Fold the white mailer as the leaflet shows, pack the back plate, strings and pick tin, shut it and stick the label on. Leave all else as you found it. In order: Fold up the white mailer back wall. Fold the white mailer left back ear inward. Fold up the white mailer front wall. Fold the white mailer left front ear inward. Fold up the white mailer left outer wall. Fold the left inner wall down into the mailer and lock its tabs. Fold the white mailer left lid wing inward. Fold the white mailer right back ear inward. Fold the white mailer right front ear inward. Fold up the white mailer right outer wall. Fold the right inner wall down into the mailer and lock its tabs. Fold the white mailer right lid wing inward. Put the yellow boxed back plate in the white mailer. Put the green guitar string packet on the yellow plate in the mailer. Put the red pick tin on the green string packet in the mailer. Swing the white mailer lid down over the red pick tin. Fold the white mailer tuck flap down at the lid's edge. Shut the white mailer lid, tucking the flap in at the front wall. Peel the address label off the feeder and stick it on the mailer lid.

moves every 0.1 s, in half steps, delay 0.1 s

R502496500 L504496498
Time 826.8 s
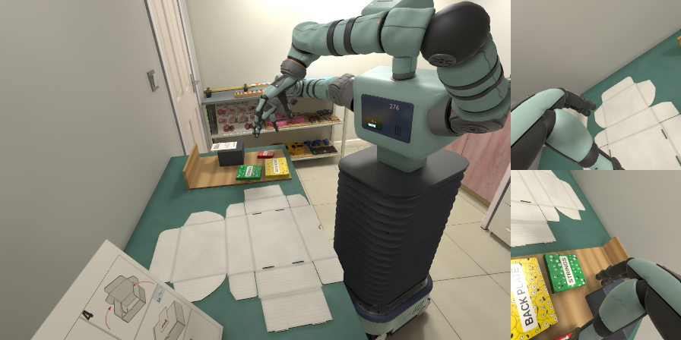C529 R503596500501600499410500456081t513490603i518589604m503590605e554570576 L508553411500600500589500545081t513511603i518411604m503410605e581509367

Lt500501500i500498500
R504496498 L502498500t500507497i500492496m500495498
L502498500t500513493i500486493m500489494
Lt499517489i500482488m500483489
Lt499514489i500485489
Lt499509492i500490492m500491493
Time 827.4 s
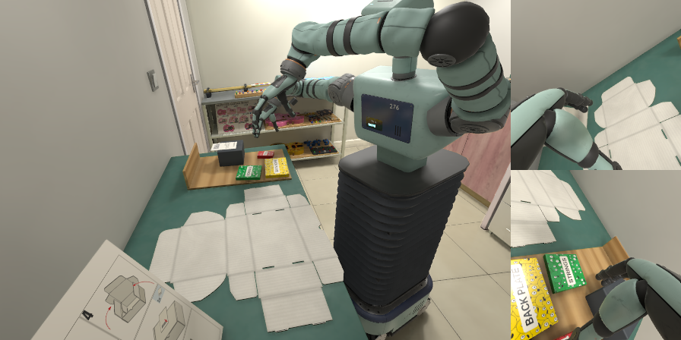C529 R504596500501600499410500456081t513490603i518589604m503590605e554569576 L508553412500600500589500545081t512525595i518397597m503397598e581509367

Li500494494m500494495
Li500495495
Lt501501499i500496496
Li500496495
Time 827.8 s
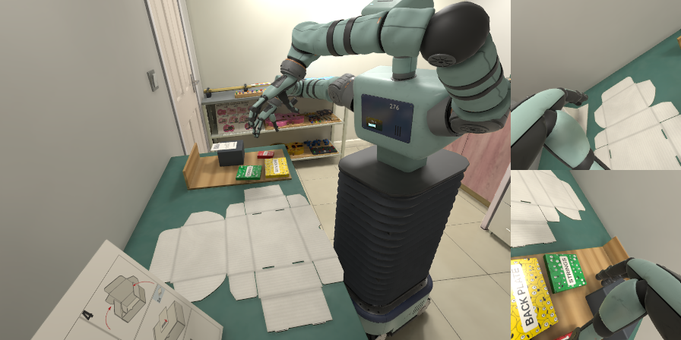C529 R504596500501600499410500456081t513490603i518589604m503590605e554569576 L508553412500600500589500545081t512531589i517391593m503389591e581509367

Rt500498499i500503498m500501499 Li500497495
Rt500491496i500510495m500507497 Li500497496
Rt499485491i500516490m500514492 Li501498497
Rt498484489i500516489m500514491 Li500501499
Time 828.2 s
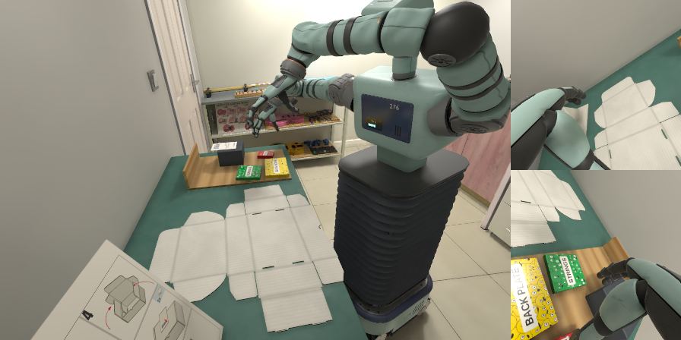C529 R504596500501600499410500456081t512479598i518600598m503599600e554569576 L508553412500600500589500545081t512531589i518388589m503389591e581509367

Rt500487490i500512490m500513490
Rt500493493m500509492
Rm500506495
hold
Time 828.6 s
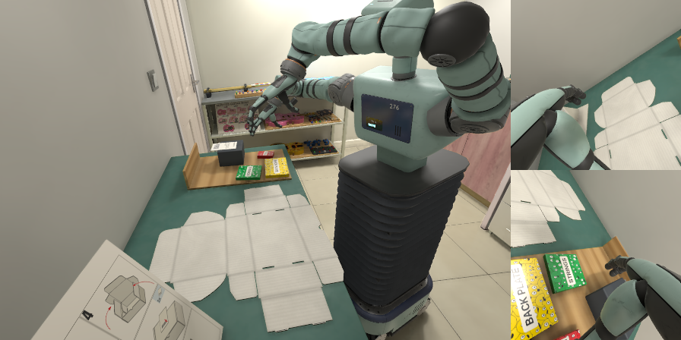C529 R504596500501600499410500456081t512470590i518609590m503610592e554569576 L508553412500600500589500545081t512531589i518390590m503389591e581509367

Rt501499499
L504500502504500500500
L504506508510498501500
L503514518522498499500e494512494
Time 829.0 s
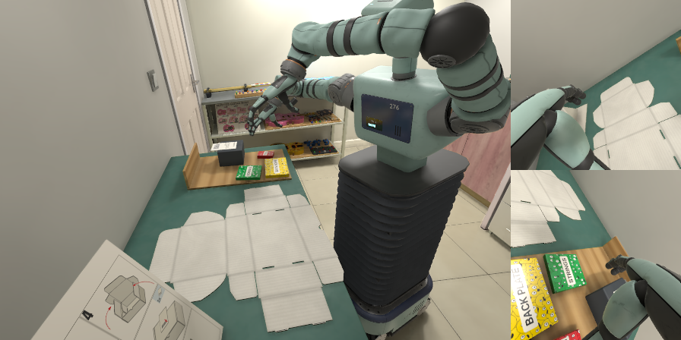C529 R504596500501600499410500456081t513469589i518610590m503611591e554569576 L508554413500600503589498545081t512531589i518390590m503389591e580510366

L502522532534496496500e493518490
L503526544549492493500e487528485
L503526556563486492500e487534479
L506520566575480486500e485544475
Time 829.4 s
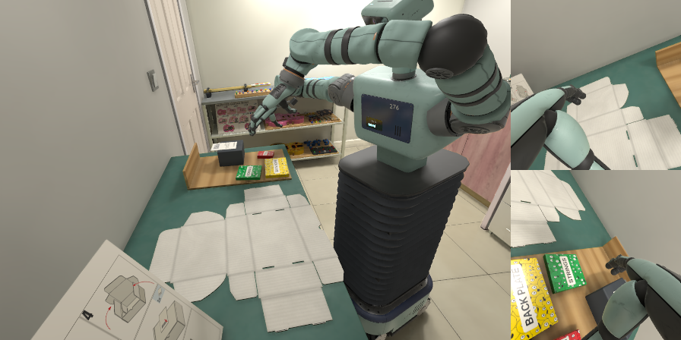C529 R504596500501600499410500456081t513469589i518610590m503611591e554569576 L508560424503592538586478547081t513531589i517390590m503389591e578515363

L508510573587474479500e488552469
L504496572602464472500e490556467
L498476566612456463500e492564463
L491454550621448451500e494572462
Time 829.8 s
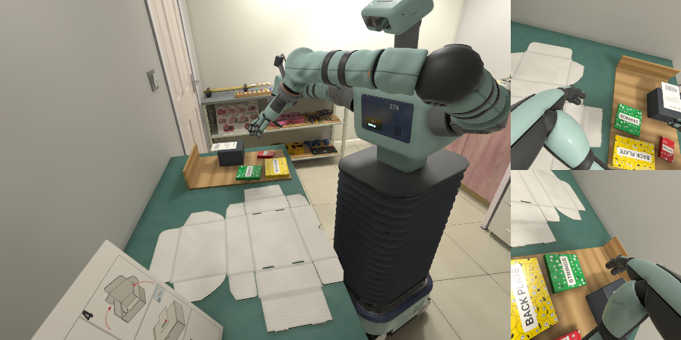C529 R504596499501600499410500456081t513469589i518610590m503611591e554569576 L508558442500541591564430532081t513531589i517390589m503389591e576526356

L477438523630440438500e498576462
L461434488639436426500e502582462
L443440447645434416500e508586462
L430458404652434407500
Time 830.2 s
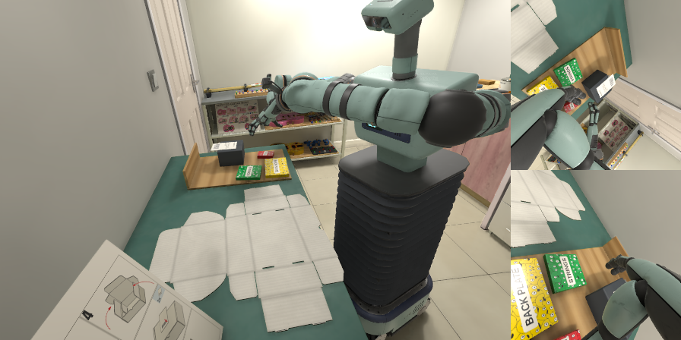C529 R504596500501600499410500456081t513469589i518610590m503611591e554569576 L497542440451457576515410459081t513531589i517390589m503389591e577542348

L424488365656434403500
L428524333658434405500
L443556314655432413500e532588472
L463580306651428423500e533578476
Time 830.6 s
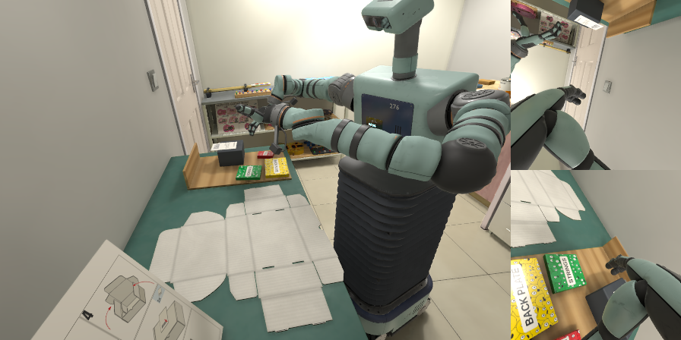C529 R504596499501600499410500456081t513469589i518610590m503611591e554570576 L479547402404477484517498401081t513531589i517390589m503389591e583561341

L491594309638424432500e535568482
L519604321624422439500e535560486
L544604340609424446500e533552488
L562600365595428450500e531546490
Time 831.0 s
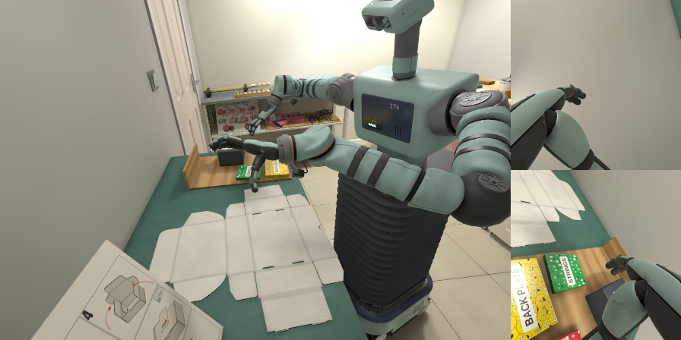C529 R504596499501600499410500456081t513469589i518610590m503611591e554570576 L482572362434556451575551458081t513531589i517390589m503389591e591574337

L577592390581434451500e528540494
L587580415569442452500e528534494
L592568435559452455500e526528494
L589556453549460459500e524524495
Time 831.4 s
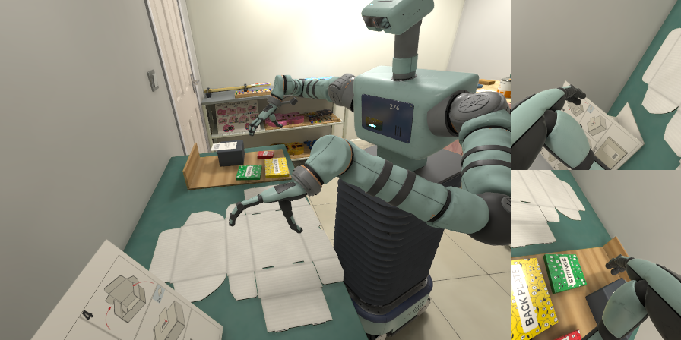C529 R504596499501600499410500456081t513469589i518610590m503611591e554570576 L502592343479594474595526519081t513531589i517390589m503389591e599582335

L582544465540468462500e520520497
L574532474534474468500e518518499
L563524480528480474500e516514499
L553516485519486479500e512510499
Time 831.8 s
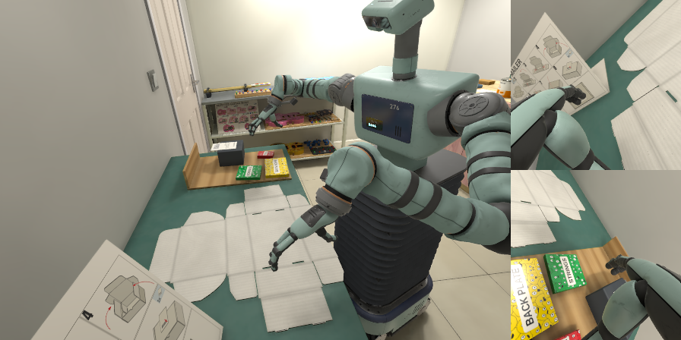C529 R504596499501600499410500456081t513469589i518610590m503611591e554569576 L520601338508600501590493542081t513531589i517390589m503389591e604586334

L539510490513492485500e508508500
L524504493509494490500e502504500
L514500497504496494500e500502500
hold
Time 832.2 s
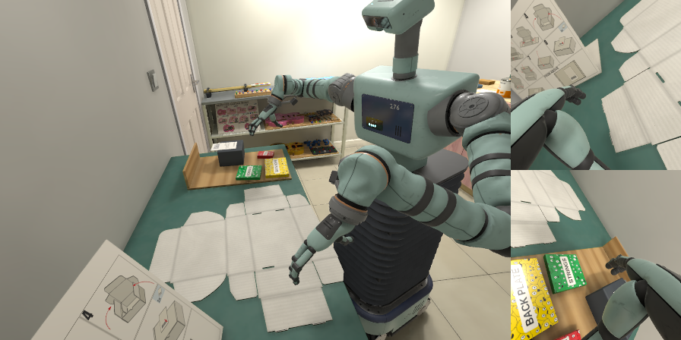C529 R504596499501600499410500456081t513469589i518610590m503611591e554570576 L524603337514599507588484545081t513531589i517390589m503389591e606587334

hold
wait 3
L504494500
hold
hold
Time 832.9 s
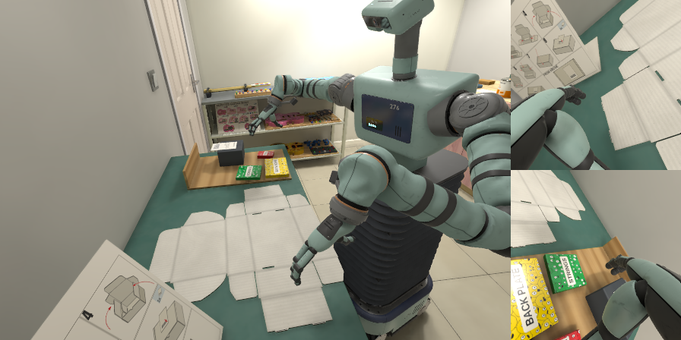C529 R504596499501600499410500456081t513469589i518610590m503611591e554570576 L525602337514599507588484545081t513531589i517390589m503389591e606587334

hold
R482508463502494498500t500505504i500495504m500495504
R464518428502488496500t500510508i500490508m500489508e418424461 Le498500502
R458520423502488498500t500511509i500489509m500488509e417426453
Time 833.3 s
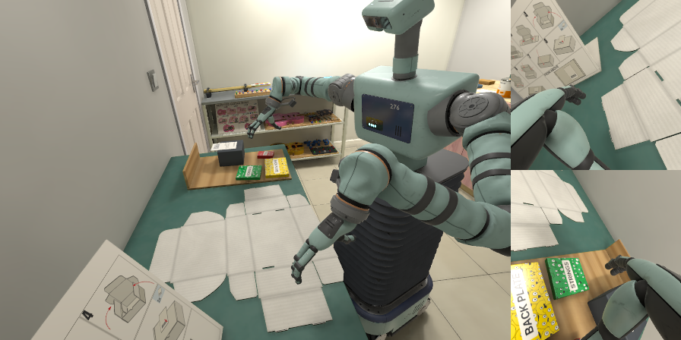C529 R499599489503600501413503450081t513475594i518603595m503604596e545561572 L525602337514599507588484545081t513531589i517390589m503389591e606587334

R460516430502490498500t500508506i500490507m500490507e421486447 Le498502502
R462516430500490498500t500505504i500494504m500495504e420556437
R461518422500486498500t500504502m500497502
R459520417502486496500t500501500i500495502m500497501
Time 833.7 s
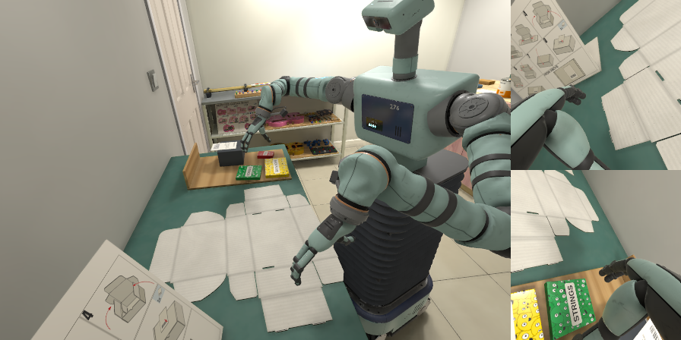C529 R490603475505600503417505444081t513482600i518596600m503597602e528567559 L525602337514599507588484545081t513531589i517390589m503389591e605587334

R457520413504486496500t500493495i500499500m500499500
R459520413502486498500t500498499
R459520413502486498500t500506502i500498501m500498500
R459522415502486498500t500519507i500489504m500493502
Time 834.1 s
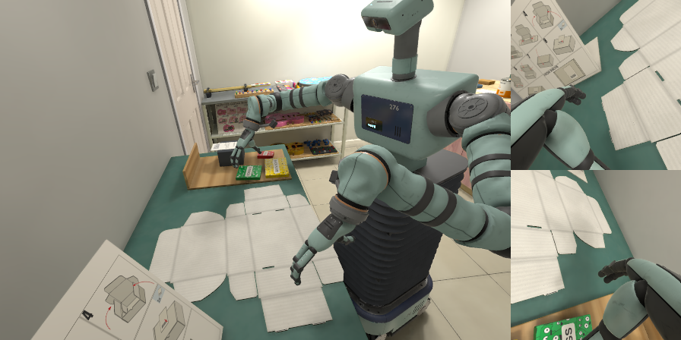C529 R479609454508599507425511435081t513483600i518593601m503594602e515578539 L525602337514599507588484545081t513531589i517390589m503389591e606587334

R459522415502486498500t499500500i500501500m500501500
R459522417502486498500t500499500i500501500m500501500
R459520417502486498500t500493498i500507497m500504499
R459520417502486498500
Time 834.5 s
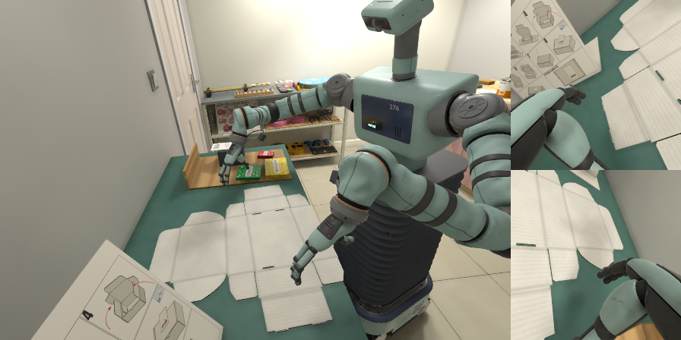C529 R471613438510599510431514429081t513485601i518593602m503594602e509582518 L525602337514599507588484545081t513531589i517390589m503389591e606587334

R459522417502486498500
R473516440
R491504475500496502500
hold
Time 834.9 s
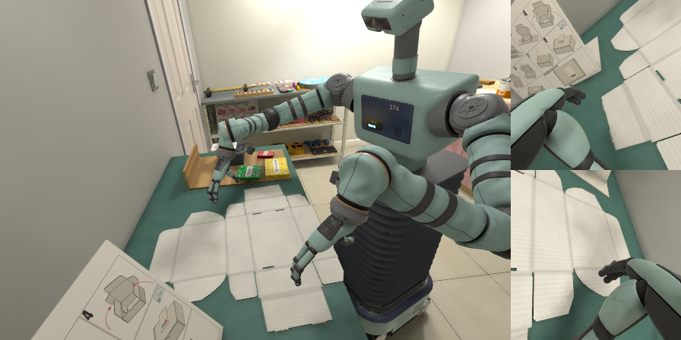C529 R464617426510599513436516425081t513483600i518595600m503595602e508583503 L525602336514599507588484545081t513531589i517390589m503389591e606587334

hold
hold
hold
R502496500
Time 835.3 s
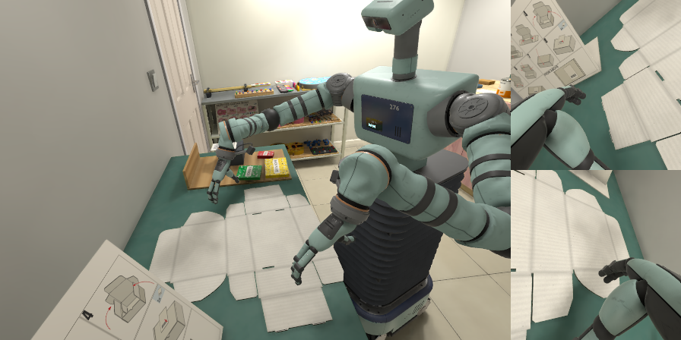C529 R465617426510599512436516424081t513483600i518595600m503595602e508583504 L525602336514599507588484545081t513531589i517390589m503389591e606587334

hold
R504494502
hold
hold
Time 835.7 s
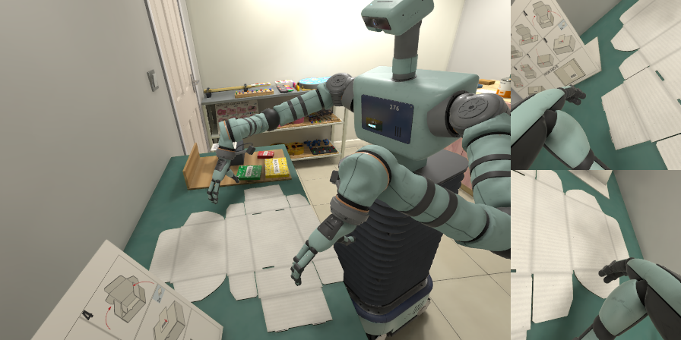C529 R465616426510599512437516424081t513483600i518595600m503595602e508583504 L525602337514599507588484545081t513531589i517390589m503389591e606587334

hold
B500504496
B499514486
B498526473
R506494494500500500500 B498538461
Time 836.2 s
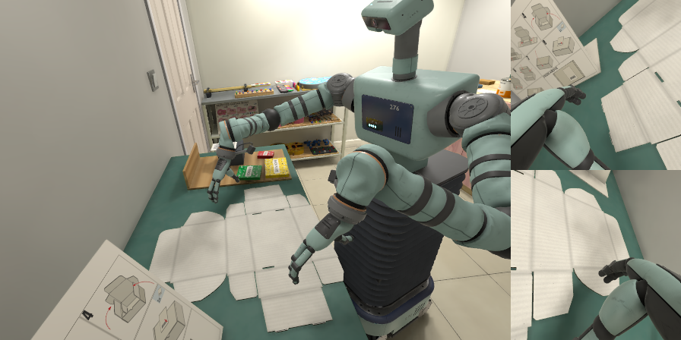C529 R465617428510599511434515426081t513483600i518595600m503595602e513583504 L522602337514599506589484542081t513531589i517390589m503389591e603587329

B499548452
B499555445
B499559440
B499562437
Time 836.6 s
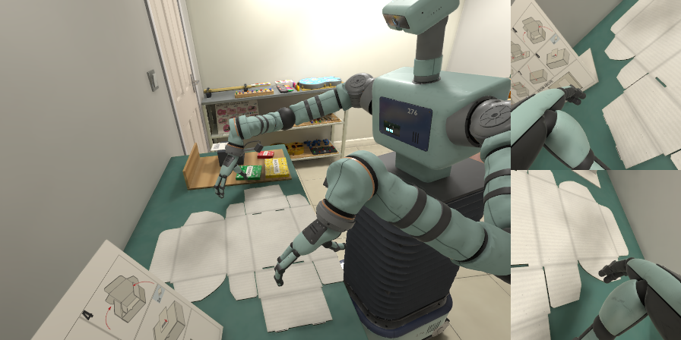C529 R473616432512599510424515437081t513483600i518595600m503595602e532583500 L515602333515599504595484528081t513531589i517390589m503389591e592587313

B499561438
B498558441
B498552447
B499544455
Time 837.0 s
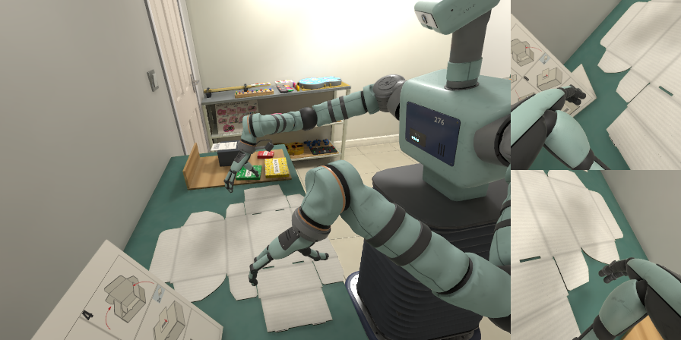C529 R482616437514599508413516453081t513483600i518595600m503595602e552583493 L505602332516599502598484509081t513531589i517390589m503389591e577587299

B499534466
B499522477
B499510489
hold
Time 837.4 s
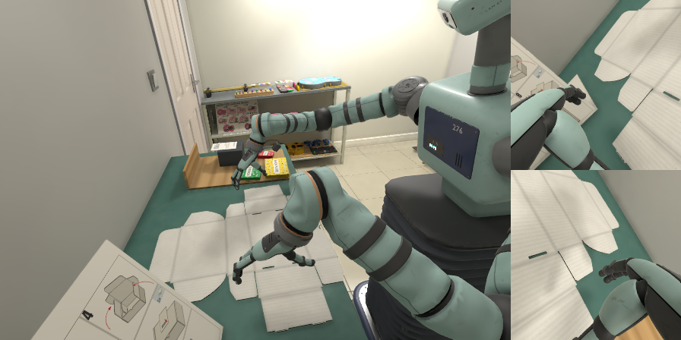C529 R486617439514599506409516461081t513483600i518595600m503595602e560583490 L499603332516599500599484500081t513531589i517390589m503389591e570587294

hold
hold
hold
E501500
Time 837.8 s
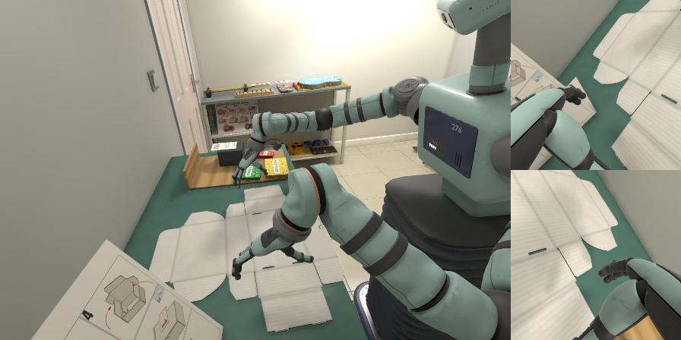C529 R486617440514599506409515461081t513483600i518595600m503595602e560583489 L499602333516599500599484500081t513531589i517390589m503389591e570587293

E515509
L503496503 E541526
E569543
E583552
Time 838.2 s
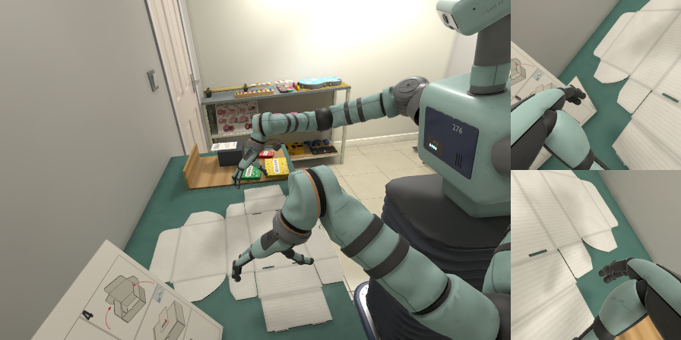C529 R486617440514599506409516461081t513483600i518595600m503595602e560583489 L499602333516599500599484500081t513531589i517390589m503389591e570587293

E575547
L502496500 E549530
hold
hold
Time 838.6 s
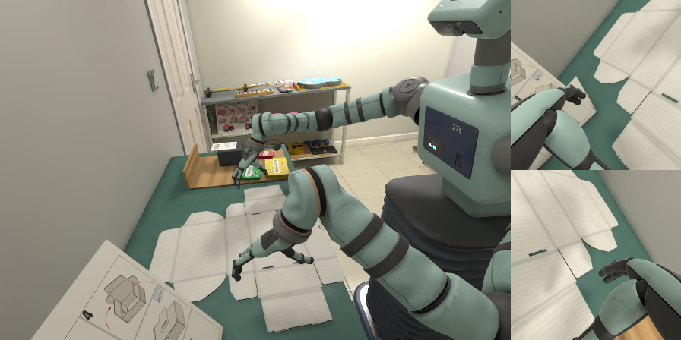C529 R486617440514599506409516461081t513483600i518595600m503595602e560583489 L499602333516599500599484500081t513531589i517390589m503389591e570587293

hold
hold
hold
hold
R502518504500502500500 L500530502t500497503i500503503m500504503
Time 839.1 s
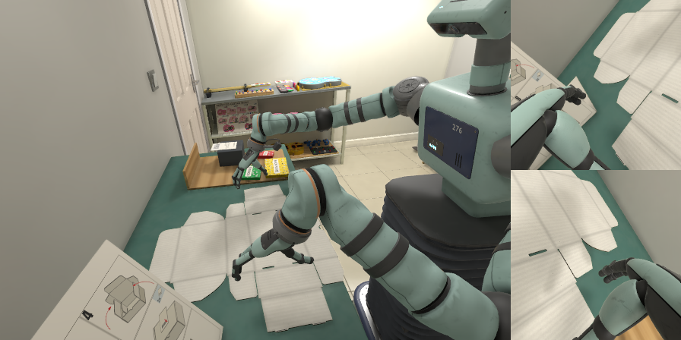C529 R486617440514599506409515461081t513483600i518595600m503595602e560583489 L499603333515599500599485500081t513531589i517390590m503389591e570587293

R500542506 L496562502500502500500t500491507i500509507m500510507
R500550504 L496572504t500489509i500511509m500512509
R500546504500502500500 L496572504t500491506i500511508m500512508
R502530502 L498572502t500494504i500511508m500512508
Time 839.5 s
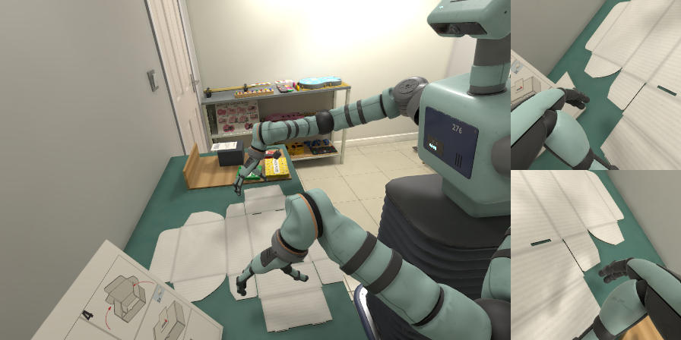C529 R486628441515599506409516463081t513483600i518595600m503595602e561588489 L498620333516599500599484499081t513521598i517402599m503403601e573595296

R504516500 L500566502t500496502i500512507m500512505
R504510500 L502544502t500496503i500508504m500505503
R504508500 L502520500t500495503i500507503m500505501
R504508502m500501500 L502512500500502500500t500494503m500503500
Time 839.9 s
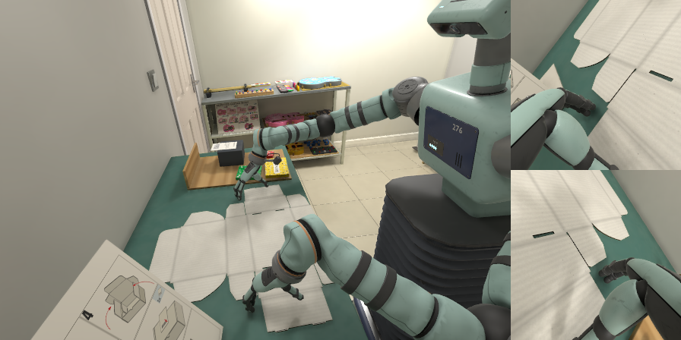C529 R486630441514599506408515463081t513483600i518595600m503596601e562589488 L498629333516599500599484499081t513516601i517411604m503411605e576600297

L502510502t500493503i500499500m500501501
L502508502t500487504i500505501m500505501
Lt501475505i500513503m501510502
Lt501463502i500523503m501516501
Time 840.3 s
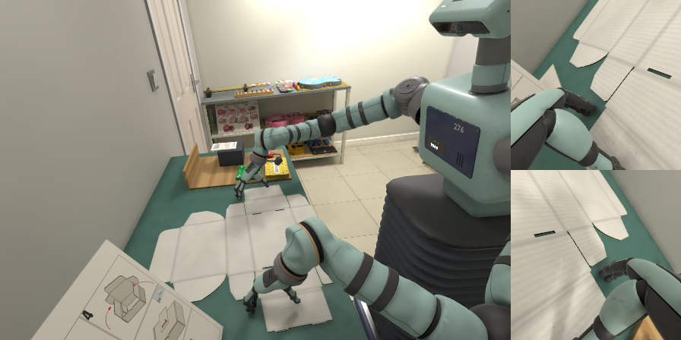C529 R486630441513599505408514463081t513483600i518595600m503596601e562589489 L498629334514599500599486499068t513497607i517421607m503412604e576601297

Rm501499501 Lt500505499i500496499m501503501
R504504500m501500502 L504506502i501490498
R512500496 L512504508i501488497
R524498492 L520500514i501491497m500494500
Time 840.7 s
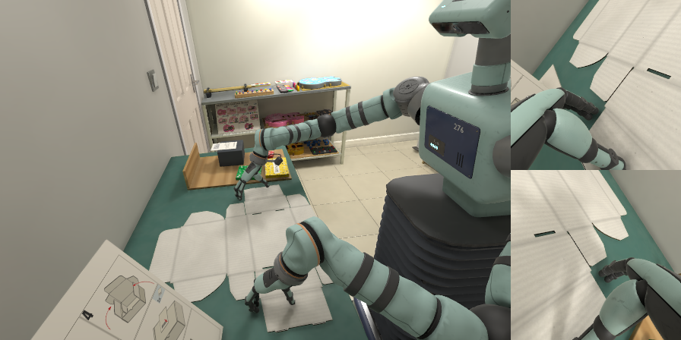C529 R488630440513599505408514463081t513483600i518595600m503599601e563590489 L499629334514599500599486499078t513505605i518414605m503415605e577601297

R532498492m501497501 L528498516i500497499m501495500
R540498498 L534498514i499500500m501498501e512512498
R552498504500502498500m501495501 L542498510500504498500i500501500
R562498508500504498500 L548500510m501503501
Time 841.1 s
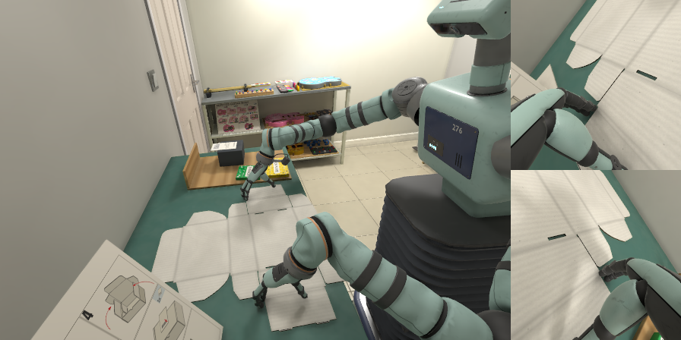C529 R497630440513599505408514464081t513483600i518596600m504597602e567591495 L506629337514599499599486497081t513507604i517415605m503409605e580603295

R564498508502504496500m500496502 L550500508500504496500m501505501
R562498508500504496500m500497501 L552500506500504496500m501505501
R562498510500504498500 L550500508502504496500m500505501
R562500510 L548500508500504496500i500496499m500505501
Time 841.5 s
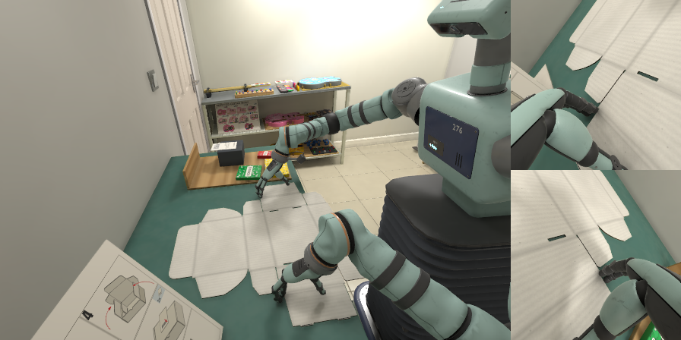C529 R509630441514599505407514467081t513483600i518596600m504595602e573592503 L515629338514599499599486495080t513507604i518417606m504412605e586604291

R550500506500502498500 L540500506500504498500i500496498m500505501
R536500504 L530500504i500496498m500505501
R518498502 L518500502i500498499
Rm500499500
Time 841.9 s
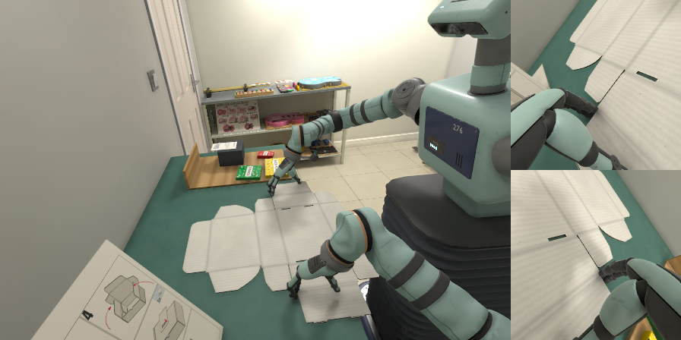C529 R517630442514599505407514467081t513483600i518596600m504595602e577592507 L522629339514599499599486493079t513507604i517416606m504415605e589605289

hold
hold
R492480502 L496478496
R486464496500498498500m499500500 L488458492502498498500i501496498m500502501
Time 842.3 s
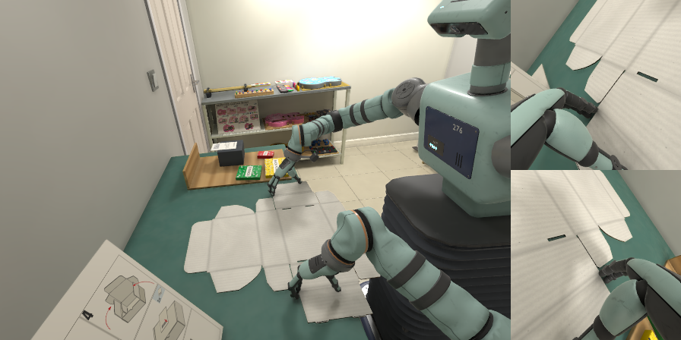C529 R516628442514599505407515467081t513483600i518596600m504594602e576591507 L521627339515599499599485493078t513507604i517416606m504416606e588604288

R502472466500490502500m500501500 L478462490514498500500i501497499m500499500e490492502
R524490432498484504500 L470480488528502502500i500498499m500497499
R534498418498482504500 L468488488534502502500
R536500416496480504500 L468492490534502502500
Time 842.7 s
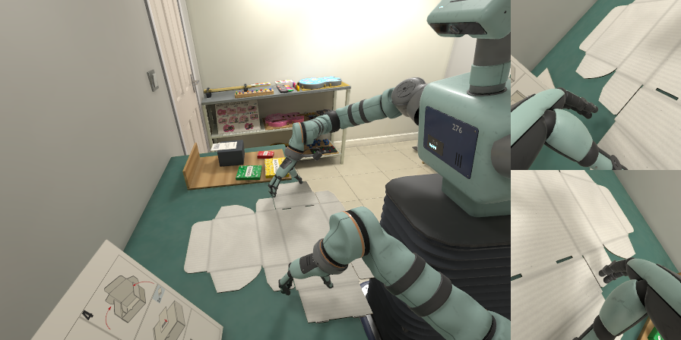C529 R519625430512599505410513458081t512483600i518596600m504595602e572591501 L515622337515598516599487490078t513507604i518417606m504415605e588604288

R536500418496480506500 L466492490534502504500
R536500420496482506500 L466490490534500506500
R534498420496482504500e484524448 L468490490534500506500
R534498418496480504500e484524444 L468492490534502504500
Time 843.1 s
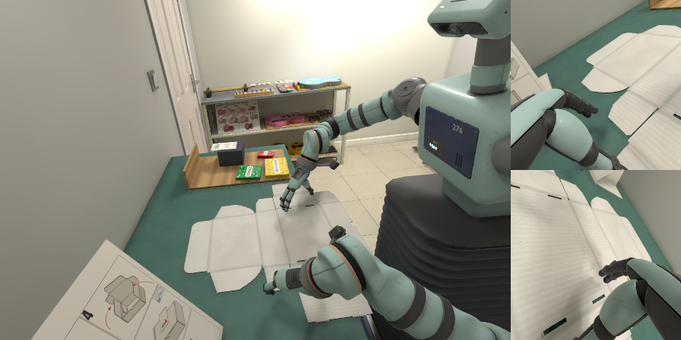C529 R526626412507600504417509445081t513483600i518596600m504595602e568596491 L507620336512590541599493486078t513507604i517418606m504414605e589607291

R536500418496480504500 L468494492534502504500
R536500420496482504500 L468494492534502504500
R534498420496482504500 L466492492534502504500
R534500424496482504500 L466492494534500504500
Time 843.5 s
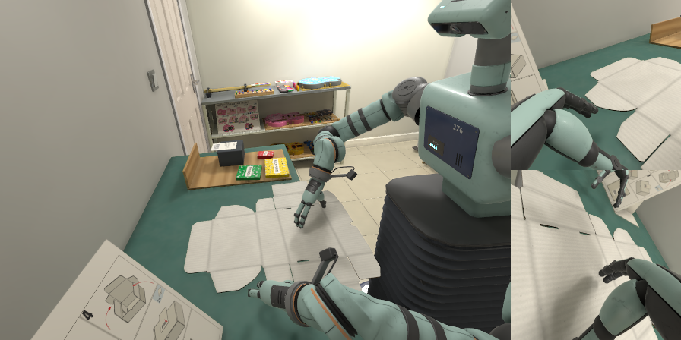C529 R533626393504600503426505433081t512483600i518596600m504595602e564599478 L499619334512576564599499483078t513507604i517418606m504414605e586609295

R528508440496484504500 L468492494534500504500
R520514458498488502500 L468492494532502504500
R510520480502494500500 L468492494532502502500
R504524496 L468492494530500502500
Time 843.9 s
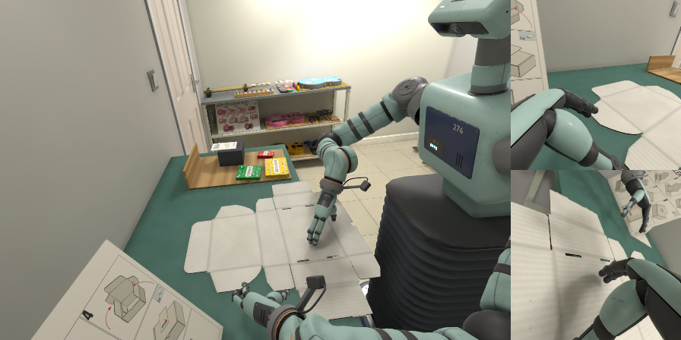C529 R537630383502600503432504427081t512483600i518596600m504595602e563602470 L491617333512557581598505482078t513507604i517418606m504414605e580608301

R504516502500500512500 L482494498518500502500
R506508504498502524500m499501500 L496496502506500502500
R506506504498502528500
R506502504498500530500
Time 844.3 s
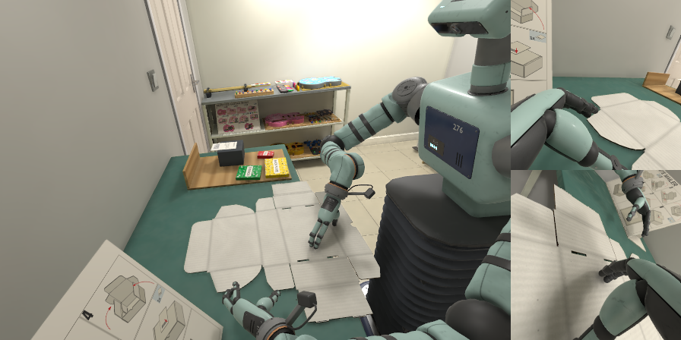C529 R538631383487599502432492427081t512482600i518596600m503596602e567606472 L488617333511550586598508483078t513507604i517418606m504414605e577607303

R508502504498500532500t501501500
R506504504498500532500t501502500 L502498508
R506504504498500532500 L500512532
R506504504498500530500 L498526560
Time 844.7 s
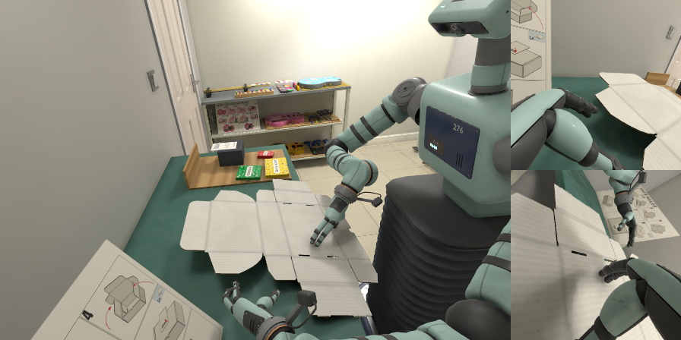C529 R538632383463593500436475427081t512482599i518596600m503597601e571610473 L488618336511550586598508483078t513507604i517418606m504414605e577608304

R502502504498500518500 L494530572
Rt501503501i500499500 L494528572e494520546
R500500502t500507503i500496502m501497501 L492522566e490514544
Rt500511504i500494502m500495501 L488516560e486506536
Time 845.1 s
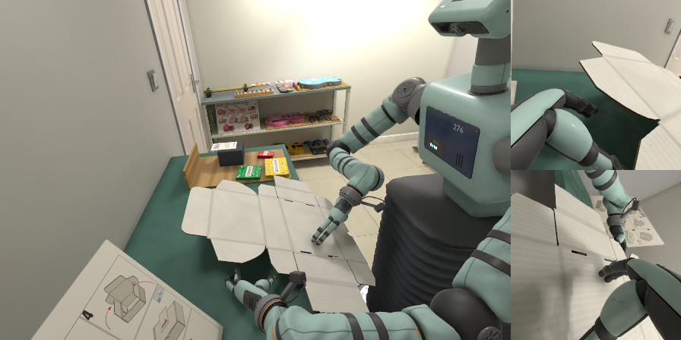C529 R538632383456590500439470427081t513483599i518594601m503597601e572611474 L486625351511550586598508483078t513507604i517418606m504414605e577613313

Rt500513504i500493502 L484510554e482500532
L480504550
Rt501509503i500498501 L480502550
L482502546
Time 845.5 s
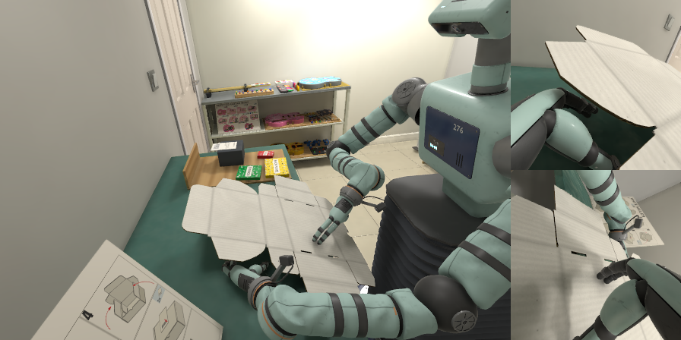C529 R539631383456590500439470427081t512489602i518590602m503594602e572612473 L482627364511550586598508482078t513507604i517418606m504414605e573612320

Rt501505501 L490500528
Rt500502501i500501500m500499501
Rt501500500i500502500m500500501
Rt500499499i500503499
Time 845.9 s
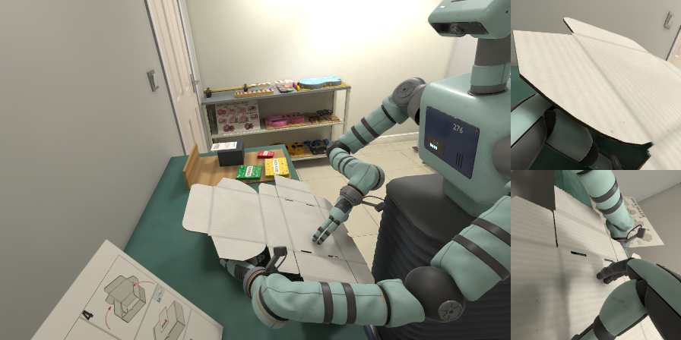C529 R539631383456590500439470427081t512488602i518591602m503594602e572612473 L481628366511550586598508483078t513507604i517418606m504414605e571611322

Rt500498499i500503499m500501500
R496504504500500488500t501497499
R494502504502500476500i500502499
R492502502502502472500
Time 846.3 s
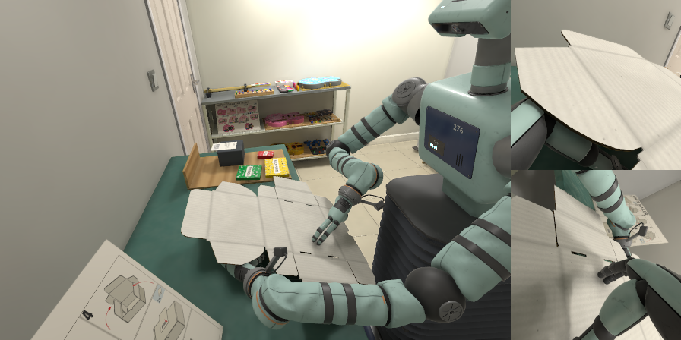C529 R538631383464593500436476427081t512486601i518594601m503594602e571611473 L481628366511550586598508483078t513507604i517418606m504414605e571611322

R494502502502502472500m500501500
R494502502502500472500t500499499e480478496
R494502502504500470500 Lt500501500
R494502502504500470500 L500490500502500506500
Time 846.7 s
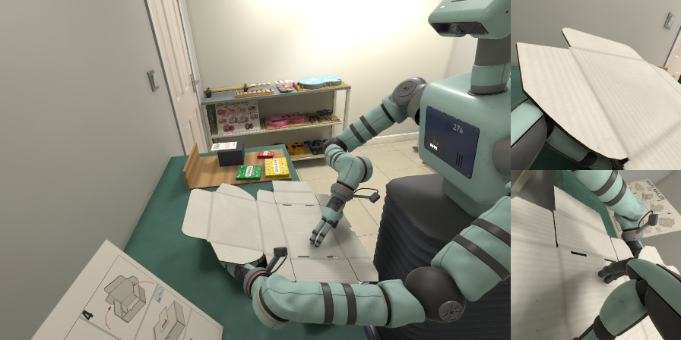C529 R538631383486599501432492427081t513485600i518594601m503595601e567607472 L481627366511549586598509483079t512507604i517418606m504414605e571611322

R494506502504500470500t500498500i500501500m501501501 L500484500504502510500
R496508502506496476500 L502482500504502512500
R498508504510488486500m501501502 L502482500504502512500t501500500
R502510504512480498500 L502480500504502512500
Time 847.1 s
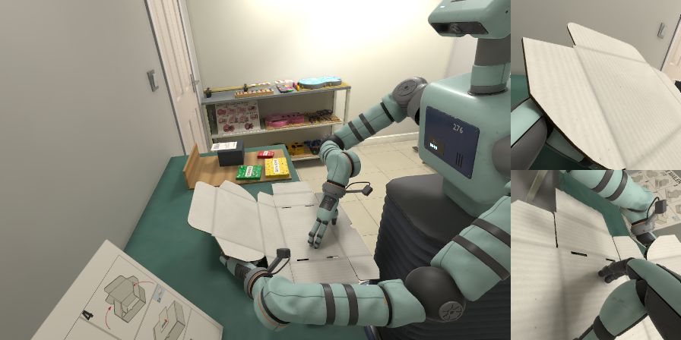C529 R537631383497600504437501422081t512483600i518596601m502596601e564603471 L480624366507547588597519482079t512507604i517418606m504414605e572612323

R504512504512476504500 L502482500504502512500
R504512504514474506500m503500502 L502488500
R504512504514472508500m504499502 L504492500
R500510504512470510500i500499500 L508486500502500502500
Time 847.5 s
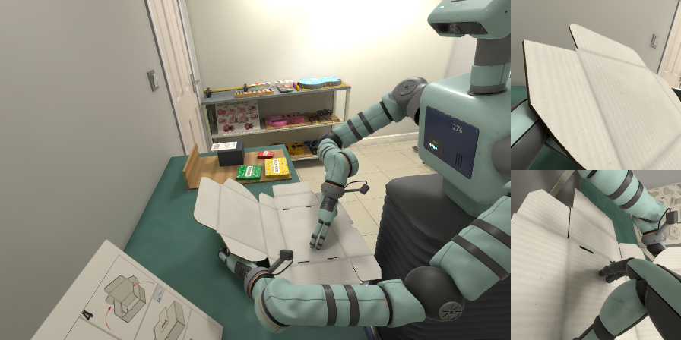C529 R537631384488599509451502413081t513483600i517597600m500599601e563601472 L481623366506545589596523482079t512507604i517418606m504414605e573613324

R496510504510468510500m505497502 L514478500504500502500
R492510504510468510500 L518474502504498502500
R492510504510468510500i501497501m506497502 L518474502504498502500
R492510504510468510500 L518478500504500502500t502500500
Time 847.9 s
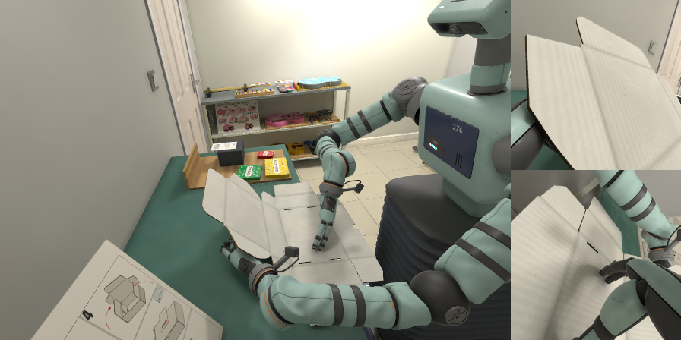C529 R534631384473596507475500403081t513483600i517597600m501596602e563599475 L484617366505541591595526483079t512507604i517418606m504414605e576616322

R492510504510468512500m507498502 L518478500504498500500
R494510504510468512500i501496502 L520480500504498498500
R494512506512472514500m507499501 L524482500504498498500
R496512506510482522500 L526484500504496496500
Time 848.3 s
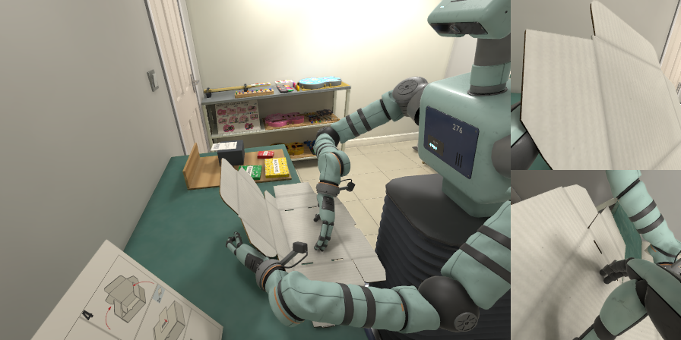C529 R532631385460592503495501400081t512483600i517599599m503595603e562598478 L489614366504538592596526486078t512506604i517418606m504414605e580618321

R500512504508490530500i501494503 L526486500504496496500
R502512504508496532500i501492503m505499500 L528488502504498498500
R502512504508498532500i502492504 L528488502504500498500
R502512504508498534500i503491504m503499500 L528492502t504503499
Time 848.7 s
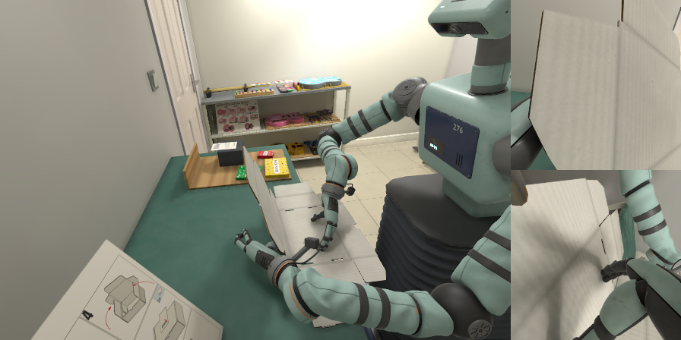C529 R532631385438579501499501400081t513483600i516599599m506595603e566602479 L494611366503536593596524488076t511504605i517418606m504414605e585622319

R502512504508498532500i503490505 L528494504
R500510504508498520500i504489504m499501499 L530496506498504504500t505505498
Rm498501499 L532498506496506506500
Ri505488504m498501499 L534500508496508508500e518512502
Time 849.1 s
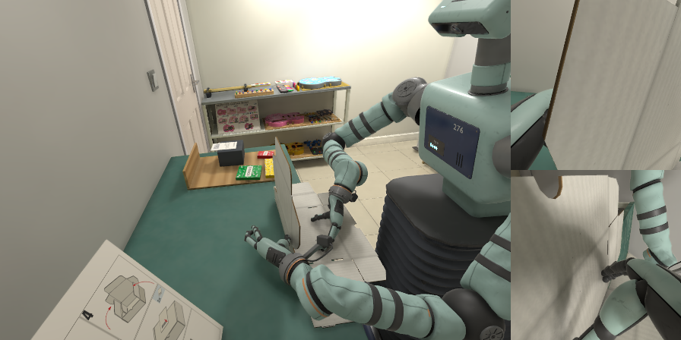C529 R533632385429571500500501400081t513483600i514599599m505595602e569606480 L500611367504537593595527485076t514504604i517418606m504414605e590624318

R498508504506502500500i505487505 L536502508494508510500t503503499e518512504
Ri506487506 L536504508492508510500t502502499
Ri506487506 L534508510494510508500t502500500
Ri507486506 L532512508496508508500t501499500
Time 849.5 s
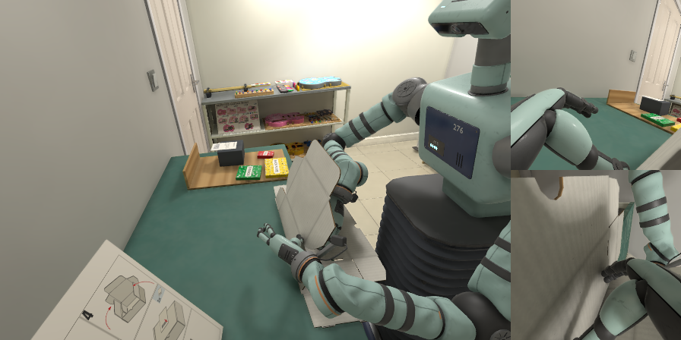C529 R533632384429571500500501400081t512483600i514598599m504596602e569606480 L508613369507542590592533477075t516503604i517418606m504414605e594626318

L528514506496506506500
R496508506i507485505 L516510506t499501500
Ri508485505 L506504504t498502500
L502500502
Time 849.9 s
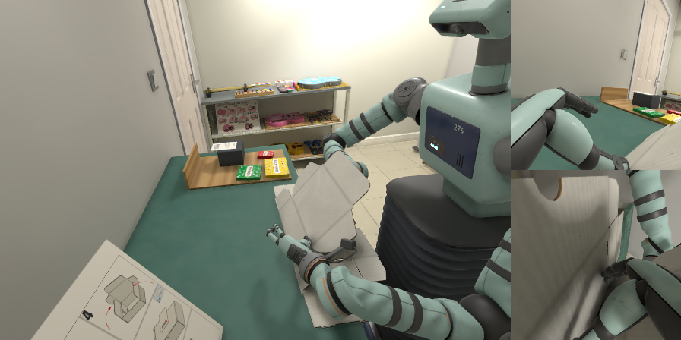C529 R533631384429571500500501400081t512483600i515597600m504596602e569606480 L512615369509544589590535474072t517500604i517417606m504414605e597628317

Ri508484505 Lt497502500
Ri509484505 Lt496502499
hold
Ri509483506 L484490498502496496500t496502500
Ri509483506 L456478492508490490500
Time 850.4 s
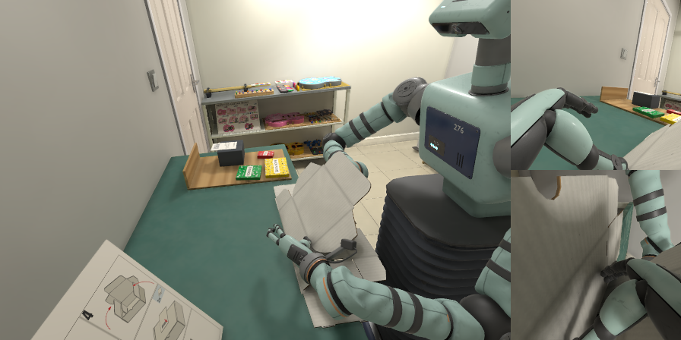C529 R533631384429571500500500400081t512483600i515597599m504596602e569606480 L511615369508544590591534475072t515500604i517417606m504414605e596627317

R496510508508502490500i510482506 L440478490510486486500t497502500
R494508506508502476500 L434486488512484482500
R494508506510502468500 L432498490508488488500e454478518
R494508506510504466500 L432508494498496498500t500501500i500496499m500501500e444470522
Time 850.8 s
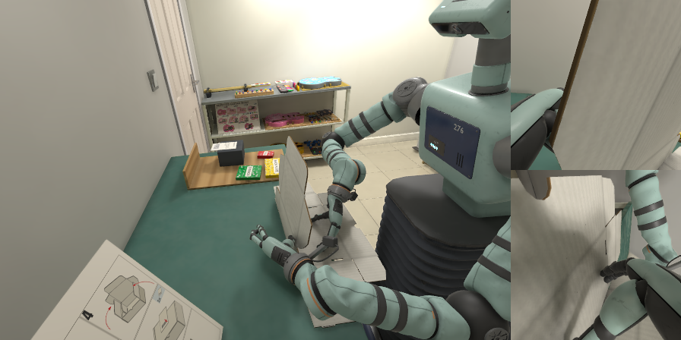C529 R532631384440580501499501400081t513483600i516597600m504596602e566602479 L496612366504536593596525486073t511501604i517417606m504414605e586622319

R494508508510504464500i510481505 L446512482492500502500t501492501i500502499m500507500
R494510508510502464500 L470512458492500502500t502488500i500508499m500512500
R494510506510502466500 L494508434494500500500i500510499m500513500
R496510506510502466500 L510504416494500496500t501497500i500510500m500511501
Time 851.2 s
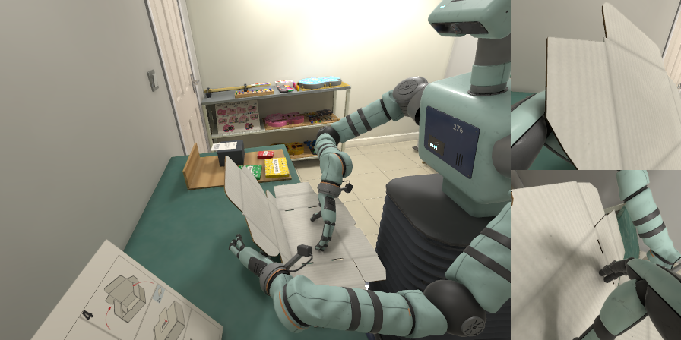C529 R532631384460592502498501400081t513483600i518597600m504596602e561596478 L488615360504540592596525485058t512493605i517422605m504423605e580617317

R498502506510502470500 L518502412494500496500t500498500i500505500m500505500
R498488506508500478500t500501500i506484505 L522502418492500498500i500505500m500504500
R486476512502506484500t500506503i498493504m500494503 L526504440484504500500t500494500i500502500m500500499
R468464520494518486500i493497503m500490504 L530506470474508502500t501486499i500507500m500503500
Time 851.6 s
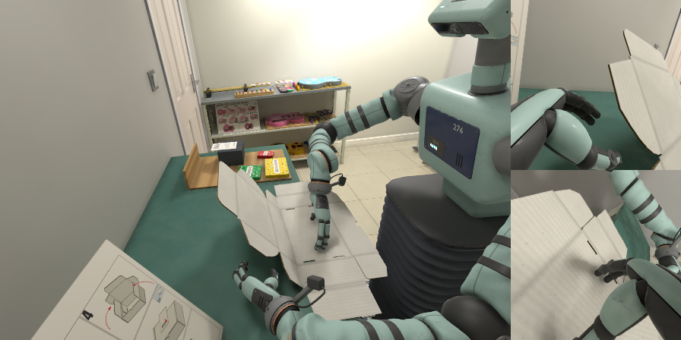C529 R530628385481598504496503400081t513484601i524584605m504595602e559591477 L493617340506547588596522482046t513489605i517430605m504431605e583615306

R460468536492526486500t500505503i493502501m500495503 L534508488468510504500t500497500i500503500m500502500
R460486554494528486500t500506502m500496501 L536506492466510506500t500504500i501500500m500501500
R470508548496520488500t500502501 L536508490466510506500
R488526524t500510503i500494502m500494501 L534508490468510506500
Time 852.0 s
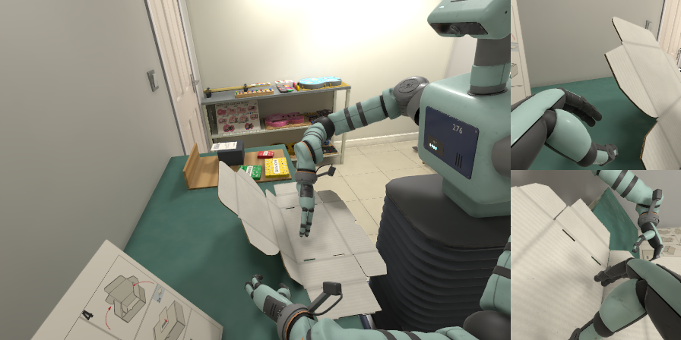C529 R523625393490600501478499402081t512490603i518585605m504588605e560589483 L499620337509566575594520471041t513486605i518433605m504432605e588614300

R498530510502502500500t500501500i500501500m500499500 L532510490468512506500e512498486
R502520508506502500500t500508502i500496501m500497500 L534510490468512506500
R504512510508502498500t500498500i500503499m500501500 L526506494476508504500
R504512512510500498500i500502499 L512500498
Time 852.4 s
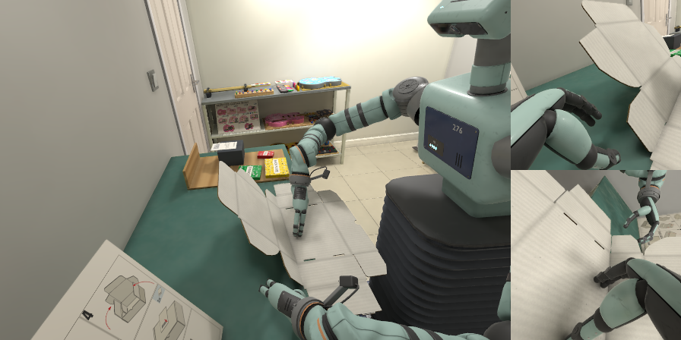C529 R522630396492600503476501403077t512496605i518584606m504587605e560590483 L506623334511582556590516460045t513489604i518432605m504432605e591613296

R504514512i500502499
R502514508506500498500m500496501
R500514506m501494502
Ri501498501m501492502
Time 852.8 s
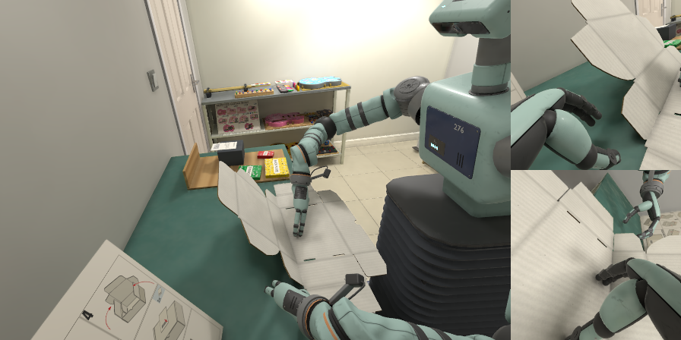C529 R522630397492600505476503403081t512493604i518588604m503591603e561590484 L507623333511583554590515458045t513489604i518432605m504432605e591613296

Ri500497501m501491503
Ri500496501m500490503
Ri500496501m500489503 L500498502498500500500
Rm500489503 L498498504
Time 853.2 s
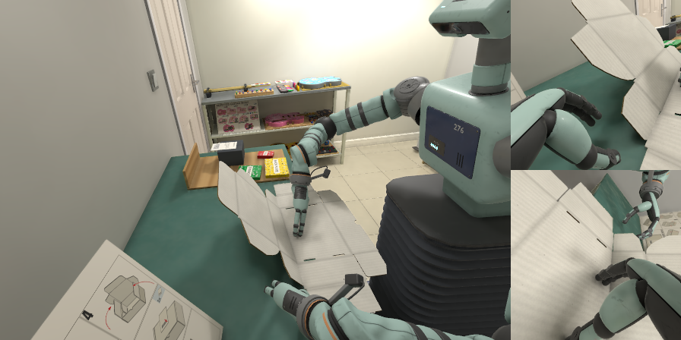C529 R522630397492600504476502403081t512493604i518587605m503590604e561590484 L507623333511583554590515458045t513489604i518432605m504432605e591613296

Rm501488503
Ri501496501m501487503
hold
Ri500496501m501486503
Rm501485503 L502500510500500498500
L512510540502496492500
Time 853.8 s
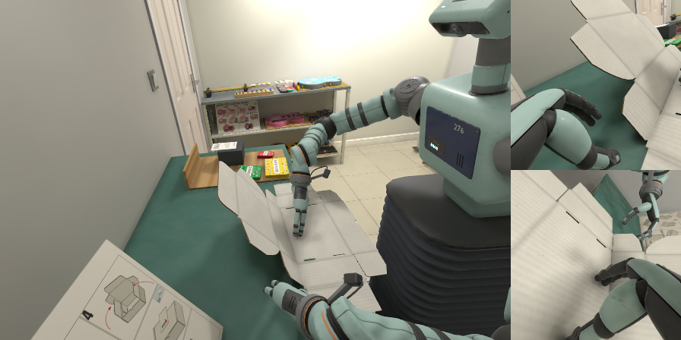C529 R522630397492600504476502403081t512493604i518586605m503589605e561590484 L507624334512583554590514458045t513489604i518432605m504432605e591613296

Ri500497501m501484503 L522516564502494486500
L534502552500498490500
Rm501483503 L542482530498504498500
L544468520496508506500
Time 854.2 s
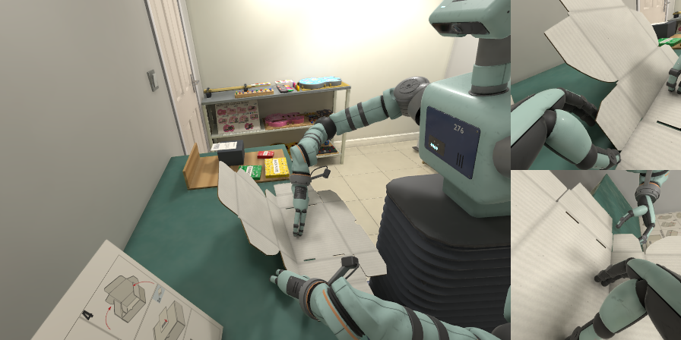C529 R522630397492600504476502403081t512493604i518584605m504589605e561590484 L514624344516583554591509460045t513489604i518431605m504432605e595615296

Rm500482502 L542466522494510510500e518502492
Ri500499500m500481502 L536468534494510512500i500501500e508506502
L528472548494512512500e498504506
Rm501482501 L514482556494512510500e486504516
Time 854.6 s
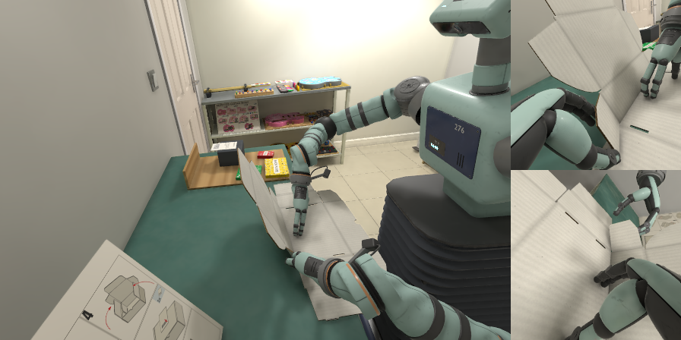C529 R522630396492600504476502403079t512493604i517583606m503587605e561590484 L522618351512586549587515452045t513489604i518432605m504432605e597616295

L500490558494512512500e478508526
Ri500499500m501486501 L490500558494514514500i500499500e476512534
Rm501488501 L484506550494514514500i500498500
L490504530496508510500
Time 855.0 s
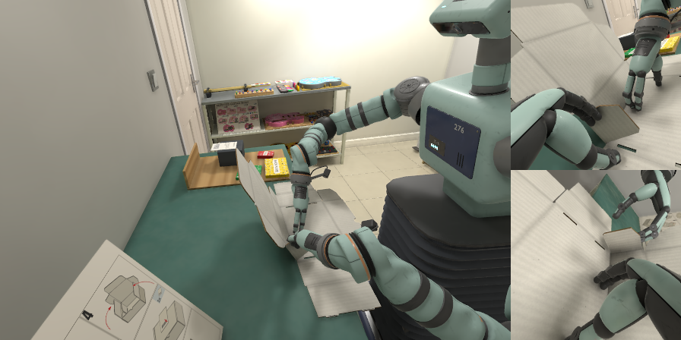C529 R522630397492600504476502403077t512493604i518582606m503582605e561590484 L521618362509589544581520444044t513489605i518433605m504433605e592618302

Ri500499501m501489501 L498500504500502502500
Ri500498501m501490502 L512494468504492490500m500498501
Rm501491502 L520490440508484482500t500503500i500497500m500496501
L514496430512482482500t500509500i500490500m500491500e536494464
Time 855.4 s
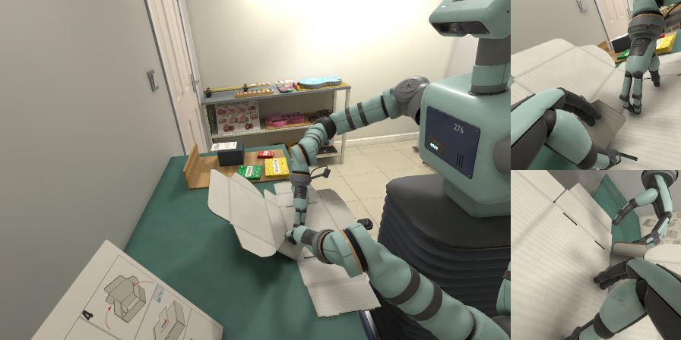C529 R522630397492600504476502403077t512493604i518582606m503583605e561590484 L522618359510589545582518446045t513489605i518431605m504431605e596617297

Rm502492501 L512504436516482486500t500514500i500486500m500487500e542504478
L524504454520480492500t500517499i500485500m500484500e556516488
Ri500499500m502493501 L538502472522478496500t500518496i500484496m500482497e570526500
Rm501494502 L544500480524478498500t500514495i500487495m500485496
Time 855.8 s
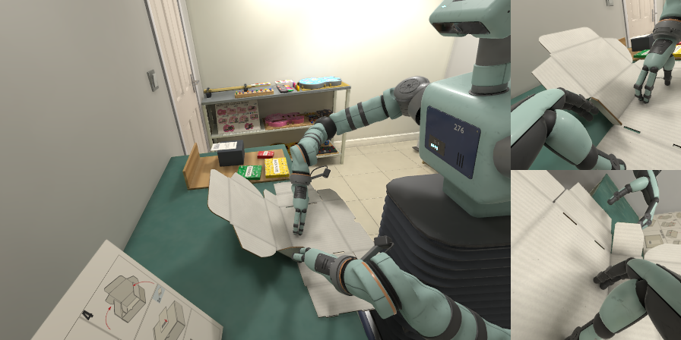C529 R522630397492600504476502403077t512493604i518582606m503583605e561590484 L527618346508579561592518465081t513508604i518413605m504413605e608620294

Ri500499500 L544500482524480498500t500509496
R502516506508500498500m501495502 L544500480524480496500m500496498
L544500480524478496500
L546502484524478498500e580522534
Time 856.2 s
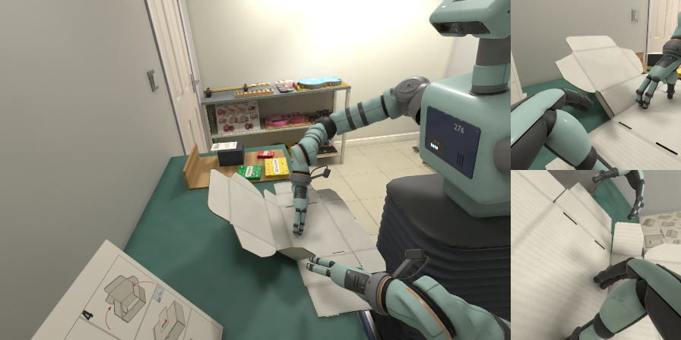C529 R522630397492600504476502403078t512493604i518583606m503583605e561590484 L536618342500568573596521482081t513516600i518404601m504404602e626625297

Rm502496501 L550504488526482498500e580520542
L556508494528488494500e578510536
Ri500498501m502497502 L562512500530494490500e576502530
L566514504530498488500e576498532
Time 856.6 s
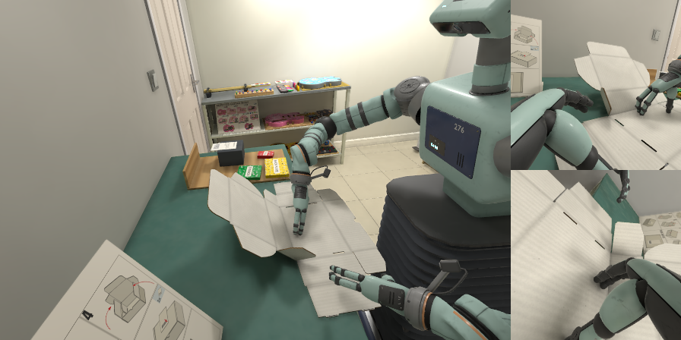C529 R522630397492600504476502403078t512493604i518583606m504584605e561590484 L550619340492549587598518499081t513517600i518404600m504404602e644627306

Ri499497501m502498502 L568516508530498488500
L570516510530500488500
Ri499499500 L570516510532500488500
Rm501498502 L572518510532500490500e570482546
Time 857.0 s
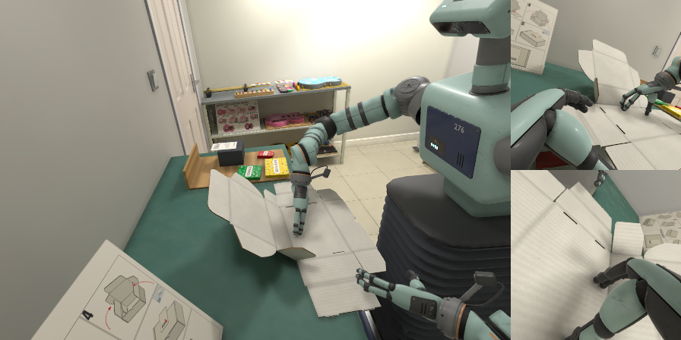C529 R522630397492600504476502403078t512493604i518582606m504584605e561590484 L563622342494531595599510503081t513517600i518404600m504404602e662625314

Ri500501500m501499502 L570520510530500490500e564480548
L562526510526500490500e556474532
L550540510522500492500e544474512
Ri500501499m501499501 L530562510512500494500e520488506
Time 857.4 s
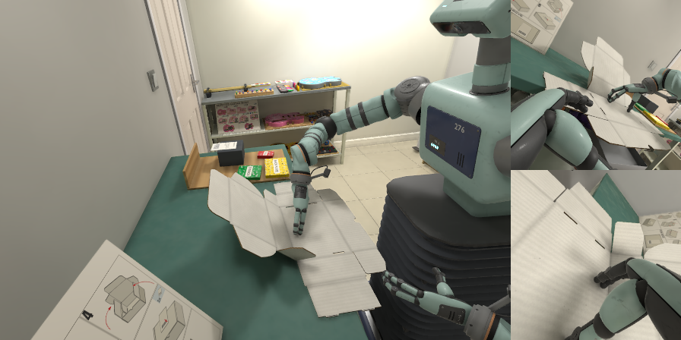C529 R522630397491600504476502403079t512493604i517584606m504585606e561590484 L578627344494510599600502506081t513517600i518404600m504404602e674619322

L514572508e502498496
Ri500502499m502500501 L504546504e496500490
hold
hold
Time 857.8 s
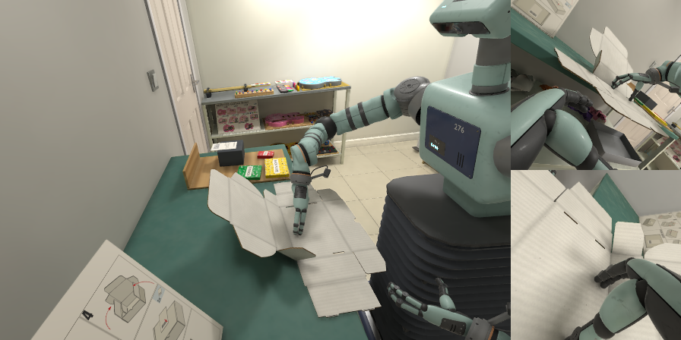C529 R522630397492600504476502403079t512493604i518585605m504585605e561590484 L581639345494507600600500506081t513517600i518404600m504404602e675619321

R502516502i500501500m501500502
Rm501500502 L500498500
hold
Ri500499500 L500500498
Rm501501502
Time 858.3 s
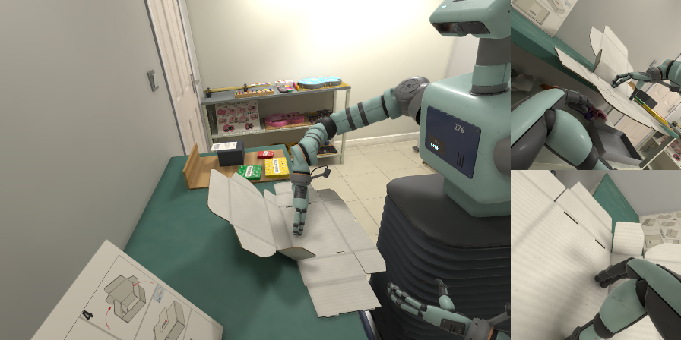C529 R522630397491600504476502403080t512493604i517585605m504585605e561590484 L581639345494507600600500506081t513517600i518404600m504404602e675619321

Ri500499500
Ri500498501
hold
Ri500497501 L498498508
Rm501502502 L494498542e502500508
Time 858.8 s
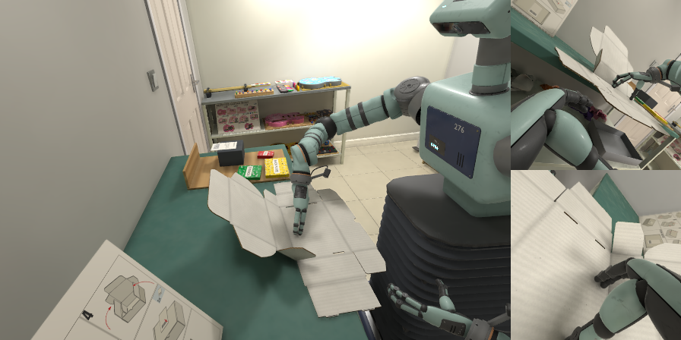C529 R522630397491600504476502403079t512493604i517585606m503585605e561590484 L581639346494507600600500506081t513517600i518404600m504404602e675619321

L492498576502500500500e504500512
Ri501499500 L492498590e504500512
L490496590502500500500e500502508
L492494584e496504508
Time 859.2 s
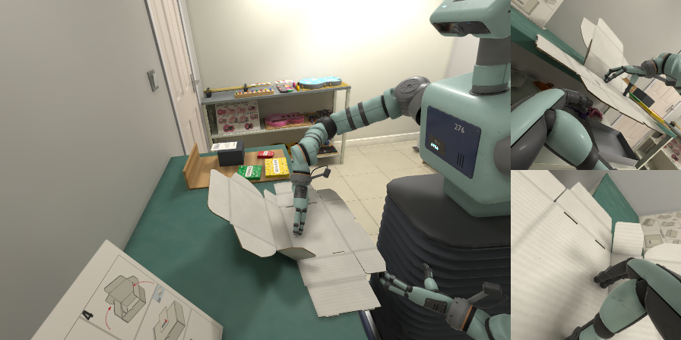C529 R522630397491600504476502403079t512493604i518583606m503585605e561590484 L580639362494506600600500506081t513517600i518404600m504404602e675620324

Rm501502501 L494488572e496504502
Rm501503501 L494474542e498498482
Ri500499500 L496460514498500500500e500492472
L496452502496500500500
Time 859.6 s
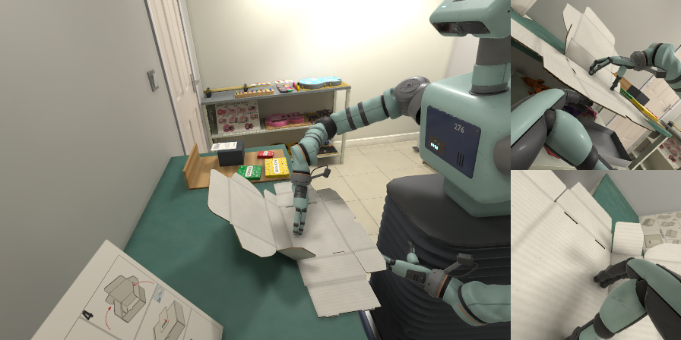C529 R522630397491600504476502403079t512493604i518584606m504586605e561590484 L578635375494506600600500506081t513517600i517404600m504404602e675619321

L492452500496500500500
Ri500498501 L482454498496500502500
Ri500496501 L474458498496500502500i503501501
Rt501500500m502503500 L468464496496500500500
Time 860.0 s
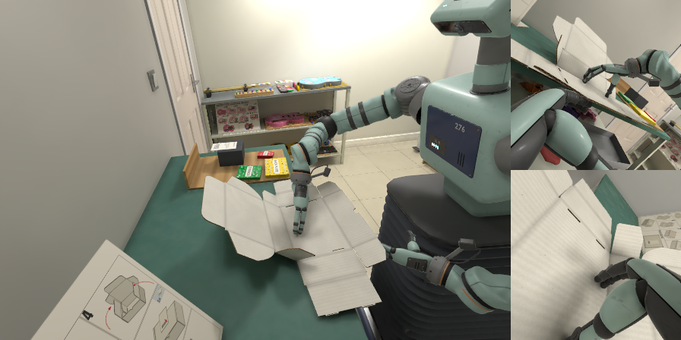C529 R522629397492600504476502403080t512493604i517584606m503586606e561590484 L576625375494509599600500506081t513517600i515406601m504404602e672619315

Ri501496501 L460468496496502500500i504498499
L454474496494502502500i505496498
Rt502500500i502495501m502501499 L452482496494500502500i505495498e450526490
Rt502500500m502500499 L452490496494500500500i503495498e448526496
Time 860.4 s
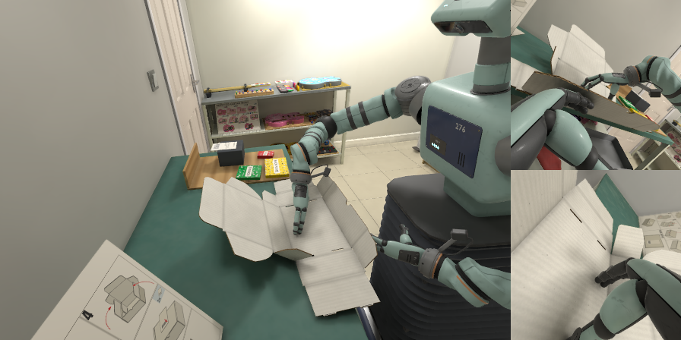C529 R522629397492600504476502403081t512493604i515584605m503588606e560590484 L568620373494513599600500506081t513517600i518407601m502407603e662623311

Rt502500500i503494502m502499500 L450496498494502500500m503495499e446522494
L452504496494502502500i498500500m503492498
Ri504492502m502496501 L458510494496500502500m503490497
Rt499500500m502495501 L476508496m502490497
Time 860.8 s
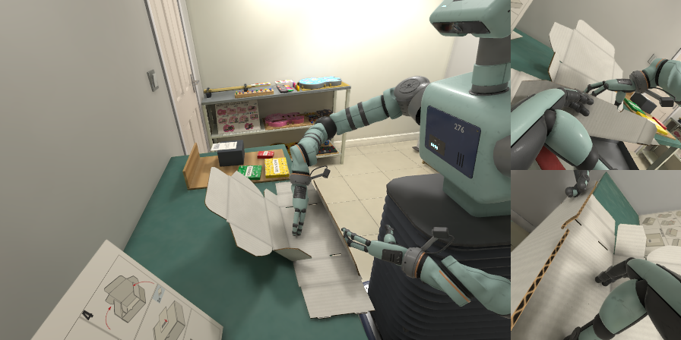C529 R522630397492600504475502403081t513493604i516585606m503590604e561590484 L559620373495516598600500506081t513517600i519403600m504409604e652627310

L496502498m501490496
Ri504493502m502494502 L524492502502500500500m500491497
Rm501494502 L548488504504500500500m499493497
Ri504493502m501493502 L558496506506500500500
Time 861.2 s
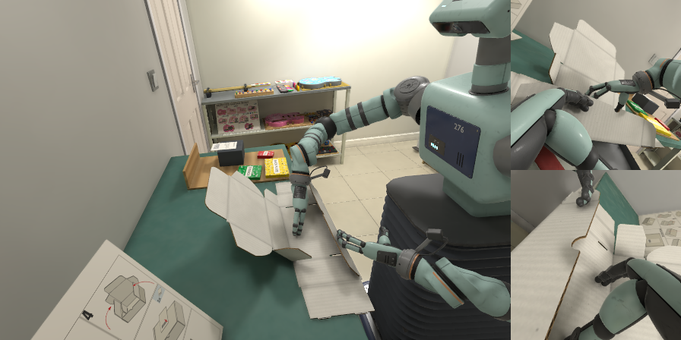C529 R522630397492600504475502403081t513493604i517585606m504589604e561590484 L560619373494516599600500506081t513517600i518404600m506401601e657625310

L560510506508500500500m498498499e564476516
Ri504494501m501492502 L554522502508500500500m497500500e562474518
Ri504495501m501492502 L546526492m498502501e548472508
Rm501491502 L530520462500504500500m499504502e528474482
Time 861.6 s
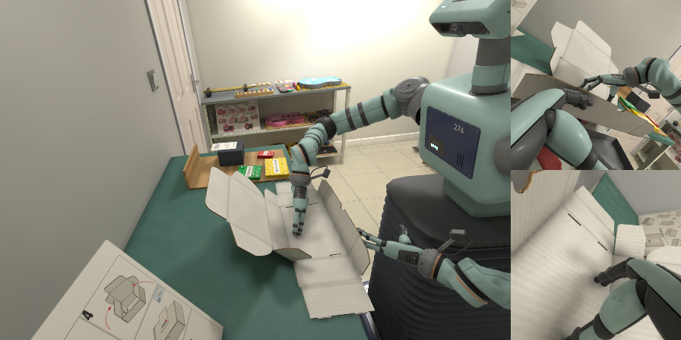C529 R522630397492600504475502403081t513493604i517584606m504589605e561590484 L573622374494511599600500506081t513517600i518404600m504399600e670619313

Ri504496501 L514512434498506500500m500504502e510474462
Rm501490501 L508506422496506498500m500503501e504474458
L506502428494504498500e504476464
Rm501490501 L504500460e502488480
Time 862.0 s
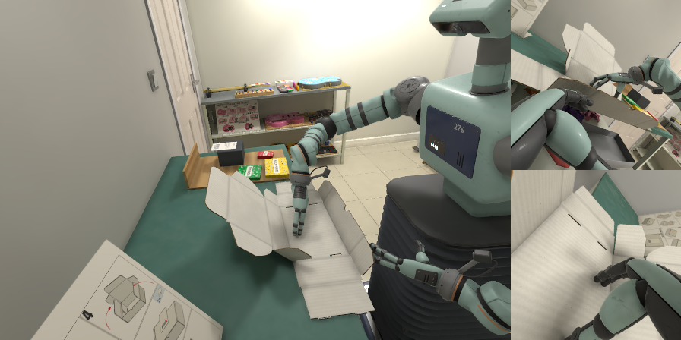C529 R522630397492600504475502403080t513493604i518584606m504588605e561590484 L576625359497513599600500503081t513517600i518404600m503403602e672613304

Rm501490501 Le500496494
hold
Ri503496501m500491502 L500498502
hold
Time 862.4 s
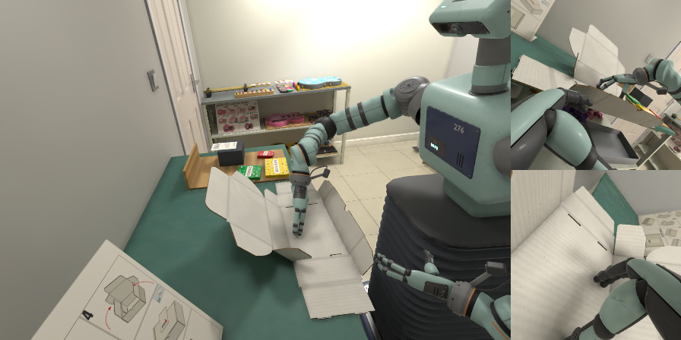C529 R522630397492600504476502403079t512493604i519583606m504585605e561590484 L576625356498514599600500502081t513517600i518404600m503403602e672613303

hold
Ri502497501
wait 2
Rm500493501 L476490490500506502500
Ri501498500 L450484482500510502500
Ri501498500 L442478492500506500500
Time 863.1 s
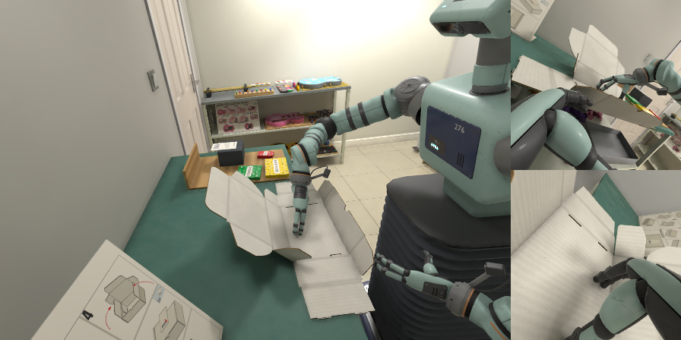C529 R522630397492600504476502403079t512493604i519583606m503585605e561590484 L571624354502514599600500498081t513517600i518404601m503403602e665614299

Ri501499500m501493502 L446472508
L452472528
L460476544500500500500
L474484556498506500500
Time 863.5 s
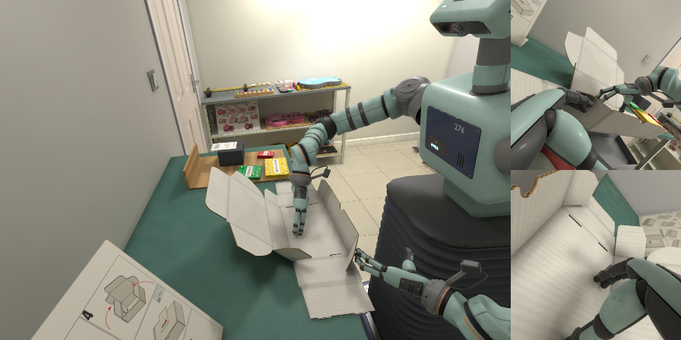C529 R522630397492600504476502403079t512493604i519584606m503585605e561590484 L561619358503514599600500497081t513517600i517405601m503403602e652617293

L486492558498512500500
Ri500498500m502494501 L496500546498522500500
Ri500498501m502494502 L504504532496528500500
L504502516496520502500
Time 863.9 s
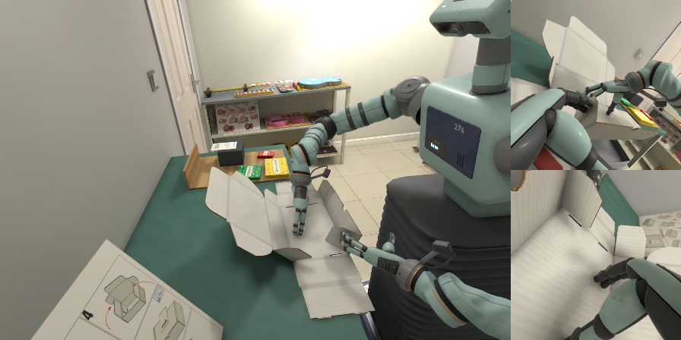C529 R522630397492600504476502403079t512493604i518584606m503585605e561590484 L559618369518516597598500482081t513517600i518404601m503403601e640619291

Ri500497501 L502498504498506500500m501501501
L498496490502486500500
Ri499498500 L498494476504474500500e548502518
Ri499499500m502495502 L504494460502476500500e554496514
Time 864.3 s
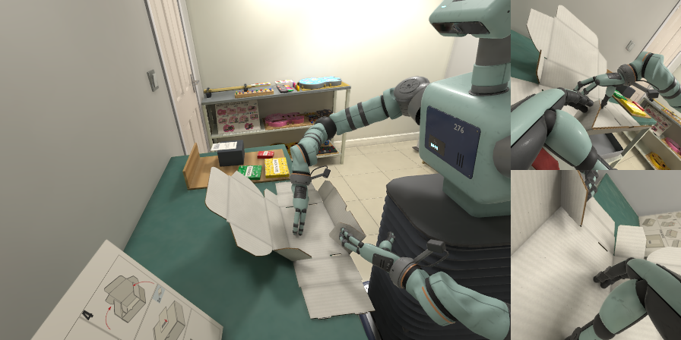C529 R522630397492600504476502403079t512493604i518583606m503585605e561590484 L559618368513515598599500487081t513517600i518404601m504404602e644619292

Ri499499500 L512502446502480500500m499501500
Ri499500500 L532518442500482500500
L550536444498480498500
L560546450496476498500m500499500
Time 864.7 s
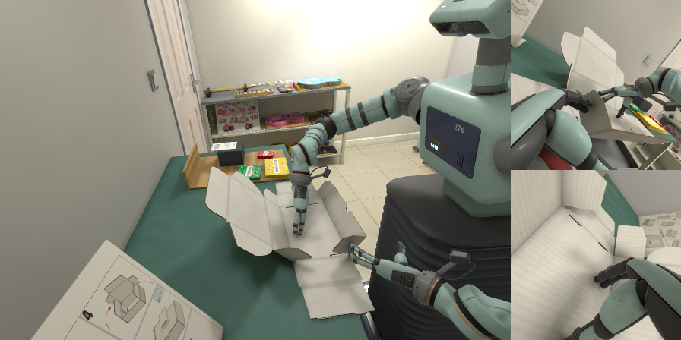C529 R522630397491600504476502403079t512493604i518584606m503585605e561590484 L564621356497515599600500503081t513517600i518404601m503405602e662615297

Rm503495501 L560546460496476500500
L538530478498484500500
L512510494
Ri500499500
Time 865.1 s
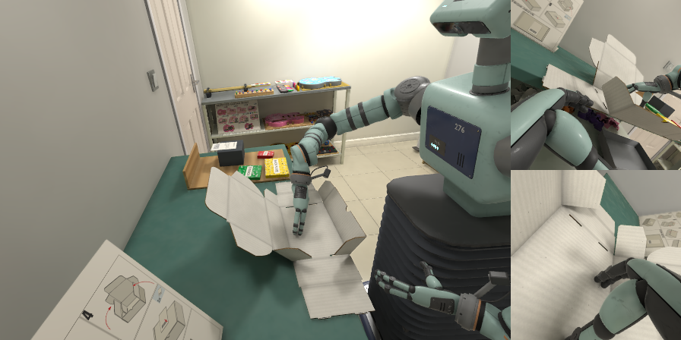C529 R522630397491600504476502403080t512493604i517585606m503586605e561590484 L573629348483517597598500517081t513517600i518404601m503404602e675612307

Rm503494502
L498504504500500500500
L488530518502494502500
Ri500498500 L478552530506486502500
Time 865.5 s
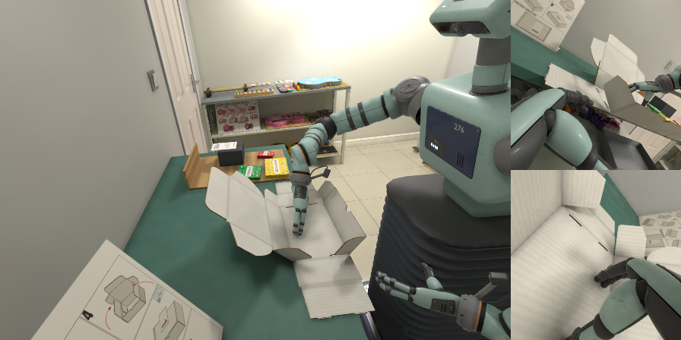C529 R522630397492600504476502403080t512493604i518585605m503586605e561590484 L572631349482517597598500518081t513517600i518404601m503404602e674615310

Rm503495502 L468538524
Ri500497501 L462514510
L460502502
Ri500496501 L462496500
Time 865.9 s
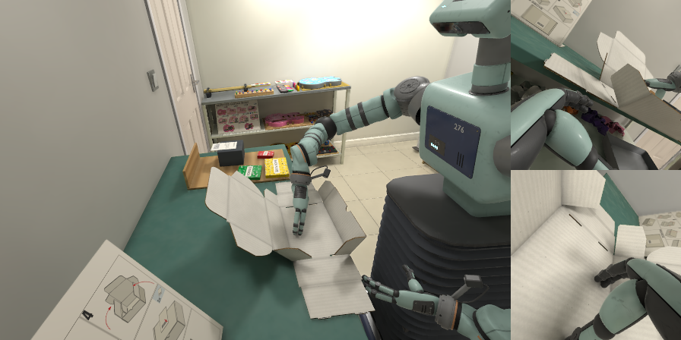C529 R522630397491600504476502403079t512493604i518584605m503586605e561590484 L564637353477514596597500523081t513517600i518404601m503404602e668621313

Ri500495501 L476486500
Rm503495502 L492474500500498500500
Ri499495501 L500468502
L498468502e500496490
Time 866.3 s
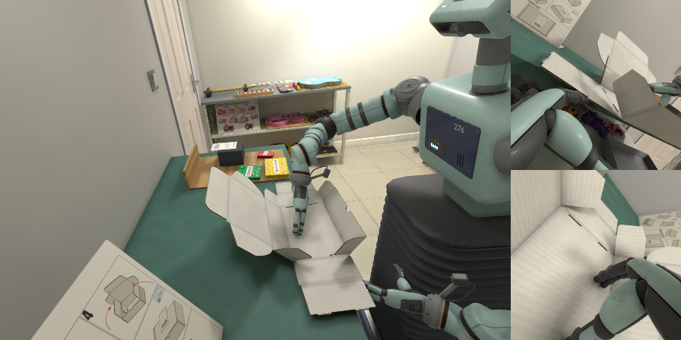C529 R522630397492600504476502403079t512493604i518584606m504586605e561590484 L560634353477514596597500524081t513517600i518404601m503404602e665621309

Ri499494501 L494470504
L488472506i501500500
L478474508498504500500
Ri499494501m503496502 L470476508494506500500
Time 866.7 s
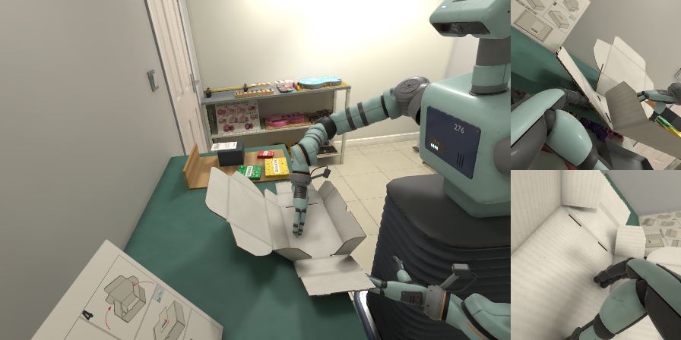C529 R522630397491600504476502403079t512493604i518583606m503585605e561590484 L558628354477514596597500523081t513517600i516406601m503404602e662621305

Ri500493502 L466476508494508500500i502498499
L466474510498512500500i503498499
Rm503497502 L466474514498512500500
L466476516498514500500
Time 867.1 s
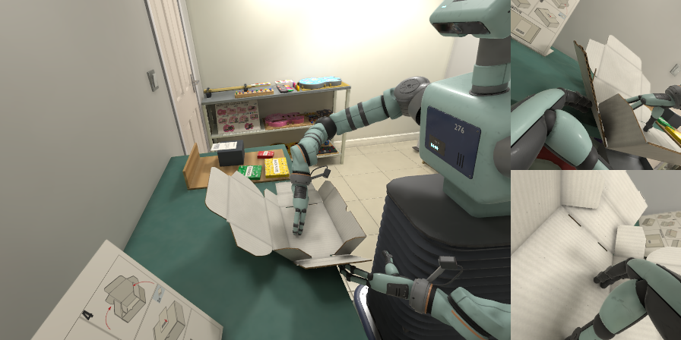C529 R522630397491600504476502403078t512493604i518582606m504585605e561590484 L551623356484517597599500516081t513517600i517404600m503404602e650621297

Ri500495501 L470478522496520500500
L474480528494526500500
Ri500497500m503498501 L482484530488528500500i502500501
Ri500498500 L488488530484528502500
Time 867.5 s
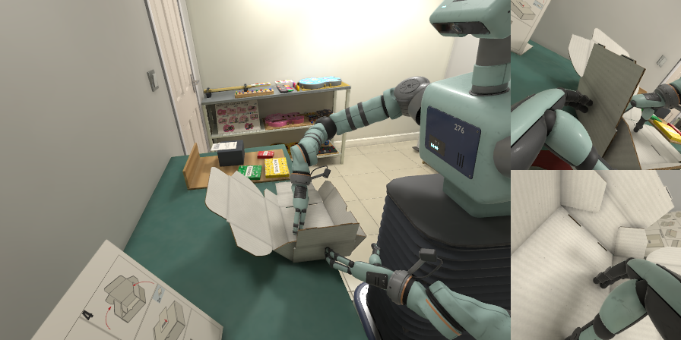C529 R522630397491600504476502403078t512493604i518582606m504585606e561590484 L546619360500521598600499500081t513517600i518404600m503404602e634619290

L492494526482526502500i500501501
Ri500499500 L494498522482524502500i499501500m501500500
L496500516488516502500m502500500
Rm503499501 L500500512496508502500i499500500
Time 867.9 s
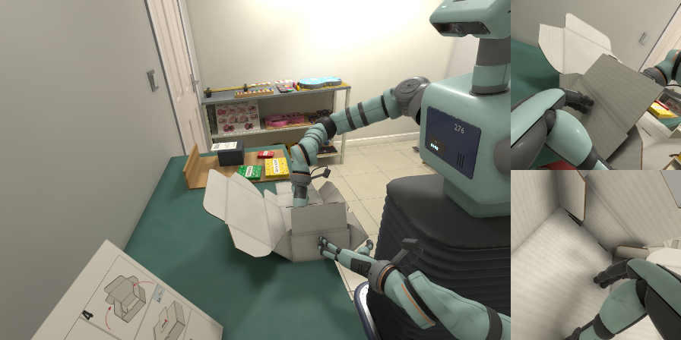C529 R522630397492600504476502403078t512493604i518582606m504585606e561590484 L544619364517534592598500482081t513517600i519405601m502405602e624615286

Li499500500m503499500
hold
Ri500498501m503499501 Lm503499501
Ri500497501 L498500500504500498500t500497502i500505503m501502502e504508510
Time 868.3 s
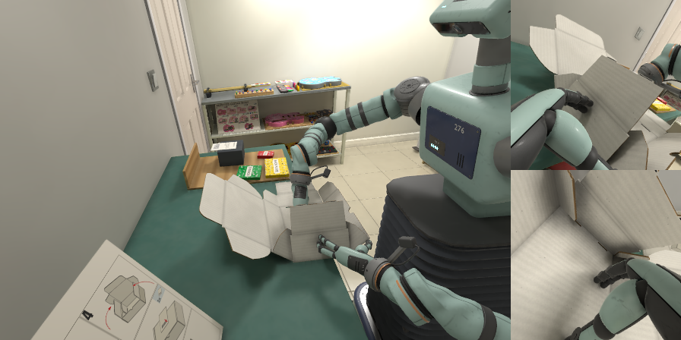C529 R522630397492600504476502403079t512493604i518583606m504586605e561590484 L544619365517535592598500481081t513517600i518405601m503404601e623616286

L488498478512490498500t500491504i500510504m501508504e520514516
Rm503499501 L482502458520480498500t500489504i500514504m500511503
L488512450520474498500t500489503m499510502
Ri500497500 L492522452514472498500t500492502m499507501
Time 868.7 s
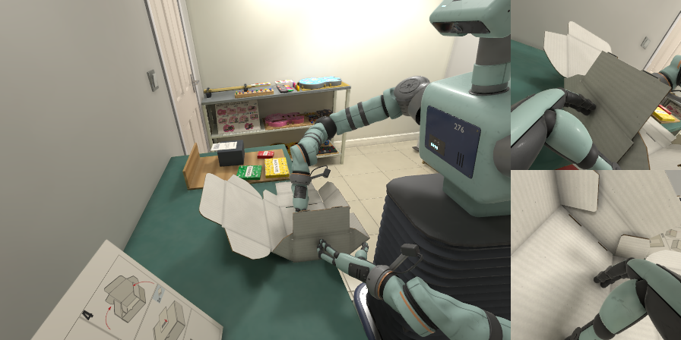C529 R522630397492600504476502403079t512493604i518583606m504586605e561590484 L541619358508525597600500492081t513509603i518416605m504413605e631619290

L482530460510476498500m500504500
R502512500506498498500t500497499i500500499m503501501 L466530470504482500500t500504499i500504500m500502500
R500498492500498498500m503502501 L450514482494496498500t500489502i500513501m500508500
R500482488494498500500i500499500m503503501 L442502492486506496500t500503500i500499500m500501500
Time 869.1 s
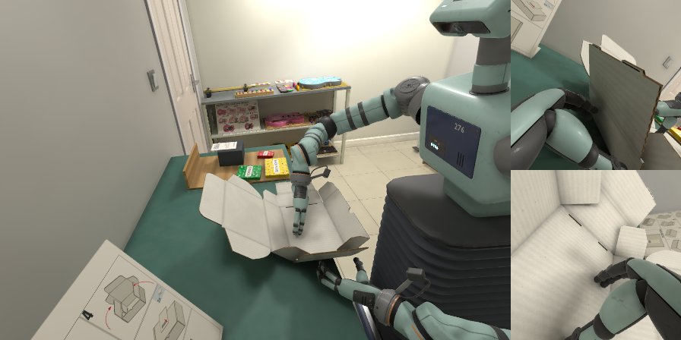C529 R522630397491600503476501403080t512492604i518583605m504586605e561591484 L535625351493520598600500507072t512504604i518421605m503419605e630621293

R500458490i500503500m501503500 L440496494484510496500t500499500
R508446498500504500500t500508502i500494501m498497500 L442494496484512498500
R522452502500516500500t500514501i500488500m497491499e496484508 L442494496484510498500
R532462502498528502500t500516501m498489499 L442494498484510496500
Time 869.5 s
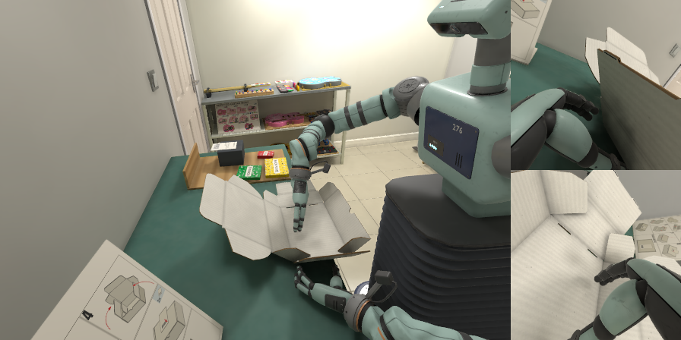C529 R522622395491600501473499404077t512494604i518581606m505587606e559587485 L521625349502531595600498498070t513502605i518419605m503420605e613617289

R536468502496532504500t500512500i500490500m499490500 L440494498484510496500
R536468502496532504500t500511500i500490500m500488500 L446496498486508498500
R536468502496534502500t500506500i500495500m500488500 L472496498492504498500
R536470502496534502500t500505500i500495500m500489500
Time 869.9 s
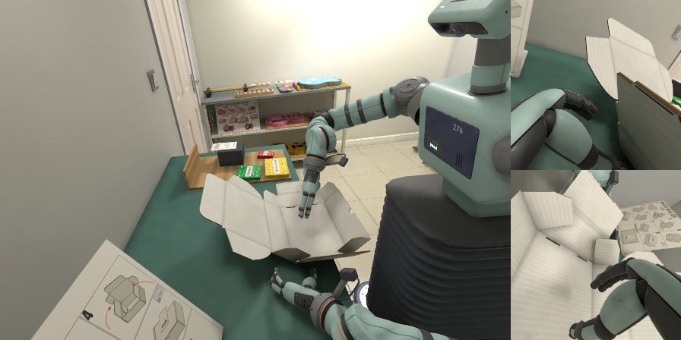C529 R531614395489599501448495415044t512511605i518566605m504570605e559585487 L509625348510540591599494491071t513502605i518419605m503420605e599612289

R538474500496532502500t500504500m500495500
R538480500494532502500m500496500
R536488502492532504500t501504499i500496499
R536494502490532504500t500499500i500500499m500499500
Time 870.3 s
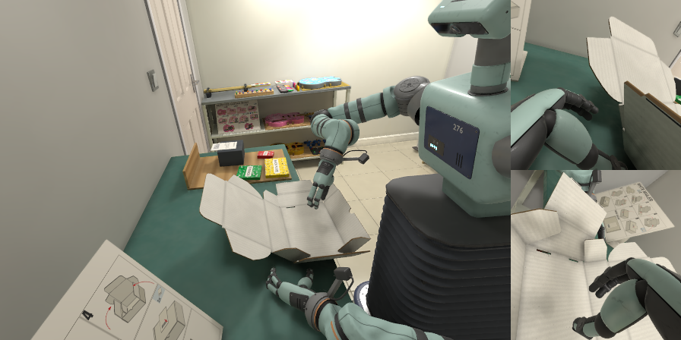C529 R537610395487599500431490428037t512514605i518563606m504564605e558584485 L509625348510541591599494492071t513502605i518419605m503420605e599612289

R538500500490532504500t500501500i500501500
R538504500488530504500
R538506500488530504500t500501500
R540508500490532504500
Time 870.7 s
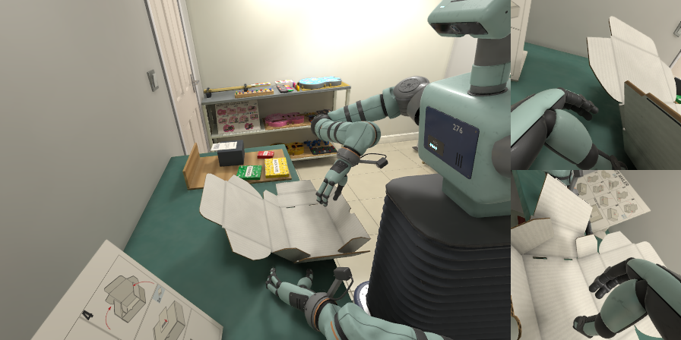C529 R545610395482598495416482448036t513515604i518564605m504564605e559589480 L509625348510541591599494492071t513502605i518419605m503420605e599612289

R538506502490532506500
R538506502490532506500
R540508500490532504500
R540506494488526506500e570608444
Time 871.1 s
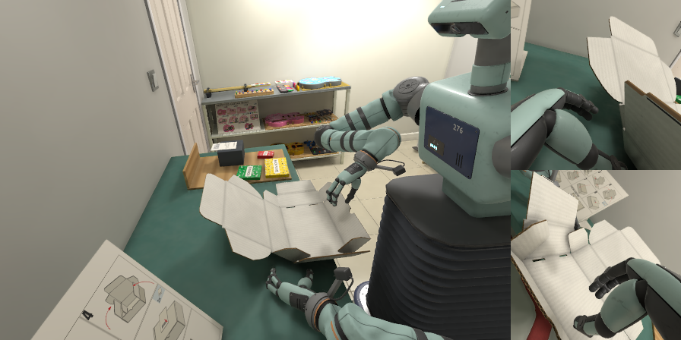C529 R554613395477597491406475475036t513515604i518564605m504564605e563601471 L509625348510541591599494492071t513502605i518419605m503420605e599612289

R536504496488526506500e646662427
R532504506492528504500e654634429
R522504508496520504500e584558462
R508500504e522512490
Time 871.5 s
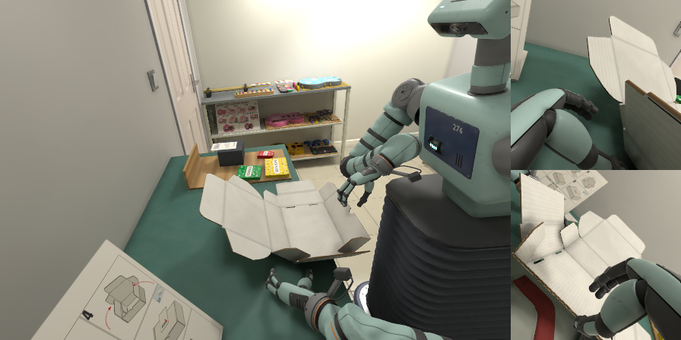C529 R561614394473596489404472492036t513515604i518564605m504564605e589626457 L509625348510541591599494492071t513502605i518419605m503420605e599612289

R500500504500502500500
hold
hold
hold
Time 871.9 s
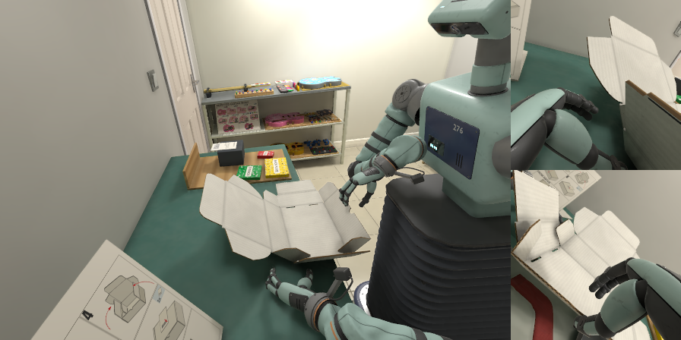C529 R560614394472595489404471494036t513515604i518564605m504564605e590627457 L509625348510541591599494492071t513502605i518419605m503420605e599612289

L504496502
R504498504 L504496502
hold
R502496502
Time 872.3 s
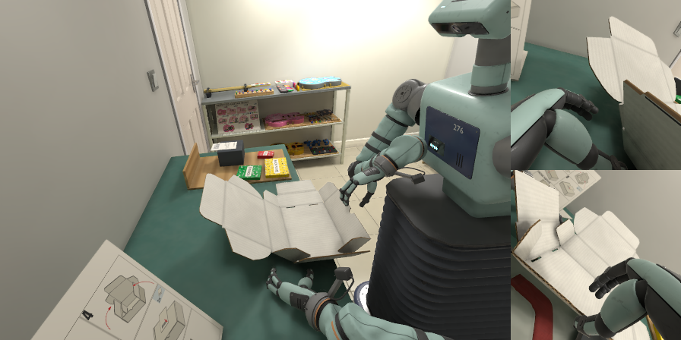C529 R561614395472595489404471494036t513515604i518564605m504564605e590627457 L509625348510541591599494492071t513502605i518419605m503420605e599612289

hold
hold
R494518500500500514500
R486538498498500526500
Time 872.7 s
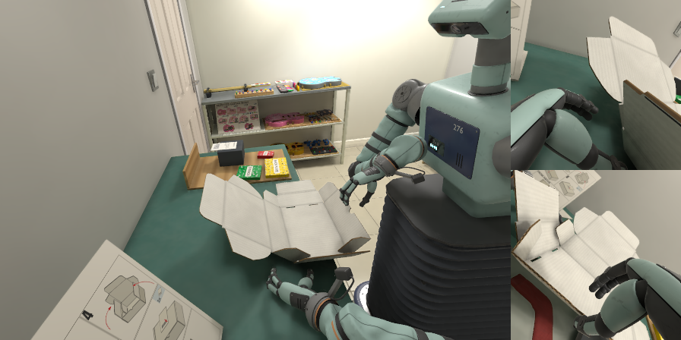C529 R561614394470595489405470494036t513515604i518564605m504564605e586625461 L509625348510541591599494492071t513502605i518419605m503420605e599612289

R482542500498500526500
R480540500498500524500t500503500i500497500m500497500
R480534500498498518500t500505500i500495500m500495500
R480528500498498510500i500495500m500495500
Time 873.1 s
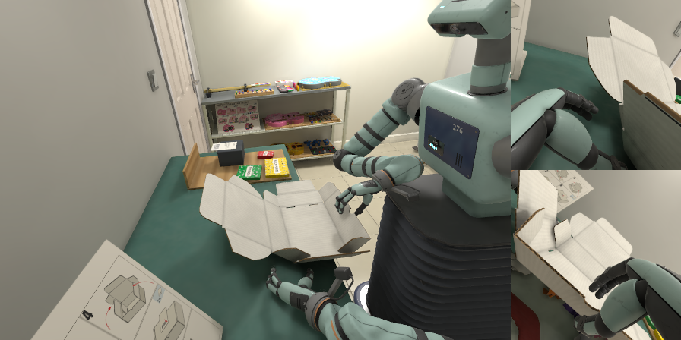C529 R555625394451586488414450494031t513518604i518561605m504561605e575615470 L509625348510541591599494492071t513502605i518419605m503420605e599612289

R478526500498500506500t500504500i500495500m500495500
R480522500500500506500t500504500i500495500m500495500
R488512502500500502500t500504500i500495500m500495500
R496502502500500496500t500504500i500495500m500495500
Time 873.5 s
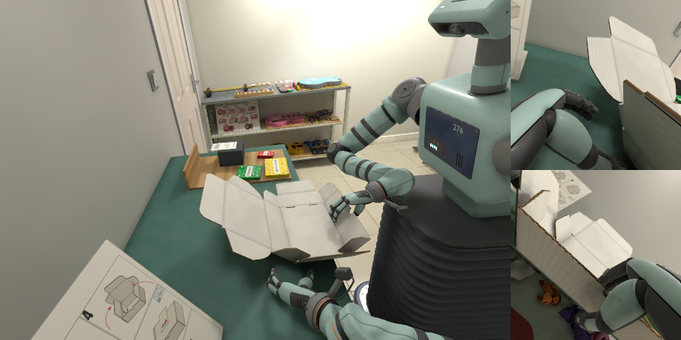C529 R551630394447584488416446494022t513522605i518556605m504556605e572612472 L509625348510541591599494492071t513502605i518419605m503420605e600612289

R502496500500500492500t500504500i500495500m500495500
R500496500500500490500t500504500i500495500m500494500
R490496500500500484500t500505500i500494500m500494500 L494498502
R480494500502500476500t500505500i500494500m500494500 L484498500
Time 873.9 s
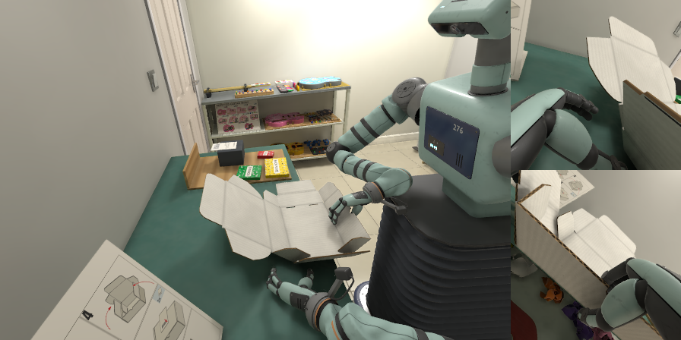C529 R550630393453588488412452494011t513526605i518550606m504549606e571611472 L509625348510541591599494492071t513502605i518419605m503420605e599612289

R474494500502500470500t500503500i500494500m500494500e482480504 L478498498500500498500
R474494500502500468500m500499499e480476502 L478496498
R476494500502500470500t501510496i500493496m500497497e482478502 L480496498500500498500
R476494500502500470500t503524489i499486492m500493495 L480496500
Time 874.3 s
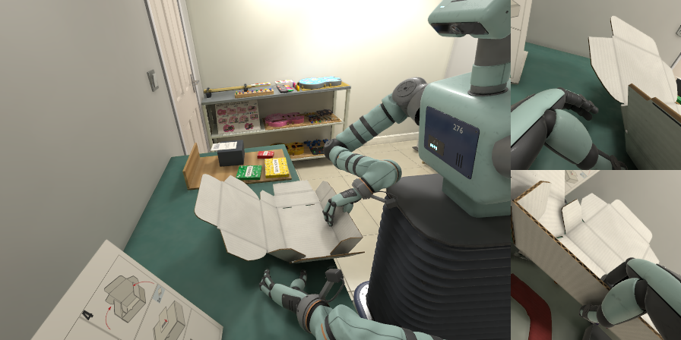C529 R545630393474596490404474494002t513529605i518544606m504545605e568607472 L504625348511540591599493491071t513502605i518419605m503420605e594611291

R476494500502500470500t505534480i498479487m500489494 L480498500
R476496500502500470500 L482498500500498498500
R478496502502500470500t505532481i499479488 L484496500
R480496502502500470500i499480488 L486496500
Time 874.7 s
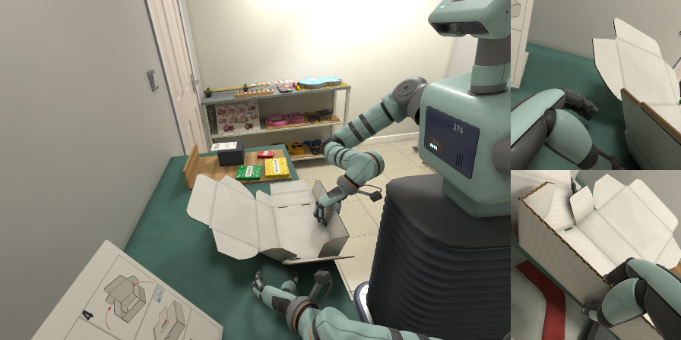C529 R540630393498600492400497493000t513532603i517542604m501543603e565604471 L499625347511540591599492492071t513502605i518419605m503420605e590610293

R482496500502500470500 L488498500498500500500
R482498500502500470500 L488496500
R484498500502500470500
R486498500502500472500 L500496502
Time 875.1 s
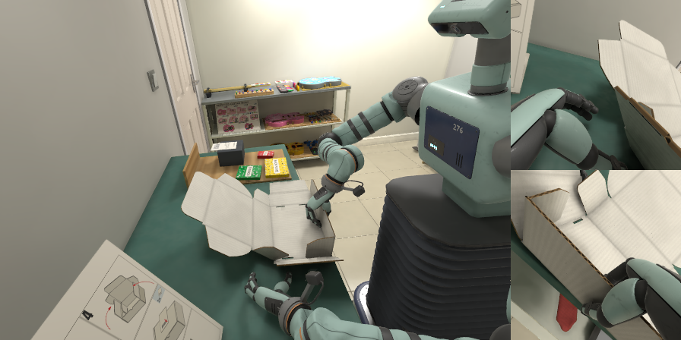C529 R536630392524597493403523493000t513532604i517542604m502542603e562600469 L496625347511540591599491492071t513502605i518419605m503420605e588609294

R492504500500500478500
R498508502500500486500
hold
hold
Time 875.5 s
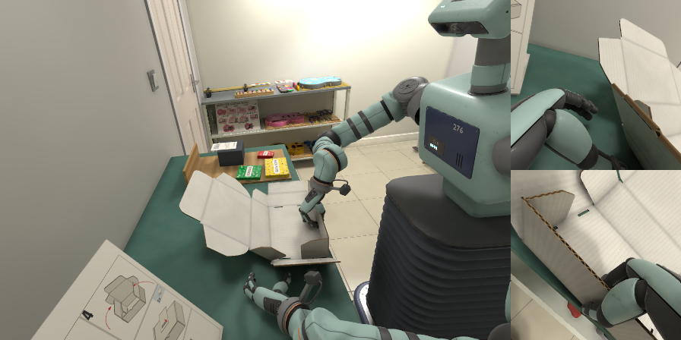C529 R535630392533594494406533493000t513532604i517542604m502542603e561598468 L496625347511540591599491492071t513502605i518419605m503420605e588609294

hold
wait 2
Rt504533480m503490494 L500496502
L498496502
hold
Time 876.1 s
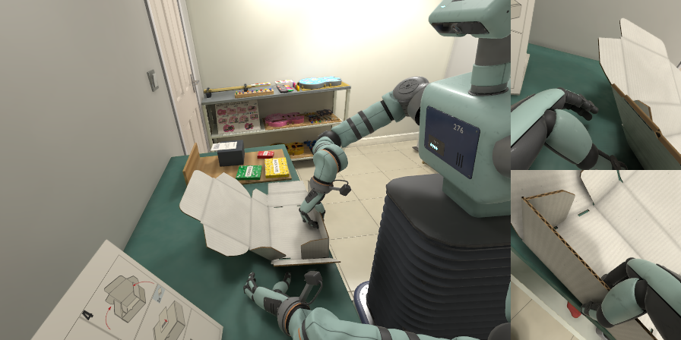C529 R535630392533594494406532493000t513532604i517542604m501542603e561599468 L496625347511540591599491492071t513502605i518419605m503420605e587609295

hold
hold
L496496520502508492500
L488494538502518484500
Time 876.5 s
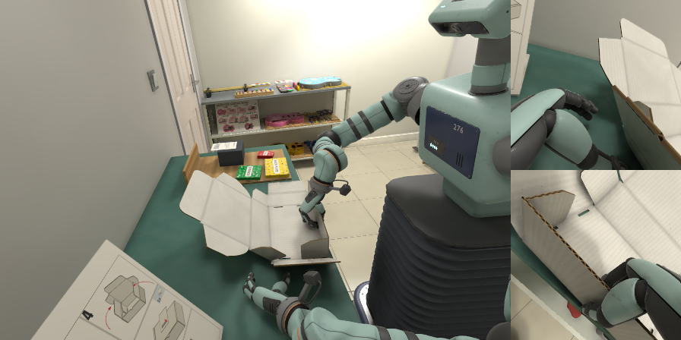C529 R535630392533594494406532493000t513532604i517542604m501542603e561599468 L495625350517539591598487487071t513502605i518419605m503420605e585608296

R502504504 L484492544502520482500
L486490542500520482500
L490490544502518480500
L494490544502518480500
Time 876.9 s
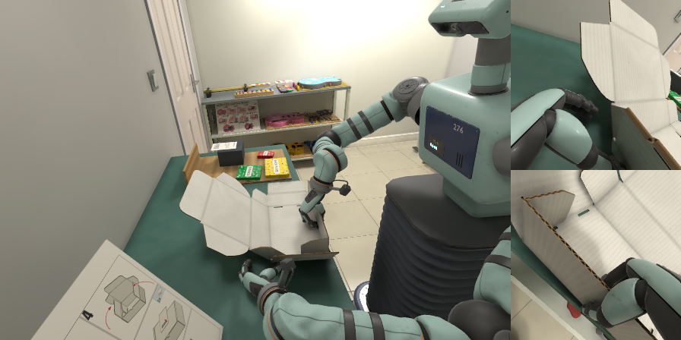C529 R534630392533594494406532493000t513532604i517542604m502542603e561599468 L493624358533534588593475474071t512503605i518419605m503420605e573603303

L500488538502516488500t501499500
Rt503533480i499481489m503489494 L510484528500512500500
L522482518500508516500
L532480508500506526500t502500500
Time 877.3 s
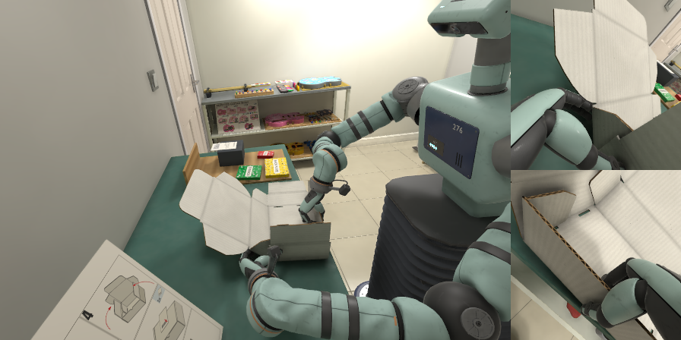C529 R534630393533594494406532493000t513532603i517542604m502542603e561599468 L495621364542533584590475465070t512502605i517419605m503420605e570601306

L538478504498504528500
L538480504496504522500t502500500
L538486506496504514500i501502500
L532488504496502504500
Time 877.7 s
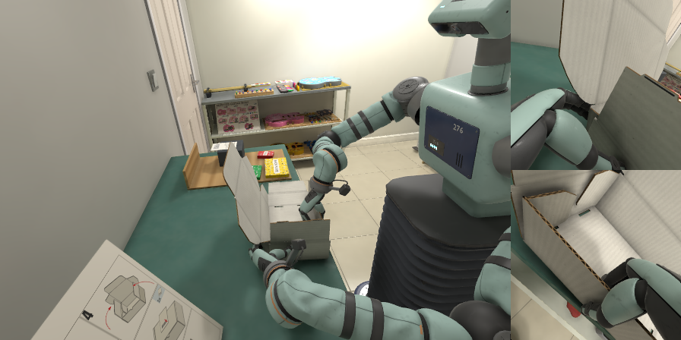C529 R534630393533594494406532494000t513532603i517542604m503542603e561599468 L503618364538542582592490462071t512502605i517417605m503419605e578605300

L516488504498500488500t502501500
L502488504500500472500i501503501
L498488502502500466500
L496488502502498466500
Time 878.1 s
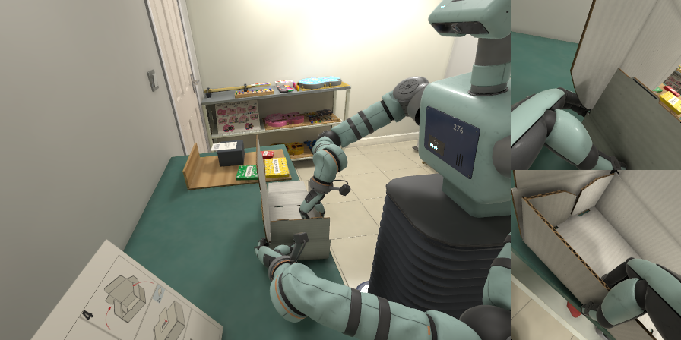C529 R534630392533594494406532493000t513532603i517542604m503542603e561599468 L504616364546534582588471463072t513503604i518419605m503418605e576602298

L496488502500498468500m500501501
L498488502500496468500
L500490504500492476500
L504492508496488486500t501499500i499500500
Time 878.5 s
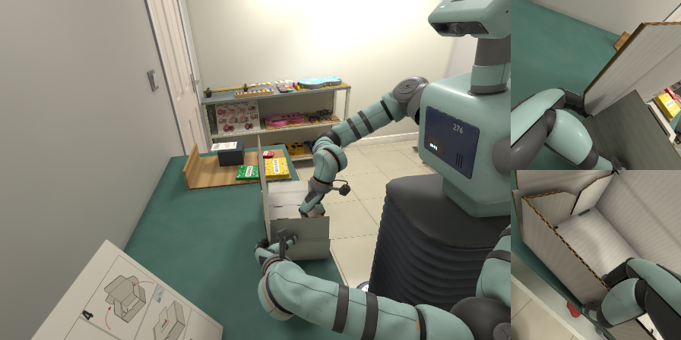C529 R534630392533594494406532493000t513532603i517542604m503542603e561599468 L503614364549525584582455466072t513503604i518420606m503417605e573598298

L508496510492480500500i499499500m501504500
L510498510490474512500
L510498510490474516500
L512500512490474518500m500504500
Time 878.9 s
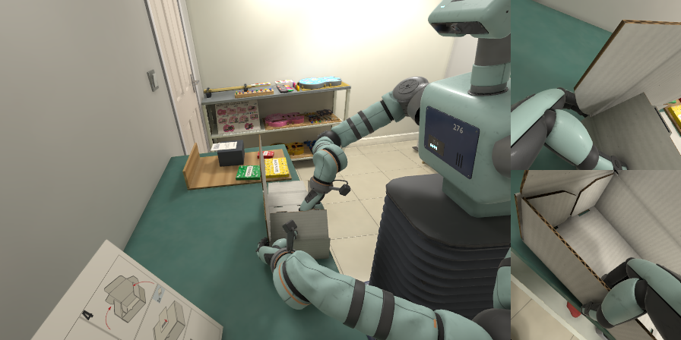C529 R535630393533594494406532493000t513532603i517542604m503542603e561599468 L504614366529533590590458486071t515502604i518419606m504419605e579598292

L512504514490476522500t499499500
R502502500 L512506514492480526500t498499500
L512508512492486530500t497499500
L510510508494492530500t496499500m499502500
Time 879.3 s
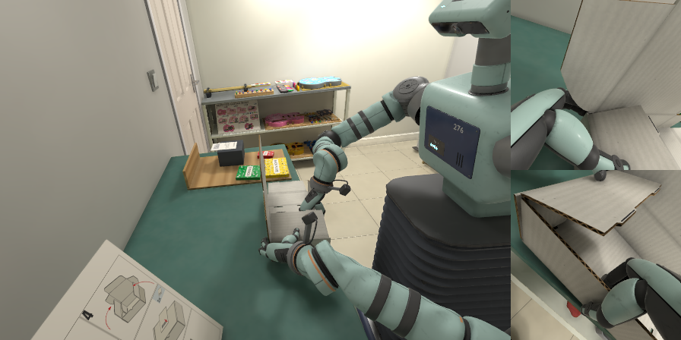C529 R535630393533594494406532493000t513532603i517542604m503542603e561599468 L506616368511542590597476500071t517503604i517419606m504420605e585601289

L508508506496496520500t494499500
Lt492498500m500501500
Lt490498500
L502504504t489498500i500500499
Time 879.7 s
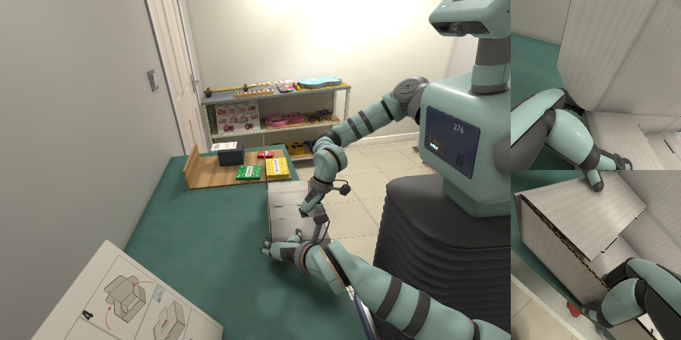C529 R535630393533594494406532493000t513532603i517542604m503542603e561599468 L506616368507543590598481501071t518503604i517419606m504420605e587603289

Lt488498500m499500500
Lt487498500i501500499
Lt486498500m500499500
Rt502533480i499482490
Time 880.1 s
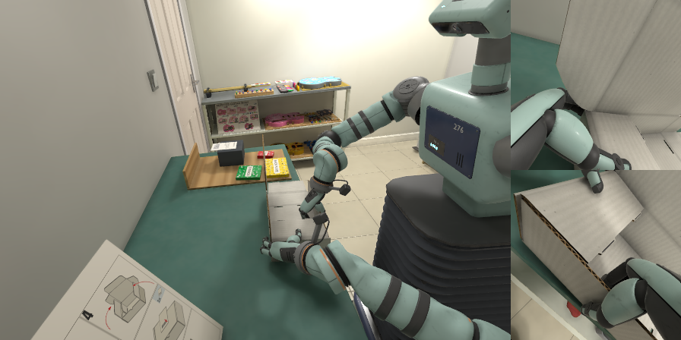C529 R535630393533594494406532493000t513532603i517542604m503542603e561599468 L506616368507543590598480501070t517502605i518419605m503420605e587603289

R502502500500502500500t500523489i499488494m501493496 Lt485498499
R506498502500504512500t500506498i500497499m500498499 Lt484498499i500500501
R508494504498506522500t500499500i500501500m500501500
R510490504498506526500t500499500i499502500m500502500 Lt484497498
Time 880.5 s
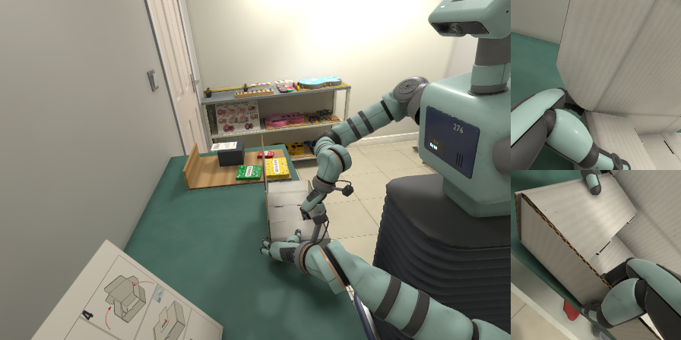C529 R535630393521598492402520497001t513530604i518543604m502543604e561600469 L506616368507543590598480502072t515503605i518419605m503419605e587603289

R512488504500506528500t500499500i500502500m500503500 Lt486499498
R510488506500506530500t500498500i500502500 Lt495496500i499504500m500502500
R510478504498504526500t500493500i500508500m500509500 Lt498490502i499508501m500504500
R508448502498502516500t500491500i499514500m500512501 Lt499489502
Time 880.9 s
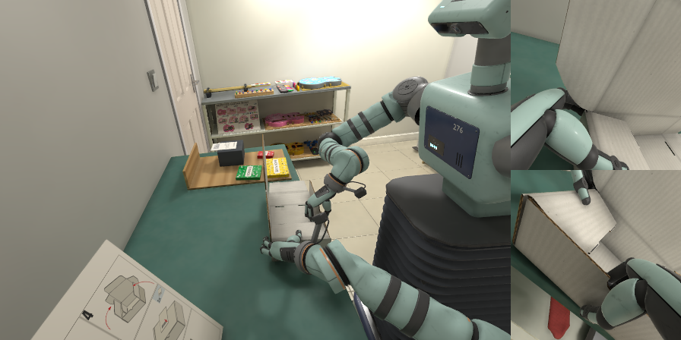C529 R536627393502600491400502500007t513528604i518547604m502547603e563601470 L506616368507543590598480501069t515503605i517422606m503421605e588603289

R506422502500502508500i500511501m501511502 Lt498492501m500503500
R504412502502500504500e468452486 Lt497495500i500501500m500502500
R502422498502496504500t500497501i500503501m501504501e470452490 Lt496497500
R498454490502482504500t500495501i500505500m500505500e490484494 Lt495498500i500499500m500501500
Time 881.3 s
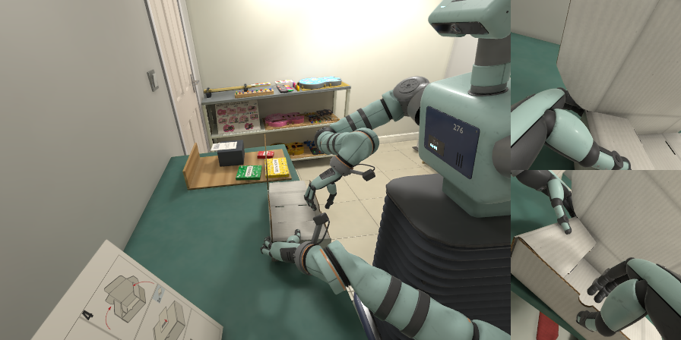C529 R536610393496600492400496499025t513520604i518558605m503558605e557592468 L506616368507543590598481501065t518501605i517425606m504422605e588604289

R496486484502470502500 Lt495498500
R496496482502468502500m500503500 Lt495499500
R494496482502468502500 Li500499499
R494498482502466502500 Lt495500500
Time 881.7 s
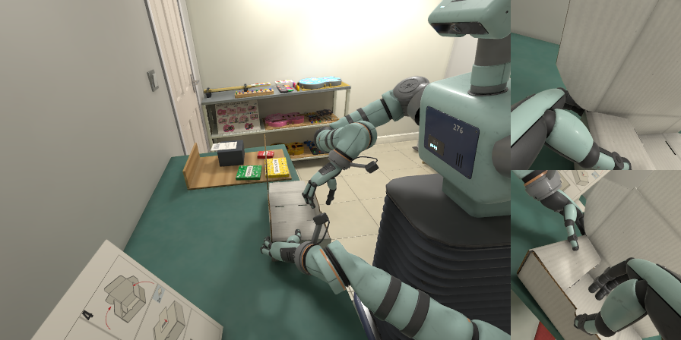C529 R535608389497600493403495476033t513516605i518562605m503562605e558594468 L506616368507543590598481501066t518502605i517424606m504422605e588604289

R496498482502466502500
R496496482502466502500 Li500499500m499500500
R494496482502466502500
R494498484504466502500
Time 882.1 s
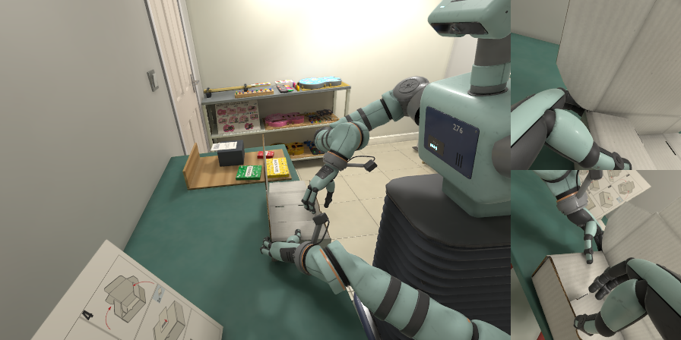C529 R533608384497600495415495448033t513516605i518562605m503562605e558594468 L506616368507543590598481501068t518502605i517422605m503421605e588604289

R494496484504466502500 Lt495500500
R494496482502466502500
R496496480502468502500 Lm501500500
R496496482502468502500
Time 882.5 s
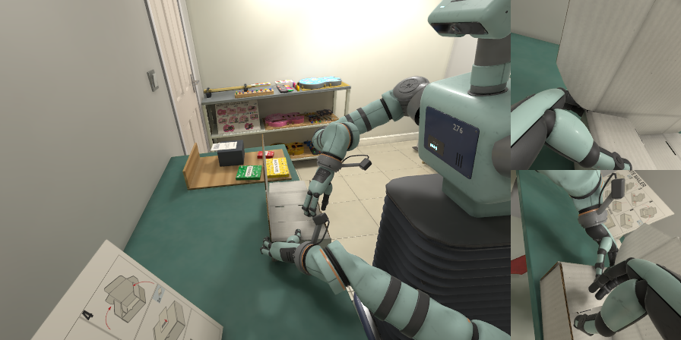C529 R532608380497600496428495430033t513516605i518562605m503562605e557593467 L506616368507543590598481501069t518503605i517422605m503421605e588604289

R496496482502466502500
R494498482502466502500
R494498482502466502500e498502484
R494496484502466502500e498500482
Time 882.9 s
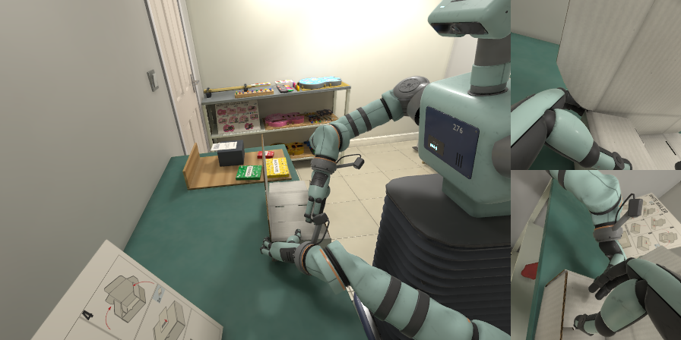C529 R530608376497600498449496414033t513516605i518562605m503562605e557592465 L506616368507543590598481501069t518503605i517422605m504421605e588604289

R496496482502466502500
R496496482502468502500
R494496484502468502500
R494496482502466502500
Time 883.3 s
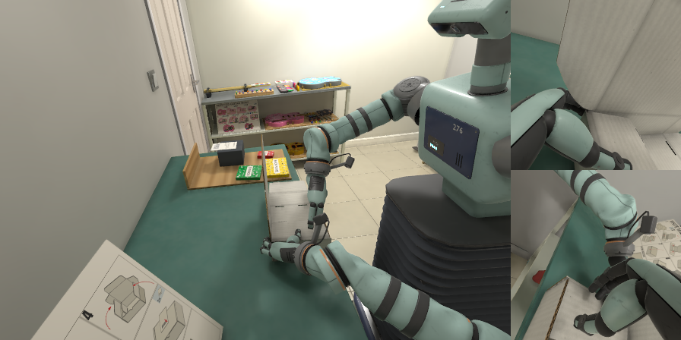C529 R528608371496600499476498403033t513516605i518562605m503562605e555590460 L506616368507543590598481501069t518503605i517422605m504421605e588604289

R494496482504466502500
R496496482504468502500
R496496486502472502500
R500498494500484500500
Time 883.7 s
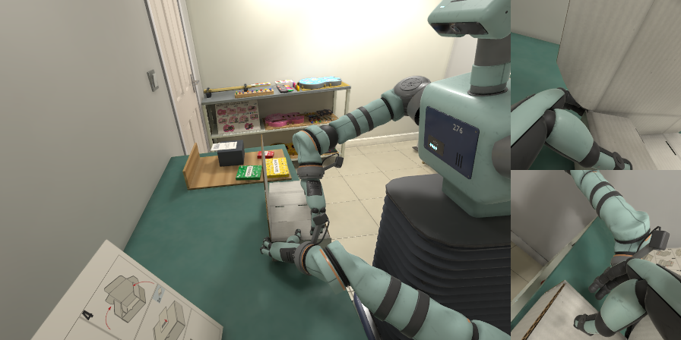C529 R527608367495600500499500400033t513516605i518562605m503562605e554587454 L506616368507543590598481501069t518503605i517422605m504421605e588604289

hold
R502496502
R502496502500500502500
R502502502
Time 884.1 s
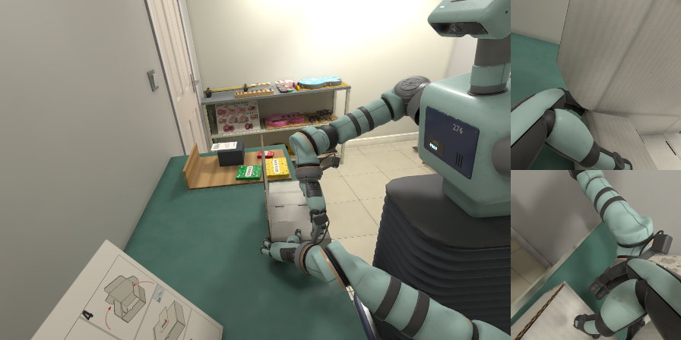C529 R527608367495600500500500400033t513516605i518562605m503562605e554587454 L506616368507543590598481501069t518503605i517422605m504421605e588604289

R504516502500502500500
R506526502
R504530502500502500500
R502530502 Li500499500
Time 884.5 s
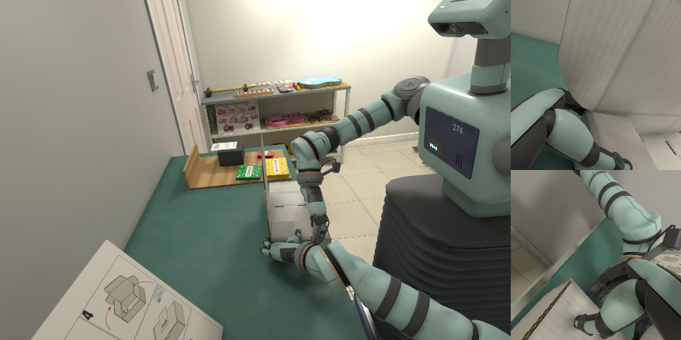C529 R527614367495600500498500400033t513517605i518562605m503562605e555591454 L506617368507544590598481501069t517503605i517422605m504421605e588604289

R502528502 L502496502500500496500t495500500i500498500m500499500
R502530502 L502494502500500488500t497501499i500496500m500497500
R502530502 L502492502500500486500i500496500m500497500
R502530502 L502490502500500488500t500501500m499497500
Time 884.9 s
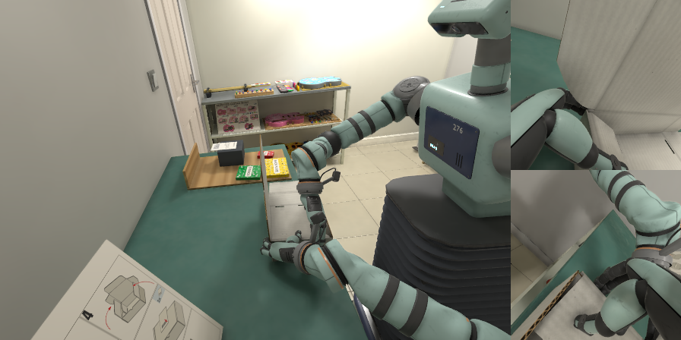C529 R527621367495600501498500400034t512516605i518562605m503562605e557594454 L506616368511542590596473501073t513503604i517418605m504418605e586602288

R502530502 Lt500501500
R502530502 L502496502500500498500i500499500
R502532502t500502499e514524494
R502526500i500496500m500496500 L502496502
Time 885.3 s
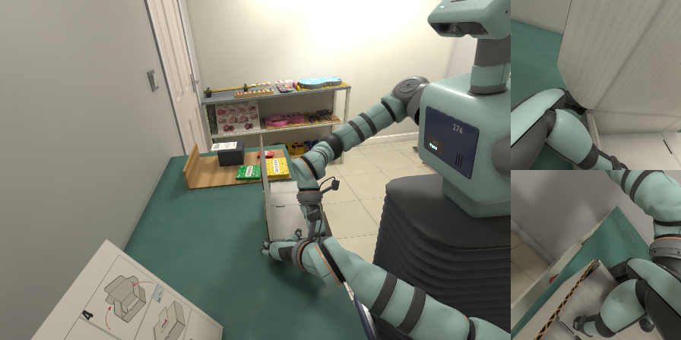C529 R527628367495600500498500400035t512515604i518563605m503562605e560598454 L506616368512542590596470501075t513504605i517416605m503417605e585601288

R502512498t500502500i500491500m500495500 Lm500501500
R502502496t501500500i500495500m500497500 Li501501500
R502498496t501511499i500496499m500498499
R502498496t503526493i499489496m500494497
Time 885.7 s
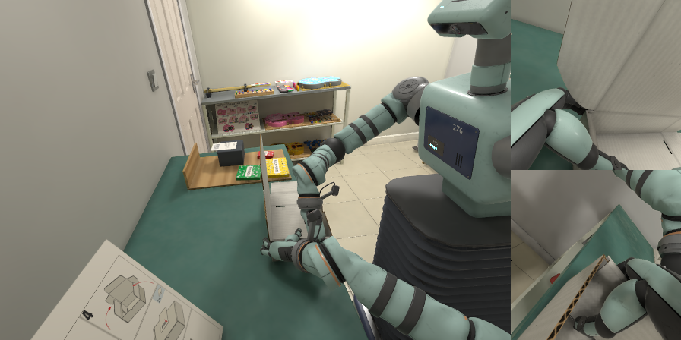C529 R527629366495600500498500400030t513516604i518558605m503559605e560599453 L506616368512542590596471501075t513504605i518417605m503417605e585601288

Rt504538485i499481492m501490495 Li500501500
Ri499479492m501490496
Rt503531486i500477491m501487496
Rt503522490i500479492m500488497
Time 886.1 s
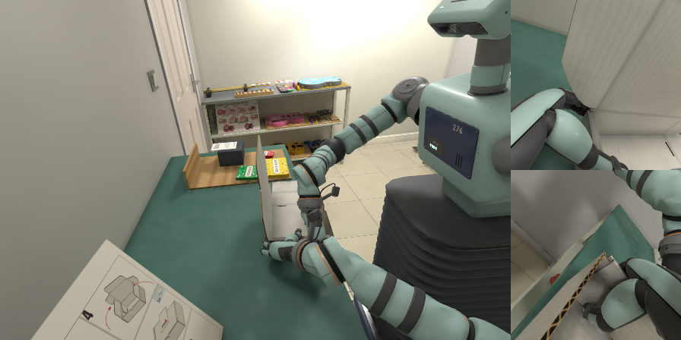C529 R527629366495600500498500400004t514535600i518551603m504551602e560599452 L506616368512542590596471501074t513504605i518418605m503417605e585601288

Rt502520490i499479491 Li500499500
Rt502523488m500490497
R502496502t503526486i500479490m500490496
Rt504527486m500490496 Lm500501500
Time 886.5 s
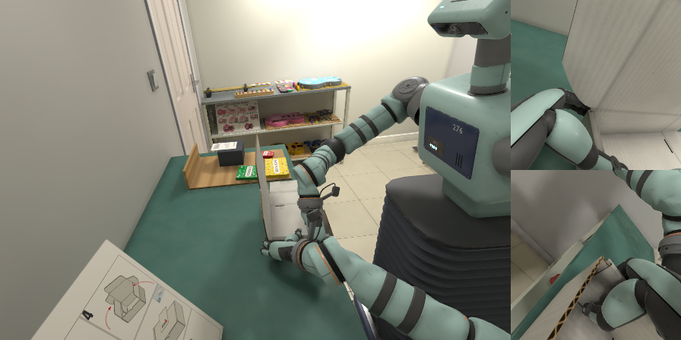C529 R527629366495600500498500400003t513532602i516548603m504549603e560599453 L506616368512542590596471501075t513504605i518417605m503417605e585601288

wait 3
Rm501489495
R500496502 Lm501501500
L504498502
hold
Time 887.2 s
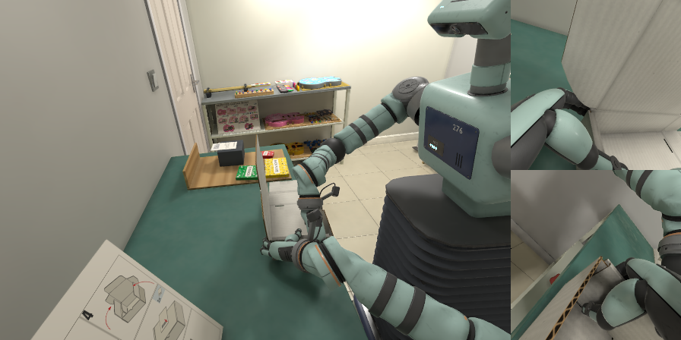C529 R527629366495600500498500400003t513532602i518548604m503548604e560599452 L506616368512542590596471501075t513504605i518417605m504416605e585601288

hold
Rt503527485i498480490m501489494 L506502504500500516500t500501500i500499500m499501501e514524510
Rt502521490i499485493m501491495 L510506506500500528500t500502500m499500501
Rt500508497i499495498m501497499 L510502504500498520500
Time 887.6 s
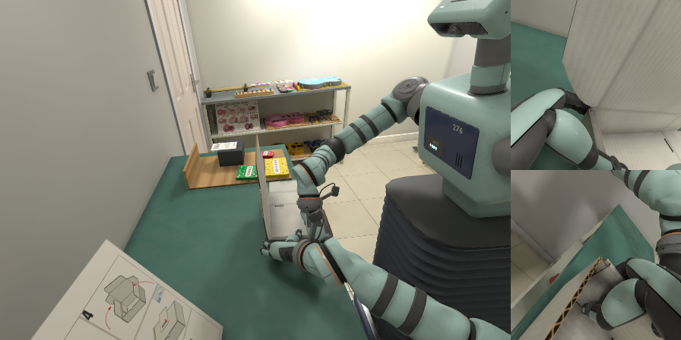C529 R527629366495600500498500400003t513532602i518548604m502548604e560599452 L507617368508543590598478501076t514505605i518416605m504416605e589605289

Rt500499500i499500500m500501500 Lt498502500i500499500
Ri498502500m500502500 Lt496501500m500499500
Rt499499500i499502500m500502500 L502500504t495500500
Rt499499500i500502500m500503500 Li500501501
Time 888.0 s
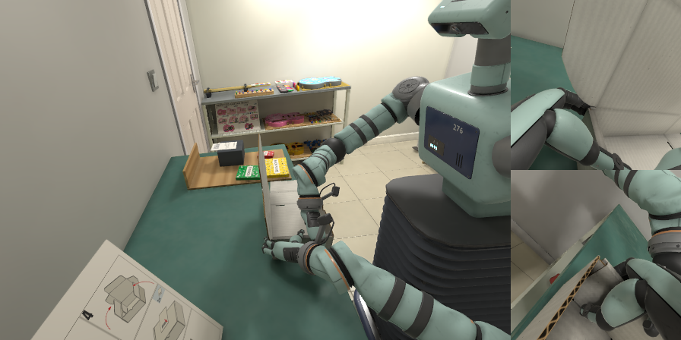C529 R527629366495600500498500400008t514529603i519550604m503550604e560599452 L507617369505543590599484502080t516507604i518414605m504415606e589606289

Rt499494500i500506500m500506500 Lt494499500
Rt499490501i500508501m500508501 Lt494499500
Rt499490501 Lt497496501i500504501
Rt500494501i499504501m500504501 Lt498489502i500507502m500502500
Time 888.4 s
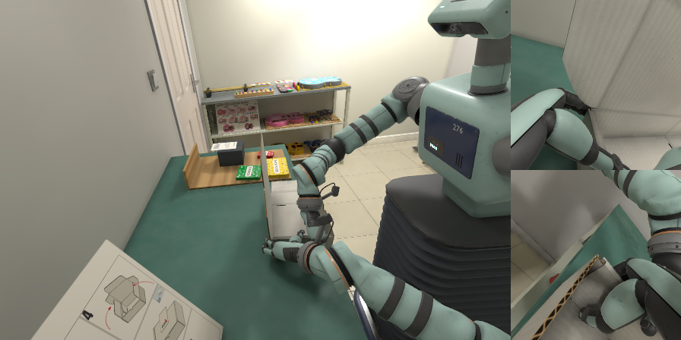C529 R527629366495600500498500400024t513521604i518557605m503558605e560599452 L507617369505543590599483502080t515508604i518415606m504415606e589606289

Rt500498500 Lt498482503i500511502m500505500
Ri500501500 Lt498481503i500511502m500505500
Ri500501500 Lt497488502i500507501
Rm501501500 Lt497497500i500502500m500501500
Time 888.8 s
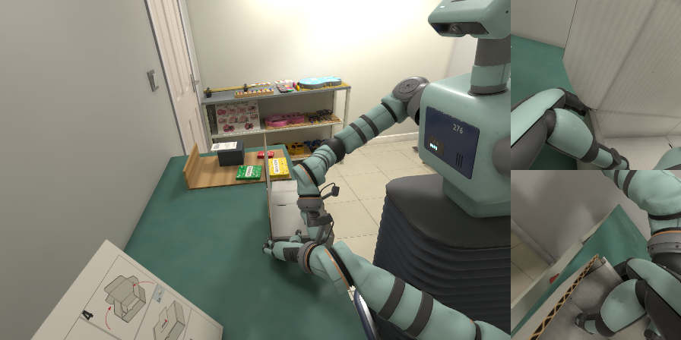C529 R527629366495600500498500400027t513519604i518559605m503559605e560599452 L507617369505543590599483502061t517495607i517423607m504420606e589606289

R502494502 Lt496502499i500500499m500499500
R502482502t500500501 Lt496504499i500498499m500498500
R502468500 Lt496505499
R502450500 Lt496507499i500495500m500497500
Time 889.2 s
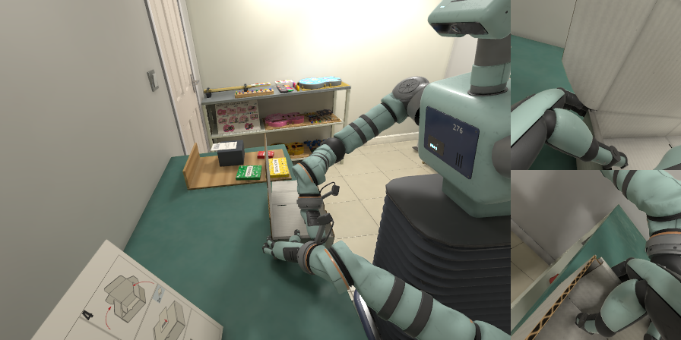C529 R527627366495600500498500400028t513519604i518559605m504560605e559598452 L507617369505543590599484502064t517497607i517422606m504419606e589606289

R502436502 Lt496511497i500494499m500497499
R504430502 Lt495511497
R502434504 Lt495509497
R494458522500500496500 Lt495506498m500499500
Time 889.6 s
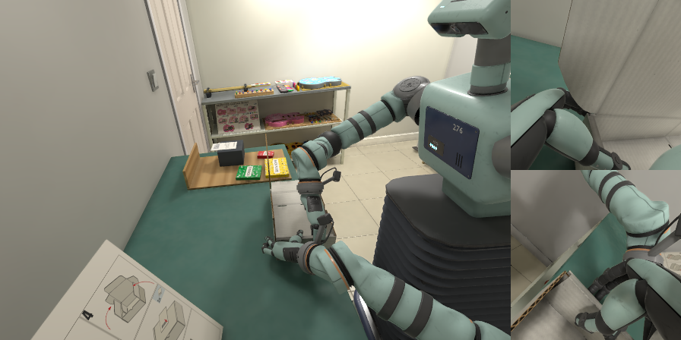C529 R527613366495600500498500400028t513519605i518559605m504560605e555590453 L507617369505543590599484502078t514507604i517418606m504416605e590606289

R490482540500500492500 Lt496503499
R494494530 Lt496500500
R498498512
Lt496497501
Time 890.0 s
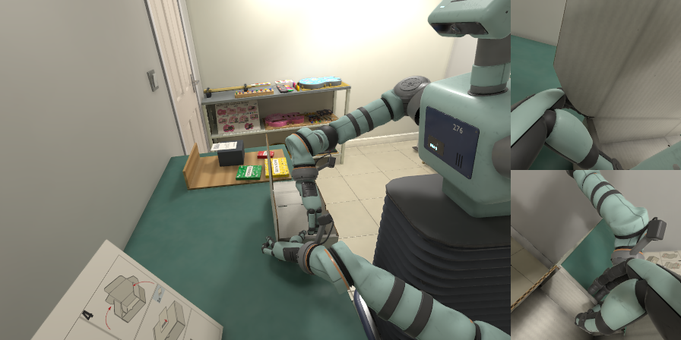C529 R525610371498600500498500400028t513519605i518559605m504560605e554589457 L507617369505543590599484502081t513512603i517419607m504415605e590606289

Lt497496501
Lt497495501
Lt497495501
R508500502500498500500
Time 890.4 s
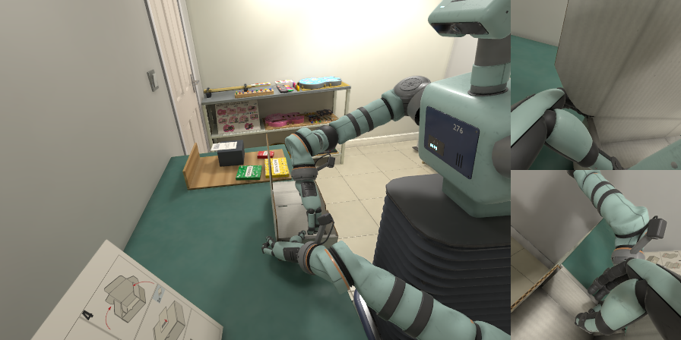C529 R525610371498600500498500400028t513519605i518559605m504560605e554589457 L507617369505543590599484502079t513508604i517419607m504415605e590606289

R520504502500496500500 Lt497497501
R522508502500496500500
R512510502 Lt496497500
R504512502502498500500 L500496502500500496500
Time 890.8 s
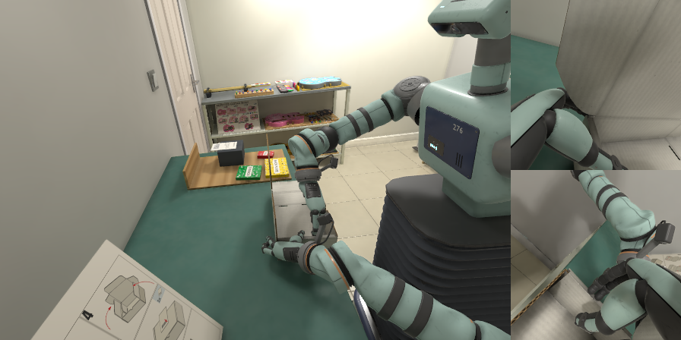C529 R529612371498600500500500400028t513519605i518559605m504560605e555590457 L507617369505543590599484502077t513506605i517419607m504415605e589606289

R502512502 L498494502500500484500
R502516502504500500500 L496490502500500476500t497499500
R502522504i500503500 L496486500500500474500t499500500
R502522504m500501502 L498488500500500480500t502502500
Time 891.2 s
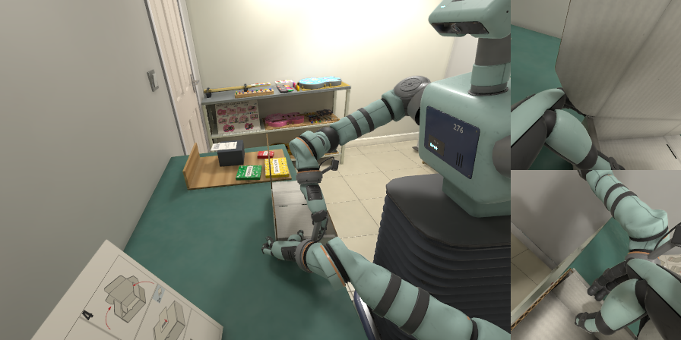C529 R529613371498600501501501400025t513519605i517556604m504558603e556591457 L507615369512542590595468502075t510504604i517419607m504415605e585601289

Ri500506501 Lt503502500
R500518504506500498500i501507502m500502504
Ri501508502m500503504
Ri501509502m500503505
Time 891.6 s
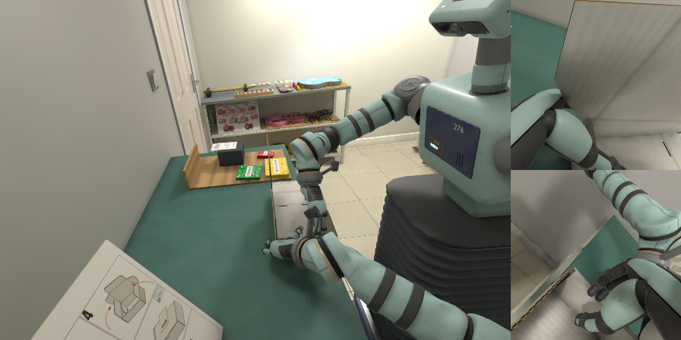C529 R529613371498600501501501400025t513519605i517556604m504558603e555591457 L507615369514541590593465502077t512506604i517419607m504415605e584600289

Ri501510502
Rm499505505
Ri501510501m499506504
Ri500499499 L500496500
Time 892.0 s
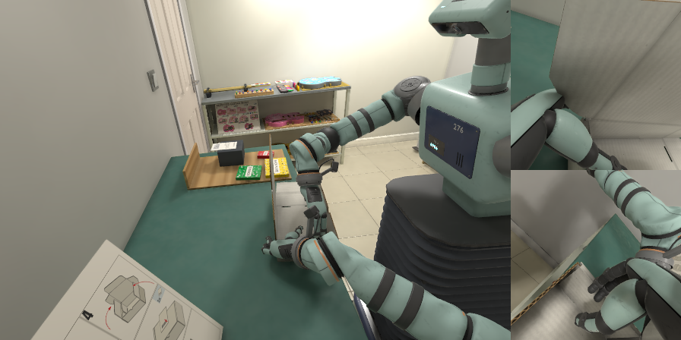C529 R529614371498600502501502400030t513519605i518565606m503559607e556591457 L507615369514541590594465502077t512506604i517419607m504415605e584600289

Ri499496499 L500496500
Rm500504501
Ri500497500 L498498500
hold
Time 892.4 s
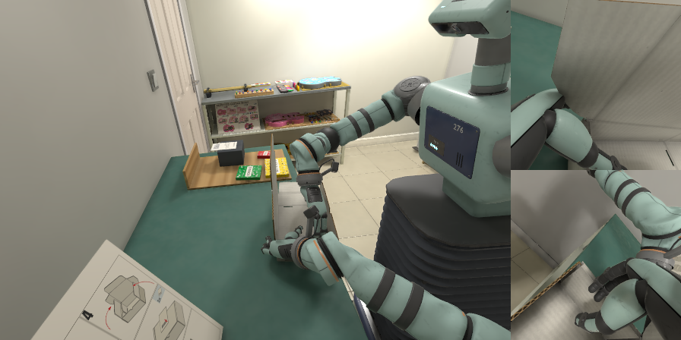C529 R529614371498600502501502400029t513519605i518561605m503559607e556591457 L506615369514541590594465502077t512506604i517419607m504415605e584600289

Ri500499500m500504500
R502508500 L502496494t500497500m500503500
R500500496502506500500m500504500 L496488460t500491500i500502499m500509500
R500490490500510500500 L490478426500502502500t500488500i500506499m500512500
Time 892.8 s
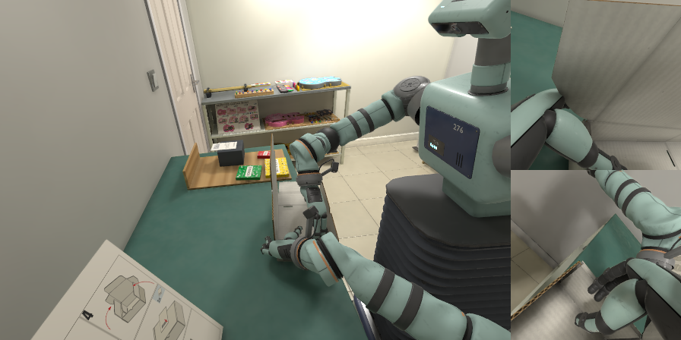C529 R529614371498600502499502400029t513519605i518560605m503561606e556591457 L506614365514542590594465502071t512503605i517419607m504418605e585598287

R502482486498512500500 L488472426504504510500t500490500m500511500
R504474486496512500500m500499500 L488470444508504518500t500496500m500505500
R504468494m500497499e496490490 L486470460508506526500t500497500i501504499m500503500
R502466508500504500500t500498500i500502500m500499499e496488498 L484472470510508530500t501490500i500501501m500503500
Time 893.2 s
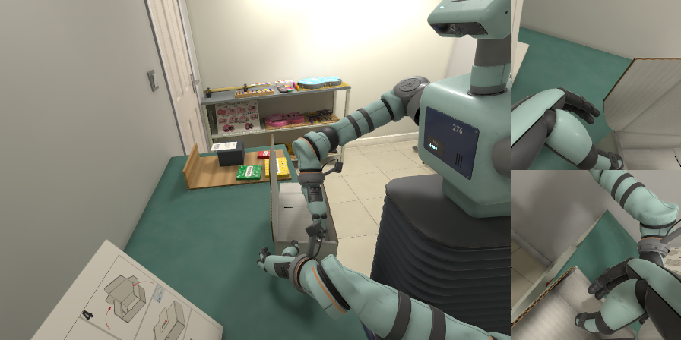C529 R529610368498600500492500400029t513519605i518560605m503562606e555589456 L502608351512539591597477497054t513494605i517426606m504428605e588598284

R500482540502510508500t500492500i500508500m500506499 L480472472510508532500t500499500i501500500m500501500
R498500570502518516500t500487500i500513500m500512500 L476476474510506532500t500498500i500501500m500501500
R498508582500522518500t500483500i500516500m500516500 L454482486508504522500t501488498i500511499m500505499
R498514580500522516500t500482500i500517500m500518500 L436488496t500502500i500499499m500499500
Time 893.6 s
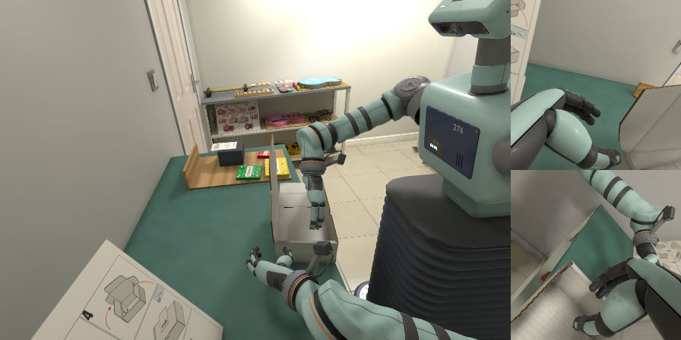C529 R528608378490599501482499402047t512510605i518570606m503569606e557591468 L497604345509535593600497492049t513490605i518427606m504430605e585603290

R496534562502512512500t500485499i500513500m500514500 L456494502500500502500t500503500i500498499m500499500
R494556540504502510500 Lt499508501i500497500m500497501
R496566522504496506500e532548514 Lt500504500m500499500
R496566514502494504500i500501500
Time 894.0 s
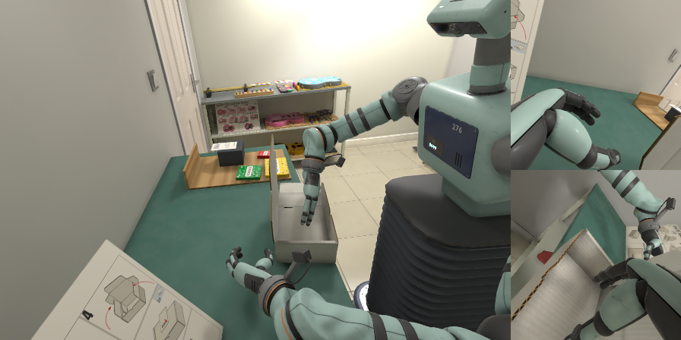C529 R526620391481598503476499403080t512493604i518585605m503585606e563600477 L489603345509534594600500491050t513491605i518429605m504429605e581601293

R498554508
R500540504
R502526506504500500500
R504514510508502500500
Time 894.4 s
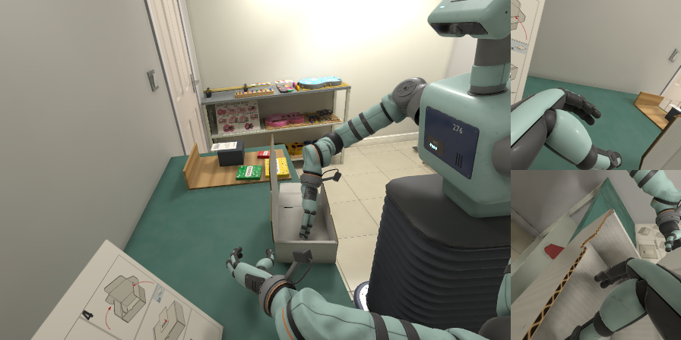C529 R525630392480598505477500403081t512492604i518586605m503586606e567605477 L489603345509534594600500491050t513492605i518429606m504429605e581601293

R504508510508502500500
R502512512508502498500i500499500
L500498502
R500512508506500498500i501496501m501496501
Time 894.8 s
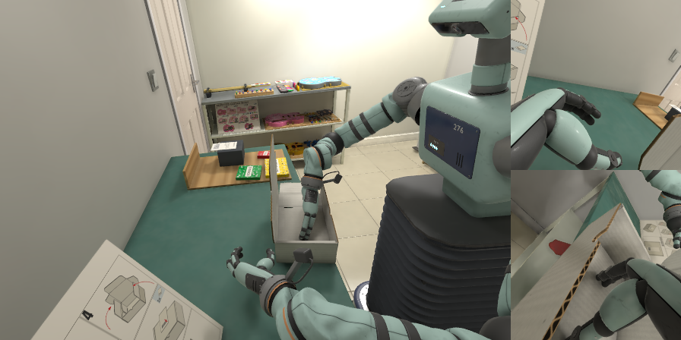C529 R526630393480598508476503403081t512492604i517589604m502590604e567604477 L489603345508534594600500491050t513492605i518429606m504429605e580601293

Rm502494501
Ri501496501
Ri501495501m502493501
Ri501495501m502492502
Ri501494501
Ri501494501m502491502 L500496504
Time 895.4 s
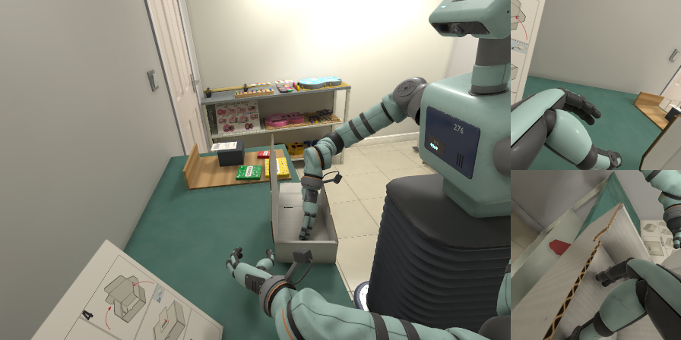C529 R526630393480598507476502403081t512492604i517587605m503588605e567604478 L489603345508534594600500491050t513492605i518429606m504429605e580601293

Ri501494500m502491502
Ri501496500m502491502
Ri502496500
Rm502491501
Ri501494502 L502498518
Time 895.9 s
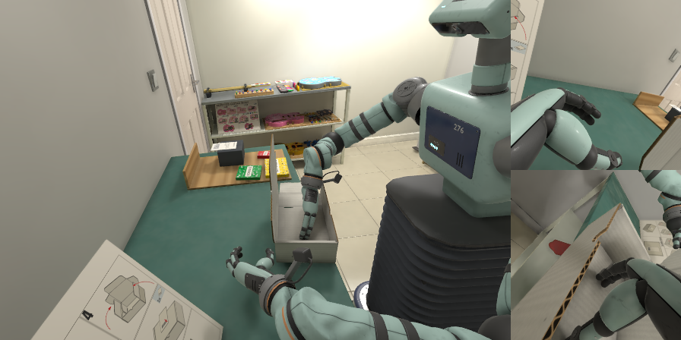C529 R526630393480598507476502403081t512492604i518588603m503587605e567604478 L489603345508534594600500491050t513492605i518429606m504429605e580601293

Ri501493502 L504498546
Rm502491501 L514496552500502500500
Ri501492502 L530496536
Ri501492503m501491501 L542496518
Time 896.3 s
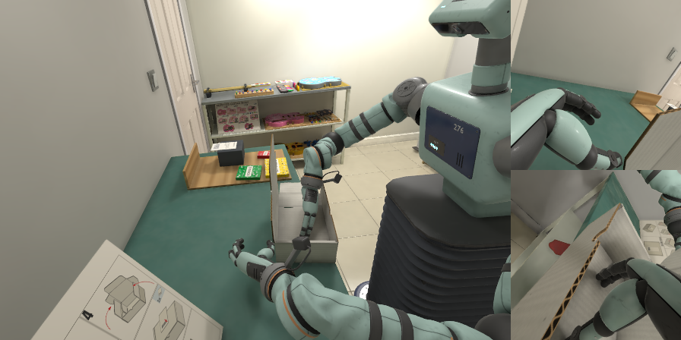C529 R526630393480598507476502403081t512492604i518588604m504587605e567604478 L492603354509534594600500490050t513491605i518429606m504429605e582603294

Ri501491503m501491501 L548496508t500501500
Ri501491503 L548496514
L544498524500502500500t501504500
Rm501493501 L536498532t501499500i500504500m500505500
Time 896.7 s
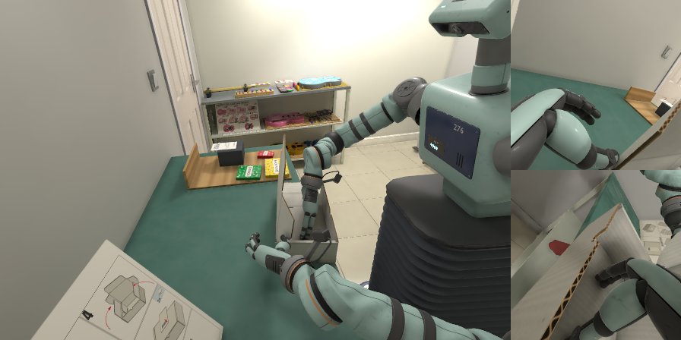C529 R526630393480598507476502403080t512492604i518587605m504584605e567604478 L501603356509534594600500491046t511488604i518429606m504429605e589605289

Ri501491502m500495501 L526498538t501499500
Rm500497501 L514498546t501496500i500509500m500505500
Rm500498501 L504498558t501496500i500505500m500505500e484512524
Rm500499501 L496498558t501491500i500509500m500509500
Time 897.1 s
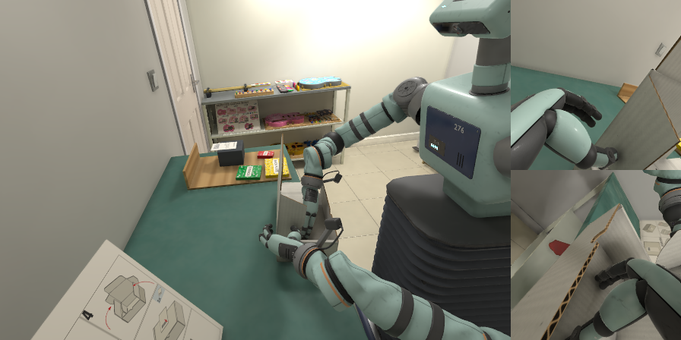C529 R526630393480598507476502403079t512492604i518586605m504582606e567604478 L506603367510534593599500490036t512485604i518437606m504435605e588607291

Rm500500501 L492498546t501497500m500505500
Ri501491503m500500501 L490498532t501502500i500510500m500508500
Rm500501501 L490498522m500507500
Rm500502501 L492498518i500507499m500505500
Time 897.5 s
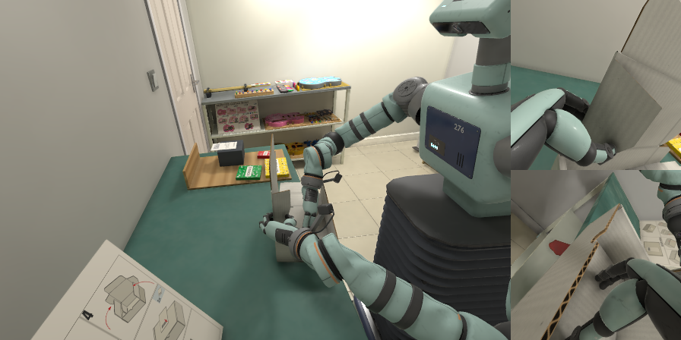C529 R526630393480598507477502403079t512492604i518586605m504582605e567604478 L504603373510534594599500490027t512483604i518444606m504443605e585607295

Rm500503501 L492498512i500502499m500505500
Lt501492499i500505498m500501499
Rm499504501 Lt502477495i499513495m500505497
Rm499505501 Lt504465488i499521491m500509496
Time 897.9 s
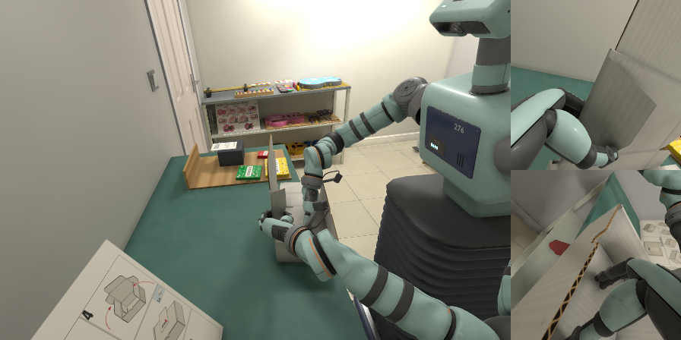C529 R526630393480598507477502403079t512492604i518586605m504582605e567604478 L503603375510534593599500489022t512483604i518449605m504448605e584607296

Ri502491502 Lt504467486i499522489m500509496
Rm499506500 Lt503476489i499522489m500510497
Lt502482493i500520491m500507498
Rm499506500 Lt501486495i499518493m500506499
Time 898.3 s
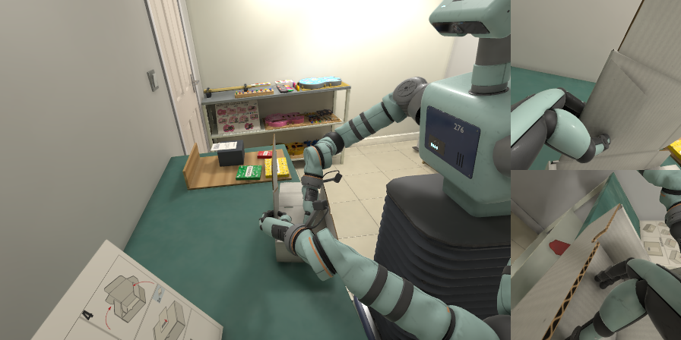C529 R526630393480598507477502403080t512492604i518586605m504584606e567604478 L503603375510534593599500490003t513470602i517455604m503454603e583607296

Lt501486495i499513494m501504499
Rm500499500 Lt501490496i499509496m501501499
Ri501491502m500497499 Lt500495498i498505497m500500499
L502498500t500497499i499503499m499500500
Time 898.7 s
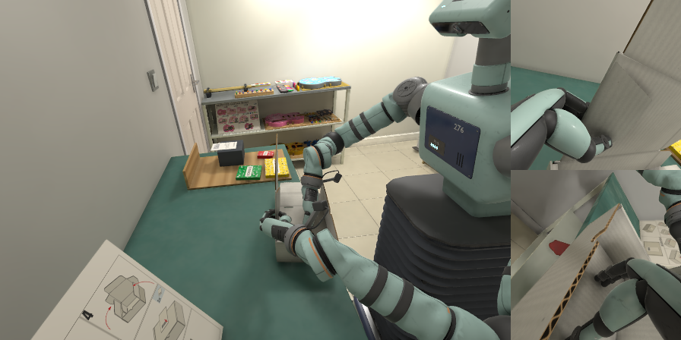C529 R526630393480598507477502403081t512492604i518586605m503588606e567604478 L503603375510534594599500490004t513472603i519457604m504455603e584607296

L504498496t500499500i501500500
Ri501490502 L506498490t500502500i501499500m500499500
L508498484t500502500i501498500m500498500
L510500478t500500499i500500499m500500499
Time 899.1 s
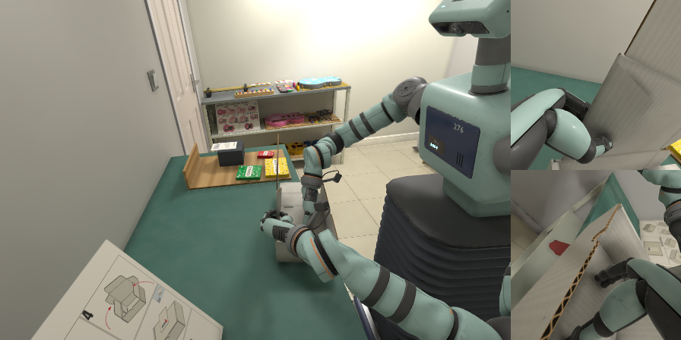C529 R526630393480598507477502403081t512492604i518587605m503586605e567604478 L504603374510534593599500490009t513475603i519454605m503452604e585607295

L510500470t500499499i500501499m500500499
L506498456t500504500i500493499m500494499
L504498436t500512501i500484499m501487499
L502498422t500518501i500477499m501483499
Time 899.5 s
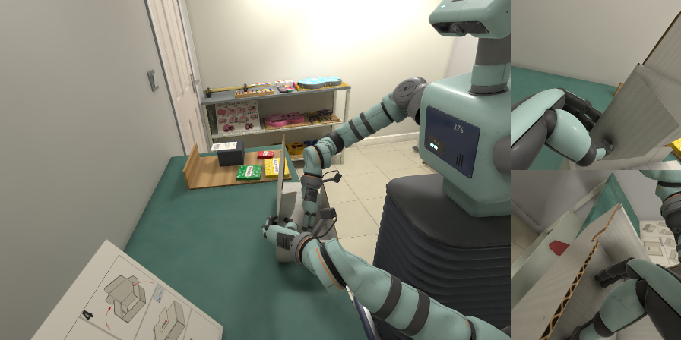C529 R526630393480598506477502403081t512492604i518586605m503586605e567604478 L505603363510534594599500490023t513480603i520445605m503444604e589606290

L502498420t500514501i497479499m501483501
L502498440t500506500i498491500m500491501
L502498474t500501500i498499501
hold
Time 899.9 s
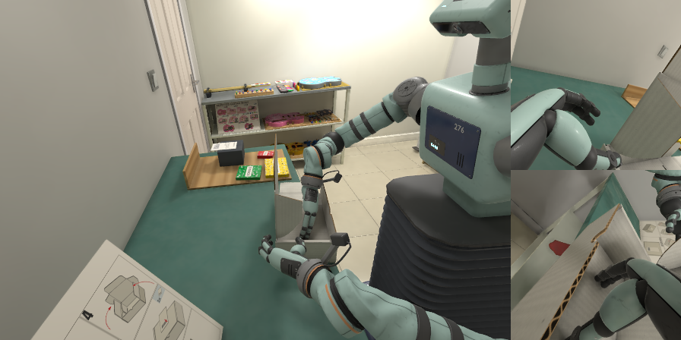C529 R526630393480598507477502403081t512492604i518586605m503586605e567604478 L506602350510534594599500490052t512492604i518427605m503429605e593604286

Ri501490502 Li500502501
Ri500490503
hold
L500500502
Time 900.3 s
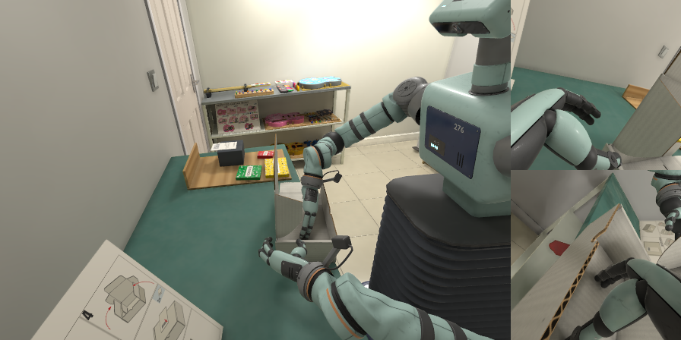C529 R526630393480598507477502403081t512492604i517586605m503586605e567604478 L506602351510534594599500490051t512492604i518429605m503429605e593604286

L498502500
hold
Ri501490502
L500498502
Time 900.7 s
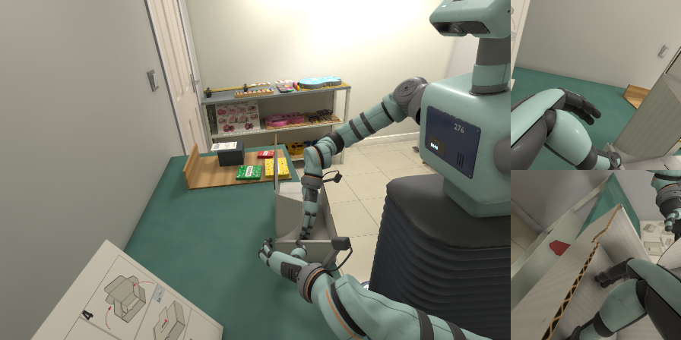C529 R526630393480598507477502403081t512492604i517585605m503586605e567604478 L506603350510534594599500490051t512492604i518429606m503429605e593605286

hold
R498512502506502498500t500498499i501493502m500502500 L502498502498500502500t500503501i500498500m500498501
R498500496500500500500i501494502m500503500 L514498500490506512500t500508501i500492500m500492501
R498488490496498500500t500501500i501492502m500500501 L528496498482510520500t500513500i500487500m500487500
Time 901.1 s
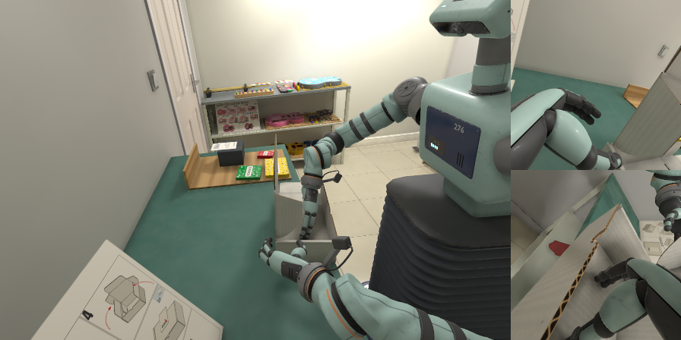C529 R526630392480598505477500403081t512491603i518582607m503588605e567604478 L508603350510540591599505487061t512497605i518424606m503424606e594605286

R508484494496496488500 L536494496480512524500t500512500i500488500m500488500
R522488502496494474500i500501500 L540494496480514524500m500492499
R526492506498492470500i500506499 L540494498478514524500
R526494506498492470500i499507498 L538496498478512524500
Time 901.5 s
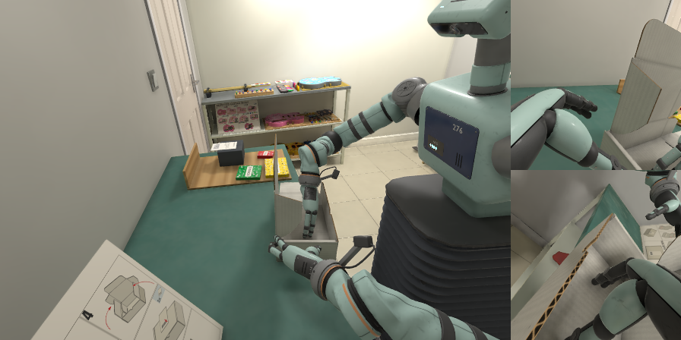C529 R530628392498600501482501402078t512493604i518581607m503586606e565602478 L516603349509556582595520475080t512507604i518414605m503414605e599604282

R526496506498492468500 L536496498480512524500
R526496508498492470500i500504499 L536496498480514524500
R530500504498494480500 L538496498478514524500
R534504502498496490500i500503499 L538496498478512524500e520502494
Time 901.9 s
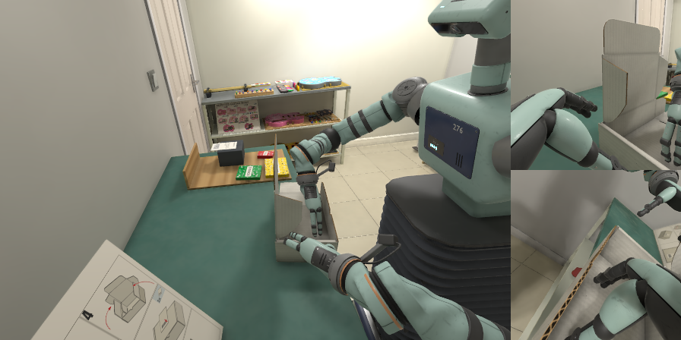C529 R536628393516599500487502401080t512493604i518584606m503586606e564600479 L522603348506568573588531464081t512507604i518414605m503414605e604603280

R530502506500490496500 L538496500480512524500
R524498512500482498500 L538496500480514524500
R518498514500480500500 L536498500478514522500
R510498512500482500500 L536500502478514522500
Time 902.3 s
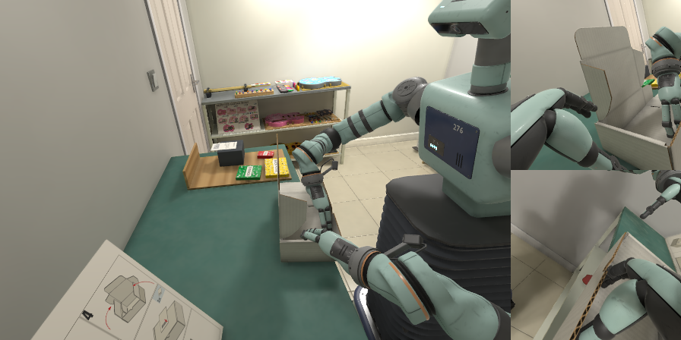C529 R541629395517599502500502400080t512493604i517586605m503586606e565600480 L531604347497581559575540448081t512507604i518414605m503414605e610603278

R490490506500488500500 L534498506480514522500
R470484508498498500500t500505500i500497500m500498499e490492490 L530498512478516520500
R468484540490508500500t500510500i500491500m500493499e514506526 L524500518478518518500
R474484578482518502500t500513501i500488500m500489500e540516566 L518502524478520516500
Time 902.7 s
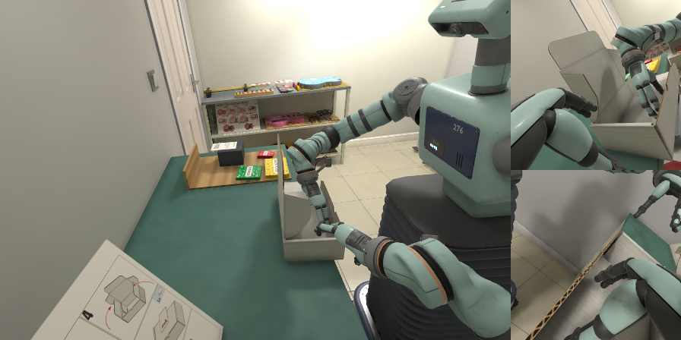C529 R536626399517598499501499400072t513498604i517582606m503584605e565600482 L536604348491588547563542435081t512507604i518414605m503414605e612602276

R477486596478522504500t500512500i500489500m500488500 L516502530476520514500
R479488598478522502500t500506500i500496500m500488500 L516502534474520514500
R480488594478522502500t500504500i500496500m500495500 L512502544476520514500
R480488592478522502500t500501500i501500500m501500500 L506504556476520512500e438496520
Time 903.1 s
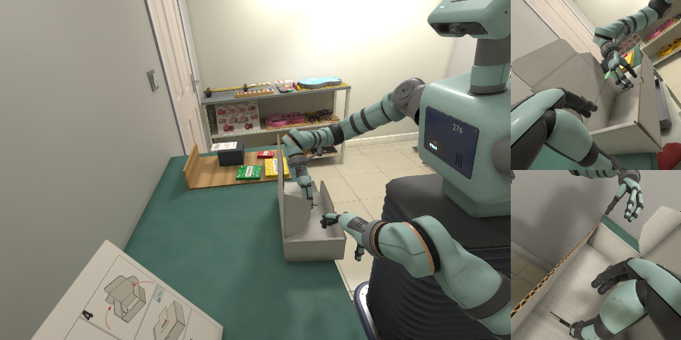C529 R531623419513597479484482403050t513508604i517572605m503570605e578603499 L539606356487594532547534419081t512507604i518414605m503414605e604599277

R478488594478522502500t501510500i500493500m500499500 L500504568474520510500e420496532
R478488594478522502500t500501500i500498500m500498500 L496504578472520508500e406492544
R478488588478522504500t500507500i500495500m500496500 L496504584472518508500
R476490578480522502500t500497500i500501500m500498500 L496508580474518510500
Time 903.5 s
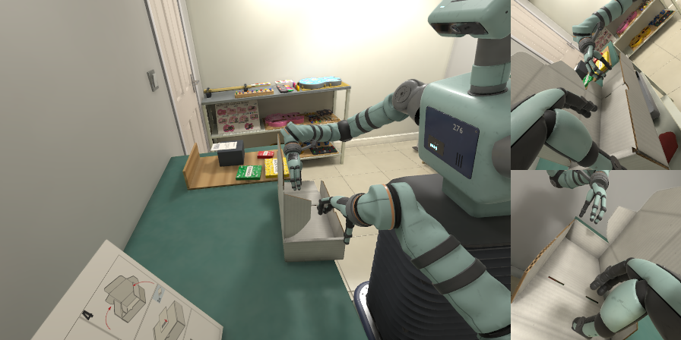C529 R525621439506592461468465412043t513513605i518568606m503569605e591605509 L538608372484598513533518407081t512507604i518414605m503414605e585597286

R472496554484524496500 L486528562478516510500
R466502526490528492500i500501500 L476552542482512512500
R460506504494530488500t500498500e494512484 L472568528484508512500
R458508494494530488500 L472574518486506510500
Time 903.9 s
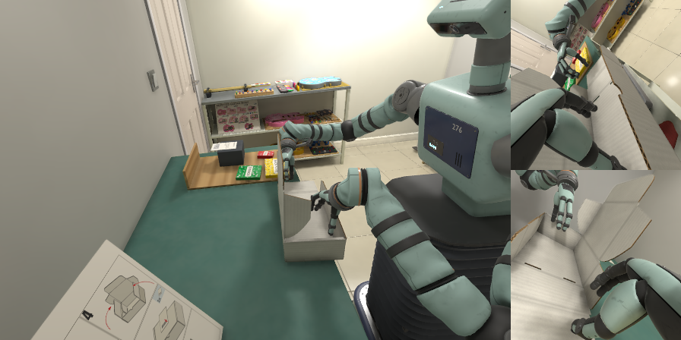C529 R517622447502587452449459424045t513511605i518568606m503568605e594606509 L533619382476597500522505403081t512507604i518414605m503414605e576601298

R458508492496530488500 L482564508492504508500e514540526
R460508492496530488500 L496548502
R458508492494530488500 L502530494496498500500
R462506492494528488500 L504514490494498500500
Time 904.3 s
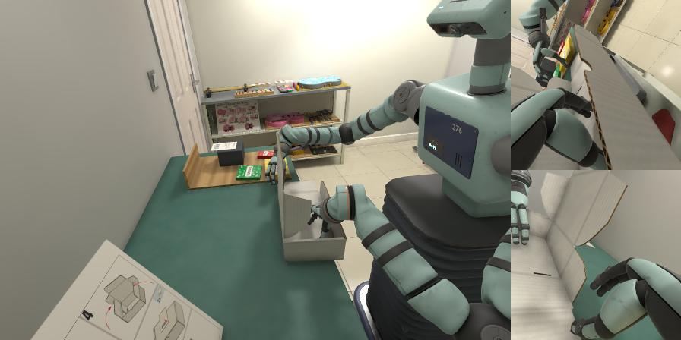C529 R507624445500585448429463440045t513510605i518568606m503568605e591608505 L530630383473596495521501402081t512507604i518414605m503414605e579607301

R478502496498518494500 L504510488492498500500
R494500498 L502514488492498498500
R500498498500502500500
L500514494494498498500t501500500i501507502m501503501
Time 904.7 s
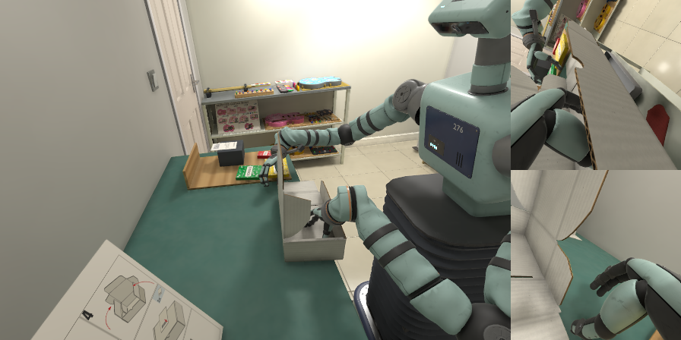C529 R504624445498584446424464447045t513510605i518568606m503568605e590608504 L531630382473596493521498402081t512507604i517409603m503412604e579607301

L500512494i502508502
Li502509503m501504502
Li502511503m502505502
Lt501499500i501505501m501504501
R500498498 Lt500494502i501505502m501504501
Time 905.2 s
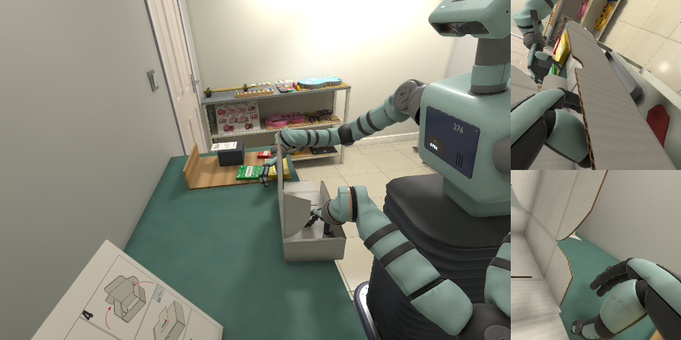C529 R504625445498584446423464447045t513510605i518568606m503568605e590608504 L531630382472596493522499402081t513507604i517409603m503412605e579607301

R500498496 Lt500489502i501507502m501505501
R500498496 Lt500488503i501509503m501506501
Li501508503
hold
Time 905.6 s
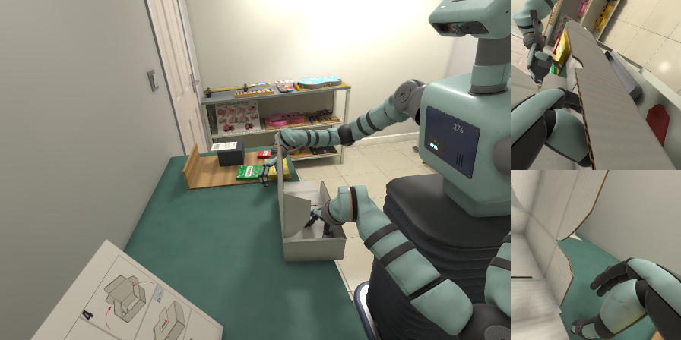C529 R504625444498584447423464447045t513510605i518568606m503568605e590608504 L531630382473596492522498402079t511501606i517409603m503411605e579607301

Lt501491501i501509503m501507501
R512494482502506500500
R532488454502516498500
R552486450502514502500 Lt502494501
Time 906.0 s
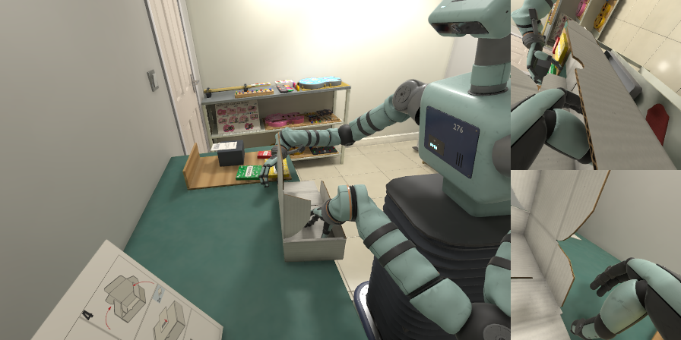C529 R507624440495585448420465451045t513510605i518568606m503568605e592609505 L531630382473596492522498402076t511499606i517409603m503413605e578606301

R562492470502504506500 Lt502496501i501507502m501505501
R562498482504494510500 Lt502498501i501506502
R558500478508490512500e536516504 Lt502499500
R550500464510490512500 Lt502497500i501507502
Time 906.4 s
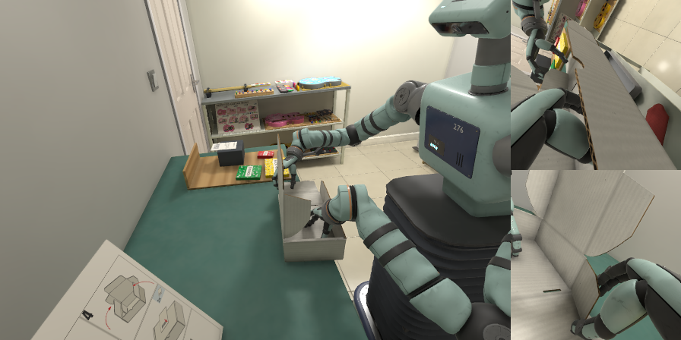C529 R519623435490586450423462450046t513510605i517569606m503568605e601612508 L531630382473596492522498402076t511499606i517409603m503413605e578607301

R536500450510490512500 Lt502495501i501509503m501506501
R520500442510490514500 Lt502495501
R504498440510488516500 Lt501494501
R490498446508486518500
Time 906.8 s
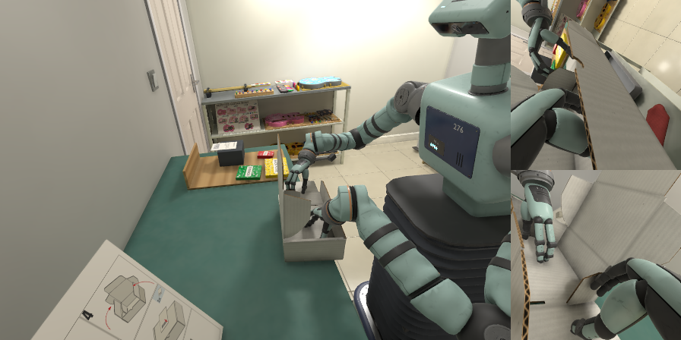C529 R525624425484588456431458441045t513510605i517568606m503568605e600616503 L531630382473596492522498402075t511499606i517409603m503413605e578606301

R480500456508484522500 Lt502495501
R474500466508482526500m500501500
R470500474506480526500m500502500 Lt502496501i501508503m501505501
R476500484504484520500 Lt502497500i501507502
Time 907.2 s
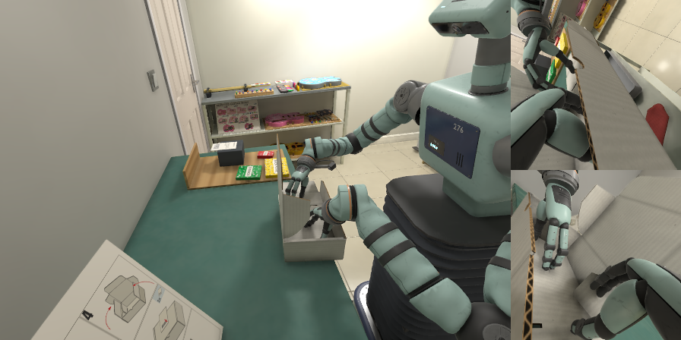C529 R520624416474587459447451430044t513510605i518568606m503567605e594616498 L531630382473596492522498402075t511498606i517409603m503413605e578606301

R488498492
R502496502500504496500 Lt502498500
R518496510498512484500e516508502 Lt502499501i501504502m501504501
R526496518494518476500m500501501 Lt502501500i501503501m501503501
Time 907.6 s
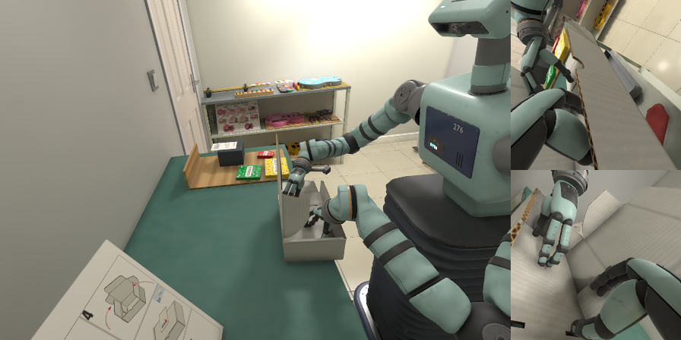C529 R520624416473587459449451430045t513510605i518568606m503568605e594616498 L531630382473596491522498402075t511499606i517411604m503413605e578606301

R528496522494520474500 Lt502503500i501502501
R522496538492518474500 Lt502504499m501502500
R512498562488516476500 Lt502503500m501503501
R502496572486514478500t500494500i500506500m500505500 Lt501500500i501505502
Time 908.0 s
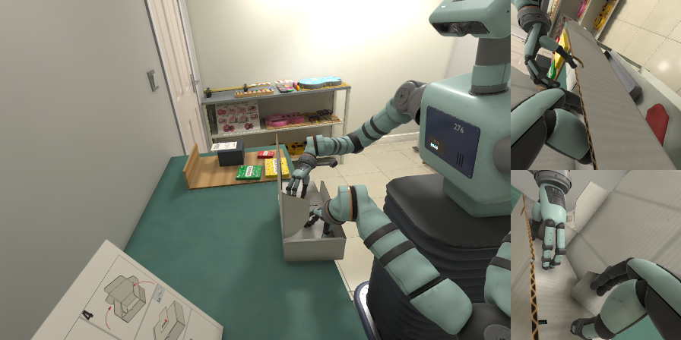C529 R525624425484588455430458442046t513510605i518568606m503569606e601615504 L531630382473596492522498402077t511501606i517409604m503413604e578606301

R496494564484514480500t500489500i500512500m500510499e526482532 Lt501501500i501504502
R498492548480514480500t500484500i500516500m500515499e526492520 Lt501501500
R508492530478514482500t500483498i500514499m500517499 Li501503501
R516492520478514482500t500483494i500516494m500518496 Lt501501500
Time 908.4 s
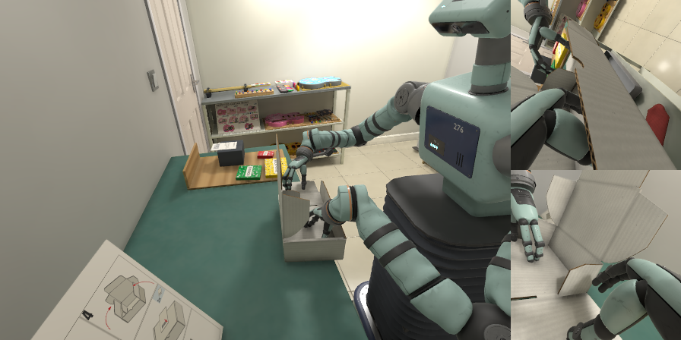C529 R525622435491583445420461454072t513497605i518583606m503581605e607612510 L531630382472596492522498402077t511502606i517410604m503413605e579607301

R520490516478514482500t500488495i500511495 Lt501502500
R522490518478514482500i500507496
R520490518478514482500t500497499i500505497m500502499
R520492516478512482500 Li501502501m501502501
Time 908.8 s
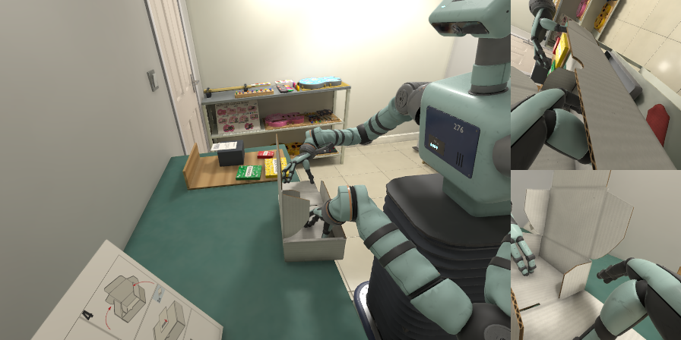C529 R530620440496573432411467470081t513483600i518592603m503596602e615612512 L531630382472596492522498402078t511502605i517411604m503413605e579607301

R520492518478512482500 Lt501502500
R524492516476514482500 Lt501502500i501501501
R530496512476512480500 Lt501500500i501503501
R540500508476508482500 Lt501496501i501505502m501504501
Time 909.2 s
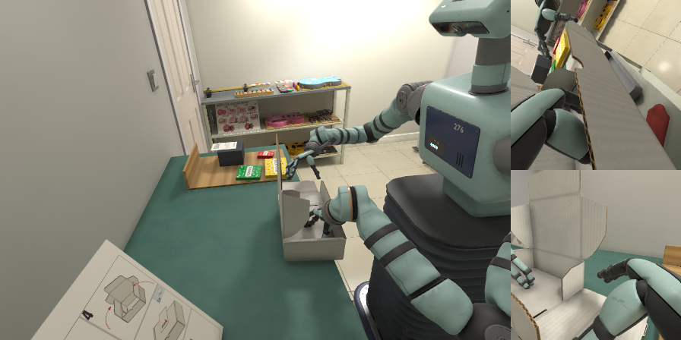C529 R535619443497561420404476485081t513483600i517593603m503596602e624612514 L531630382472596492522498402080t511503605i517410604m503413605e579607301

R552506504474504484500e562510492
R562510500472502484500e570512486 Lt501497501
R566512498472500484500e574510482 Lm501503501
R568512496470500484500
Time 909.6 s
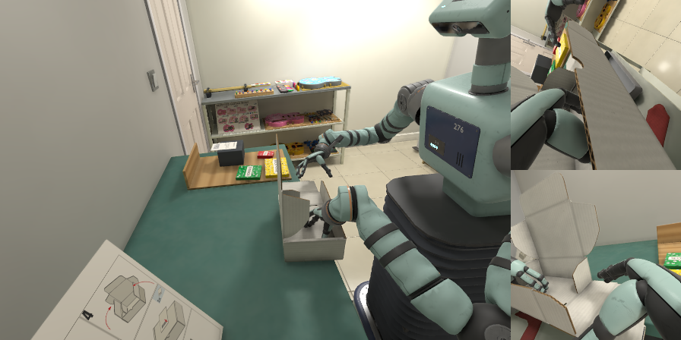C529 R547620444501543410401486492081t513483600i517593603m503596602e639614511 L531630382472596492522498402078t512502605i517410604m503413605e579607301

R568512496470500484500 Lt501497501m501504501
R568512496472500484500
R568514494472500484500
R552510496478498488500
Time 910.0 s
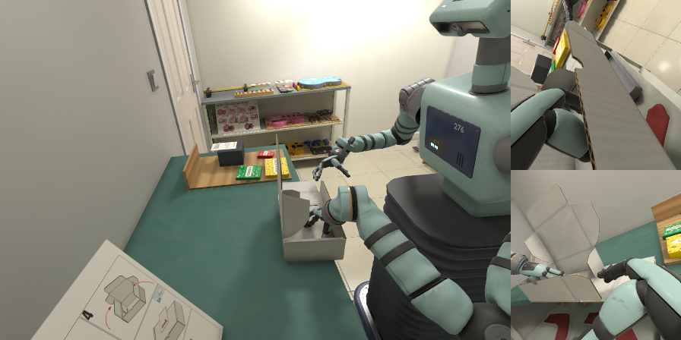C529 R564623443504518402400498495081t513483600i517593603m503596602e656614504 L531630382472596492522498402078t512502606i517410604m503413605e579607301

R524502498490498494500
Lt501497501i501506502
hold
hold
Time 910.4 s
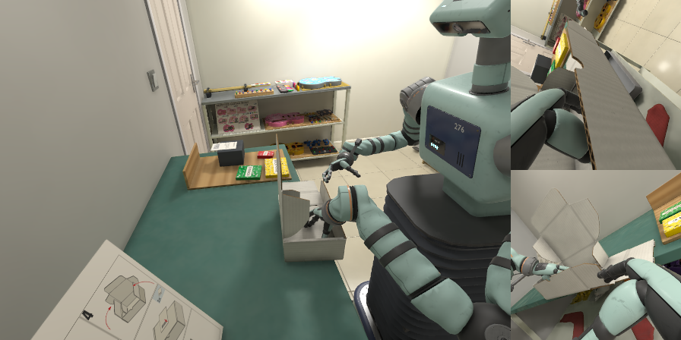C529 R568623443506514401400500494081t513483600i517593603m503596602e659614503 L531630382472596492522498402078t512502606i516410604m503413605e579607301

hold
R498496462 Lt501496501
R492492430 Li501507502m501505501
R472490446
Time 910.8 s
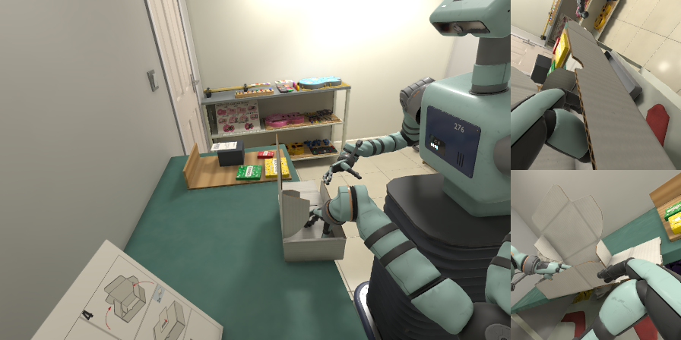C529 R567623435506514401400500494081t513483600i517593603m503596602e657616502 L531630382472596492522498402077t511501606i516410604m503413605e579607301

R452490474 Lt501495501
R444492486e440520502 Lt501494501i501509503
R444494486 Lt501492501i501510503m501506501
R450494474
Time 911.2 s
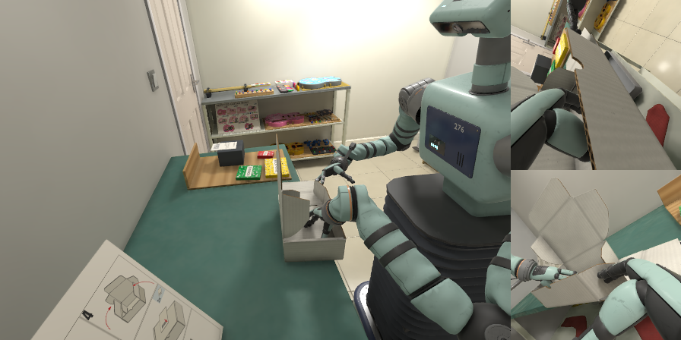C529 R554621430506514401400500494081t513483600i517592603m503595602e644620502 L531630382473596492522498402076t511500606i516410604m503413605e579606301

R458494460i500504498
R472494450502498500500i501505497 Lt502494501i501509503
R484496446502492500500i501505497 Lt502496501i501508503m501504501
R498498452502484502500i501504497 Lt502497501i501507503
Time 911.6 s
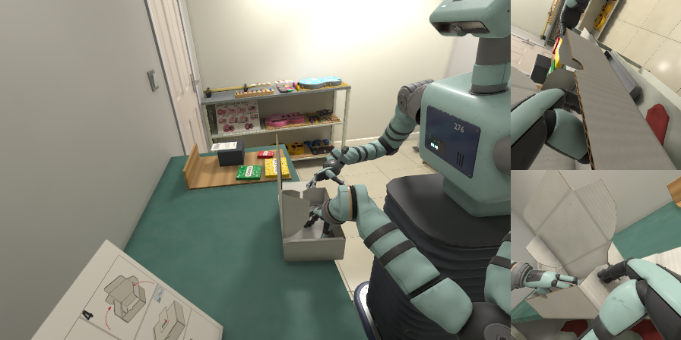C529 R549621419511514402401500489081t513483600i518594602m503596602e632623500 L531630382473596492522498402074t511499606i516411604m503414605e578606301

R508498464504476502500i501504496 Lt502499500i501506502
R514498474506470500500i501504496 Lt502500500i501505502m501503501
R516500482504468500500i501502496
R520500488504468502500i500501497
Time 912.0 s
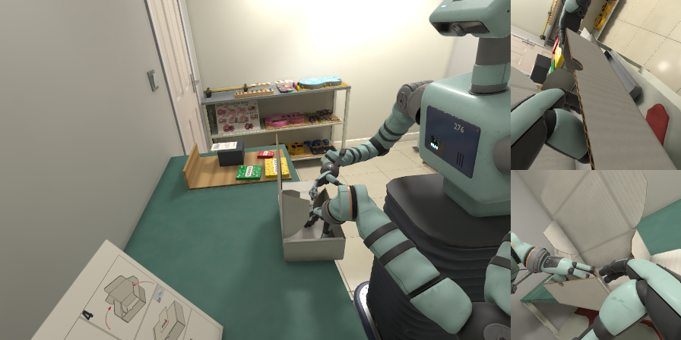C529 R552621415529517406404500470081t513483600i518597599m503596601e623622502 L531630382473596492522498402074t511499606i516411604m503414605e578606301

R522500490504470502500i500499501 Lt502501500i501504502m501502501
R514500494502482500500i499498503 Lt502503500i501503501
R504498498502496500500 Lt502504500i501502501
R492496502500512500500 Li501503501
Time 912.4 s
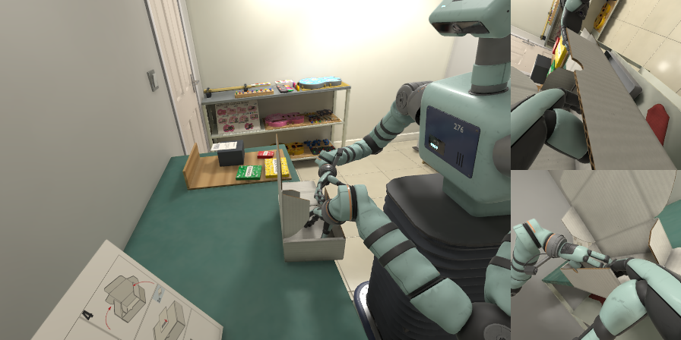C529 R555621414540519410409500459081t513483600i518597600m503597601e619621503 L531630382472596492522498402077t512501606i516410604m503414605e579606301

R482496506496526498500m500498501e530514488 Lt501498501i501506502m501503501
R480496510496532498500i500498501 Lt501497501m501504501
R482498514496532500500
R484498526496532500500 Lt501496501i501507503
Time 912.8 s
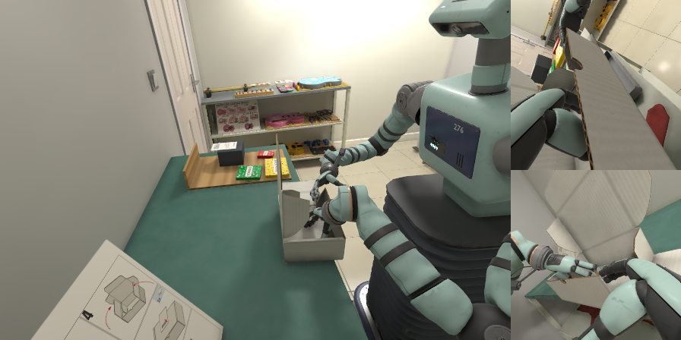C529 R550621417518516403402500482081t513483600i518595601m503596602e626623501 L531630382472596492522498402076t511500606i516410604m503414605e578607301

R490496538496530500500m500501500
R508500550498520500500
R528504560498512498500i500501500 Lt501498501i501505502
R550516554500514500500 Lt501500500i501504501m501503501
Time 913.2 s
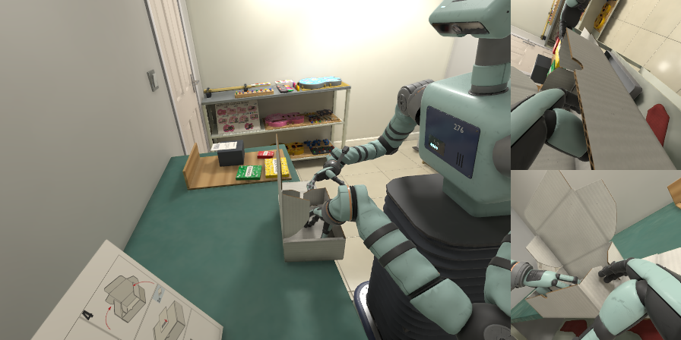C529 R553622429503514401400500497081t513483600i518596601m503596602e639621503 L531630382472596492522498402075t511500606i516411604m503414605e578607301

R568526542504520500500 Lt501502500i501502501m501502501
R576532534504522500500e626480459 Lt501503500
R572530530504522500500e618478447 Li501501501m501501501
R544518518
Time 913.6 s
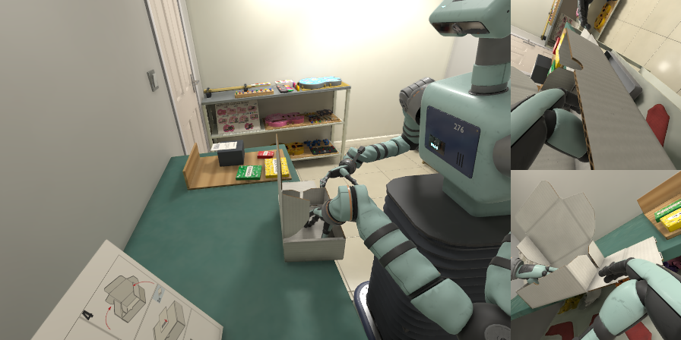C529 R567628436488517402401500512081t513483600i518596601m503596602e665616496 L531630382472596492522498402077t511501606i516411604m503413605e579607301

R514506504500504500500 Lt501499500i501504501m501503500
Lm501503501
Lt502499500
Lt502501500i501502501
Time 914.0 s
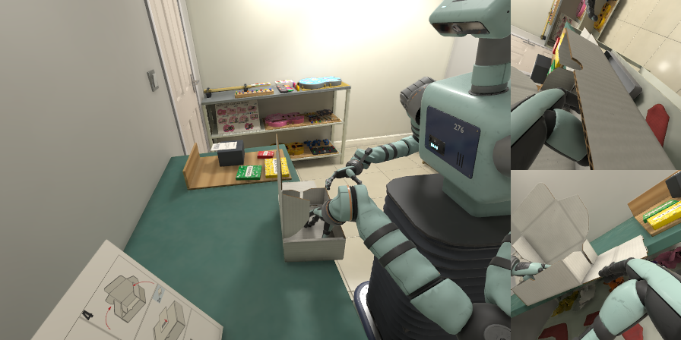C529 R568629437486517402401500514081t513483600i518596601m503596602e668616494 L531630382472596492522498402077t511502605i516411604m503414605e578607301

Lm501502501
R494514490498504500500 Lt501503500i501501501m501501501
R482546474494510500500
R472550470494512500500 Lt501501500
R464526482 Lt501497501i501503502m501503501
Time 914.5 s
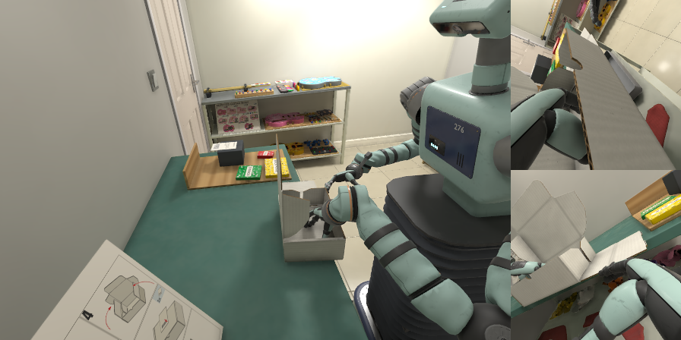C529 R565637433481513403402500520081t513483600i518596601m503596602e667621485 L531630382472596492522498402080t512504605i516410604m503413605e579607301

R460506494
R458500498 Lt501496501i501505502
R468492498 Lt501494501i501507503m501505501
R486478498 Lt501491502i501509503m501506501
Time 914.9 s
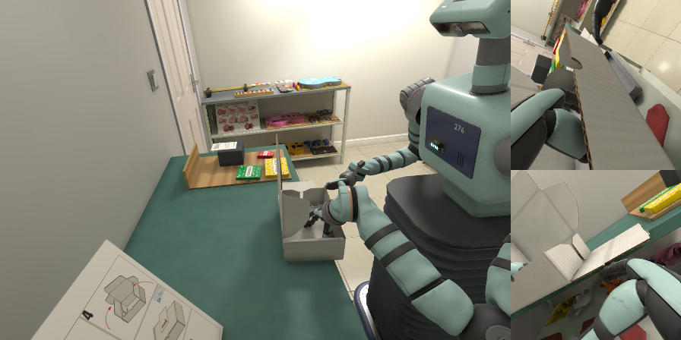C529 R557637432480513403402500520081t513483600i518596601m503596602e658625487 L531630382472596492522498402079t512503605i516410604m503413605e579607300

R496470500
R498468498 Lt501494501i501508503m501505501
R494468496i501500499e494498508
R490468492e490502504 Lt501496501i501507502
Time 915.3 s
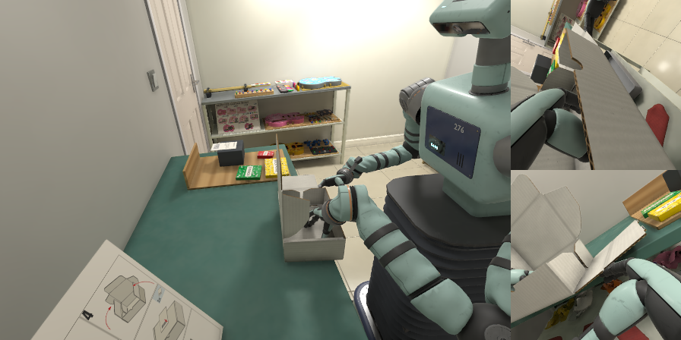C529 R556632432480514403402501520081t513483600i516595601m503596602e657624491 L531630382473596492522498402076t511500606i516411604m503413605e578607301

R482472490502498502500 Lt501497501i501505502m501504501
R472474492506494500500i503502499 Lt501500500i501503501m501503501
R464476490506492500500i503503499 Lt501502500m501502501
R462474488504490500500 Lt501503500i502502501
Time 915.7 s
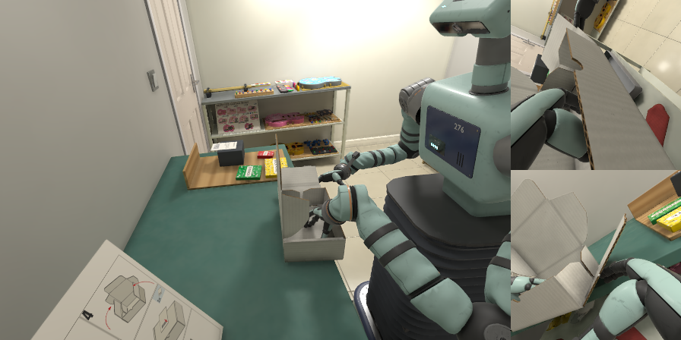C529 R551626430483516403402500517081t513483600i517594601m503596602e649625494 L531630382472596492522498402075t511500606i516411604m503414605e578607301

R464474486502488500500i503502499 Lt501503500i502501501m501501501
R464476486502486502500 Lt501503499
R458478484502486502500
R450484484504486500500e422500508 Lt501500500m501502501
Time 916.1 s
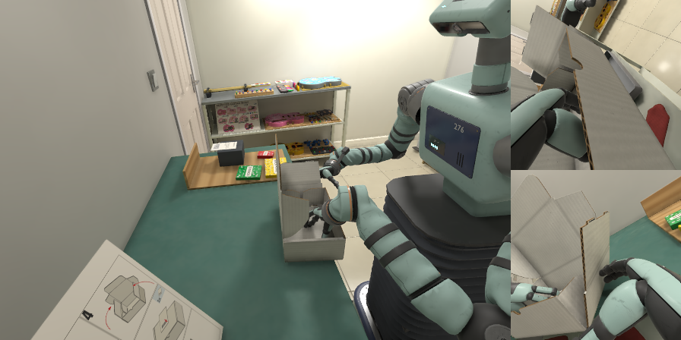C529 R543621428492518402400500508081t513483600i518596600m503596602e634625498 L531630382472596492522498402079t512504605i516411604m503413605e579607301

R446488484506486500500i502500501e420498506 Lt501499501i501503501
R444488486506486500500e420492506
R442488488508490500500i501499501
R438490490512498500500i500499501 Li501502501
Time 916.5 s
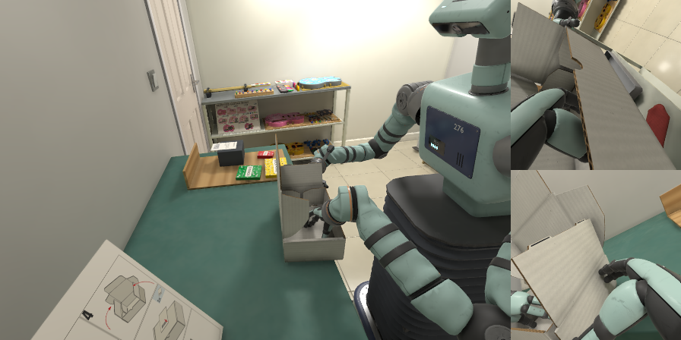C529 R531619425503521402400500497081t513483600i519597600m503596602e616624499 L531630382472596492522498402079t512504605i516411604m503414605e579607301

R434492494516506500500 L500514494t501500500
R432490496516508500500i499499501 Li501501501
R438488496516508498500i499499500
R446486498516508494500 Lt501499500i501503501
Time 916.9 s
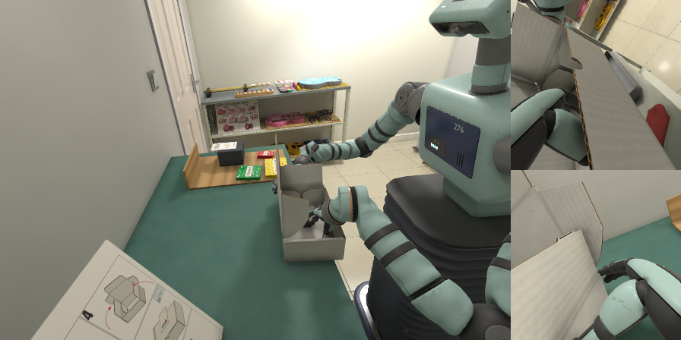C529 R515617424500534406400501501081t512481599i519595601m503596602e602620498 L531630382472596492522498402080t512504605i516411604m503413605e579607300

R462480498514510488500t501502500i499500499e456484492
R482472498512512478500 Lt501500500i501502501
R496474496508512476500 Lt501501500i501501501m501501501
R502484492506510480500t502502501
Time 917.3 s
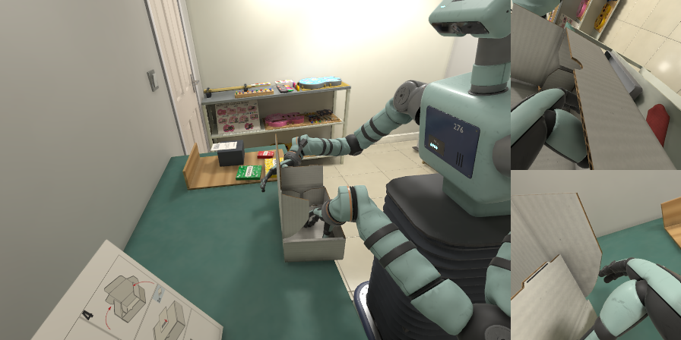C529 R509613424498541409401513508081t511483599i518595600m503596602e593615498 L531630382472596492522498402080t512504605i516411604m503413605e579607300

R504494486504508486500
R504504478500506492500t503501500 Lt501501500i501501501
R504510474498502496500t503500500
R506514472498500500500t504500500
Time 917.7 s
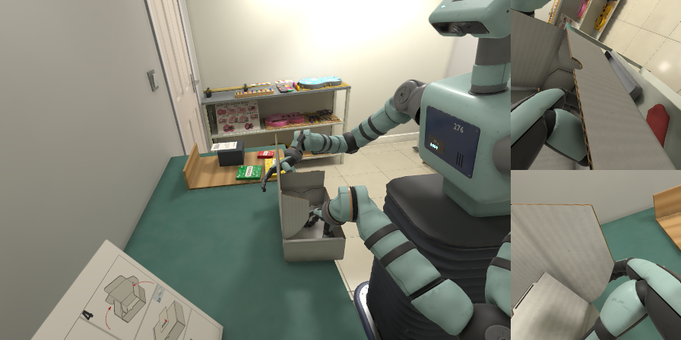C529 R510613421498543410403521513081t511484600i518595600m503596602e591615497 L531630382472596492522498402081t512505605i516410604m503413605e579607300

R506518474500498506500 Lt500497501i501504502m501502501
R504520478500498510500 Lt500493502i501506502m501504501
R502516486500498510500t499501501 Lt501492502
Lt501494501
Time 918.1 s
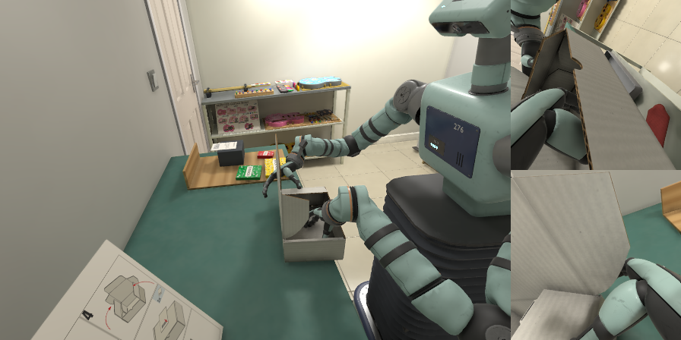C529 R511616417498542409402518510081t518483599i518595600m503596602e593618494 L531630382472596492522499402078t512503605i516411604m503414605e579607301

Rt496501501 Lt501498501i502504502m501503501
Rt494502501 Lt501500500i502502501m501502501
Rt493502500 Lt501501500
Rt492502500 Lt501500500
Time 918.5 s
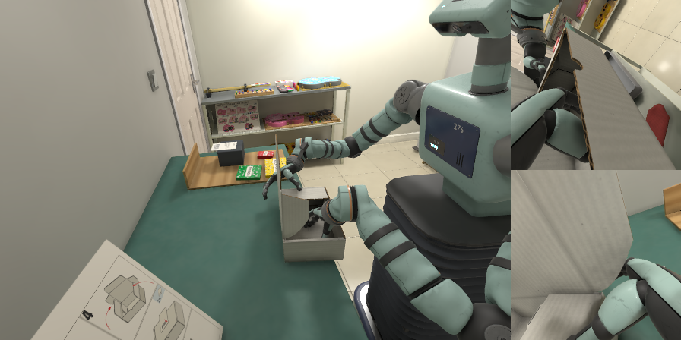C529 R511617417498542409402517510081t518482600i518595600m503596602e593618494 L531630382472596492522498402077t512502606i516411604m503413605e579607300

Rt491502500 L498510496496500496500t501499500i501504501
R500504498t491502501 L498498504502502498500t501502500i502503501m501501501
L498482510508502500500t501505499i502502501m501499501
Rt491503500 L498460508t501507498i501500500m500497500
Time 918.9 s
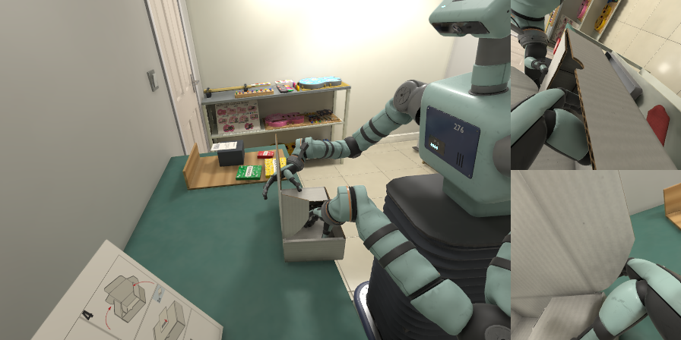C529 R510617416498542409402517510081t515481599i518595600m503596602e593618494 L530629383473596496521502402079t512505605i518413605m503414606e578607301

Rt491504500 L502442504502502498500t500499500i500506501m500503500
Rt491504500 L506432502500506492500t500492500i500512501m500510500
Rt492504500 L508426502500510484500t500487501i500509500m500511500e458448502
L508426502500510482500t500489500i500505499m500511500
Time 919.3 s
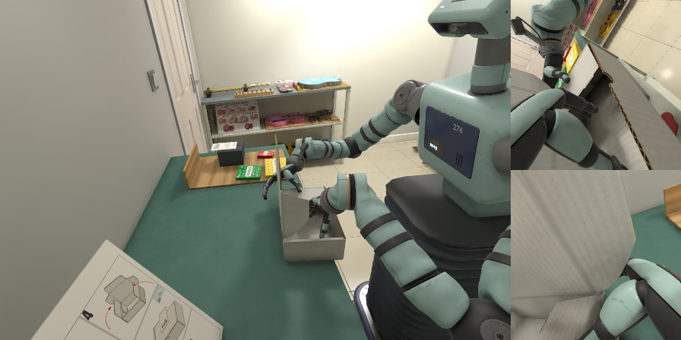C529 R511617416498542409402517510081t512483599i518595600m503596602e593618494 L531617384476597497518502402068t513502605i518422607m504419606e571597300

L506432510500510482500t500491500i500506499m500511500
L508462538500510486500t500491499i500509499m500512499
Rt494502501 L508490564500510492500t500490500i500510500m500510500
L510502574502510494500t500496500i500504500m500505500
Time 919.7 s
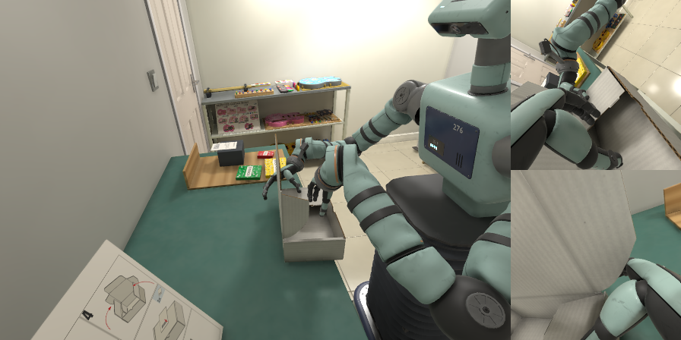C529 R511617416498542409402517510081t511484599i518595600m503596602e593618494 L533606390488599498510500400045t513490605i518431605m504433605e562589306

L510502574502510496500t500497500i500505500m500503500e474508566
Rt496502500 L510502574500510496500t500500499i500502500e476508568
L510502574500510494500t500490498i500507499m500504499e480504568
L510502574502508494500t500498500i500502500m500501500
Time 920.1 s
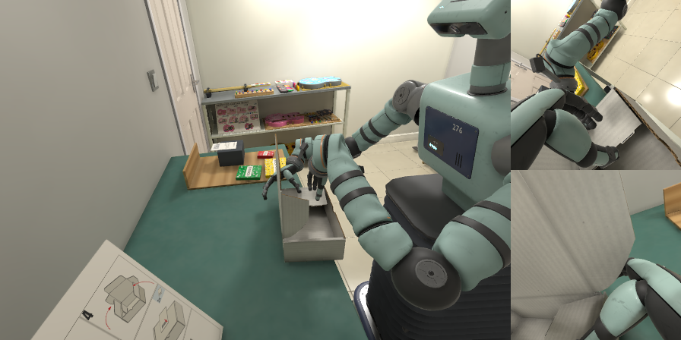C529 R510617416498542409402517510081t511484600i518595600m503596602e593618494 L535607409493600499501499400034t513484604i518437605m504438605e557590321

Rt496502500 L508502566502508496500t500492499i500506499m500503499
Rt497501500 L506502536t500503500i500499500m500499500
Lt500503500
Rt497501500 Lt500504501
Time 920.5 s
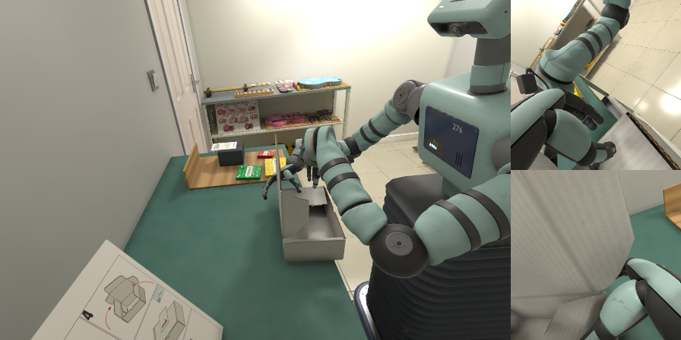C529 R511617417498542409402517510081t512484599i518595600m503596602e593618494 L536608418495600500497500400029t513481604i518440605m504439605e555589330

Rt498501501
hold
hold
Rt497501500 L502496498
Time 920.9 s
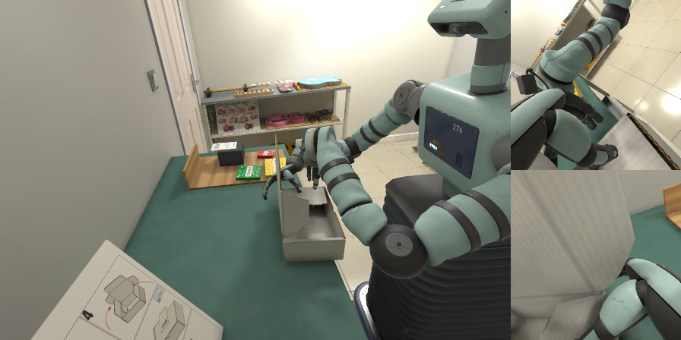C529 R510617417498542409402517510081t513483600i518595600m503596602e593618494 L536608418495600500497500400033t513484605i518438605m504438605e555590329

Rt497501500
hold
hold
Rt497501500 L502512498
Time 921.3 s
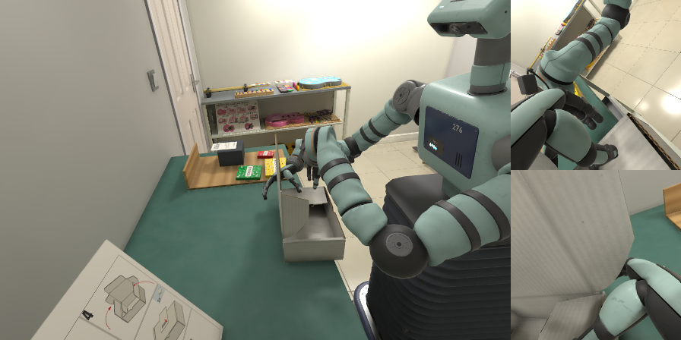C529 R510617417498542409402517510081t514483600i518595600m503596602e593618494 L536608418495600500497500400033t513484605i518438605m504438605e555589329

L502528496500498500500
L502532496
Rt497499500i500502499m500502498 L502530498
R502498498500500498500 L502528500
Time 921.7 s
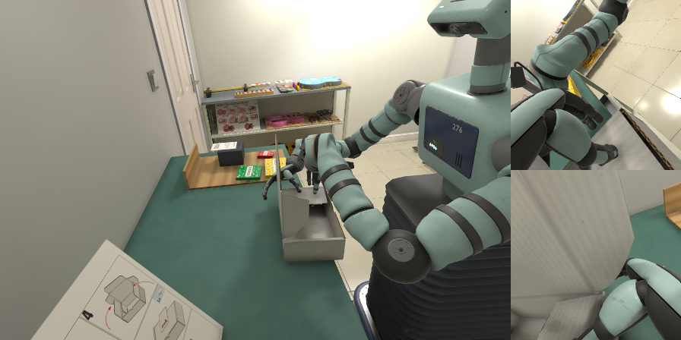C529 R510617417498542409402516510081t513483600i518596600m503597602e593618494 L536615417495600500498500400033t513483605i518438605m504438605e557594329

R502494498500500492500t498498499 L502528500
R504492498500500490500t500499500 L502530498
R504492498498500490500t501499499 L502532498
L502532500
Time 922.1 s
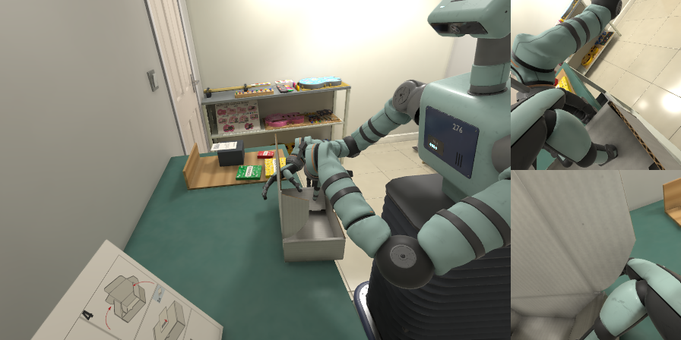C529 R511617416500542409403522510081t511481599i518597599m503598600e592617494 L536620417495600500498500400033t513484605i518438605m504438605e559598328

L502530500
Rt501500500 L504530500e516526504
L504528500i500502500m500502500
L502516502i500508500m500508500
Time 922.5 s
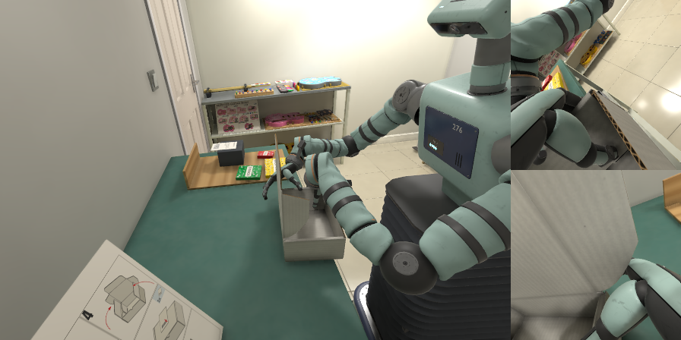C529 R511616416501541409403524510081t513481599i518597599m503598600e591617494 L536628417495600500498500400034t513485605i518438605m504438605e562602329

L502504504t501491499i500503500m500501500
L502498506t502476493i500511497m500504498
L502498506t504464486i499517494m500507497
Lt504466485i499521492m500511496
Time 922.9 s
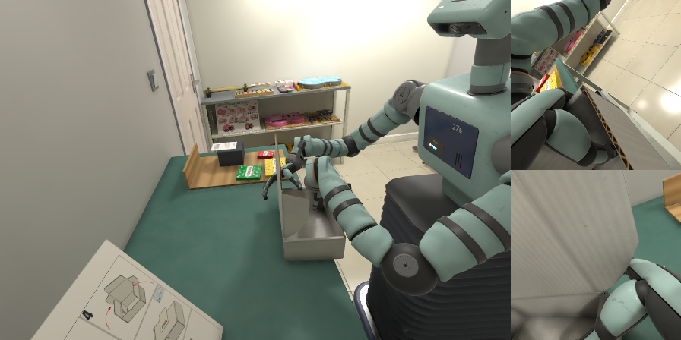C529 R511616416501541409403524510081t513481599i518597599m503598600e591617494 L536629419495600500498500400022t513476603i518442605m504441604e562603330

Lt503468486i499524491m500513496
Lt503475488i500523491m500513496
Lt502480490i500520491m501510497
Lt503478489i501520491m501510497
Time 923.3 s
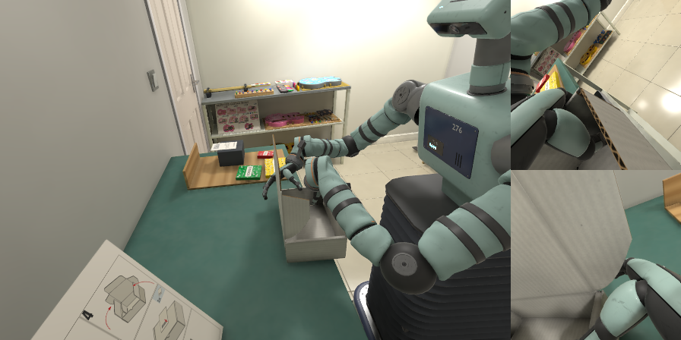C529 R511616416501541409403524510081t513481599i518597599m503598600e591617495 L536629419495600500498500400003t513466601i514450603m503450603e562603330

Lt503477488i502520491
Lt502474487i499521491m500509497
Lt502473486m500510496
hold
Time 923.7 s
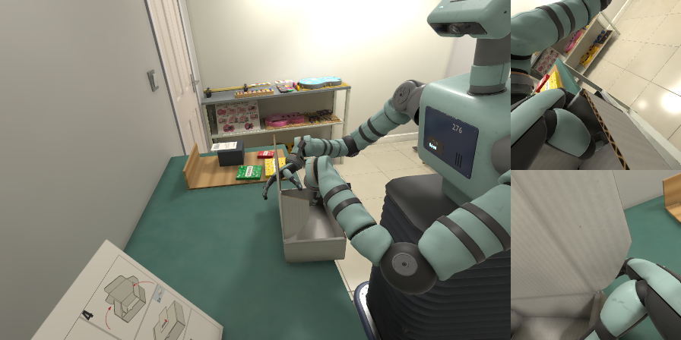C529 R511616416501541409403524510081t513481599i518597599m503598600e591617495 L536629419495600500498500400003t514467602i518451604m504450604e562603330

hold
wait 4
R506502496502500510500t500498499i500502499m500502499
R510508494502500520500 Lt502479490i499516492m500508496
R508504494500500516500i500502499 Lt500493497i500506498m500503499
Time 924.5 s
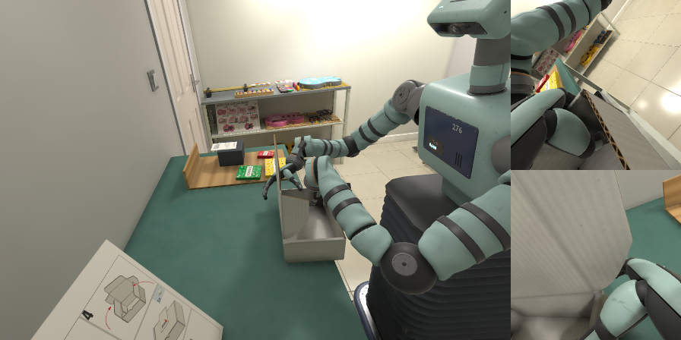C529 R511617416498542409402519510081t513480598i518598599m503599600e594619494 L536629419495600500498500400003t513467602i518451604m504450604e562603330

Rt497500499 Lt500501500i500499500m500499500
Li499498500
Lt500501500i499498500m500498500
Lt500501500i500498500m500497500
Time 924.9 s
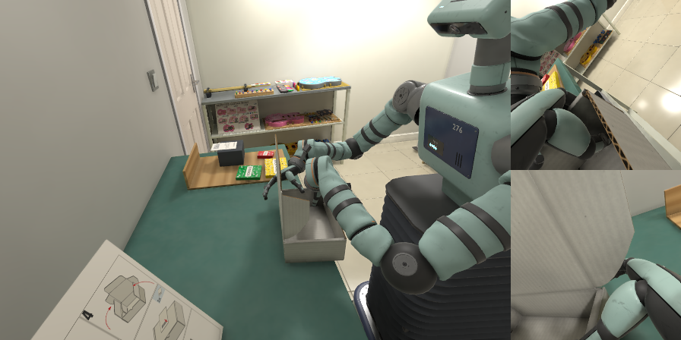C529 R512618416497542409402514510081t515479597i518599598m503600599e595620493 L536629419495600500498500400008t514469603i518449604m504449604e562603330

Rt496500500 Lt499507500i500494500m500494500
Lt499511501i500493501m500493501
Lt499511501
Rt495500500 Lt500506501i500497501
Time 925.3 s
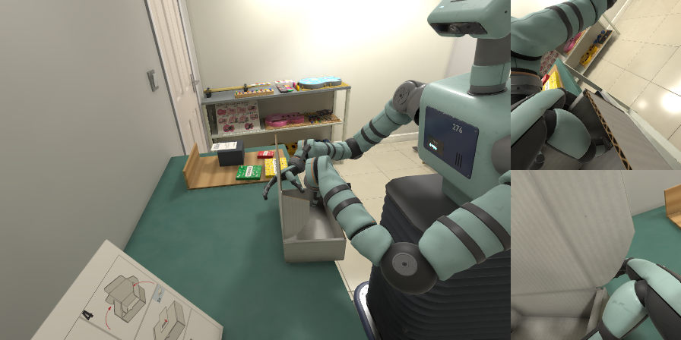C529 R512618416497542409402515510081t515479597i518599598m503600599e595620493 L536629419495600500498500400022t513477604i518443605m504443605e562603330

Rt494500500 Li500498500m500498500
hold
Rt494501500
hold
Rt494501500 L502494500
L502482500
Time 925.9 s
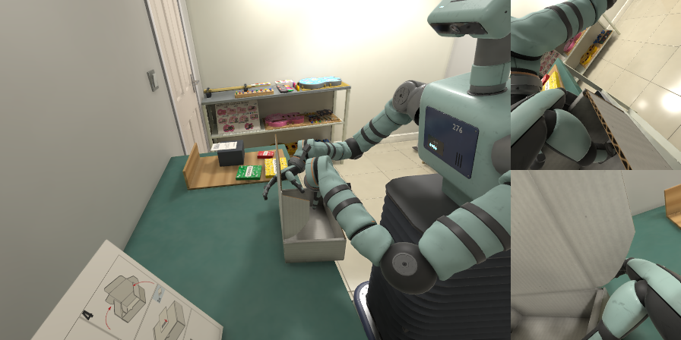C529 R512618416497542409402515510081t514479597i518599598m503600599e595620493 L536629419495600500498500400028t513481604i518440605m504440605e562602330

L500468502
L500452502
Rt494501500 L502438500
Rt493501500 L502430500
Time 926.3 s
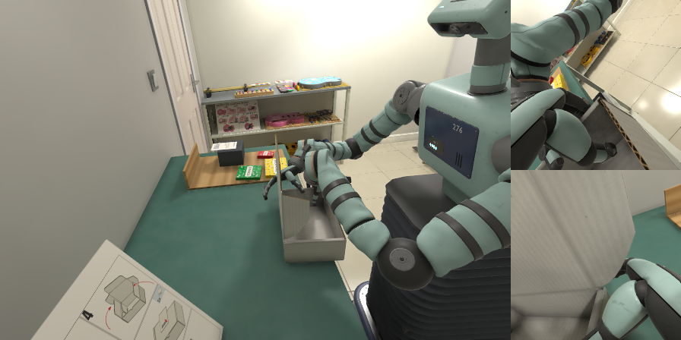C529 R512618416497542409402515510081t514479597i518599598m503600599e595620493 L536619419495600500498500400028t513481604i518440605m504440605e558597330

L500434496
L482458478500500496500
Rt493501500 L468482462500500492500
L478496472
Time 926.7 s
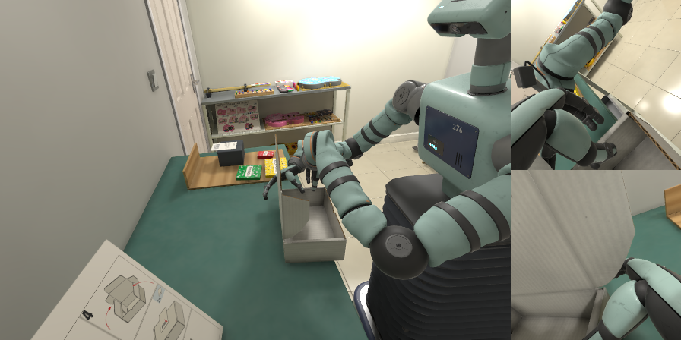C529 R512617416497542409402515510081t513479597i518599598m503600599e595620493 L533610416497600500498500400028t513481604i518440605m504440605e555590328

L494498490
hold
hold
hold
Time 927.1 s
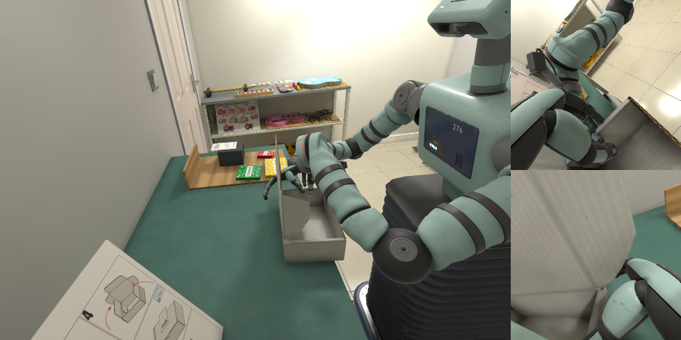C529 R512617416497542409402515510081t513479597i518599598m503600599e595619493 L531610414498600500498500400028t513481604i518440605m504440605e555590327

L502502498
L504508496500502500500e506514502
L504510496
R502500500500500500500 L502510498498500500500
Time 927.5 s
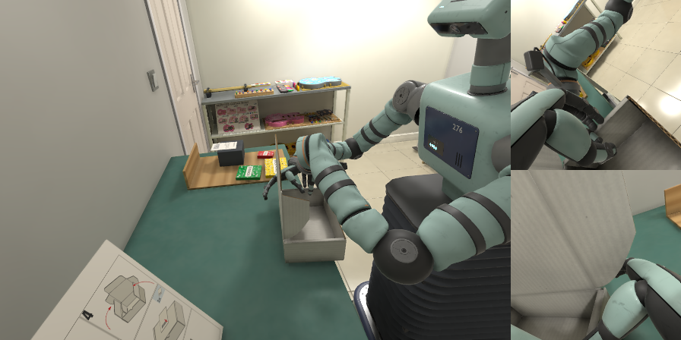C529 R512617416497542409402515510081t513479597i518599598m503600599e595620493 L532612413498600500497500400028t513481604i518441605m504440605e556592327

R500496500500500494500 L502512500496500500500
R498492500498498486500t494501500 L502516500496500500500
R498488500498498482500 L500520498496500500500
R498488500498500484500t501500500 L500524496i500496501m499499502
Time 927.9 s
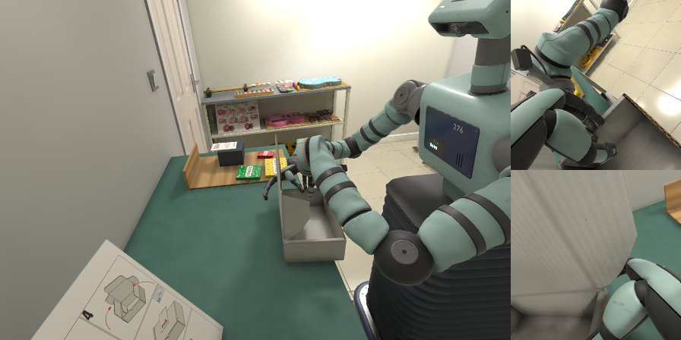C529 R512616416502541409404525509081t507480597i518599598m503600599e591617494 L532613413498600499497499400026t513481604i518444604m504442603e556592327

R498492500500500490500t505499500 L500522496m499498503
R498496500500500496500 Li500493502
Rt504500500 L500522496494500498500i500492502m500497504
Rt502500500 Li500491502m500497505
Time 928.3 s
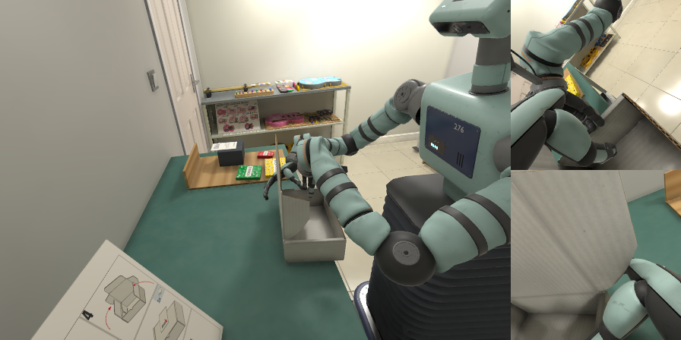C529 R512616416503541409405529510081t511479597i518599598m503600599e590616495 L532613413498600499497499400025t513481604i517445604m503442603e557592327

L500520498i500490502m500495505
hold
Li500490501m500494505
Li500500499
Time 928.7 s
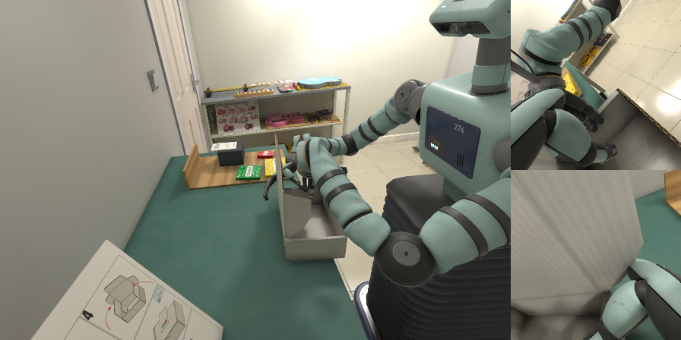C529 R511616415503541409405529510081t513479597i518599598m503600599e590616495 L532614413498600499497499400029t513481604i517437606m504442606e557593327

R500496500 Li500502499m500495502
Li500503499
R500496502 Li500503500m500494501
hold
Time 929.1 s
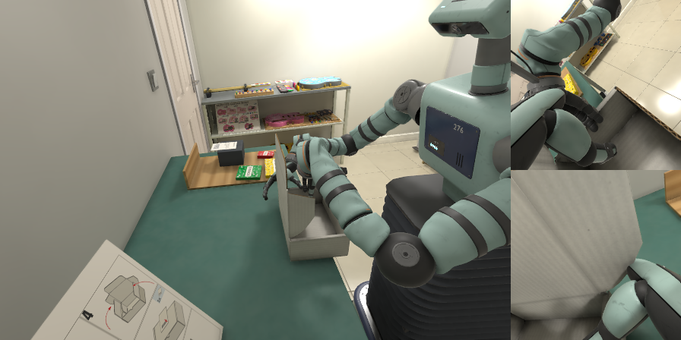C529 R511615416503541409405529510081t513479597i518599598m503600599e590615495 L532614413498600499497499400028t513481604i517439605m504441607e557593327

R500498500
Lm499494501
R500492520t500505503i500493504m500494504 L502508500496498500500
R498484556t500511506i500488506m500488506e512486532 L500498500498494500500m499494501
R496476574500498504500t500511506i500487506m500487505e518482538 L500488500500492498500m500495500
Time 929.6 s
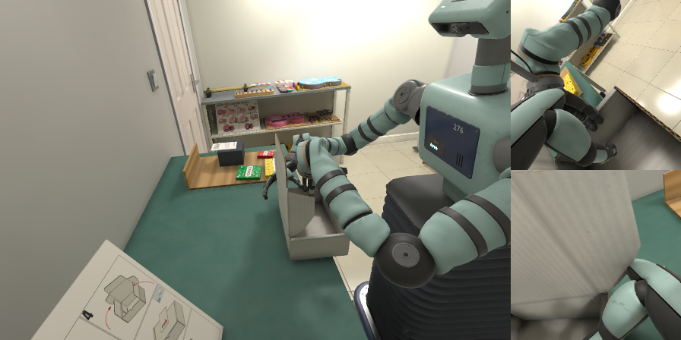C529 R511614421503541409405529510081t513483600i518594602m503595603e591614498 L532614413498600499500499400030t513481604i517440606m503437607e557593327

R492472570498496512500i500489504m500488503 L500480500502492498500m500498500
R490470554494492518500t500508502i500491502m500489501 L502472498502494500500m501503499
R488468540492488524500t500511501i500490500m500488500 L504466498m500505499
R484468536492488528500i500488500m500488500 L504472480500494504500t500506500i500494500m500498499
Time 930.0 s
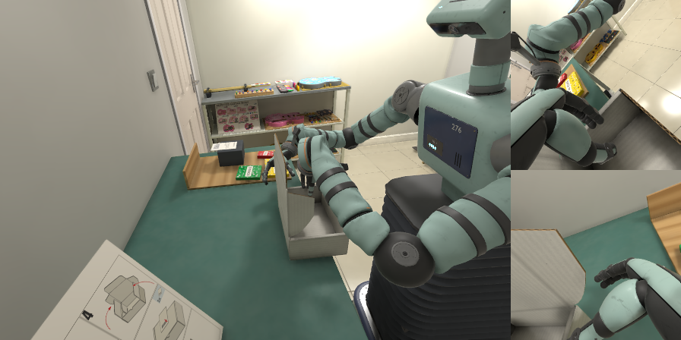C529 R509609434503538408402519504076t513493604i518582606m503582605e594611504 L531610413498600500504500400030t513481604i517440606m503437606e556590326

R480470534492490528500t500508500i500496500m500495500 L504492452500486512500t500512500i500488500m500490499
R466476526494492522500t500505500i500495500m500495500 L506506432500480518500t500517500i500484500m500484500e528520438
R444484512498496512500t500506500 L506510428498476518500t500518500i500482500m500483500e534524436
R446490502500498506500t500505500 L504524438498482516500t500516500m500485500
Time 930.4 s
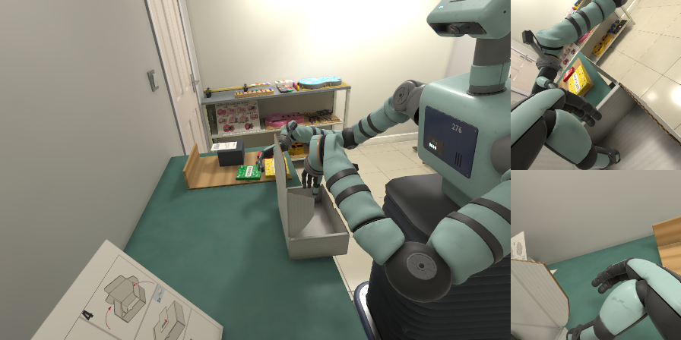C529 R502603441504534406400501497057t513503604i518573605m503573605e590611501 L532609402488599499516501401055t513494605i517427606m503426606e561592313

R474496500t500505500i500498500m500498500 L498546458498494510500i500491499
Rt501513500i500492500m500495500 L496562474498502506500
Rt500501500i500499500m501500500 L496568484498506506500
Ri500502500m500501500 L498560492
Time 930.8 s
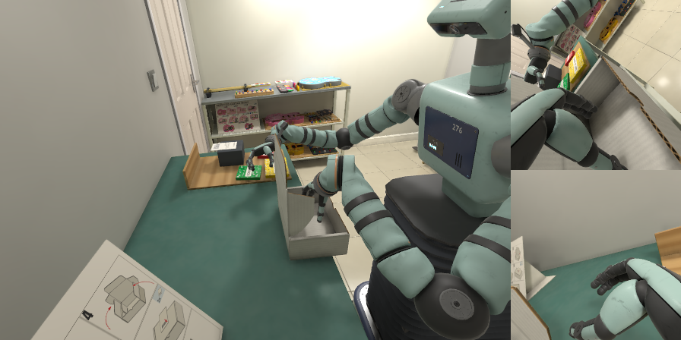C529 R496603441504534406400500496042t513512605i518567605m504568605e587610499 L530622393480598498519501402080t513507604i518415605m503414606e569601308

L500546496500502502500i500499500
L500532496498500500500
L502520494494500500500
L504512490492498500500
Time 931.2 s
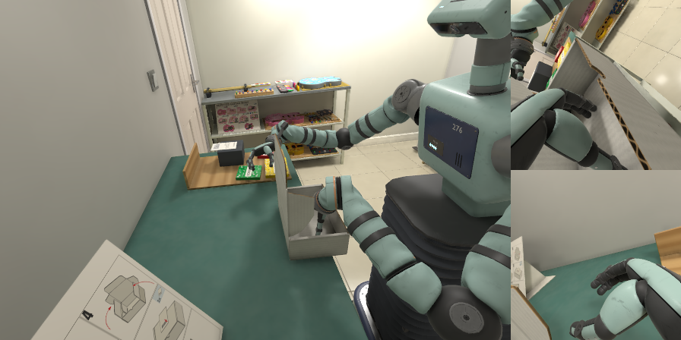C529 R496603441503534406400500496050t513508604i518571605m503570605e587610499 L530630393480598496518500402081t513507604i518414605m503414605e572604308

L504512488492498498500
R500498498 L502514490492498498500t500499501i501499500
Lt500493501i501504501m501505501
L500514494494500498500t500485503i501510503m501509502
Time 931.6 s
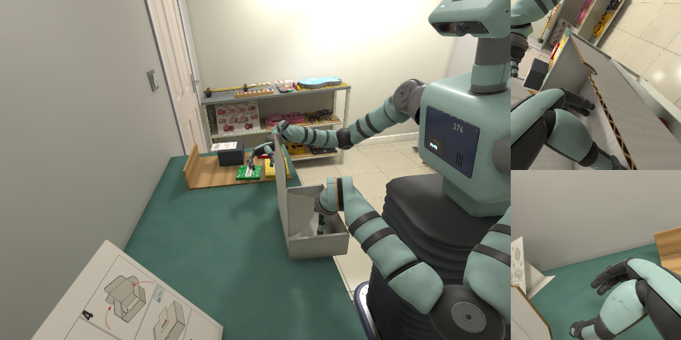C529 R496603441503534406400500496050t513508604i518571605m503570605e587610499 L531630391479598494519498402081t513507604i517409603m502409604e572604307

Lt501474503i500517504m501513502
Lt501468501i500523505m501516502
hold
Lt503483500i501518504m501509501
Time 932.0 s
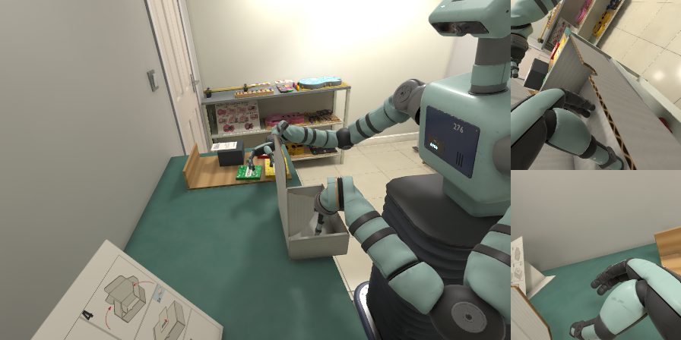C529 R496603441503534406400500496050t513508604i518571605m503570605e587610499 L531630391479598493519497402058t510488607i516415605m503421605e571604307

R498500496 Lt503496500i502512503m501501500
Lt503505500i502507502m501497500
R498498498 Lt503510500i502503501m500495500
Lt503513499i502501500m500494500
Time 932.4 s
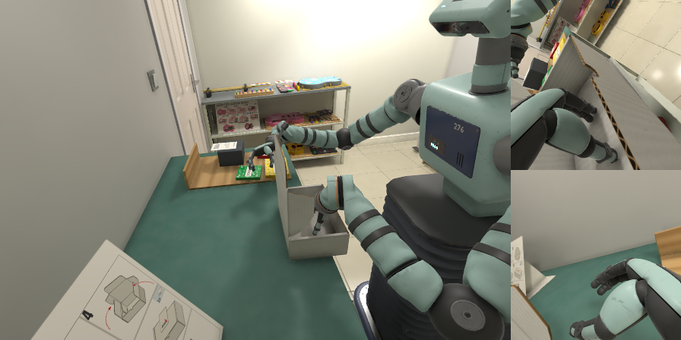C529 R496603441503534406400500496050t513508604i518571605m503570605e586610499 L531630391480598493519497402053t510485607i516417606m503422606e571603307

Lt503514499i502500500
R500498494 Lt502512498i502499500m500495500
R500498470 Li502499500
R504498446500498500500 Lt501506499i502499500
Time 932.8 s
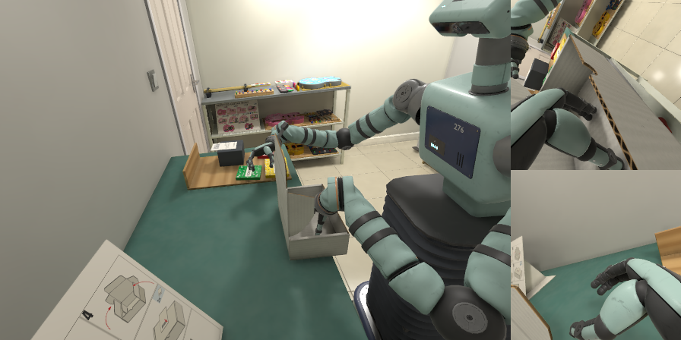C529 R496603439503534406400500496050t513508604i518571605m503570605e586610498 L531630391479598494519498402070t512500606i516415605m503419605e572604307

R518498454 Lt501504499
R532498474500498498500 Li502500500m500496500
R544498488 Lt500502499i502500500
R550498492 Lm500496501
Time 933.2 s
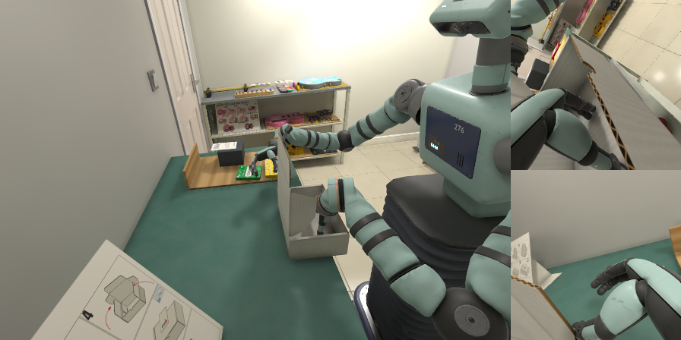C529 R502603431505535406400500495049t511509604i518571605m503570605e589612498 L531630391479598494519498402076t512504605i516414605m504419604e572604306

R546498482 Lt500502500
R540498472t501502500i500497500m500497500
R530498466i500495500m500495500e510516488
R518498460t502503500i500493500m500495500 Lt500501500i502500500m500498501
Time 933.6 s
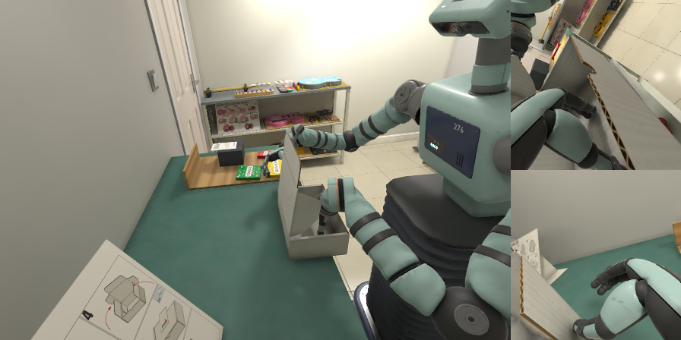C529 R510603426505535406400500495043t511514604i518569605m503569605e594615499 L531630391479598494519498402079t512506604i516414605m503416605e572604307

R506500448t501503501m500495500 Lm500497501
R496500440i500493500m500493500 Li503500500
R490500448t501503500m500495500 Lm500496501
R488498464i500493500m500493500 Li504500500
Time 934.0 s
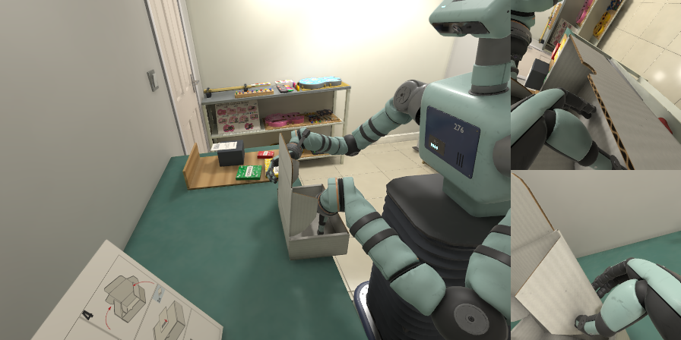C529 R511603414505534406400500494031t512517605i518561605m504561605e590617493 L531630391479598494519498402079t512507604i516415605m503416605e572604307

R488498476t501499500i500490500m500490500 Li504500499m500495501
R490498482t501503499i500498499m500499499 Li504500499
R492500488t501506499i500499499 Li504500499
R494498494t501510499i500498499m500500499 Li504500499m500494501
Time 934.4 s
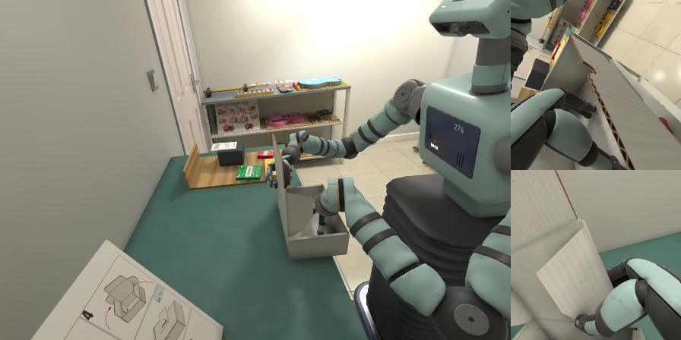C529 R509603410505534406400500494024t512519604i518555605m503557605e587617490 L531630391479598494519499402079t512507604i517414605m504416605e572604307

R496498498m500498500 Li504499498
Li504498498m500494501
Rt501505499i500497499m500498500 Li504498498m499494501
Rt501506499i500496499m500498500 Lm499494501
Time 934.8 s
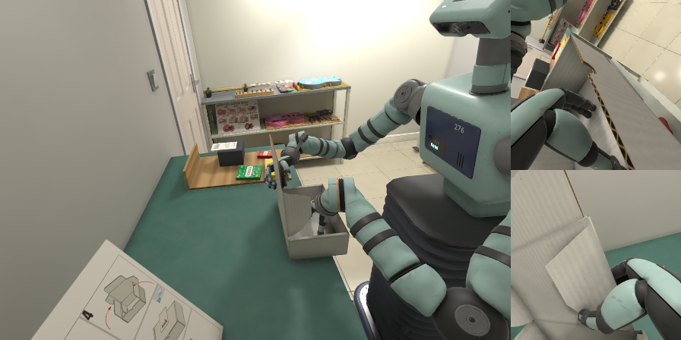C529 R509603410505535406400500495017t512525604i518553605m504555604e587617489 L531630391479598495519499402081t512507604i518412603m504415605e572604306

Rt501507499i500495499m500498500 Li503501501
Rt501508498i500495499m500498500 Li502502501m500493501
Rt501509498i499494499m500497500 Li501502502
Rt501509497i499493498m500497499 Li501503502
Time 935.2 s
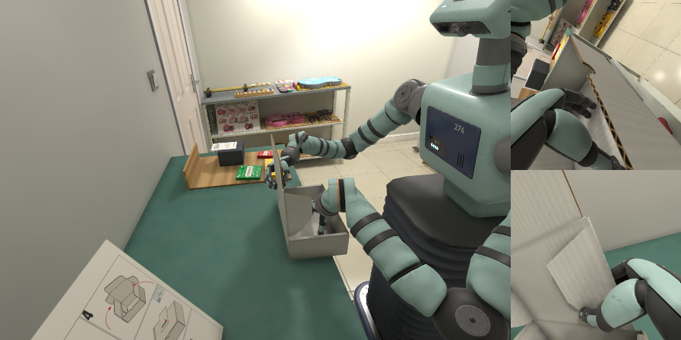C529 R509603410505535406400500495009t513529603i518550604m504552604e587617489 L531630391479598495519499402081t512507604i520411604m503415605e572604306

Rt501509497i500492498m500497499
Rt500506498i500495498 Li500504501m500493500
R502498506t500501500i500499500m500500501
R506498510t500499500i500501500m500502500 Li500504501m500492500
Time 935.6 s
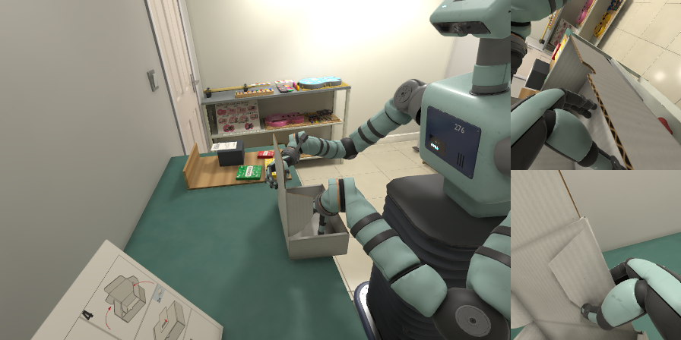C529 R509603410505534406400500495006t513531603i518549604m504550604e587617490 L531630391479598495519499402081t512507604i519411604m503413605e572604306

R508498514t500498500i500502500m500502500 Li499506502m501494500
R508498520t500501500i500499500m500500499
R510498528t500501500i500499500m500499500 Li499509503m502501501
R510500536t500499500i500501500m500502500 Lm502502501
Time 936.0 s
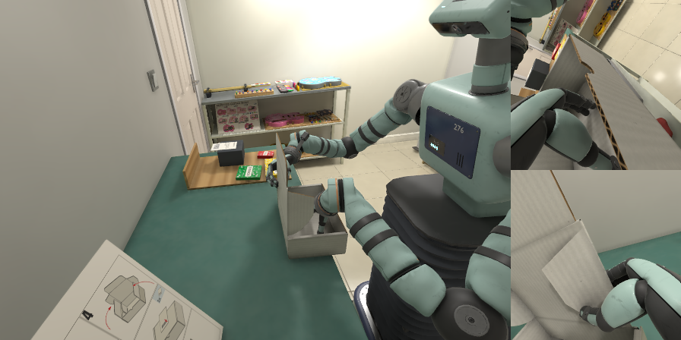C529 R511603414505534406400500495012t513528604i518552605m503553605e590617493 L531630391479598495519499402081t512507604i519410604m502408605e572604307

R506498554t500491500i499508499m500509500e522496528 Li499510503m502503501
R504498572t500482500i499516499m500515499 Lm503504501
R506498578t500480500i499520499m500518499 Li499510502m503505501
R506498572t500487501i500513500m500511500 Li499510502m503505501
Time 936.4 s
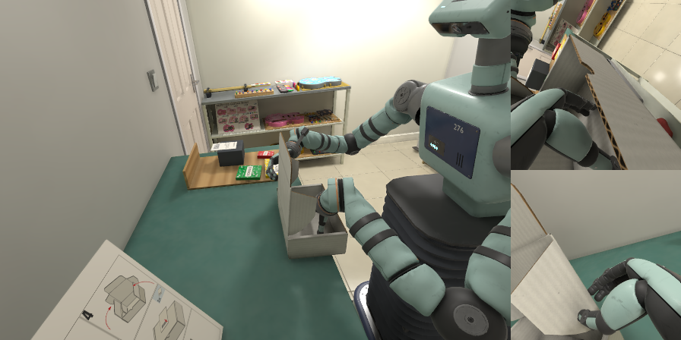C529 R512603427505534406400500495035t512517604i517564605m503565605e595615501 L531630391479598495519499402081t512507604i518412605m502409605e572604307

R504498544i501504501m500503501 Li499510502m503506501
Li500511503
Lm502506501
Ri500499500 Li500511503m502506501
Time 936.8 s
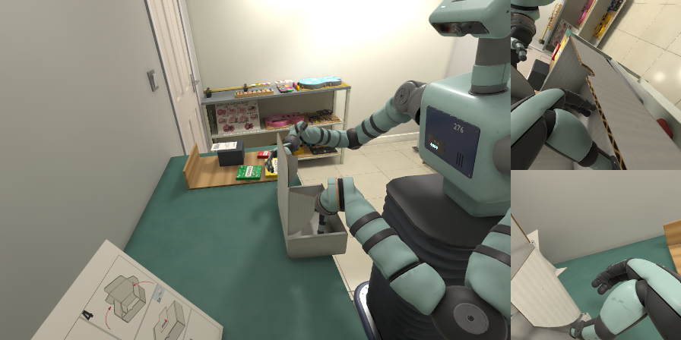C529 R513603435505534406400500495052t512507605i518572605m503571605e598613504 L531630391479598495519499402081t512507604i517412605m504411605e572604307

Ri500499500 Li500512503m502507501
hold
R508498498504496506500t500494500i500506500m500506500 L498508498494500498500t501503499i500508502m502504501
R522498494512488516500t500489500i500512500m500512500 L498494506502502500500
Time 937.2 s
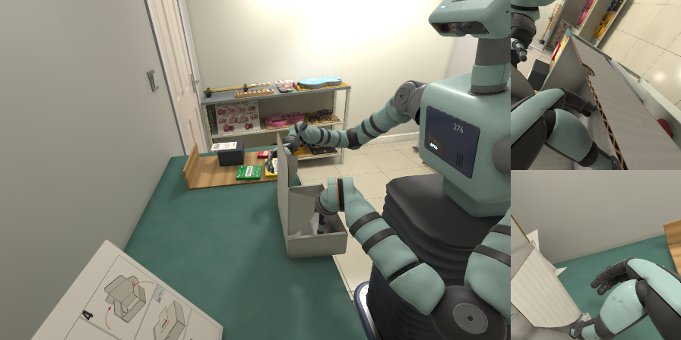C529 R513603434506535407400499494053t512506605i518572606m503572606e598613504 L531630392480598495518499402081t512508604i518414605m504413605e572604307

R532498492518484522500t500484499i500515499m500517500 L498474508504502500500m501502501e492496508
R536498492518484524500t500483496i500517496m500518497 L500452504t500501500i500503501m499498500e482482508
R540496492518482526500t500486495i500513495m500514496 L508434498t500498501i500497499m498499499
R540496492518482524500 L518418490t500497501i500495498
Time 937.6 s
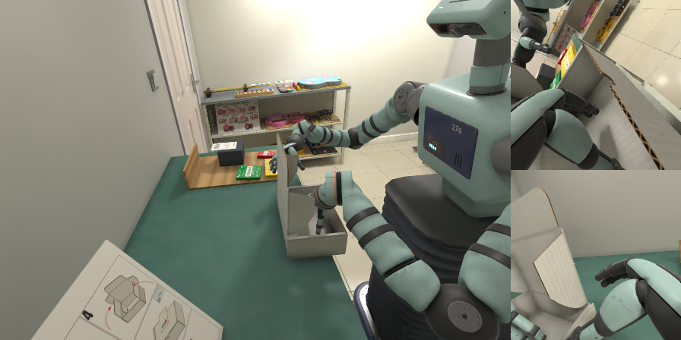C529 R520604433509549414404482480081t512487602i518592603m503592604e601613506 L530621393479598498518501402081t513510603i518419607m505414606e569601307

R536498492518484524500 L522418478500496500500i500495499
R536498492518484524500 L522428464502492498500
R536498492518482524500 L518446444502486496500
R536498492520482524500e506500502 L514470424504478494500e536480436
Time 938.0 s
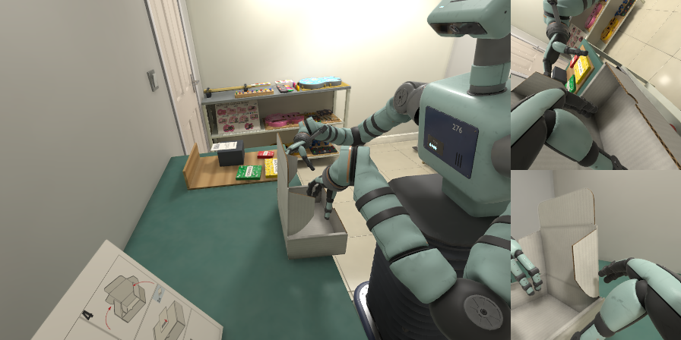C529 R528604432509563423412469465081t512484601i518595601m503596602e604613508 L535606385480598497524502403080t513507604i518415605m504414605e567590299

R538498490520482524500 L514484410506474494500e554488428
R538498490518482522500 L514488406504472494500e562484426
R538500492518484522500 L510490412504472494500
R538500492518484524500 L506492424506474492500
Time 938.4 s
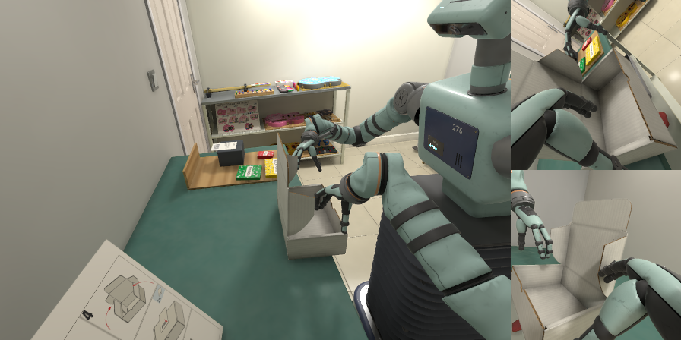C529 R536604430505575434424460449081t512483600i518595601m503596602e606612509 L537603365485599498543505410081t513507604i518414605m504414605e581586283

R538500492518482524500 L500494442512476490500t500494500i500505500m500506500
R538498494518482524500 L490494466518480486500t500488500i500510500m500512500
R536500492518484524500 L484498482522484484500t500488500i500511500m500513500
R532502488518484522500 L482500490524484484500t500491499i500509499m500505500
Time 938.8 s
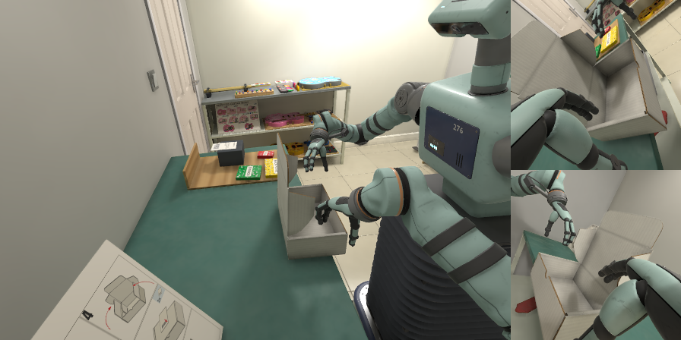C529 R544605429498584445439455434081t512483600i518595601m503596602e608611511 L535602357495599509558510419060t513497605i518424606m504425605e589585276

R528504482520482520500 L484498494524484484500t500495500i500504500m500504500
R524506476520478518500 L484498494524484484500i501500500m500501500
R520508472520476514500e464494490 L484500492522484484500t500493500i500502500m500504500
R516510466522476512500e452492484 L484500492522486484500t499500500i500502500m500502500
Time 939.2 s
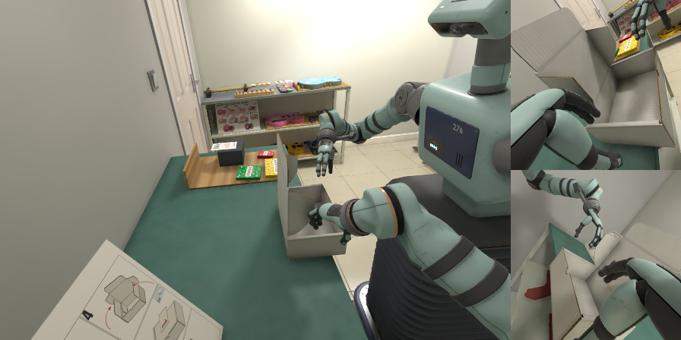C529 R549607424493591458457460419081t512483600i518595601m503596602e603610511 L532602356506596527569516429051t513491605i518428605m504428605e592588276

R512512462522476510500e444488480 L482500494524486484500
R508512460522476510500e442488476 L482500494524484484500
R508514458522476510500 L484500492524484484500t500501500
R510514456522476510500 L486500492524484484500e508526510
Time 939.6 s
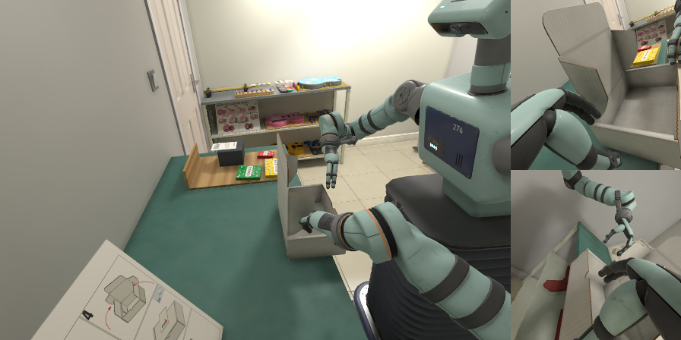C529 R551612414492597476479474406081t512483600i518595601m503596602e591607506 L527603354514587548580518443050t512492604i518429605m504429605e594592277

R510514458522476510500 L486498494524484484500
R510514458522478510500 L486500494524484484500
R510514458522478510500 L484500494524484484500
R510514458522476510500 L486500496522484484500
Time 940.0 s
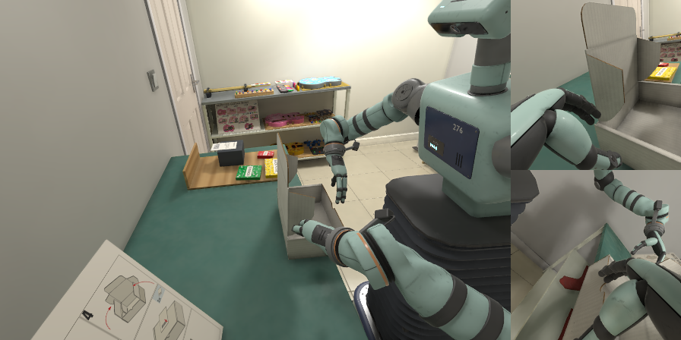C529 R553615406488599489496489401081t512483600i518595601m503596602e578604497 L524603354518576563587517455050t513492604i518429605m504429605e596597279

R508518460520476508500 L486500496522484484500
R502526466518480508500 L486500494524484484500
R492534476514486506500e488512462 L486500494524484484500
R478540488 L484500496524484484500
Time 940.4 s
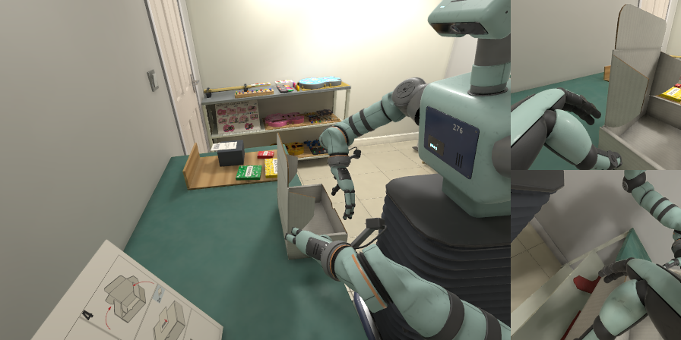C529 R551623399483599501512504401081t512483600i518595601m503596602e571603487 L520603352518558579595511470050t513492604i518429605m504429605e598600280

R470532498500498500500 L486500498524484484500
R466514504498498500500 L486502498524484484500
R460500504498496502500 L486500496524484484500
R450496504500494502500 L486500496524484484500
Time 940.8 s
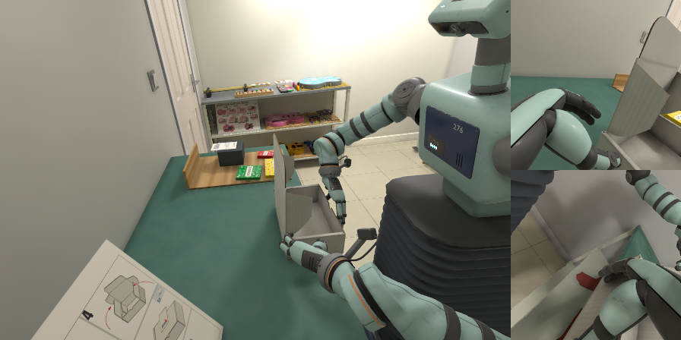C529 R542626399483598500515503401081t512483600i518595601m503596602e571605485 L516603352514540591599503484050t513492604i518429605m504429605e600604282

R444496504500492500500 L490500498518488488500
R442498504500492500500
R444498504500492502500e482492478
R444496504500492502500e482492474 L504496502500500500500
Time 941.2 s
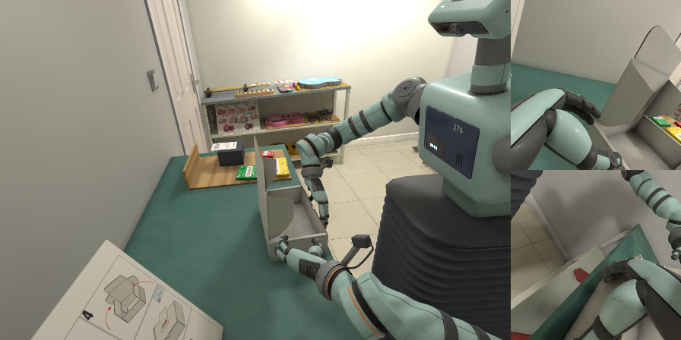C529 R531626399483599500520503402081t512483600i518595601m503596602e567602482 L515603351512534593599500487050t513492604i518429605m504429605e600606283

R442496504500492500500
R442494502500492502500 L502496500
R450496504500494502500
R464498504500496502500
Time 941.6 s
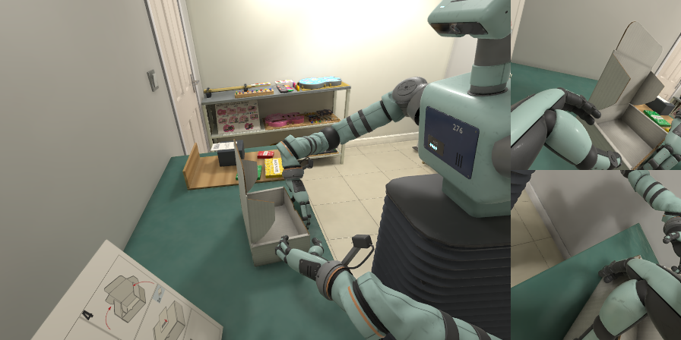C529 R517626400483599499526503404081t512483600i518595601m503596602e562598476 L515603351512534593599500487050t513492604i518429605m504429605e600606283

R486478504500496502500
R516446508
R528442508
R518470504
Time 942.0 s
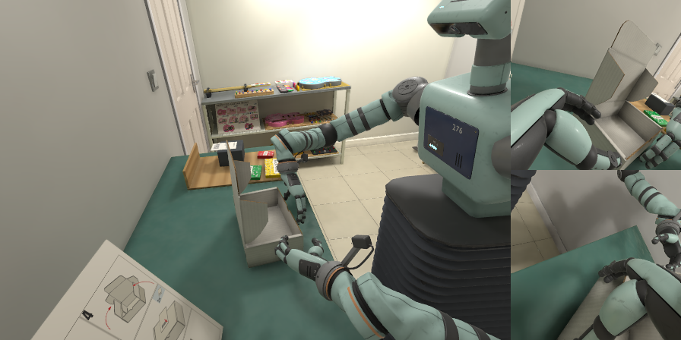C529 R519618401482598499528504404081t512483600i518595601m503596602e560594478 L515603351512534593599500487050t513492604i518429605m504429605e600606283

hold
hold
hold
hold
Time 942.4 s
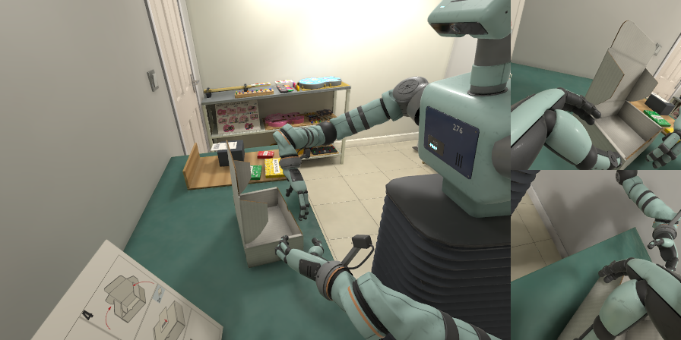C529 R519618401483598499528504404081t512483600i518595601m503596602e560593478 L515603351512534593599500487050t513492604i518429605m504429605e600606283

R504496504 L504496504
L504494506
hold
hold
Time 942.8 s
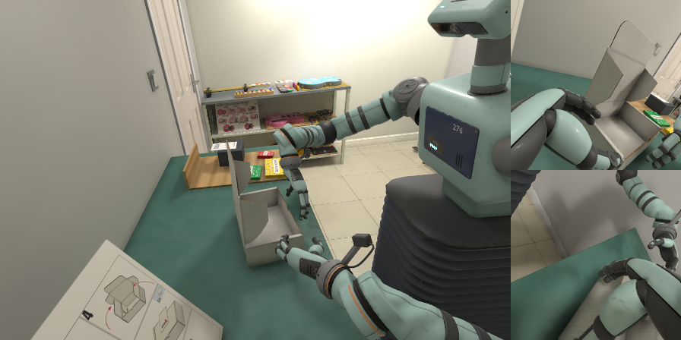C529 R519618401482598499528504404081t512483600i518595601m503596602e560593479 L515603352512534593599500487050t513492604i518429605m504429605e600606283

hold
R504458504
R504424508498502500500t500498499i500503499m500502499
R496440522498514498500t499497498i500504498m500504498
R490468538498526498500m500503498
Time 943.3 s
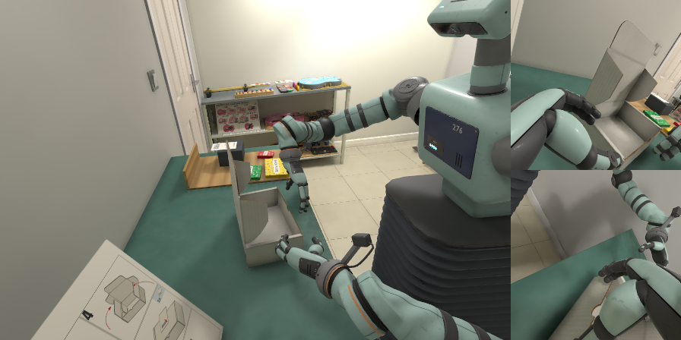C529 R519608402482598498526503403081t512482599i518597600m503597601e558587482 L515603352512534593599500487050t513492604i518429605m504429605e600606283

R486486546498532498500t500498499e514504534
R484494550496534498500
R482496550496534498500
R484498550498534496500
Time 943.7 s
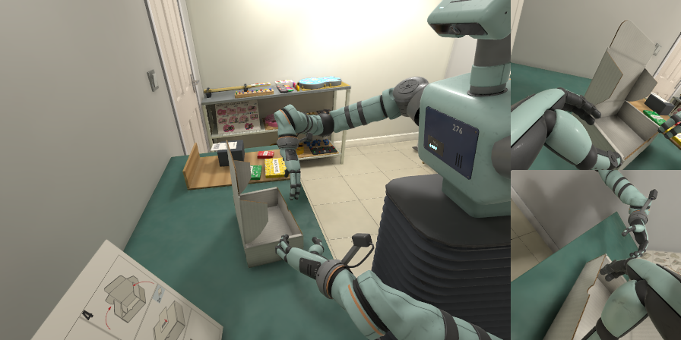C529 R516605412484599500501500400081t512480598i518599599m503599600e562588490 L515603352512534593599500487050t513492604i518429605m504429605e600606283

R484498550498534496500
R484496550498534498500
R484496550498534498500
R484496550498534498500
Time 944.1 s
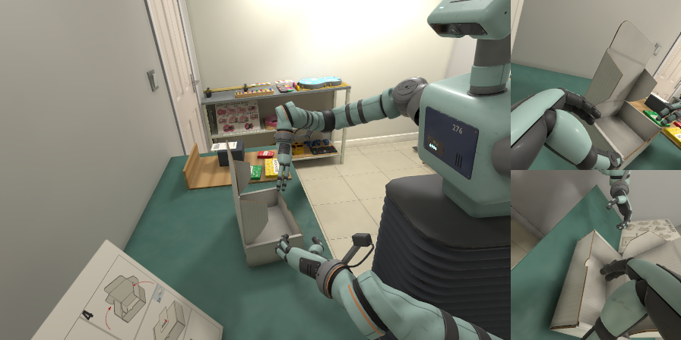C529 R511605425487599502471499404081t512480598i518599599m503599600e566587498 L515603352512534593599500487050t513492604i518429605m504429605e600606283

R484498550498534498500
R484498550498534498500
R488498550498534498500e520502522
R492498548496534498500
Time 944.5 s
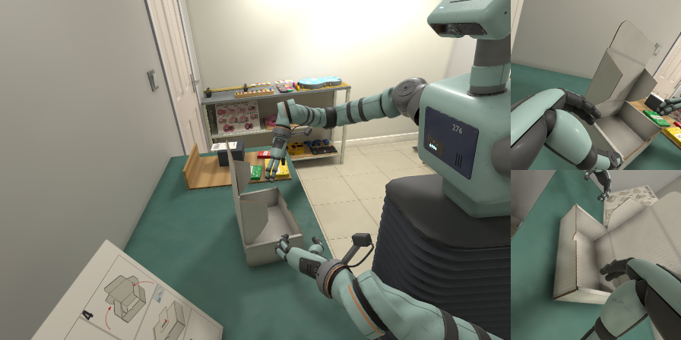C529 R508605434490599503450498413081t512480598i518599599m503599600e571586504 L515603352512534593599500487050t513492604i518429605m504429605e600606283

R498498550498534498500
R502500550498534498500
R506502552498536498500
R508500552498534498500
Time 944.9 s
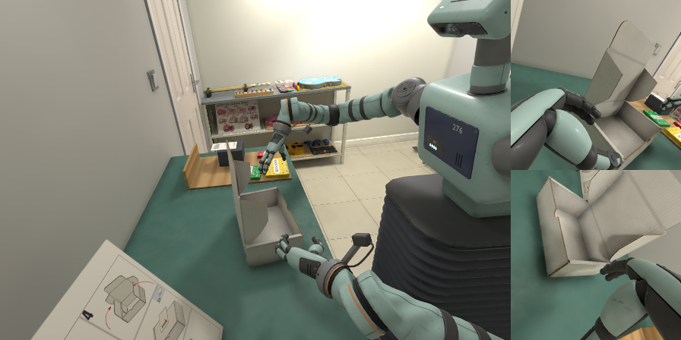C529 R507606446493600503429497430081t512480598i518599599m503599600e577585511 L515603352512534593599500487050t513492604i518429605m504429605e600606283

R510500552498534498500
R510502550498534498500
R510502550498534498500
R510502552498534498500e526496520 L502498500
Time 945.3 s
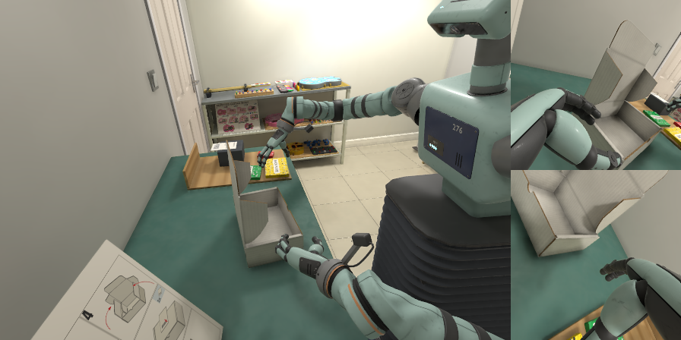C529 R509607457495600503413497451081t512480598i518599599m503599600e584582517 L515603352512534593599500487050t513492604i518429605m504429605e600606283

R510502552498534498500e526498518
R510502552498534498500
R510502552498534498500
R510502550498534496500
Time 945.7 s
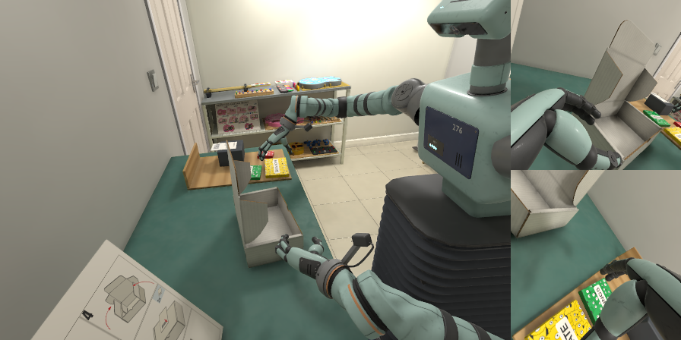C529 R511608469497600502403498476081t512480598i518599599m503599600e590581522 L515603352512534593599500487050t513492604i518429605m504429605e600606283

R510504550498534496500
R508512546498532498500
R506540530498520500500
R504562514500508500500
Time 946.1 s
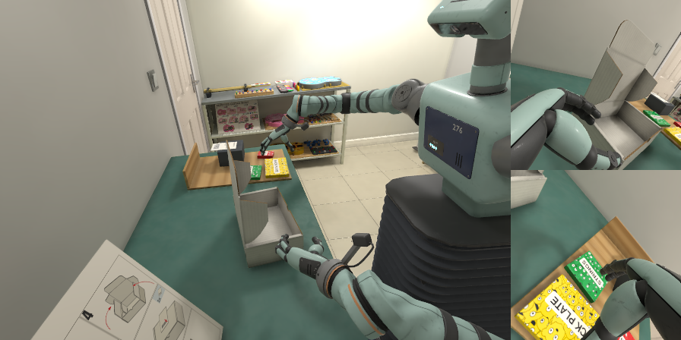C529 R512611479500600500400500500081t512480598i518599599m503599600e595580524 L515603352512534593599500487050t513492604i518429605m504429605e600606283

R504542504
R502512500
hold
hold
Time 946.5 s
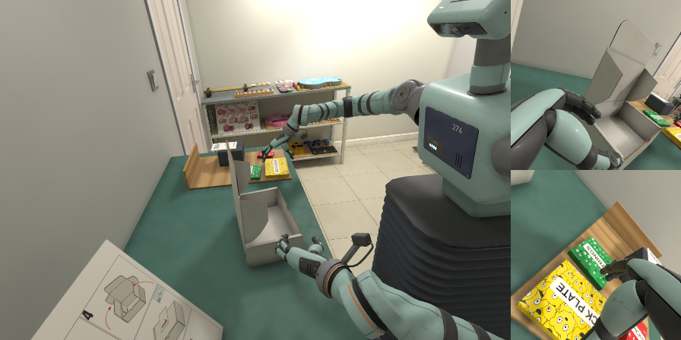C529 R513619480500600500400500502081t512480598i518599599m503599600e596583524 L515603352512534593599500487050t513492604i518429605m504429605e600606283

hold
hold
R500518500
R498540500
R498540500
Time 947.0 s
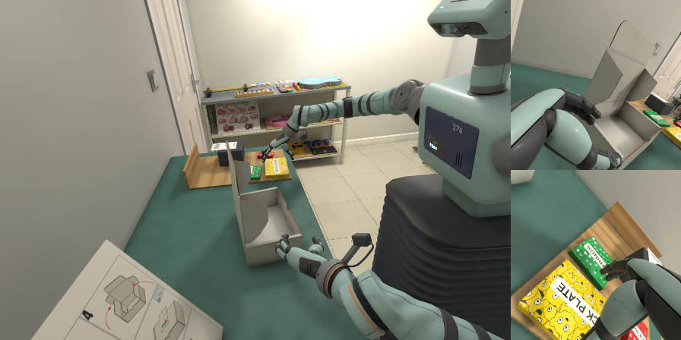C529 R512624480500600500400500502081t512480598i518599599m503599600e597586523 L515603352512534593599500487050t513492604i518429605m504429605e600606283

R502530500
R502516500
hold
hold
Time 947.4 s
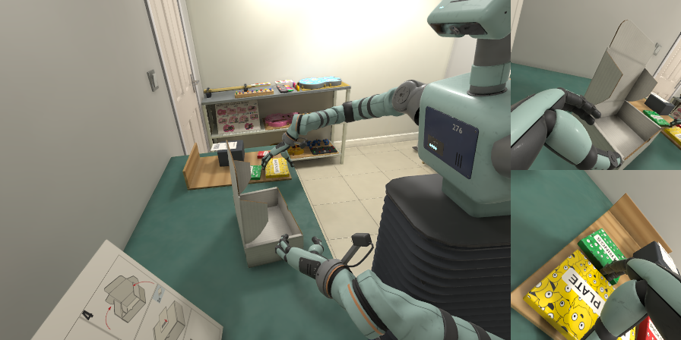C529 R512629480500600500400500502081t512480598i518599599m503599600e597588522 L515603352512534593599500487050t513492604i518429605m504429605e600606283

Rt501503501i500495503m500497502
Rt501510505i500489506m500491505
Rt500512506i500488506m500488505
Rt500502500i500498500m500501499
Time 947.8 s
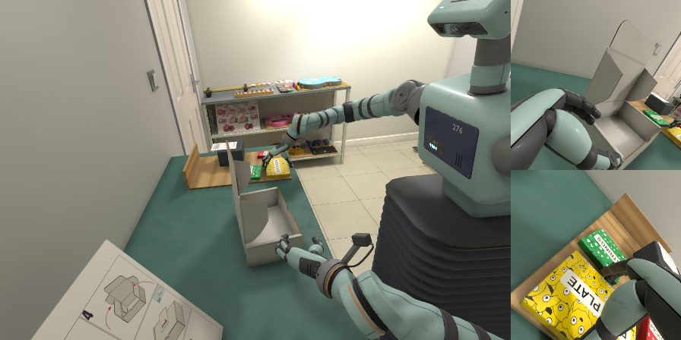C529 R512628480500600500400500502081t513485602i518593603m503592604e597588522 L515603352512534593599500487050t513492604i518429605m504429605e600606283

Rt500503500i500498499m500504497
Rt500508501i499496500m500502497
Rm500499499
Rt500509503i500493503m500496502
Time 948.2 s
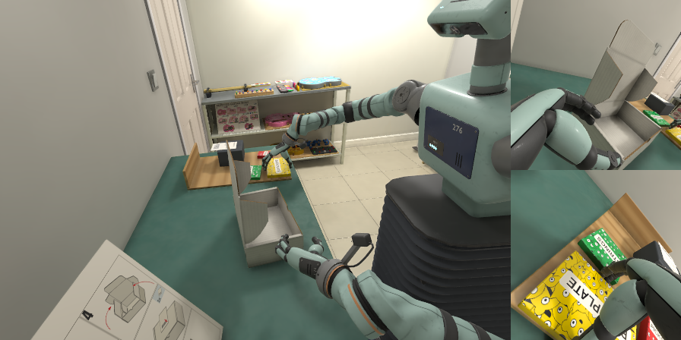C529 R512629480500600500400500502081t513489602i518593601m503595601e597588522 L515603352512534593599500487050t513492604i518429605m504429605e600606283

Rt500506502i500491504
hold
Rt501509502i500490503
R502494500t501510503m500497501
R502476500
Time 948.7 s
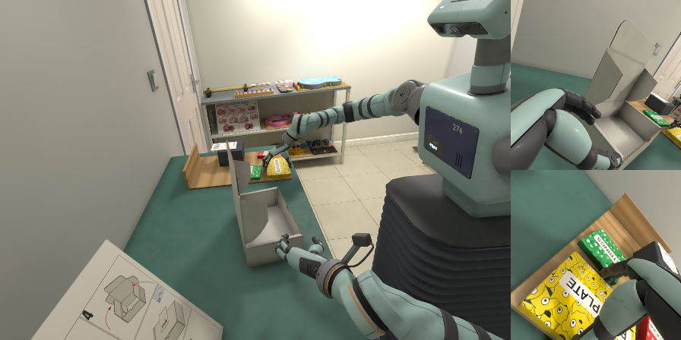C529 R512628480500600500400500502081t513488602i518592603m503593603e597588522 L515603352512534593599500487050t513492604i518429605m504429605e600606283

R502452500
R502424498
R502408496
R498414482
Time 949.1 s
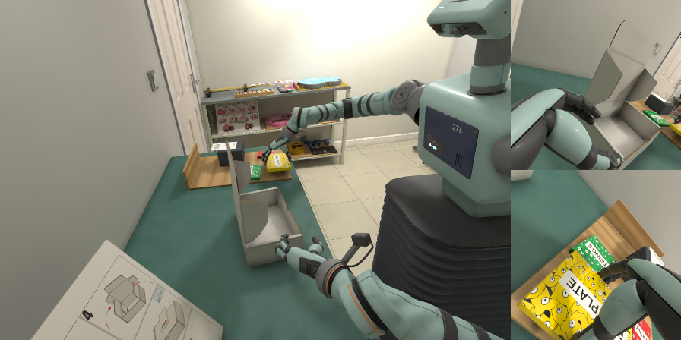C529 R512614480500600500400500502081t513487602i518591603m504592603e595580524 L515603352512534593599500487050t513492604i518429605m504429605e600606283

R494434462500498500500
R484466434500494500500e444508466
R478490412500494500500e432526450
R476500404500494500500
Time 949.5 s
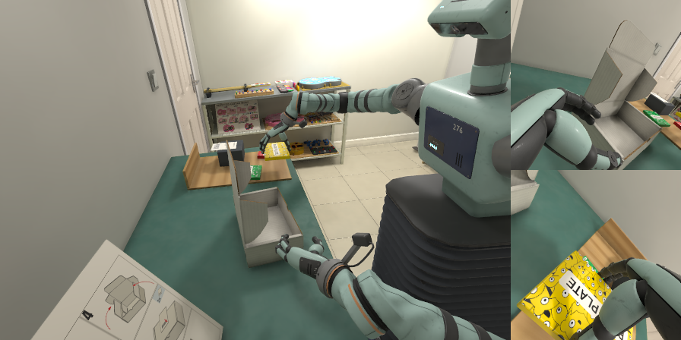C529 R509605469500600500400500499081t513487602i518591603m504592603e583580518 L515603352512534593599500487050t513492604i518429605m504429605e600606283

R476502400498492500500
R479500400498492500500t500511502i499491503m500499500
R485498402500492502500
R498500402500492502500
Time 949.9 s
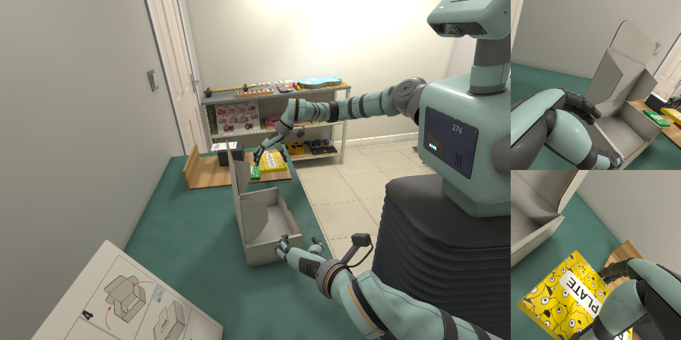C529 R504606447501600500400501494081t513488602i518592602m504593603e569583504 L515603352512534593599500487050t513492604i518429605m504429605e600606283

R512500402500492500500t499509502i500488504
R520500402498494500500
R522500402498494500500
R522498404500492500500
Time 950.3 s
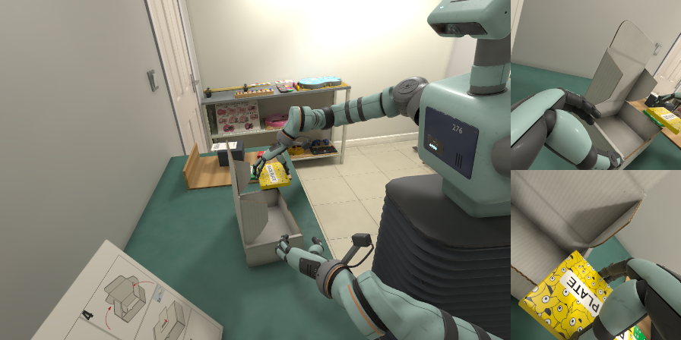C529 R506607422500600500401500488081t513488602i518592603m504593603e561584490 L515603352512534593599500487050t513492604i518429605m504429605e600606283

R516498406500492500500e472510426
R494500408498492500500e476508420
R472500414498492502500
R456500420498494502500
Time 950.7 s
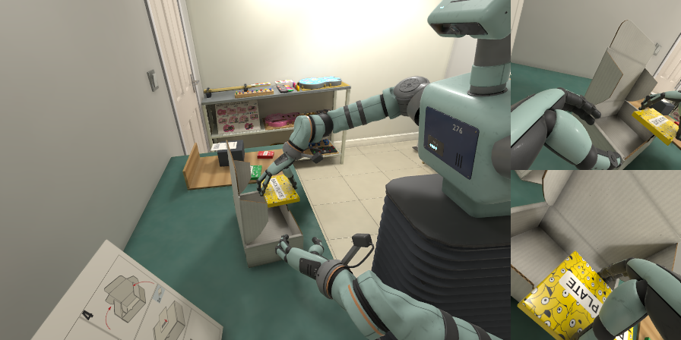C529 R506607403501600500401501483081t513488602i518592603m504593603e554584472 L515603352512534593599500487050t513492604i518429605m504429605e600605283

R450506428498494500500
R464536454
R484568482498498502500
R496578498
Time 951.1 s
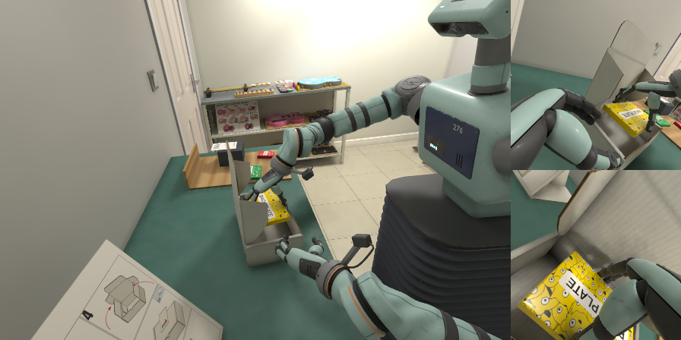C529 R497616389501600500402501479081t513488602i518592603m504593603e553586460 L515603352512534593599500487050t513492604i518429605m504429605e600606283

R500574504
R502554504
R502532504
R502514504
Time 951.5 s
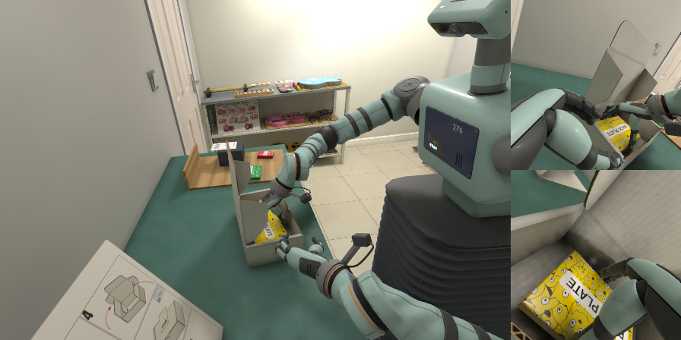C529 R496629389500600500402500479081t513488602i518592603m504593603e556592460 L515603352512534593599500487050t513492604i518429605m504429605e600606283

hold
hold
Rt501510502i499488503
R502500502t501507502i499491503m500499500
Rt500502501i500497501
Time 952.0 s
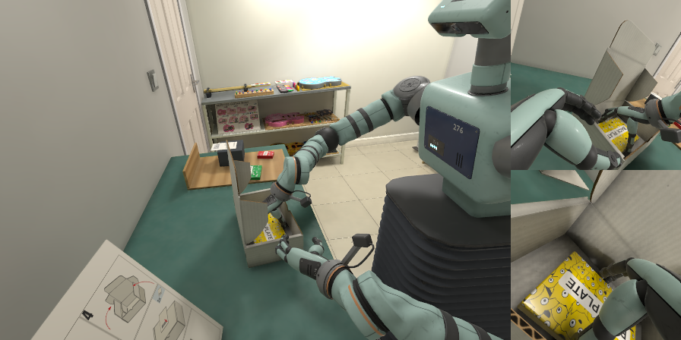C529 R496630389500600500402500479081t513487602i518593603m504593603e556592460 L515603352512534593599500487050t513492604i518429605m504429605e600606283

Rt500499500i500501500m500501500
Rt500499499i500501499m500502499
Rt500499499i500502499m500502499
Rt500498498i500502498m500503498
Rt500495497i500506495m500505497
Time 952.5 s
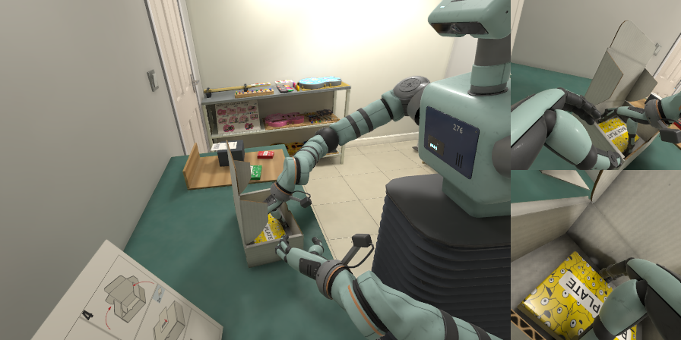C529 R496630389500600500402500479081t513485601i518594602m504595602e556592460 L515603352512534593599500487050t513492604i518429605m504429605e600606283

Rt499495497i500507494m500503498
Rt500496498i500504495
Ri500501499
hold
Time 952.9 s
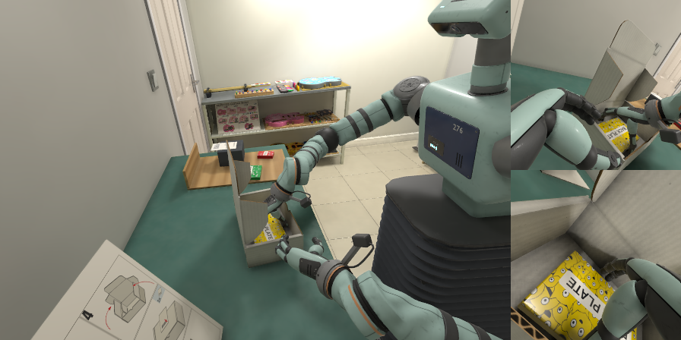C529 R497630390500600500402500479081t513480598i518599598m504599600e556592460 L515603352512534593599500487050t513492604i518429605m504429605e600606283

Rm500501500
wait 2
R502454502
R502410502
R506402508502500500500e480454504
R514414516t500498499i500503498m500503498e484458512
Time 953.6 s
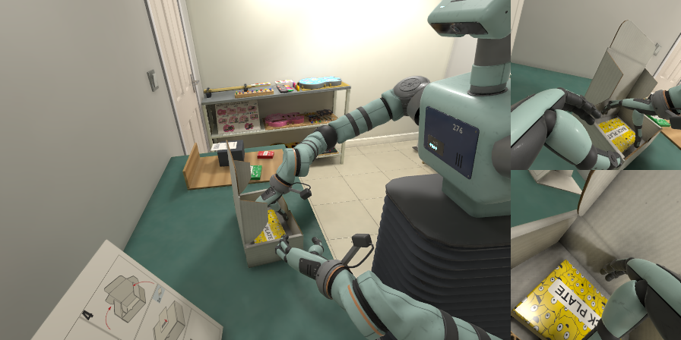C529 R497615390500600500402500479081t513480598i518599598m504599600e553586461 L515603352512534593599500487050t513492604i518429605m504429605e600606283

R530440544504504500500t500496497m500504497
R546468570506508500500t499496498i500503498
R552482584508510500500t500498498
R548486586508510500500
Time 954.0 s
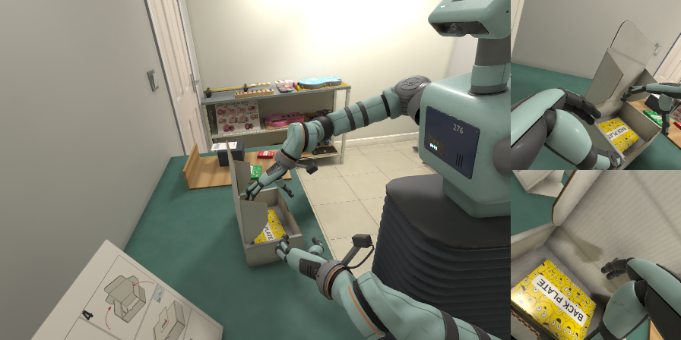C529 R505607403499600504401500484081t512476596i518602596m503603597e554584473 L515603352512534593599500487050t513492604i518429605m504429605e600606283

R532490588508510498500
R514492592510510498500
R498496596510510500500
R484498596508510500500
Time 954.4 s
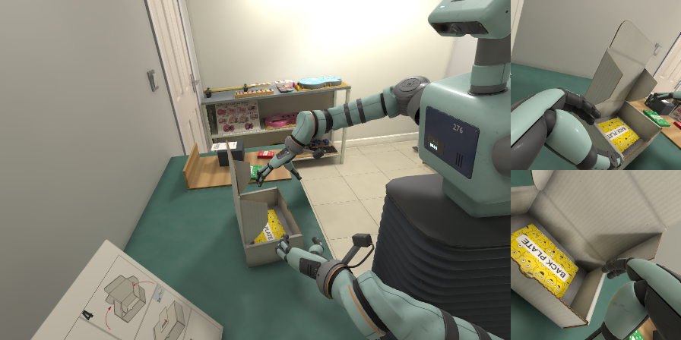C529 R509605421499600509400500490081t512476595i518602596m503603597e559582488 L515603352512534593599500487050t513492604i518429605m504429605e600606283

R474498596508510500500
R470498594508510498500
R462494590508510500500
R454494586510510500500
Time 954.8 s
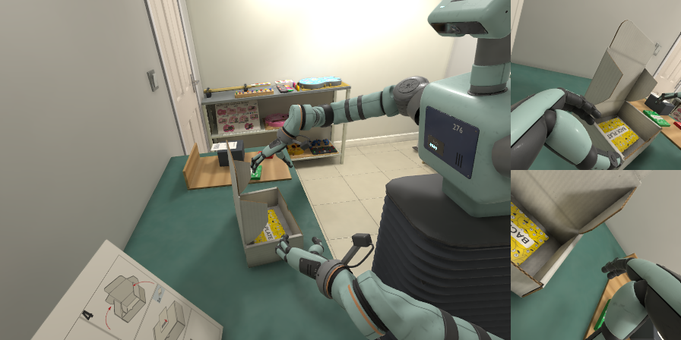C529 R503605442501599515400501498081t512476595i518602596m503603597e564580499 L515603352512534593599500487050t513492604i518429605m504429605e600606283

R450492584510510500500
R450492582508510502500
R452492582508508502500
R452496582508508502500
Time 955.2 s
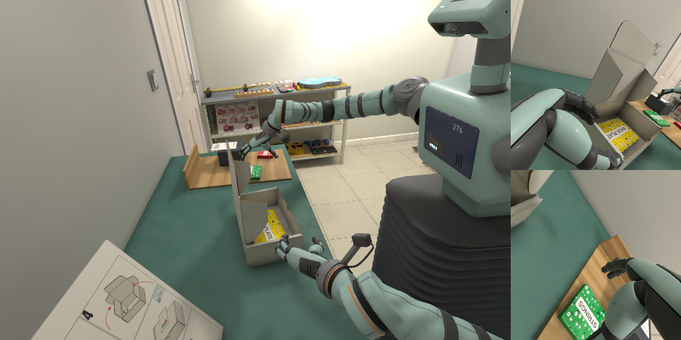C529 R491604461502598521400501505081t512476595i518602596m503603597e566577502 L515603352512534593599500487050t513492604i518429605m504429605e600606283

R458506572508508502500
R466524558506508502500
R482556534
R496576510
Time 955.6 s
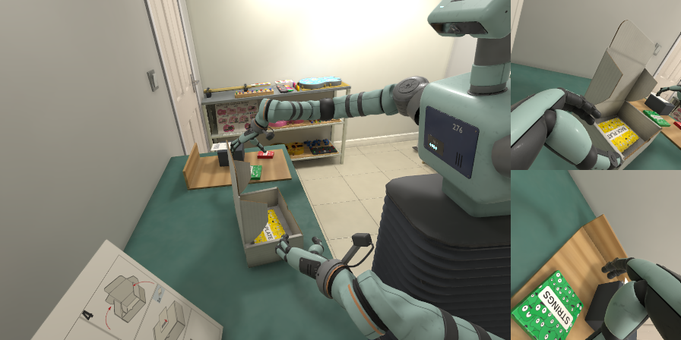C529 R482608476504597525401501511081t512476595i518602596m503603597e567579502 L515603352512534593599500487050t513492604i518429605m504429605e600606283

R502552500
R504516498
hold
hold
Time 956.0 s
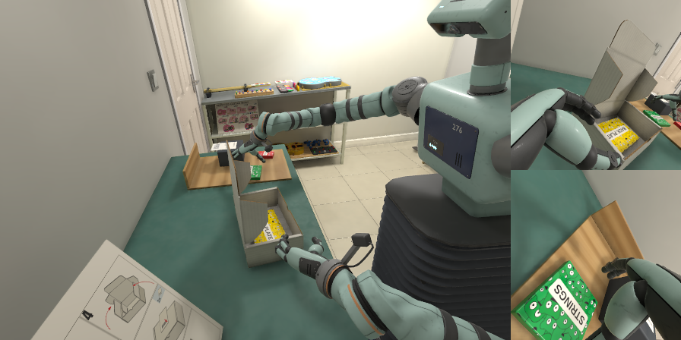C529 R482618476503597526401500511081t512476595i518602596m503603597e568582502 L515603352512534593599500487050t513492604i518429605m504429605e600606283

hold
hold
R500522500
R500546498
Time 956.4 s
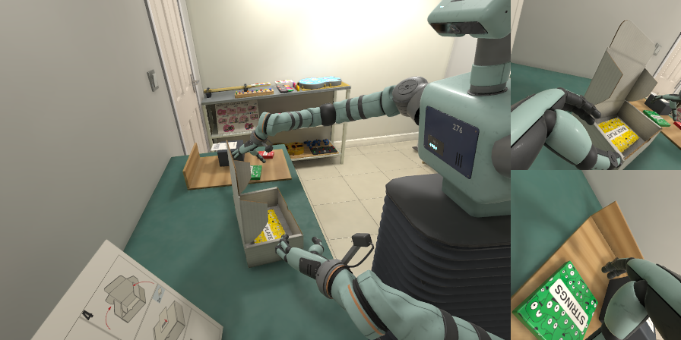C529 R482620476503597526401500511081t512476595i518602596m503603597e568583501 L515603352512534593599500487050t513492604i518429605m504429605e600606283

R500546498
R502536500
R504518500
R504504500
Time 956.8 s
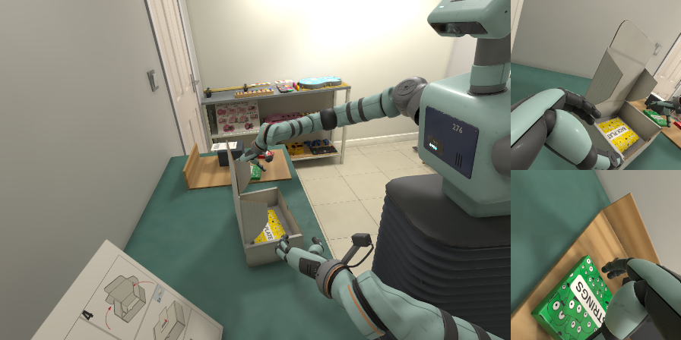C529 R482629476503597526401500511081t512476595i518602596m503603597e569587500 L515603352512534593599500487050t513492604i518429605m504429605e600606283

hold
Rt501502502i500497502m500498502
Rt501508505i500492505m500492505
Rt500512507i500488507m500488507
Ri500489507m500488507
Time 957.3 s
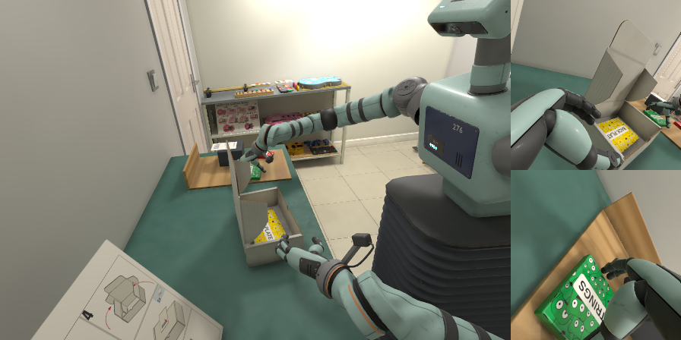C529 R482629476503597526401500511081t513480598i518598599m504599600e569587500 L515603352512534593599500487050t513492604i518429605m504429605e600606283

Rt500505503i500497502m500496503
R502498502t500497498i499499500m500501499
Rt500500499i499496501m500500499
Rt500505501i500493502m500498499
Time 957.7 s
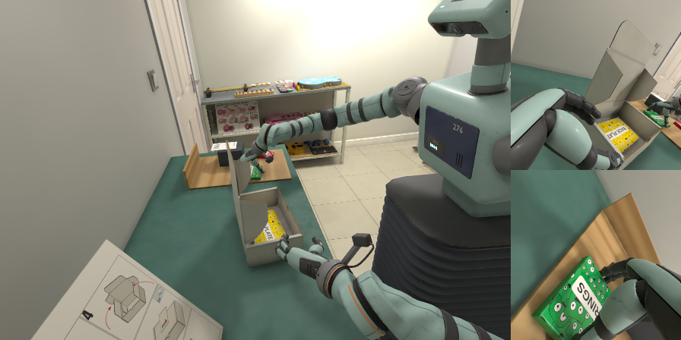C529 R482629476503597526401500511081t513482600i518594601m504594603e569587500 L515603352512534593599500487050t513492604i518429605m504429605e600606283

Rt500507502m500497500
Rt500509503i500491503m500494502
Rt500510503
hold
Ri500492503
R502494500t500508502
R502478500
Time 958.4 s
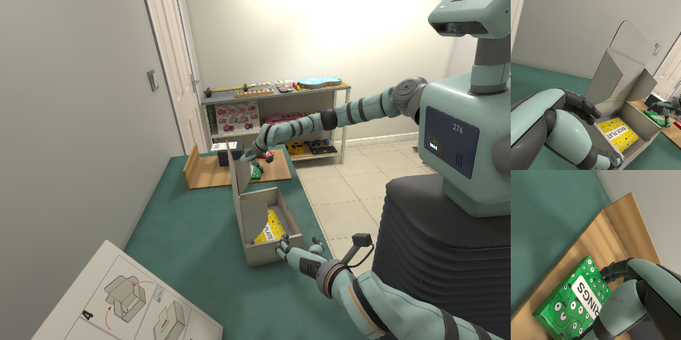C529 R482628476503597525401500511081t513486601i518593602m504593604e569587500 L515603352512534593599500487050t513492604i518429605m504429605e600606283

R502454500
R502426500
R504408498
R510412488500498500500
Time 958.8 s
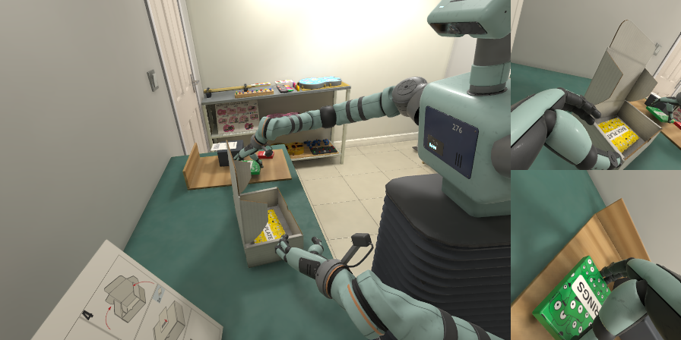C529 R482617476503597525401500511081t514486601i518594602m504593604e567581501 L515603352512534593599500487050t513492604i518429605m504429605e600606283

R518430474t498507501i500490503m500494501
R534460448500494500500
R548488426500492500500
R554500418500492500500
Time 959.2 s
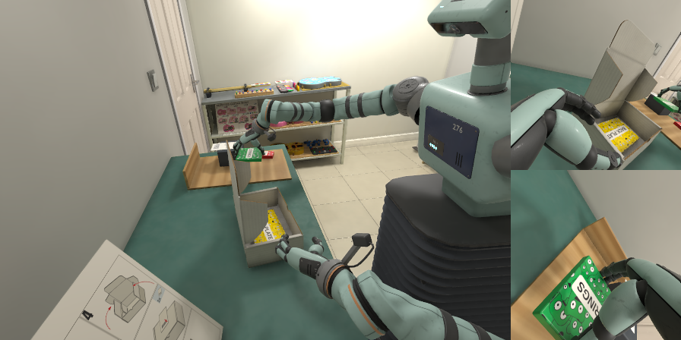C529 R489605465501597526400500507081t513486601i518593602m504593604e566579501 L515603352512534593599500487050t513492604i518429605m504429605e600606283

R556502416500490498500
R556504416500490498500
R552504414500490500500
R544502410500490500500
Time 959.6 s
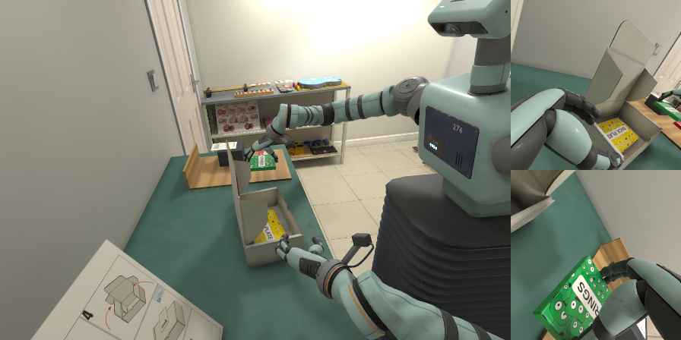C529 R500606446499596526400499499081t513486601i518593602m504593604e563582496 L515603352512534593599500487050t513492604i518429605m504429605e600606283

R536500408498492498500
R528500406498492498500
R524500404500490500500
R524500404500490500500
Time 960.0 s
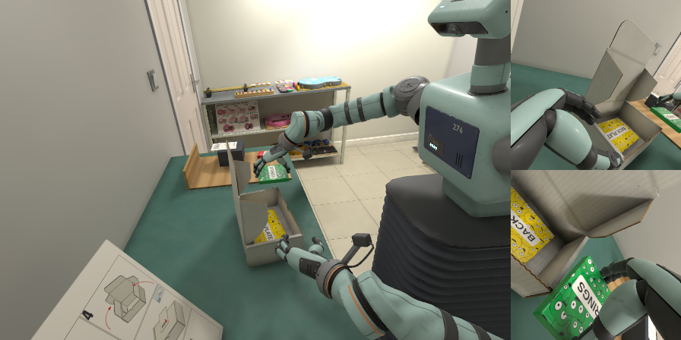C529 R506607425498596526400500492081t513486601i518593602m504593604e557583483 L515603352512534593599500487050t513492604i518429605m504429605e600606283

R520500404500490500500
R504500410498490500500
R484498416498490500500
R460498424500490500500
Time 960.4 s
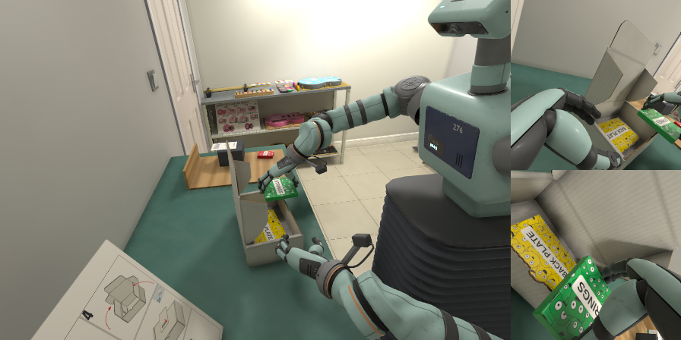C529 R506607404496596526401500485081t513486601i518593602m504593604e553582466 L515603352512534593599500487050t513492604i518429605m504429605e600606283

R446504432498492500500
R456528452498494502500
R472552474498494502500
R488564490
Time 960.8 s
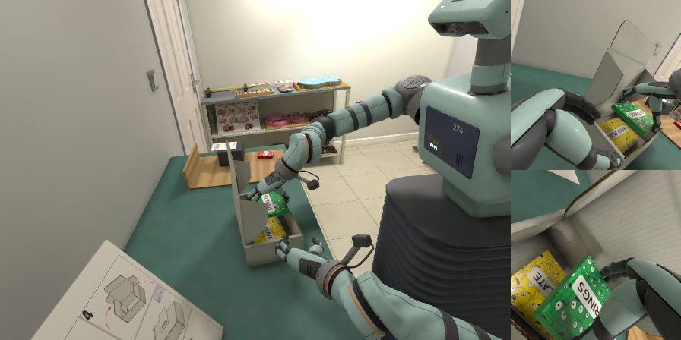C529 R497614392496596526402501480081t513486601i518593602m504593604e552581454 L515603352512534593599500487050t513492604i518429605m504429605e600606283

R498564502
R502552506
R502532504
R502514502
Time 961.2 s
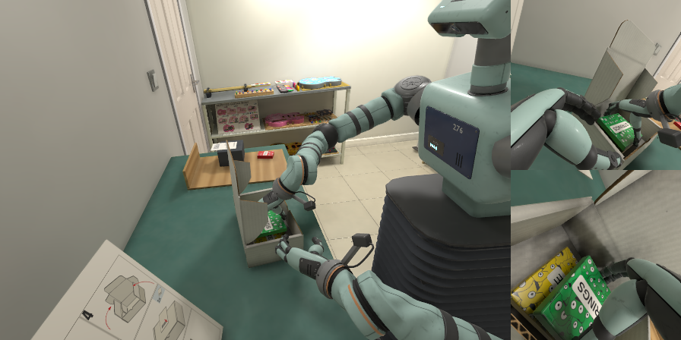C529 R496625392495597526402500480081t513486601i518593602m504593604e554587453 L515603352512534593599500487050t513492604i518429605m504429605e600606283

hold
hold
Rt497506501i501491503
Rt497505501i501493503m500495501
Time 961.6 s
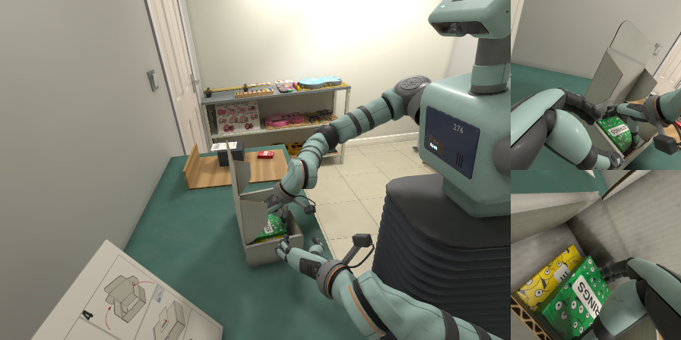C529 R496626392495597525402500479081t513486601i518593602m504593604e554587454 L515603352512534593599500487050t513492604i518429605m504429605e600606283

Rt500502500i500498501m500498500
Rt501500500i499500500m500501500
Rt501499499i500501499m500501499
Rt499498499i500501499m500502499
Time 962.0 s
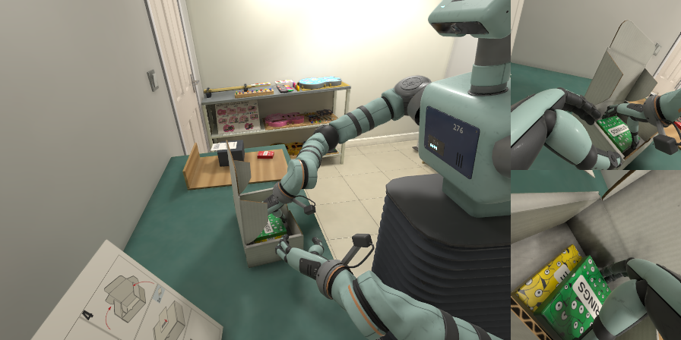C529 R496626392495597525402500479081t513485600i518596601m504595603e554587454 L515603352512534593599500487050t513492604i518429605m504429605e600606283

Rt499498499i500502499m500502499
Rt500496499i500503498m500503498
Rt500497498i500503498
Rt499498499m500503497
Rt500499499i500501499
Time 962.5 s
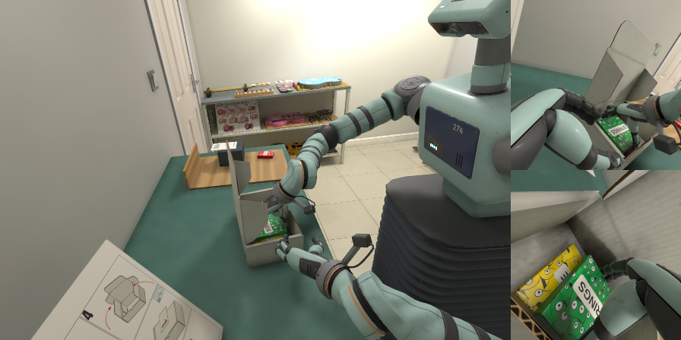C529 R496627392495597525402500480081t512481598i518599599m503598601e554587454 L515603352512534593599500487050t513492604i518429605m504429605e600606283

hold
R502498502m500501500
hold
Rt500499500
R502496502
R502488502
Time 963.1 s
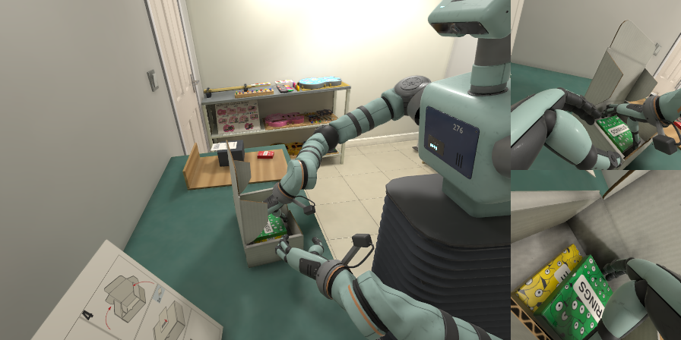C529 R496627392495597525402500480081t513479598i518599598m503600600e554587454 L515603352512534593599500487050t513492604i518429605m504429605e600606283

R502452502e490476500
R504416506t500503501i500497502m500497502e484462504
R514414518500502500500t500505503i500495503m500495503e488468516
R526430536498504500500i500495503m500495503
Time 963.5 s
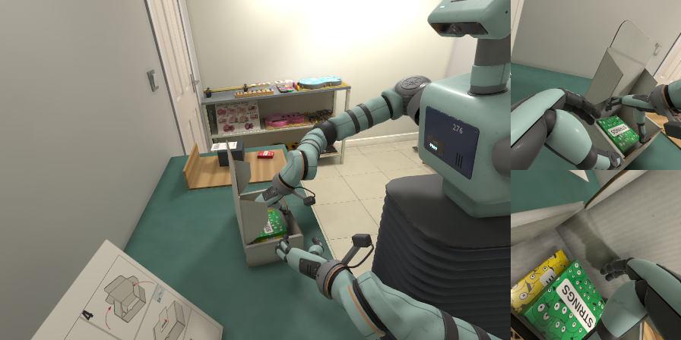C529 R497615392495597525402500480081t513480598i518598599m503598601e552581456 L515603352512534593599500487050t513492604i518429605m504429605e600606283

R540454560496508500500i500495503m500494503
R548474582494510500500i500495503m500495503
R542484590494510500500t500505502i500497502m500498501
R530488594496510498500t500509503i500498501m500499500
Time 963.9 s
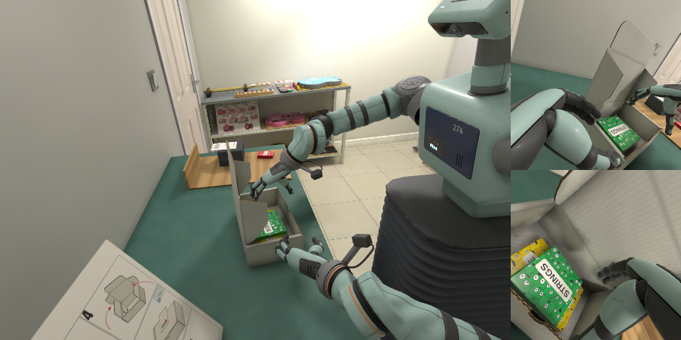C529 R505606406495598521401498485081t512484601i518592603m504592604e554583472 L515603352512534593599500487050t513492604i518429605m504429605e600606283

R510492596496510498500t500504502m500499501
R492496600494512498500t500504501i500497501m500498501
R485498604494512498500t500507502i500494502m500496501
R487498604496510500500t500499500i500500501m500499500
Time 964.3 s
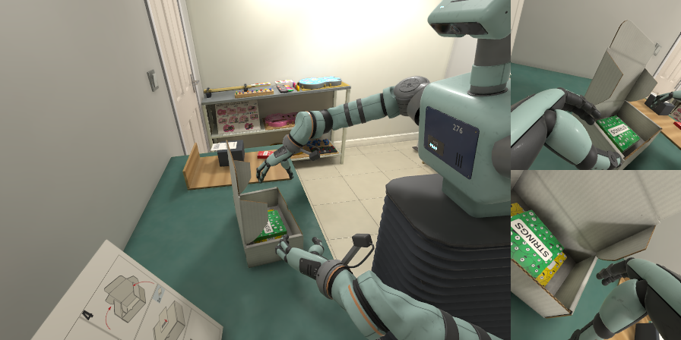C529 R505605430498599517400499494081t512492604i518588604m504590605e560583490 L515603352512534593599500487050t513492604i518429605m504429605e600606283

R491496604496510500500m500501500
R495494604494510500500
R499494602494510500500
R499496602494510500500t501499500
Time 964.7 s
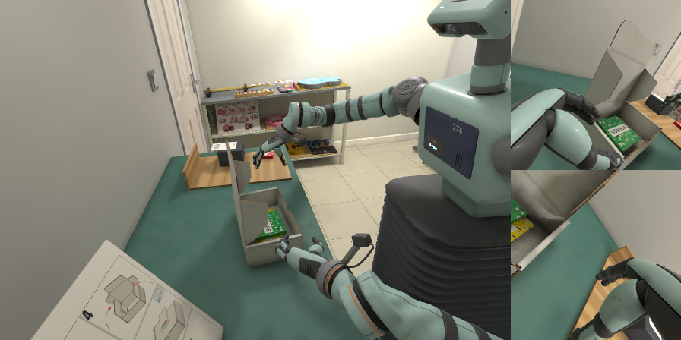C529 R503605450499599513400499501081t512489603i518589604m504590605e571582505 L515603352512534593599500487050t513492604i518429605m504429605e600606283

R497496602494510500500
R499494602496510500500
R499494602496510500500
R499494602494510500500
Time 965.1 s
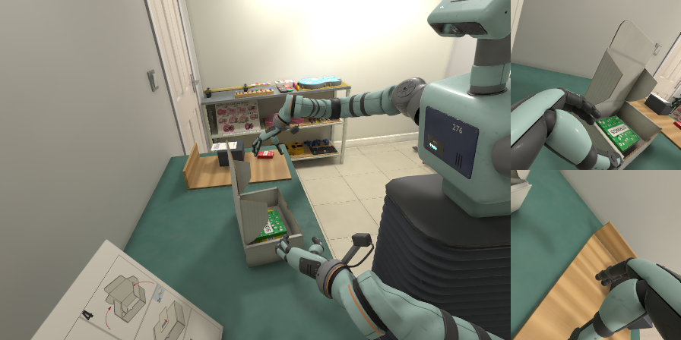C529 R502604476500600508400499509081t513489603i518588604m504590605e582579517 L515603352512534593599500487050t513492604i518429605m504429605e600606283

R499494602494510500500e540494528
R498494600496510500500
R498494600496510502500
R496496600494510502500
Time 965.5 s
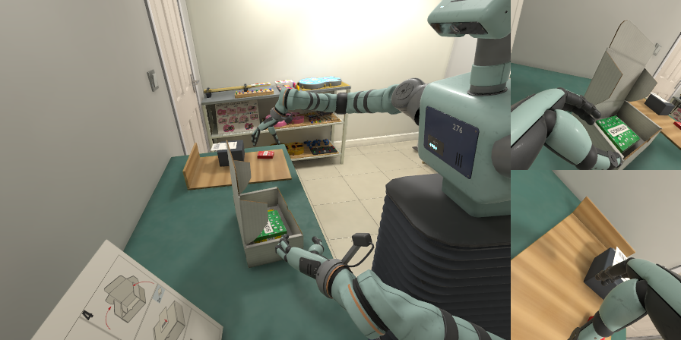C529 R502604499500600503401500517081t513489603i518588604m504590605e591577523 L515603352512534593599500487050t513492604i518429605m504429605e600606283

R498508588496510500500
R500524572498508500500
R500554540
R500576512
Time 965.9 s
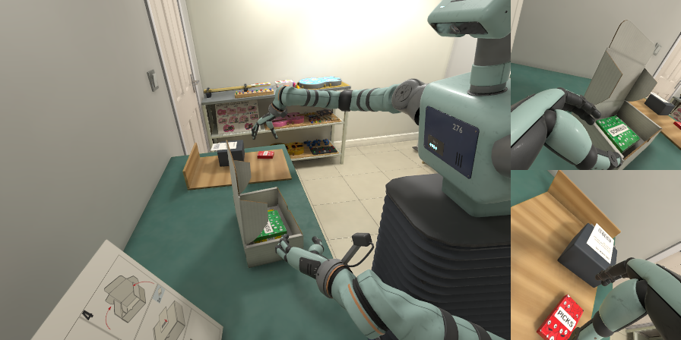C529 R501608514500600500402500522081t513489603i518588604m504590605e596578525 L515603352512534593599500487050t513492604i518429605m504429605e600606283

R502554500
hold
hold
hold
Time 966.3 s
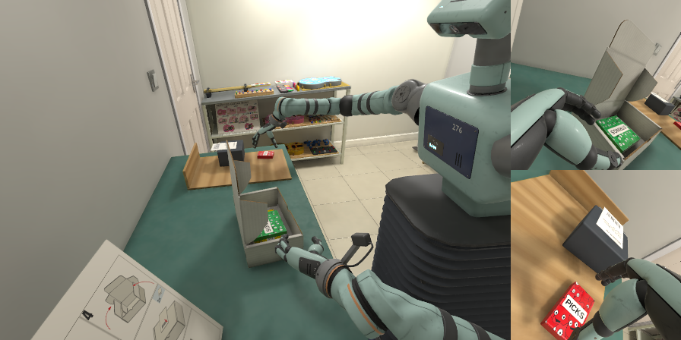C529 R501618514500600500402500522081t513489603i518588604m504590605e596582524 L515603352512534593599500487050t513492604i518429605m504429605e600606283

hold
hold
R500498498
hold
R502496498
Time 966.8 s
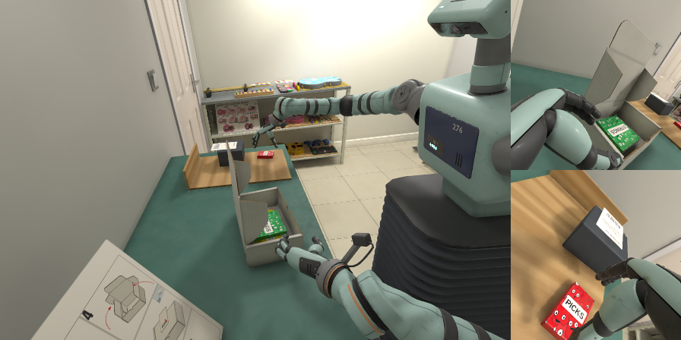C529 R501618514500600500402500522081t513489603i518588604m504590605e596582524 L515603352512534593599500487050t513492604i518429605m504429605e600606283

hold
hold
R502518498t500501500i500501500m500499500
R504540496500498500500
R504542496
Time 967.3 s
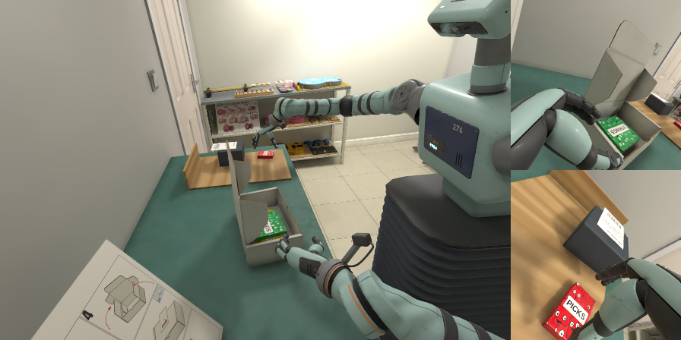C529 R501623514500600500402500521081t513489603i518589604m504590605e597584523 L515603352512534593599500487050t513492604i518429605m504429605e600606283

R502534498498498500500
R502518498
R502502498
hold
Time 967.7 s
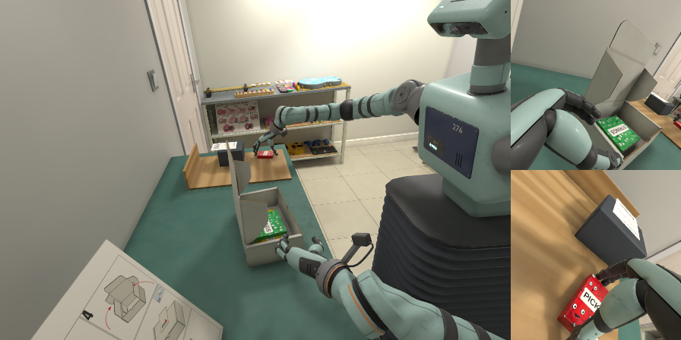C529 R501628513500600500402500520081t513490603i518589604m504590605e597587523 L515603352512534593599500487050t513492604i518429605m504429605e600606283

Rt500504502i500498501m500497500
Rt500510501i500493501m500492500
Rt500513501i500489501m500488500
Ri500489500m500488500
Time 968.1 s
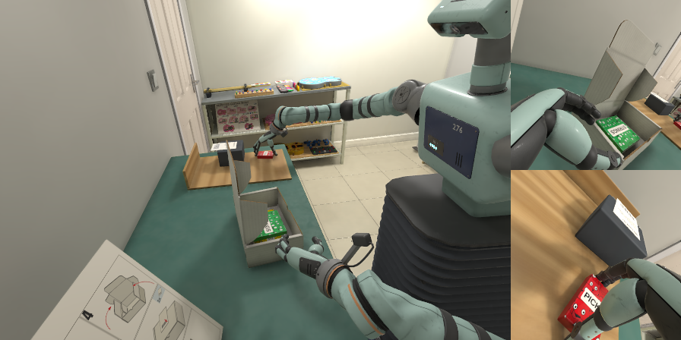C529 R501627513500600500402500520073t513496603i518582606m504581605e597587523 L515603352512534593599500487050t513492604i518429605m504429605e600606283

Rt500498501i500503499m500499500
Rt500501501i500503500
Rt499506501i500499501m500499500
Rt500511502i500493502m500496500
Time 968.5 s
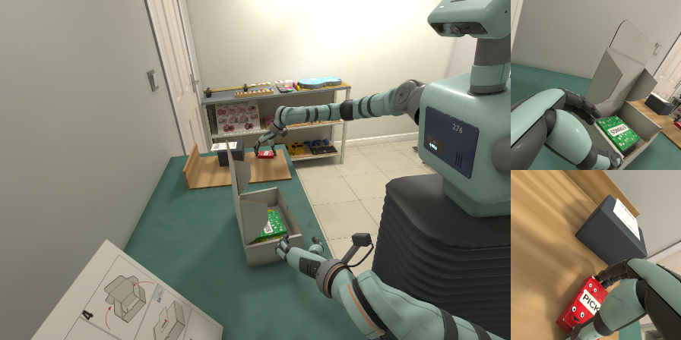C529 R501628513500600500402500520072t513498605i518583606m504581605e597587523 L515603352512534593599500487050t513492604i518429605m504429605e600606283

hold
Rt500509501i500494501m500493500
hold
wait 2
R502474500
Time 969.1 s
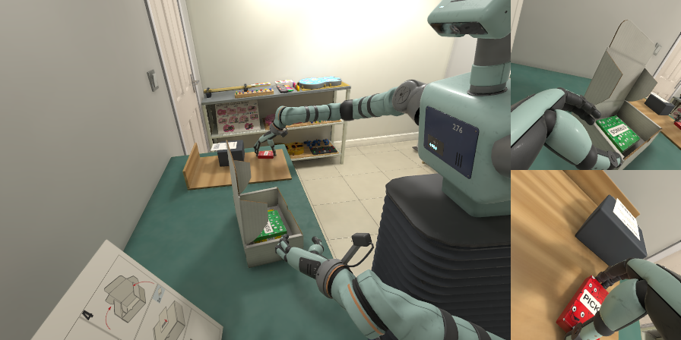C529 R501628513500600500402500520070t513498605i518581606m504580605e597587523 L515603352512534593599500487050t513492604i518429605m504429605e600606283

R502448500
R502424498
R504408494
R504416478500498500500
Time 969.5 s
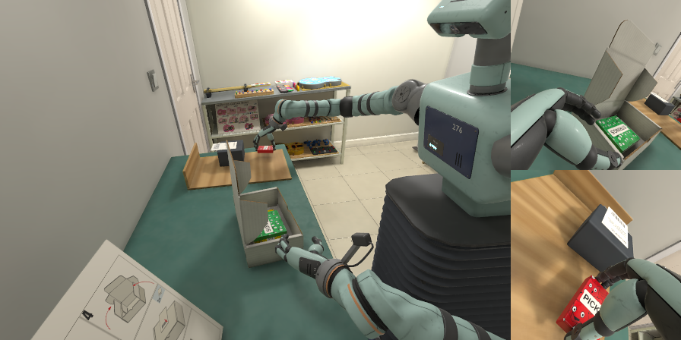C529 R501615513500600500402500520070t513498605i518580606m504580605e596579525 L515603352512534593599500487050t513492604i518429605m504429605e600606283

R504440456500496500500
R502468428500494500500e476502488
R502490408500492500500e472516482
R503498398500490500500e466518478
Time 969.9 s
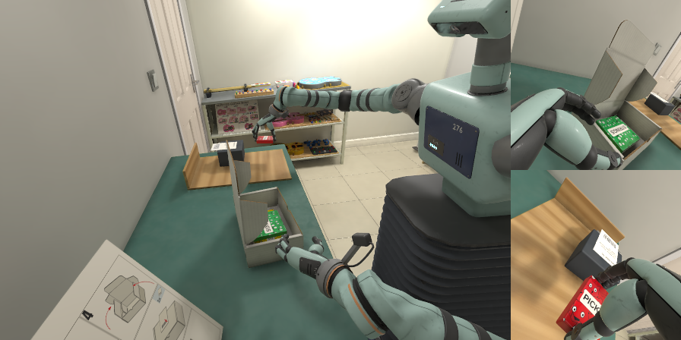C529 R501605501500600500401500517070t513498605i518580606m504580605e591578523 L515603352512534593599500487050t513492604i518429605m504429605e600606283

R505498398500490500500
R505500398500490500500
R503498398498490500500
R503498398498490500500
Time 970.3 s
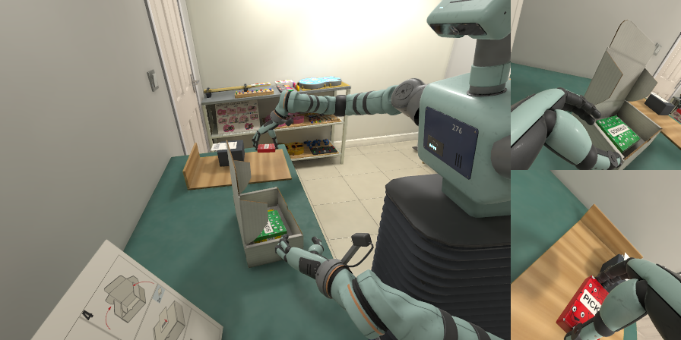C529 R502606478500600500400500510070t513498605i518580606m504580605e583581517 L515603352512534593599500487050t513492604i518429605m504429605e600606283

R503500398500490500500
R503500398500490500500
R505498398498490500500
R507498400498490500500
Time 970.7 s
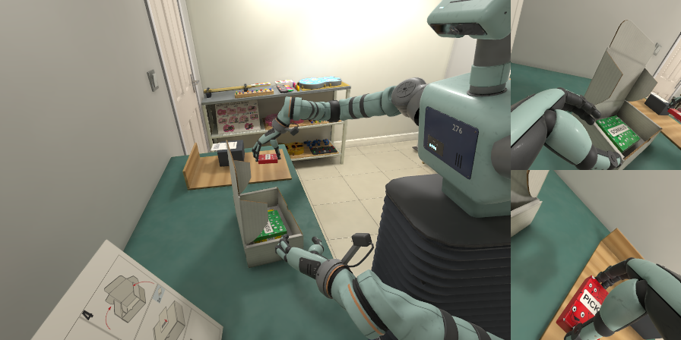C529 R502606455500600501400500502070t513498605i518580606m504580605e572583507 L515603352512534593599500487050t513492604i518429605m504429605e600606283

R509498400498490500500e458516440
R515500400500490500500e462516436
R520500402500492500500
R522500402498492500500
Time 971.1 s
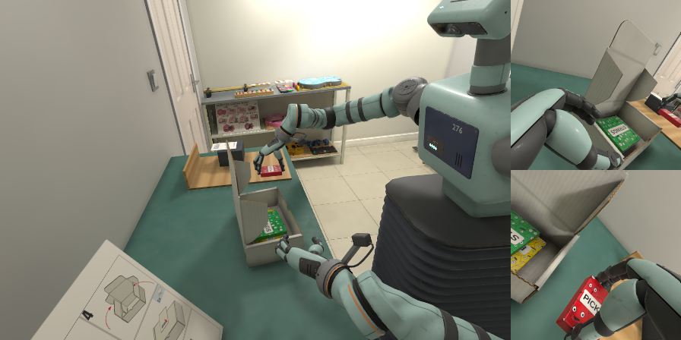C529 R505607430500600501400500494070t513498605i518580606m504580605e564585494 L515603352512534593599500487050t513492604i518429605m504429605e600605283

R522500402498490500500
R516498406498490500500
R506500408500490500500
R480500416500490500500t501510502i499496501m500495500
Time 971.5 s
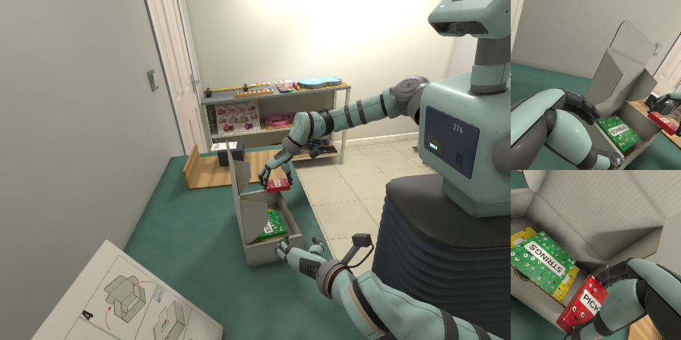C529 R508607408501600501401501487070t513498605i518580606m504580605e557586478 L515603352512534593599500487050t513492604i518429605m504429605e600606283

R456500424498490502500
R448508434498490502500
R450520446498492500500
R470542470
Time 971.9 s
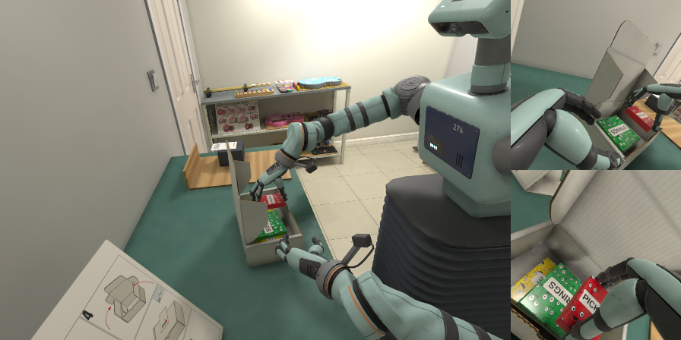C529 R498609394501600501402501481070t514498606i517581606m503580605e553584462 L515603352512534593599500487050t513492604i518429605m504429605e600605283

R490560494
R500552506
R502532506t499510501
R502514504500500502500
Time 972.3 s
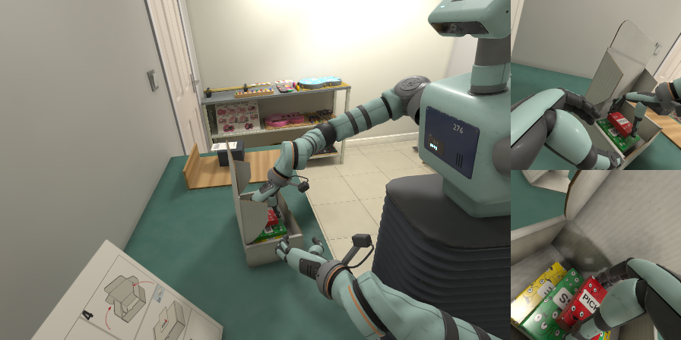C529 R495621392501600500402501480070t514498606i517581606m503580605e555589461 L515603352512534593599500487050t513492604i518429605m504429605e600605283

R502502502
hold
hold
Rt499507501i501496500m500496500
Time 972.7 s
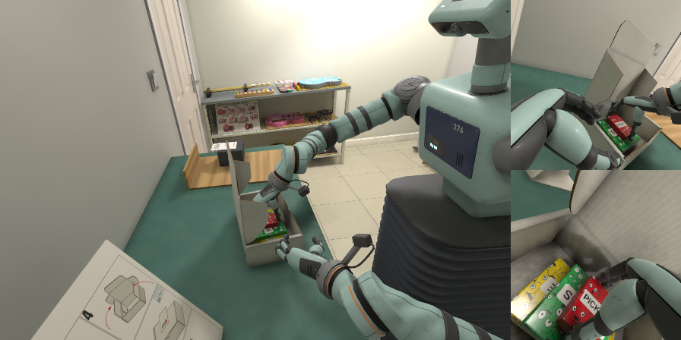C529 R495622392500600500402500480070t513498605i517581606m503580605e555589461 L515603352512534593599500487050t513492604i518429605m504429605e600606283

Rt500502500i500499500m500499500
Rt500499500i500501500m500501500
Rt500499500i500502500m500501500
Rt500499500i500502500m500502500
Rt500499500i500502500m500503500
Rt500498499i500502499m500503500
hold
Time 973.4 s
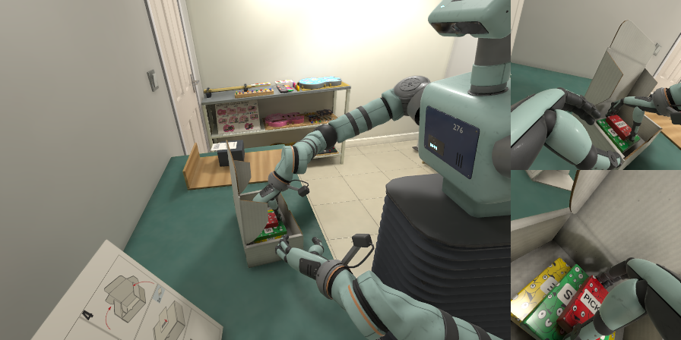C529 R495622392500600500402500480076t513495605i517584606m503583605e555589461 L515603352512534593599500487050t513492604i518429605m504429605e600606283

Rt500499500
hold
Ri500504499
Rt500501500
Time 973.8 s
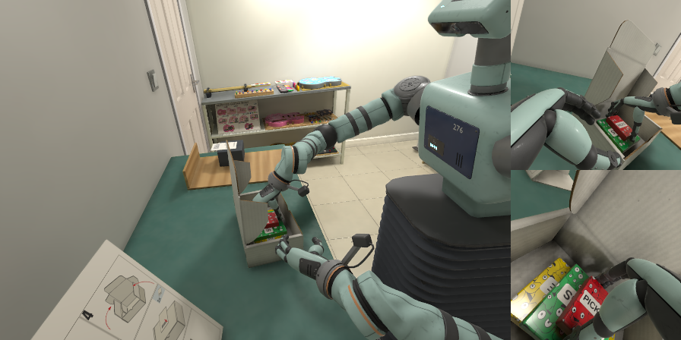C529 R495622392500600500402500480078t513494605i517583606m503584605e555589461 L515603352512534593599500487050t513492604i518429605m504429605e600606283

hold
Rt500499500m500504500
Rt500497499
hold
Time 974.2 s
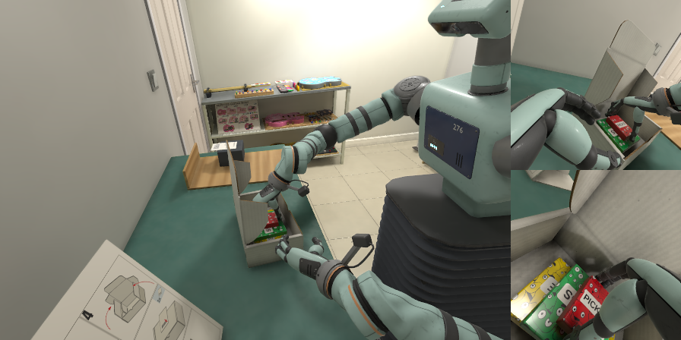C529 R495622392500600500402500480080t513494604i517587605m503586605e555589461 L515603352512534593599500487050t513492604i518429605m504429605e600606283

Ri500501500
hold
Rt500499500
hold
hold
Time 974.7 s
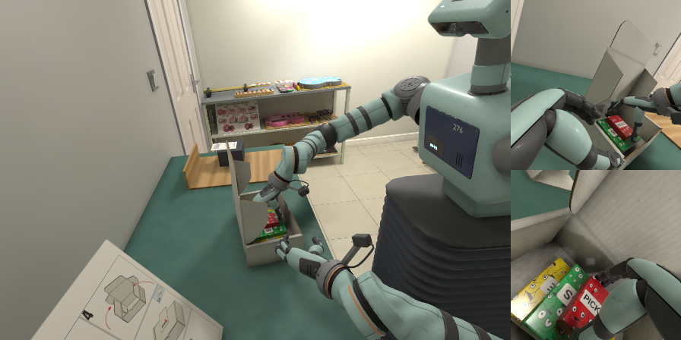C529 R495622392500600500402500480081t513491604i517587605m503588605e555589461 L515603352512534593599500487050t513492604i518429605m504429605e600606283

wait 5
R504498504
hold
hold
hold
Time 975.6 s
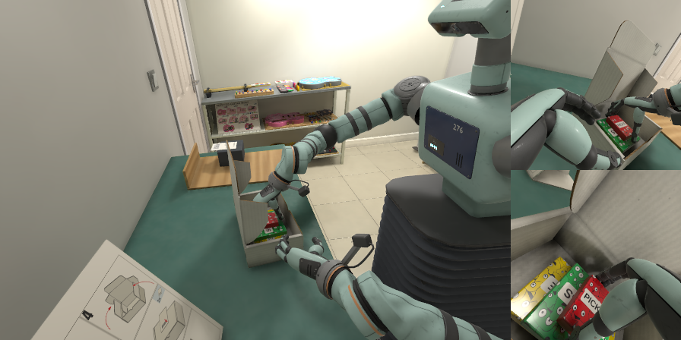C529 R496622392500600500402500480081t513491604i517587605m503588605e555589462 L515603352512534593599500487050t513492604i518429605m504429605e600606283

R502456502
R504420502t500503501i500498500m500497500
R518418508498498504500t500508501i500493500m500492500
R538432514496496508500t500512501i500490500m500488500
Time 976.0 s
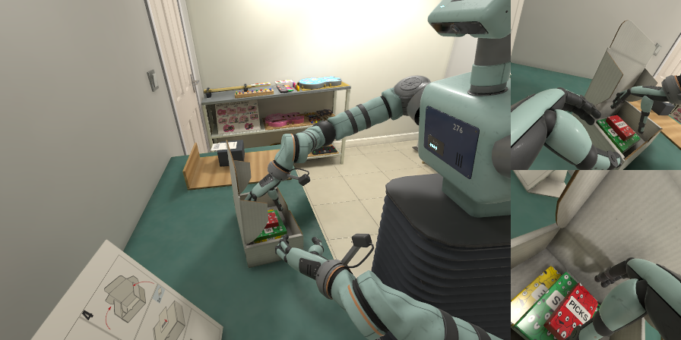C529 R498608393498600499402498479073t513496605i517581606m503583605e553585463 L515603352512534593599500487050t513492604i518429605m504429605e600605283

R560450520492496510500t500512500m500488500
R578464526490494514500t499509499i501491499m500488500
R586470528490494516500t499507499i501496500m500495500
R588470528490494514500i500495500m500495500
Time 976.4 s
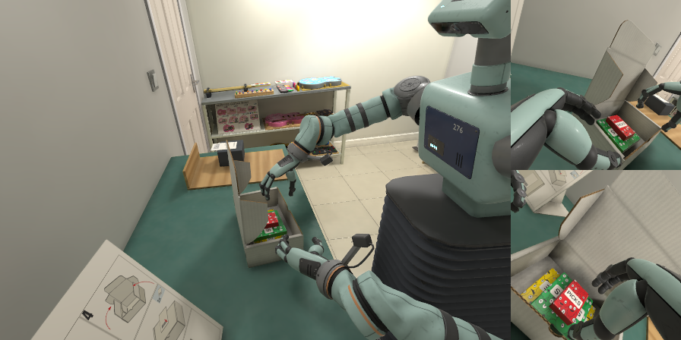C529 R512601397488599492404486476052t513507604i518572605m503571605e556588474 L515603352512534593599500487050t513492604i518429605m504429605e600606283

R588472528490494514500t500503500i500498500m500499500
R588472528490492514500t501507500i500495500m500497500
R588472528490492514500t500502500i500499500m500499500
R580474526490494514500t500499500i500499500
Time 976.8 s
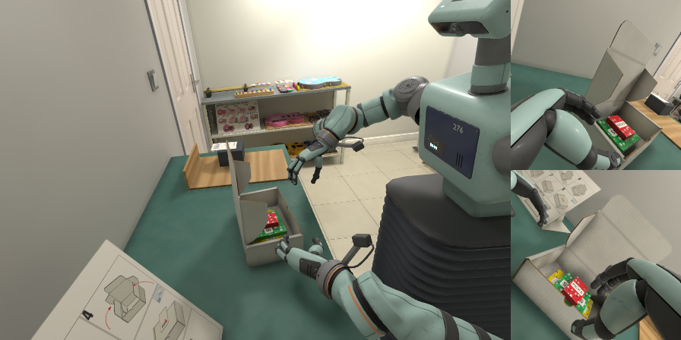C529 R531595402477596484408473472043t513512604i518568605m503569605e561591484 L515603352512534593599500487050t513492604i518429605m504429605e600606283

R550484516
R518494506
R504498502500500500500
hold
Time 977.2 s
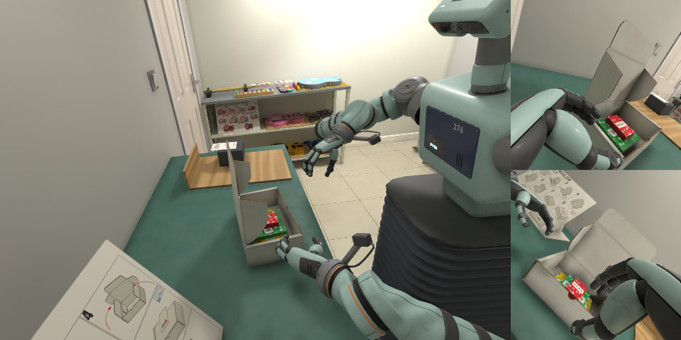C529 R537593404474595481409469472046t513510604i518568605m503569605e563592486 L515603352512534593599500487050t513492604i518429605m504429605e600606283

hold
B501499501
R502496500 B505495509
B514487525
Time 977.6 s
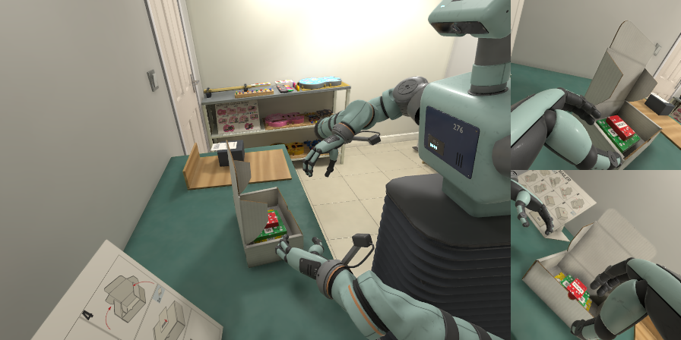C529 R536593404474594481410469471046t513510604i518568605m503569605e561592486 L515603351511534593599500489050t513492604i518429605m504429605e601606284

B525479541
B533472554
B537469561
B538468563
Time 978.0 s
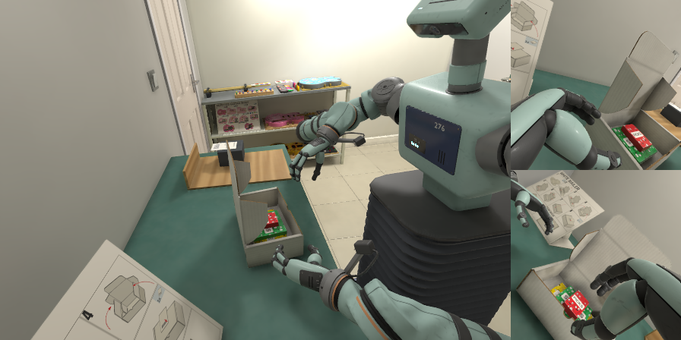C529 R522593399477595477415469457046t513510604i518568605m503569605e535592484 L509603343496534594600500504050t513492604i518429605m504429605e605606289

B536469560
B531474552
B523481539
B513489522
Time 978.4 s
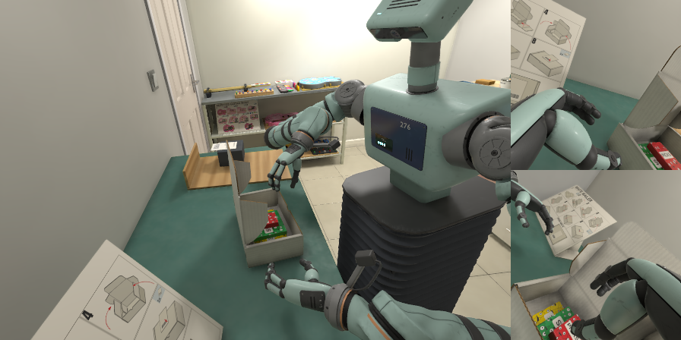C529 R509593390482595473423469444046t513510604i518568605m503569605e508592476 L505603334481534592598500520050t513492604i518429605m504429605e609606295

hold
hold
hold
hold
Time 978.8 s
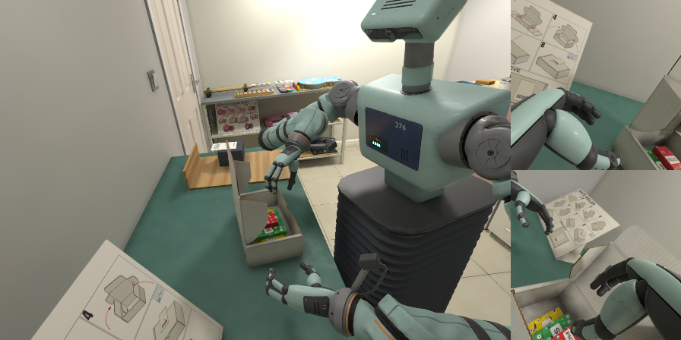C529 R510592389481594473424469443046t513510604i518568605m503569605e506592475 L507603332480534592598500521050t513492604i518429605m504429605e610605296

hold
hold
hold
hold
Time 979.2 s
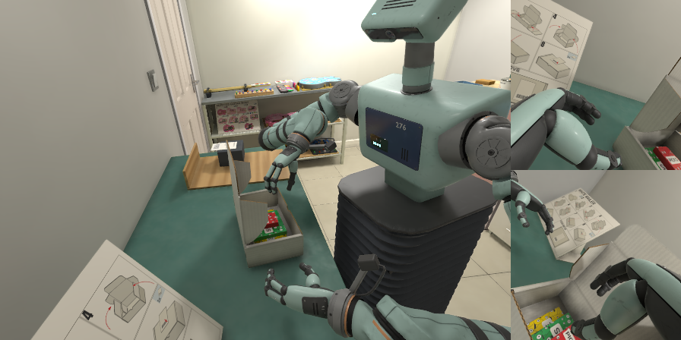C529 R509593389482595473424469443046t513510604i518568605m503569605e506592475 L506603333480534592598500521050t513492604i518429605m504429605e609606296

R499486502497490508500
R494478500495478515500
R491476501493474519500
R489474502492474518500
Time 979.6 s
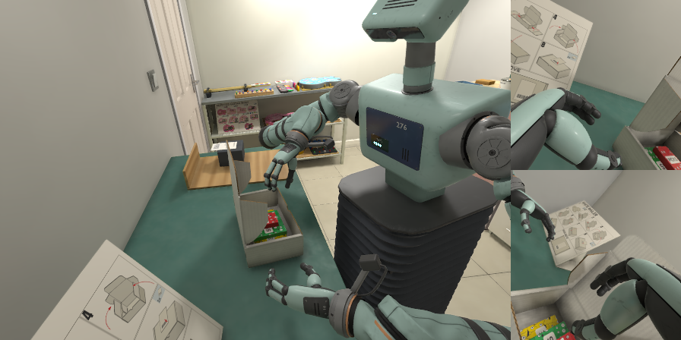C529 R507589389476591466438459434046t513510604i518568605m503569605e507591480 L506603332480534592598500521050t513492604i518429605m504429605e609606296

R488470498492478518500
R486464493491486514500
R480454485489502502500
R474444476487518494500 L498500506501502498500t500503500i500497500m500497500
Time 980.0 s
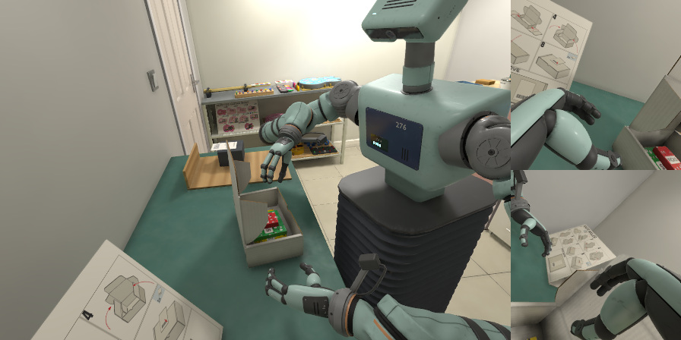C529 R503581386472587459445451433046t513510604i518568605m503569605e506589483 L506603333480534592598500521050t513492604i518429605m504429605e609606296

R472440471487526489500 L480514533508508490500t500509500i500492500m500492500
R470438471487530489500 L462528561515514482500t500514500i500486500m500486500
R469436472487530489500 L453534575515516480500t500516499i500484499m500483500
R469436474487528489500 L452536577514516479500t500513497i500488497m500486499
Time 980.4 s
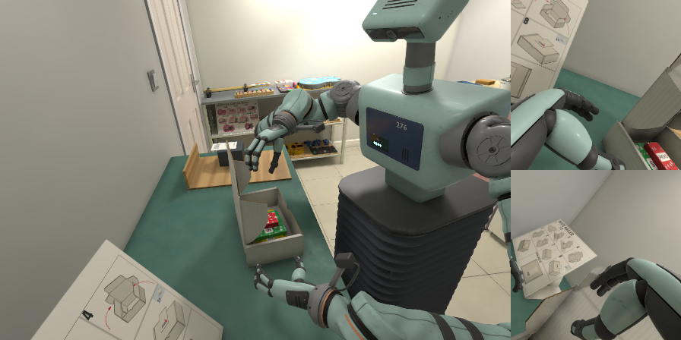C529 R495567379471585457426451453046t513510604i518568605m503569605e502582469 L498610346495526596598485509081t512507604i518412605m504413605e598607300

R460442475489522490500 L457532576514516479500m500492499
R450448479493516489500 L462528572513512481500t500501500i499500500m499500500
R434456481498510487500 L473516565508506488500t500501500i500498499m500501500
R425466485501504485500 L487506557501502496500
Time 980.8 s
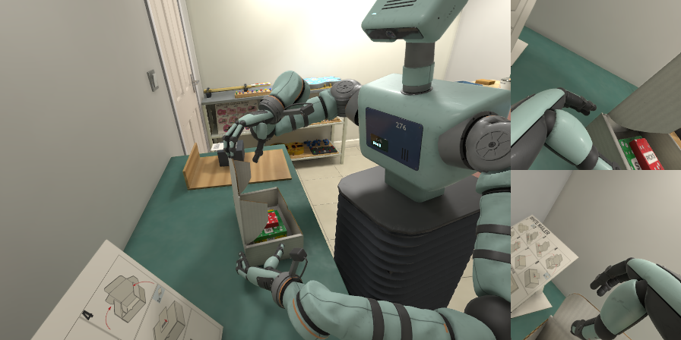C529 R482557373475587457417458463046t513510604i518568605m503569605e500573460 L490615361505518598596474500081t512512603i517412605m503410605e585609307

R430486488501500490500 L492500552m500499500
R440504490500500494500 L494500549t500497501i500499500m500502500
R453528494 L500504532501502498500t500494502i500502501m500501500
R467542497 L505506510501502496500t500497501i500499500m500502501
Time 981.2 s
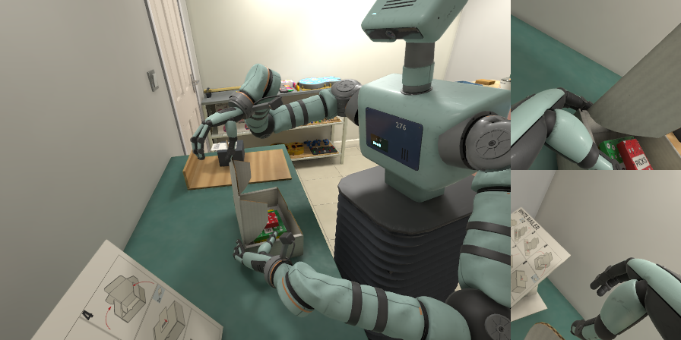C529 R469560371479588458415463463046t513510604i518568605m503569605e500573459 L489616369506517598596472499081t512509604i518414605m503411605e582610310

R484528499
hold
Lm500501500
hold
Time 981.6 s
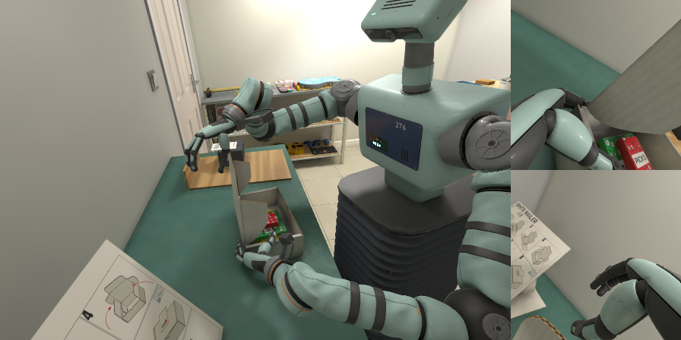C529 R468563371479588458415462463046t513510604i518568605m503569605e500575460 L490617369506517598596472499081t512509604i518413605m503412606e582611310

R501498503
hold
L502498501
L503498499
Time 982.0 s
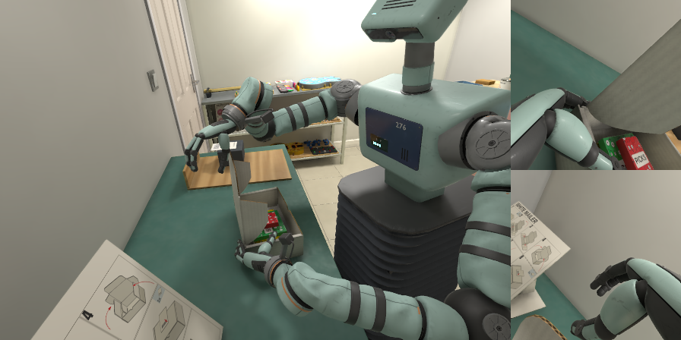C529 R468563371479588458415462463046t513510604i518568605m503569605e500575460 L490617369506517598596472499081t512509604i518413605m503412606e582611310

hold
hold
hold
R527496507501498496500
R555498513500498494500
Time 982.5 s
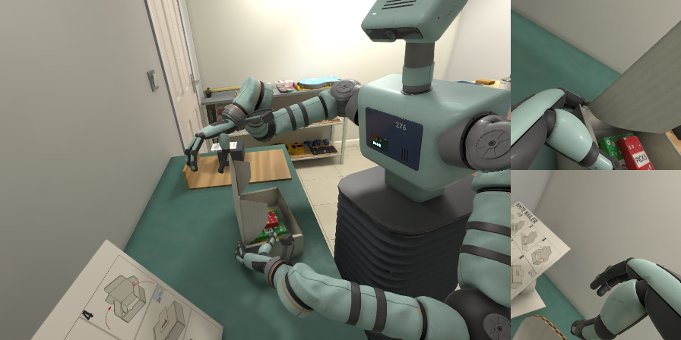C529 R469563371479588458415463463046t513510604i518568605m503569605e500575460 L490617368506517598596472499081t512509604i518413605m503412606e582611310

R563498513500500494500 L501496503
R563500513503500492500
R561506513503500492500
R559512514503500491500
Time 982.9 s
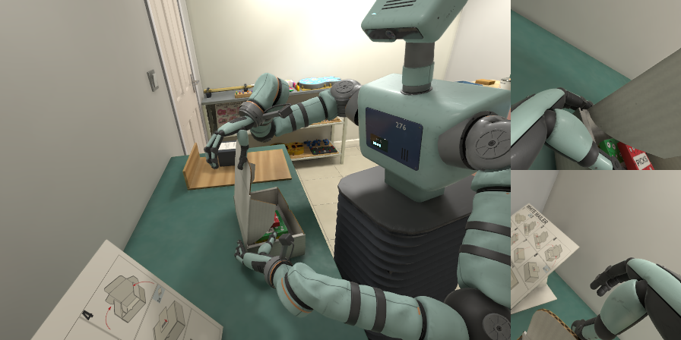C529 R482563373484589458413467463046t513510604i518568605m503569605e501576461 L490617368506517598596472499081t512509604i518413605m503412606e582611310

R557518513503500491500
R555524513501498490500
R547526510501498492500 Lt501500500
R539526509502500494500
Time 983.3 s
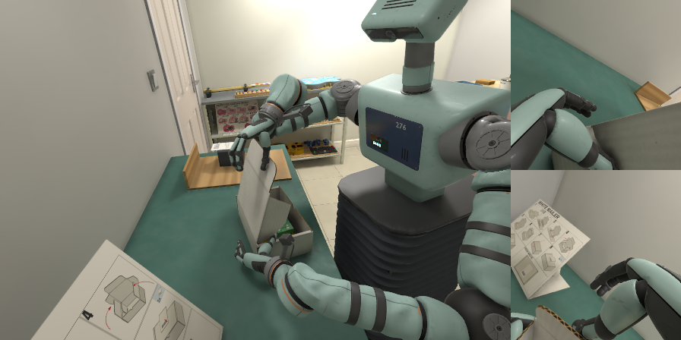C529 R494569376490591459411474462045t513511604i518568605m503569605e501578462 L490617369506517598596472499081t512510603i518413605m503412606e582611310

R532526507
R524528504 Lt502498501
R516532503t500498501
R509532503
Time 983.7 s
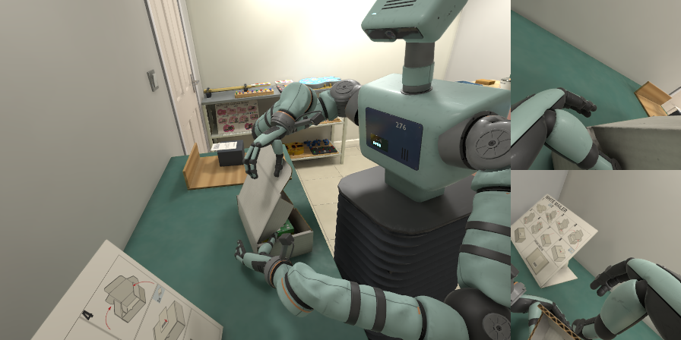C529 R500576377492591460411475462044t513512604i518568605m503569605e502581463 L490617369506517598596472499081t512509604i518413605m503412606e582611310

R504534501t500497501
R497534501t500497500 Lm500499500
R492532499 L502496501502504501500t502500500
R488528498t500497499 L501496498502510501500t502502499i500497499m500497499
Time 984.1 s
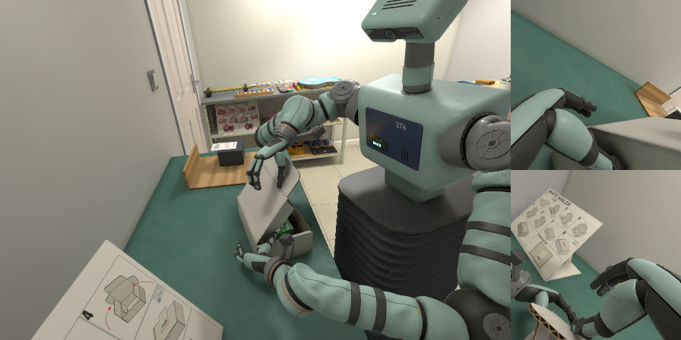C529 R500583377492591460411476462045t513511605i518568605m503569605e504588465 L490617368507517598596472498081t513509604i518413605m503412606e581611311

R492516499t499496499 L502498494502520501500t501505498i500495498m500496498
R497506501 L501500490504528501500t501505498
R501502503 L501498490506532502500t499503498
R503502503499500502500 L503496492506532500500t499501500m500499500
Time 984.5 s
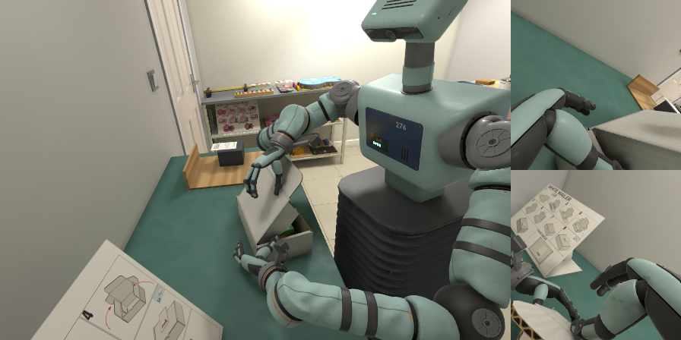C529 R498587377492591460411476462047t513509604i518568605m503569605e505589466 L490617366527514595594474478081t514513602i517410604m503408604e574608313

R513510505499500508500 L502496494504518501500t500501500
R523518506497500516500 Lt500499500
R528520505495500521500 Lt499499500
R526522505494500523500t499499500 L504496501498500499500
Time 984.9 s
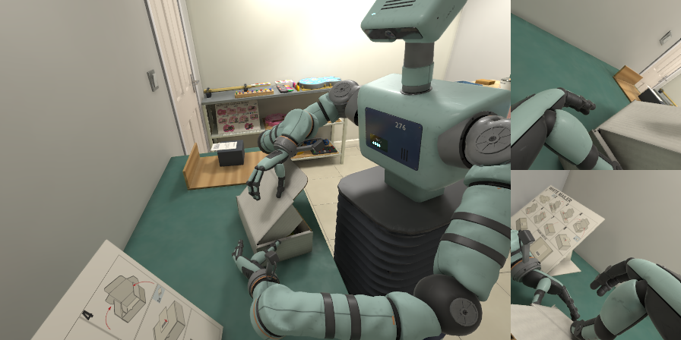C529 R501591378483589458414466462047t513509604i518568605m503569605e507594468 L490617365534512593592475470081t513513602i517410604m503407604e571606315

R526524505496500524500
R523522506497500522500
R514514503497500514500
R506504502498500506500t499499501
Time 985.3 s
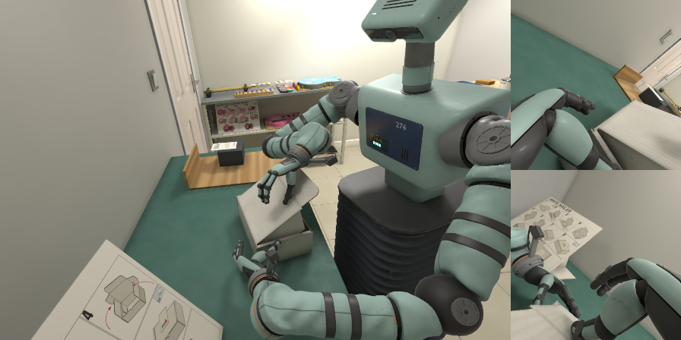C529 R505595378470584456420452464047t513509604i518568605m503569605e510599470 L490617365534513593592474470081t512513602i518410604m503407604e571606315

hold
R502498501 L502498501
R504498501
R514502503498496506500
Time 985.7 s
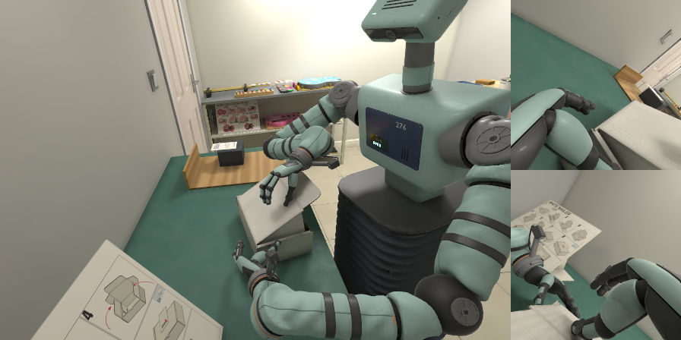C529 R505595378469584455420452464046t512510605i518568605m503569605e510599470 L490617365534513593592474470081t512513602i518410604m503407604e571606315

R526506505498494512500
R530508506497494514500
R530510506496494511500t500497499
R528512505496494511500
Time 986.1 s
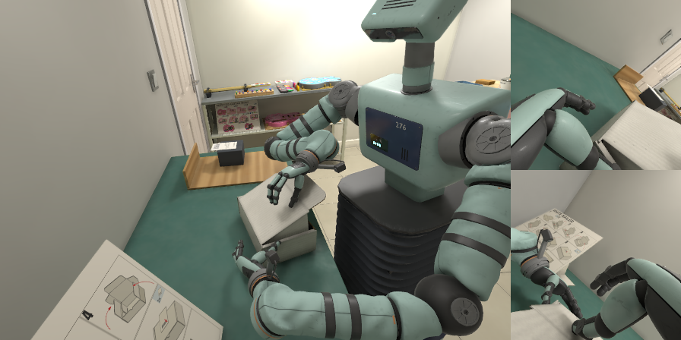C529 R511597379464580452427444461045t512511605i518568605m503569605e512601472 L490617365534513593592474470081t512513602i518410604m503407604e571606315

R526514505498494512500t501496499
R522518503499496510500e501500511
R516522503497498508500
R513524505497500508500t501496500
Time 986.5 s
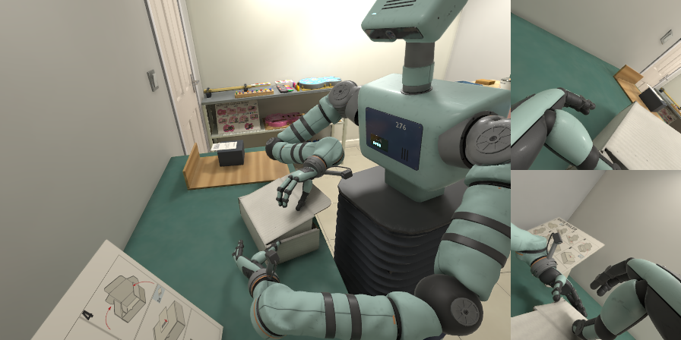C529 R515602380459576449433437461046t512510604i518568605m503569605e513603474 L490617365534513593592474470081t513513602i518410604m503407604e571606315

R511524504497500508500
R508514503
Rt501496501
hold
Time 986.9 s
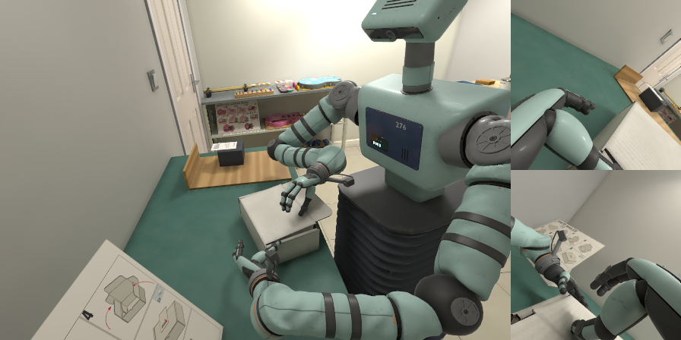C529 R516605380457574448435435461046t513510604i518568605m503569605e514604476 L490617365534513593592474470081t513513602i518410604m503407604e571606315

hold
Rt500497500
R502502501 L502494501
R502512501t500498500 L502490501
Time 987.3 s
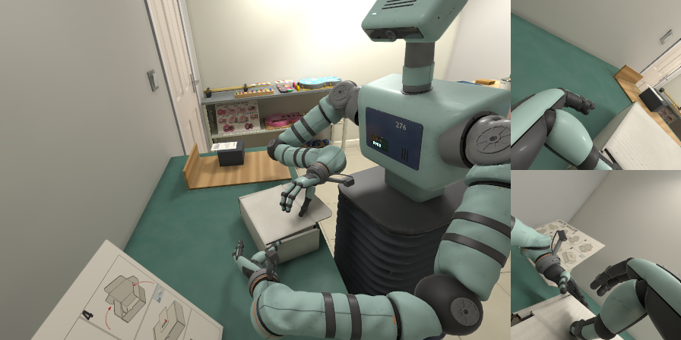C529 R516606380457574449435435461047t513509605i518568605m503569605e514605476 L490617365534513593592474470081t513513602i518410604m503407604e571606315

R496516501 L504488501t500504498i500495497m500497498
R480508497e487482506 L505492498499496502500t500505497i500494496m500496497
R469502491t499498500e482474504 L506496496499490504500i500494496
R469500491e485478506 L506498496501490504500i500494497
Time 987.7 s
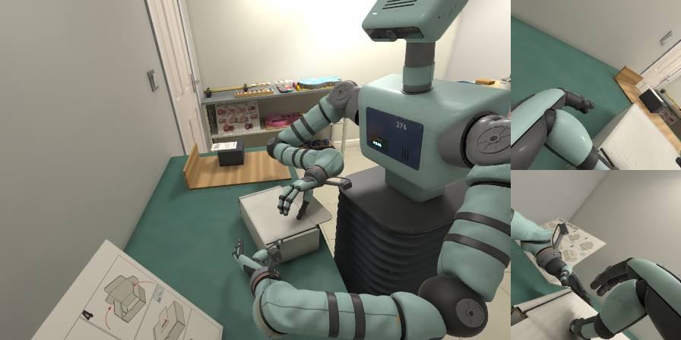C529 R513608379457574448434435461046t514510605i518568605m503569605e512602477 L491616365531514594593475473081t513517599i517407603m503404601e573607313

R474500495t498497500e490482505 L504498495501492503500m500499500
R476500496t497497500
R479492495505500504500t497492500i500505500m500504500
R486472491516498508500t497489499i500506500m500506500
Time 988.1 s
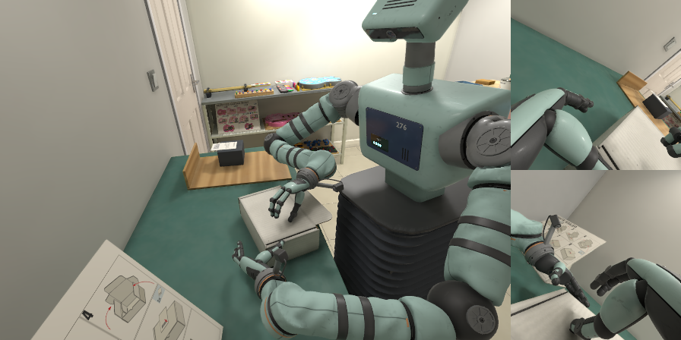C529 R507607378457575450435436460048t513509605i518569605m503570605e510599477 L491616364527514595594476476081t513518599i517405602m503403601e575608312

R489454488523496508500t498489499e475462468
R489446490523498506500t498492499e474456470
R486446493518498504500i500501500e479458476
R481446493509498499500e481460487 L504496501
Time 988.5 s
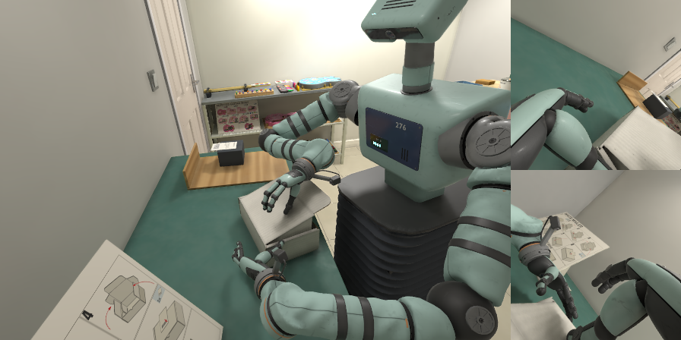C529 R503596376455581462439441448063t511499604i518574605m503575605e505590471 L491616364527513595594476476081t513518599i517405602m503403601e575608312

R477448494502500494500t500499500e484460492
R471448492501500492500t501504500
R475444493503500492500t502505501
R490434499502500494500
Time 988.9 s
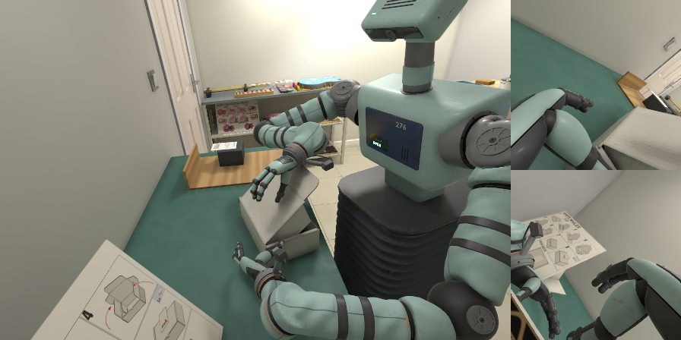C529 R498586374459584463436445447061t512501604i518574605m503575605e502581469 L491616364527513595594476476081t513518599i517404601m503403601e575608312

R511426504499500496500e486456485
R535424510t500501500
R540438512501500498500t500501500
R525466509
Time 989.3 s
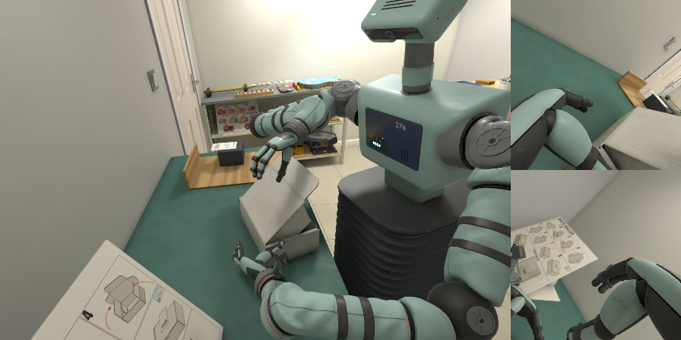C529 R503571376461585464434447447059t513503605i518575605m503575605e499572464 L491616364527514595594476476081t513518599i517404601m503403601e575608312

hold
hold
Li500499498
hold
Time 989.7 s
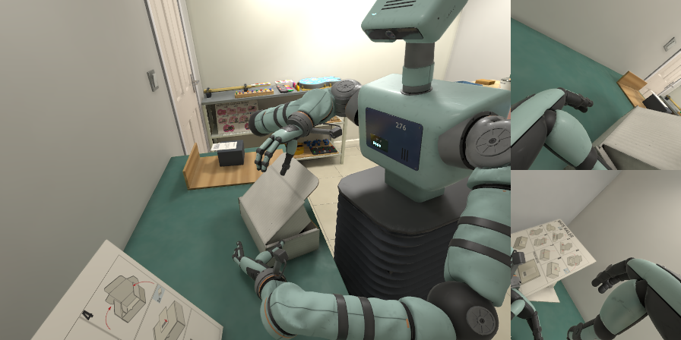C529 R504570376461585464434447447058t513504605i518575605m503575605e499572464 L491616364527513595594476476081t513518599i517404601m503403601e575608312

Li500499499
R504498499
hold
hold
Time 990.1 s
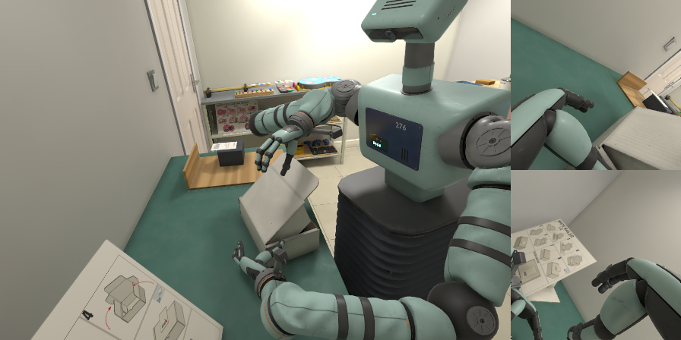C529 R504570376461585464434447447058t513504605i518575605m503575605e499572464 L491616364527514595594476476081t513518599i517406602m503403601e575608312

R511500504499500489500t500498500i500503500m500503500
R519502507501502479500t500492500i500508500m500508500
R521504507502502477500t500487499i500512499m500513500
R523504508502500477500t500484496i500516496m500516497
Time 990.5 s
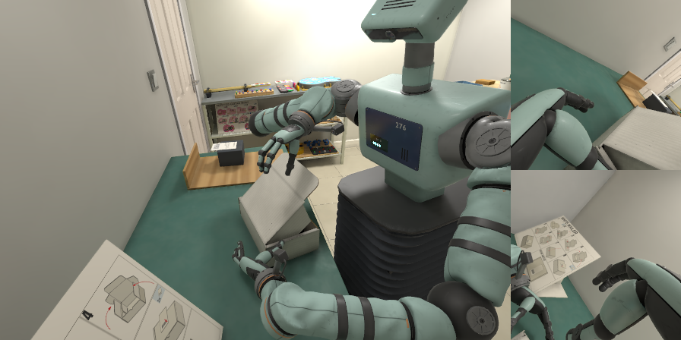C529 R508572377474590465427458447078t513494604i518585605m503585605e499571463 L491616364527513595594476476081t513518599i517406602m503403601e575608312

R523504508502500477500t500483493i500517493m500517494
R521504507500502475500t500484491i500518490m500514493
R521506507500502475500t499484489i500517488m500517489
R521506507502500477500t500489491
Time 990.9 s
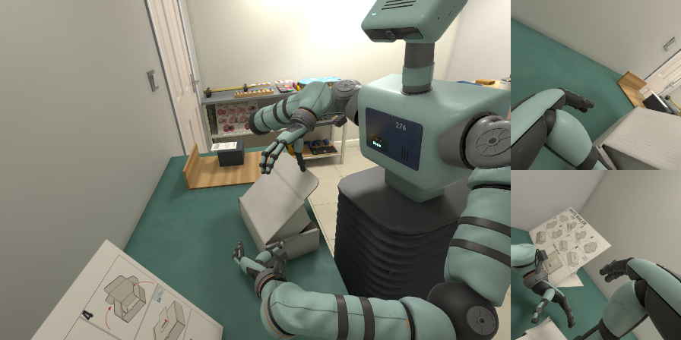C529 R513574378491593466420472447081t512474594i518606594m503605596e499570463 L491616364527513595594476476081t513518599i517406602m503403601e575608312

R521504507502500477500
R521504507502502477500
R521504507502502477500t500499499
R521506507502500475500
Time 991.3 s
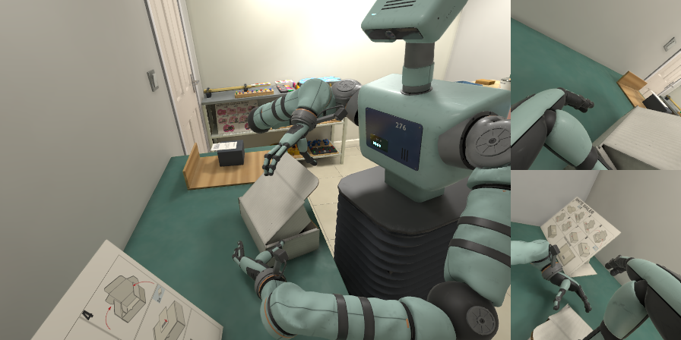C529 R518576379507594467416488448081t513470590i518609590m503610592e499568464 L491616364527513595594476476081t513518599i517406602m503403601e575608312

R521510507502500475500
R519516507502502477500
R515522505501502484500
R511530504503500486500e508536503
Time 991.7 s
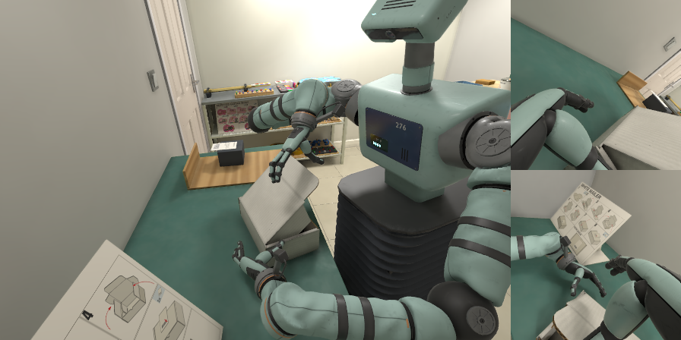C529 R521579380520592468414501449081t513470590i518609590m503610592e499570466 L491616364527514595594476476081t513518599i517406602m503403601e575608312

R509536503504498489500
R509536503503500491500
R507522505
hold
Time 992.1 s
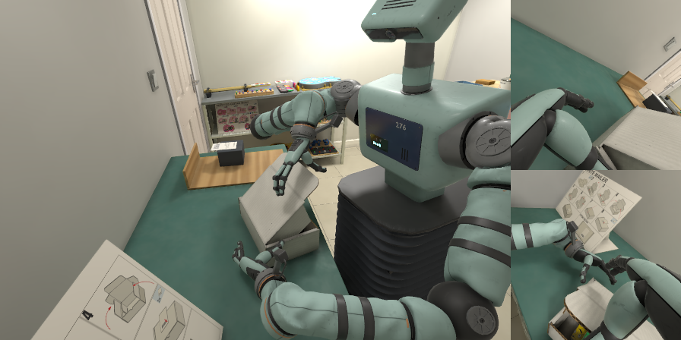C529 R523587381527592470415508449081t513470590i518609590m503610592e500577467 L491616364527514595594476476081t513518599i517406602m503403601e575608312

R502498501
hold
R502500501
R496510499499500504500
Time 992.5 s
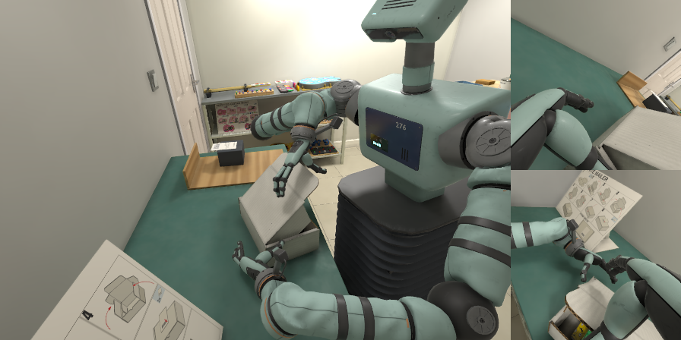C529 R523588381526592470415507449081t513470590i518609590m503610592e501577467 L491616364527514595594476476081t513518599i517406602m503403601e575608312

R492520497496502511500 Li501498498
R488524498493506519500 Li501498498
R485526499491508525500 Li500498498
R485524501491510525500e516544503 Li500497498
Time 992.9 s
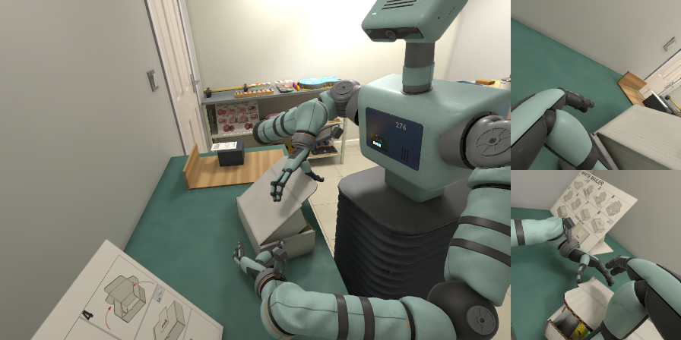C529 R519594380511593464412492452081t513470590i518609590m503610592e503584467 L492616364527514595594476476081t513518599i518407602m503403601e575608312

R485524501494510523500e518542504
R487526500494508523500e516538508
R489526501493506525500
R487524500493502525500
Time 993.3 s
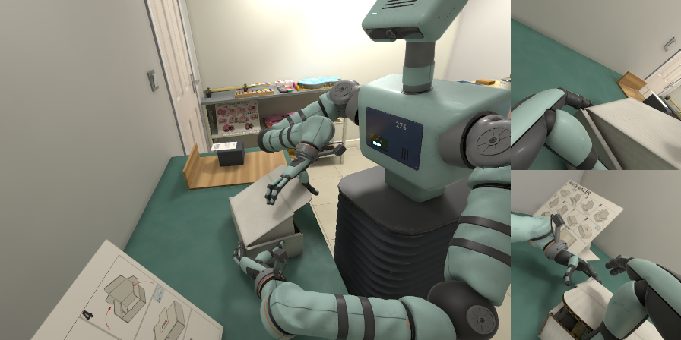C529 R516599379494592460413476458081t513470590i518609590m503610592e506592468 L491616364527513595594476476081t513518599i518405602m503403601e575608312

R484516497493500525500 Li500498498
R488510498495500515500t498500500 Li500500498
R492504499498500506500
R494502498 Li500504499m500507502
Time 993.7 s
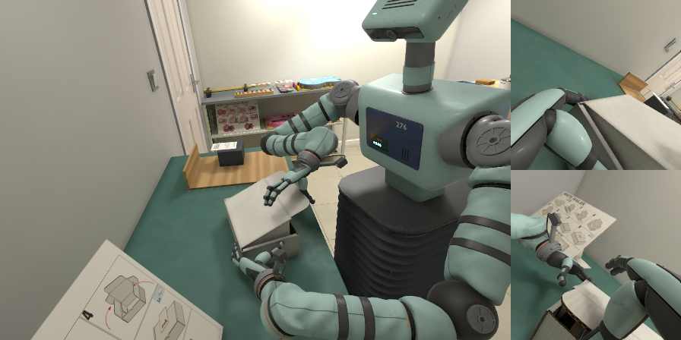C529 R514601379483589457416464459081t514469590i518609590m503610592e508595470 L491616363526514595595477477081t513518599i518399597m504397599e575608312

Li500505500m500509503
Rt497500501 Li500506501m500510503
Li499506503m500511504
Rt497501500 Li499507504m500512504
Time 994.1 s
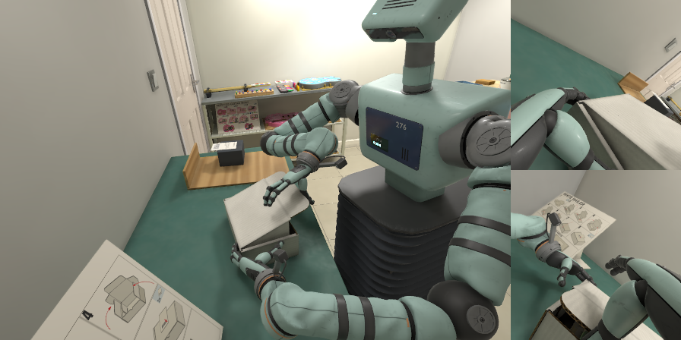C529 R513601379483589457416464459081t513469590i518609590m503610592e508595470 L491616363526514596595477477081t513518599i518400596m504398599e575608312

Rt496501500 L507498505500502500500i499507504m499513504
Li499508504m499514504
Rt495501500 Li499508504m499515504
Rt496501500 Li499509505
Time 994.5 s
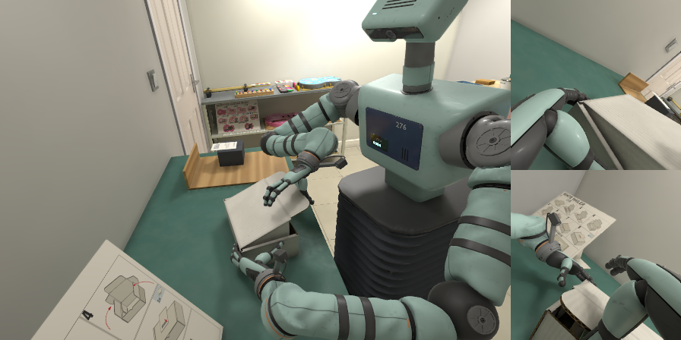C529 R514601379483589457416464459081t513469590i518609590m503610592e508595470 L491616363526514596595477478081t513518599i518401598m504399599e575608312

Li499509505m500516504
Rt497501500 Li499510505m500517505
R496504499499500502500 Lm500517505
R498518499497500508500 Lt501500500i499511504m499518504
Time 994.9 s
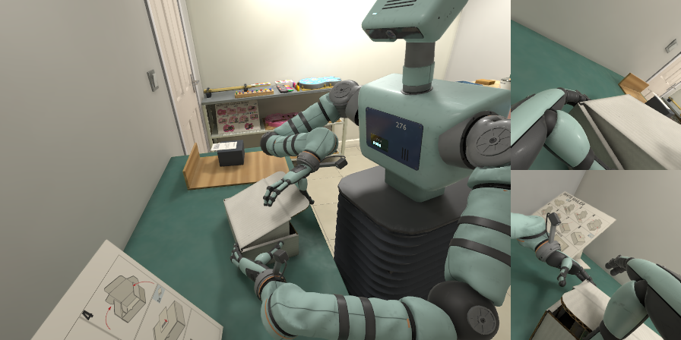C529 R514602379482589457416464459081t513469589i518609590m503610592e508596470 L491616363525514596595477478081t513518599i518401599m504400600e576608312

R500532500495500515500 Lm499518504
R500538500494500517500 Li499511504m499519504
R499538497494498517500 Li500512505m500520504
R496538499496498518500e502502518 Lt499500500
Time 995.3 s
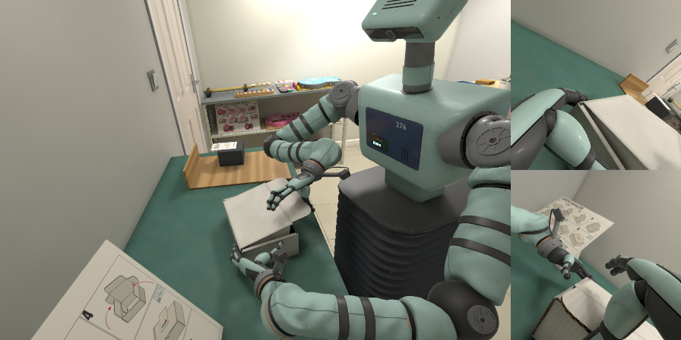C529 R515609380472584454421453461081t513469589i518609590m503610592e511601473 L490616363525514596595477479081t513518599i518401599m503399600e575608312

R496538499495500520500t496502501e501500515 Li500513505m500521504
R494538498493500519500e502502511 Li499514505m500522504
R494532498495498515500 Lm500522504
R492518497 Li499514505m500523504
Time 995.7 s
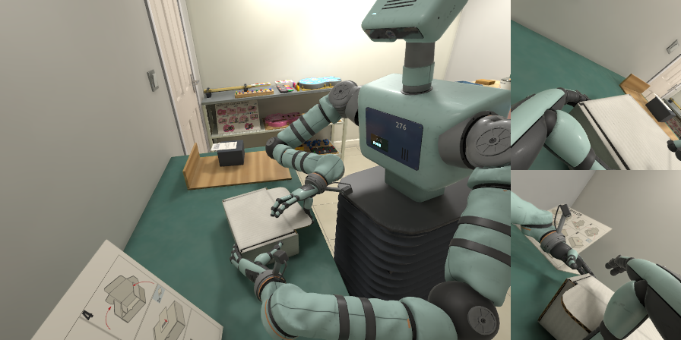C529 R515617380462578451428441463081t513469589i518609590m503610592e513603475 L490616363524514596595477479081t513518599i518402599m503401600e576608312

R491504497499498504500t496502502 Li500514505
R491500497 Li500514505m500523504
hold
R491500497499500502500
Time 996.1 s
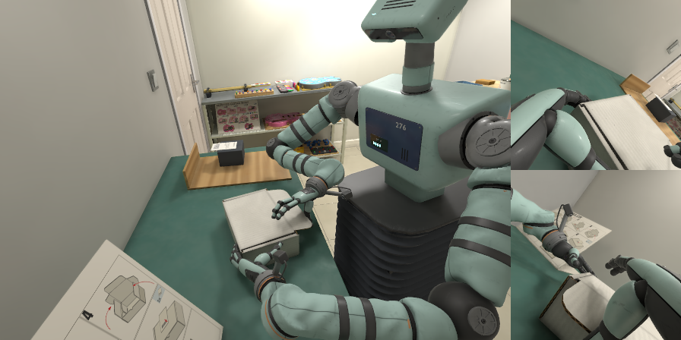C529 R515617380461577450429440463081t512469590i518609590m503610592e513603476 L490616362524514596595477479081t512518599i518403600m503402601e576608312

R492502497497500508500 Lm500523503
R494506498495500513500
R496508499495500515500
R497506497497498514500 Lm500521503
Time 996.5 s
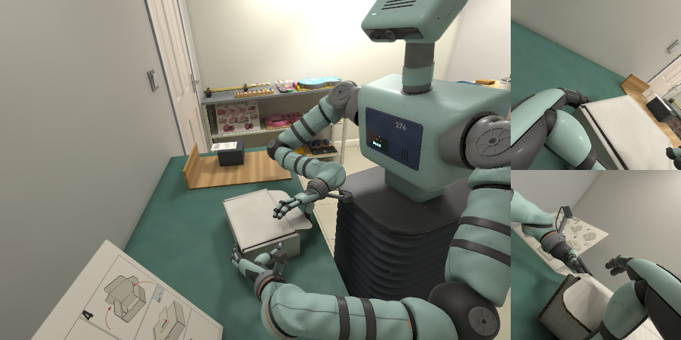C529 R516619380454573449434434465081t512470590i518609590m503610592e514605476 L490616363524514596595477479081t512518599i518407601m503406602e576608312

R495502496499498508500
L507496509i500504501m500513502
Rt500501500 Li500499499m500507501
R498498499 Li500493498m501503501
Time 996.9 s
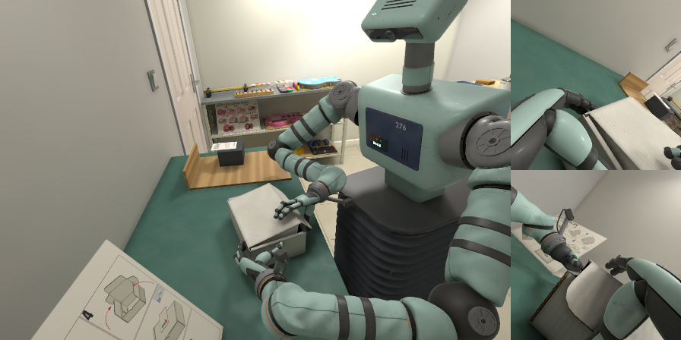C529 R515619380452571448436431465081t510470590i518609590m503610592e514605476 L491616363526514595595477478081t512518599i518414603m503416604e576608312

Rt501501500 Li500490497m501501501
Li500491497m501499500
Rt501501501 Lm501497500
Rt501501501 Lm500497499
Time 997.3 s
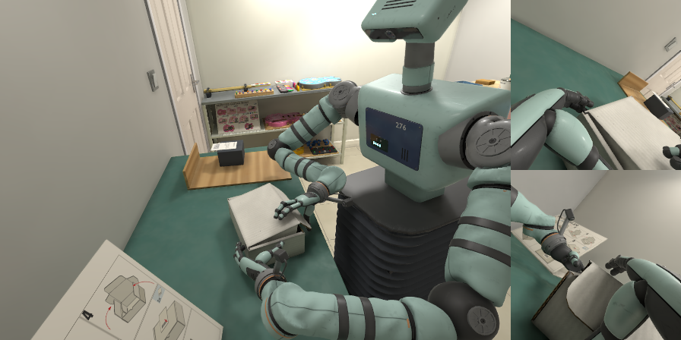C529 R515619380452571448436431465081t512470590i518609590m503610592e514605476 L491616364527514595595477477081t512518599i518404601m503410603e576608312

Lm500498499
Lm500499499
Rt500501501 Lm501499500
hold
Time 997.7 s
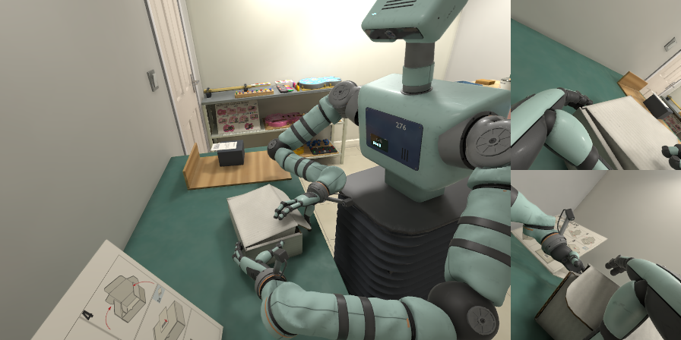C529 R515619380452571448436431465081t513470590i518609590m503610592e514605476 L491616364527514595594477477081t512518599i518404600m503404601e576608312

hold
hold
hold
R496482501500498500500
R492468499502494501500e478470501 Lm500502500
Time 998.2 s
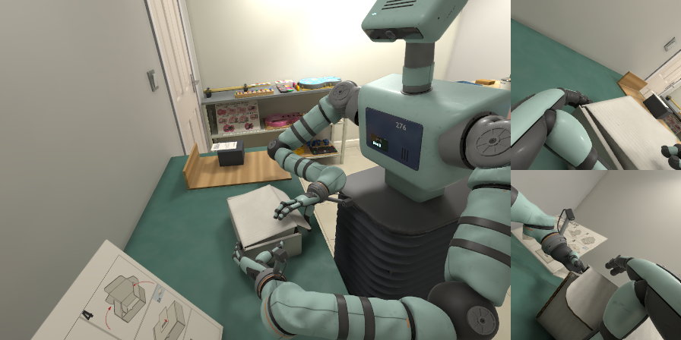C529 R515618379453571448437431465081t513470590i518609590m503610592e514604476 L491616364527514595594477477081t512518599i518403600m504402601e576608312

R490464499502494501500e477464500
R489464496502496501500e481468500
R487466495503498499500t499501500e484474499
R484466497e485476499 Lm499505502
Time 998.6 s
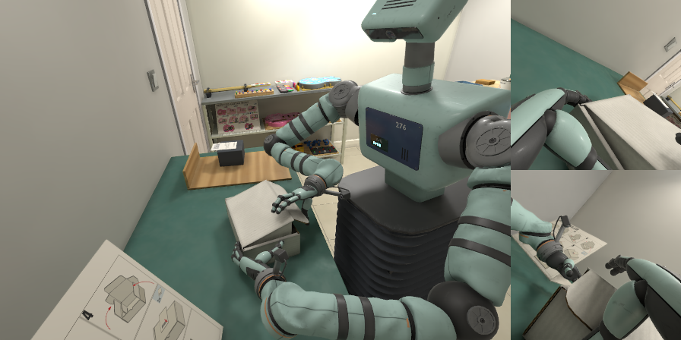C529 R513611379454572448438432461081t514470590i518609590m503610592e510598476 L491616364527514595595477477081t512518599i518402599m504400600e575608312

R480468495501500496500e485474499 Li500502501m499506502
R477470494500500494500t498501501e484472499 Li500503501m499507502
R475474493500500494500
R474476491501498496500 Lm500508503
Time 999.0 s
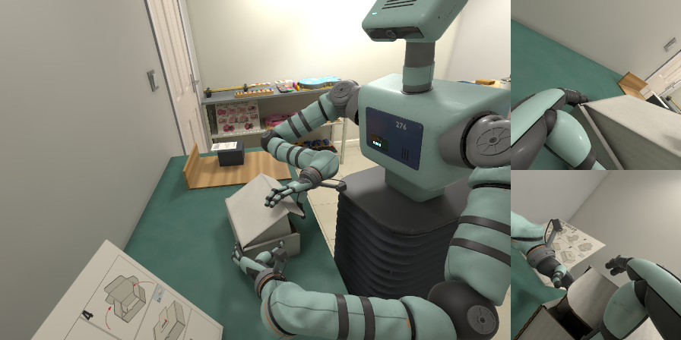C529 R509606378457574448435434461081t513469590i518609590m503610592e507593475 L491616364526514595595477477081t512518599i518403600m503401600e575608312

R471480492501500498500 Li500503501
R469484491501500498500
R467492491 Lm500507502
R469494491499500502500e490476503
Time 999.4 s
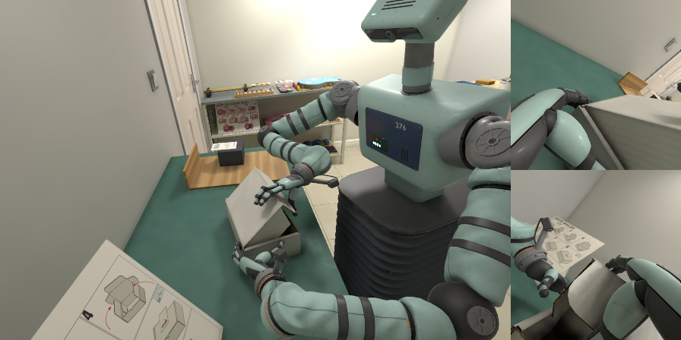C529 R502603376458575449434436460081t512470590i518609590m503610592e505589476 L491616364526514595595477477081t512518599i518405600m503403601e576608312

R480496495e493482502
Li500500501
Li500499500
hold
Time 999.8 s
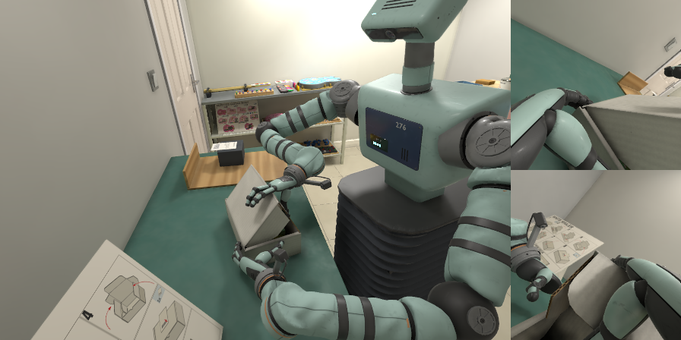C529 R499602375457575449435435460081t512470590i518609590m503610592e504587476 L491616364527514595595477477081t512517599i518404601m503404601e576608312

hold
L497492503497502484500m500505501
L492488504495504471500
Rt500501501 L490484505495504466500m500504501
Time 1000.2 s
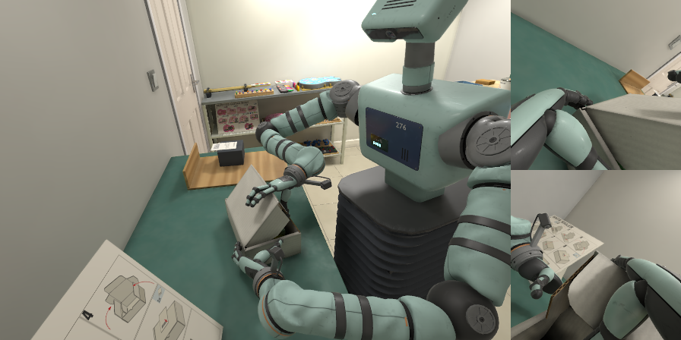C529 R499602375457575449435435460081t512470590i518609590m503610592e504587476 L490615364529512595591466476081t512517599i518404600m504405601e573605311

L490484505495504466500
Rt501501500 L490484505495506466500m500502501
L490484505495506466500m500501501
L490484505495504466500
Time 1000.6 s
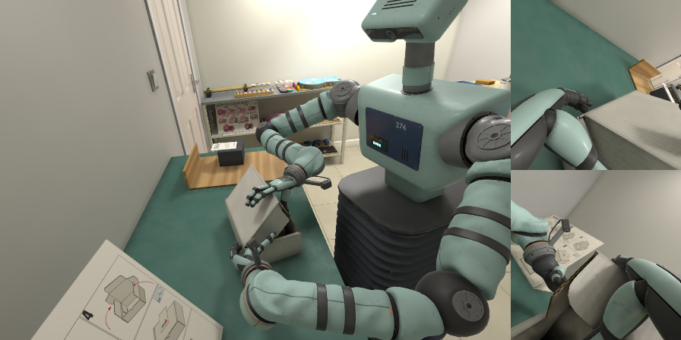C529 R499602375457575449435435460081t513470590i518609590m503610592e504587476 L488612364535507593578443475081t512517599i518404600m504405602e565596311

L490484505494502468500m500501501
L491484507491500471500
L492484510486496474500m500501501
Rt499501501 L496486511479492480500m500501500
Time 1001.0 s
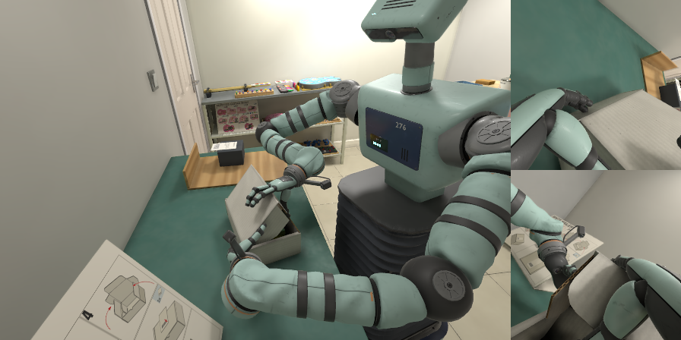C529 R499603375458575449435436460081t513470589i518609590m503610592e504587476 L485609365536506593563425480081t512517599i518404600m504403602e559588312

L501488515475488487500
L503490516473486493500m499502500
L506494515473486499500
Rt499500501 L506496513479490505500
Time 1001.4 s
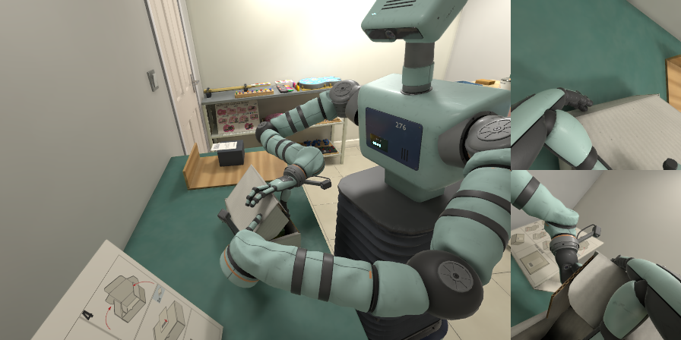C529 R499602375458575449435436460081t513470590i518609590m503610592e504587476 L485608369526525593560420505081t513517599i518404600m504403601e560583308

R502498501499498502500 L507498509488494511500
R504496499497496508500 L509500505493498514500
R506494500495496513500 L511500504495500515500
R506492500495496515500 L511502506495500515500
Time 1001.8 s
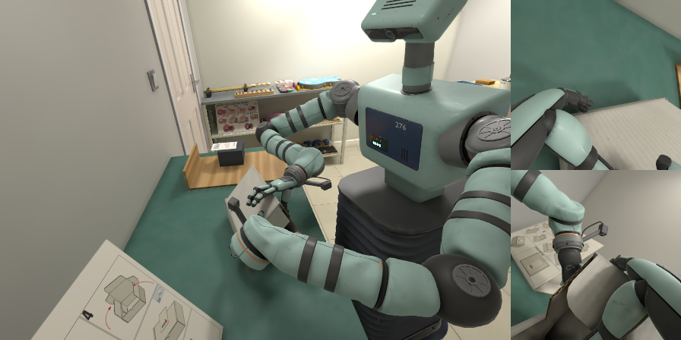C529 R500602375455571446439432460081t512470591i518609590m503610592e504587477 L485609369522532592566426510081t516519599i518404600m503404602e562583305

R506490502495498513500 L509502505495500513500m500499500
R504492501497500509500 L507500505497502509500t495499501
Lt493498501
Rt499500499 Lt492498501
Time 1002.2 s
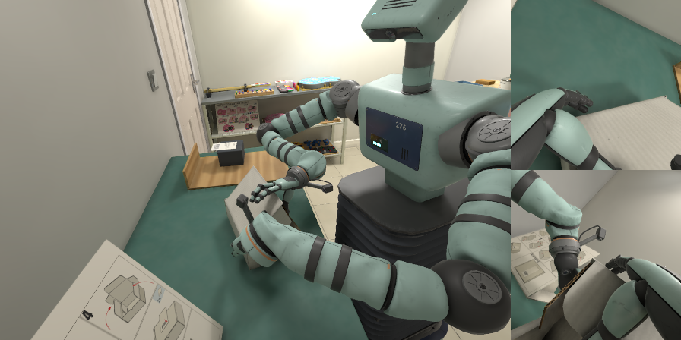C529 R500602375450567445444427462081t513470591i518609590m503610592e505588477 L486609370520535591571430511081t517519599i518404600m503403602e564584304

Lt492497501
R502494501t499500499 L506500502499500504500t491497501
R505494504499496502500 L511502504497496509500
R506494506499494504500 L515506505495494515500t491497500
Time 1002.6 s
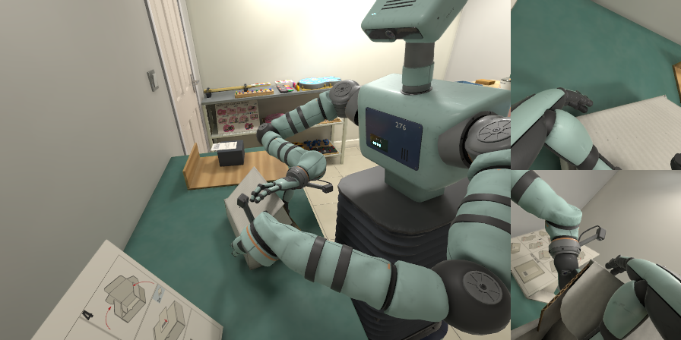C529 R501601375451566444445426461081t513469589i518609590m503610592e505588478 L487610370518537591572432513081t514518600i518404600m503403602e565584303

R507494505497496508500 L515506505496496518500t492497500
R507492505496498511500 L511504504496498518500
R508492503495498513500e500498500 L509506503494500517500t496500499
R508492503496500511500e498498499 L509506503494500517500
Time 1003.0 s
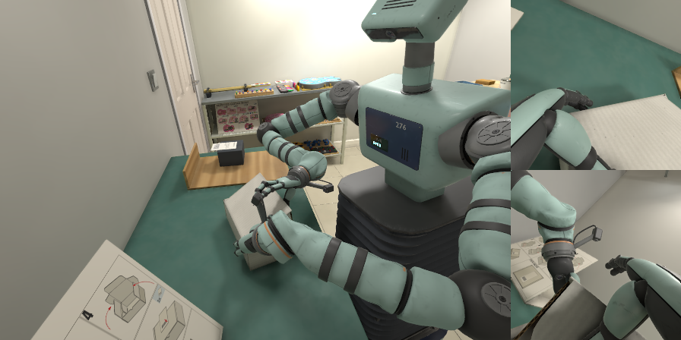C529 R502600376447561441451421462081t513469589i518609590m503610592e505588479 L489611371511542590580442517081t511516600i518404600m503403601e569586301

R508494503497500509500t498501501 L509506503496500518500
R507494505497500508500 L509506505496500518500t496501499
R505494504
Rt497501501 Lt495501499
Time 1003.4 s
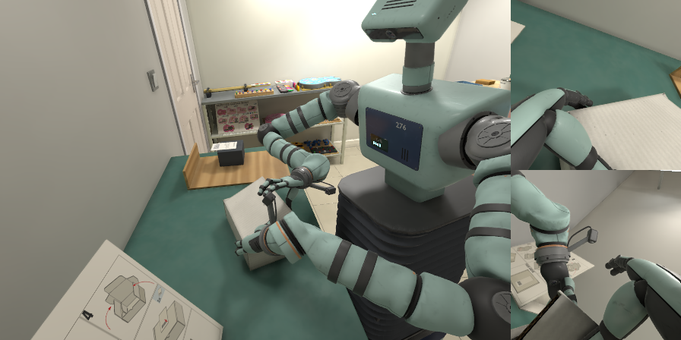C529 R504600377444558440455419463081t514469590i518609590m503610592e506589479 L490612371507545589585451518081t513517599i518404600m503403601e572589300

R498496499499500502500 Lt495501499
R498496499
L504500501m500501500
R500494500 L504500501499500504500t495501500
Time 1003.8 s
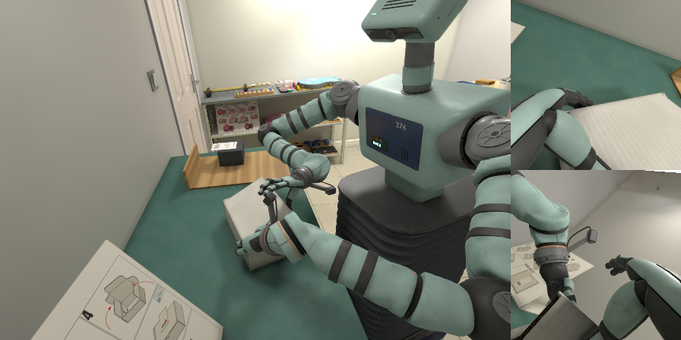C529 R504600377444558440455419464081t513469590i518609590m503610592e506589479 L490612371506545589585451519081t513517599i518404600m503402601e572589300

R506490502 L502504501494498513500
R513486506 L502508501489498519500t495501500
R514476513 L502510501491498526500t494500500
R512468519t499503502i500497502m500497502 L500510500492498529500
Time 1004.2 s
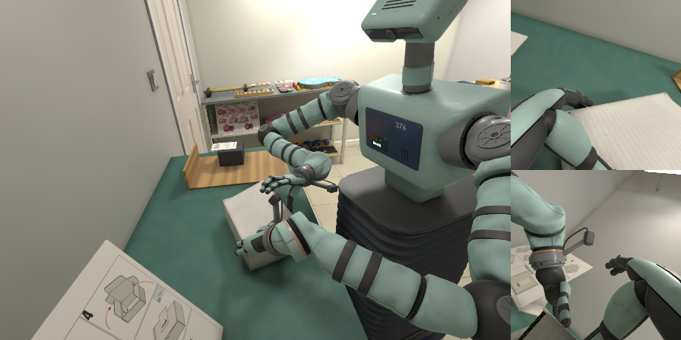C529 R506597378444557440455418464081t511470590i518609590m503610592e506590479 L489614371499550586590464522081t511519599i518404600m503403601e575592300

R504466525t501508507i500492507m500491507e495476521 L498512499495498526500
R493468532t502511508i500488509m500488509e493464532 L496510499496498524500t498499500
R484468533i500489508m500490507 L497508497497498522500
R483470532t501506503 L500508500498498518500t499498500
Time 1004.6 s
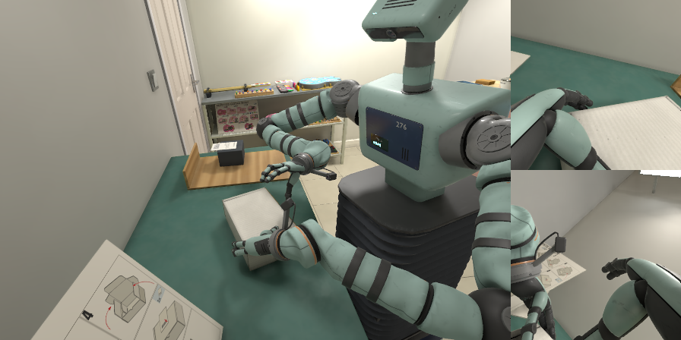C529 R504590384444557440455418464081t513479598i518599599m503599600e505583486 L488617370488552584595481525081t510519599i518404600m503403601e579597301

R491482520t500503502 L500504500500500513500t499498500
Ri500494502m500496501 Lt498497500
Rt500494496i500499500m500499500
R500498500t500499499 L499502502t496497501
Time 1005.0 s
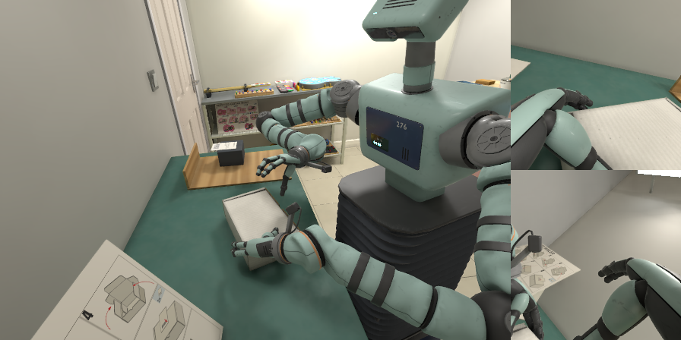C529 R503588387444557440455418464081t513482599i518593601m503595602e505581489 L488617370486551585596486524081t515519598i518404600m503403601e580599301

Rt500506502i500498501m500499501 Lt496497501
Rt500519507i499489504m500494502
Rt500501501i500502500m500501500 Lt495497501
R499498502t500504501i500498501m500499500
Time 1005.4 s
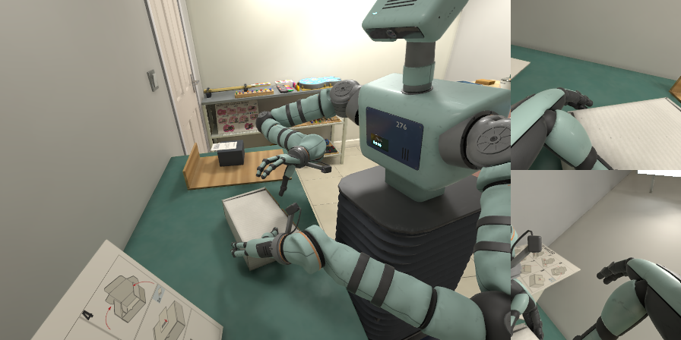C529 R503588387444557440455418464081t513491603i517589603m503592603e505581489 L488617370486551585596486524081t515519599i518404600m503403601e580599301

Rt500492497i500507497m500504499 Lt494497501
hold
Lt493496501
hold
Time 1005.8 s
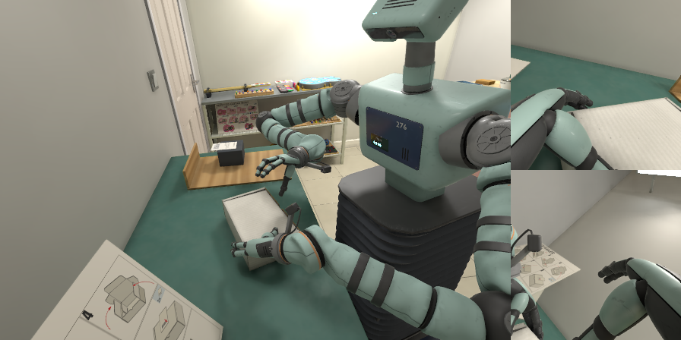C529 R502588387444557440455418464081t513484600i518595601m503596602e505581489 L488617370486551585596486524081t515519599i518404600m503403601e580599301

R485496514500508500500t500505503i500495503m500494503 L499492502t492496501
R453496539502522501500t500511505i500489505m500489504e505494523 L499476502
R432496555502532501500t500512504i500488504m500488503e508492532 L501464503
R427494557501534503500t500513502i500489502m500489501e510496531 L502462501t500501500
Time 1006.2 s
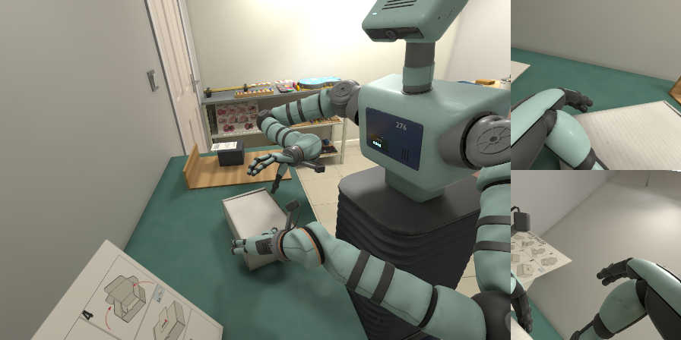C529 R493588394436558449450419470081t513492604i517586605m503587605e506580494 L488613370486552584596486525081t508515600i518404600m503403601e580598300

R428494560501536503500i500491501m500488500e510496527 L506466500493506502500t504497503i500505503m500505503
R428496560502536501500t500503500i500489500m500488500e509498522 L508474501483514505500t505492505i500510505m500511504
R427494557502536501500t500503500i500488500m500488500e509500518 L508480501477522507500t503490504i500512504m500512503
R427496557502536501500t500508500i500489500m500488500e506502513 L511484499475524506500t502488503i500512503m500511502
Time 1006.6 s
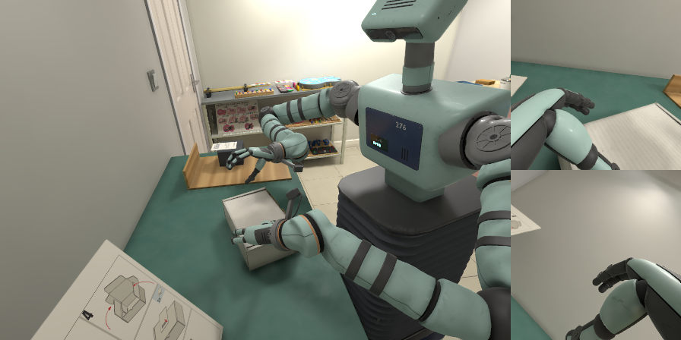C529 R474588409424558471444419484057t513501605i517571605m503570605e508579500 L489608370493562578599493514081t512508604i518415605m503414605e577591298

R433496559501536503500t500511500i500488500m500489500e505504510 L511486499475524506500t501491501i500509501m500511501
R440496562501536503500t500511500i500495500m500495500e506508508 L510488501475526506500t500495500i500511500m500512500
R448498565502536501500t500510500i500495500m500496500e508510507 L513486500473526505500t500497500i500511500m500511500
R456500565502536501500t500502500i500497500e509512505 L513486500473524505500t500493500i500511500m500512500
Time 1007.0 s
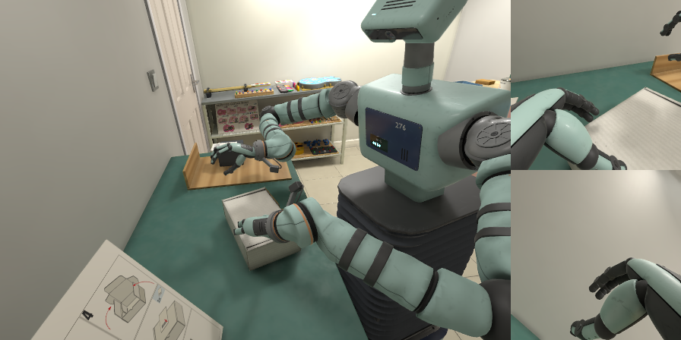C529 R462588422419558490442418497038t513512605i517563605m503563605e510580502 L492606370503575566600498498062t513501604i517427605m503426605e573584297

R458500566502536501500t501513498i500488498m500493498e508514503 L512486502474524508500t500488500i500512500m500512500
R458500566502536501500t500503500i500499500m500499500e504514501 L512488502474524508500t500489500i500512500m500512500
R458500566502536501500t500506499i500497499m500498499e503514499 L513488500473524505500t500489500i500505500m500506500
R456498565501536503500t500499501i500505501m500502501e503514497 L513486500473526505500t500489500i500505500m500504500
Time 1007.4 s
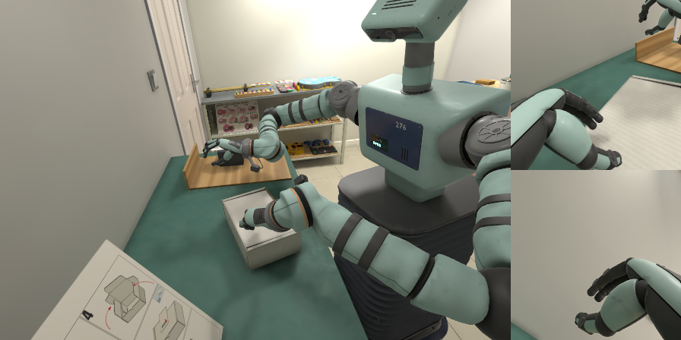C529 R450589439420557515444418513026t513519604i517557605m503559605e511583504 L494604369510588546597501477035t513487605i517439606m503440606e570578297

R461500565501536503500t500499500e503516492 L512486502475526506500t500497499i500504499m500502499
R469502564502536501500e503518491 L514488503475524506500t501486497i500513497m500507498
R477502560502536501500m500501500e503522486 L514488503475524506500t500497500i500501500m500501500
R484504558502536501500e503526484 L514486503475524506500t500492499i500503500m500502500
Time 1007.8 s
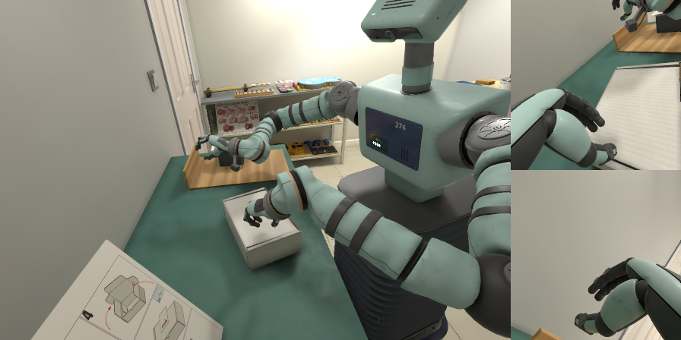C529 R444589452425557535449418525030t513518604i517561605m503560605e513586503 L497602369512595528592500461019t513478603i517448604m503444604e567572298

R487506555502534501500e503528484 L513488500475524506500t499502501i500494501m500498501
R487506555502534501500e502526482 L513488500475524506500t500502501
R487506555502536501500e501522479 L514488503474524508500t500503501
R489506556502536501500 L514488503472526507500m500499500
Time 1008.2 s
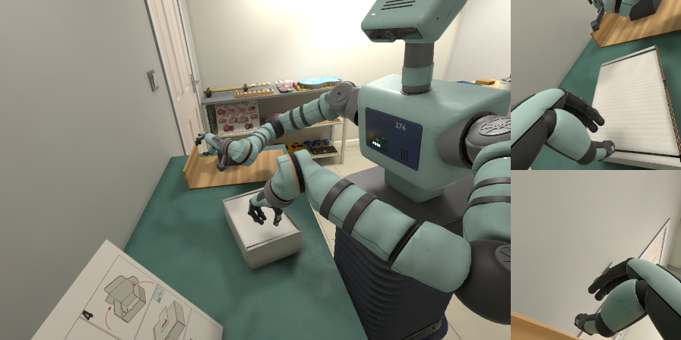C529 R441592465437556554458417537030t513518604i517561606m503561605e513592499 L499601369510599506583495445024t513479604i518442605m503443605e564567299

R492504552501534503500 L515490501473524505500
R494506549501534503500 L516490501475524506500
R498508544502534501500 L512490502482520504500
R502508537502534501500e502530458 L506494500491508501500
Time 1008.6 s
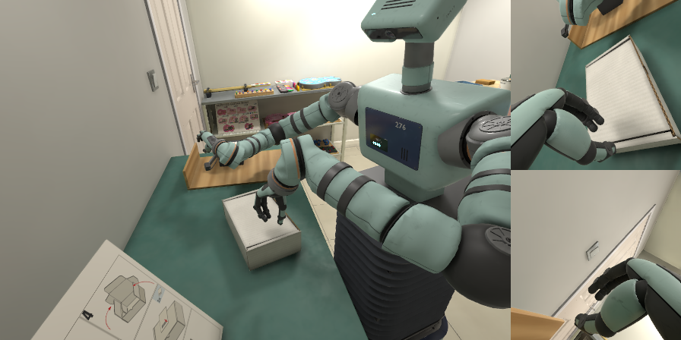C529 R439594478456555571471417547030t513518604i517561606m503561605e514597494 L502599368505599485573487432025t513480605i518442605m503442605e561563301

R505510534502534501500e504532453
R508512532502534501500e502526452
R510510531502534501500e499518453
R510510531502536501500e496512450
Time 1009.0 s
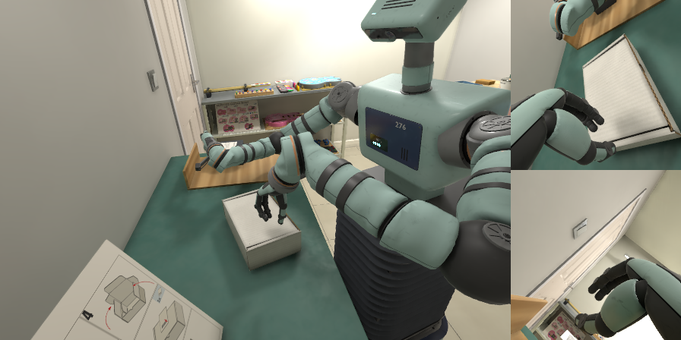C529 R441597485474554580483416552030t513518604i517561606m503561605e515603485 L502599368505599485573486433025t513480605i518442605m503442605e561563301

R508510532502534501500e494506451
R508510532502534501500e491500452 L502498501
R507508523502526501500e490496461
R505502510502512501500
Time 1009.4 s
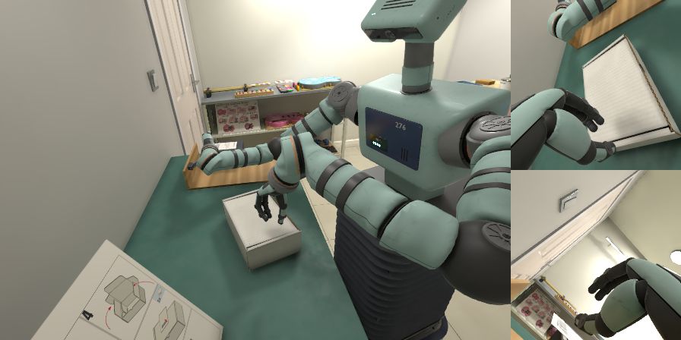C529 R443600492495553585496415553030t513518604i517561606m503561605e514604475 L502599368505599485573486433025t513480605i518442605m503442605e561563301

R504496501
hold
hold
hold
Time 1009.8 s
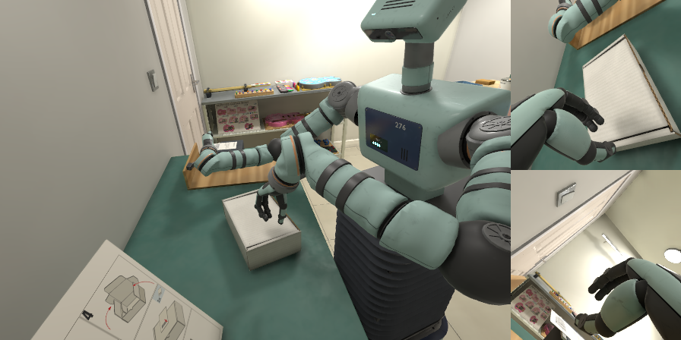C529 R443600492495553585497415553030t513518604i517561606m503561605e514604475 L502599368505599485573486433025t513480605i518442605m503442605e561563301

hold
R504496499 L503498499
hold
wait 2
R503532510504496501500
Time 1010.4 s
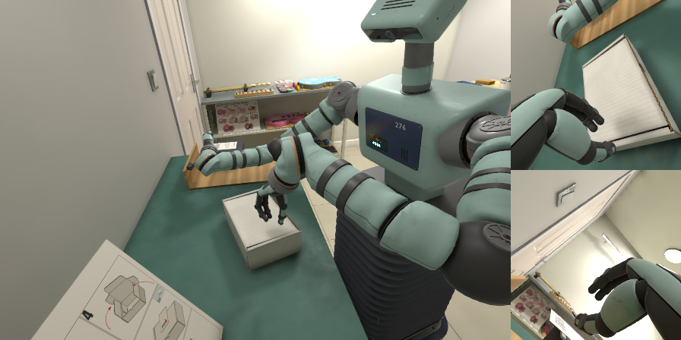C529 R443601492494553585497415553030t513518604i517561606m503561605e514605475 L502599368505599485573486433025t513480605i518442605m503442605e561563301

R502564520508492501500e520524503
R500558525506492500500e518520504
R499538527504494501500
R500518530
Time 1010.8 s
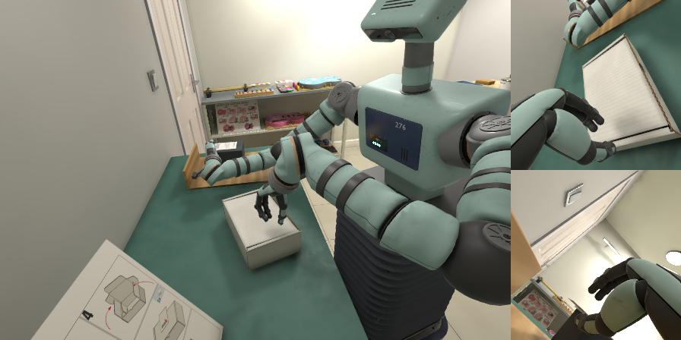C529 R442612497490549587495413548030t513518604i517561606m503561605e518609477 L502599368505599485573486433025t513480605i518442605m503442605e561563301

R500502530
R500496530500500500500
R499496527
R500496517
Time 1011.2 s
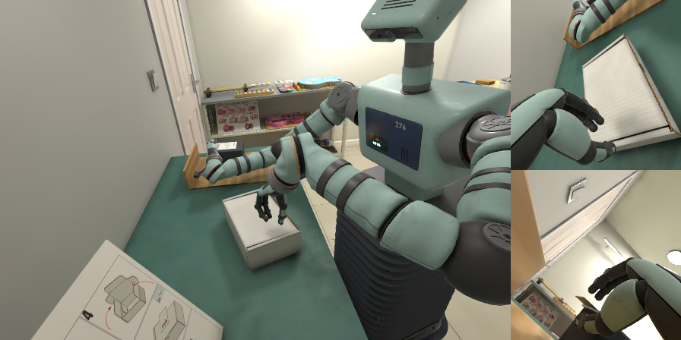C529 R442613504490549587494413548030t513518604i517561606m503561605e518608481 L502599368505599485573486433025t513480605i518442605m503442605e561563301

hold
hold
Rt500502500i500497500m500497500
Rt500505500i500494500m500495500
Rm500495500
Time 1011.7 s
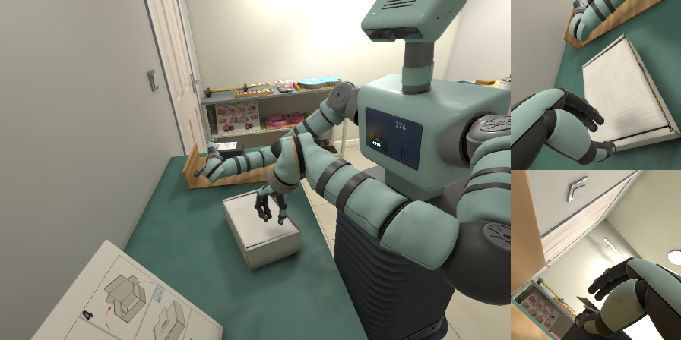C529 R442613504490549587494413548026t513519604i517558606m503558605e518608482 L502599368505599485573486433025t513480605i518442605m503442605e561563301

Rt500504500i500494500m500495500
Rt500503500i500494500m500495500
Rt500503500i500494500m500495500
Rt500503500i500494500m500495500
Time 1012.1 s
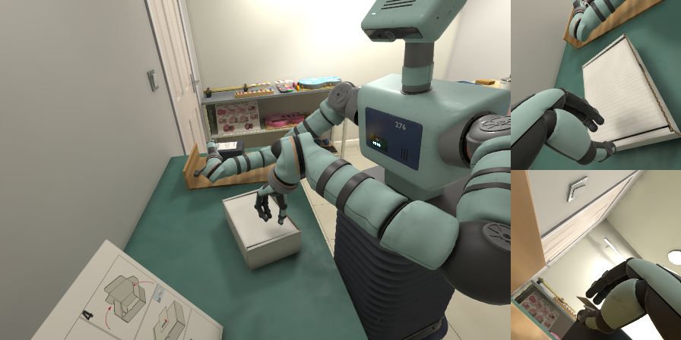C529 R442613504490549587494413548015t513524604i517551606m503552605e518608482 L502599368505599485573486433025t513480605i518442605m503442605e561563301

Rt500504500i500494500m500495500
Rt500504500i500494500m500495500
Rt500504500i500498499m500495500
Rt500504500i500499499m500499500
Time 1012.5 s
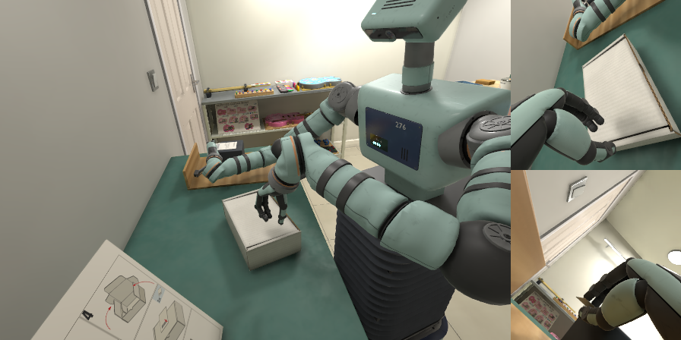C529 R442613504490548587495413548006t513529604i518547606m503547606e518608482 L502599368505599485573486433025t513480605i518442605m503442605e561563301

Rt500504500
Rt500504500
Rt500504500
Rt500504500
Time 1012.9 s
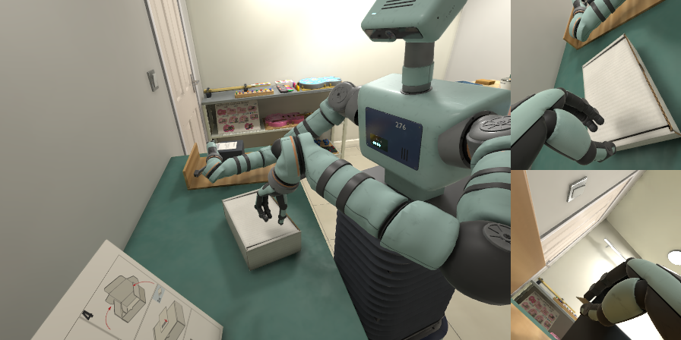C529 R442613504490549587494413548003t513533604i518548606m503548606e518608482 L502599368505599485573486433025t513480605i518442605m503442605e561563301

Rt499504500
Rt500502499i500496499m500497499
Rt500506497i500493497m501496498
Rt501507497i500492497m501495498
R502496501t501509497i499492497m500494498
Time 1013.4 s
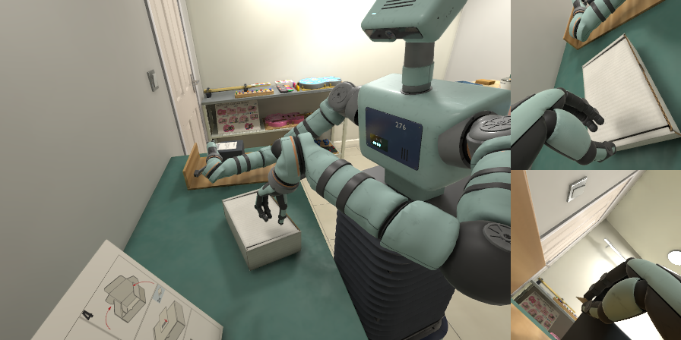C529 R442613504490548587495413548000t513535604i518546605m504547606e518608482 L502599368505599485573486433025t513480605i518442605m503442605e561563301

R503486499t501509497
R503472499m500495498
R503462499i500492497
R503456499
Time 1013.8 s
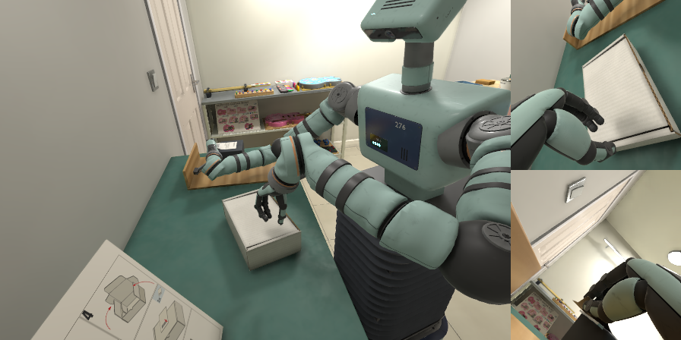C529 R442608504490549587494413548000t513536604i517545605m503545605e518608483 L502599368505599485573486433025t513480605i518442605m503442605e561563301

R503446499498500499500
R503440499494500498500
R502436501494500500500
R504438501496500501500
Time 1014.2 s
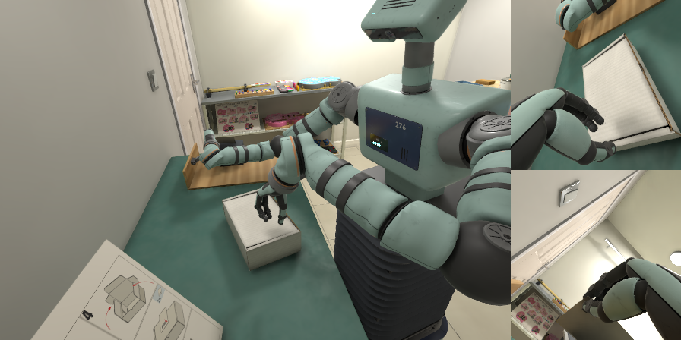C529 R442594504490552585494415552000t513536604i518545605m503545605e516605485 L502599368505599485573486433025t513480605i518442605m503442605e561563301

R504460501e487482506
hold
hold
hold
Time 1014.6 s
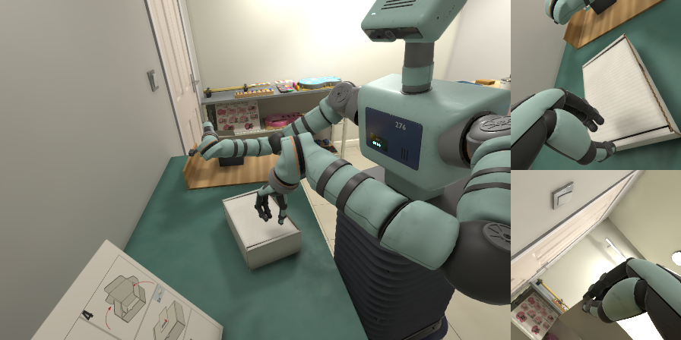C529 R442592504490553584494415552000t513536604i518545605m503545605e515603486 L502599368505599485573486433025t513480605i518442605m503442605e561563301

R483494488500484500500
R463492479500468500500
R458492475502464501500
R459494473502464501500
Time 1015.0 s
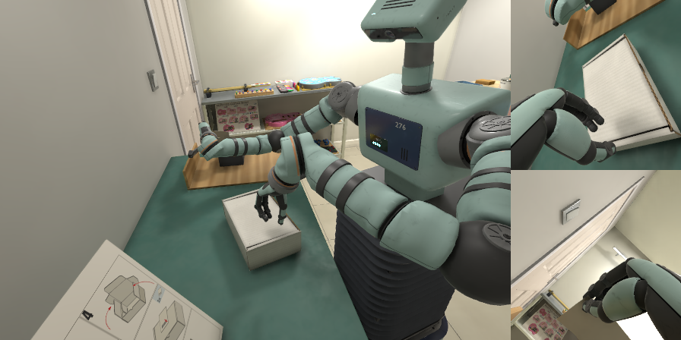C529 R433591500472552581483414549000t513536604i518545605m503545605e514600490 L502599368505599485573486433025t513480605i518442605m503442605e561563301

R459494471500462500500
R461494467499462502500
R464494462499462502500e494476523
R466496458500462500500e494474523
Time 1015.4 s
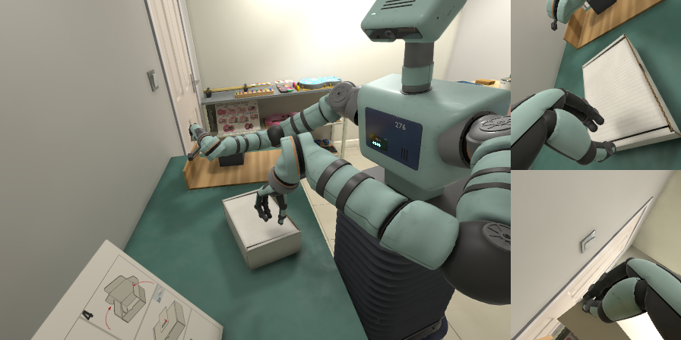C529 R424590493453551572472414543000t513536604i518545605m503545605e513596495 L502599368505599485573486433025t513480605i518442605m503442605e561563301

R468496457500462500500
R471496454500460500500
R475496449500460500500
R478496448500462500500
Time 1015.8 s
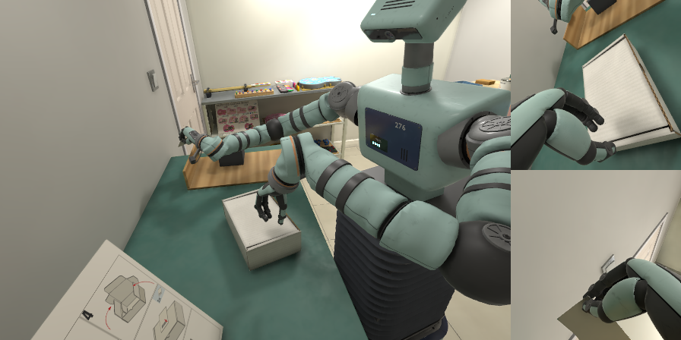C529 R417590482434551555460414532000t513536604i518545605m503545605e513591499 L502599368505599485573486433025t513480605i518442605m503442605e561563301

R481496445497462501500
R484496444498462499500
R489496441500462500500e494476511
R493496440499462502500e496474511
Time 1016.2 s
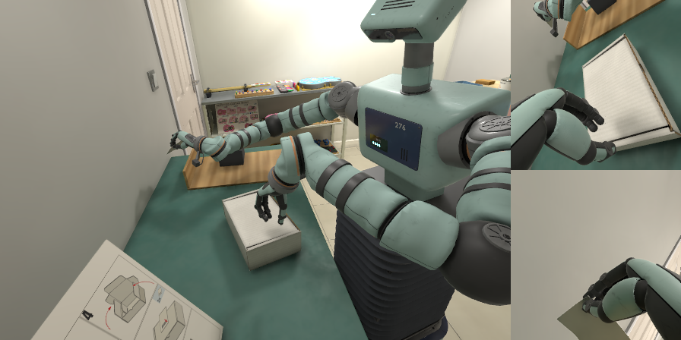C529 R412590469422551535453414520000t513536604i518545605m503545605e512587502 L502599368505599485573486433025t513480605i518442605m503442605e561563301

R498498440500462500500
R501496437500460500500
R505496436498460499500t502508497
R507498437498462499500
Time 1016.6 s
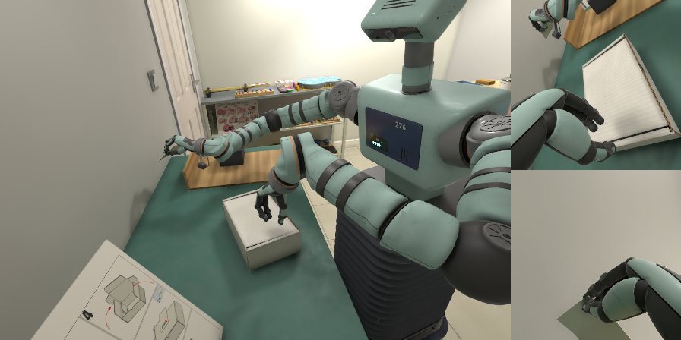C529 R411590455415552511449414506000t513536604i518545605m503545605e512583504 L502599368505599485573486433025t513480605i518442605m503442605e561563301

R512498436500462500500
R517498438500462500500e496484505
R521496440500462500500e497484503
R524498438500462500500e497490501
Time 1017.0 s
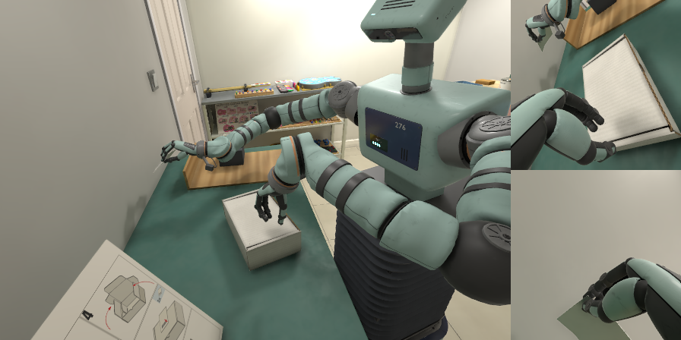C529 R414591440416552487449414491000t514536604i518545605m503545605e512581505 L502599368505599485573486433025t513480605i518442605m503442605e561563301

R529498440499462502500e498492499
R533498442498462499500
R536498445498462499500
R540498446500462500500
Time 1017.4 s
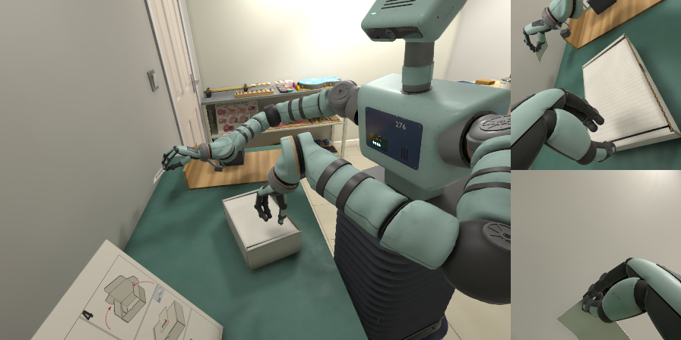C529 R421592426423552463453414478000t514536604i518545605m503545605e512579506 L502599368505599485573486433025t513480605i518442605m503442605e561563301

R542498447500462500500
R545498450499462502500
R550498454499462502500e508530496
R553498457500462500500e512546489
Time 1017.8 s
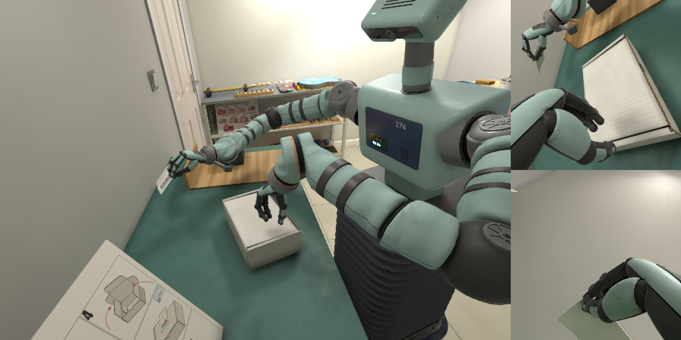C529 R431592415436551443462414466000t514536604i518545605m503545605e513583506 L502599368505599485573486433025t513480605i518442605m503442605e561563301

R556498456500460500500e527588471
R555500462500462500500e539618450
R556504473500464500500e537602447
R559502476500464500500e525562460
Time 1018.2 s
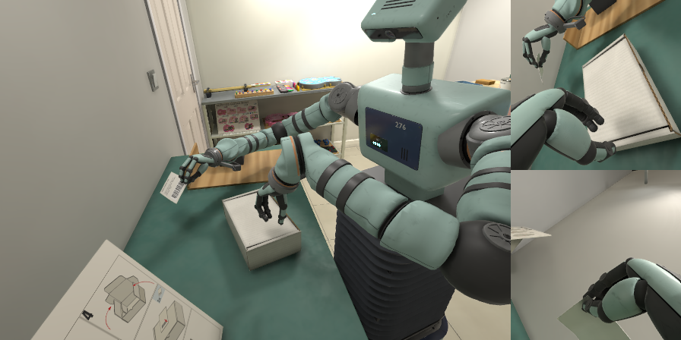C529 R445593405458552426474415455000t514536604i518545605m503545605e520602499 L502599368505599485573486433025t513480605i518442605m503442605e561563301

R564498475500462500500
R565500478500462500500
R563500482497462501500
R565500484498462499500
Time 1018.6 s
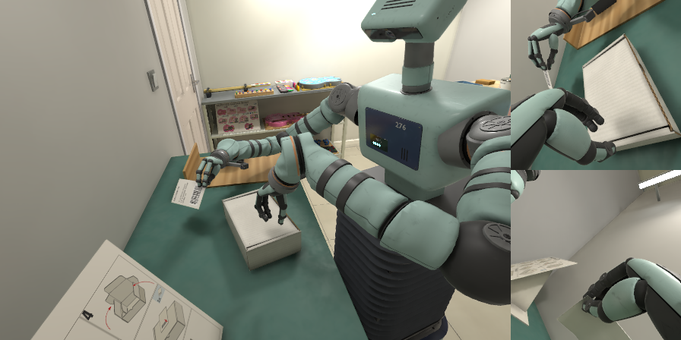C529 R460594401480551416488414450000t514536604i518545605m503545605e523607496 L502599368505599485573486433025t513480605i518442605m503442605e561563301

R565500489500462500500
R565502495500462500500
R565502501500462500500
R564500503500462500500
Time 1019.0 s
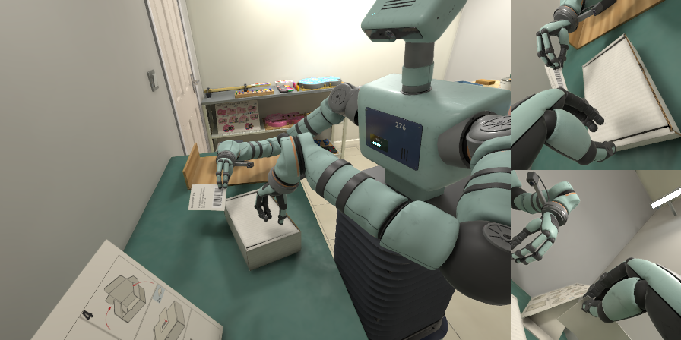C529 R472595400501551414501414449000t514536604i518545605m503545605e523608496 L502599368505599485573486433025t513480605i518442605m503442605e561563301

R563500507499462502500
R561500513499462504500
R559500518498462506500
R555500519498464506500
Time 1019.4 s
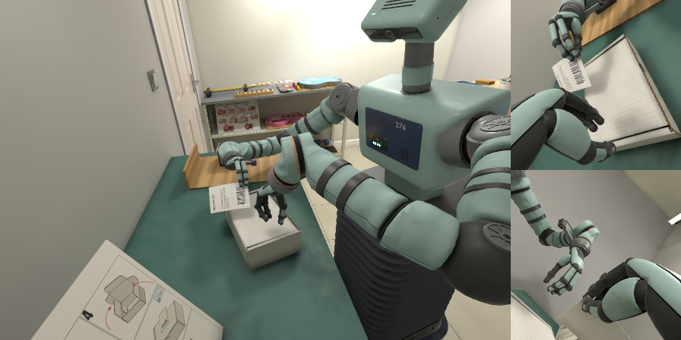C529 R486595403523550417517414453000t514536604i518545605m503545605e523606498 L502599368505599485573486433025t513480605i518442605m503442605e561563301

R534498512499476504500
hold
hold
R503498499
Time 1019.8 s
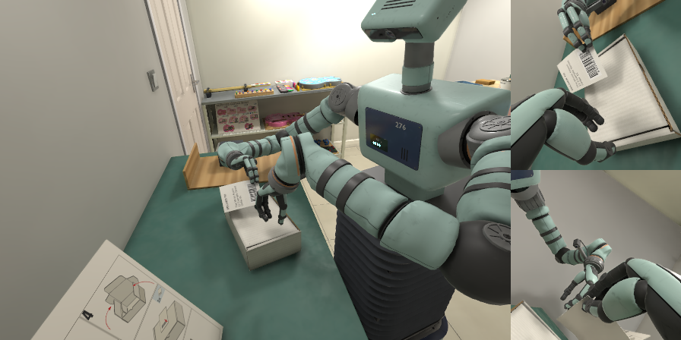C529 R490596405531550419524414456000t514536604i518545605m503545605e522605498 L502599368505599485573486433025t513480605i518442605m503442605e561563301

hold
hold
R515512501497492497500
R527530503494484494500 L499498504
R527534503492482493500e507520479 L478502526
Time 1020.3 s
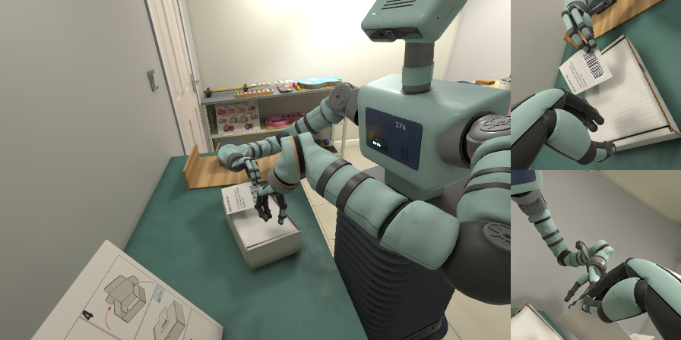C529 R493599405537547420524412459000t514536604i518545605m503545605e523607497 L501599368505599485573486433025t513480605i518442605m503442605e560563302

R520530503493484495500e503516478 L454508552
R511528504495490496500 L444510563
R506526506497498497500 L444510565
R504522506496500499500 L446510564
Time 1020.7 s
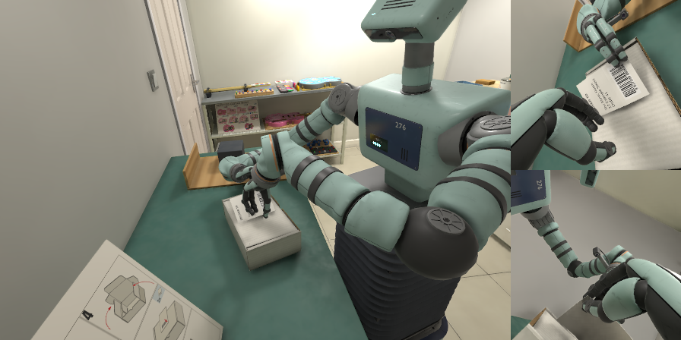C529 R496606406544542421524409465000t514536604i518545605m503545605e524610494 L490602381506599485573486433025t513480605i518442605m503442605e549564315

R502518505496500499500 L452512558
R501510503 L469520536
L488528515
L499530504
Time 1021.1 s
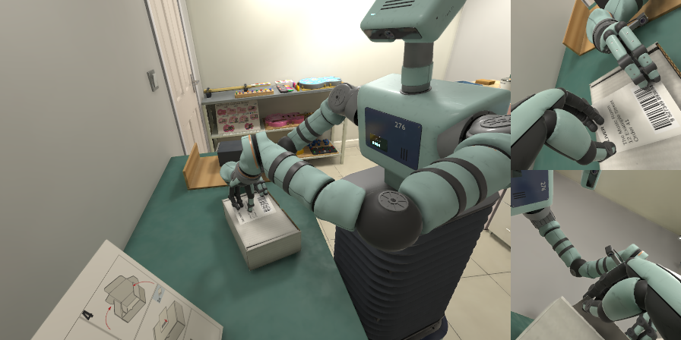C529 R496609407545540420523408467000t514536604i518545605m503545605e525611494 L482607389505599485573486433025t513480605i518442605m503442605e544567325

L502526501
L503522499
L503516499
L503510499
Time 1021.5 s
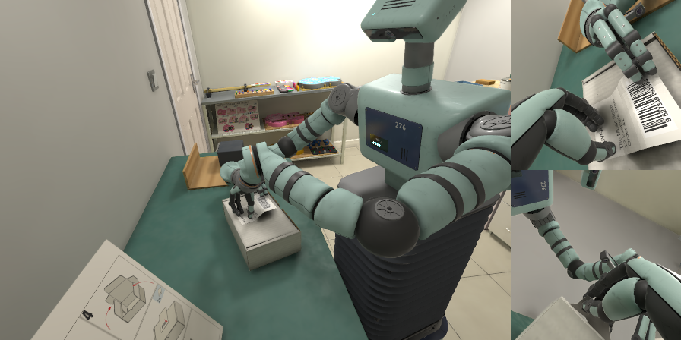C529 R496609407545540420523409466000t514536604i518545605m503545605e525611494 L482612390505599485573487433024t513480605i517443604m503442605e545570325

hold
Li501497502
hold
Li501496502m500499501
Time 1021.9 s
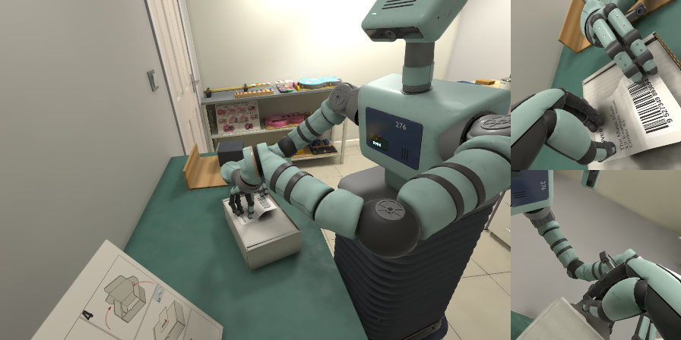C529 R496609407545540420523409466000t514536604i518545605m503545605e525611494 L482612390504599486573487433024t513480605i518445605m503442605e545571325

hold
R503496499502500501500t501504499i499496499m500498499 Li501495502
R503494499504500501500t499500500i500499500m500499500 Li501494502
R501494498504500501500t500499500i500501500m500501500
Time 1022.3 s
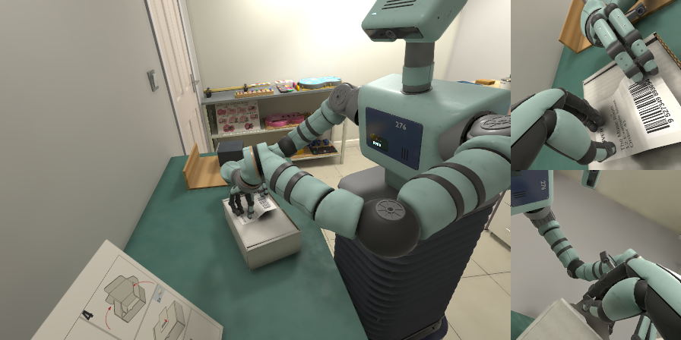C529 R496609407544542421523409465000t513535604i518545605m503545605e525611494 L482612390504599486573487433024t513480605i518445605m503442606e545571325

R501494498504500501500t500498500i500502500m500502500 Li500493501
R503492499504500501500t500498500i500503500m500503500 Li500492501
R503492499504500501500t500497500i500503500m500504500
R498494506503500503500t500491500i500507500m500508500 Li501492501m500500499
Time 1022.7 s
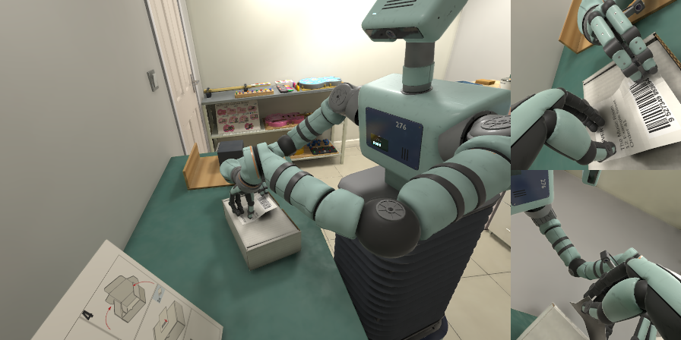C529 R496608407544544422524410463002t513533604i518548605m503548605e524610495 L482612390504599486573487433024t513480605i517444605m503442606e545571325

R490496516t500489500 Li501491501
R488496523t500490500i500505500 L503496497
R487496525t499491500 L503476499
R484490535t500495500 L515468505i500495501m500500501
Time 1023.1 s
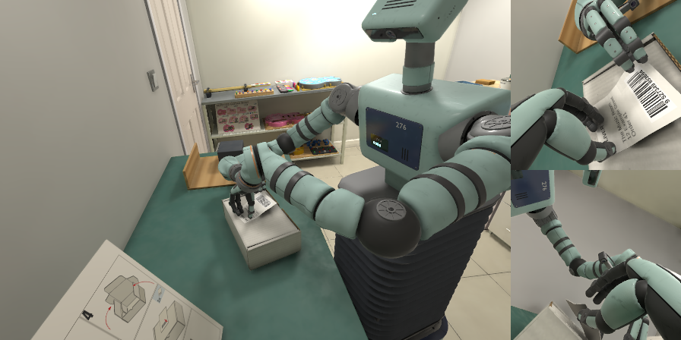C529 R493608411544545422525411462020t513521604i518554605m503554605e523608497 L482610390505599485573487433028t513480605i518436606m503442605e544569325

R482476553 L542478514i499503500
R480468563 L546498514i499506499
R481466561t500501500i499500500 L525516507
R480470550506498502500t500493500i499508500m500508500 L506524500
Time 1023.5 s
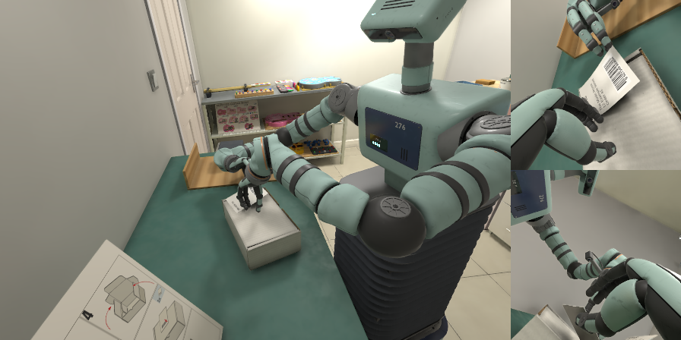C529 R488602426543546422525411462023t513519604i518555605m503555605e523602504 L489610392505599485573486433026t513480605i518441605m503442606e545569323

R482474534515500505500t500487499i500514500m500513500 L501522498
R485476520522502510500t500480499i500518500m500517500 L501514498
R490476511523502512500t500476498i500518500m500518500
R492480506526500511500t500478497i500514500m500514500 L503494497m500499500
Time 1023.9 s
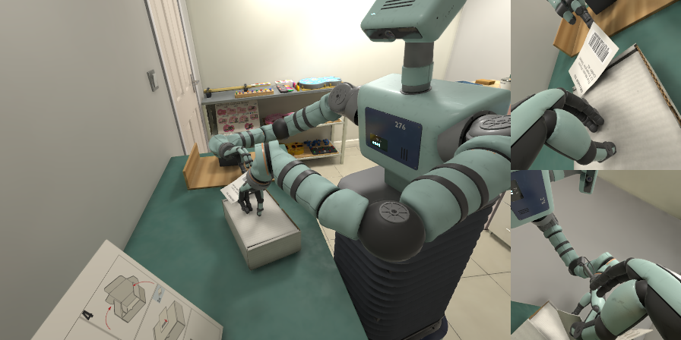C529 R484598431539559429530419450059t513500604i518573606m503572605e520594508 L488612393504599485573487433025t513480605i517443604m503443605e546571323

R490480505526500511500t501484497m500509500 L503472497i501499501
R492484504520502509500 L516462503
R499490502509502505500t501498500 L542478514
Rt500502501 L545502516
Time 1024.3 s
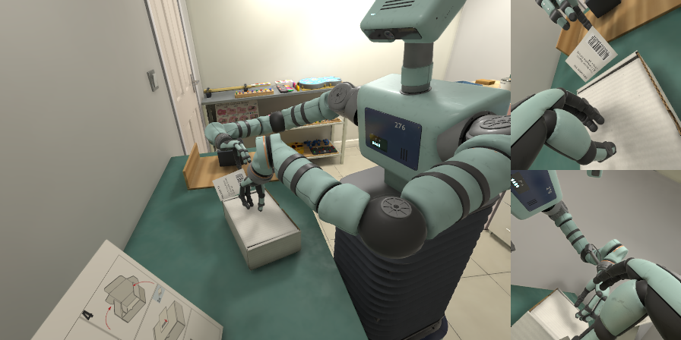C529 R482596432535571438535429438081t514485601i518581606m503581605e518588510 L492607394505599485573486433026t513480605i518441605m503442605e546567322

Rt499506502 L523518506
Rt499507502 L506524500
Rt499508502 L503524499
Rt500507501 L503514499
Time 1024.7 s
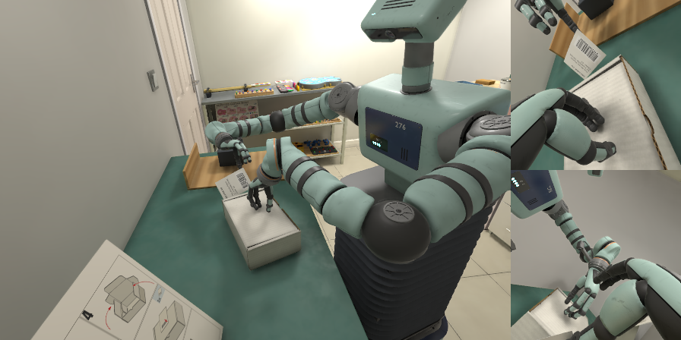C529 R482596432535570438535429439074t512494604i518581606m503581605e518588510 L495612395505599485573487433025t513480605i518442605m503442605e546570321

Rt500506501 L503508499
Rt500504501 L503494497
Rt500503501 L503470497i500498501
L516462503
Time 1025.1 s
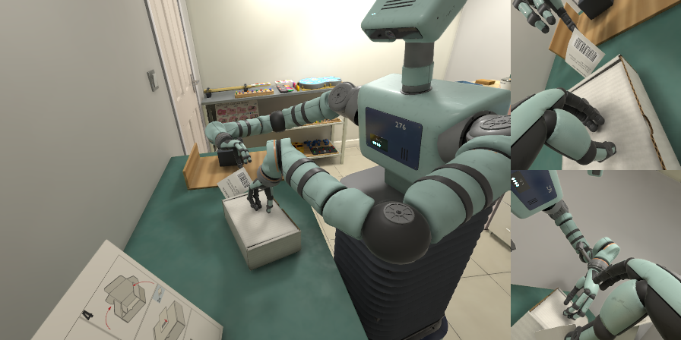C529 R482596432535570438535429439069t513499605i518581606m503581605e518588510 L495609395505599485573487433026t513480605i518441606m503442605e546568321

Rt500501500 L540478514
L542502514i500501500
L523518508
Rt500499500 L506524500
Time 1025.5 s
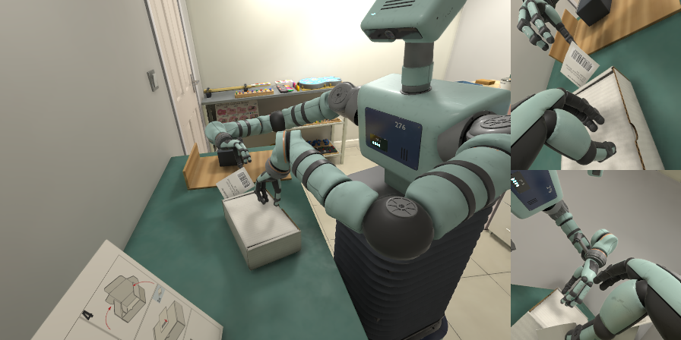C529 R482596432535570438535429439069t513499605i518581606m503581605e518588510 L501610398505599485573486433026t513480605i518442606m503442605e546568321

L501524498e503528503
L503516499
Rt500499500 L505508498i500499500
L505494498
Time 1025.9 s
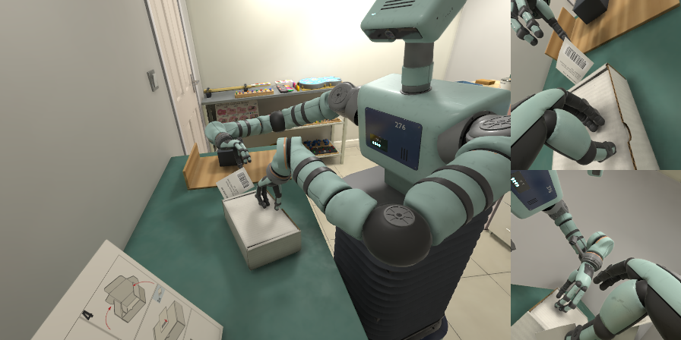C529 R482596432535570438535429439070t513498605i518581606m503581605e518588510 L501612398504599485573487433025t513480605i518443605m503442605e547571321

L503470497i500498500
L508452477t500505500i500494500m500495500
L520456443t500511500i500489500m500489500
L528466421t500516500i500485500m500485500
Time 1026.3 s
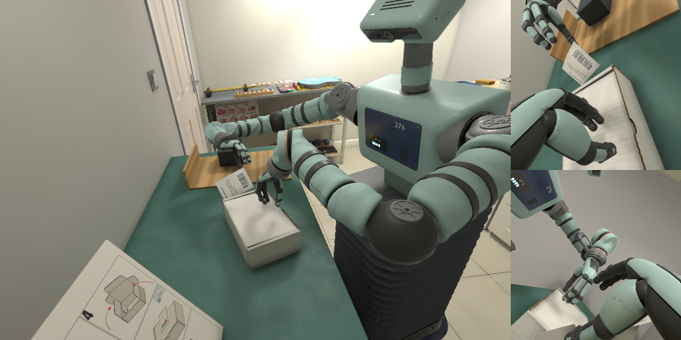C529 R482596432535570438535429439070t513498605i518581606m503581605e518588510 L503605392505599485573486433035t513484605i518437605m503437606e549566315

L529468411t500513500i500487500m500487500
L529468411
L528468412i500497500
L528468414
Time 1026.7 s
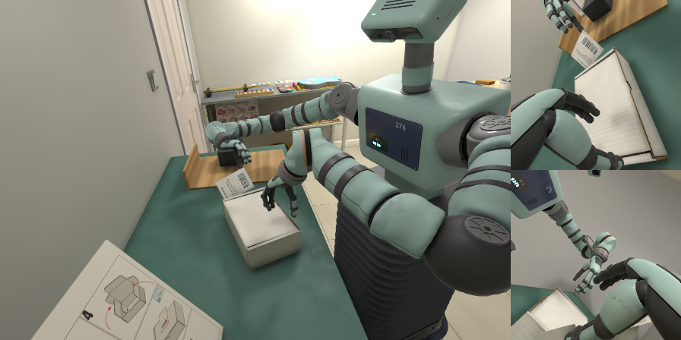C529 R482596432535570438535429439070t513498605i518581606m503581605e518588510 L509599372504599485573487433059t513496605i518424605m503424606e562561300

Rt500500499 L528468412
L522474431
L511486468
hold
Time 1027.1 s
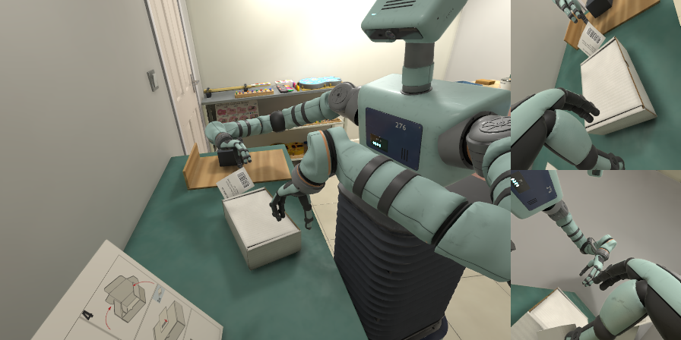C529 R482596432535571438535429439070t513498604i518581606m503581605e518588510 L513594359505599485573487433060t513497605i518424606m503424605e572558292

hold
hold
hold
Rt499499501
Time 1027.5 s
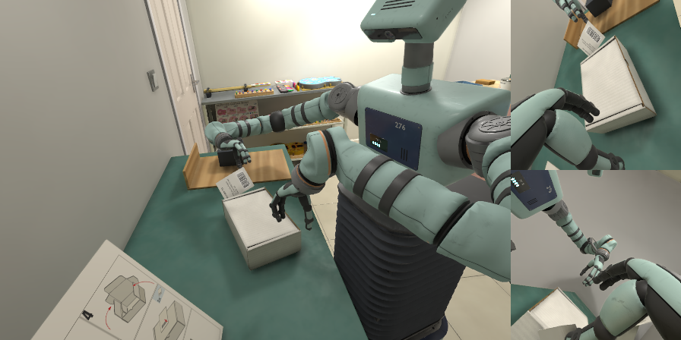C529 R482596432535570438535429439070t513498604i518581606m503581605e518588510 L513594359505599485573486433060t513497605i518424606m503424605e572558292

hold
hold
Rt500501500
hold
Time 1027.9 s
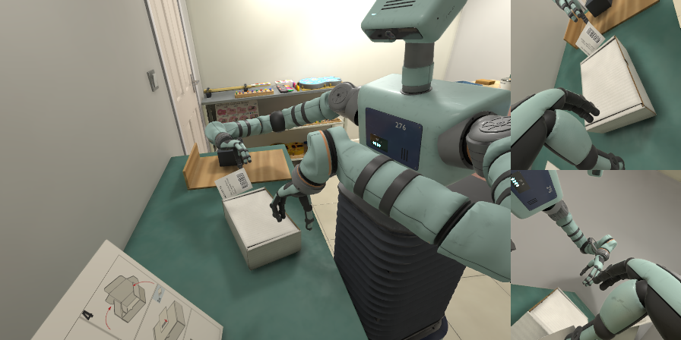C529 R482596432535570438535429439071t512497605i518581606m503581605e518588510 L513594359505599485573486433060t513497605i518424606m503424605e572558292

hold
hold
hold
hold
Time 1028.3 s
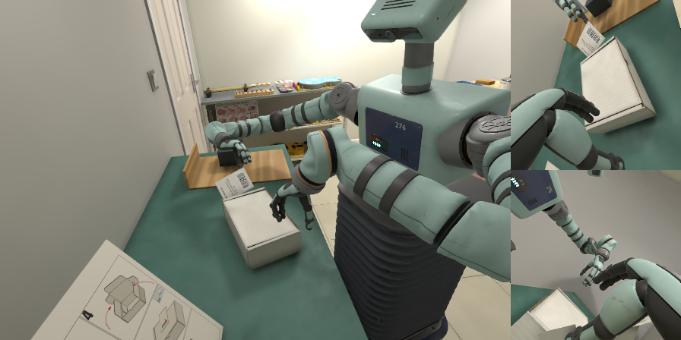C529 R482596432535570438535429439070t512498604i518581606m503581605e518588510 L513594359505599485573486433060t513497605i518424606m503424605e572558292

hold
Rt501500500
hold
hold
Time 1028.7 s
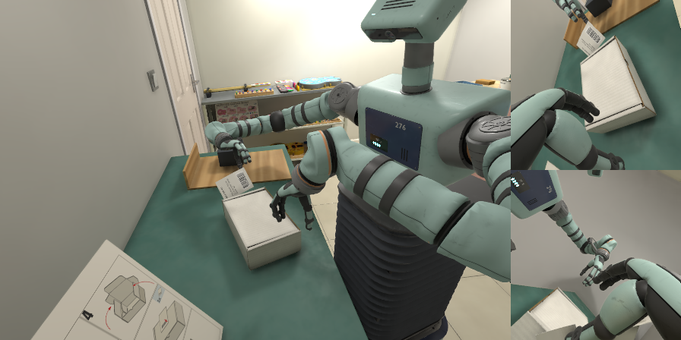C529 R482596432535570438535429439070t513498604i518581606m503581605e518588510 L513594359505599485573486433060t513497605i518424606m503424605e572558292

hold
hold
hold
hold
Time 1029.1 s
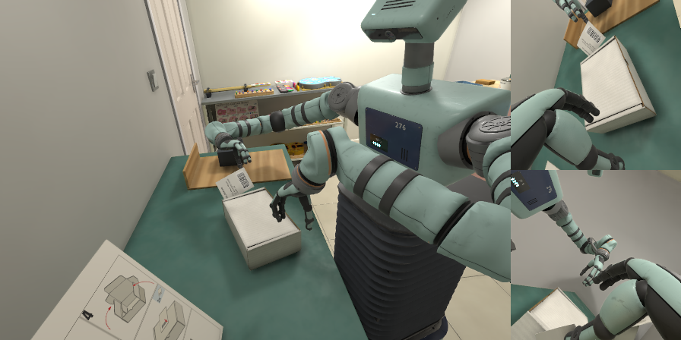C529 R482596432535570438535429439070t513498604i518581606m503581605e518588510 L513594359505599485573486433060t513497605i518424606m503424605e572558292

hold
hold
hold
hold
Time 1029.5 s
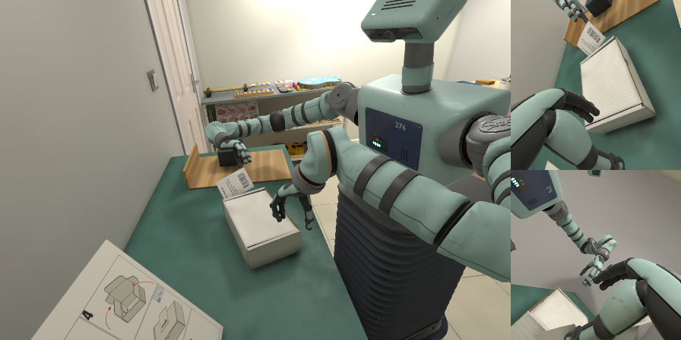C529 R482596432535570438535429439070t513498604i518581606m503581605e518588510 L513594359505599485573486433060t513497605i518424606m503424605e572558292

Rt499501500
Rm500499500
R502484501i500496500m500495500
R501468504
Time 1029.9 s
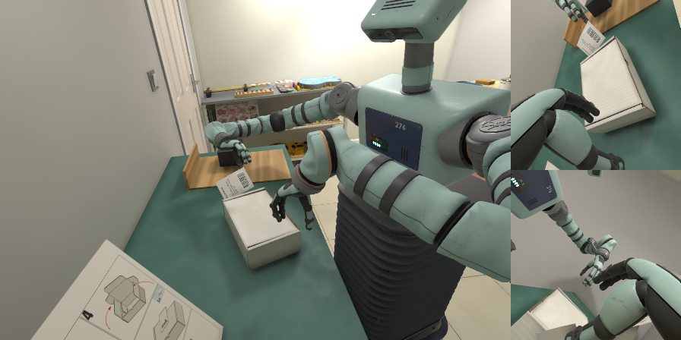C529 R482594432535570438535429439067t512498604i518579606m503578605e517587510 L513594359505599485573486433060t513497605i518424606m503424605e572558292

R502462505i500496500m500495500
R504462501t500499500i500496500m500495500
R510476491498500499500i500496500m500495500e495504490
R516494478494498498500i500496500m500495500
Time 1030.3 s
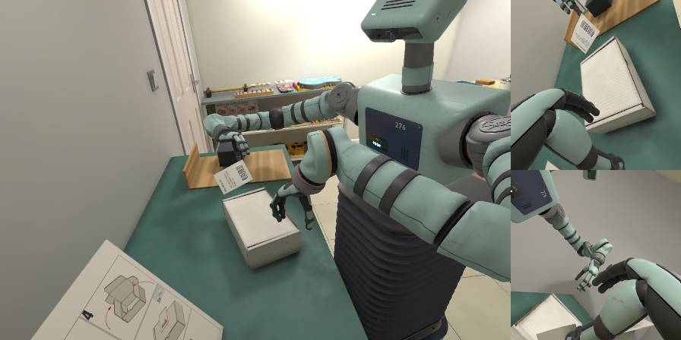C529 R482588432535570438535429439063t512498604i518574606m503573605e517586510 L513594359505599485573486433060t513497605i518424606m503424605e572558292

R519504471491498497500i500496500m500495500
R520510467491500497500i500496500m500495500
R522510467491500497500i500496500m500495500
R523510465491498497500i500496500m500495500
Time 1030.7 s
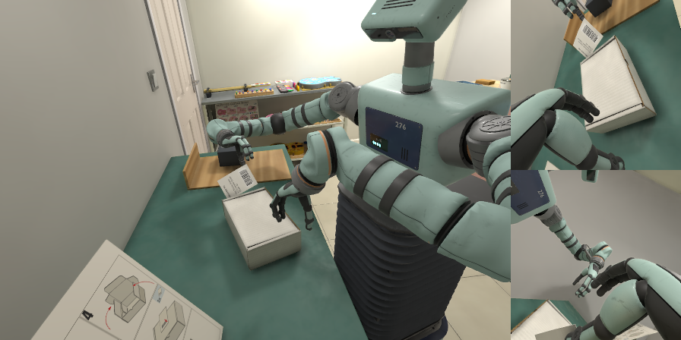C529 R486590425537565434533424444058t512497604i518570606m503567605e518591507 L513594359505599485573486433060t513497605i518424606m503424605e572558292

R523510465491498497500i500496500m500495500
R522510467491500497500i500495500m500495500
R522510467491500497500i500495500m500495500
R523510465490498499500i500494500m500495500
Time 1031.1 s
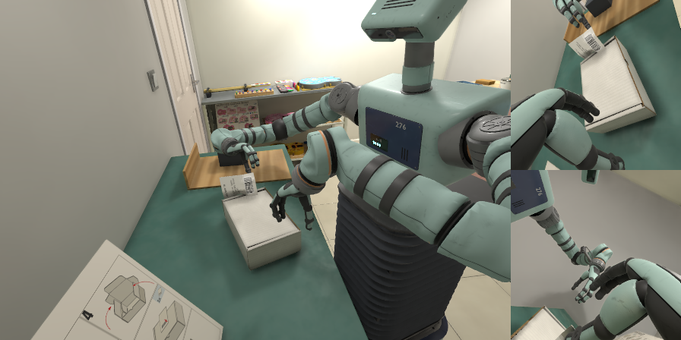C529 R491593417540559429532419450052t512498604i518564606m503561605e519597504 L513594359505599485573486433060t513497605i518424606m503424605e572558292

R523510465490498499500i500494500m500495500
R520510467491500497500i500494500m500495500
R520510467491500497500i500494500m500494500
R522510467491500497500i500494500m500494500
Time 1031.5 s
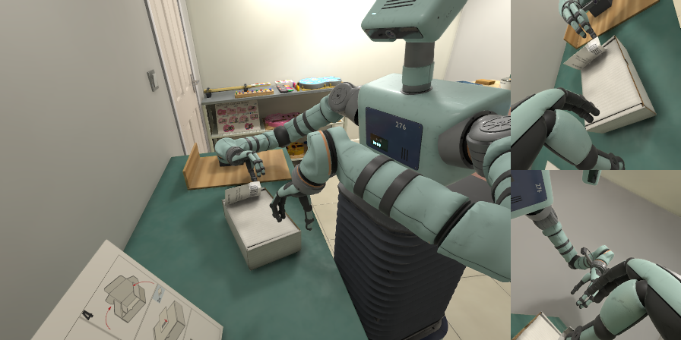C529 R496596408542552425530414458045t512498604i518556606m503554606e520603499 L513594359505599485573486433060t513497605i518424606m503424605e572558292

R516506478494500498500i500494500m500494500
R507500492i500494500m500494500
R503498499i500494500m500494500
Ri500493500m500494500
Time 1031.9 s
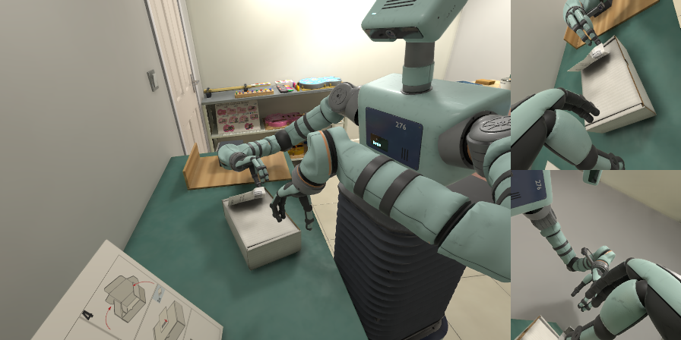C529 R497597406542550424529414459038t512498605i518550606m503547606e521605497 L513594359505599485573486433060t513497605i518424606m503424605e572558292

Ri500493500m500494500
Rt500501500m500499499
Rt500505501i500497498m500499499
Rt501509501i500496497m500499498
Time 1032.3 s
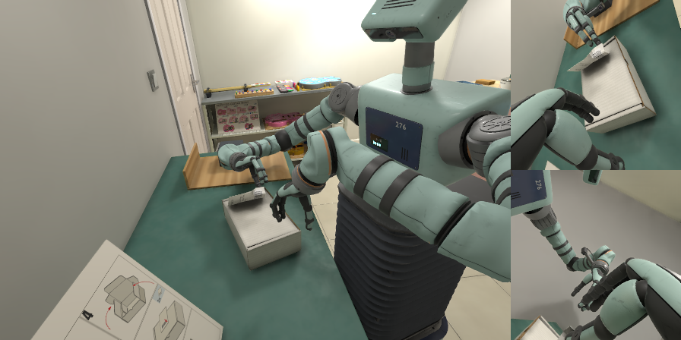C529 R497597406542550424529414459030t512500605i518542605m503543605e521605497 L513594359505599485573486433060t513497605i518424606m503424605e572558292

Rm500499499
Rt500506500i500498499m500498499
hold
Rt500503500i500498500m500498500
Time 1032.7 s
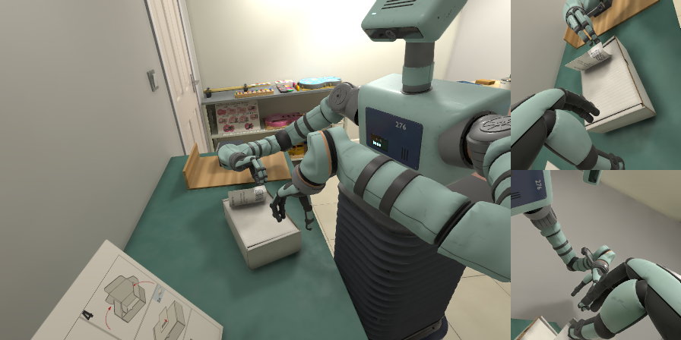C529 R497597406542550424529414459021t513507605i518540603m503541604e521605497 L513594359505599485573486433060t513497605i518424606m503424605e572558292

Rt500508499i499493499m500494500
Rt500509499
Rt500509499
Rt500507499
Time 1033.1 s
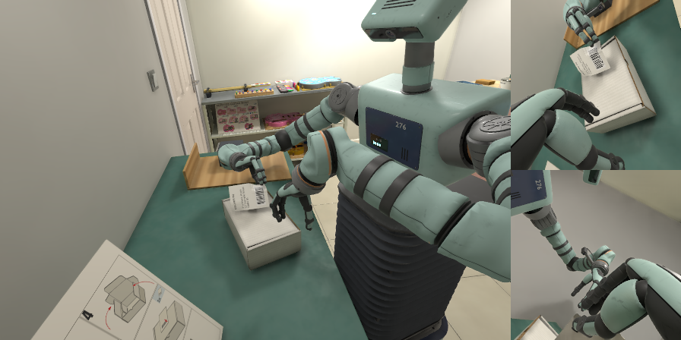C529 R497597406542550424529414459005t513517604i517534602m503536604e521605497 L513594359505599485573486433060t513497605i518424606m503424605e572558292

Rt500505499
Rt500504499
hold
Rt500498501i501502501m500501501 L498498506t500498500i500502500m500503500
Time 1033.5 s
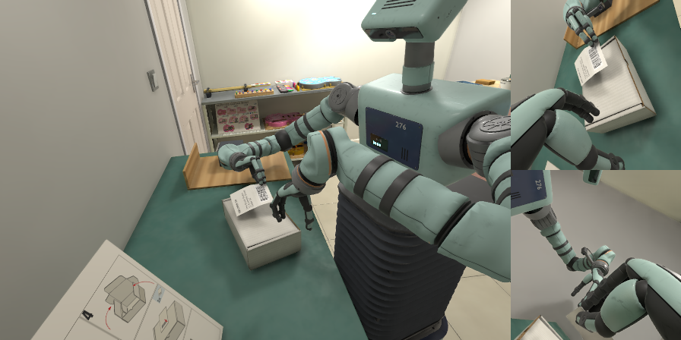C529 R497597406542550424529414459001t513521603i517533602m503535604e521605497 L513594359505599485573486433060t513497605i518424606m503424605e572558292

L475506529t500492500i500508500m500508500e461518527
R504500501497498501500t500499500 L449514554t500489500i500511500m500512500
R502512505491496507500 L438516568t500489500i500511500m500512500
R503522510486496516500t500502500i500499500m500499500 L438516569t500490500i500511500m500510500
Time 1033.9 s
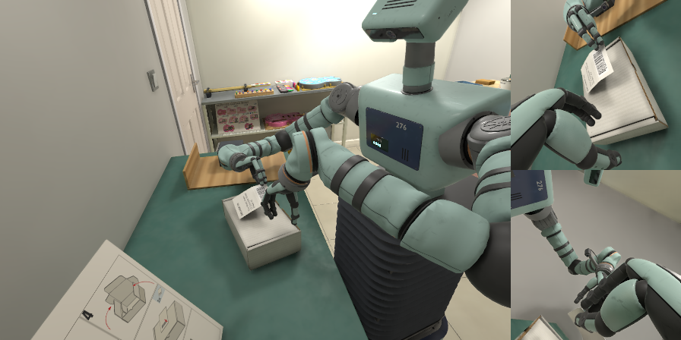C529 R497598406542549423532413462004t513519604i518535603m503536605e521606497 L503597369506599485573486433040t513487605i518434606m503435606e561561301

R507528511483494519500t500502499m500499499 L440516570t500492500i500506500
R509528510483494518500t500503499i499498499 L440516568t500497500i500504500
R506520506490496511500t500501500 L438514568i500502500
R504512501t500499500i500501500 L442516563t500495499i500505499m500503499
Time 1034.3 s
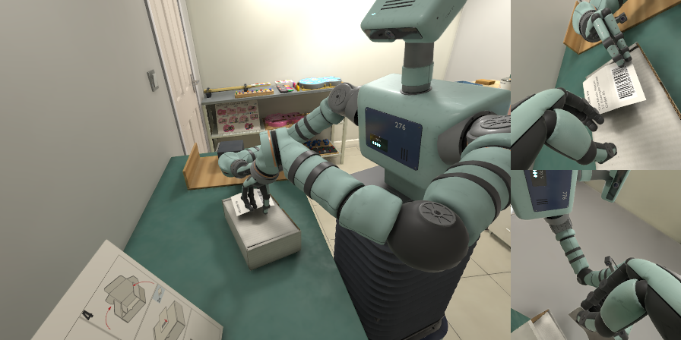C529 R498604408539545419544414473000t513521603i517533602m503535604e523608496 L489601384506599485573485433028t513481605i518441606m503441606e548564317

R503510499 L462524544t500498500i500501500m500501500
R503510499 L481532523t500499500
Rt500501500 L495532507m500499500
R503498497 L502530501i500499500
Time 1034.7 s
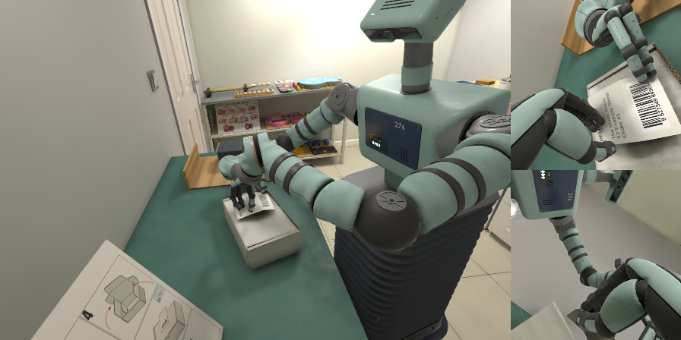C529 R498607408539545420544414474001t513520604i517531601m503535604e523608496 L483608391505599485573486433024t513479605i518442606m503442605e544568325

L503526499
L503520499
L503510499
Rt500502500
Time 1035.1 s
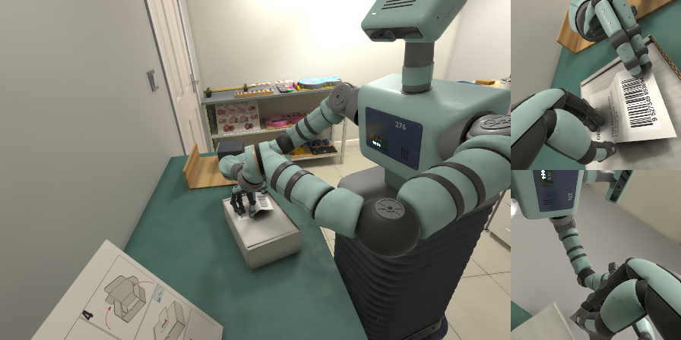C529 R498607409539545420544414473001t513520604i517531601m503535604e523608495 L483612391504599485573487433024t513479605i517444604m503442605e545570325

Li501497501
Li501496501
Ri500502501
Li501495502
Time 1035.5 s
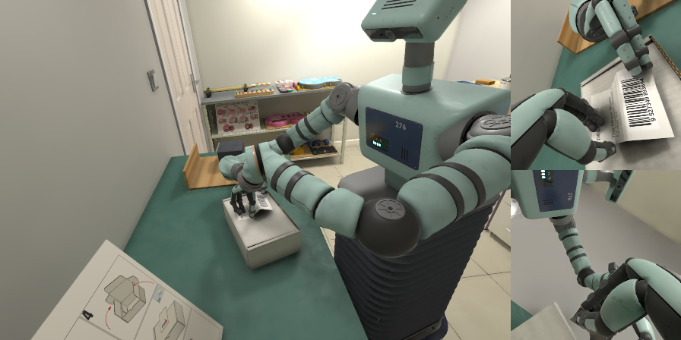C529 R498607408539545420544414473000t513520604i517532601m503535604e523608495 L483612391504599486573487433024t513479605i518444604m503442605e545570325

hold
Ri501500500 Li501494502
Ri500499500
Li501493501
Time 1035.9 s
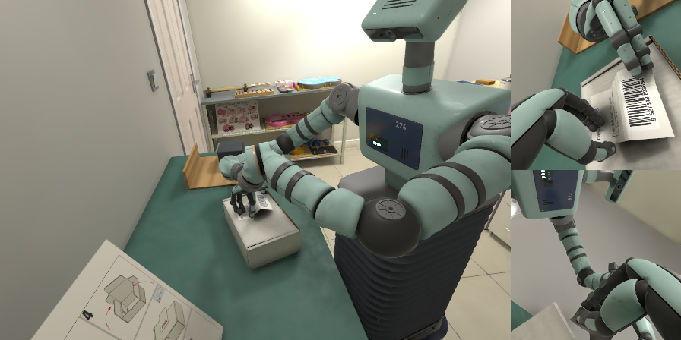C529 R498607408539545420544414473000t513521604i517532602m503535604e523608495 L483612391504599486573487433024t513479605i518444605m503442605e545570325

hold
Li500492501
L503496497
L503474497i500492502
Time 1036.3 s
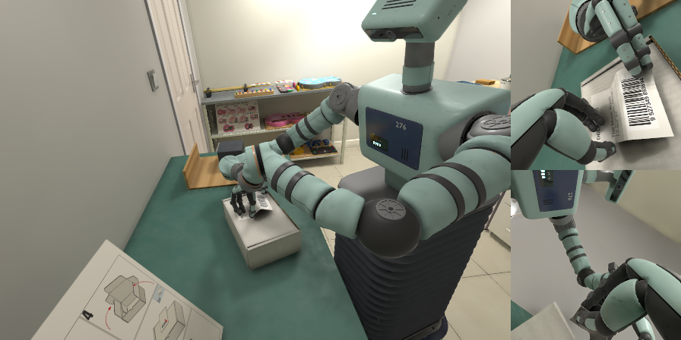C529 R498607408539545420544414473000t513521604i517533602m503535604e523608495 L483611390505599485573487433026t513479605i518439606m503442605e545570325

R501496496500496500500 L503462499
R502496494499492502500 L503472499i500502500
R502498494499488502500 Li500505499
R503496492500486500500t500502499i500501500 L503492499i500505499
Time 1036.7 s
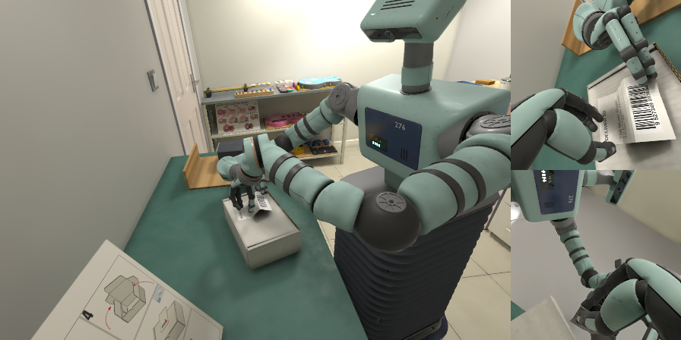C529 R498607408543545422546414476000t513521604i517532602m503535604e520607493 L483607390505599485573486433027t513479605i518439606m503442605e544567325

R502496494502490501500 L503502499
R503498499502496501500 L503520499
Rt500501500 L504528499
Ri500499500 L504524499
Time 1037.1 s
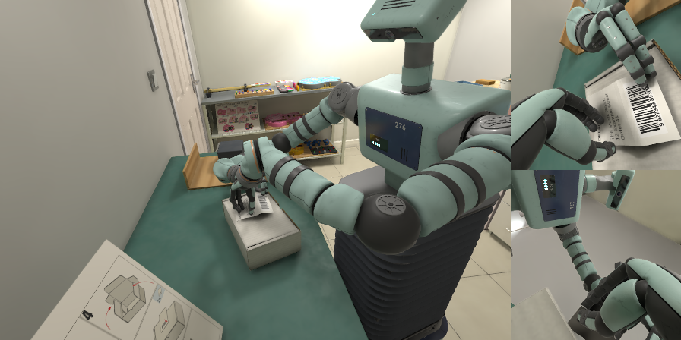C529 R498607407547545424547414478000t513522603i517534602m503535604e519605491 L483610390505599485573486433025t513479605i518441605m503442605e544569325

R503496499 L503516499
L503508499
hold
hold
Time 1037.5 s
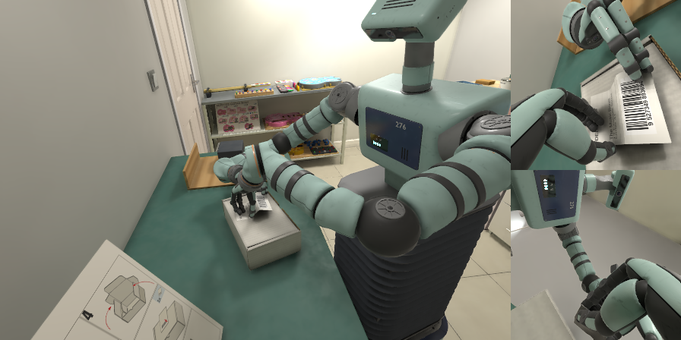C529 R498607407547545424547414478000t514522603i517534602m503535604e519605491 L483612391504599486573487433024t513479605i517443605m503442605e545570325

R502498501 L503482497
L506462500i501497501
R503496503 L520466515i500499500
L534488531
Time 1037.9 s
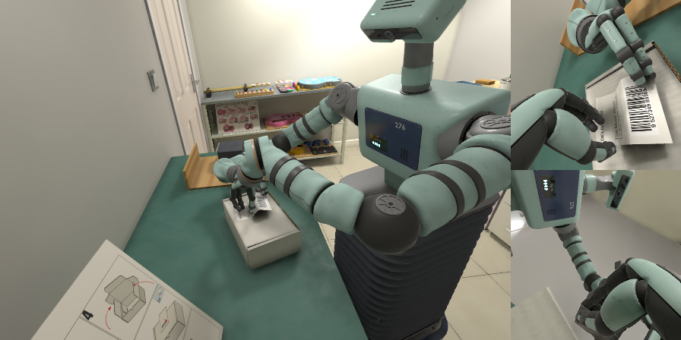C529 R497607408547545424547414478000t513522603i517534602m503535604e519605492 L484607392505599485573486433026t513479605i518441606m503442605e544567325

Ri500499500 L526510524i500501500
Rt500499500i500501500 L512524508
Rt500498500i500502501m500502500 L504528499
Rt498497500i500503501m500503500 L503526497
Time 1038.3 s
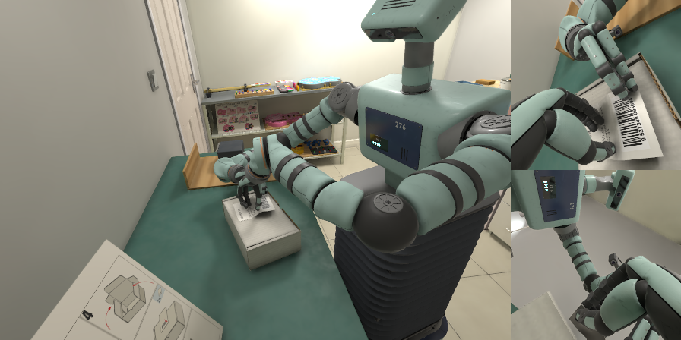C529 R498607408547545424547414478002t515520604i517533602m503536604e519605492 L488611395505599485573486433025t512479605i518442605m503442605e544569326

Ri500504501m500504500 L501516496
R504496501t499496500i500509502m499508501 L503512497i500498500
R510496508t498490500i501523502m499515501
R517496512t498489500i501530501m500517501 Li500497501
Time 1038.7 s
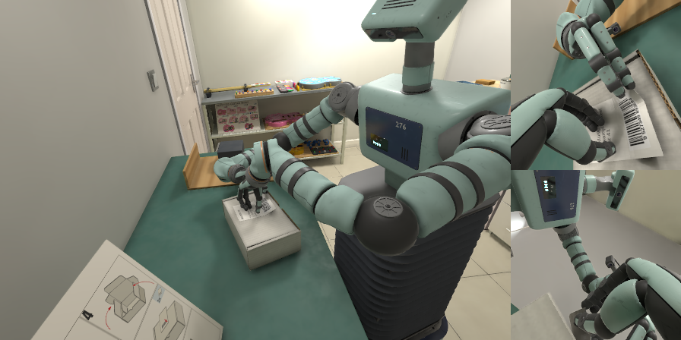C529 R499607409547545424547414478015t514515604i517541605m503544604e519605493 L487612396504599486573487433024t513479605i518444604m503442605e544570326

R518498515t499495501i501520500m501515501
R520498515t500501501m501510501 Li500496502
R520496515t500505501i500501501
R519496513t500505500e513508511 Li501495502
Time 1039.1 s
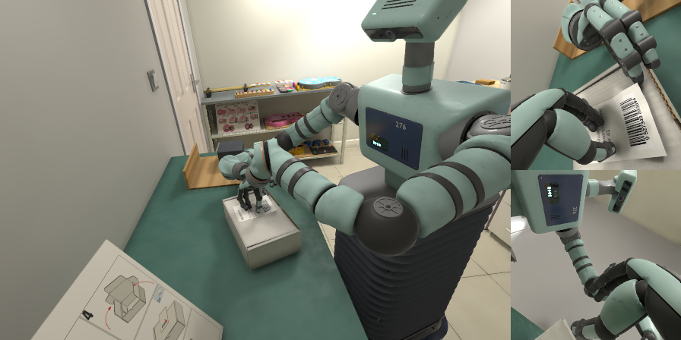C529 R503607413547545424547415478036t513512605i518561605m504560605e523606498 L487612396504599486573487433024t513479605i517444605m503442605e544570325

R510498508t500505500m500501500
R504498501t500505500 Li501494502
hold
hold
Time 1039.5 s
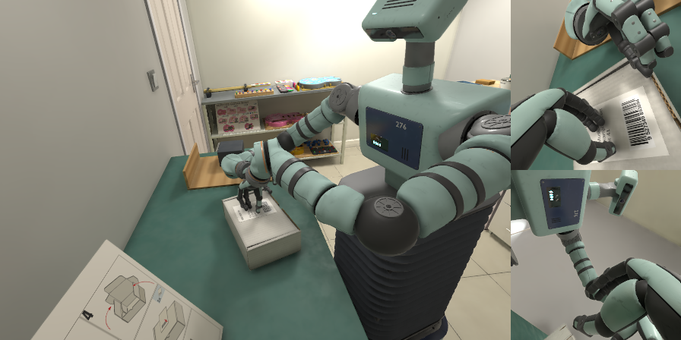C529 R504607414547545424547414478031t513517605i518561606m504560605e524607498 L487612396504599486573488433024t513479605i518444605m503442605e544570325

R490474530 L503490497i501493501
R475452559t500498500i500503500m500503500 L500472494
R471452560505504498500t500493500i500508500m500508500 L482470483i500498500
R470462549512512496500t500487500i500513500m500513500 L471484473i499503499
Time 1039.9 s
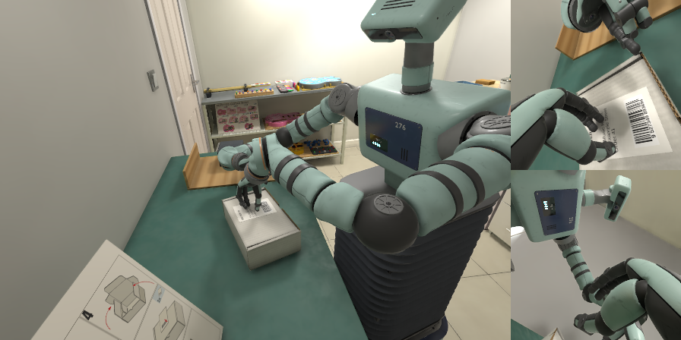C529 R499600423546546424546415476036t513515605i518564606m504564605e523602505 L485608394505599485573486433027t513479605i518438606m503442605e544567325

R467472535517518493500t500483500i500516500m500516500 L480506478i499504499
R462480525520522492500i500513500m500513500 L495522490
R461482522522524493500 L501522496
R461484522522524493500 L503516499
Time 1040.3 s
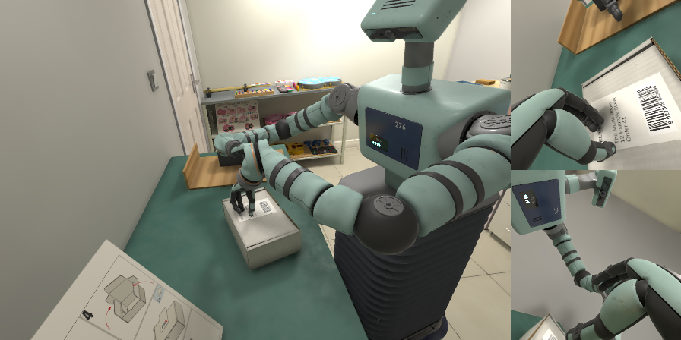C529 R488595431535557426534418454069t513499605i518580606m503580605e523596511 L482612391505599485573487433025t513479605i517442605m503442605e544570325

R461484520522524493500
R462484519522522493500t500499500 L507504498
R477490511512514496500 L515486501i501499501
L530466506
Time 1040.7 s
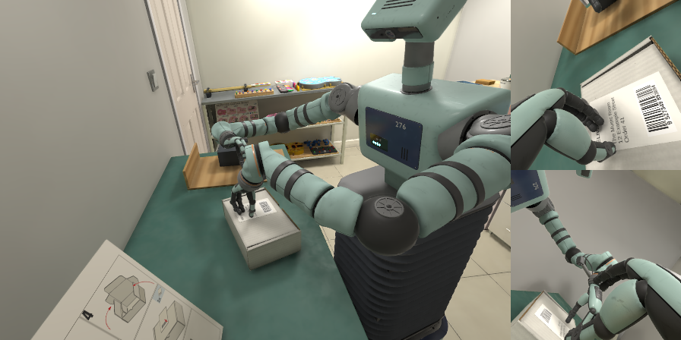C529 R481593435529564429524423441070t513498605i518581606m503581605e523591515 L484610392505599485573486433025t513480605i518441606m503442605e544569325

R503496499 L557470518
L577490527
L555510517
R505498498502500501500 L521524505
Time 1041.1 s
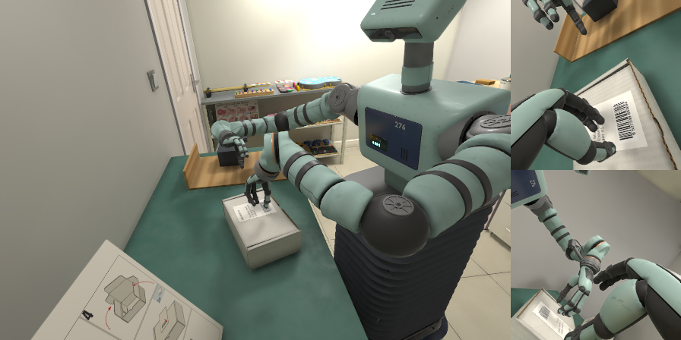C529 R482593435528564429524423441070t513498605i518581606m503581605e523591515 L496609396504599485573487433025t513480605i518441606m503442605e546567321

R501498498 L503524499
L501520498
L503510499
L505504498i500499500
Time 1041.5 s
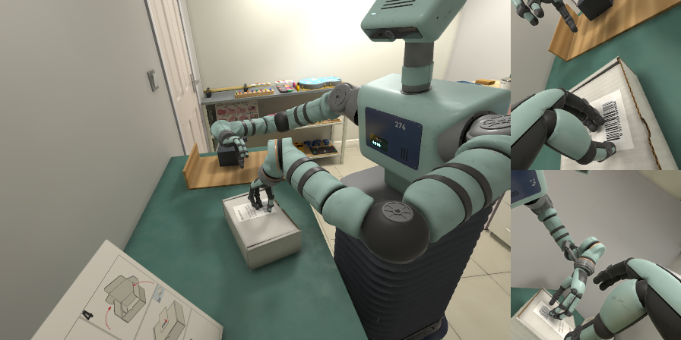C529 R481593435528564429524423440070t513498605i518581606m503581605e523590515 L496612396504599486573487433025t513479605i518443605m503442605e546570322

R503498497 L505484498
L506464500i500499500
L525468507e498486499
L542490513
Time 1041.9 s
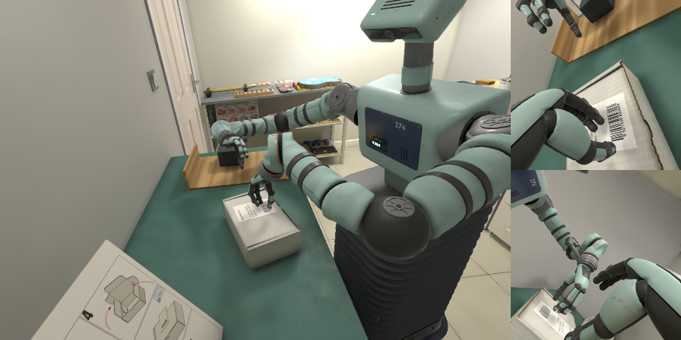C529 R481593435529564429524423440070t513498605i518581606m503581605e523590515 L498608396505599485573486433025t513479605i518442605m503442605e546567321

L533510509
L512522502
L503526499
L501522498
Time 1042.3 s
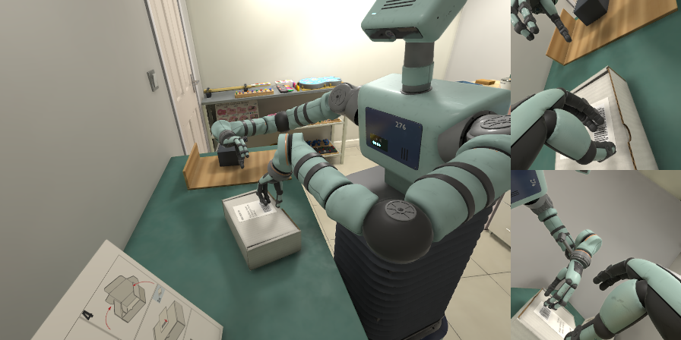C529 R482593435528564429524423440070t513498605i518581606m503581605e523590515 L502612398505599485573486433025t513479605i518442605m503442605e546570321

L503510499
L505504498
L503482497
L505460493t500503500i501496501m500497500
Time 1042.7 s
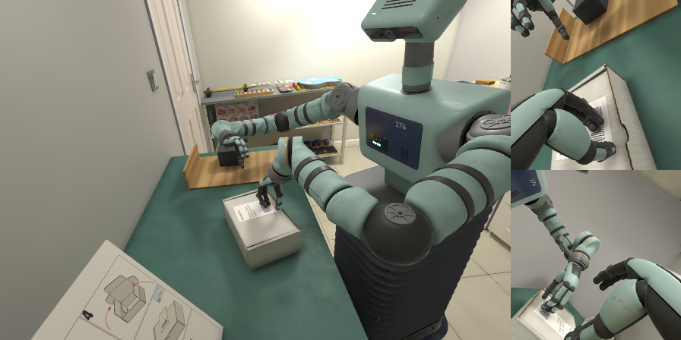C529 R481593435529564429524423440070t513498605i518581606m503581605e523590515 L502610398505599485573486433025t513480605i517442605m503442605e546569321

L513454469t500509500i500491500m500491500
L523464440t500514500i500487500m500486500
L527468427t500515500i500486500m500486500
L526472424
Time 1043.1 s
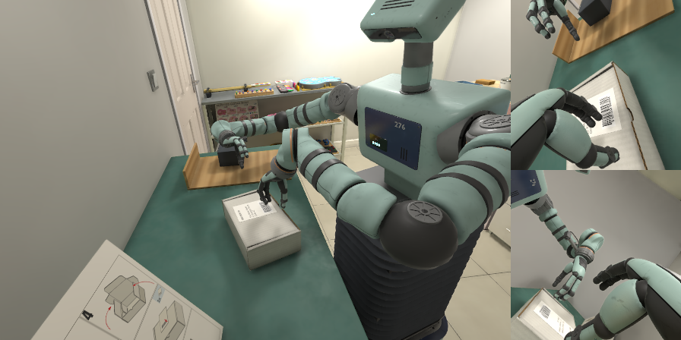C529 R482593435528564429524423440070t513498605i518581606m503581605e523590515 L505603387504599485573487433050t512492605i518429605m503429605e552564311

L526472424m500495500
L526472426
L525472428
L527472427e554490455
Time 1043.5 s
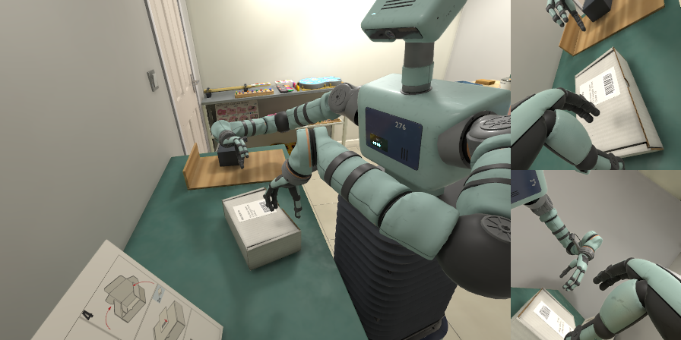C529 R481593435528564429524423440070t513498605i518581606m503581605e523590515 L511597369504599485573487433060t512497605i518425605m503424605e563560299

L527472427
L524474432
L514482458
hold
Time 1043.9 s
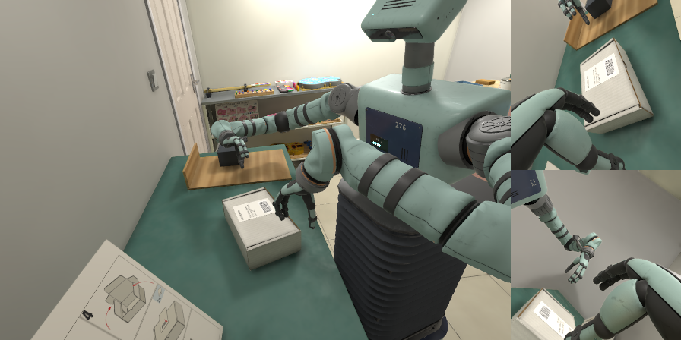C529 R482593434528564429524423440070t513498605i518581606m503581605e523590515 L515593357504599485573487433061t512497605i518425605m503424605e574557291

L503498499
hold
hold
hold
R504496499
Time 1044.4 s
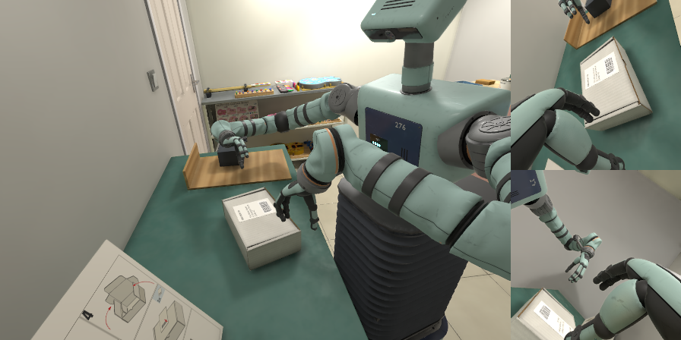C529 R482593435528564429524423440070t513498605i518581606m503581605e523590515 L515593357505599485573486433061t512497605i518425605m503424605e575557291

hold
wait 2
R504498499
hold
hold
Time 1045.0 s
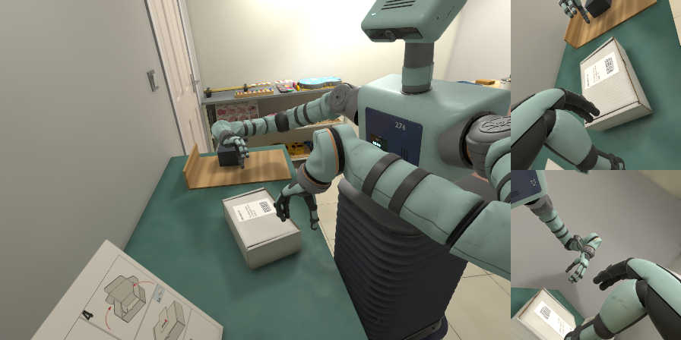C529 R482593435528564429524423440070t513498605i518581606m503581605e523590515 L515593357505599485573486433061t512497605i518425605m503424605e575557291

hold
hold
hold
hold
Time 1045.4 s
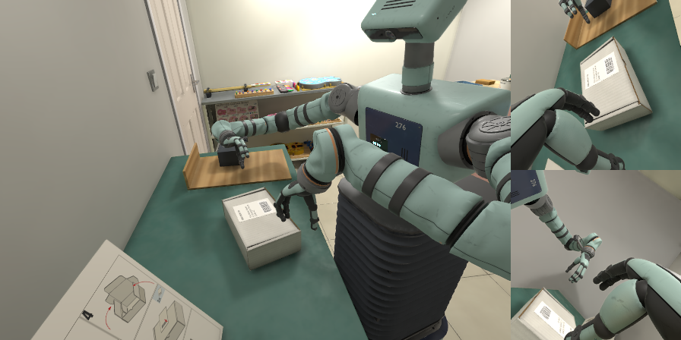C529 R482593435528564429524423440070t513498605i518581606m503581605e523590515 L515593357505599485573486433061t512497605i518425605m503424605e575557291

hold
hold
hold
hold
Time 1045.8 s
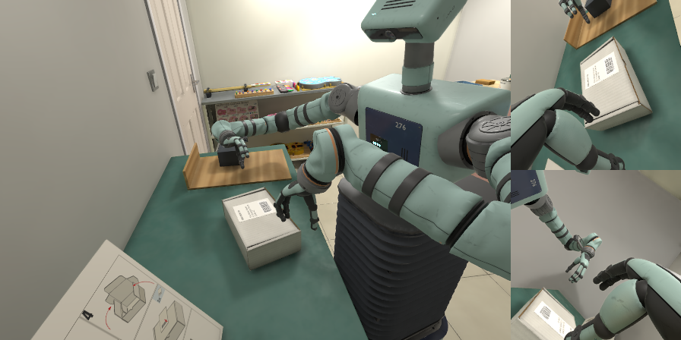C529 R482593435528564429524423440070t513498605i518581606m503581605e523590515 L515593357505599485573486433061t512497605i518425605m503424605e575557291

done
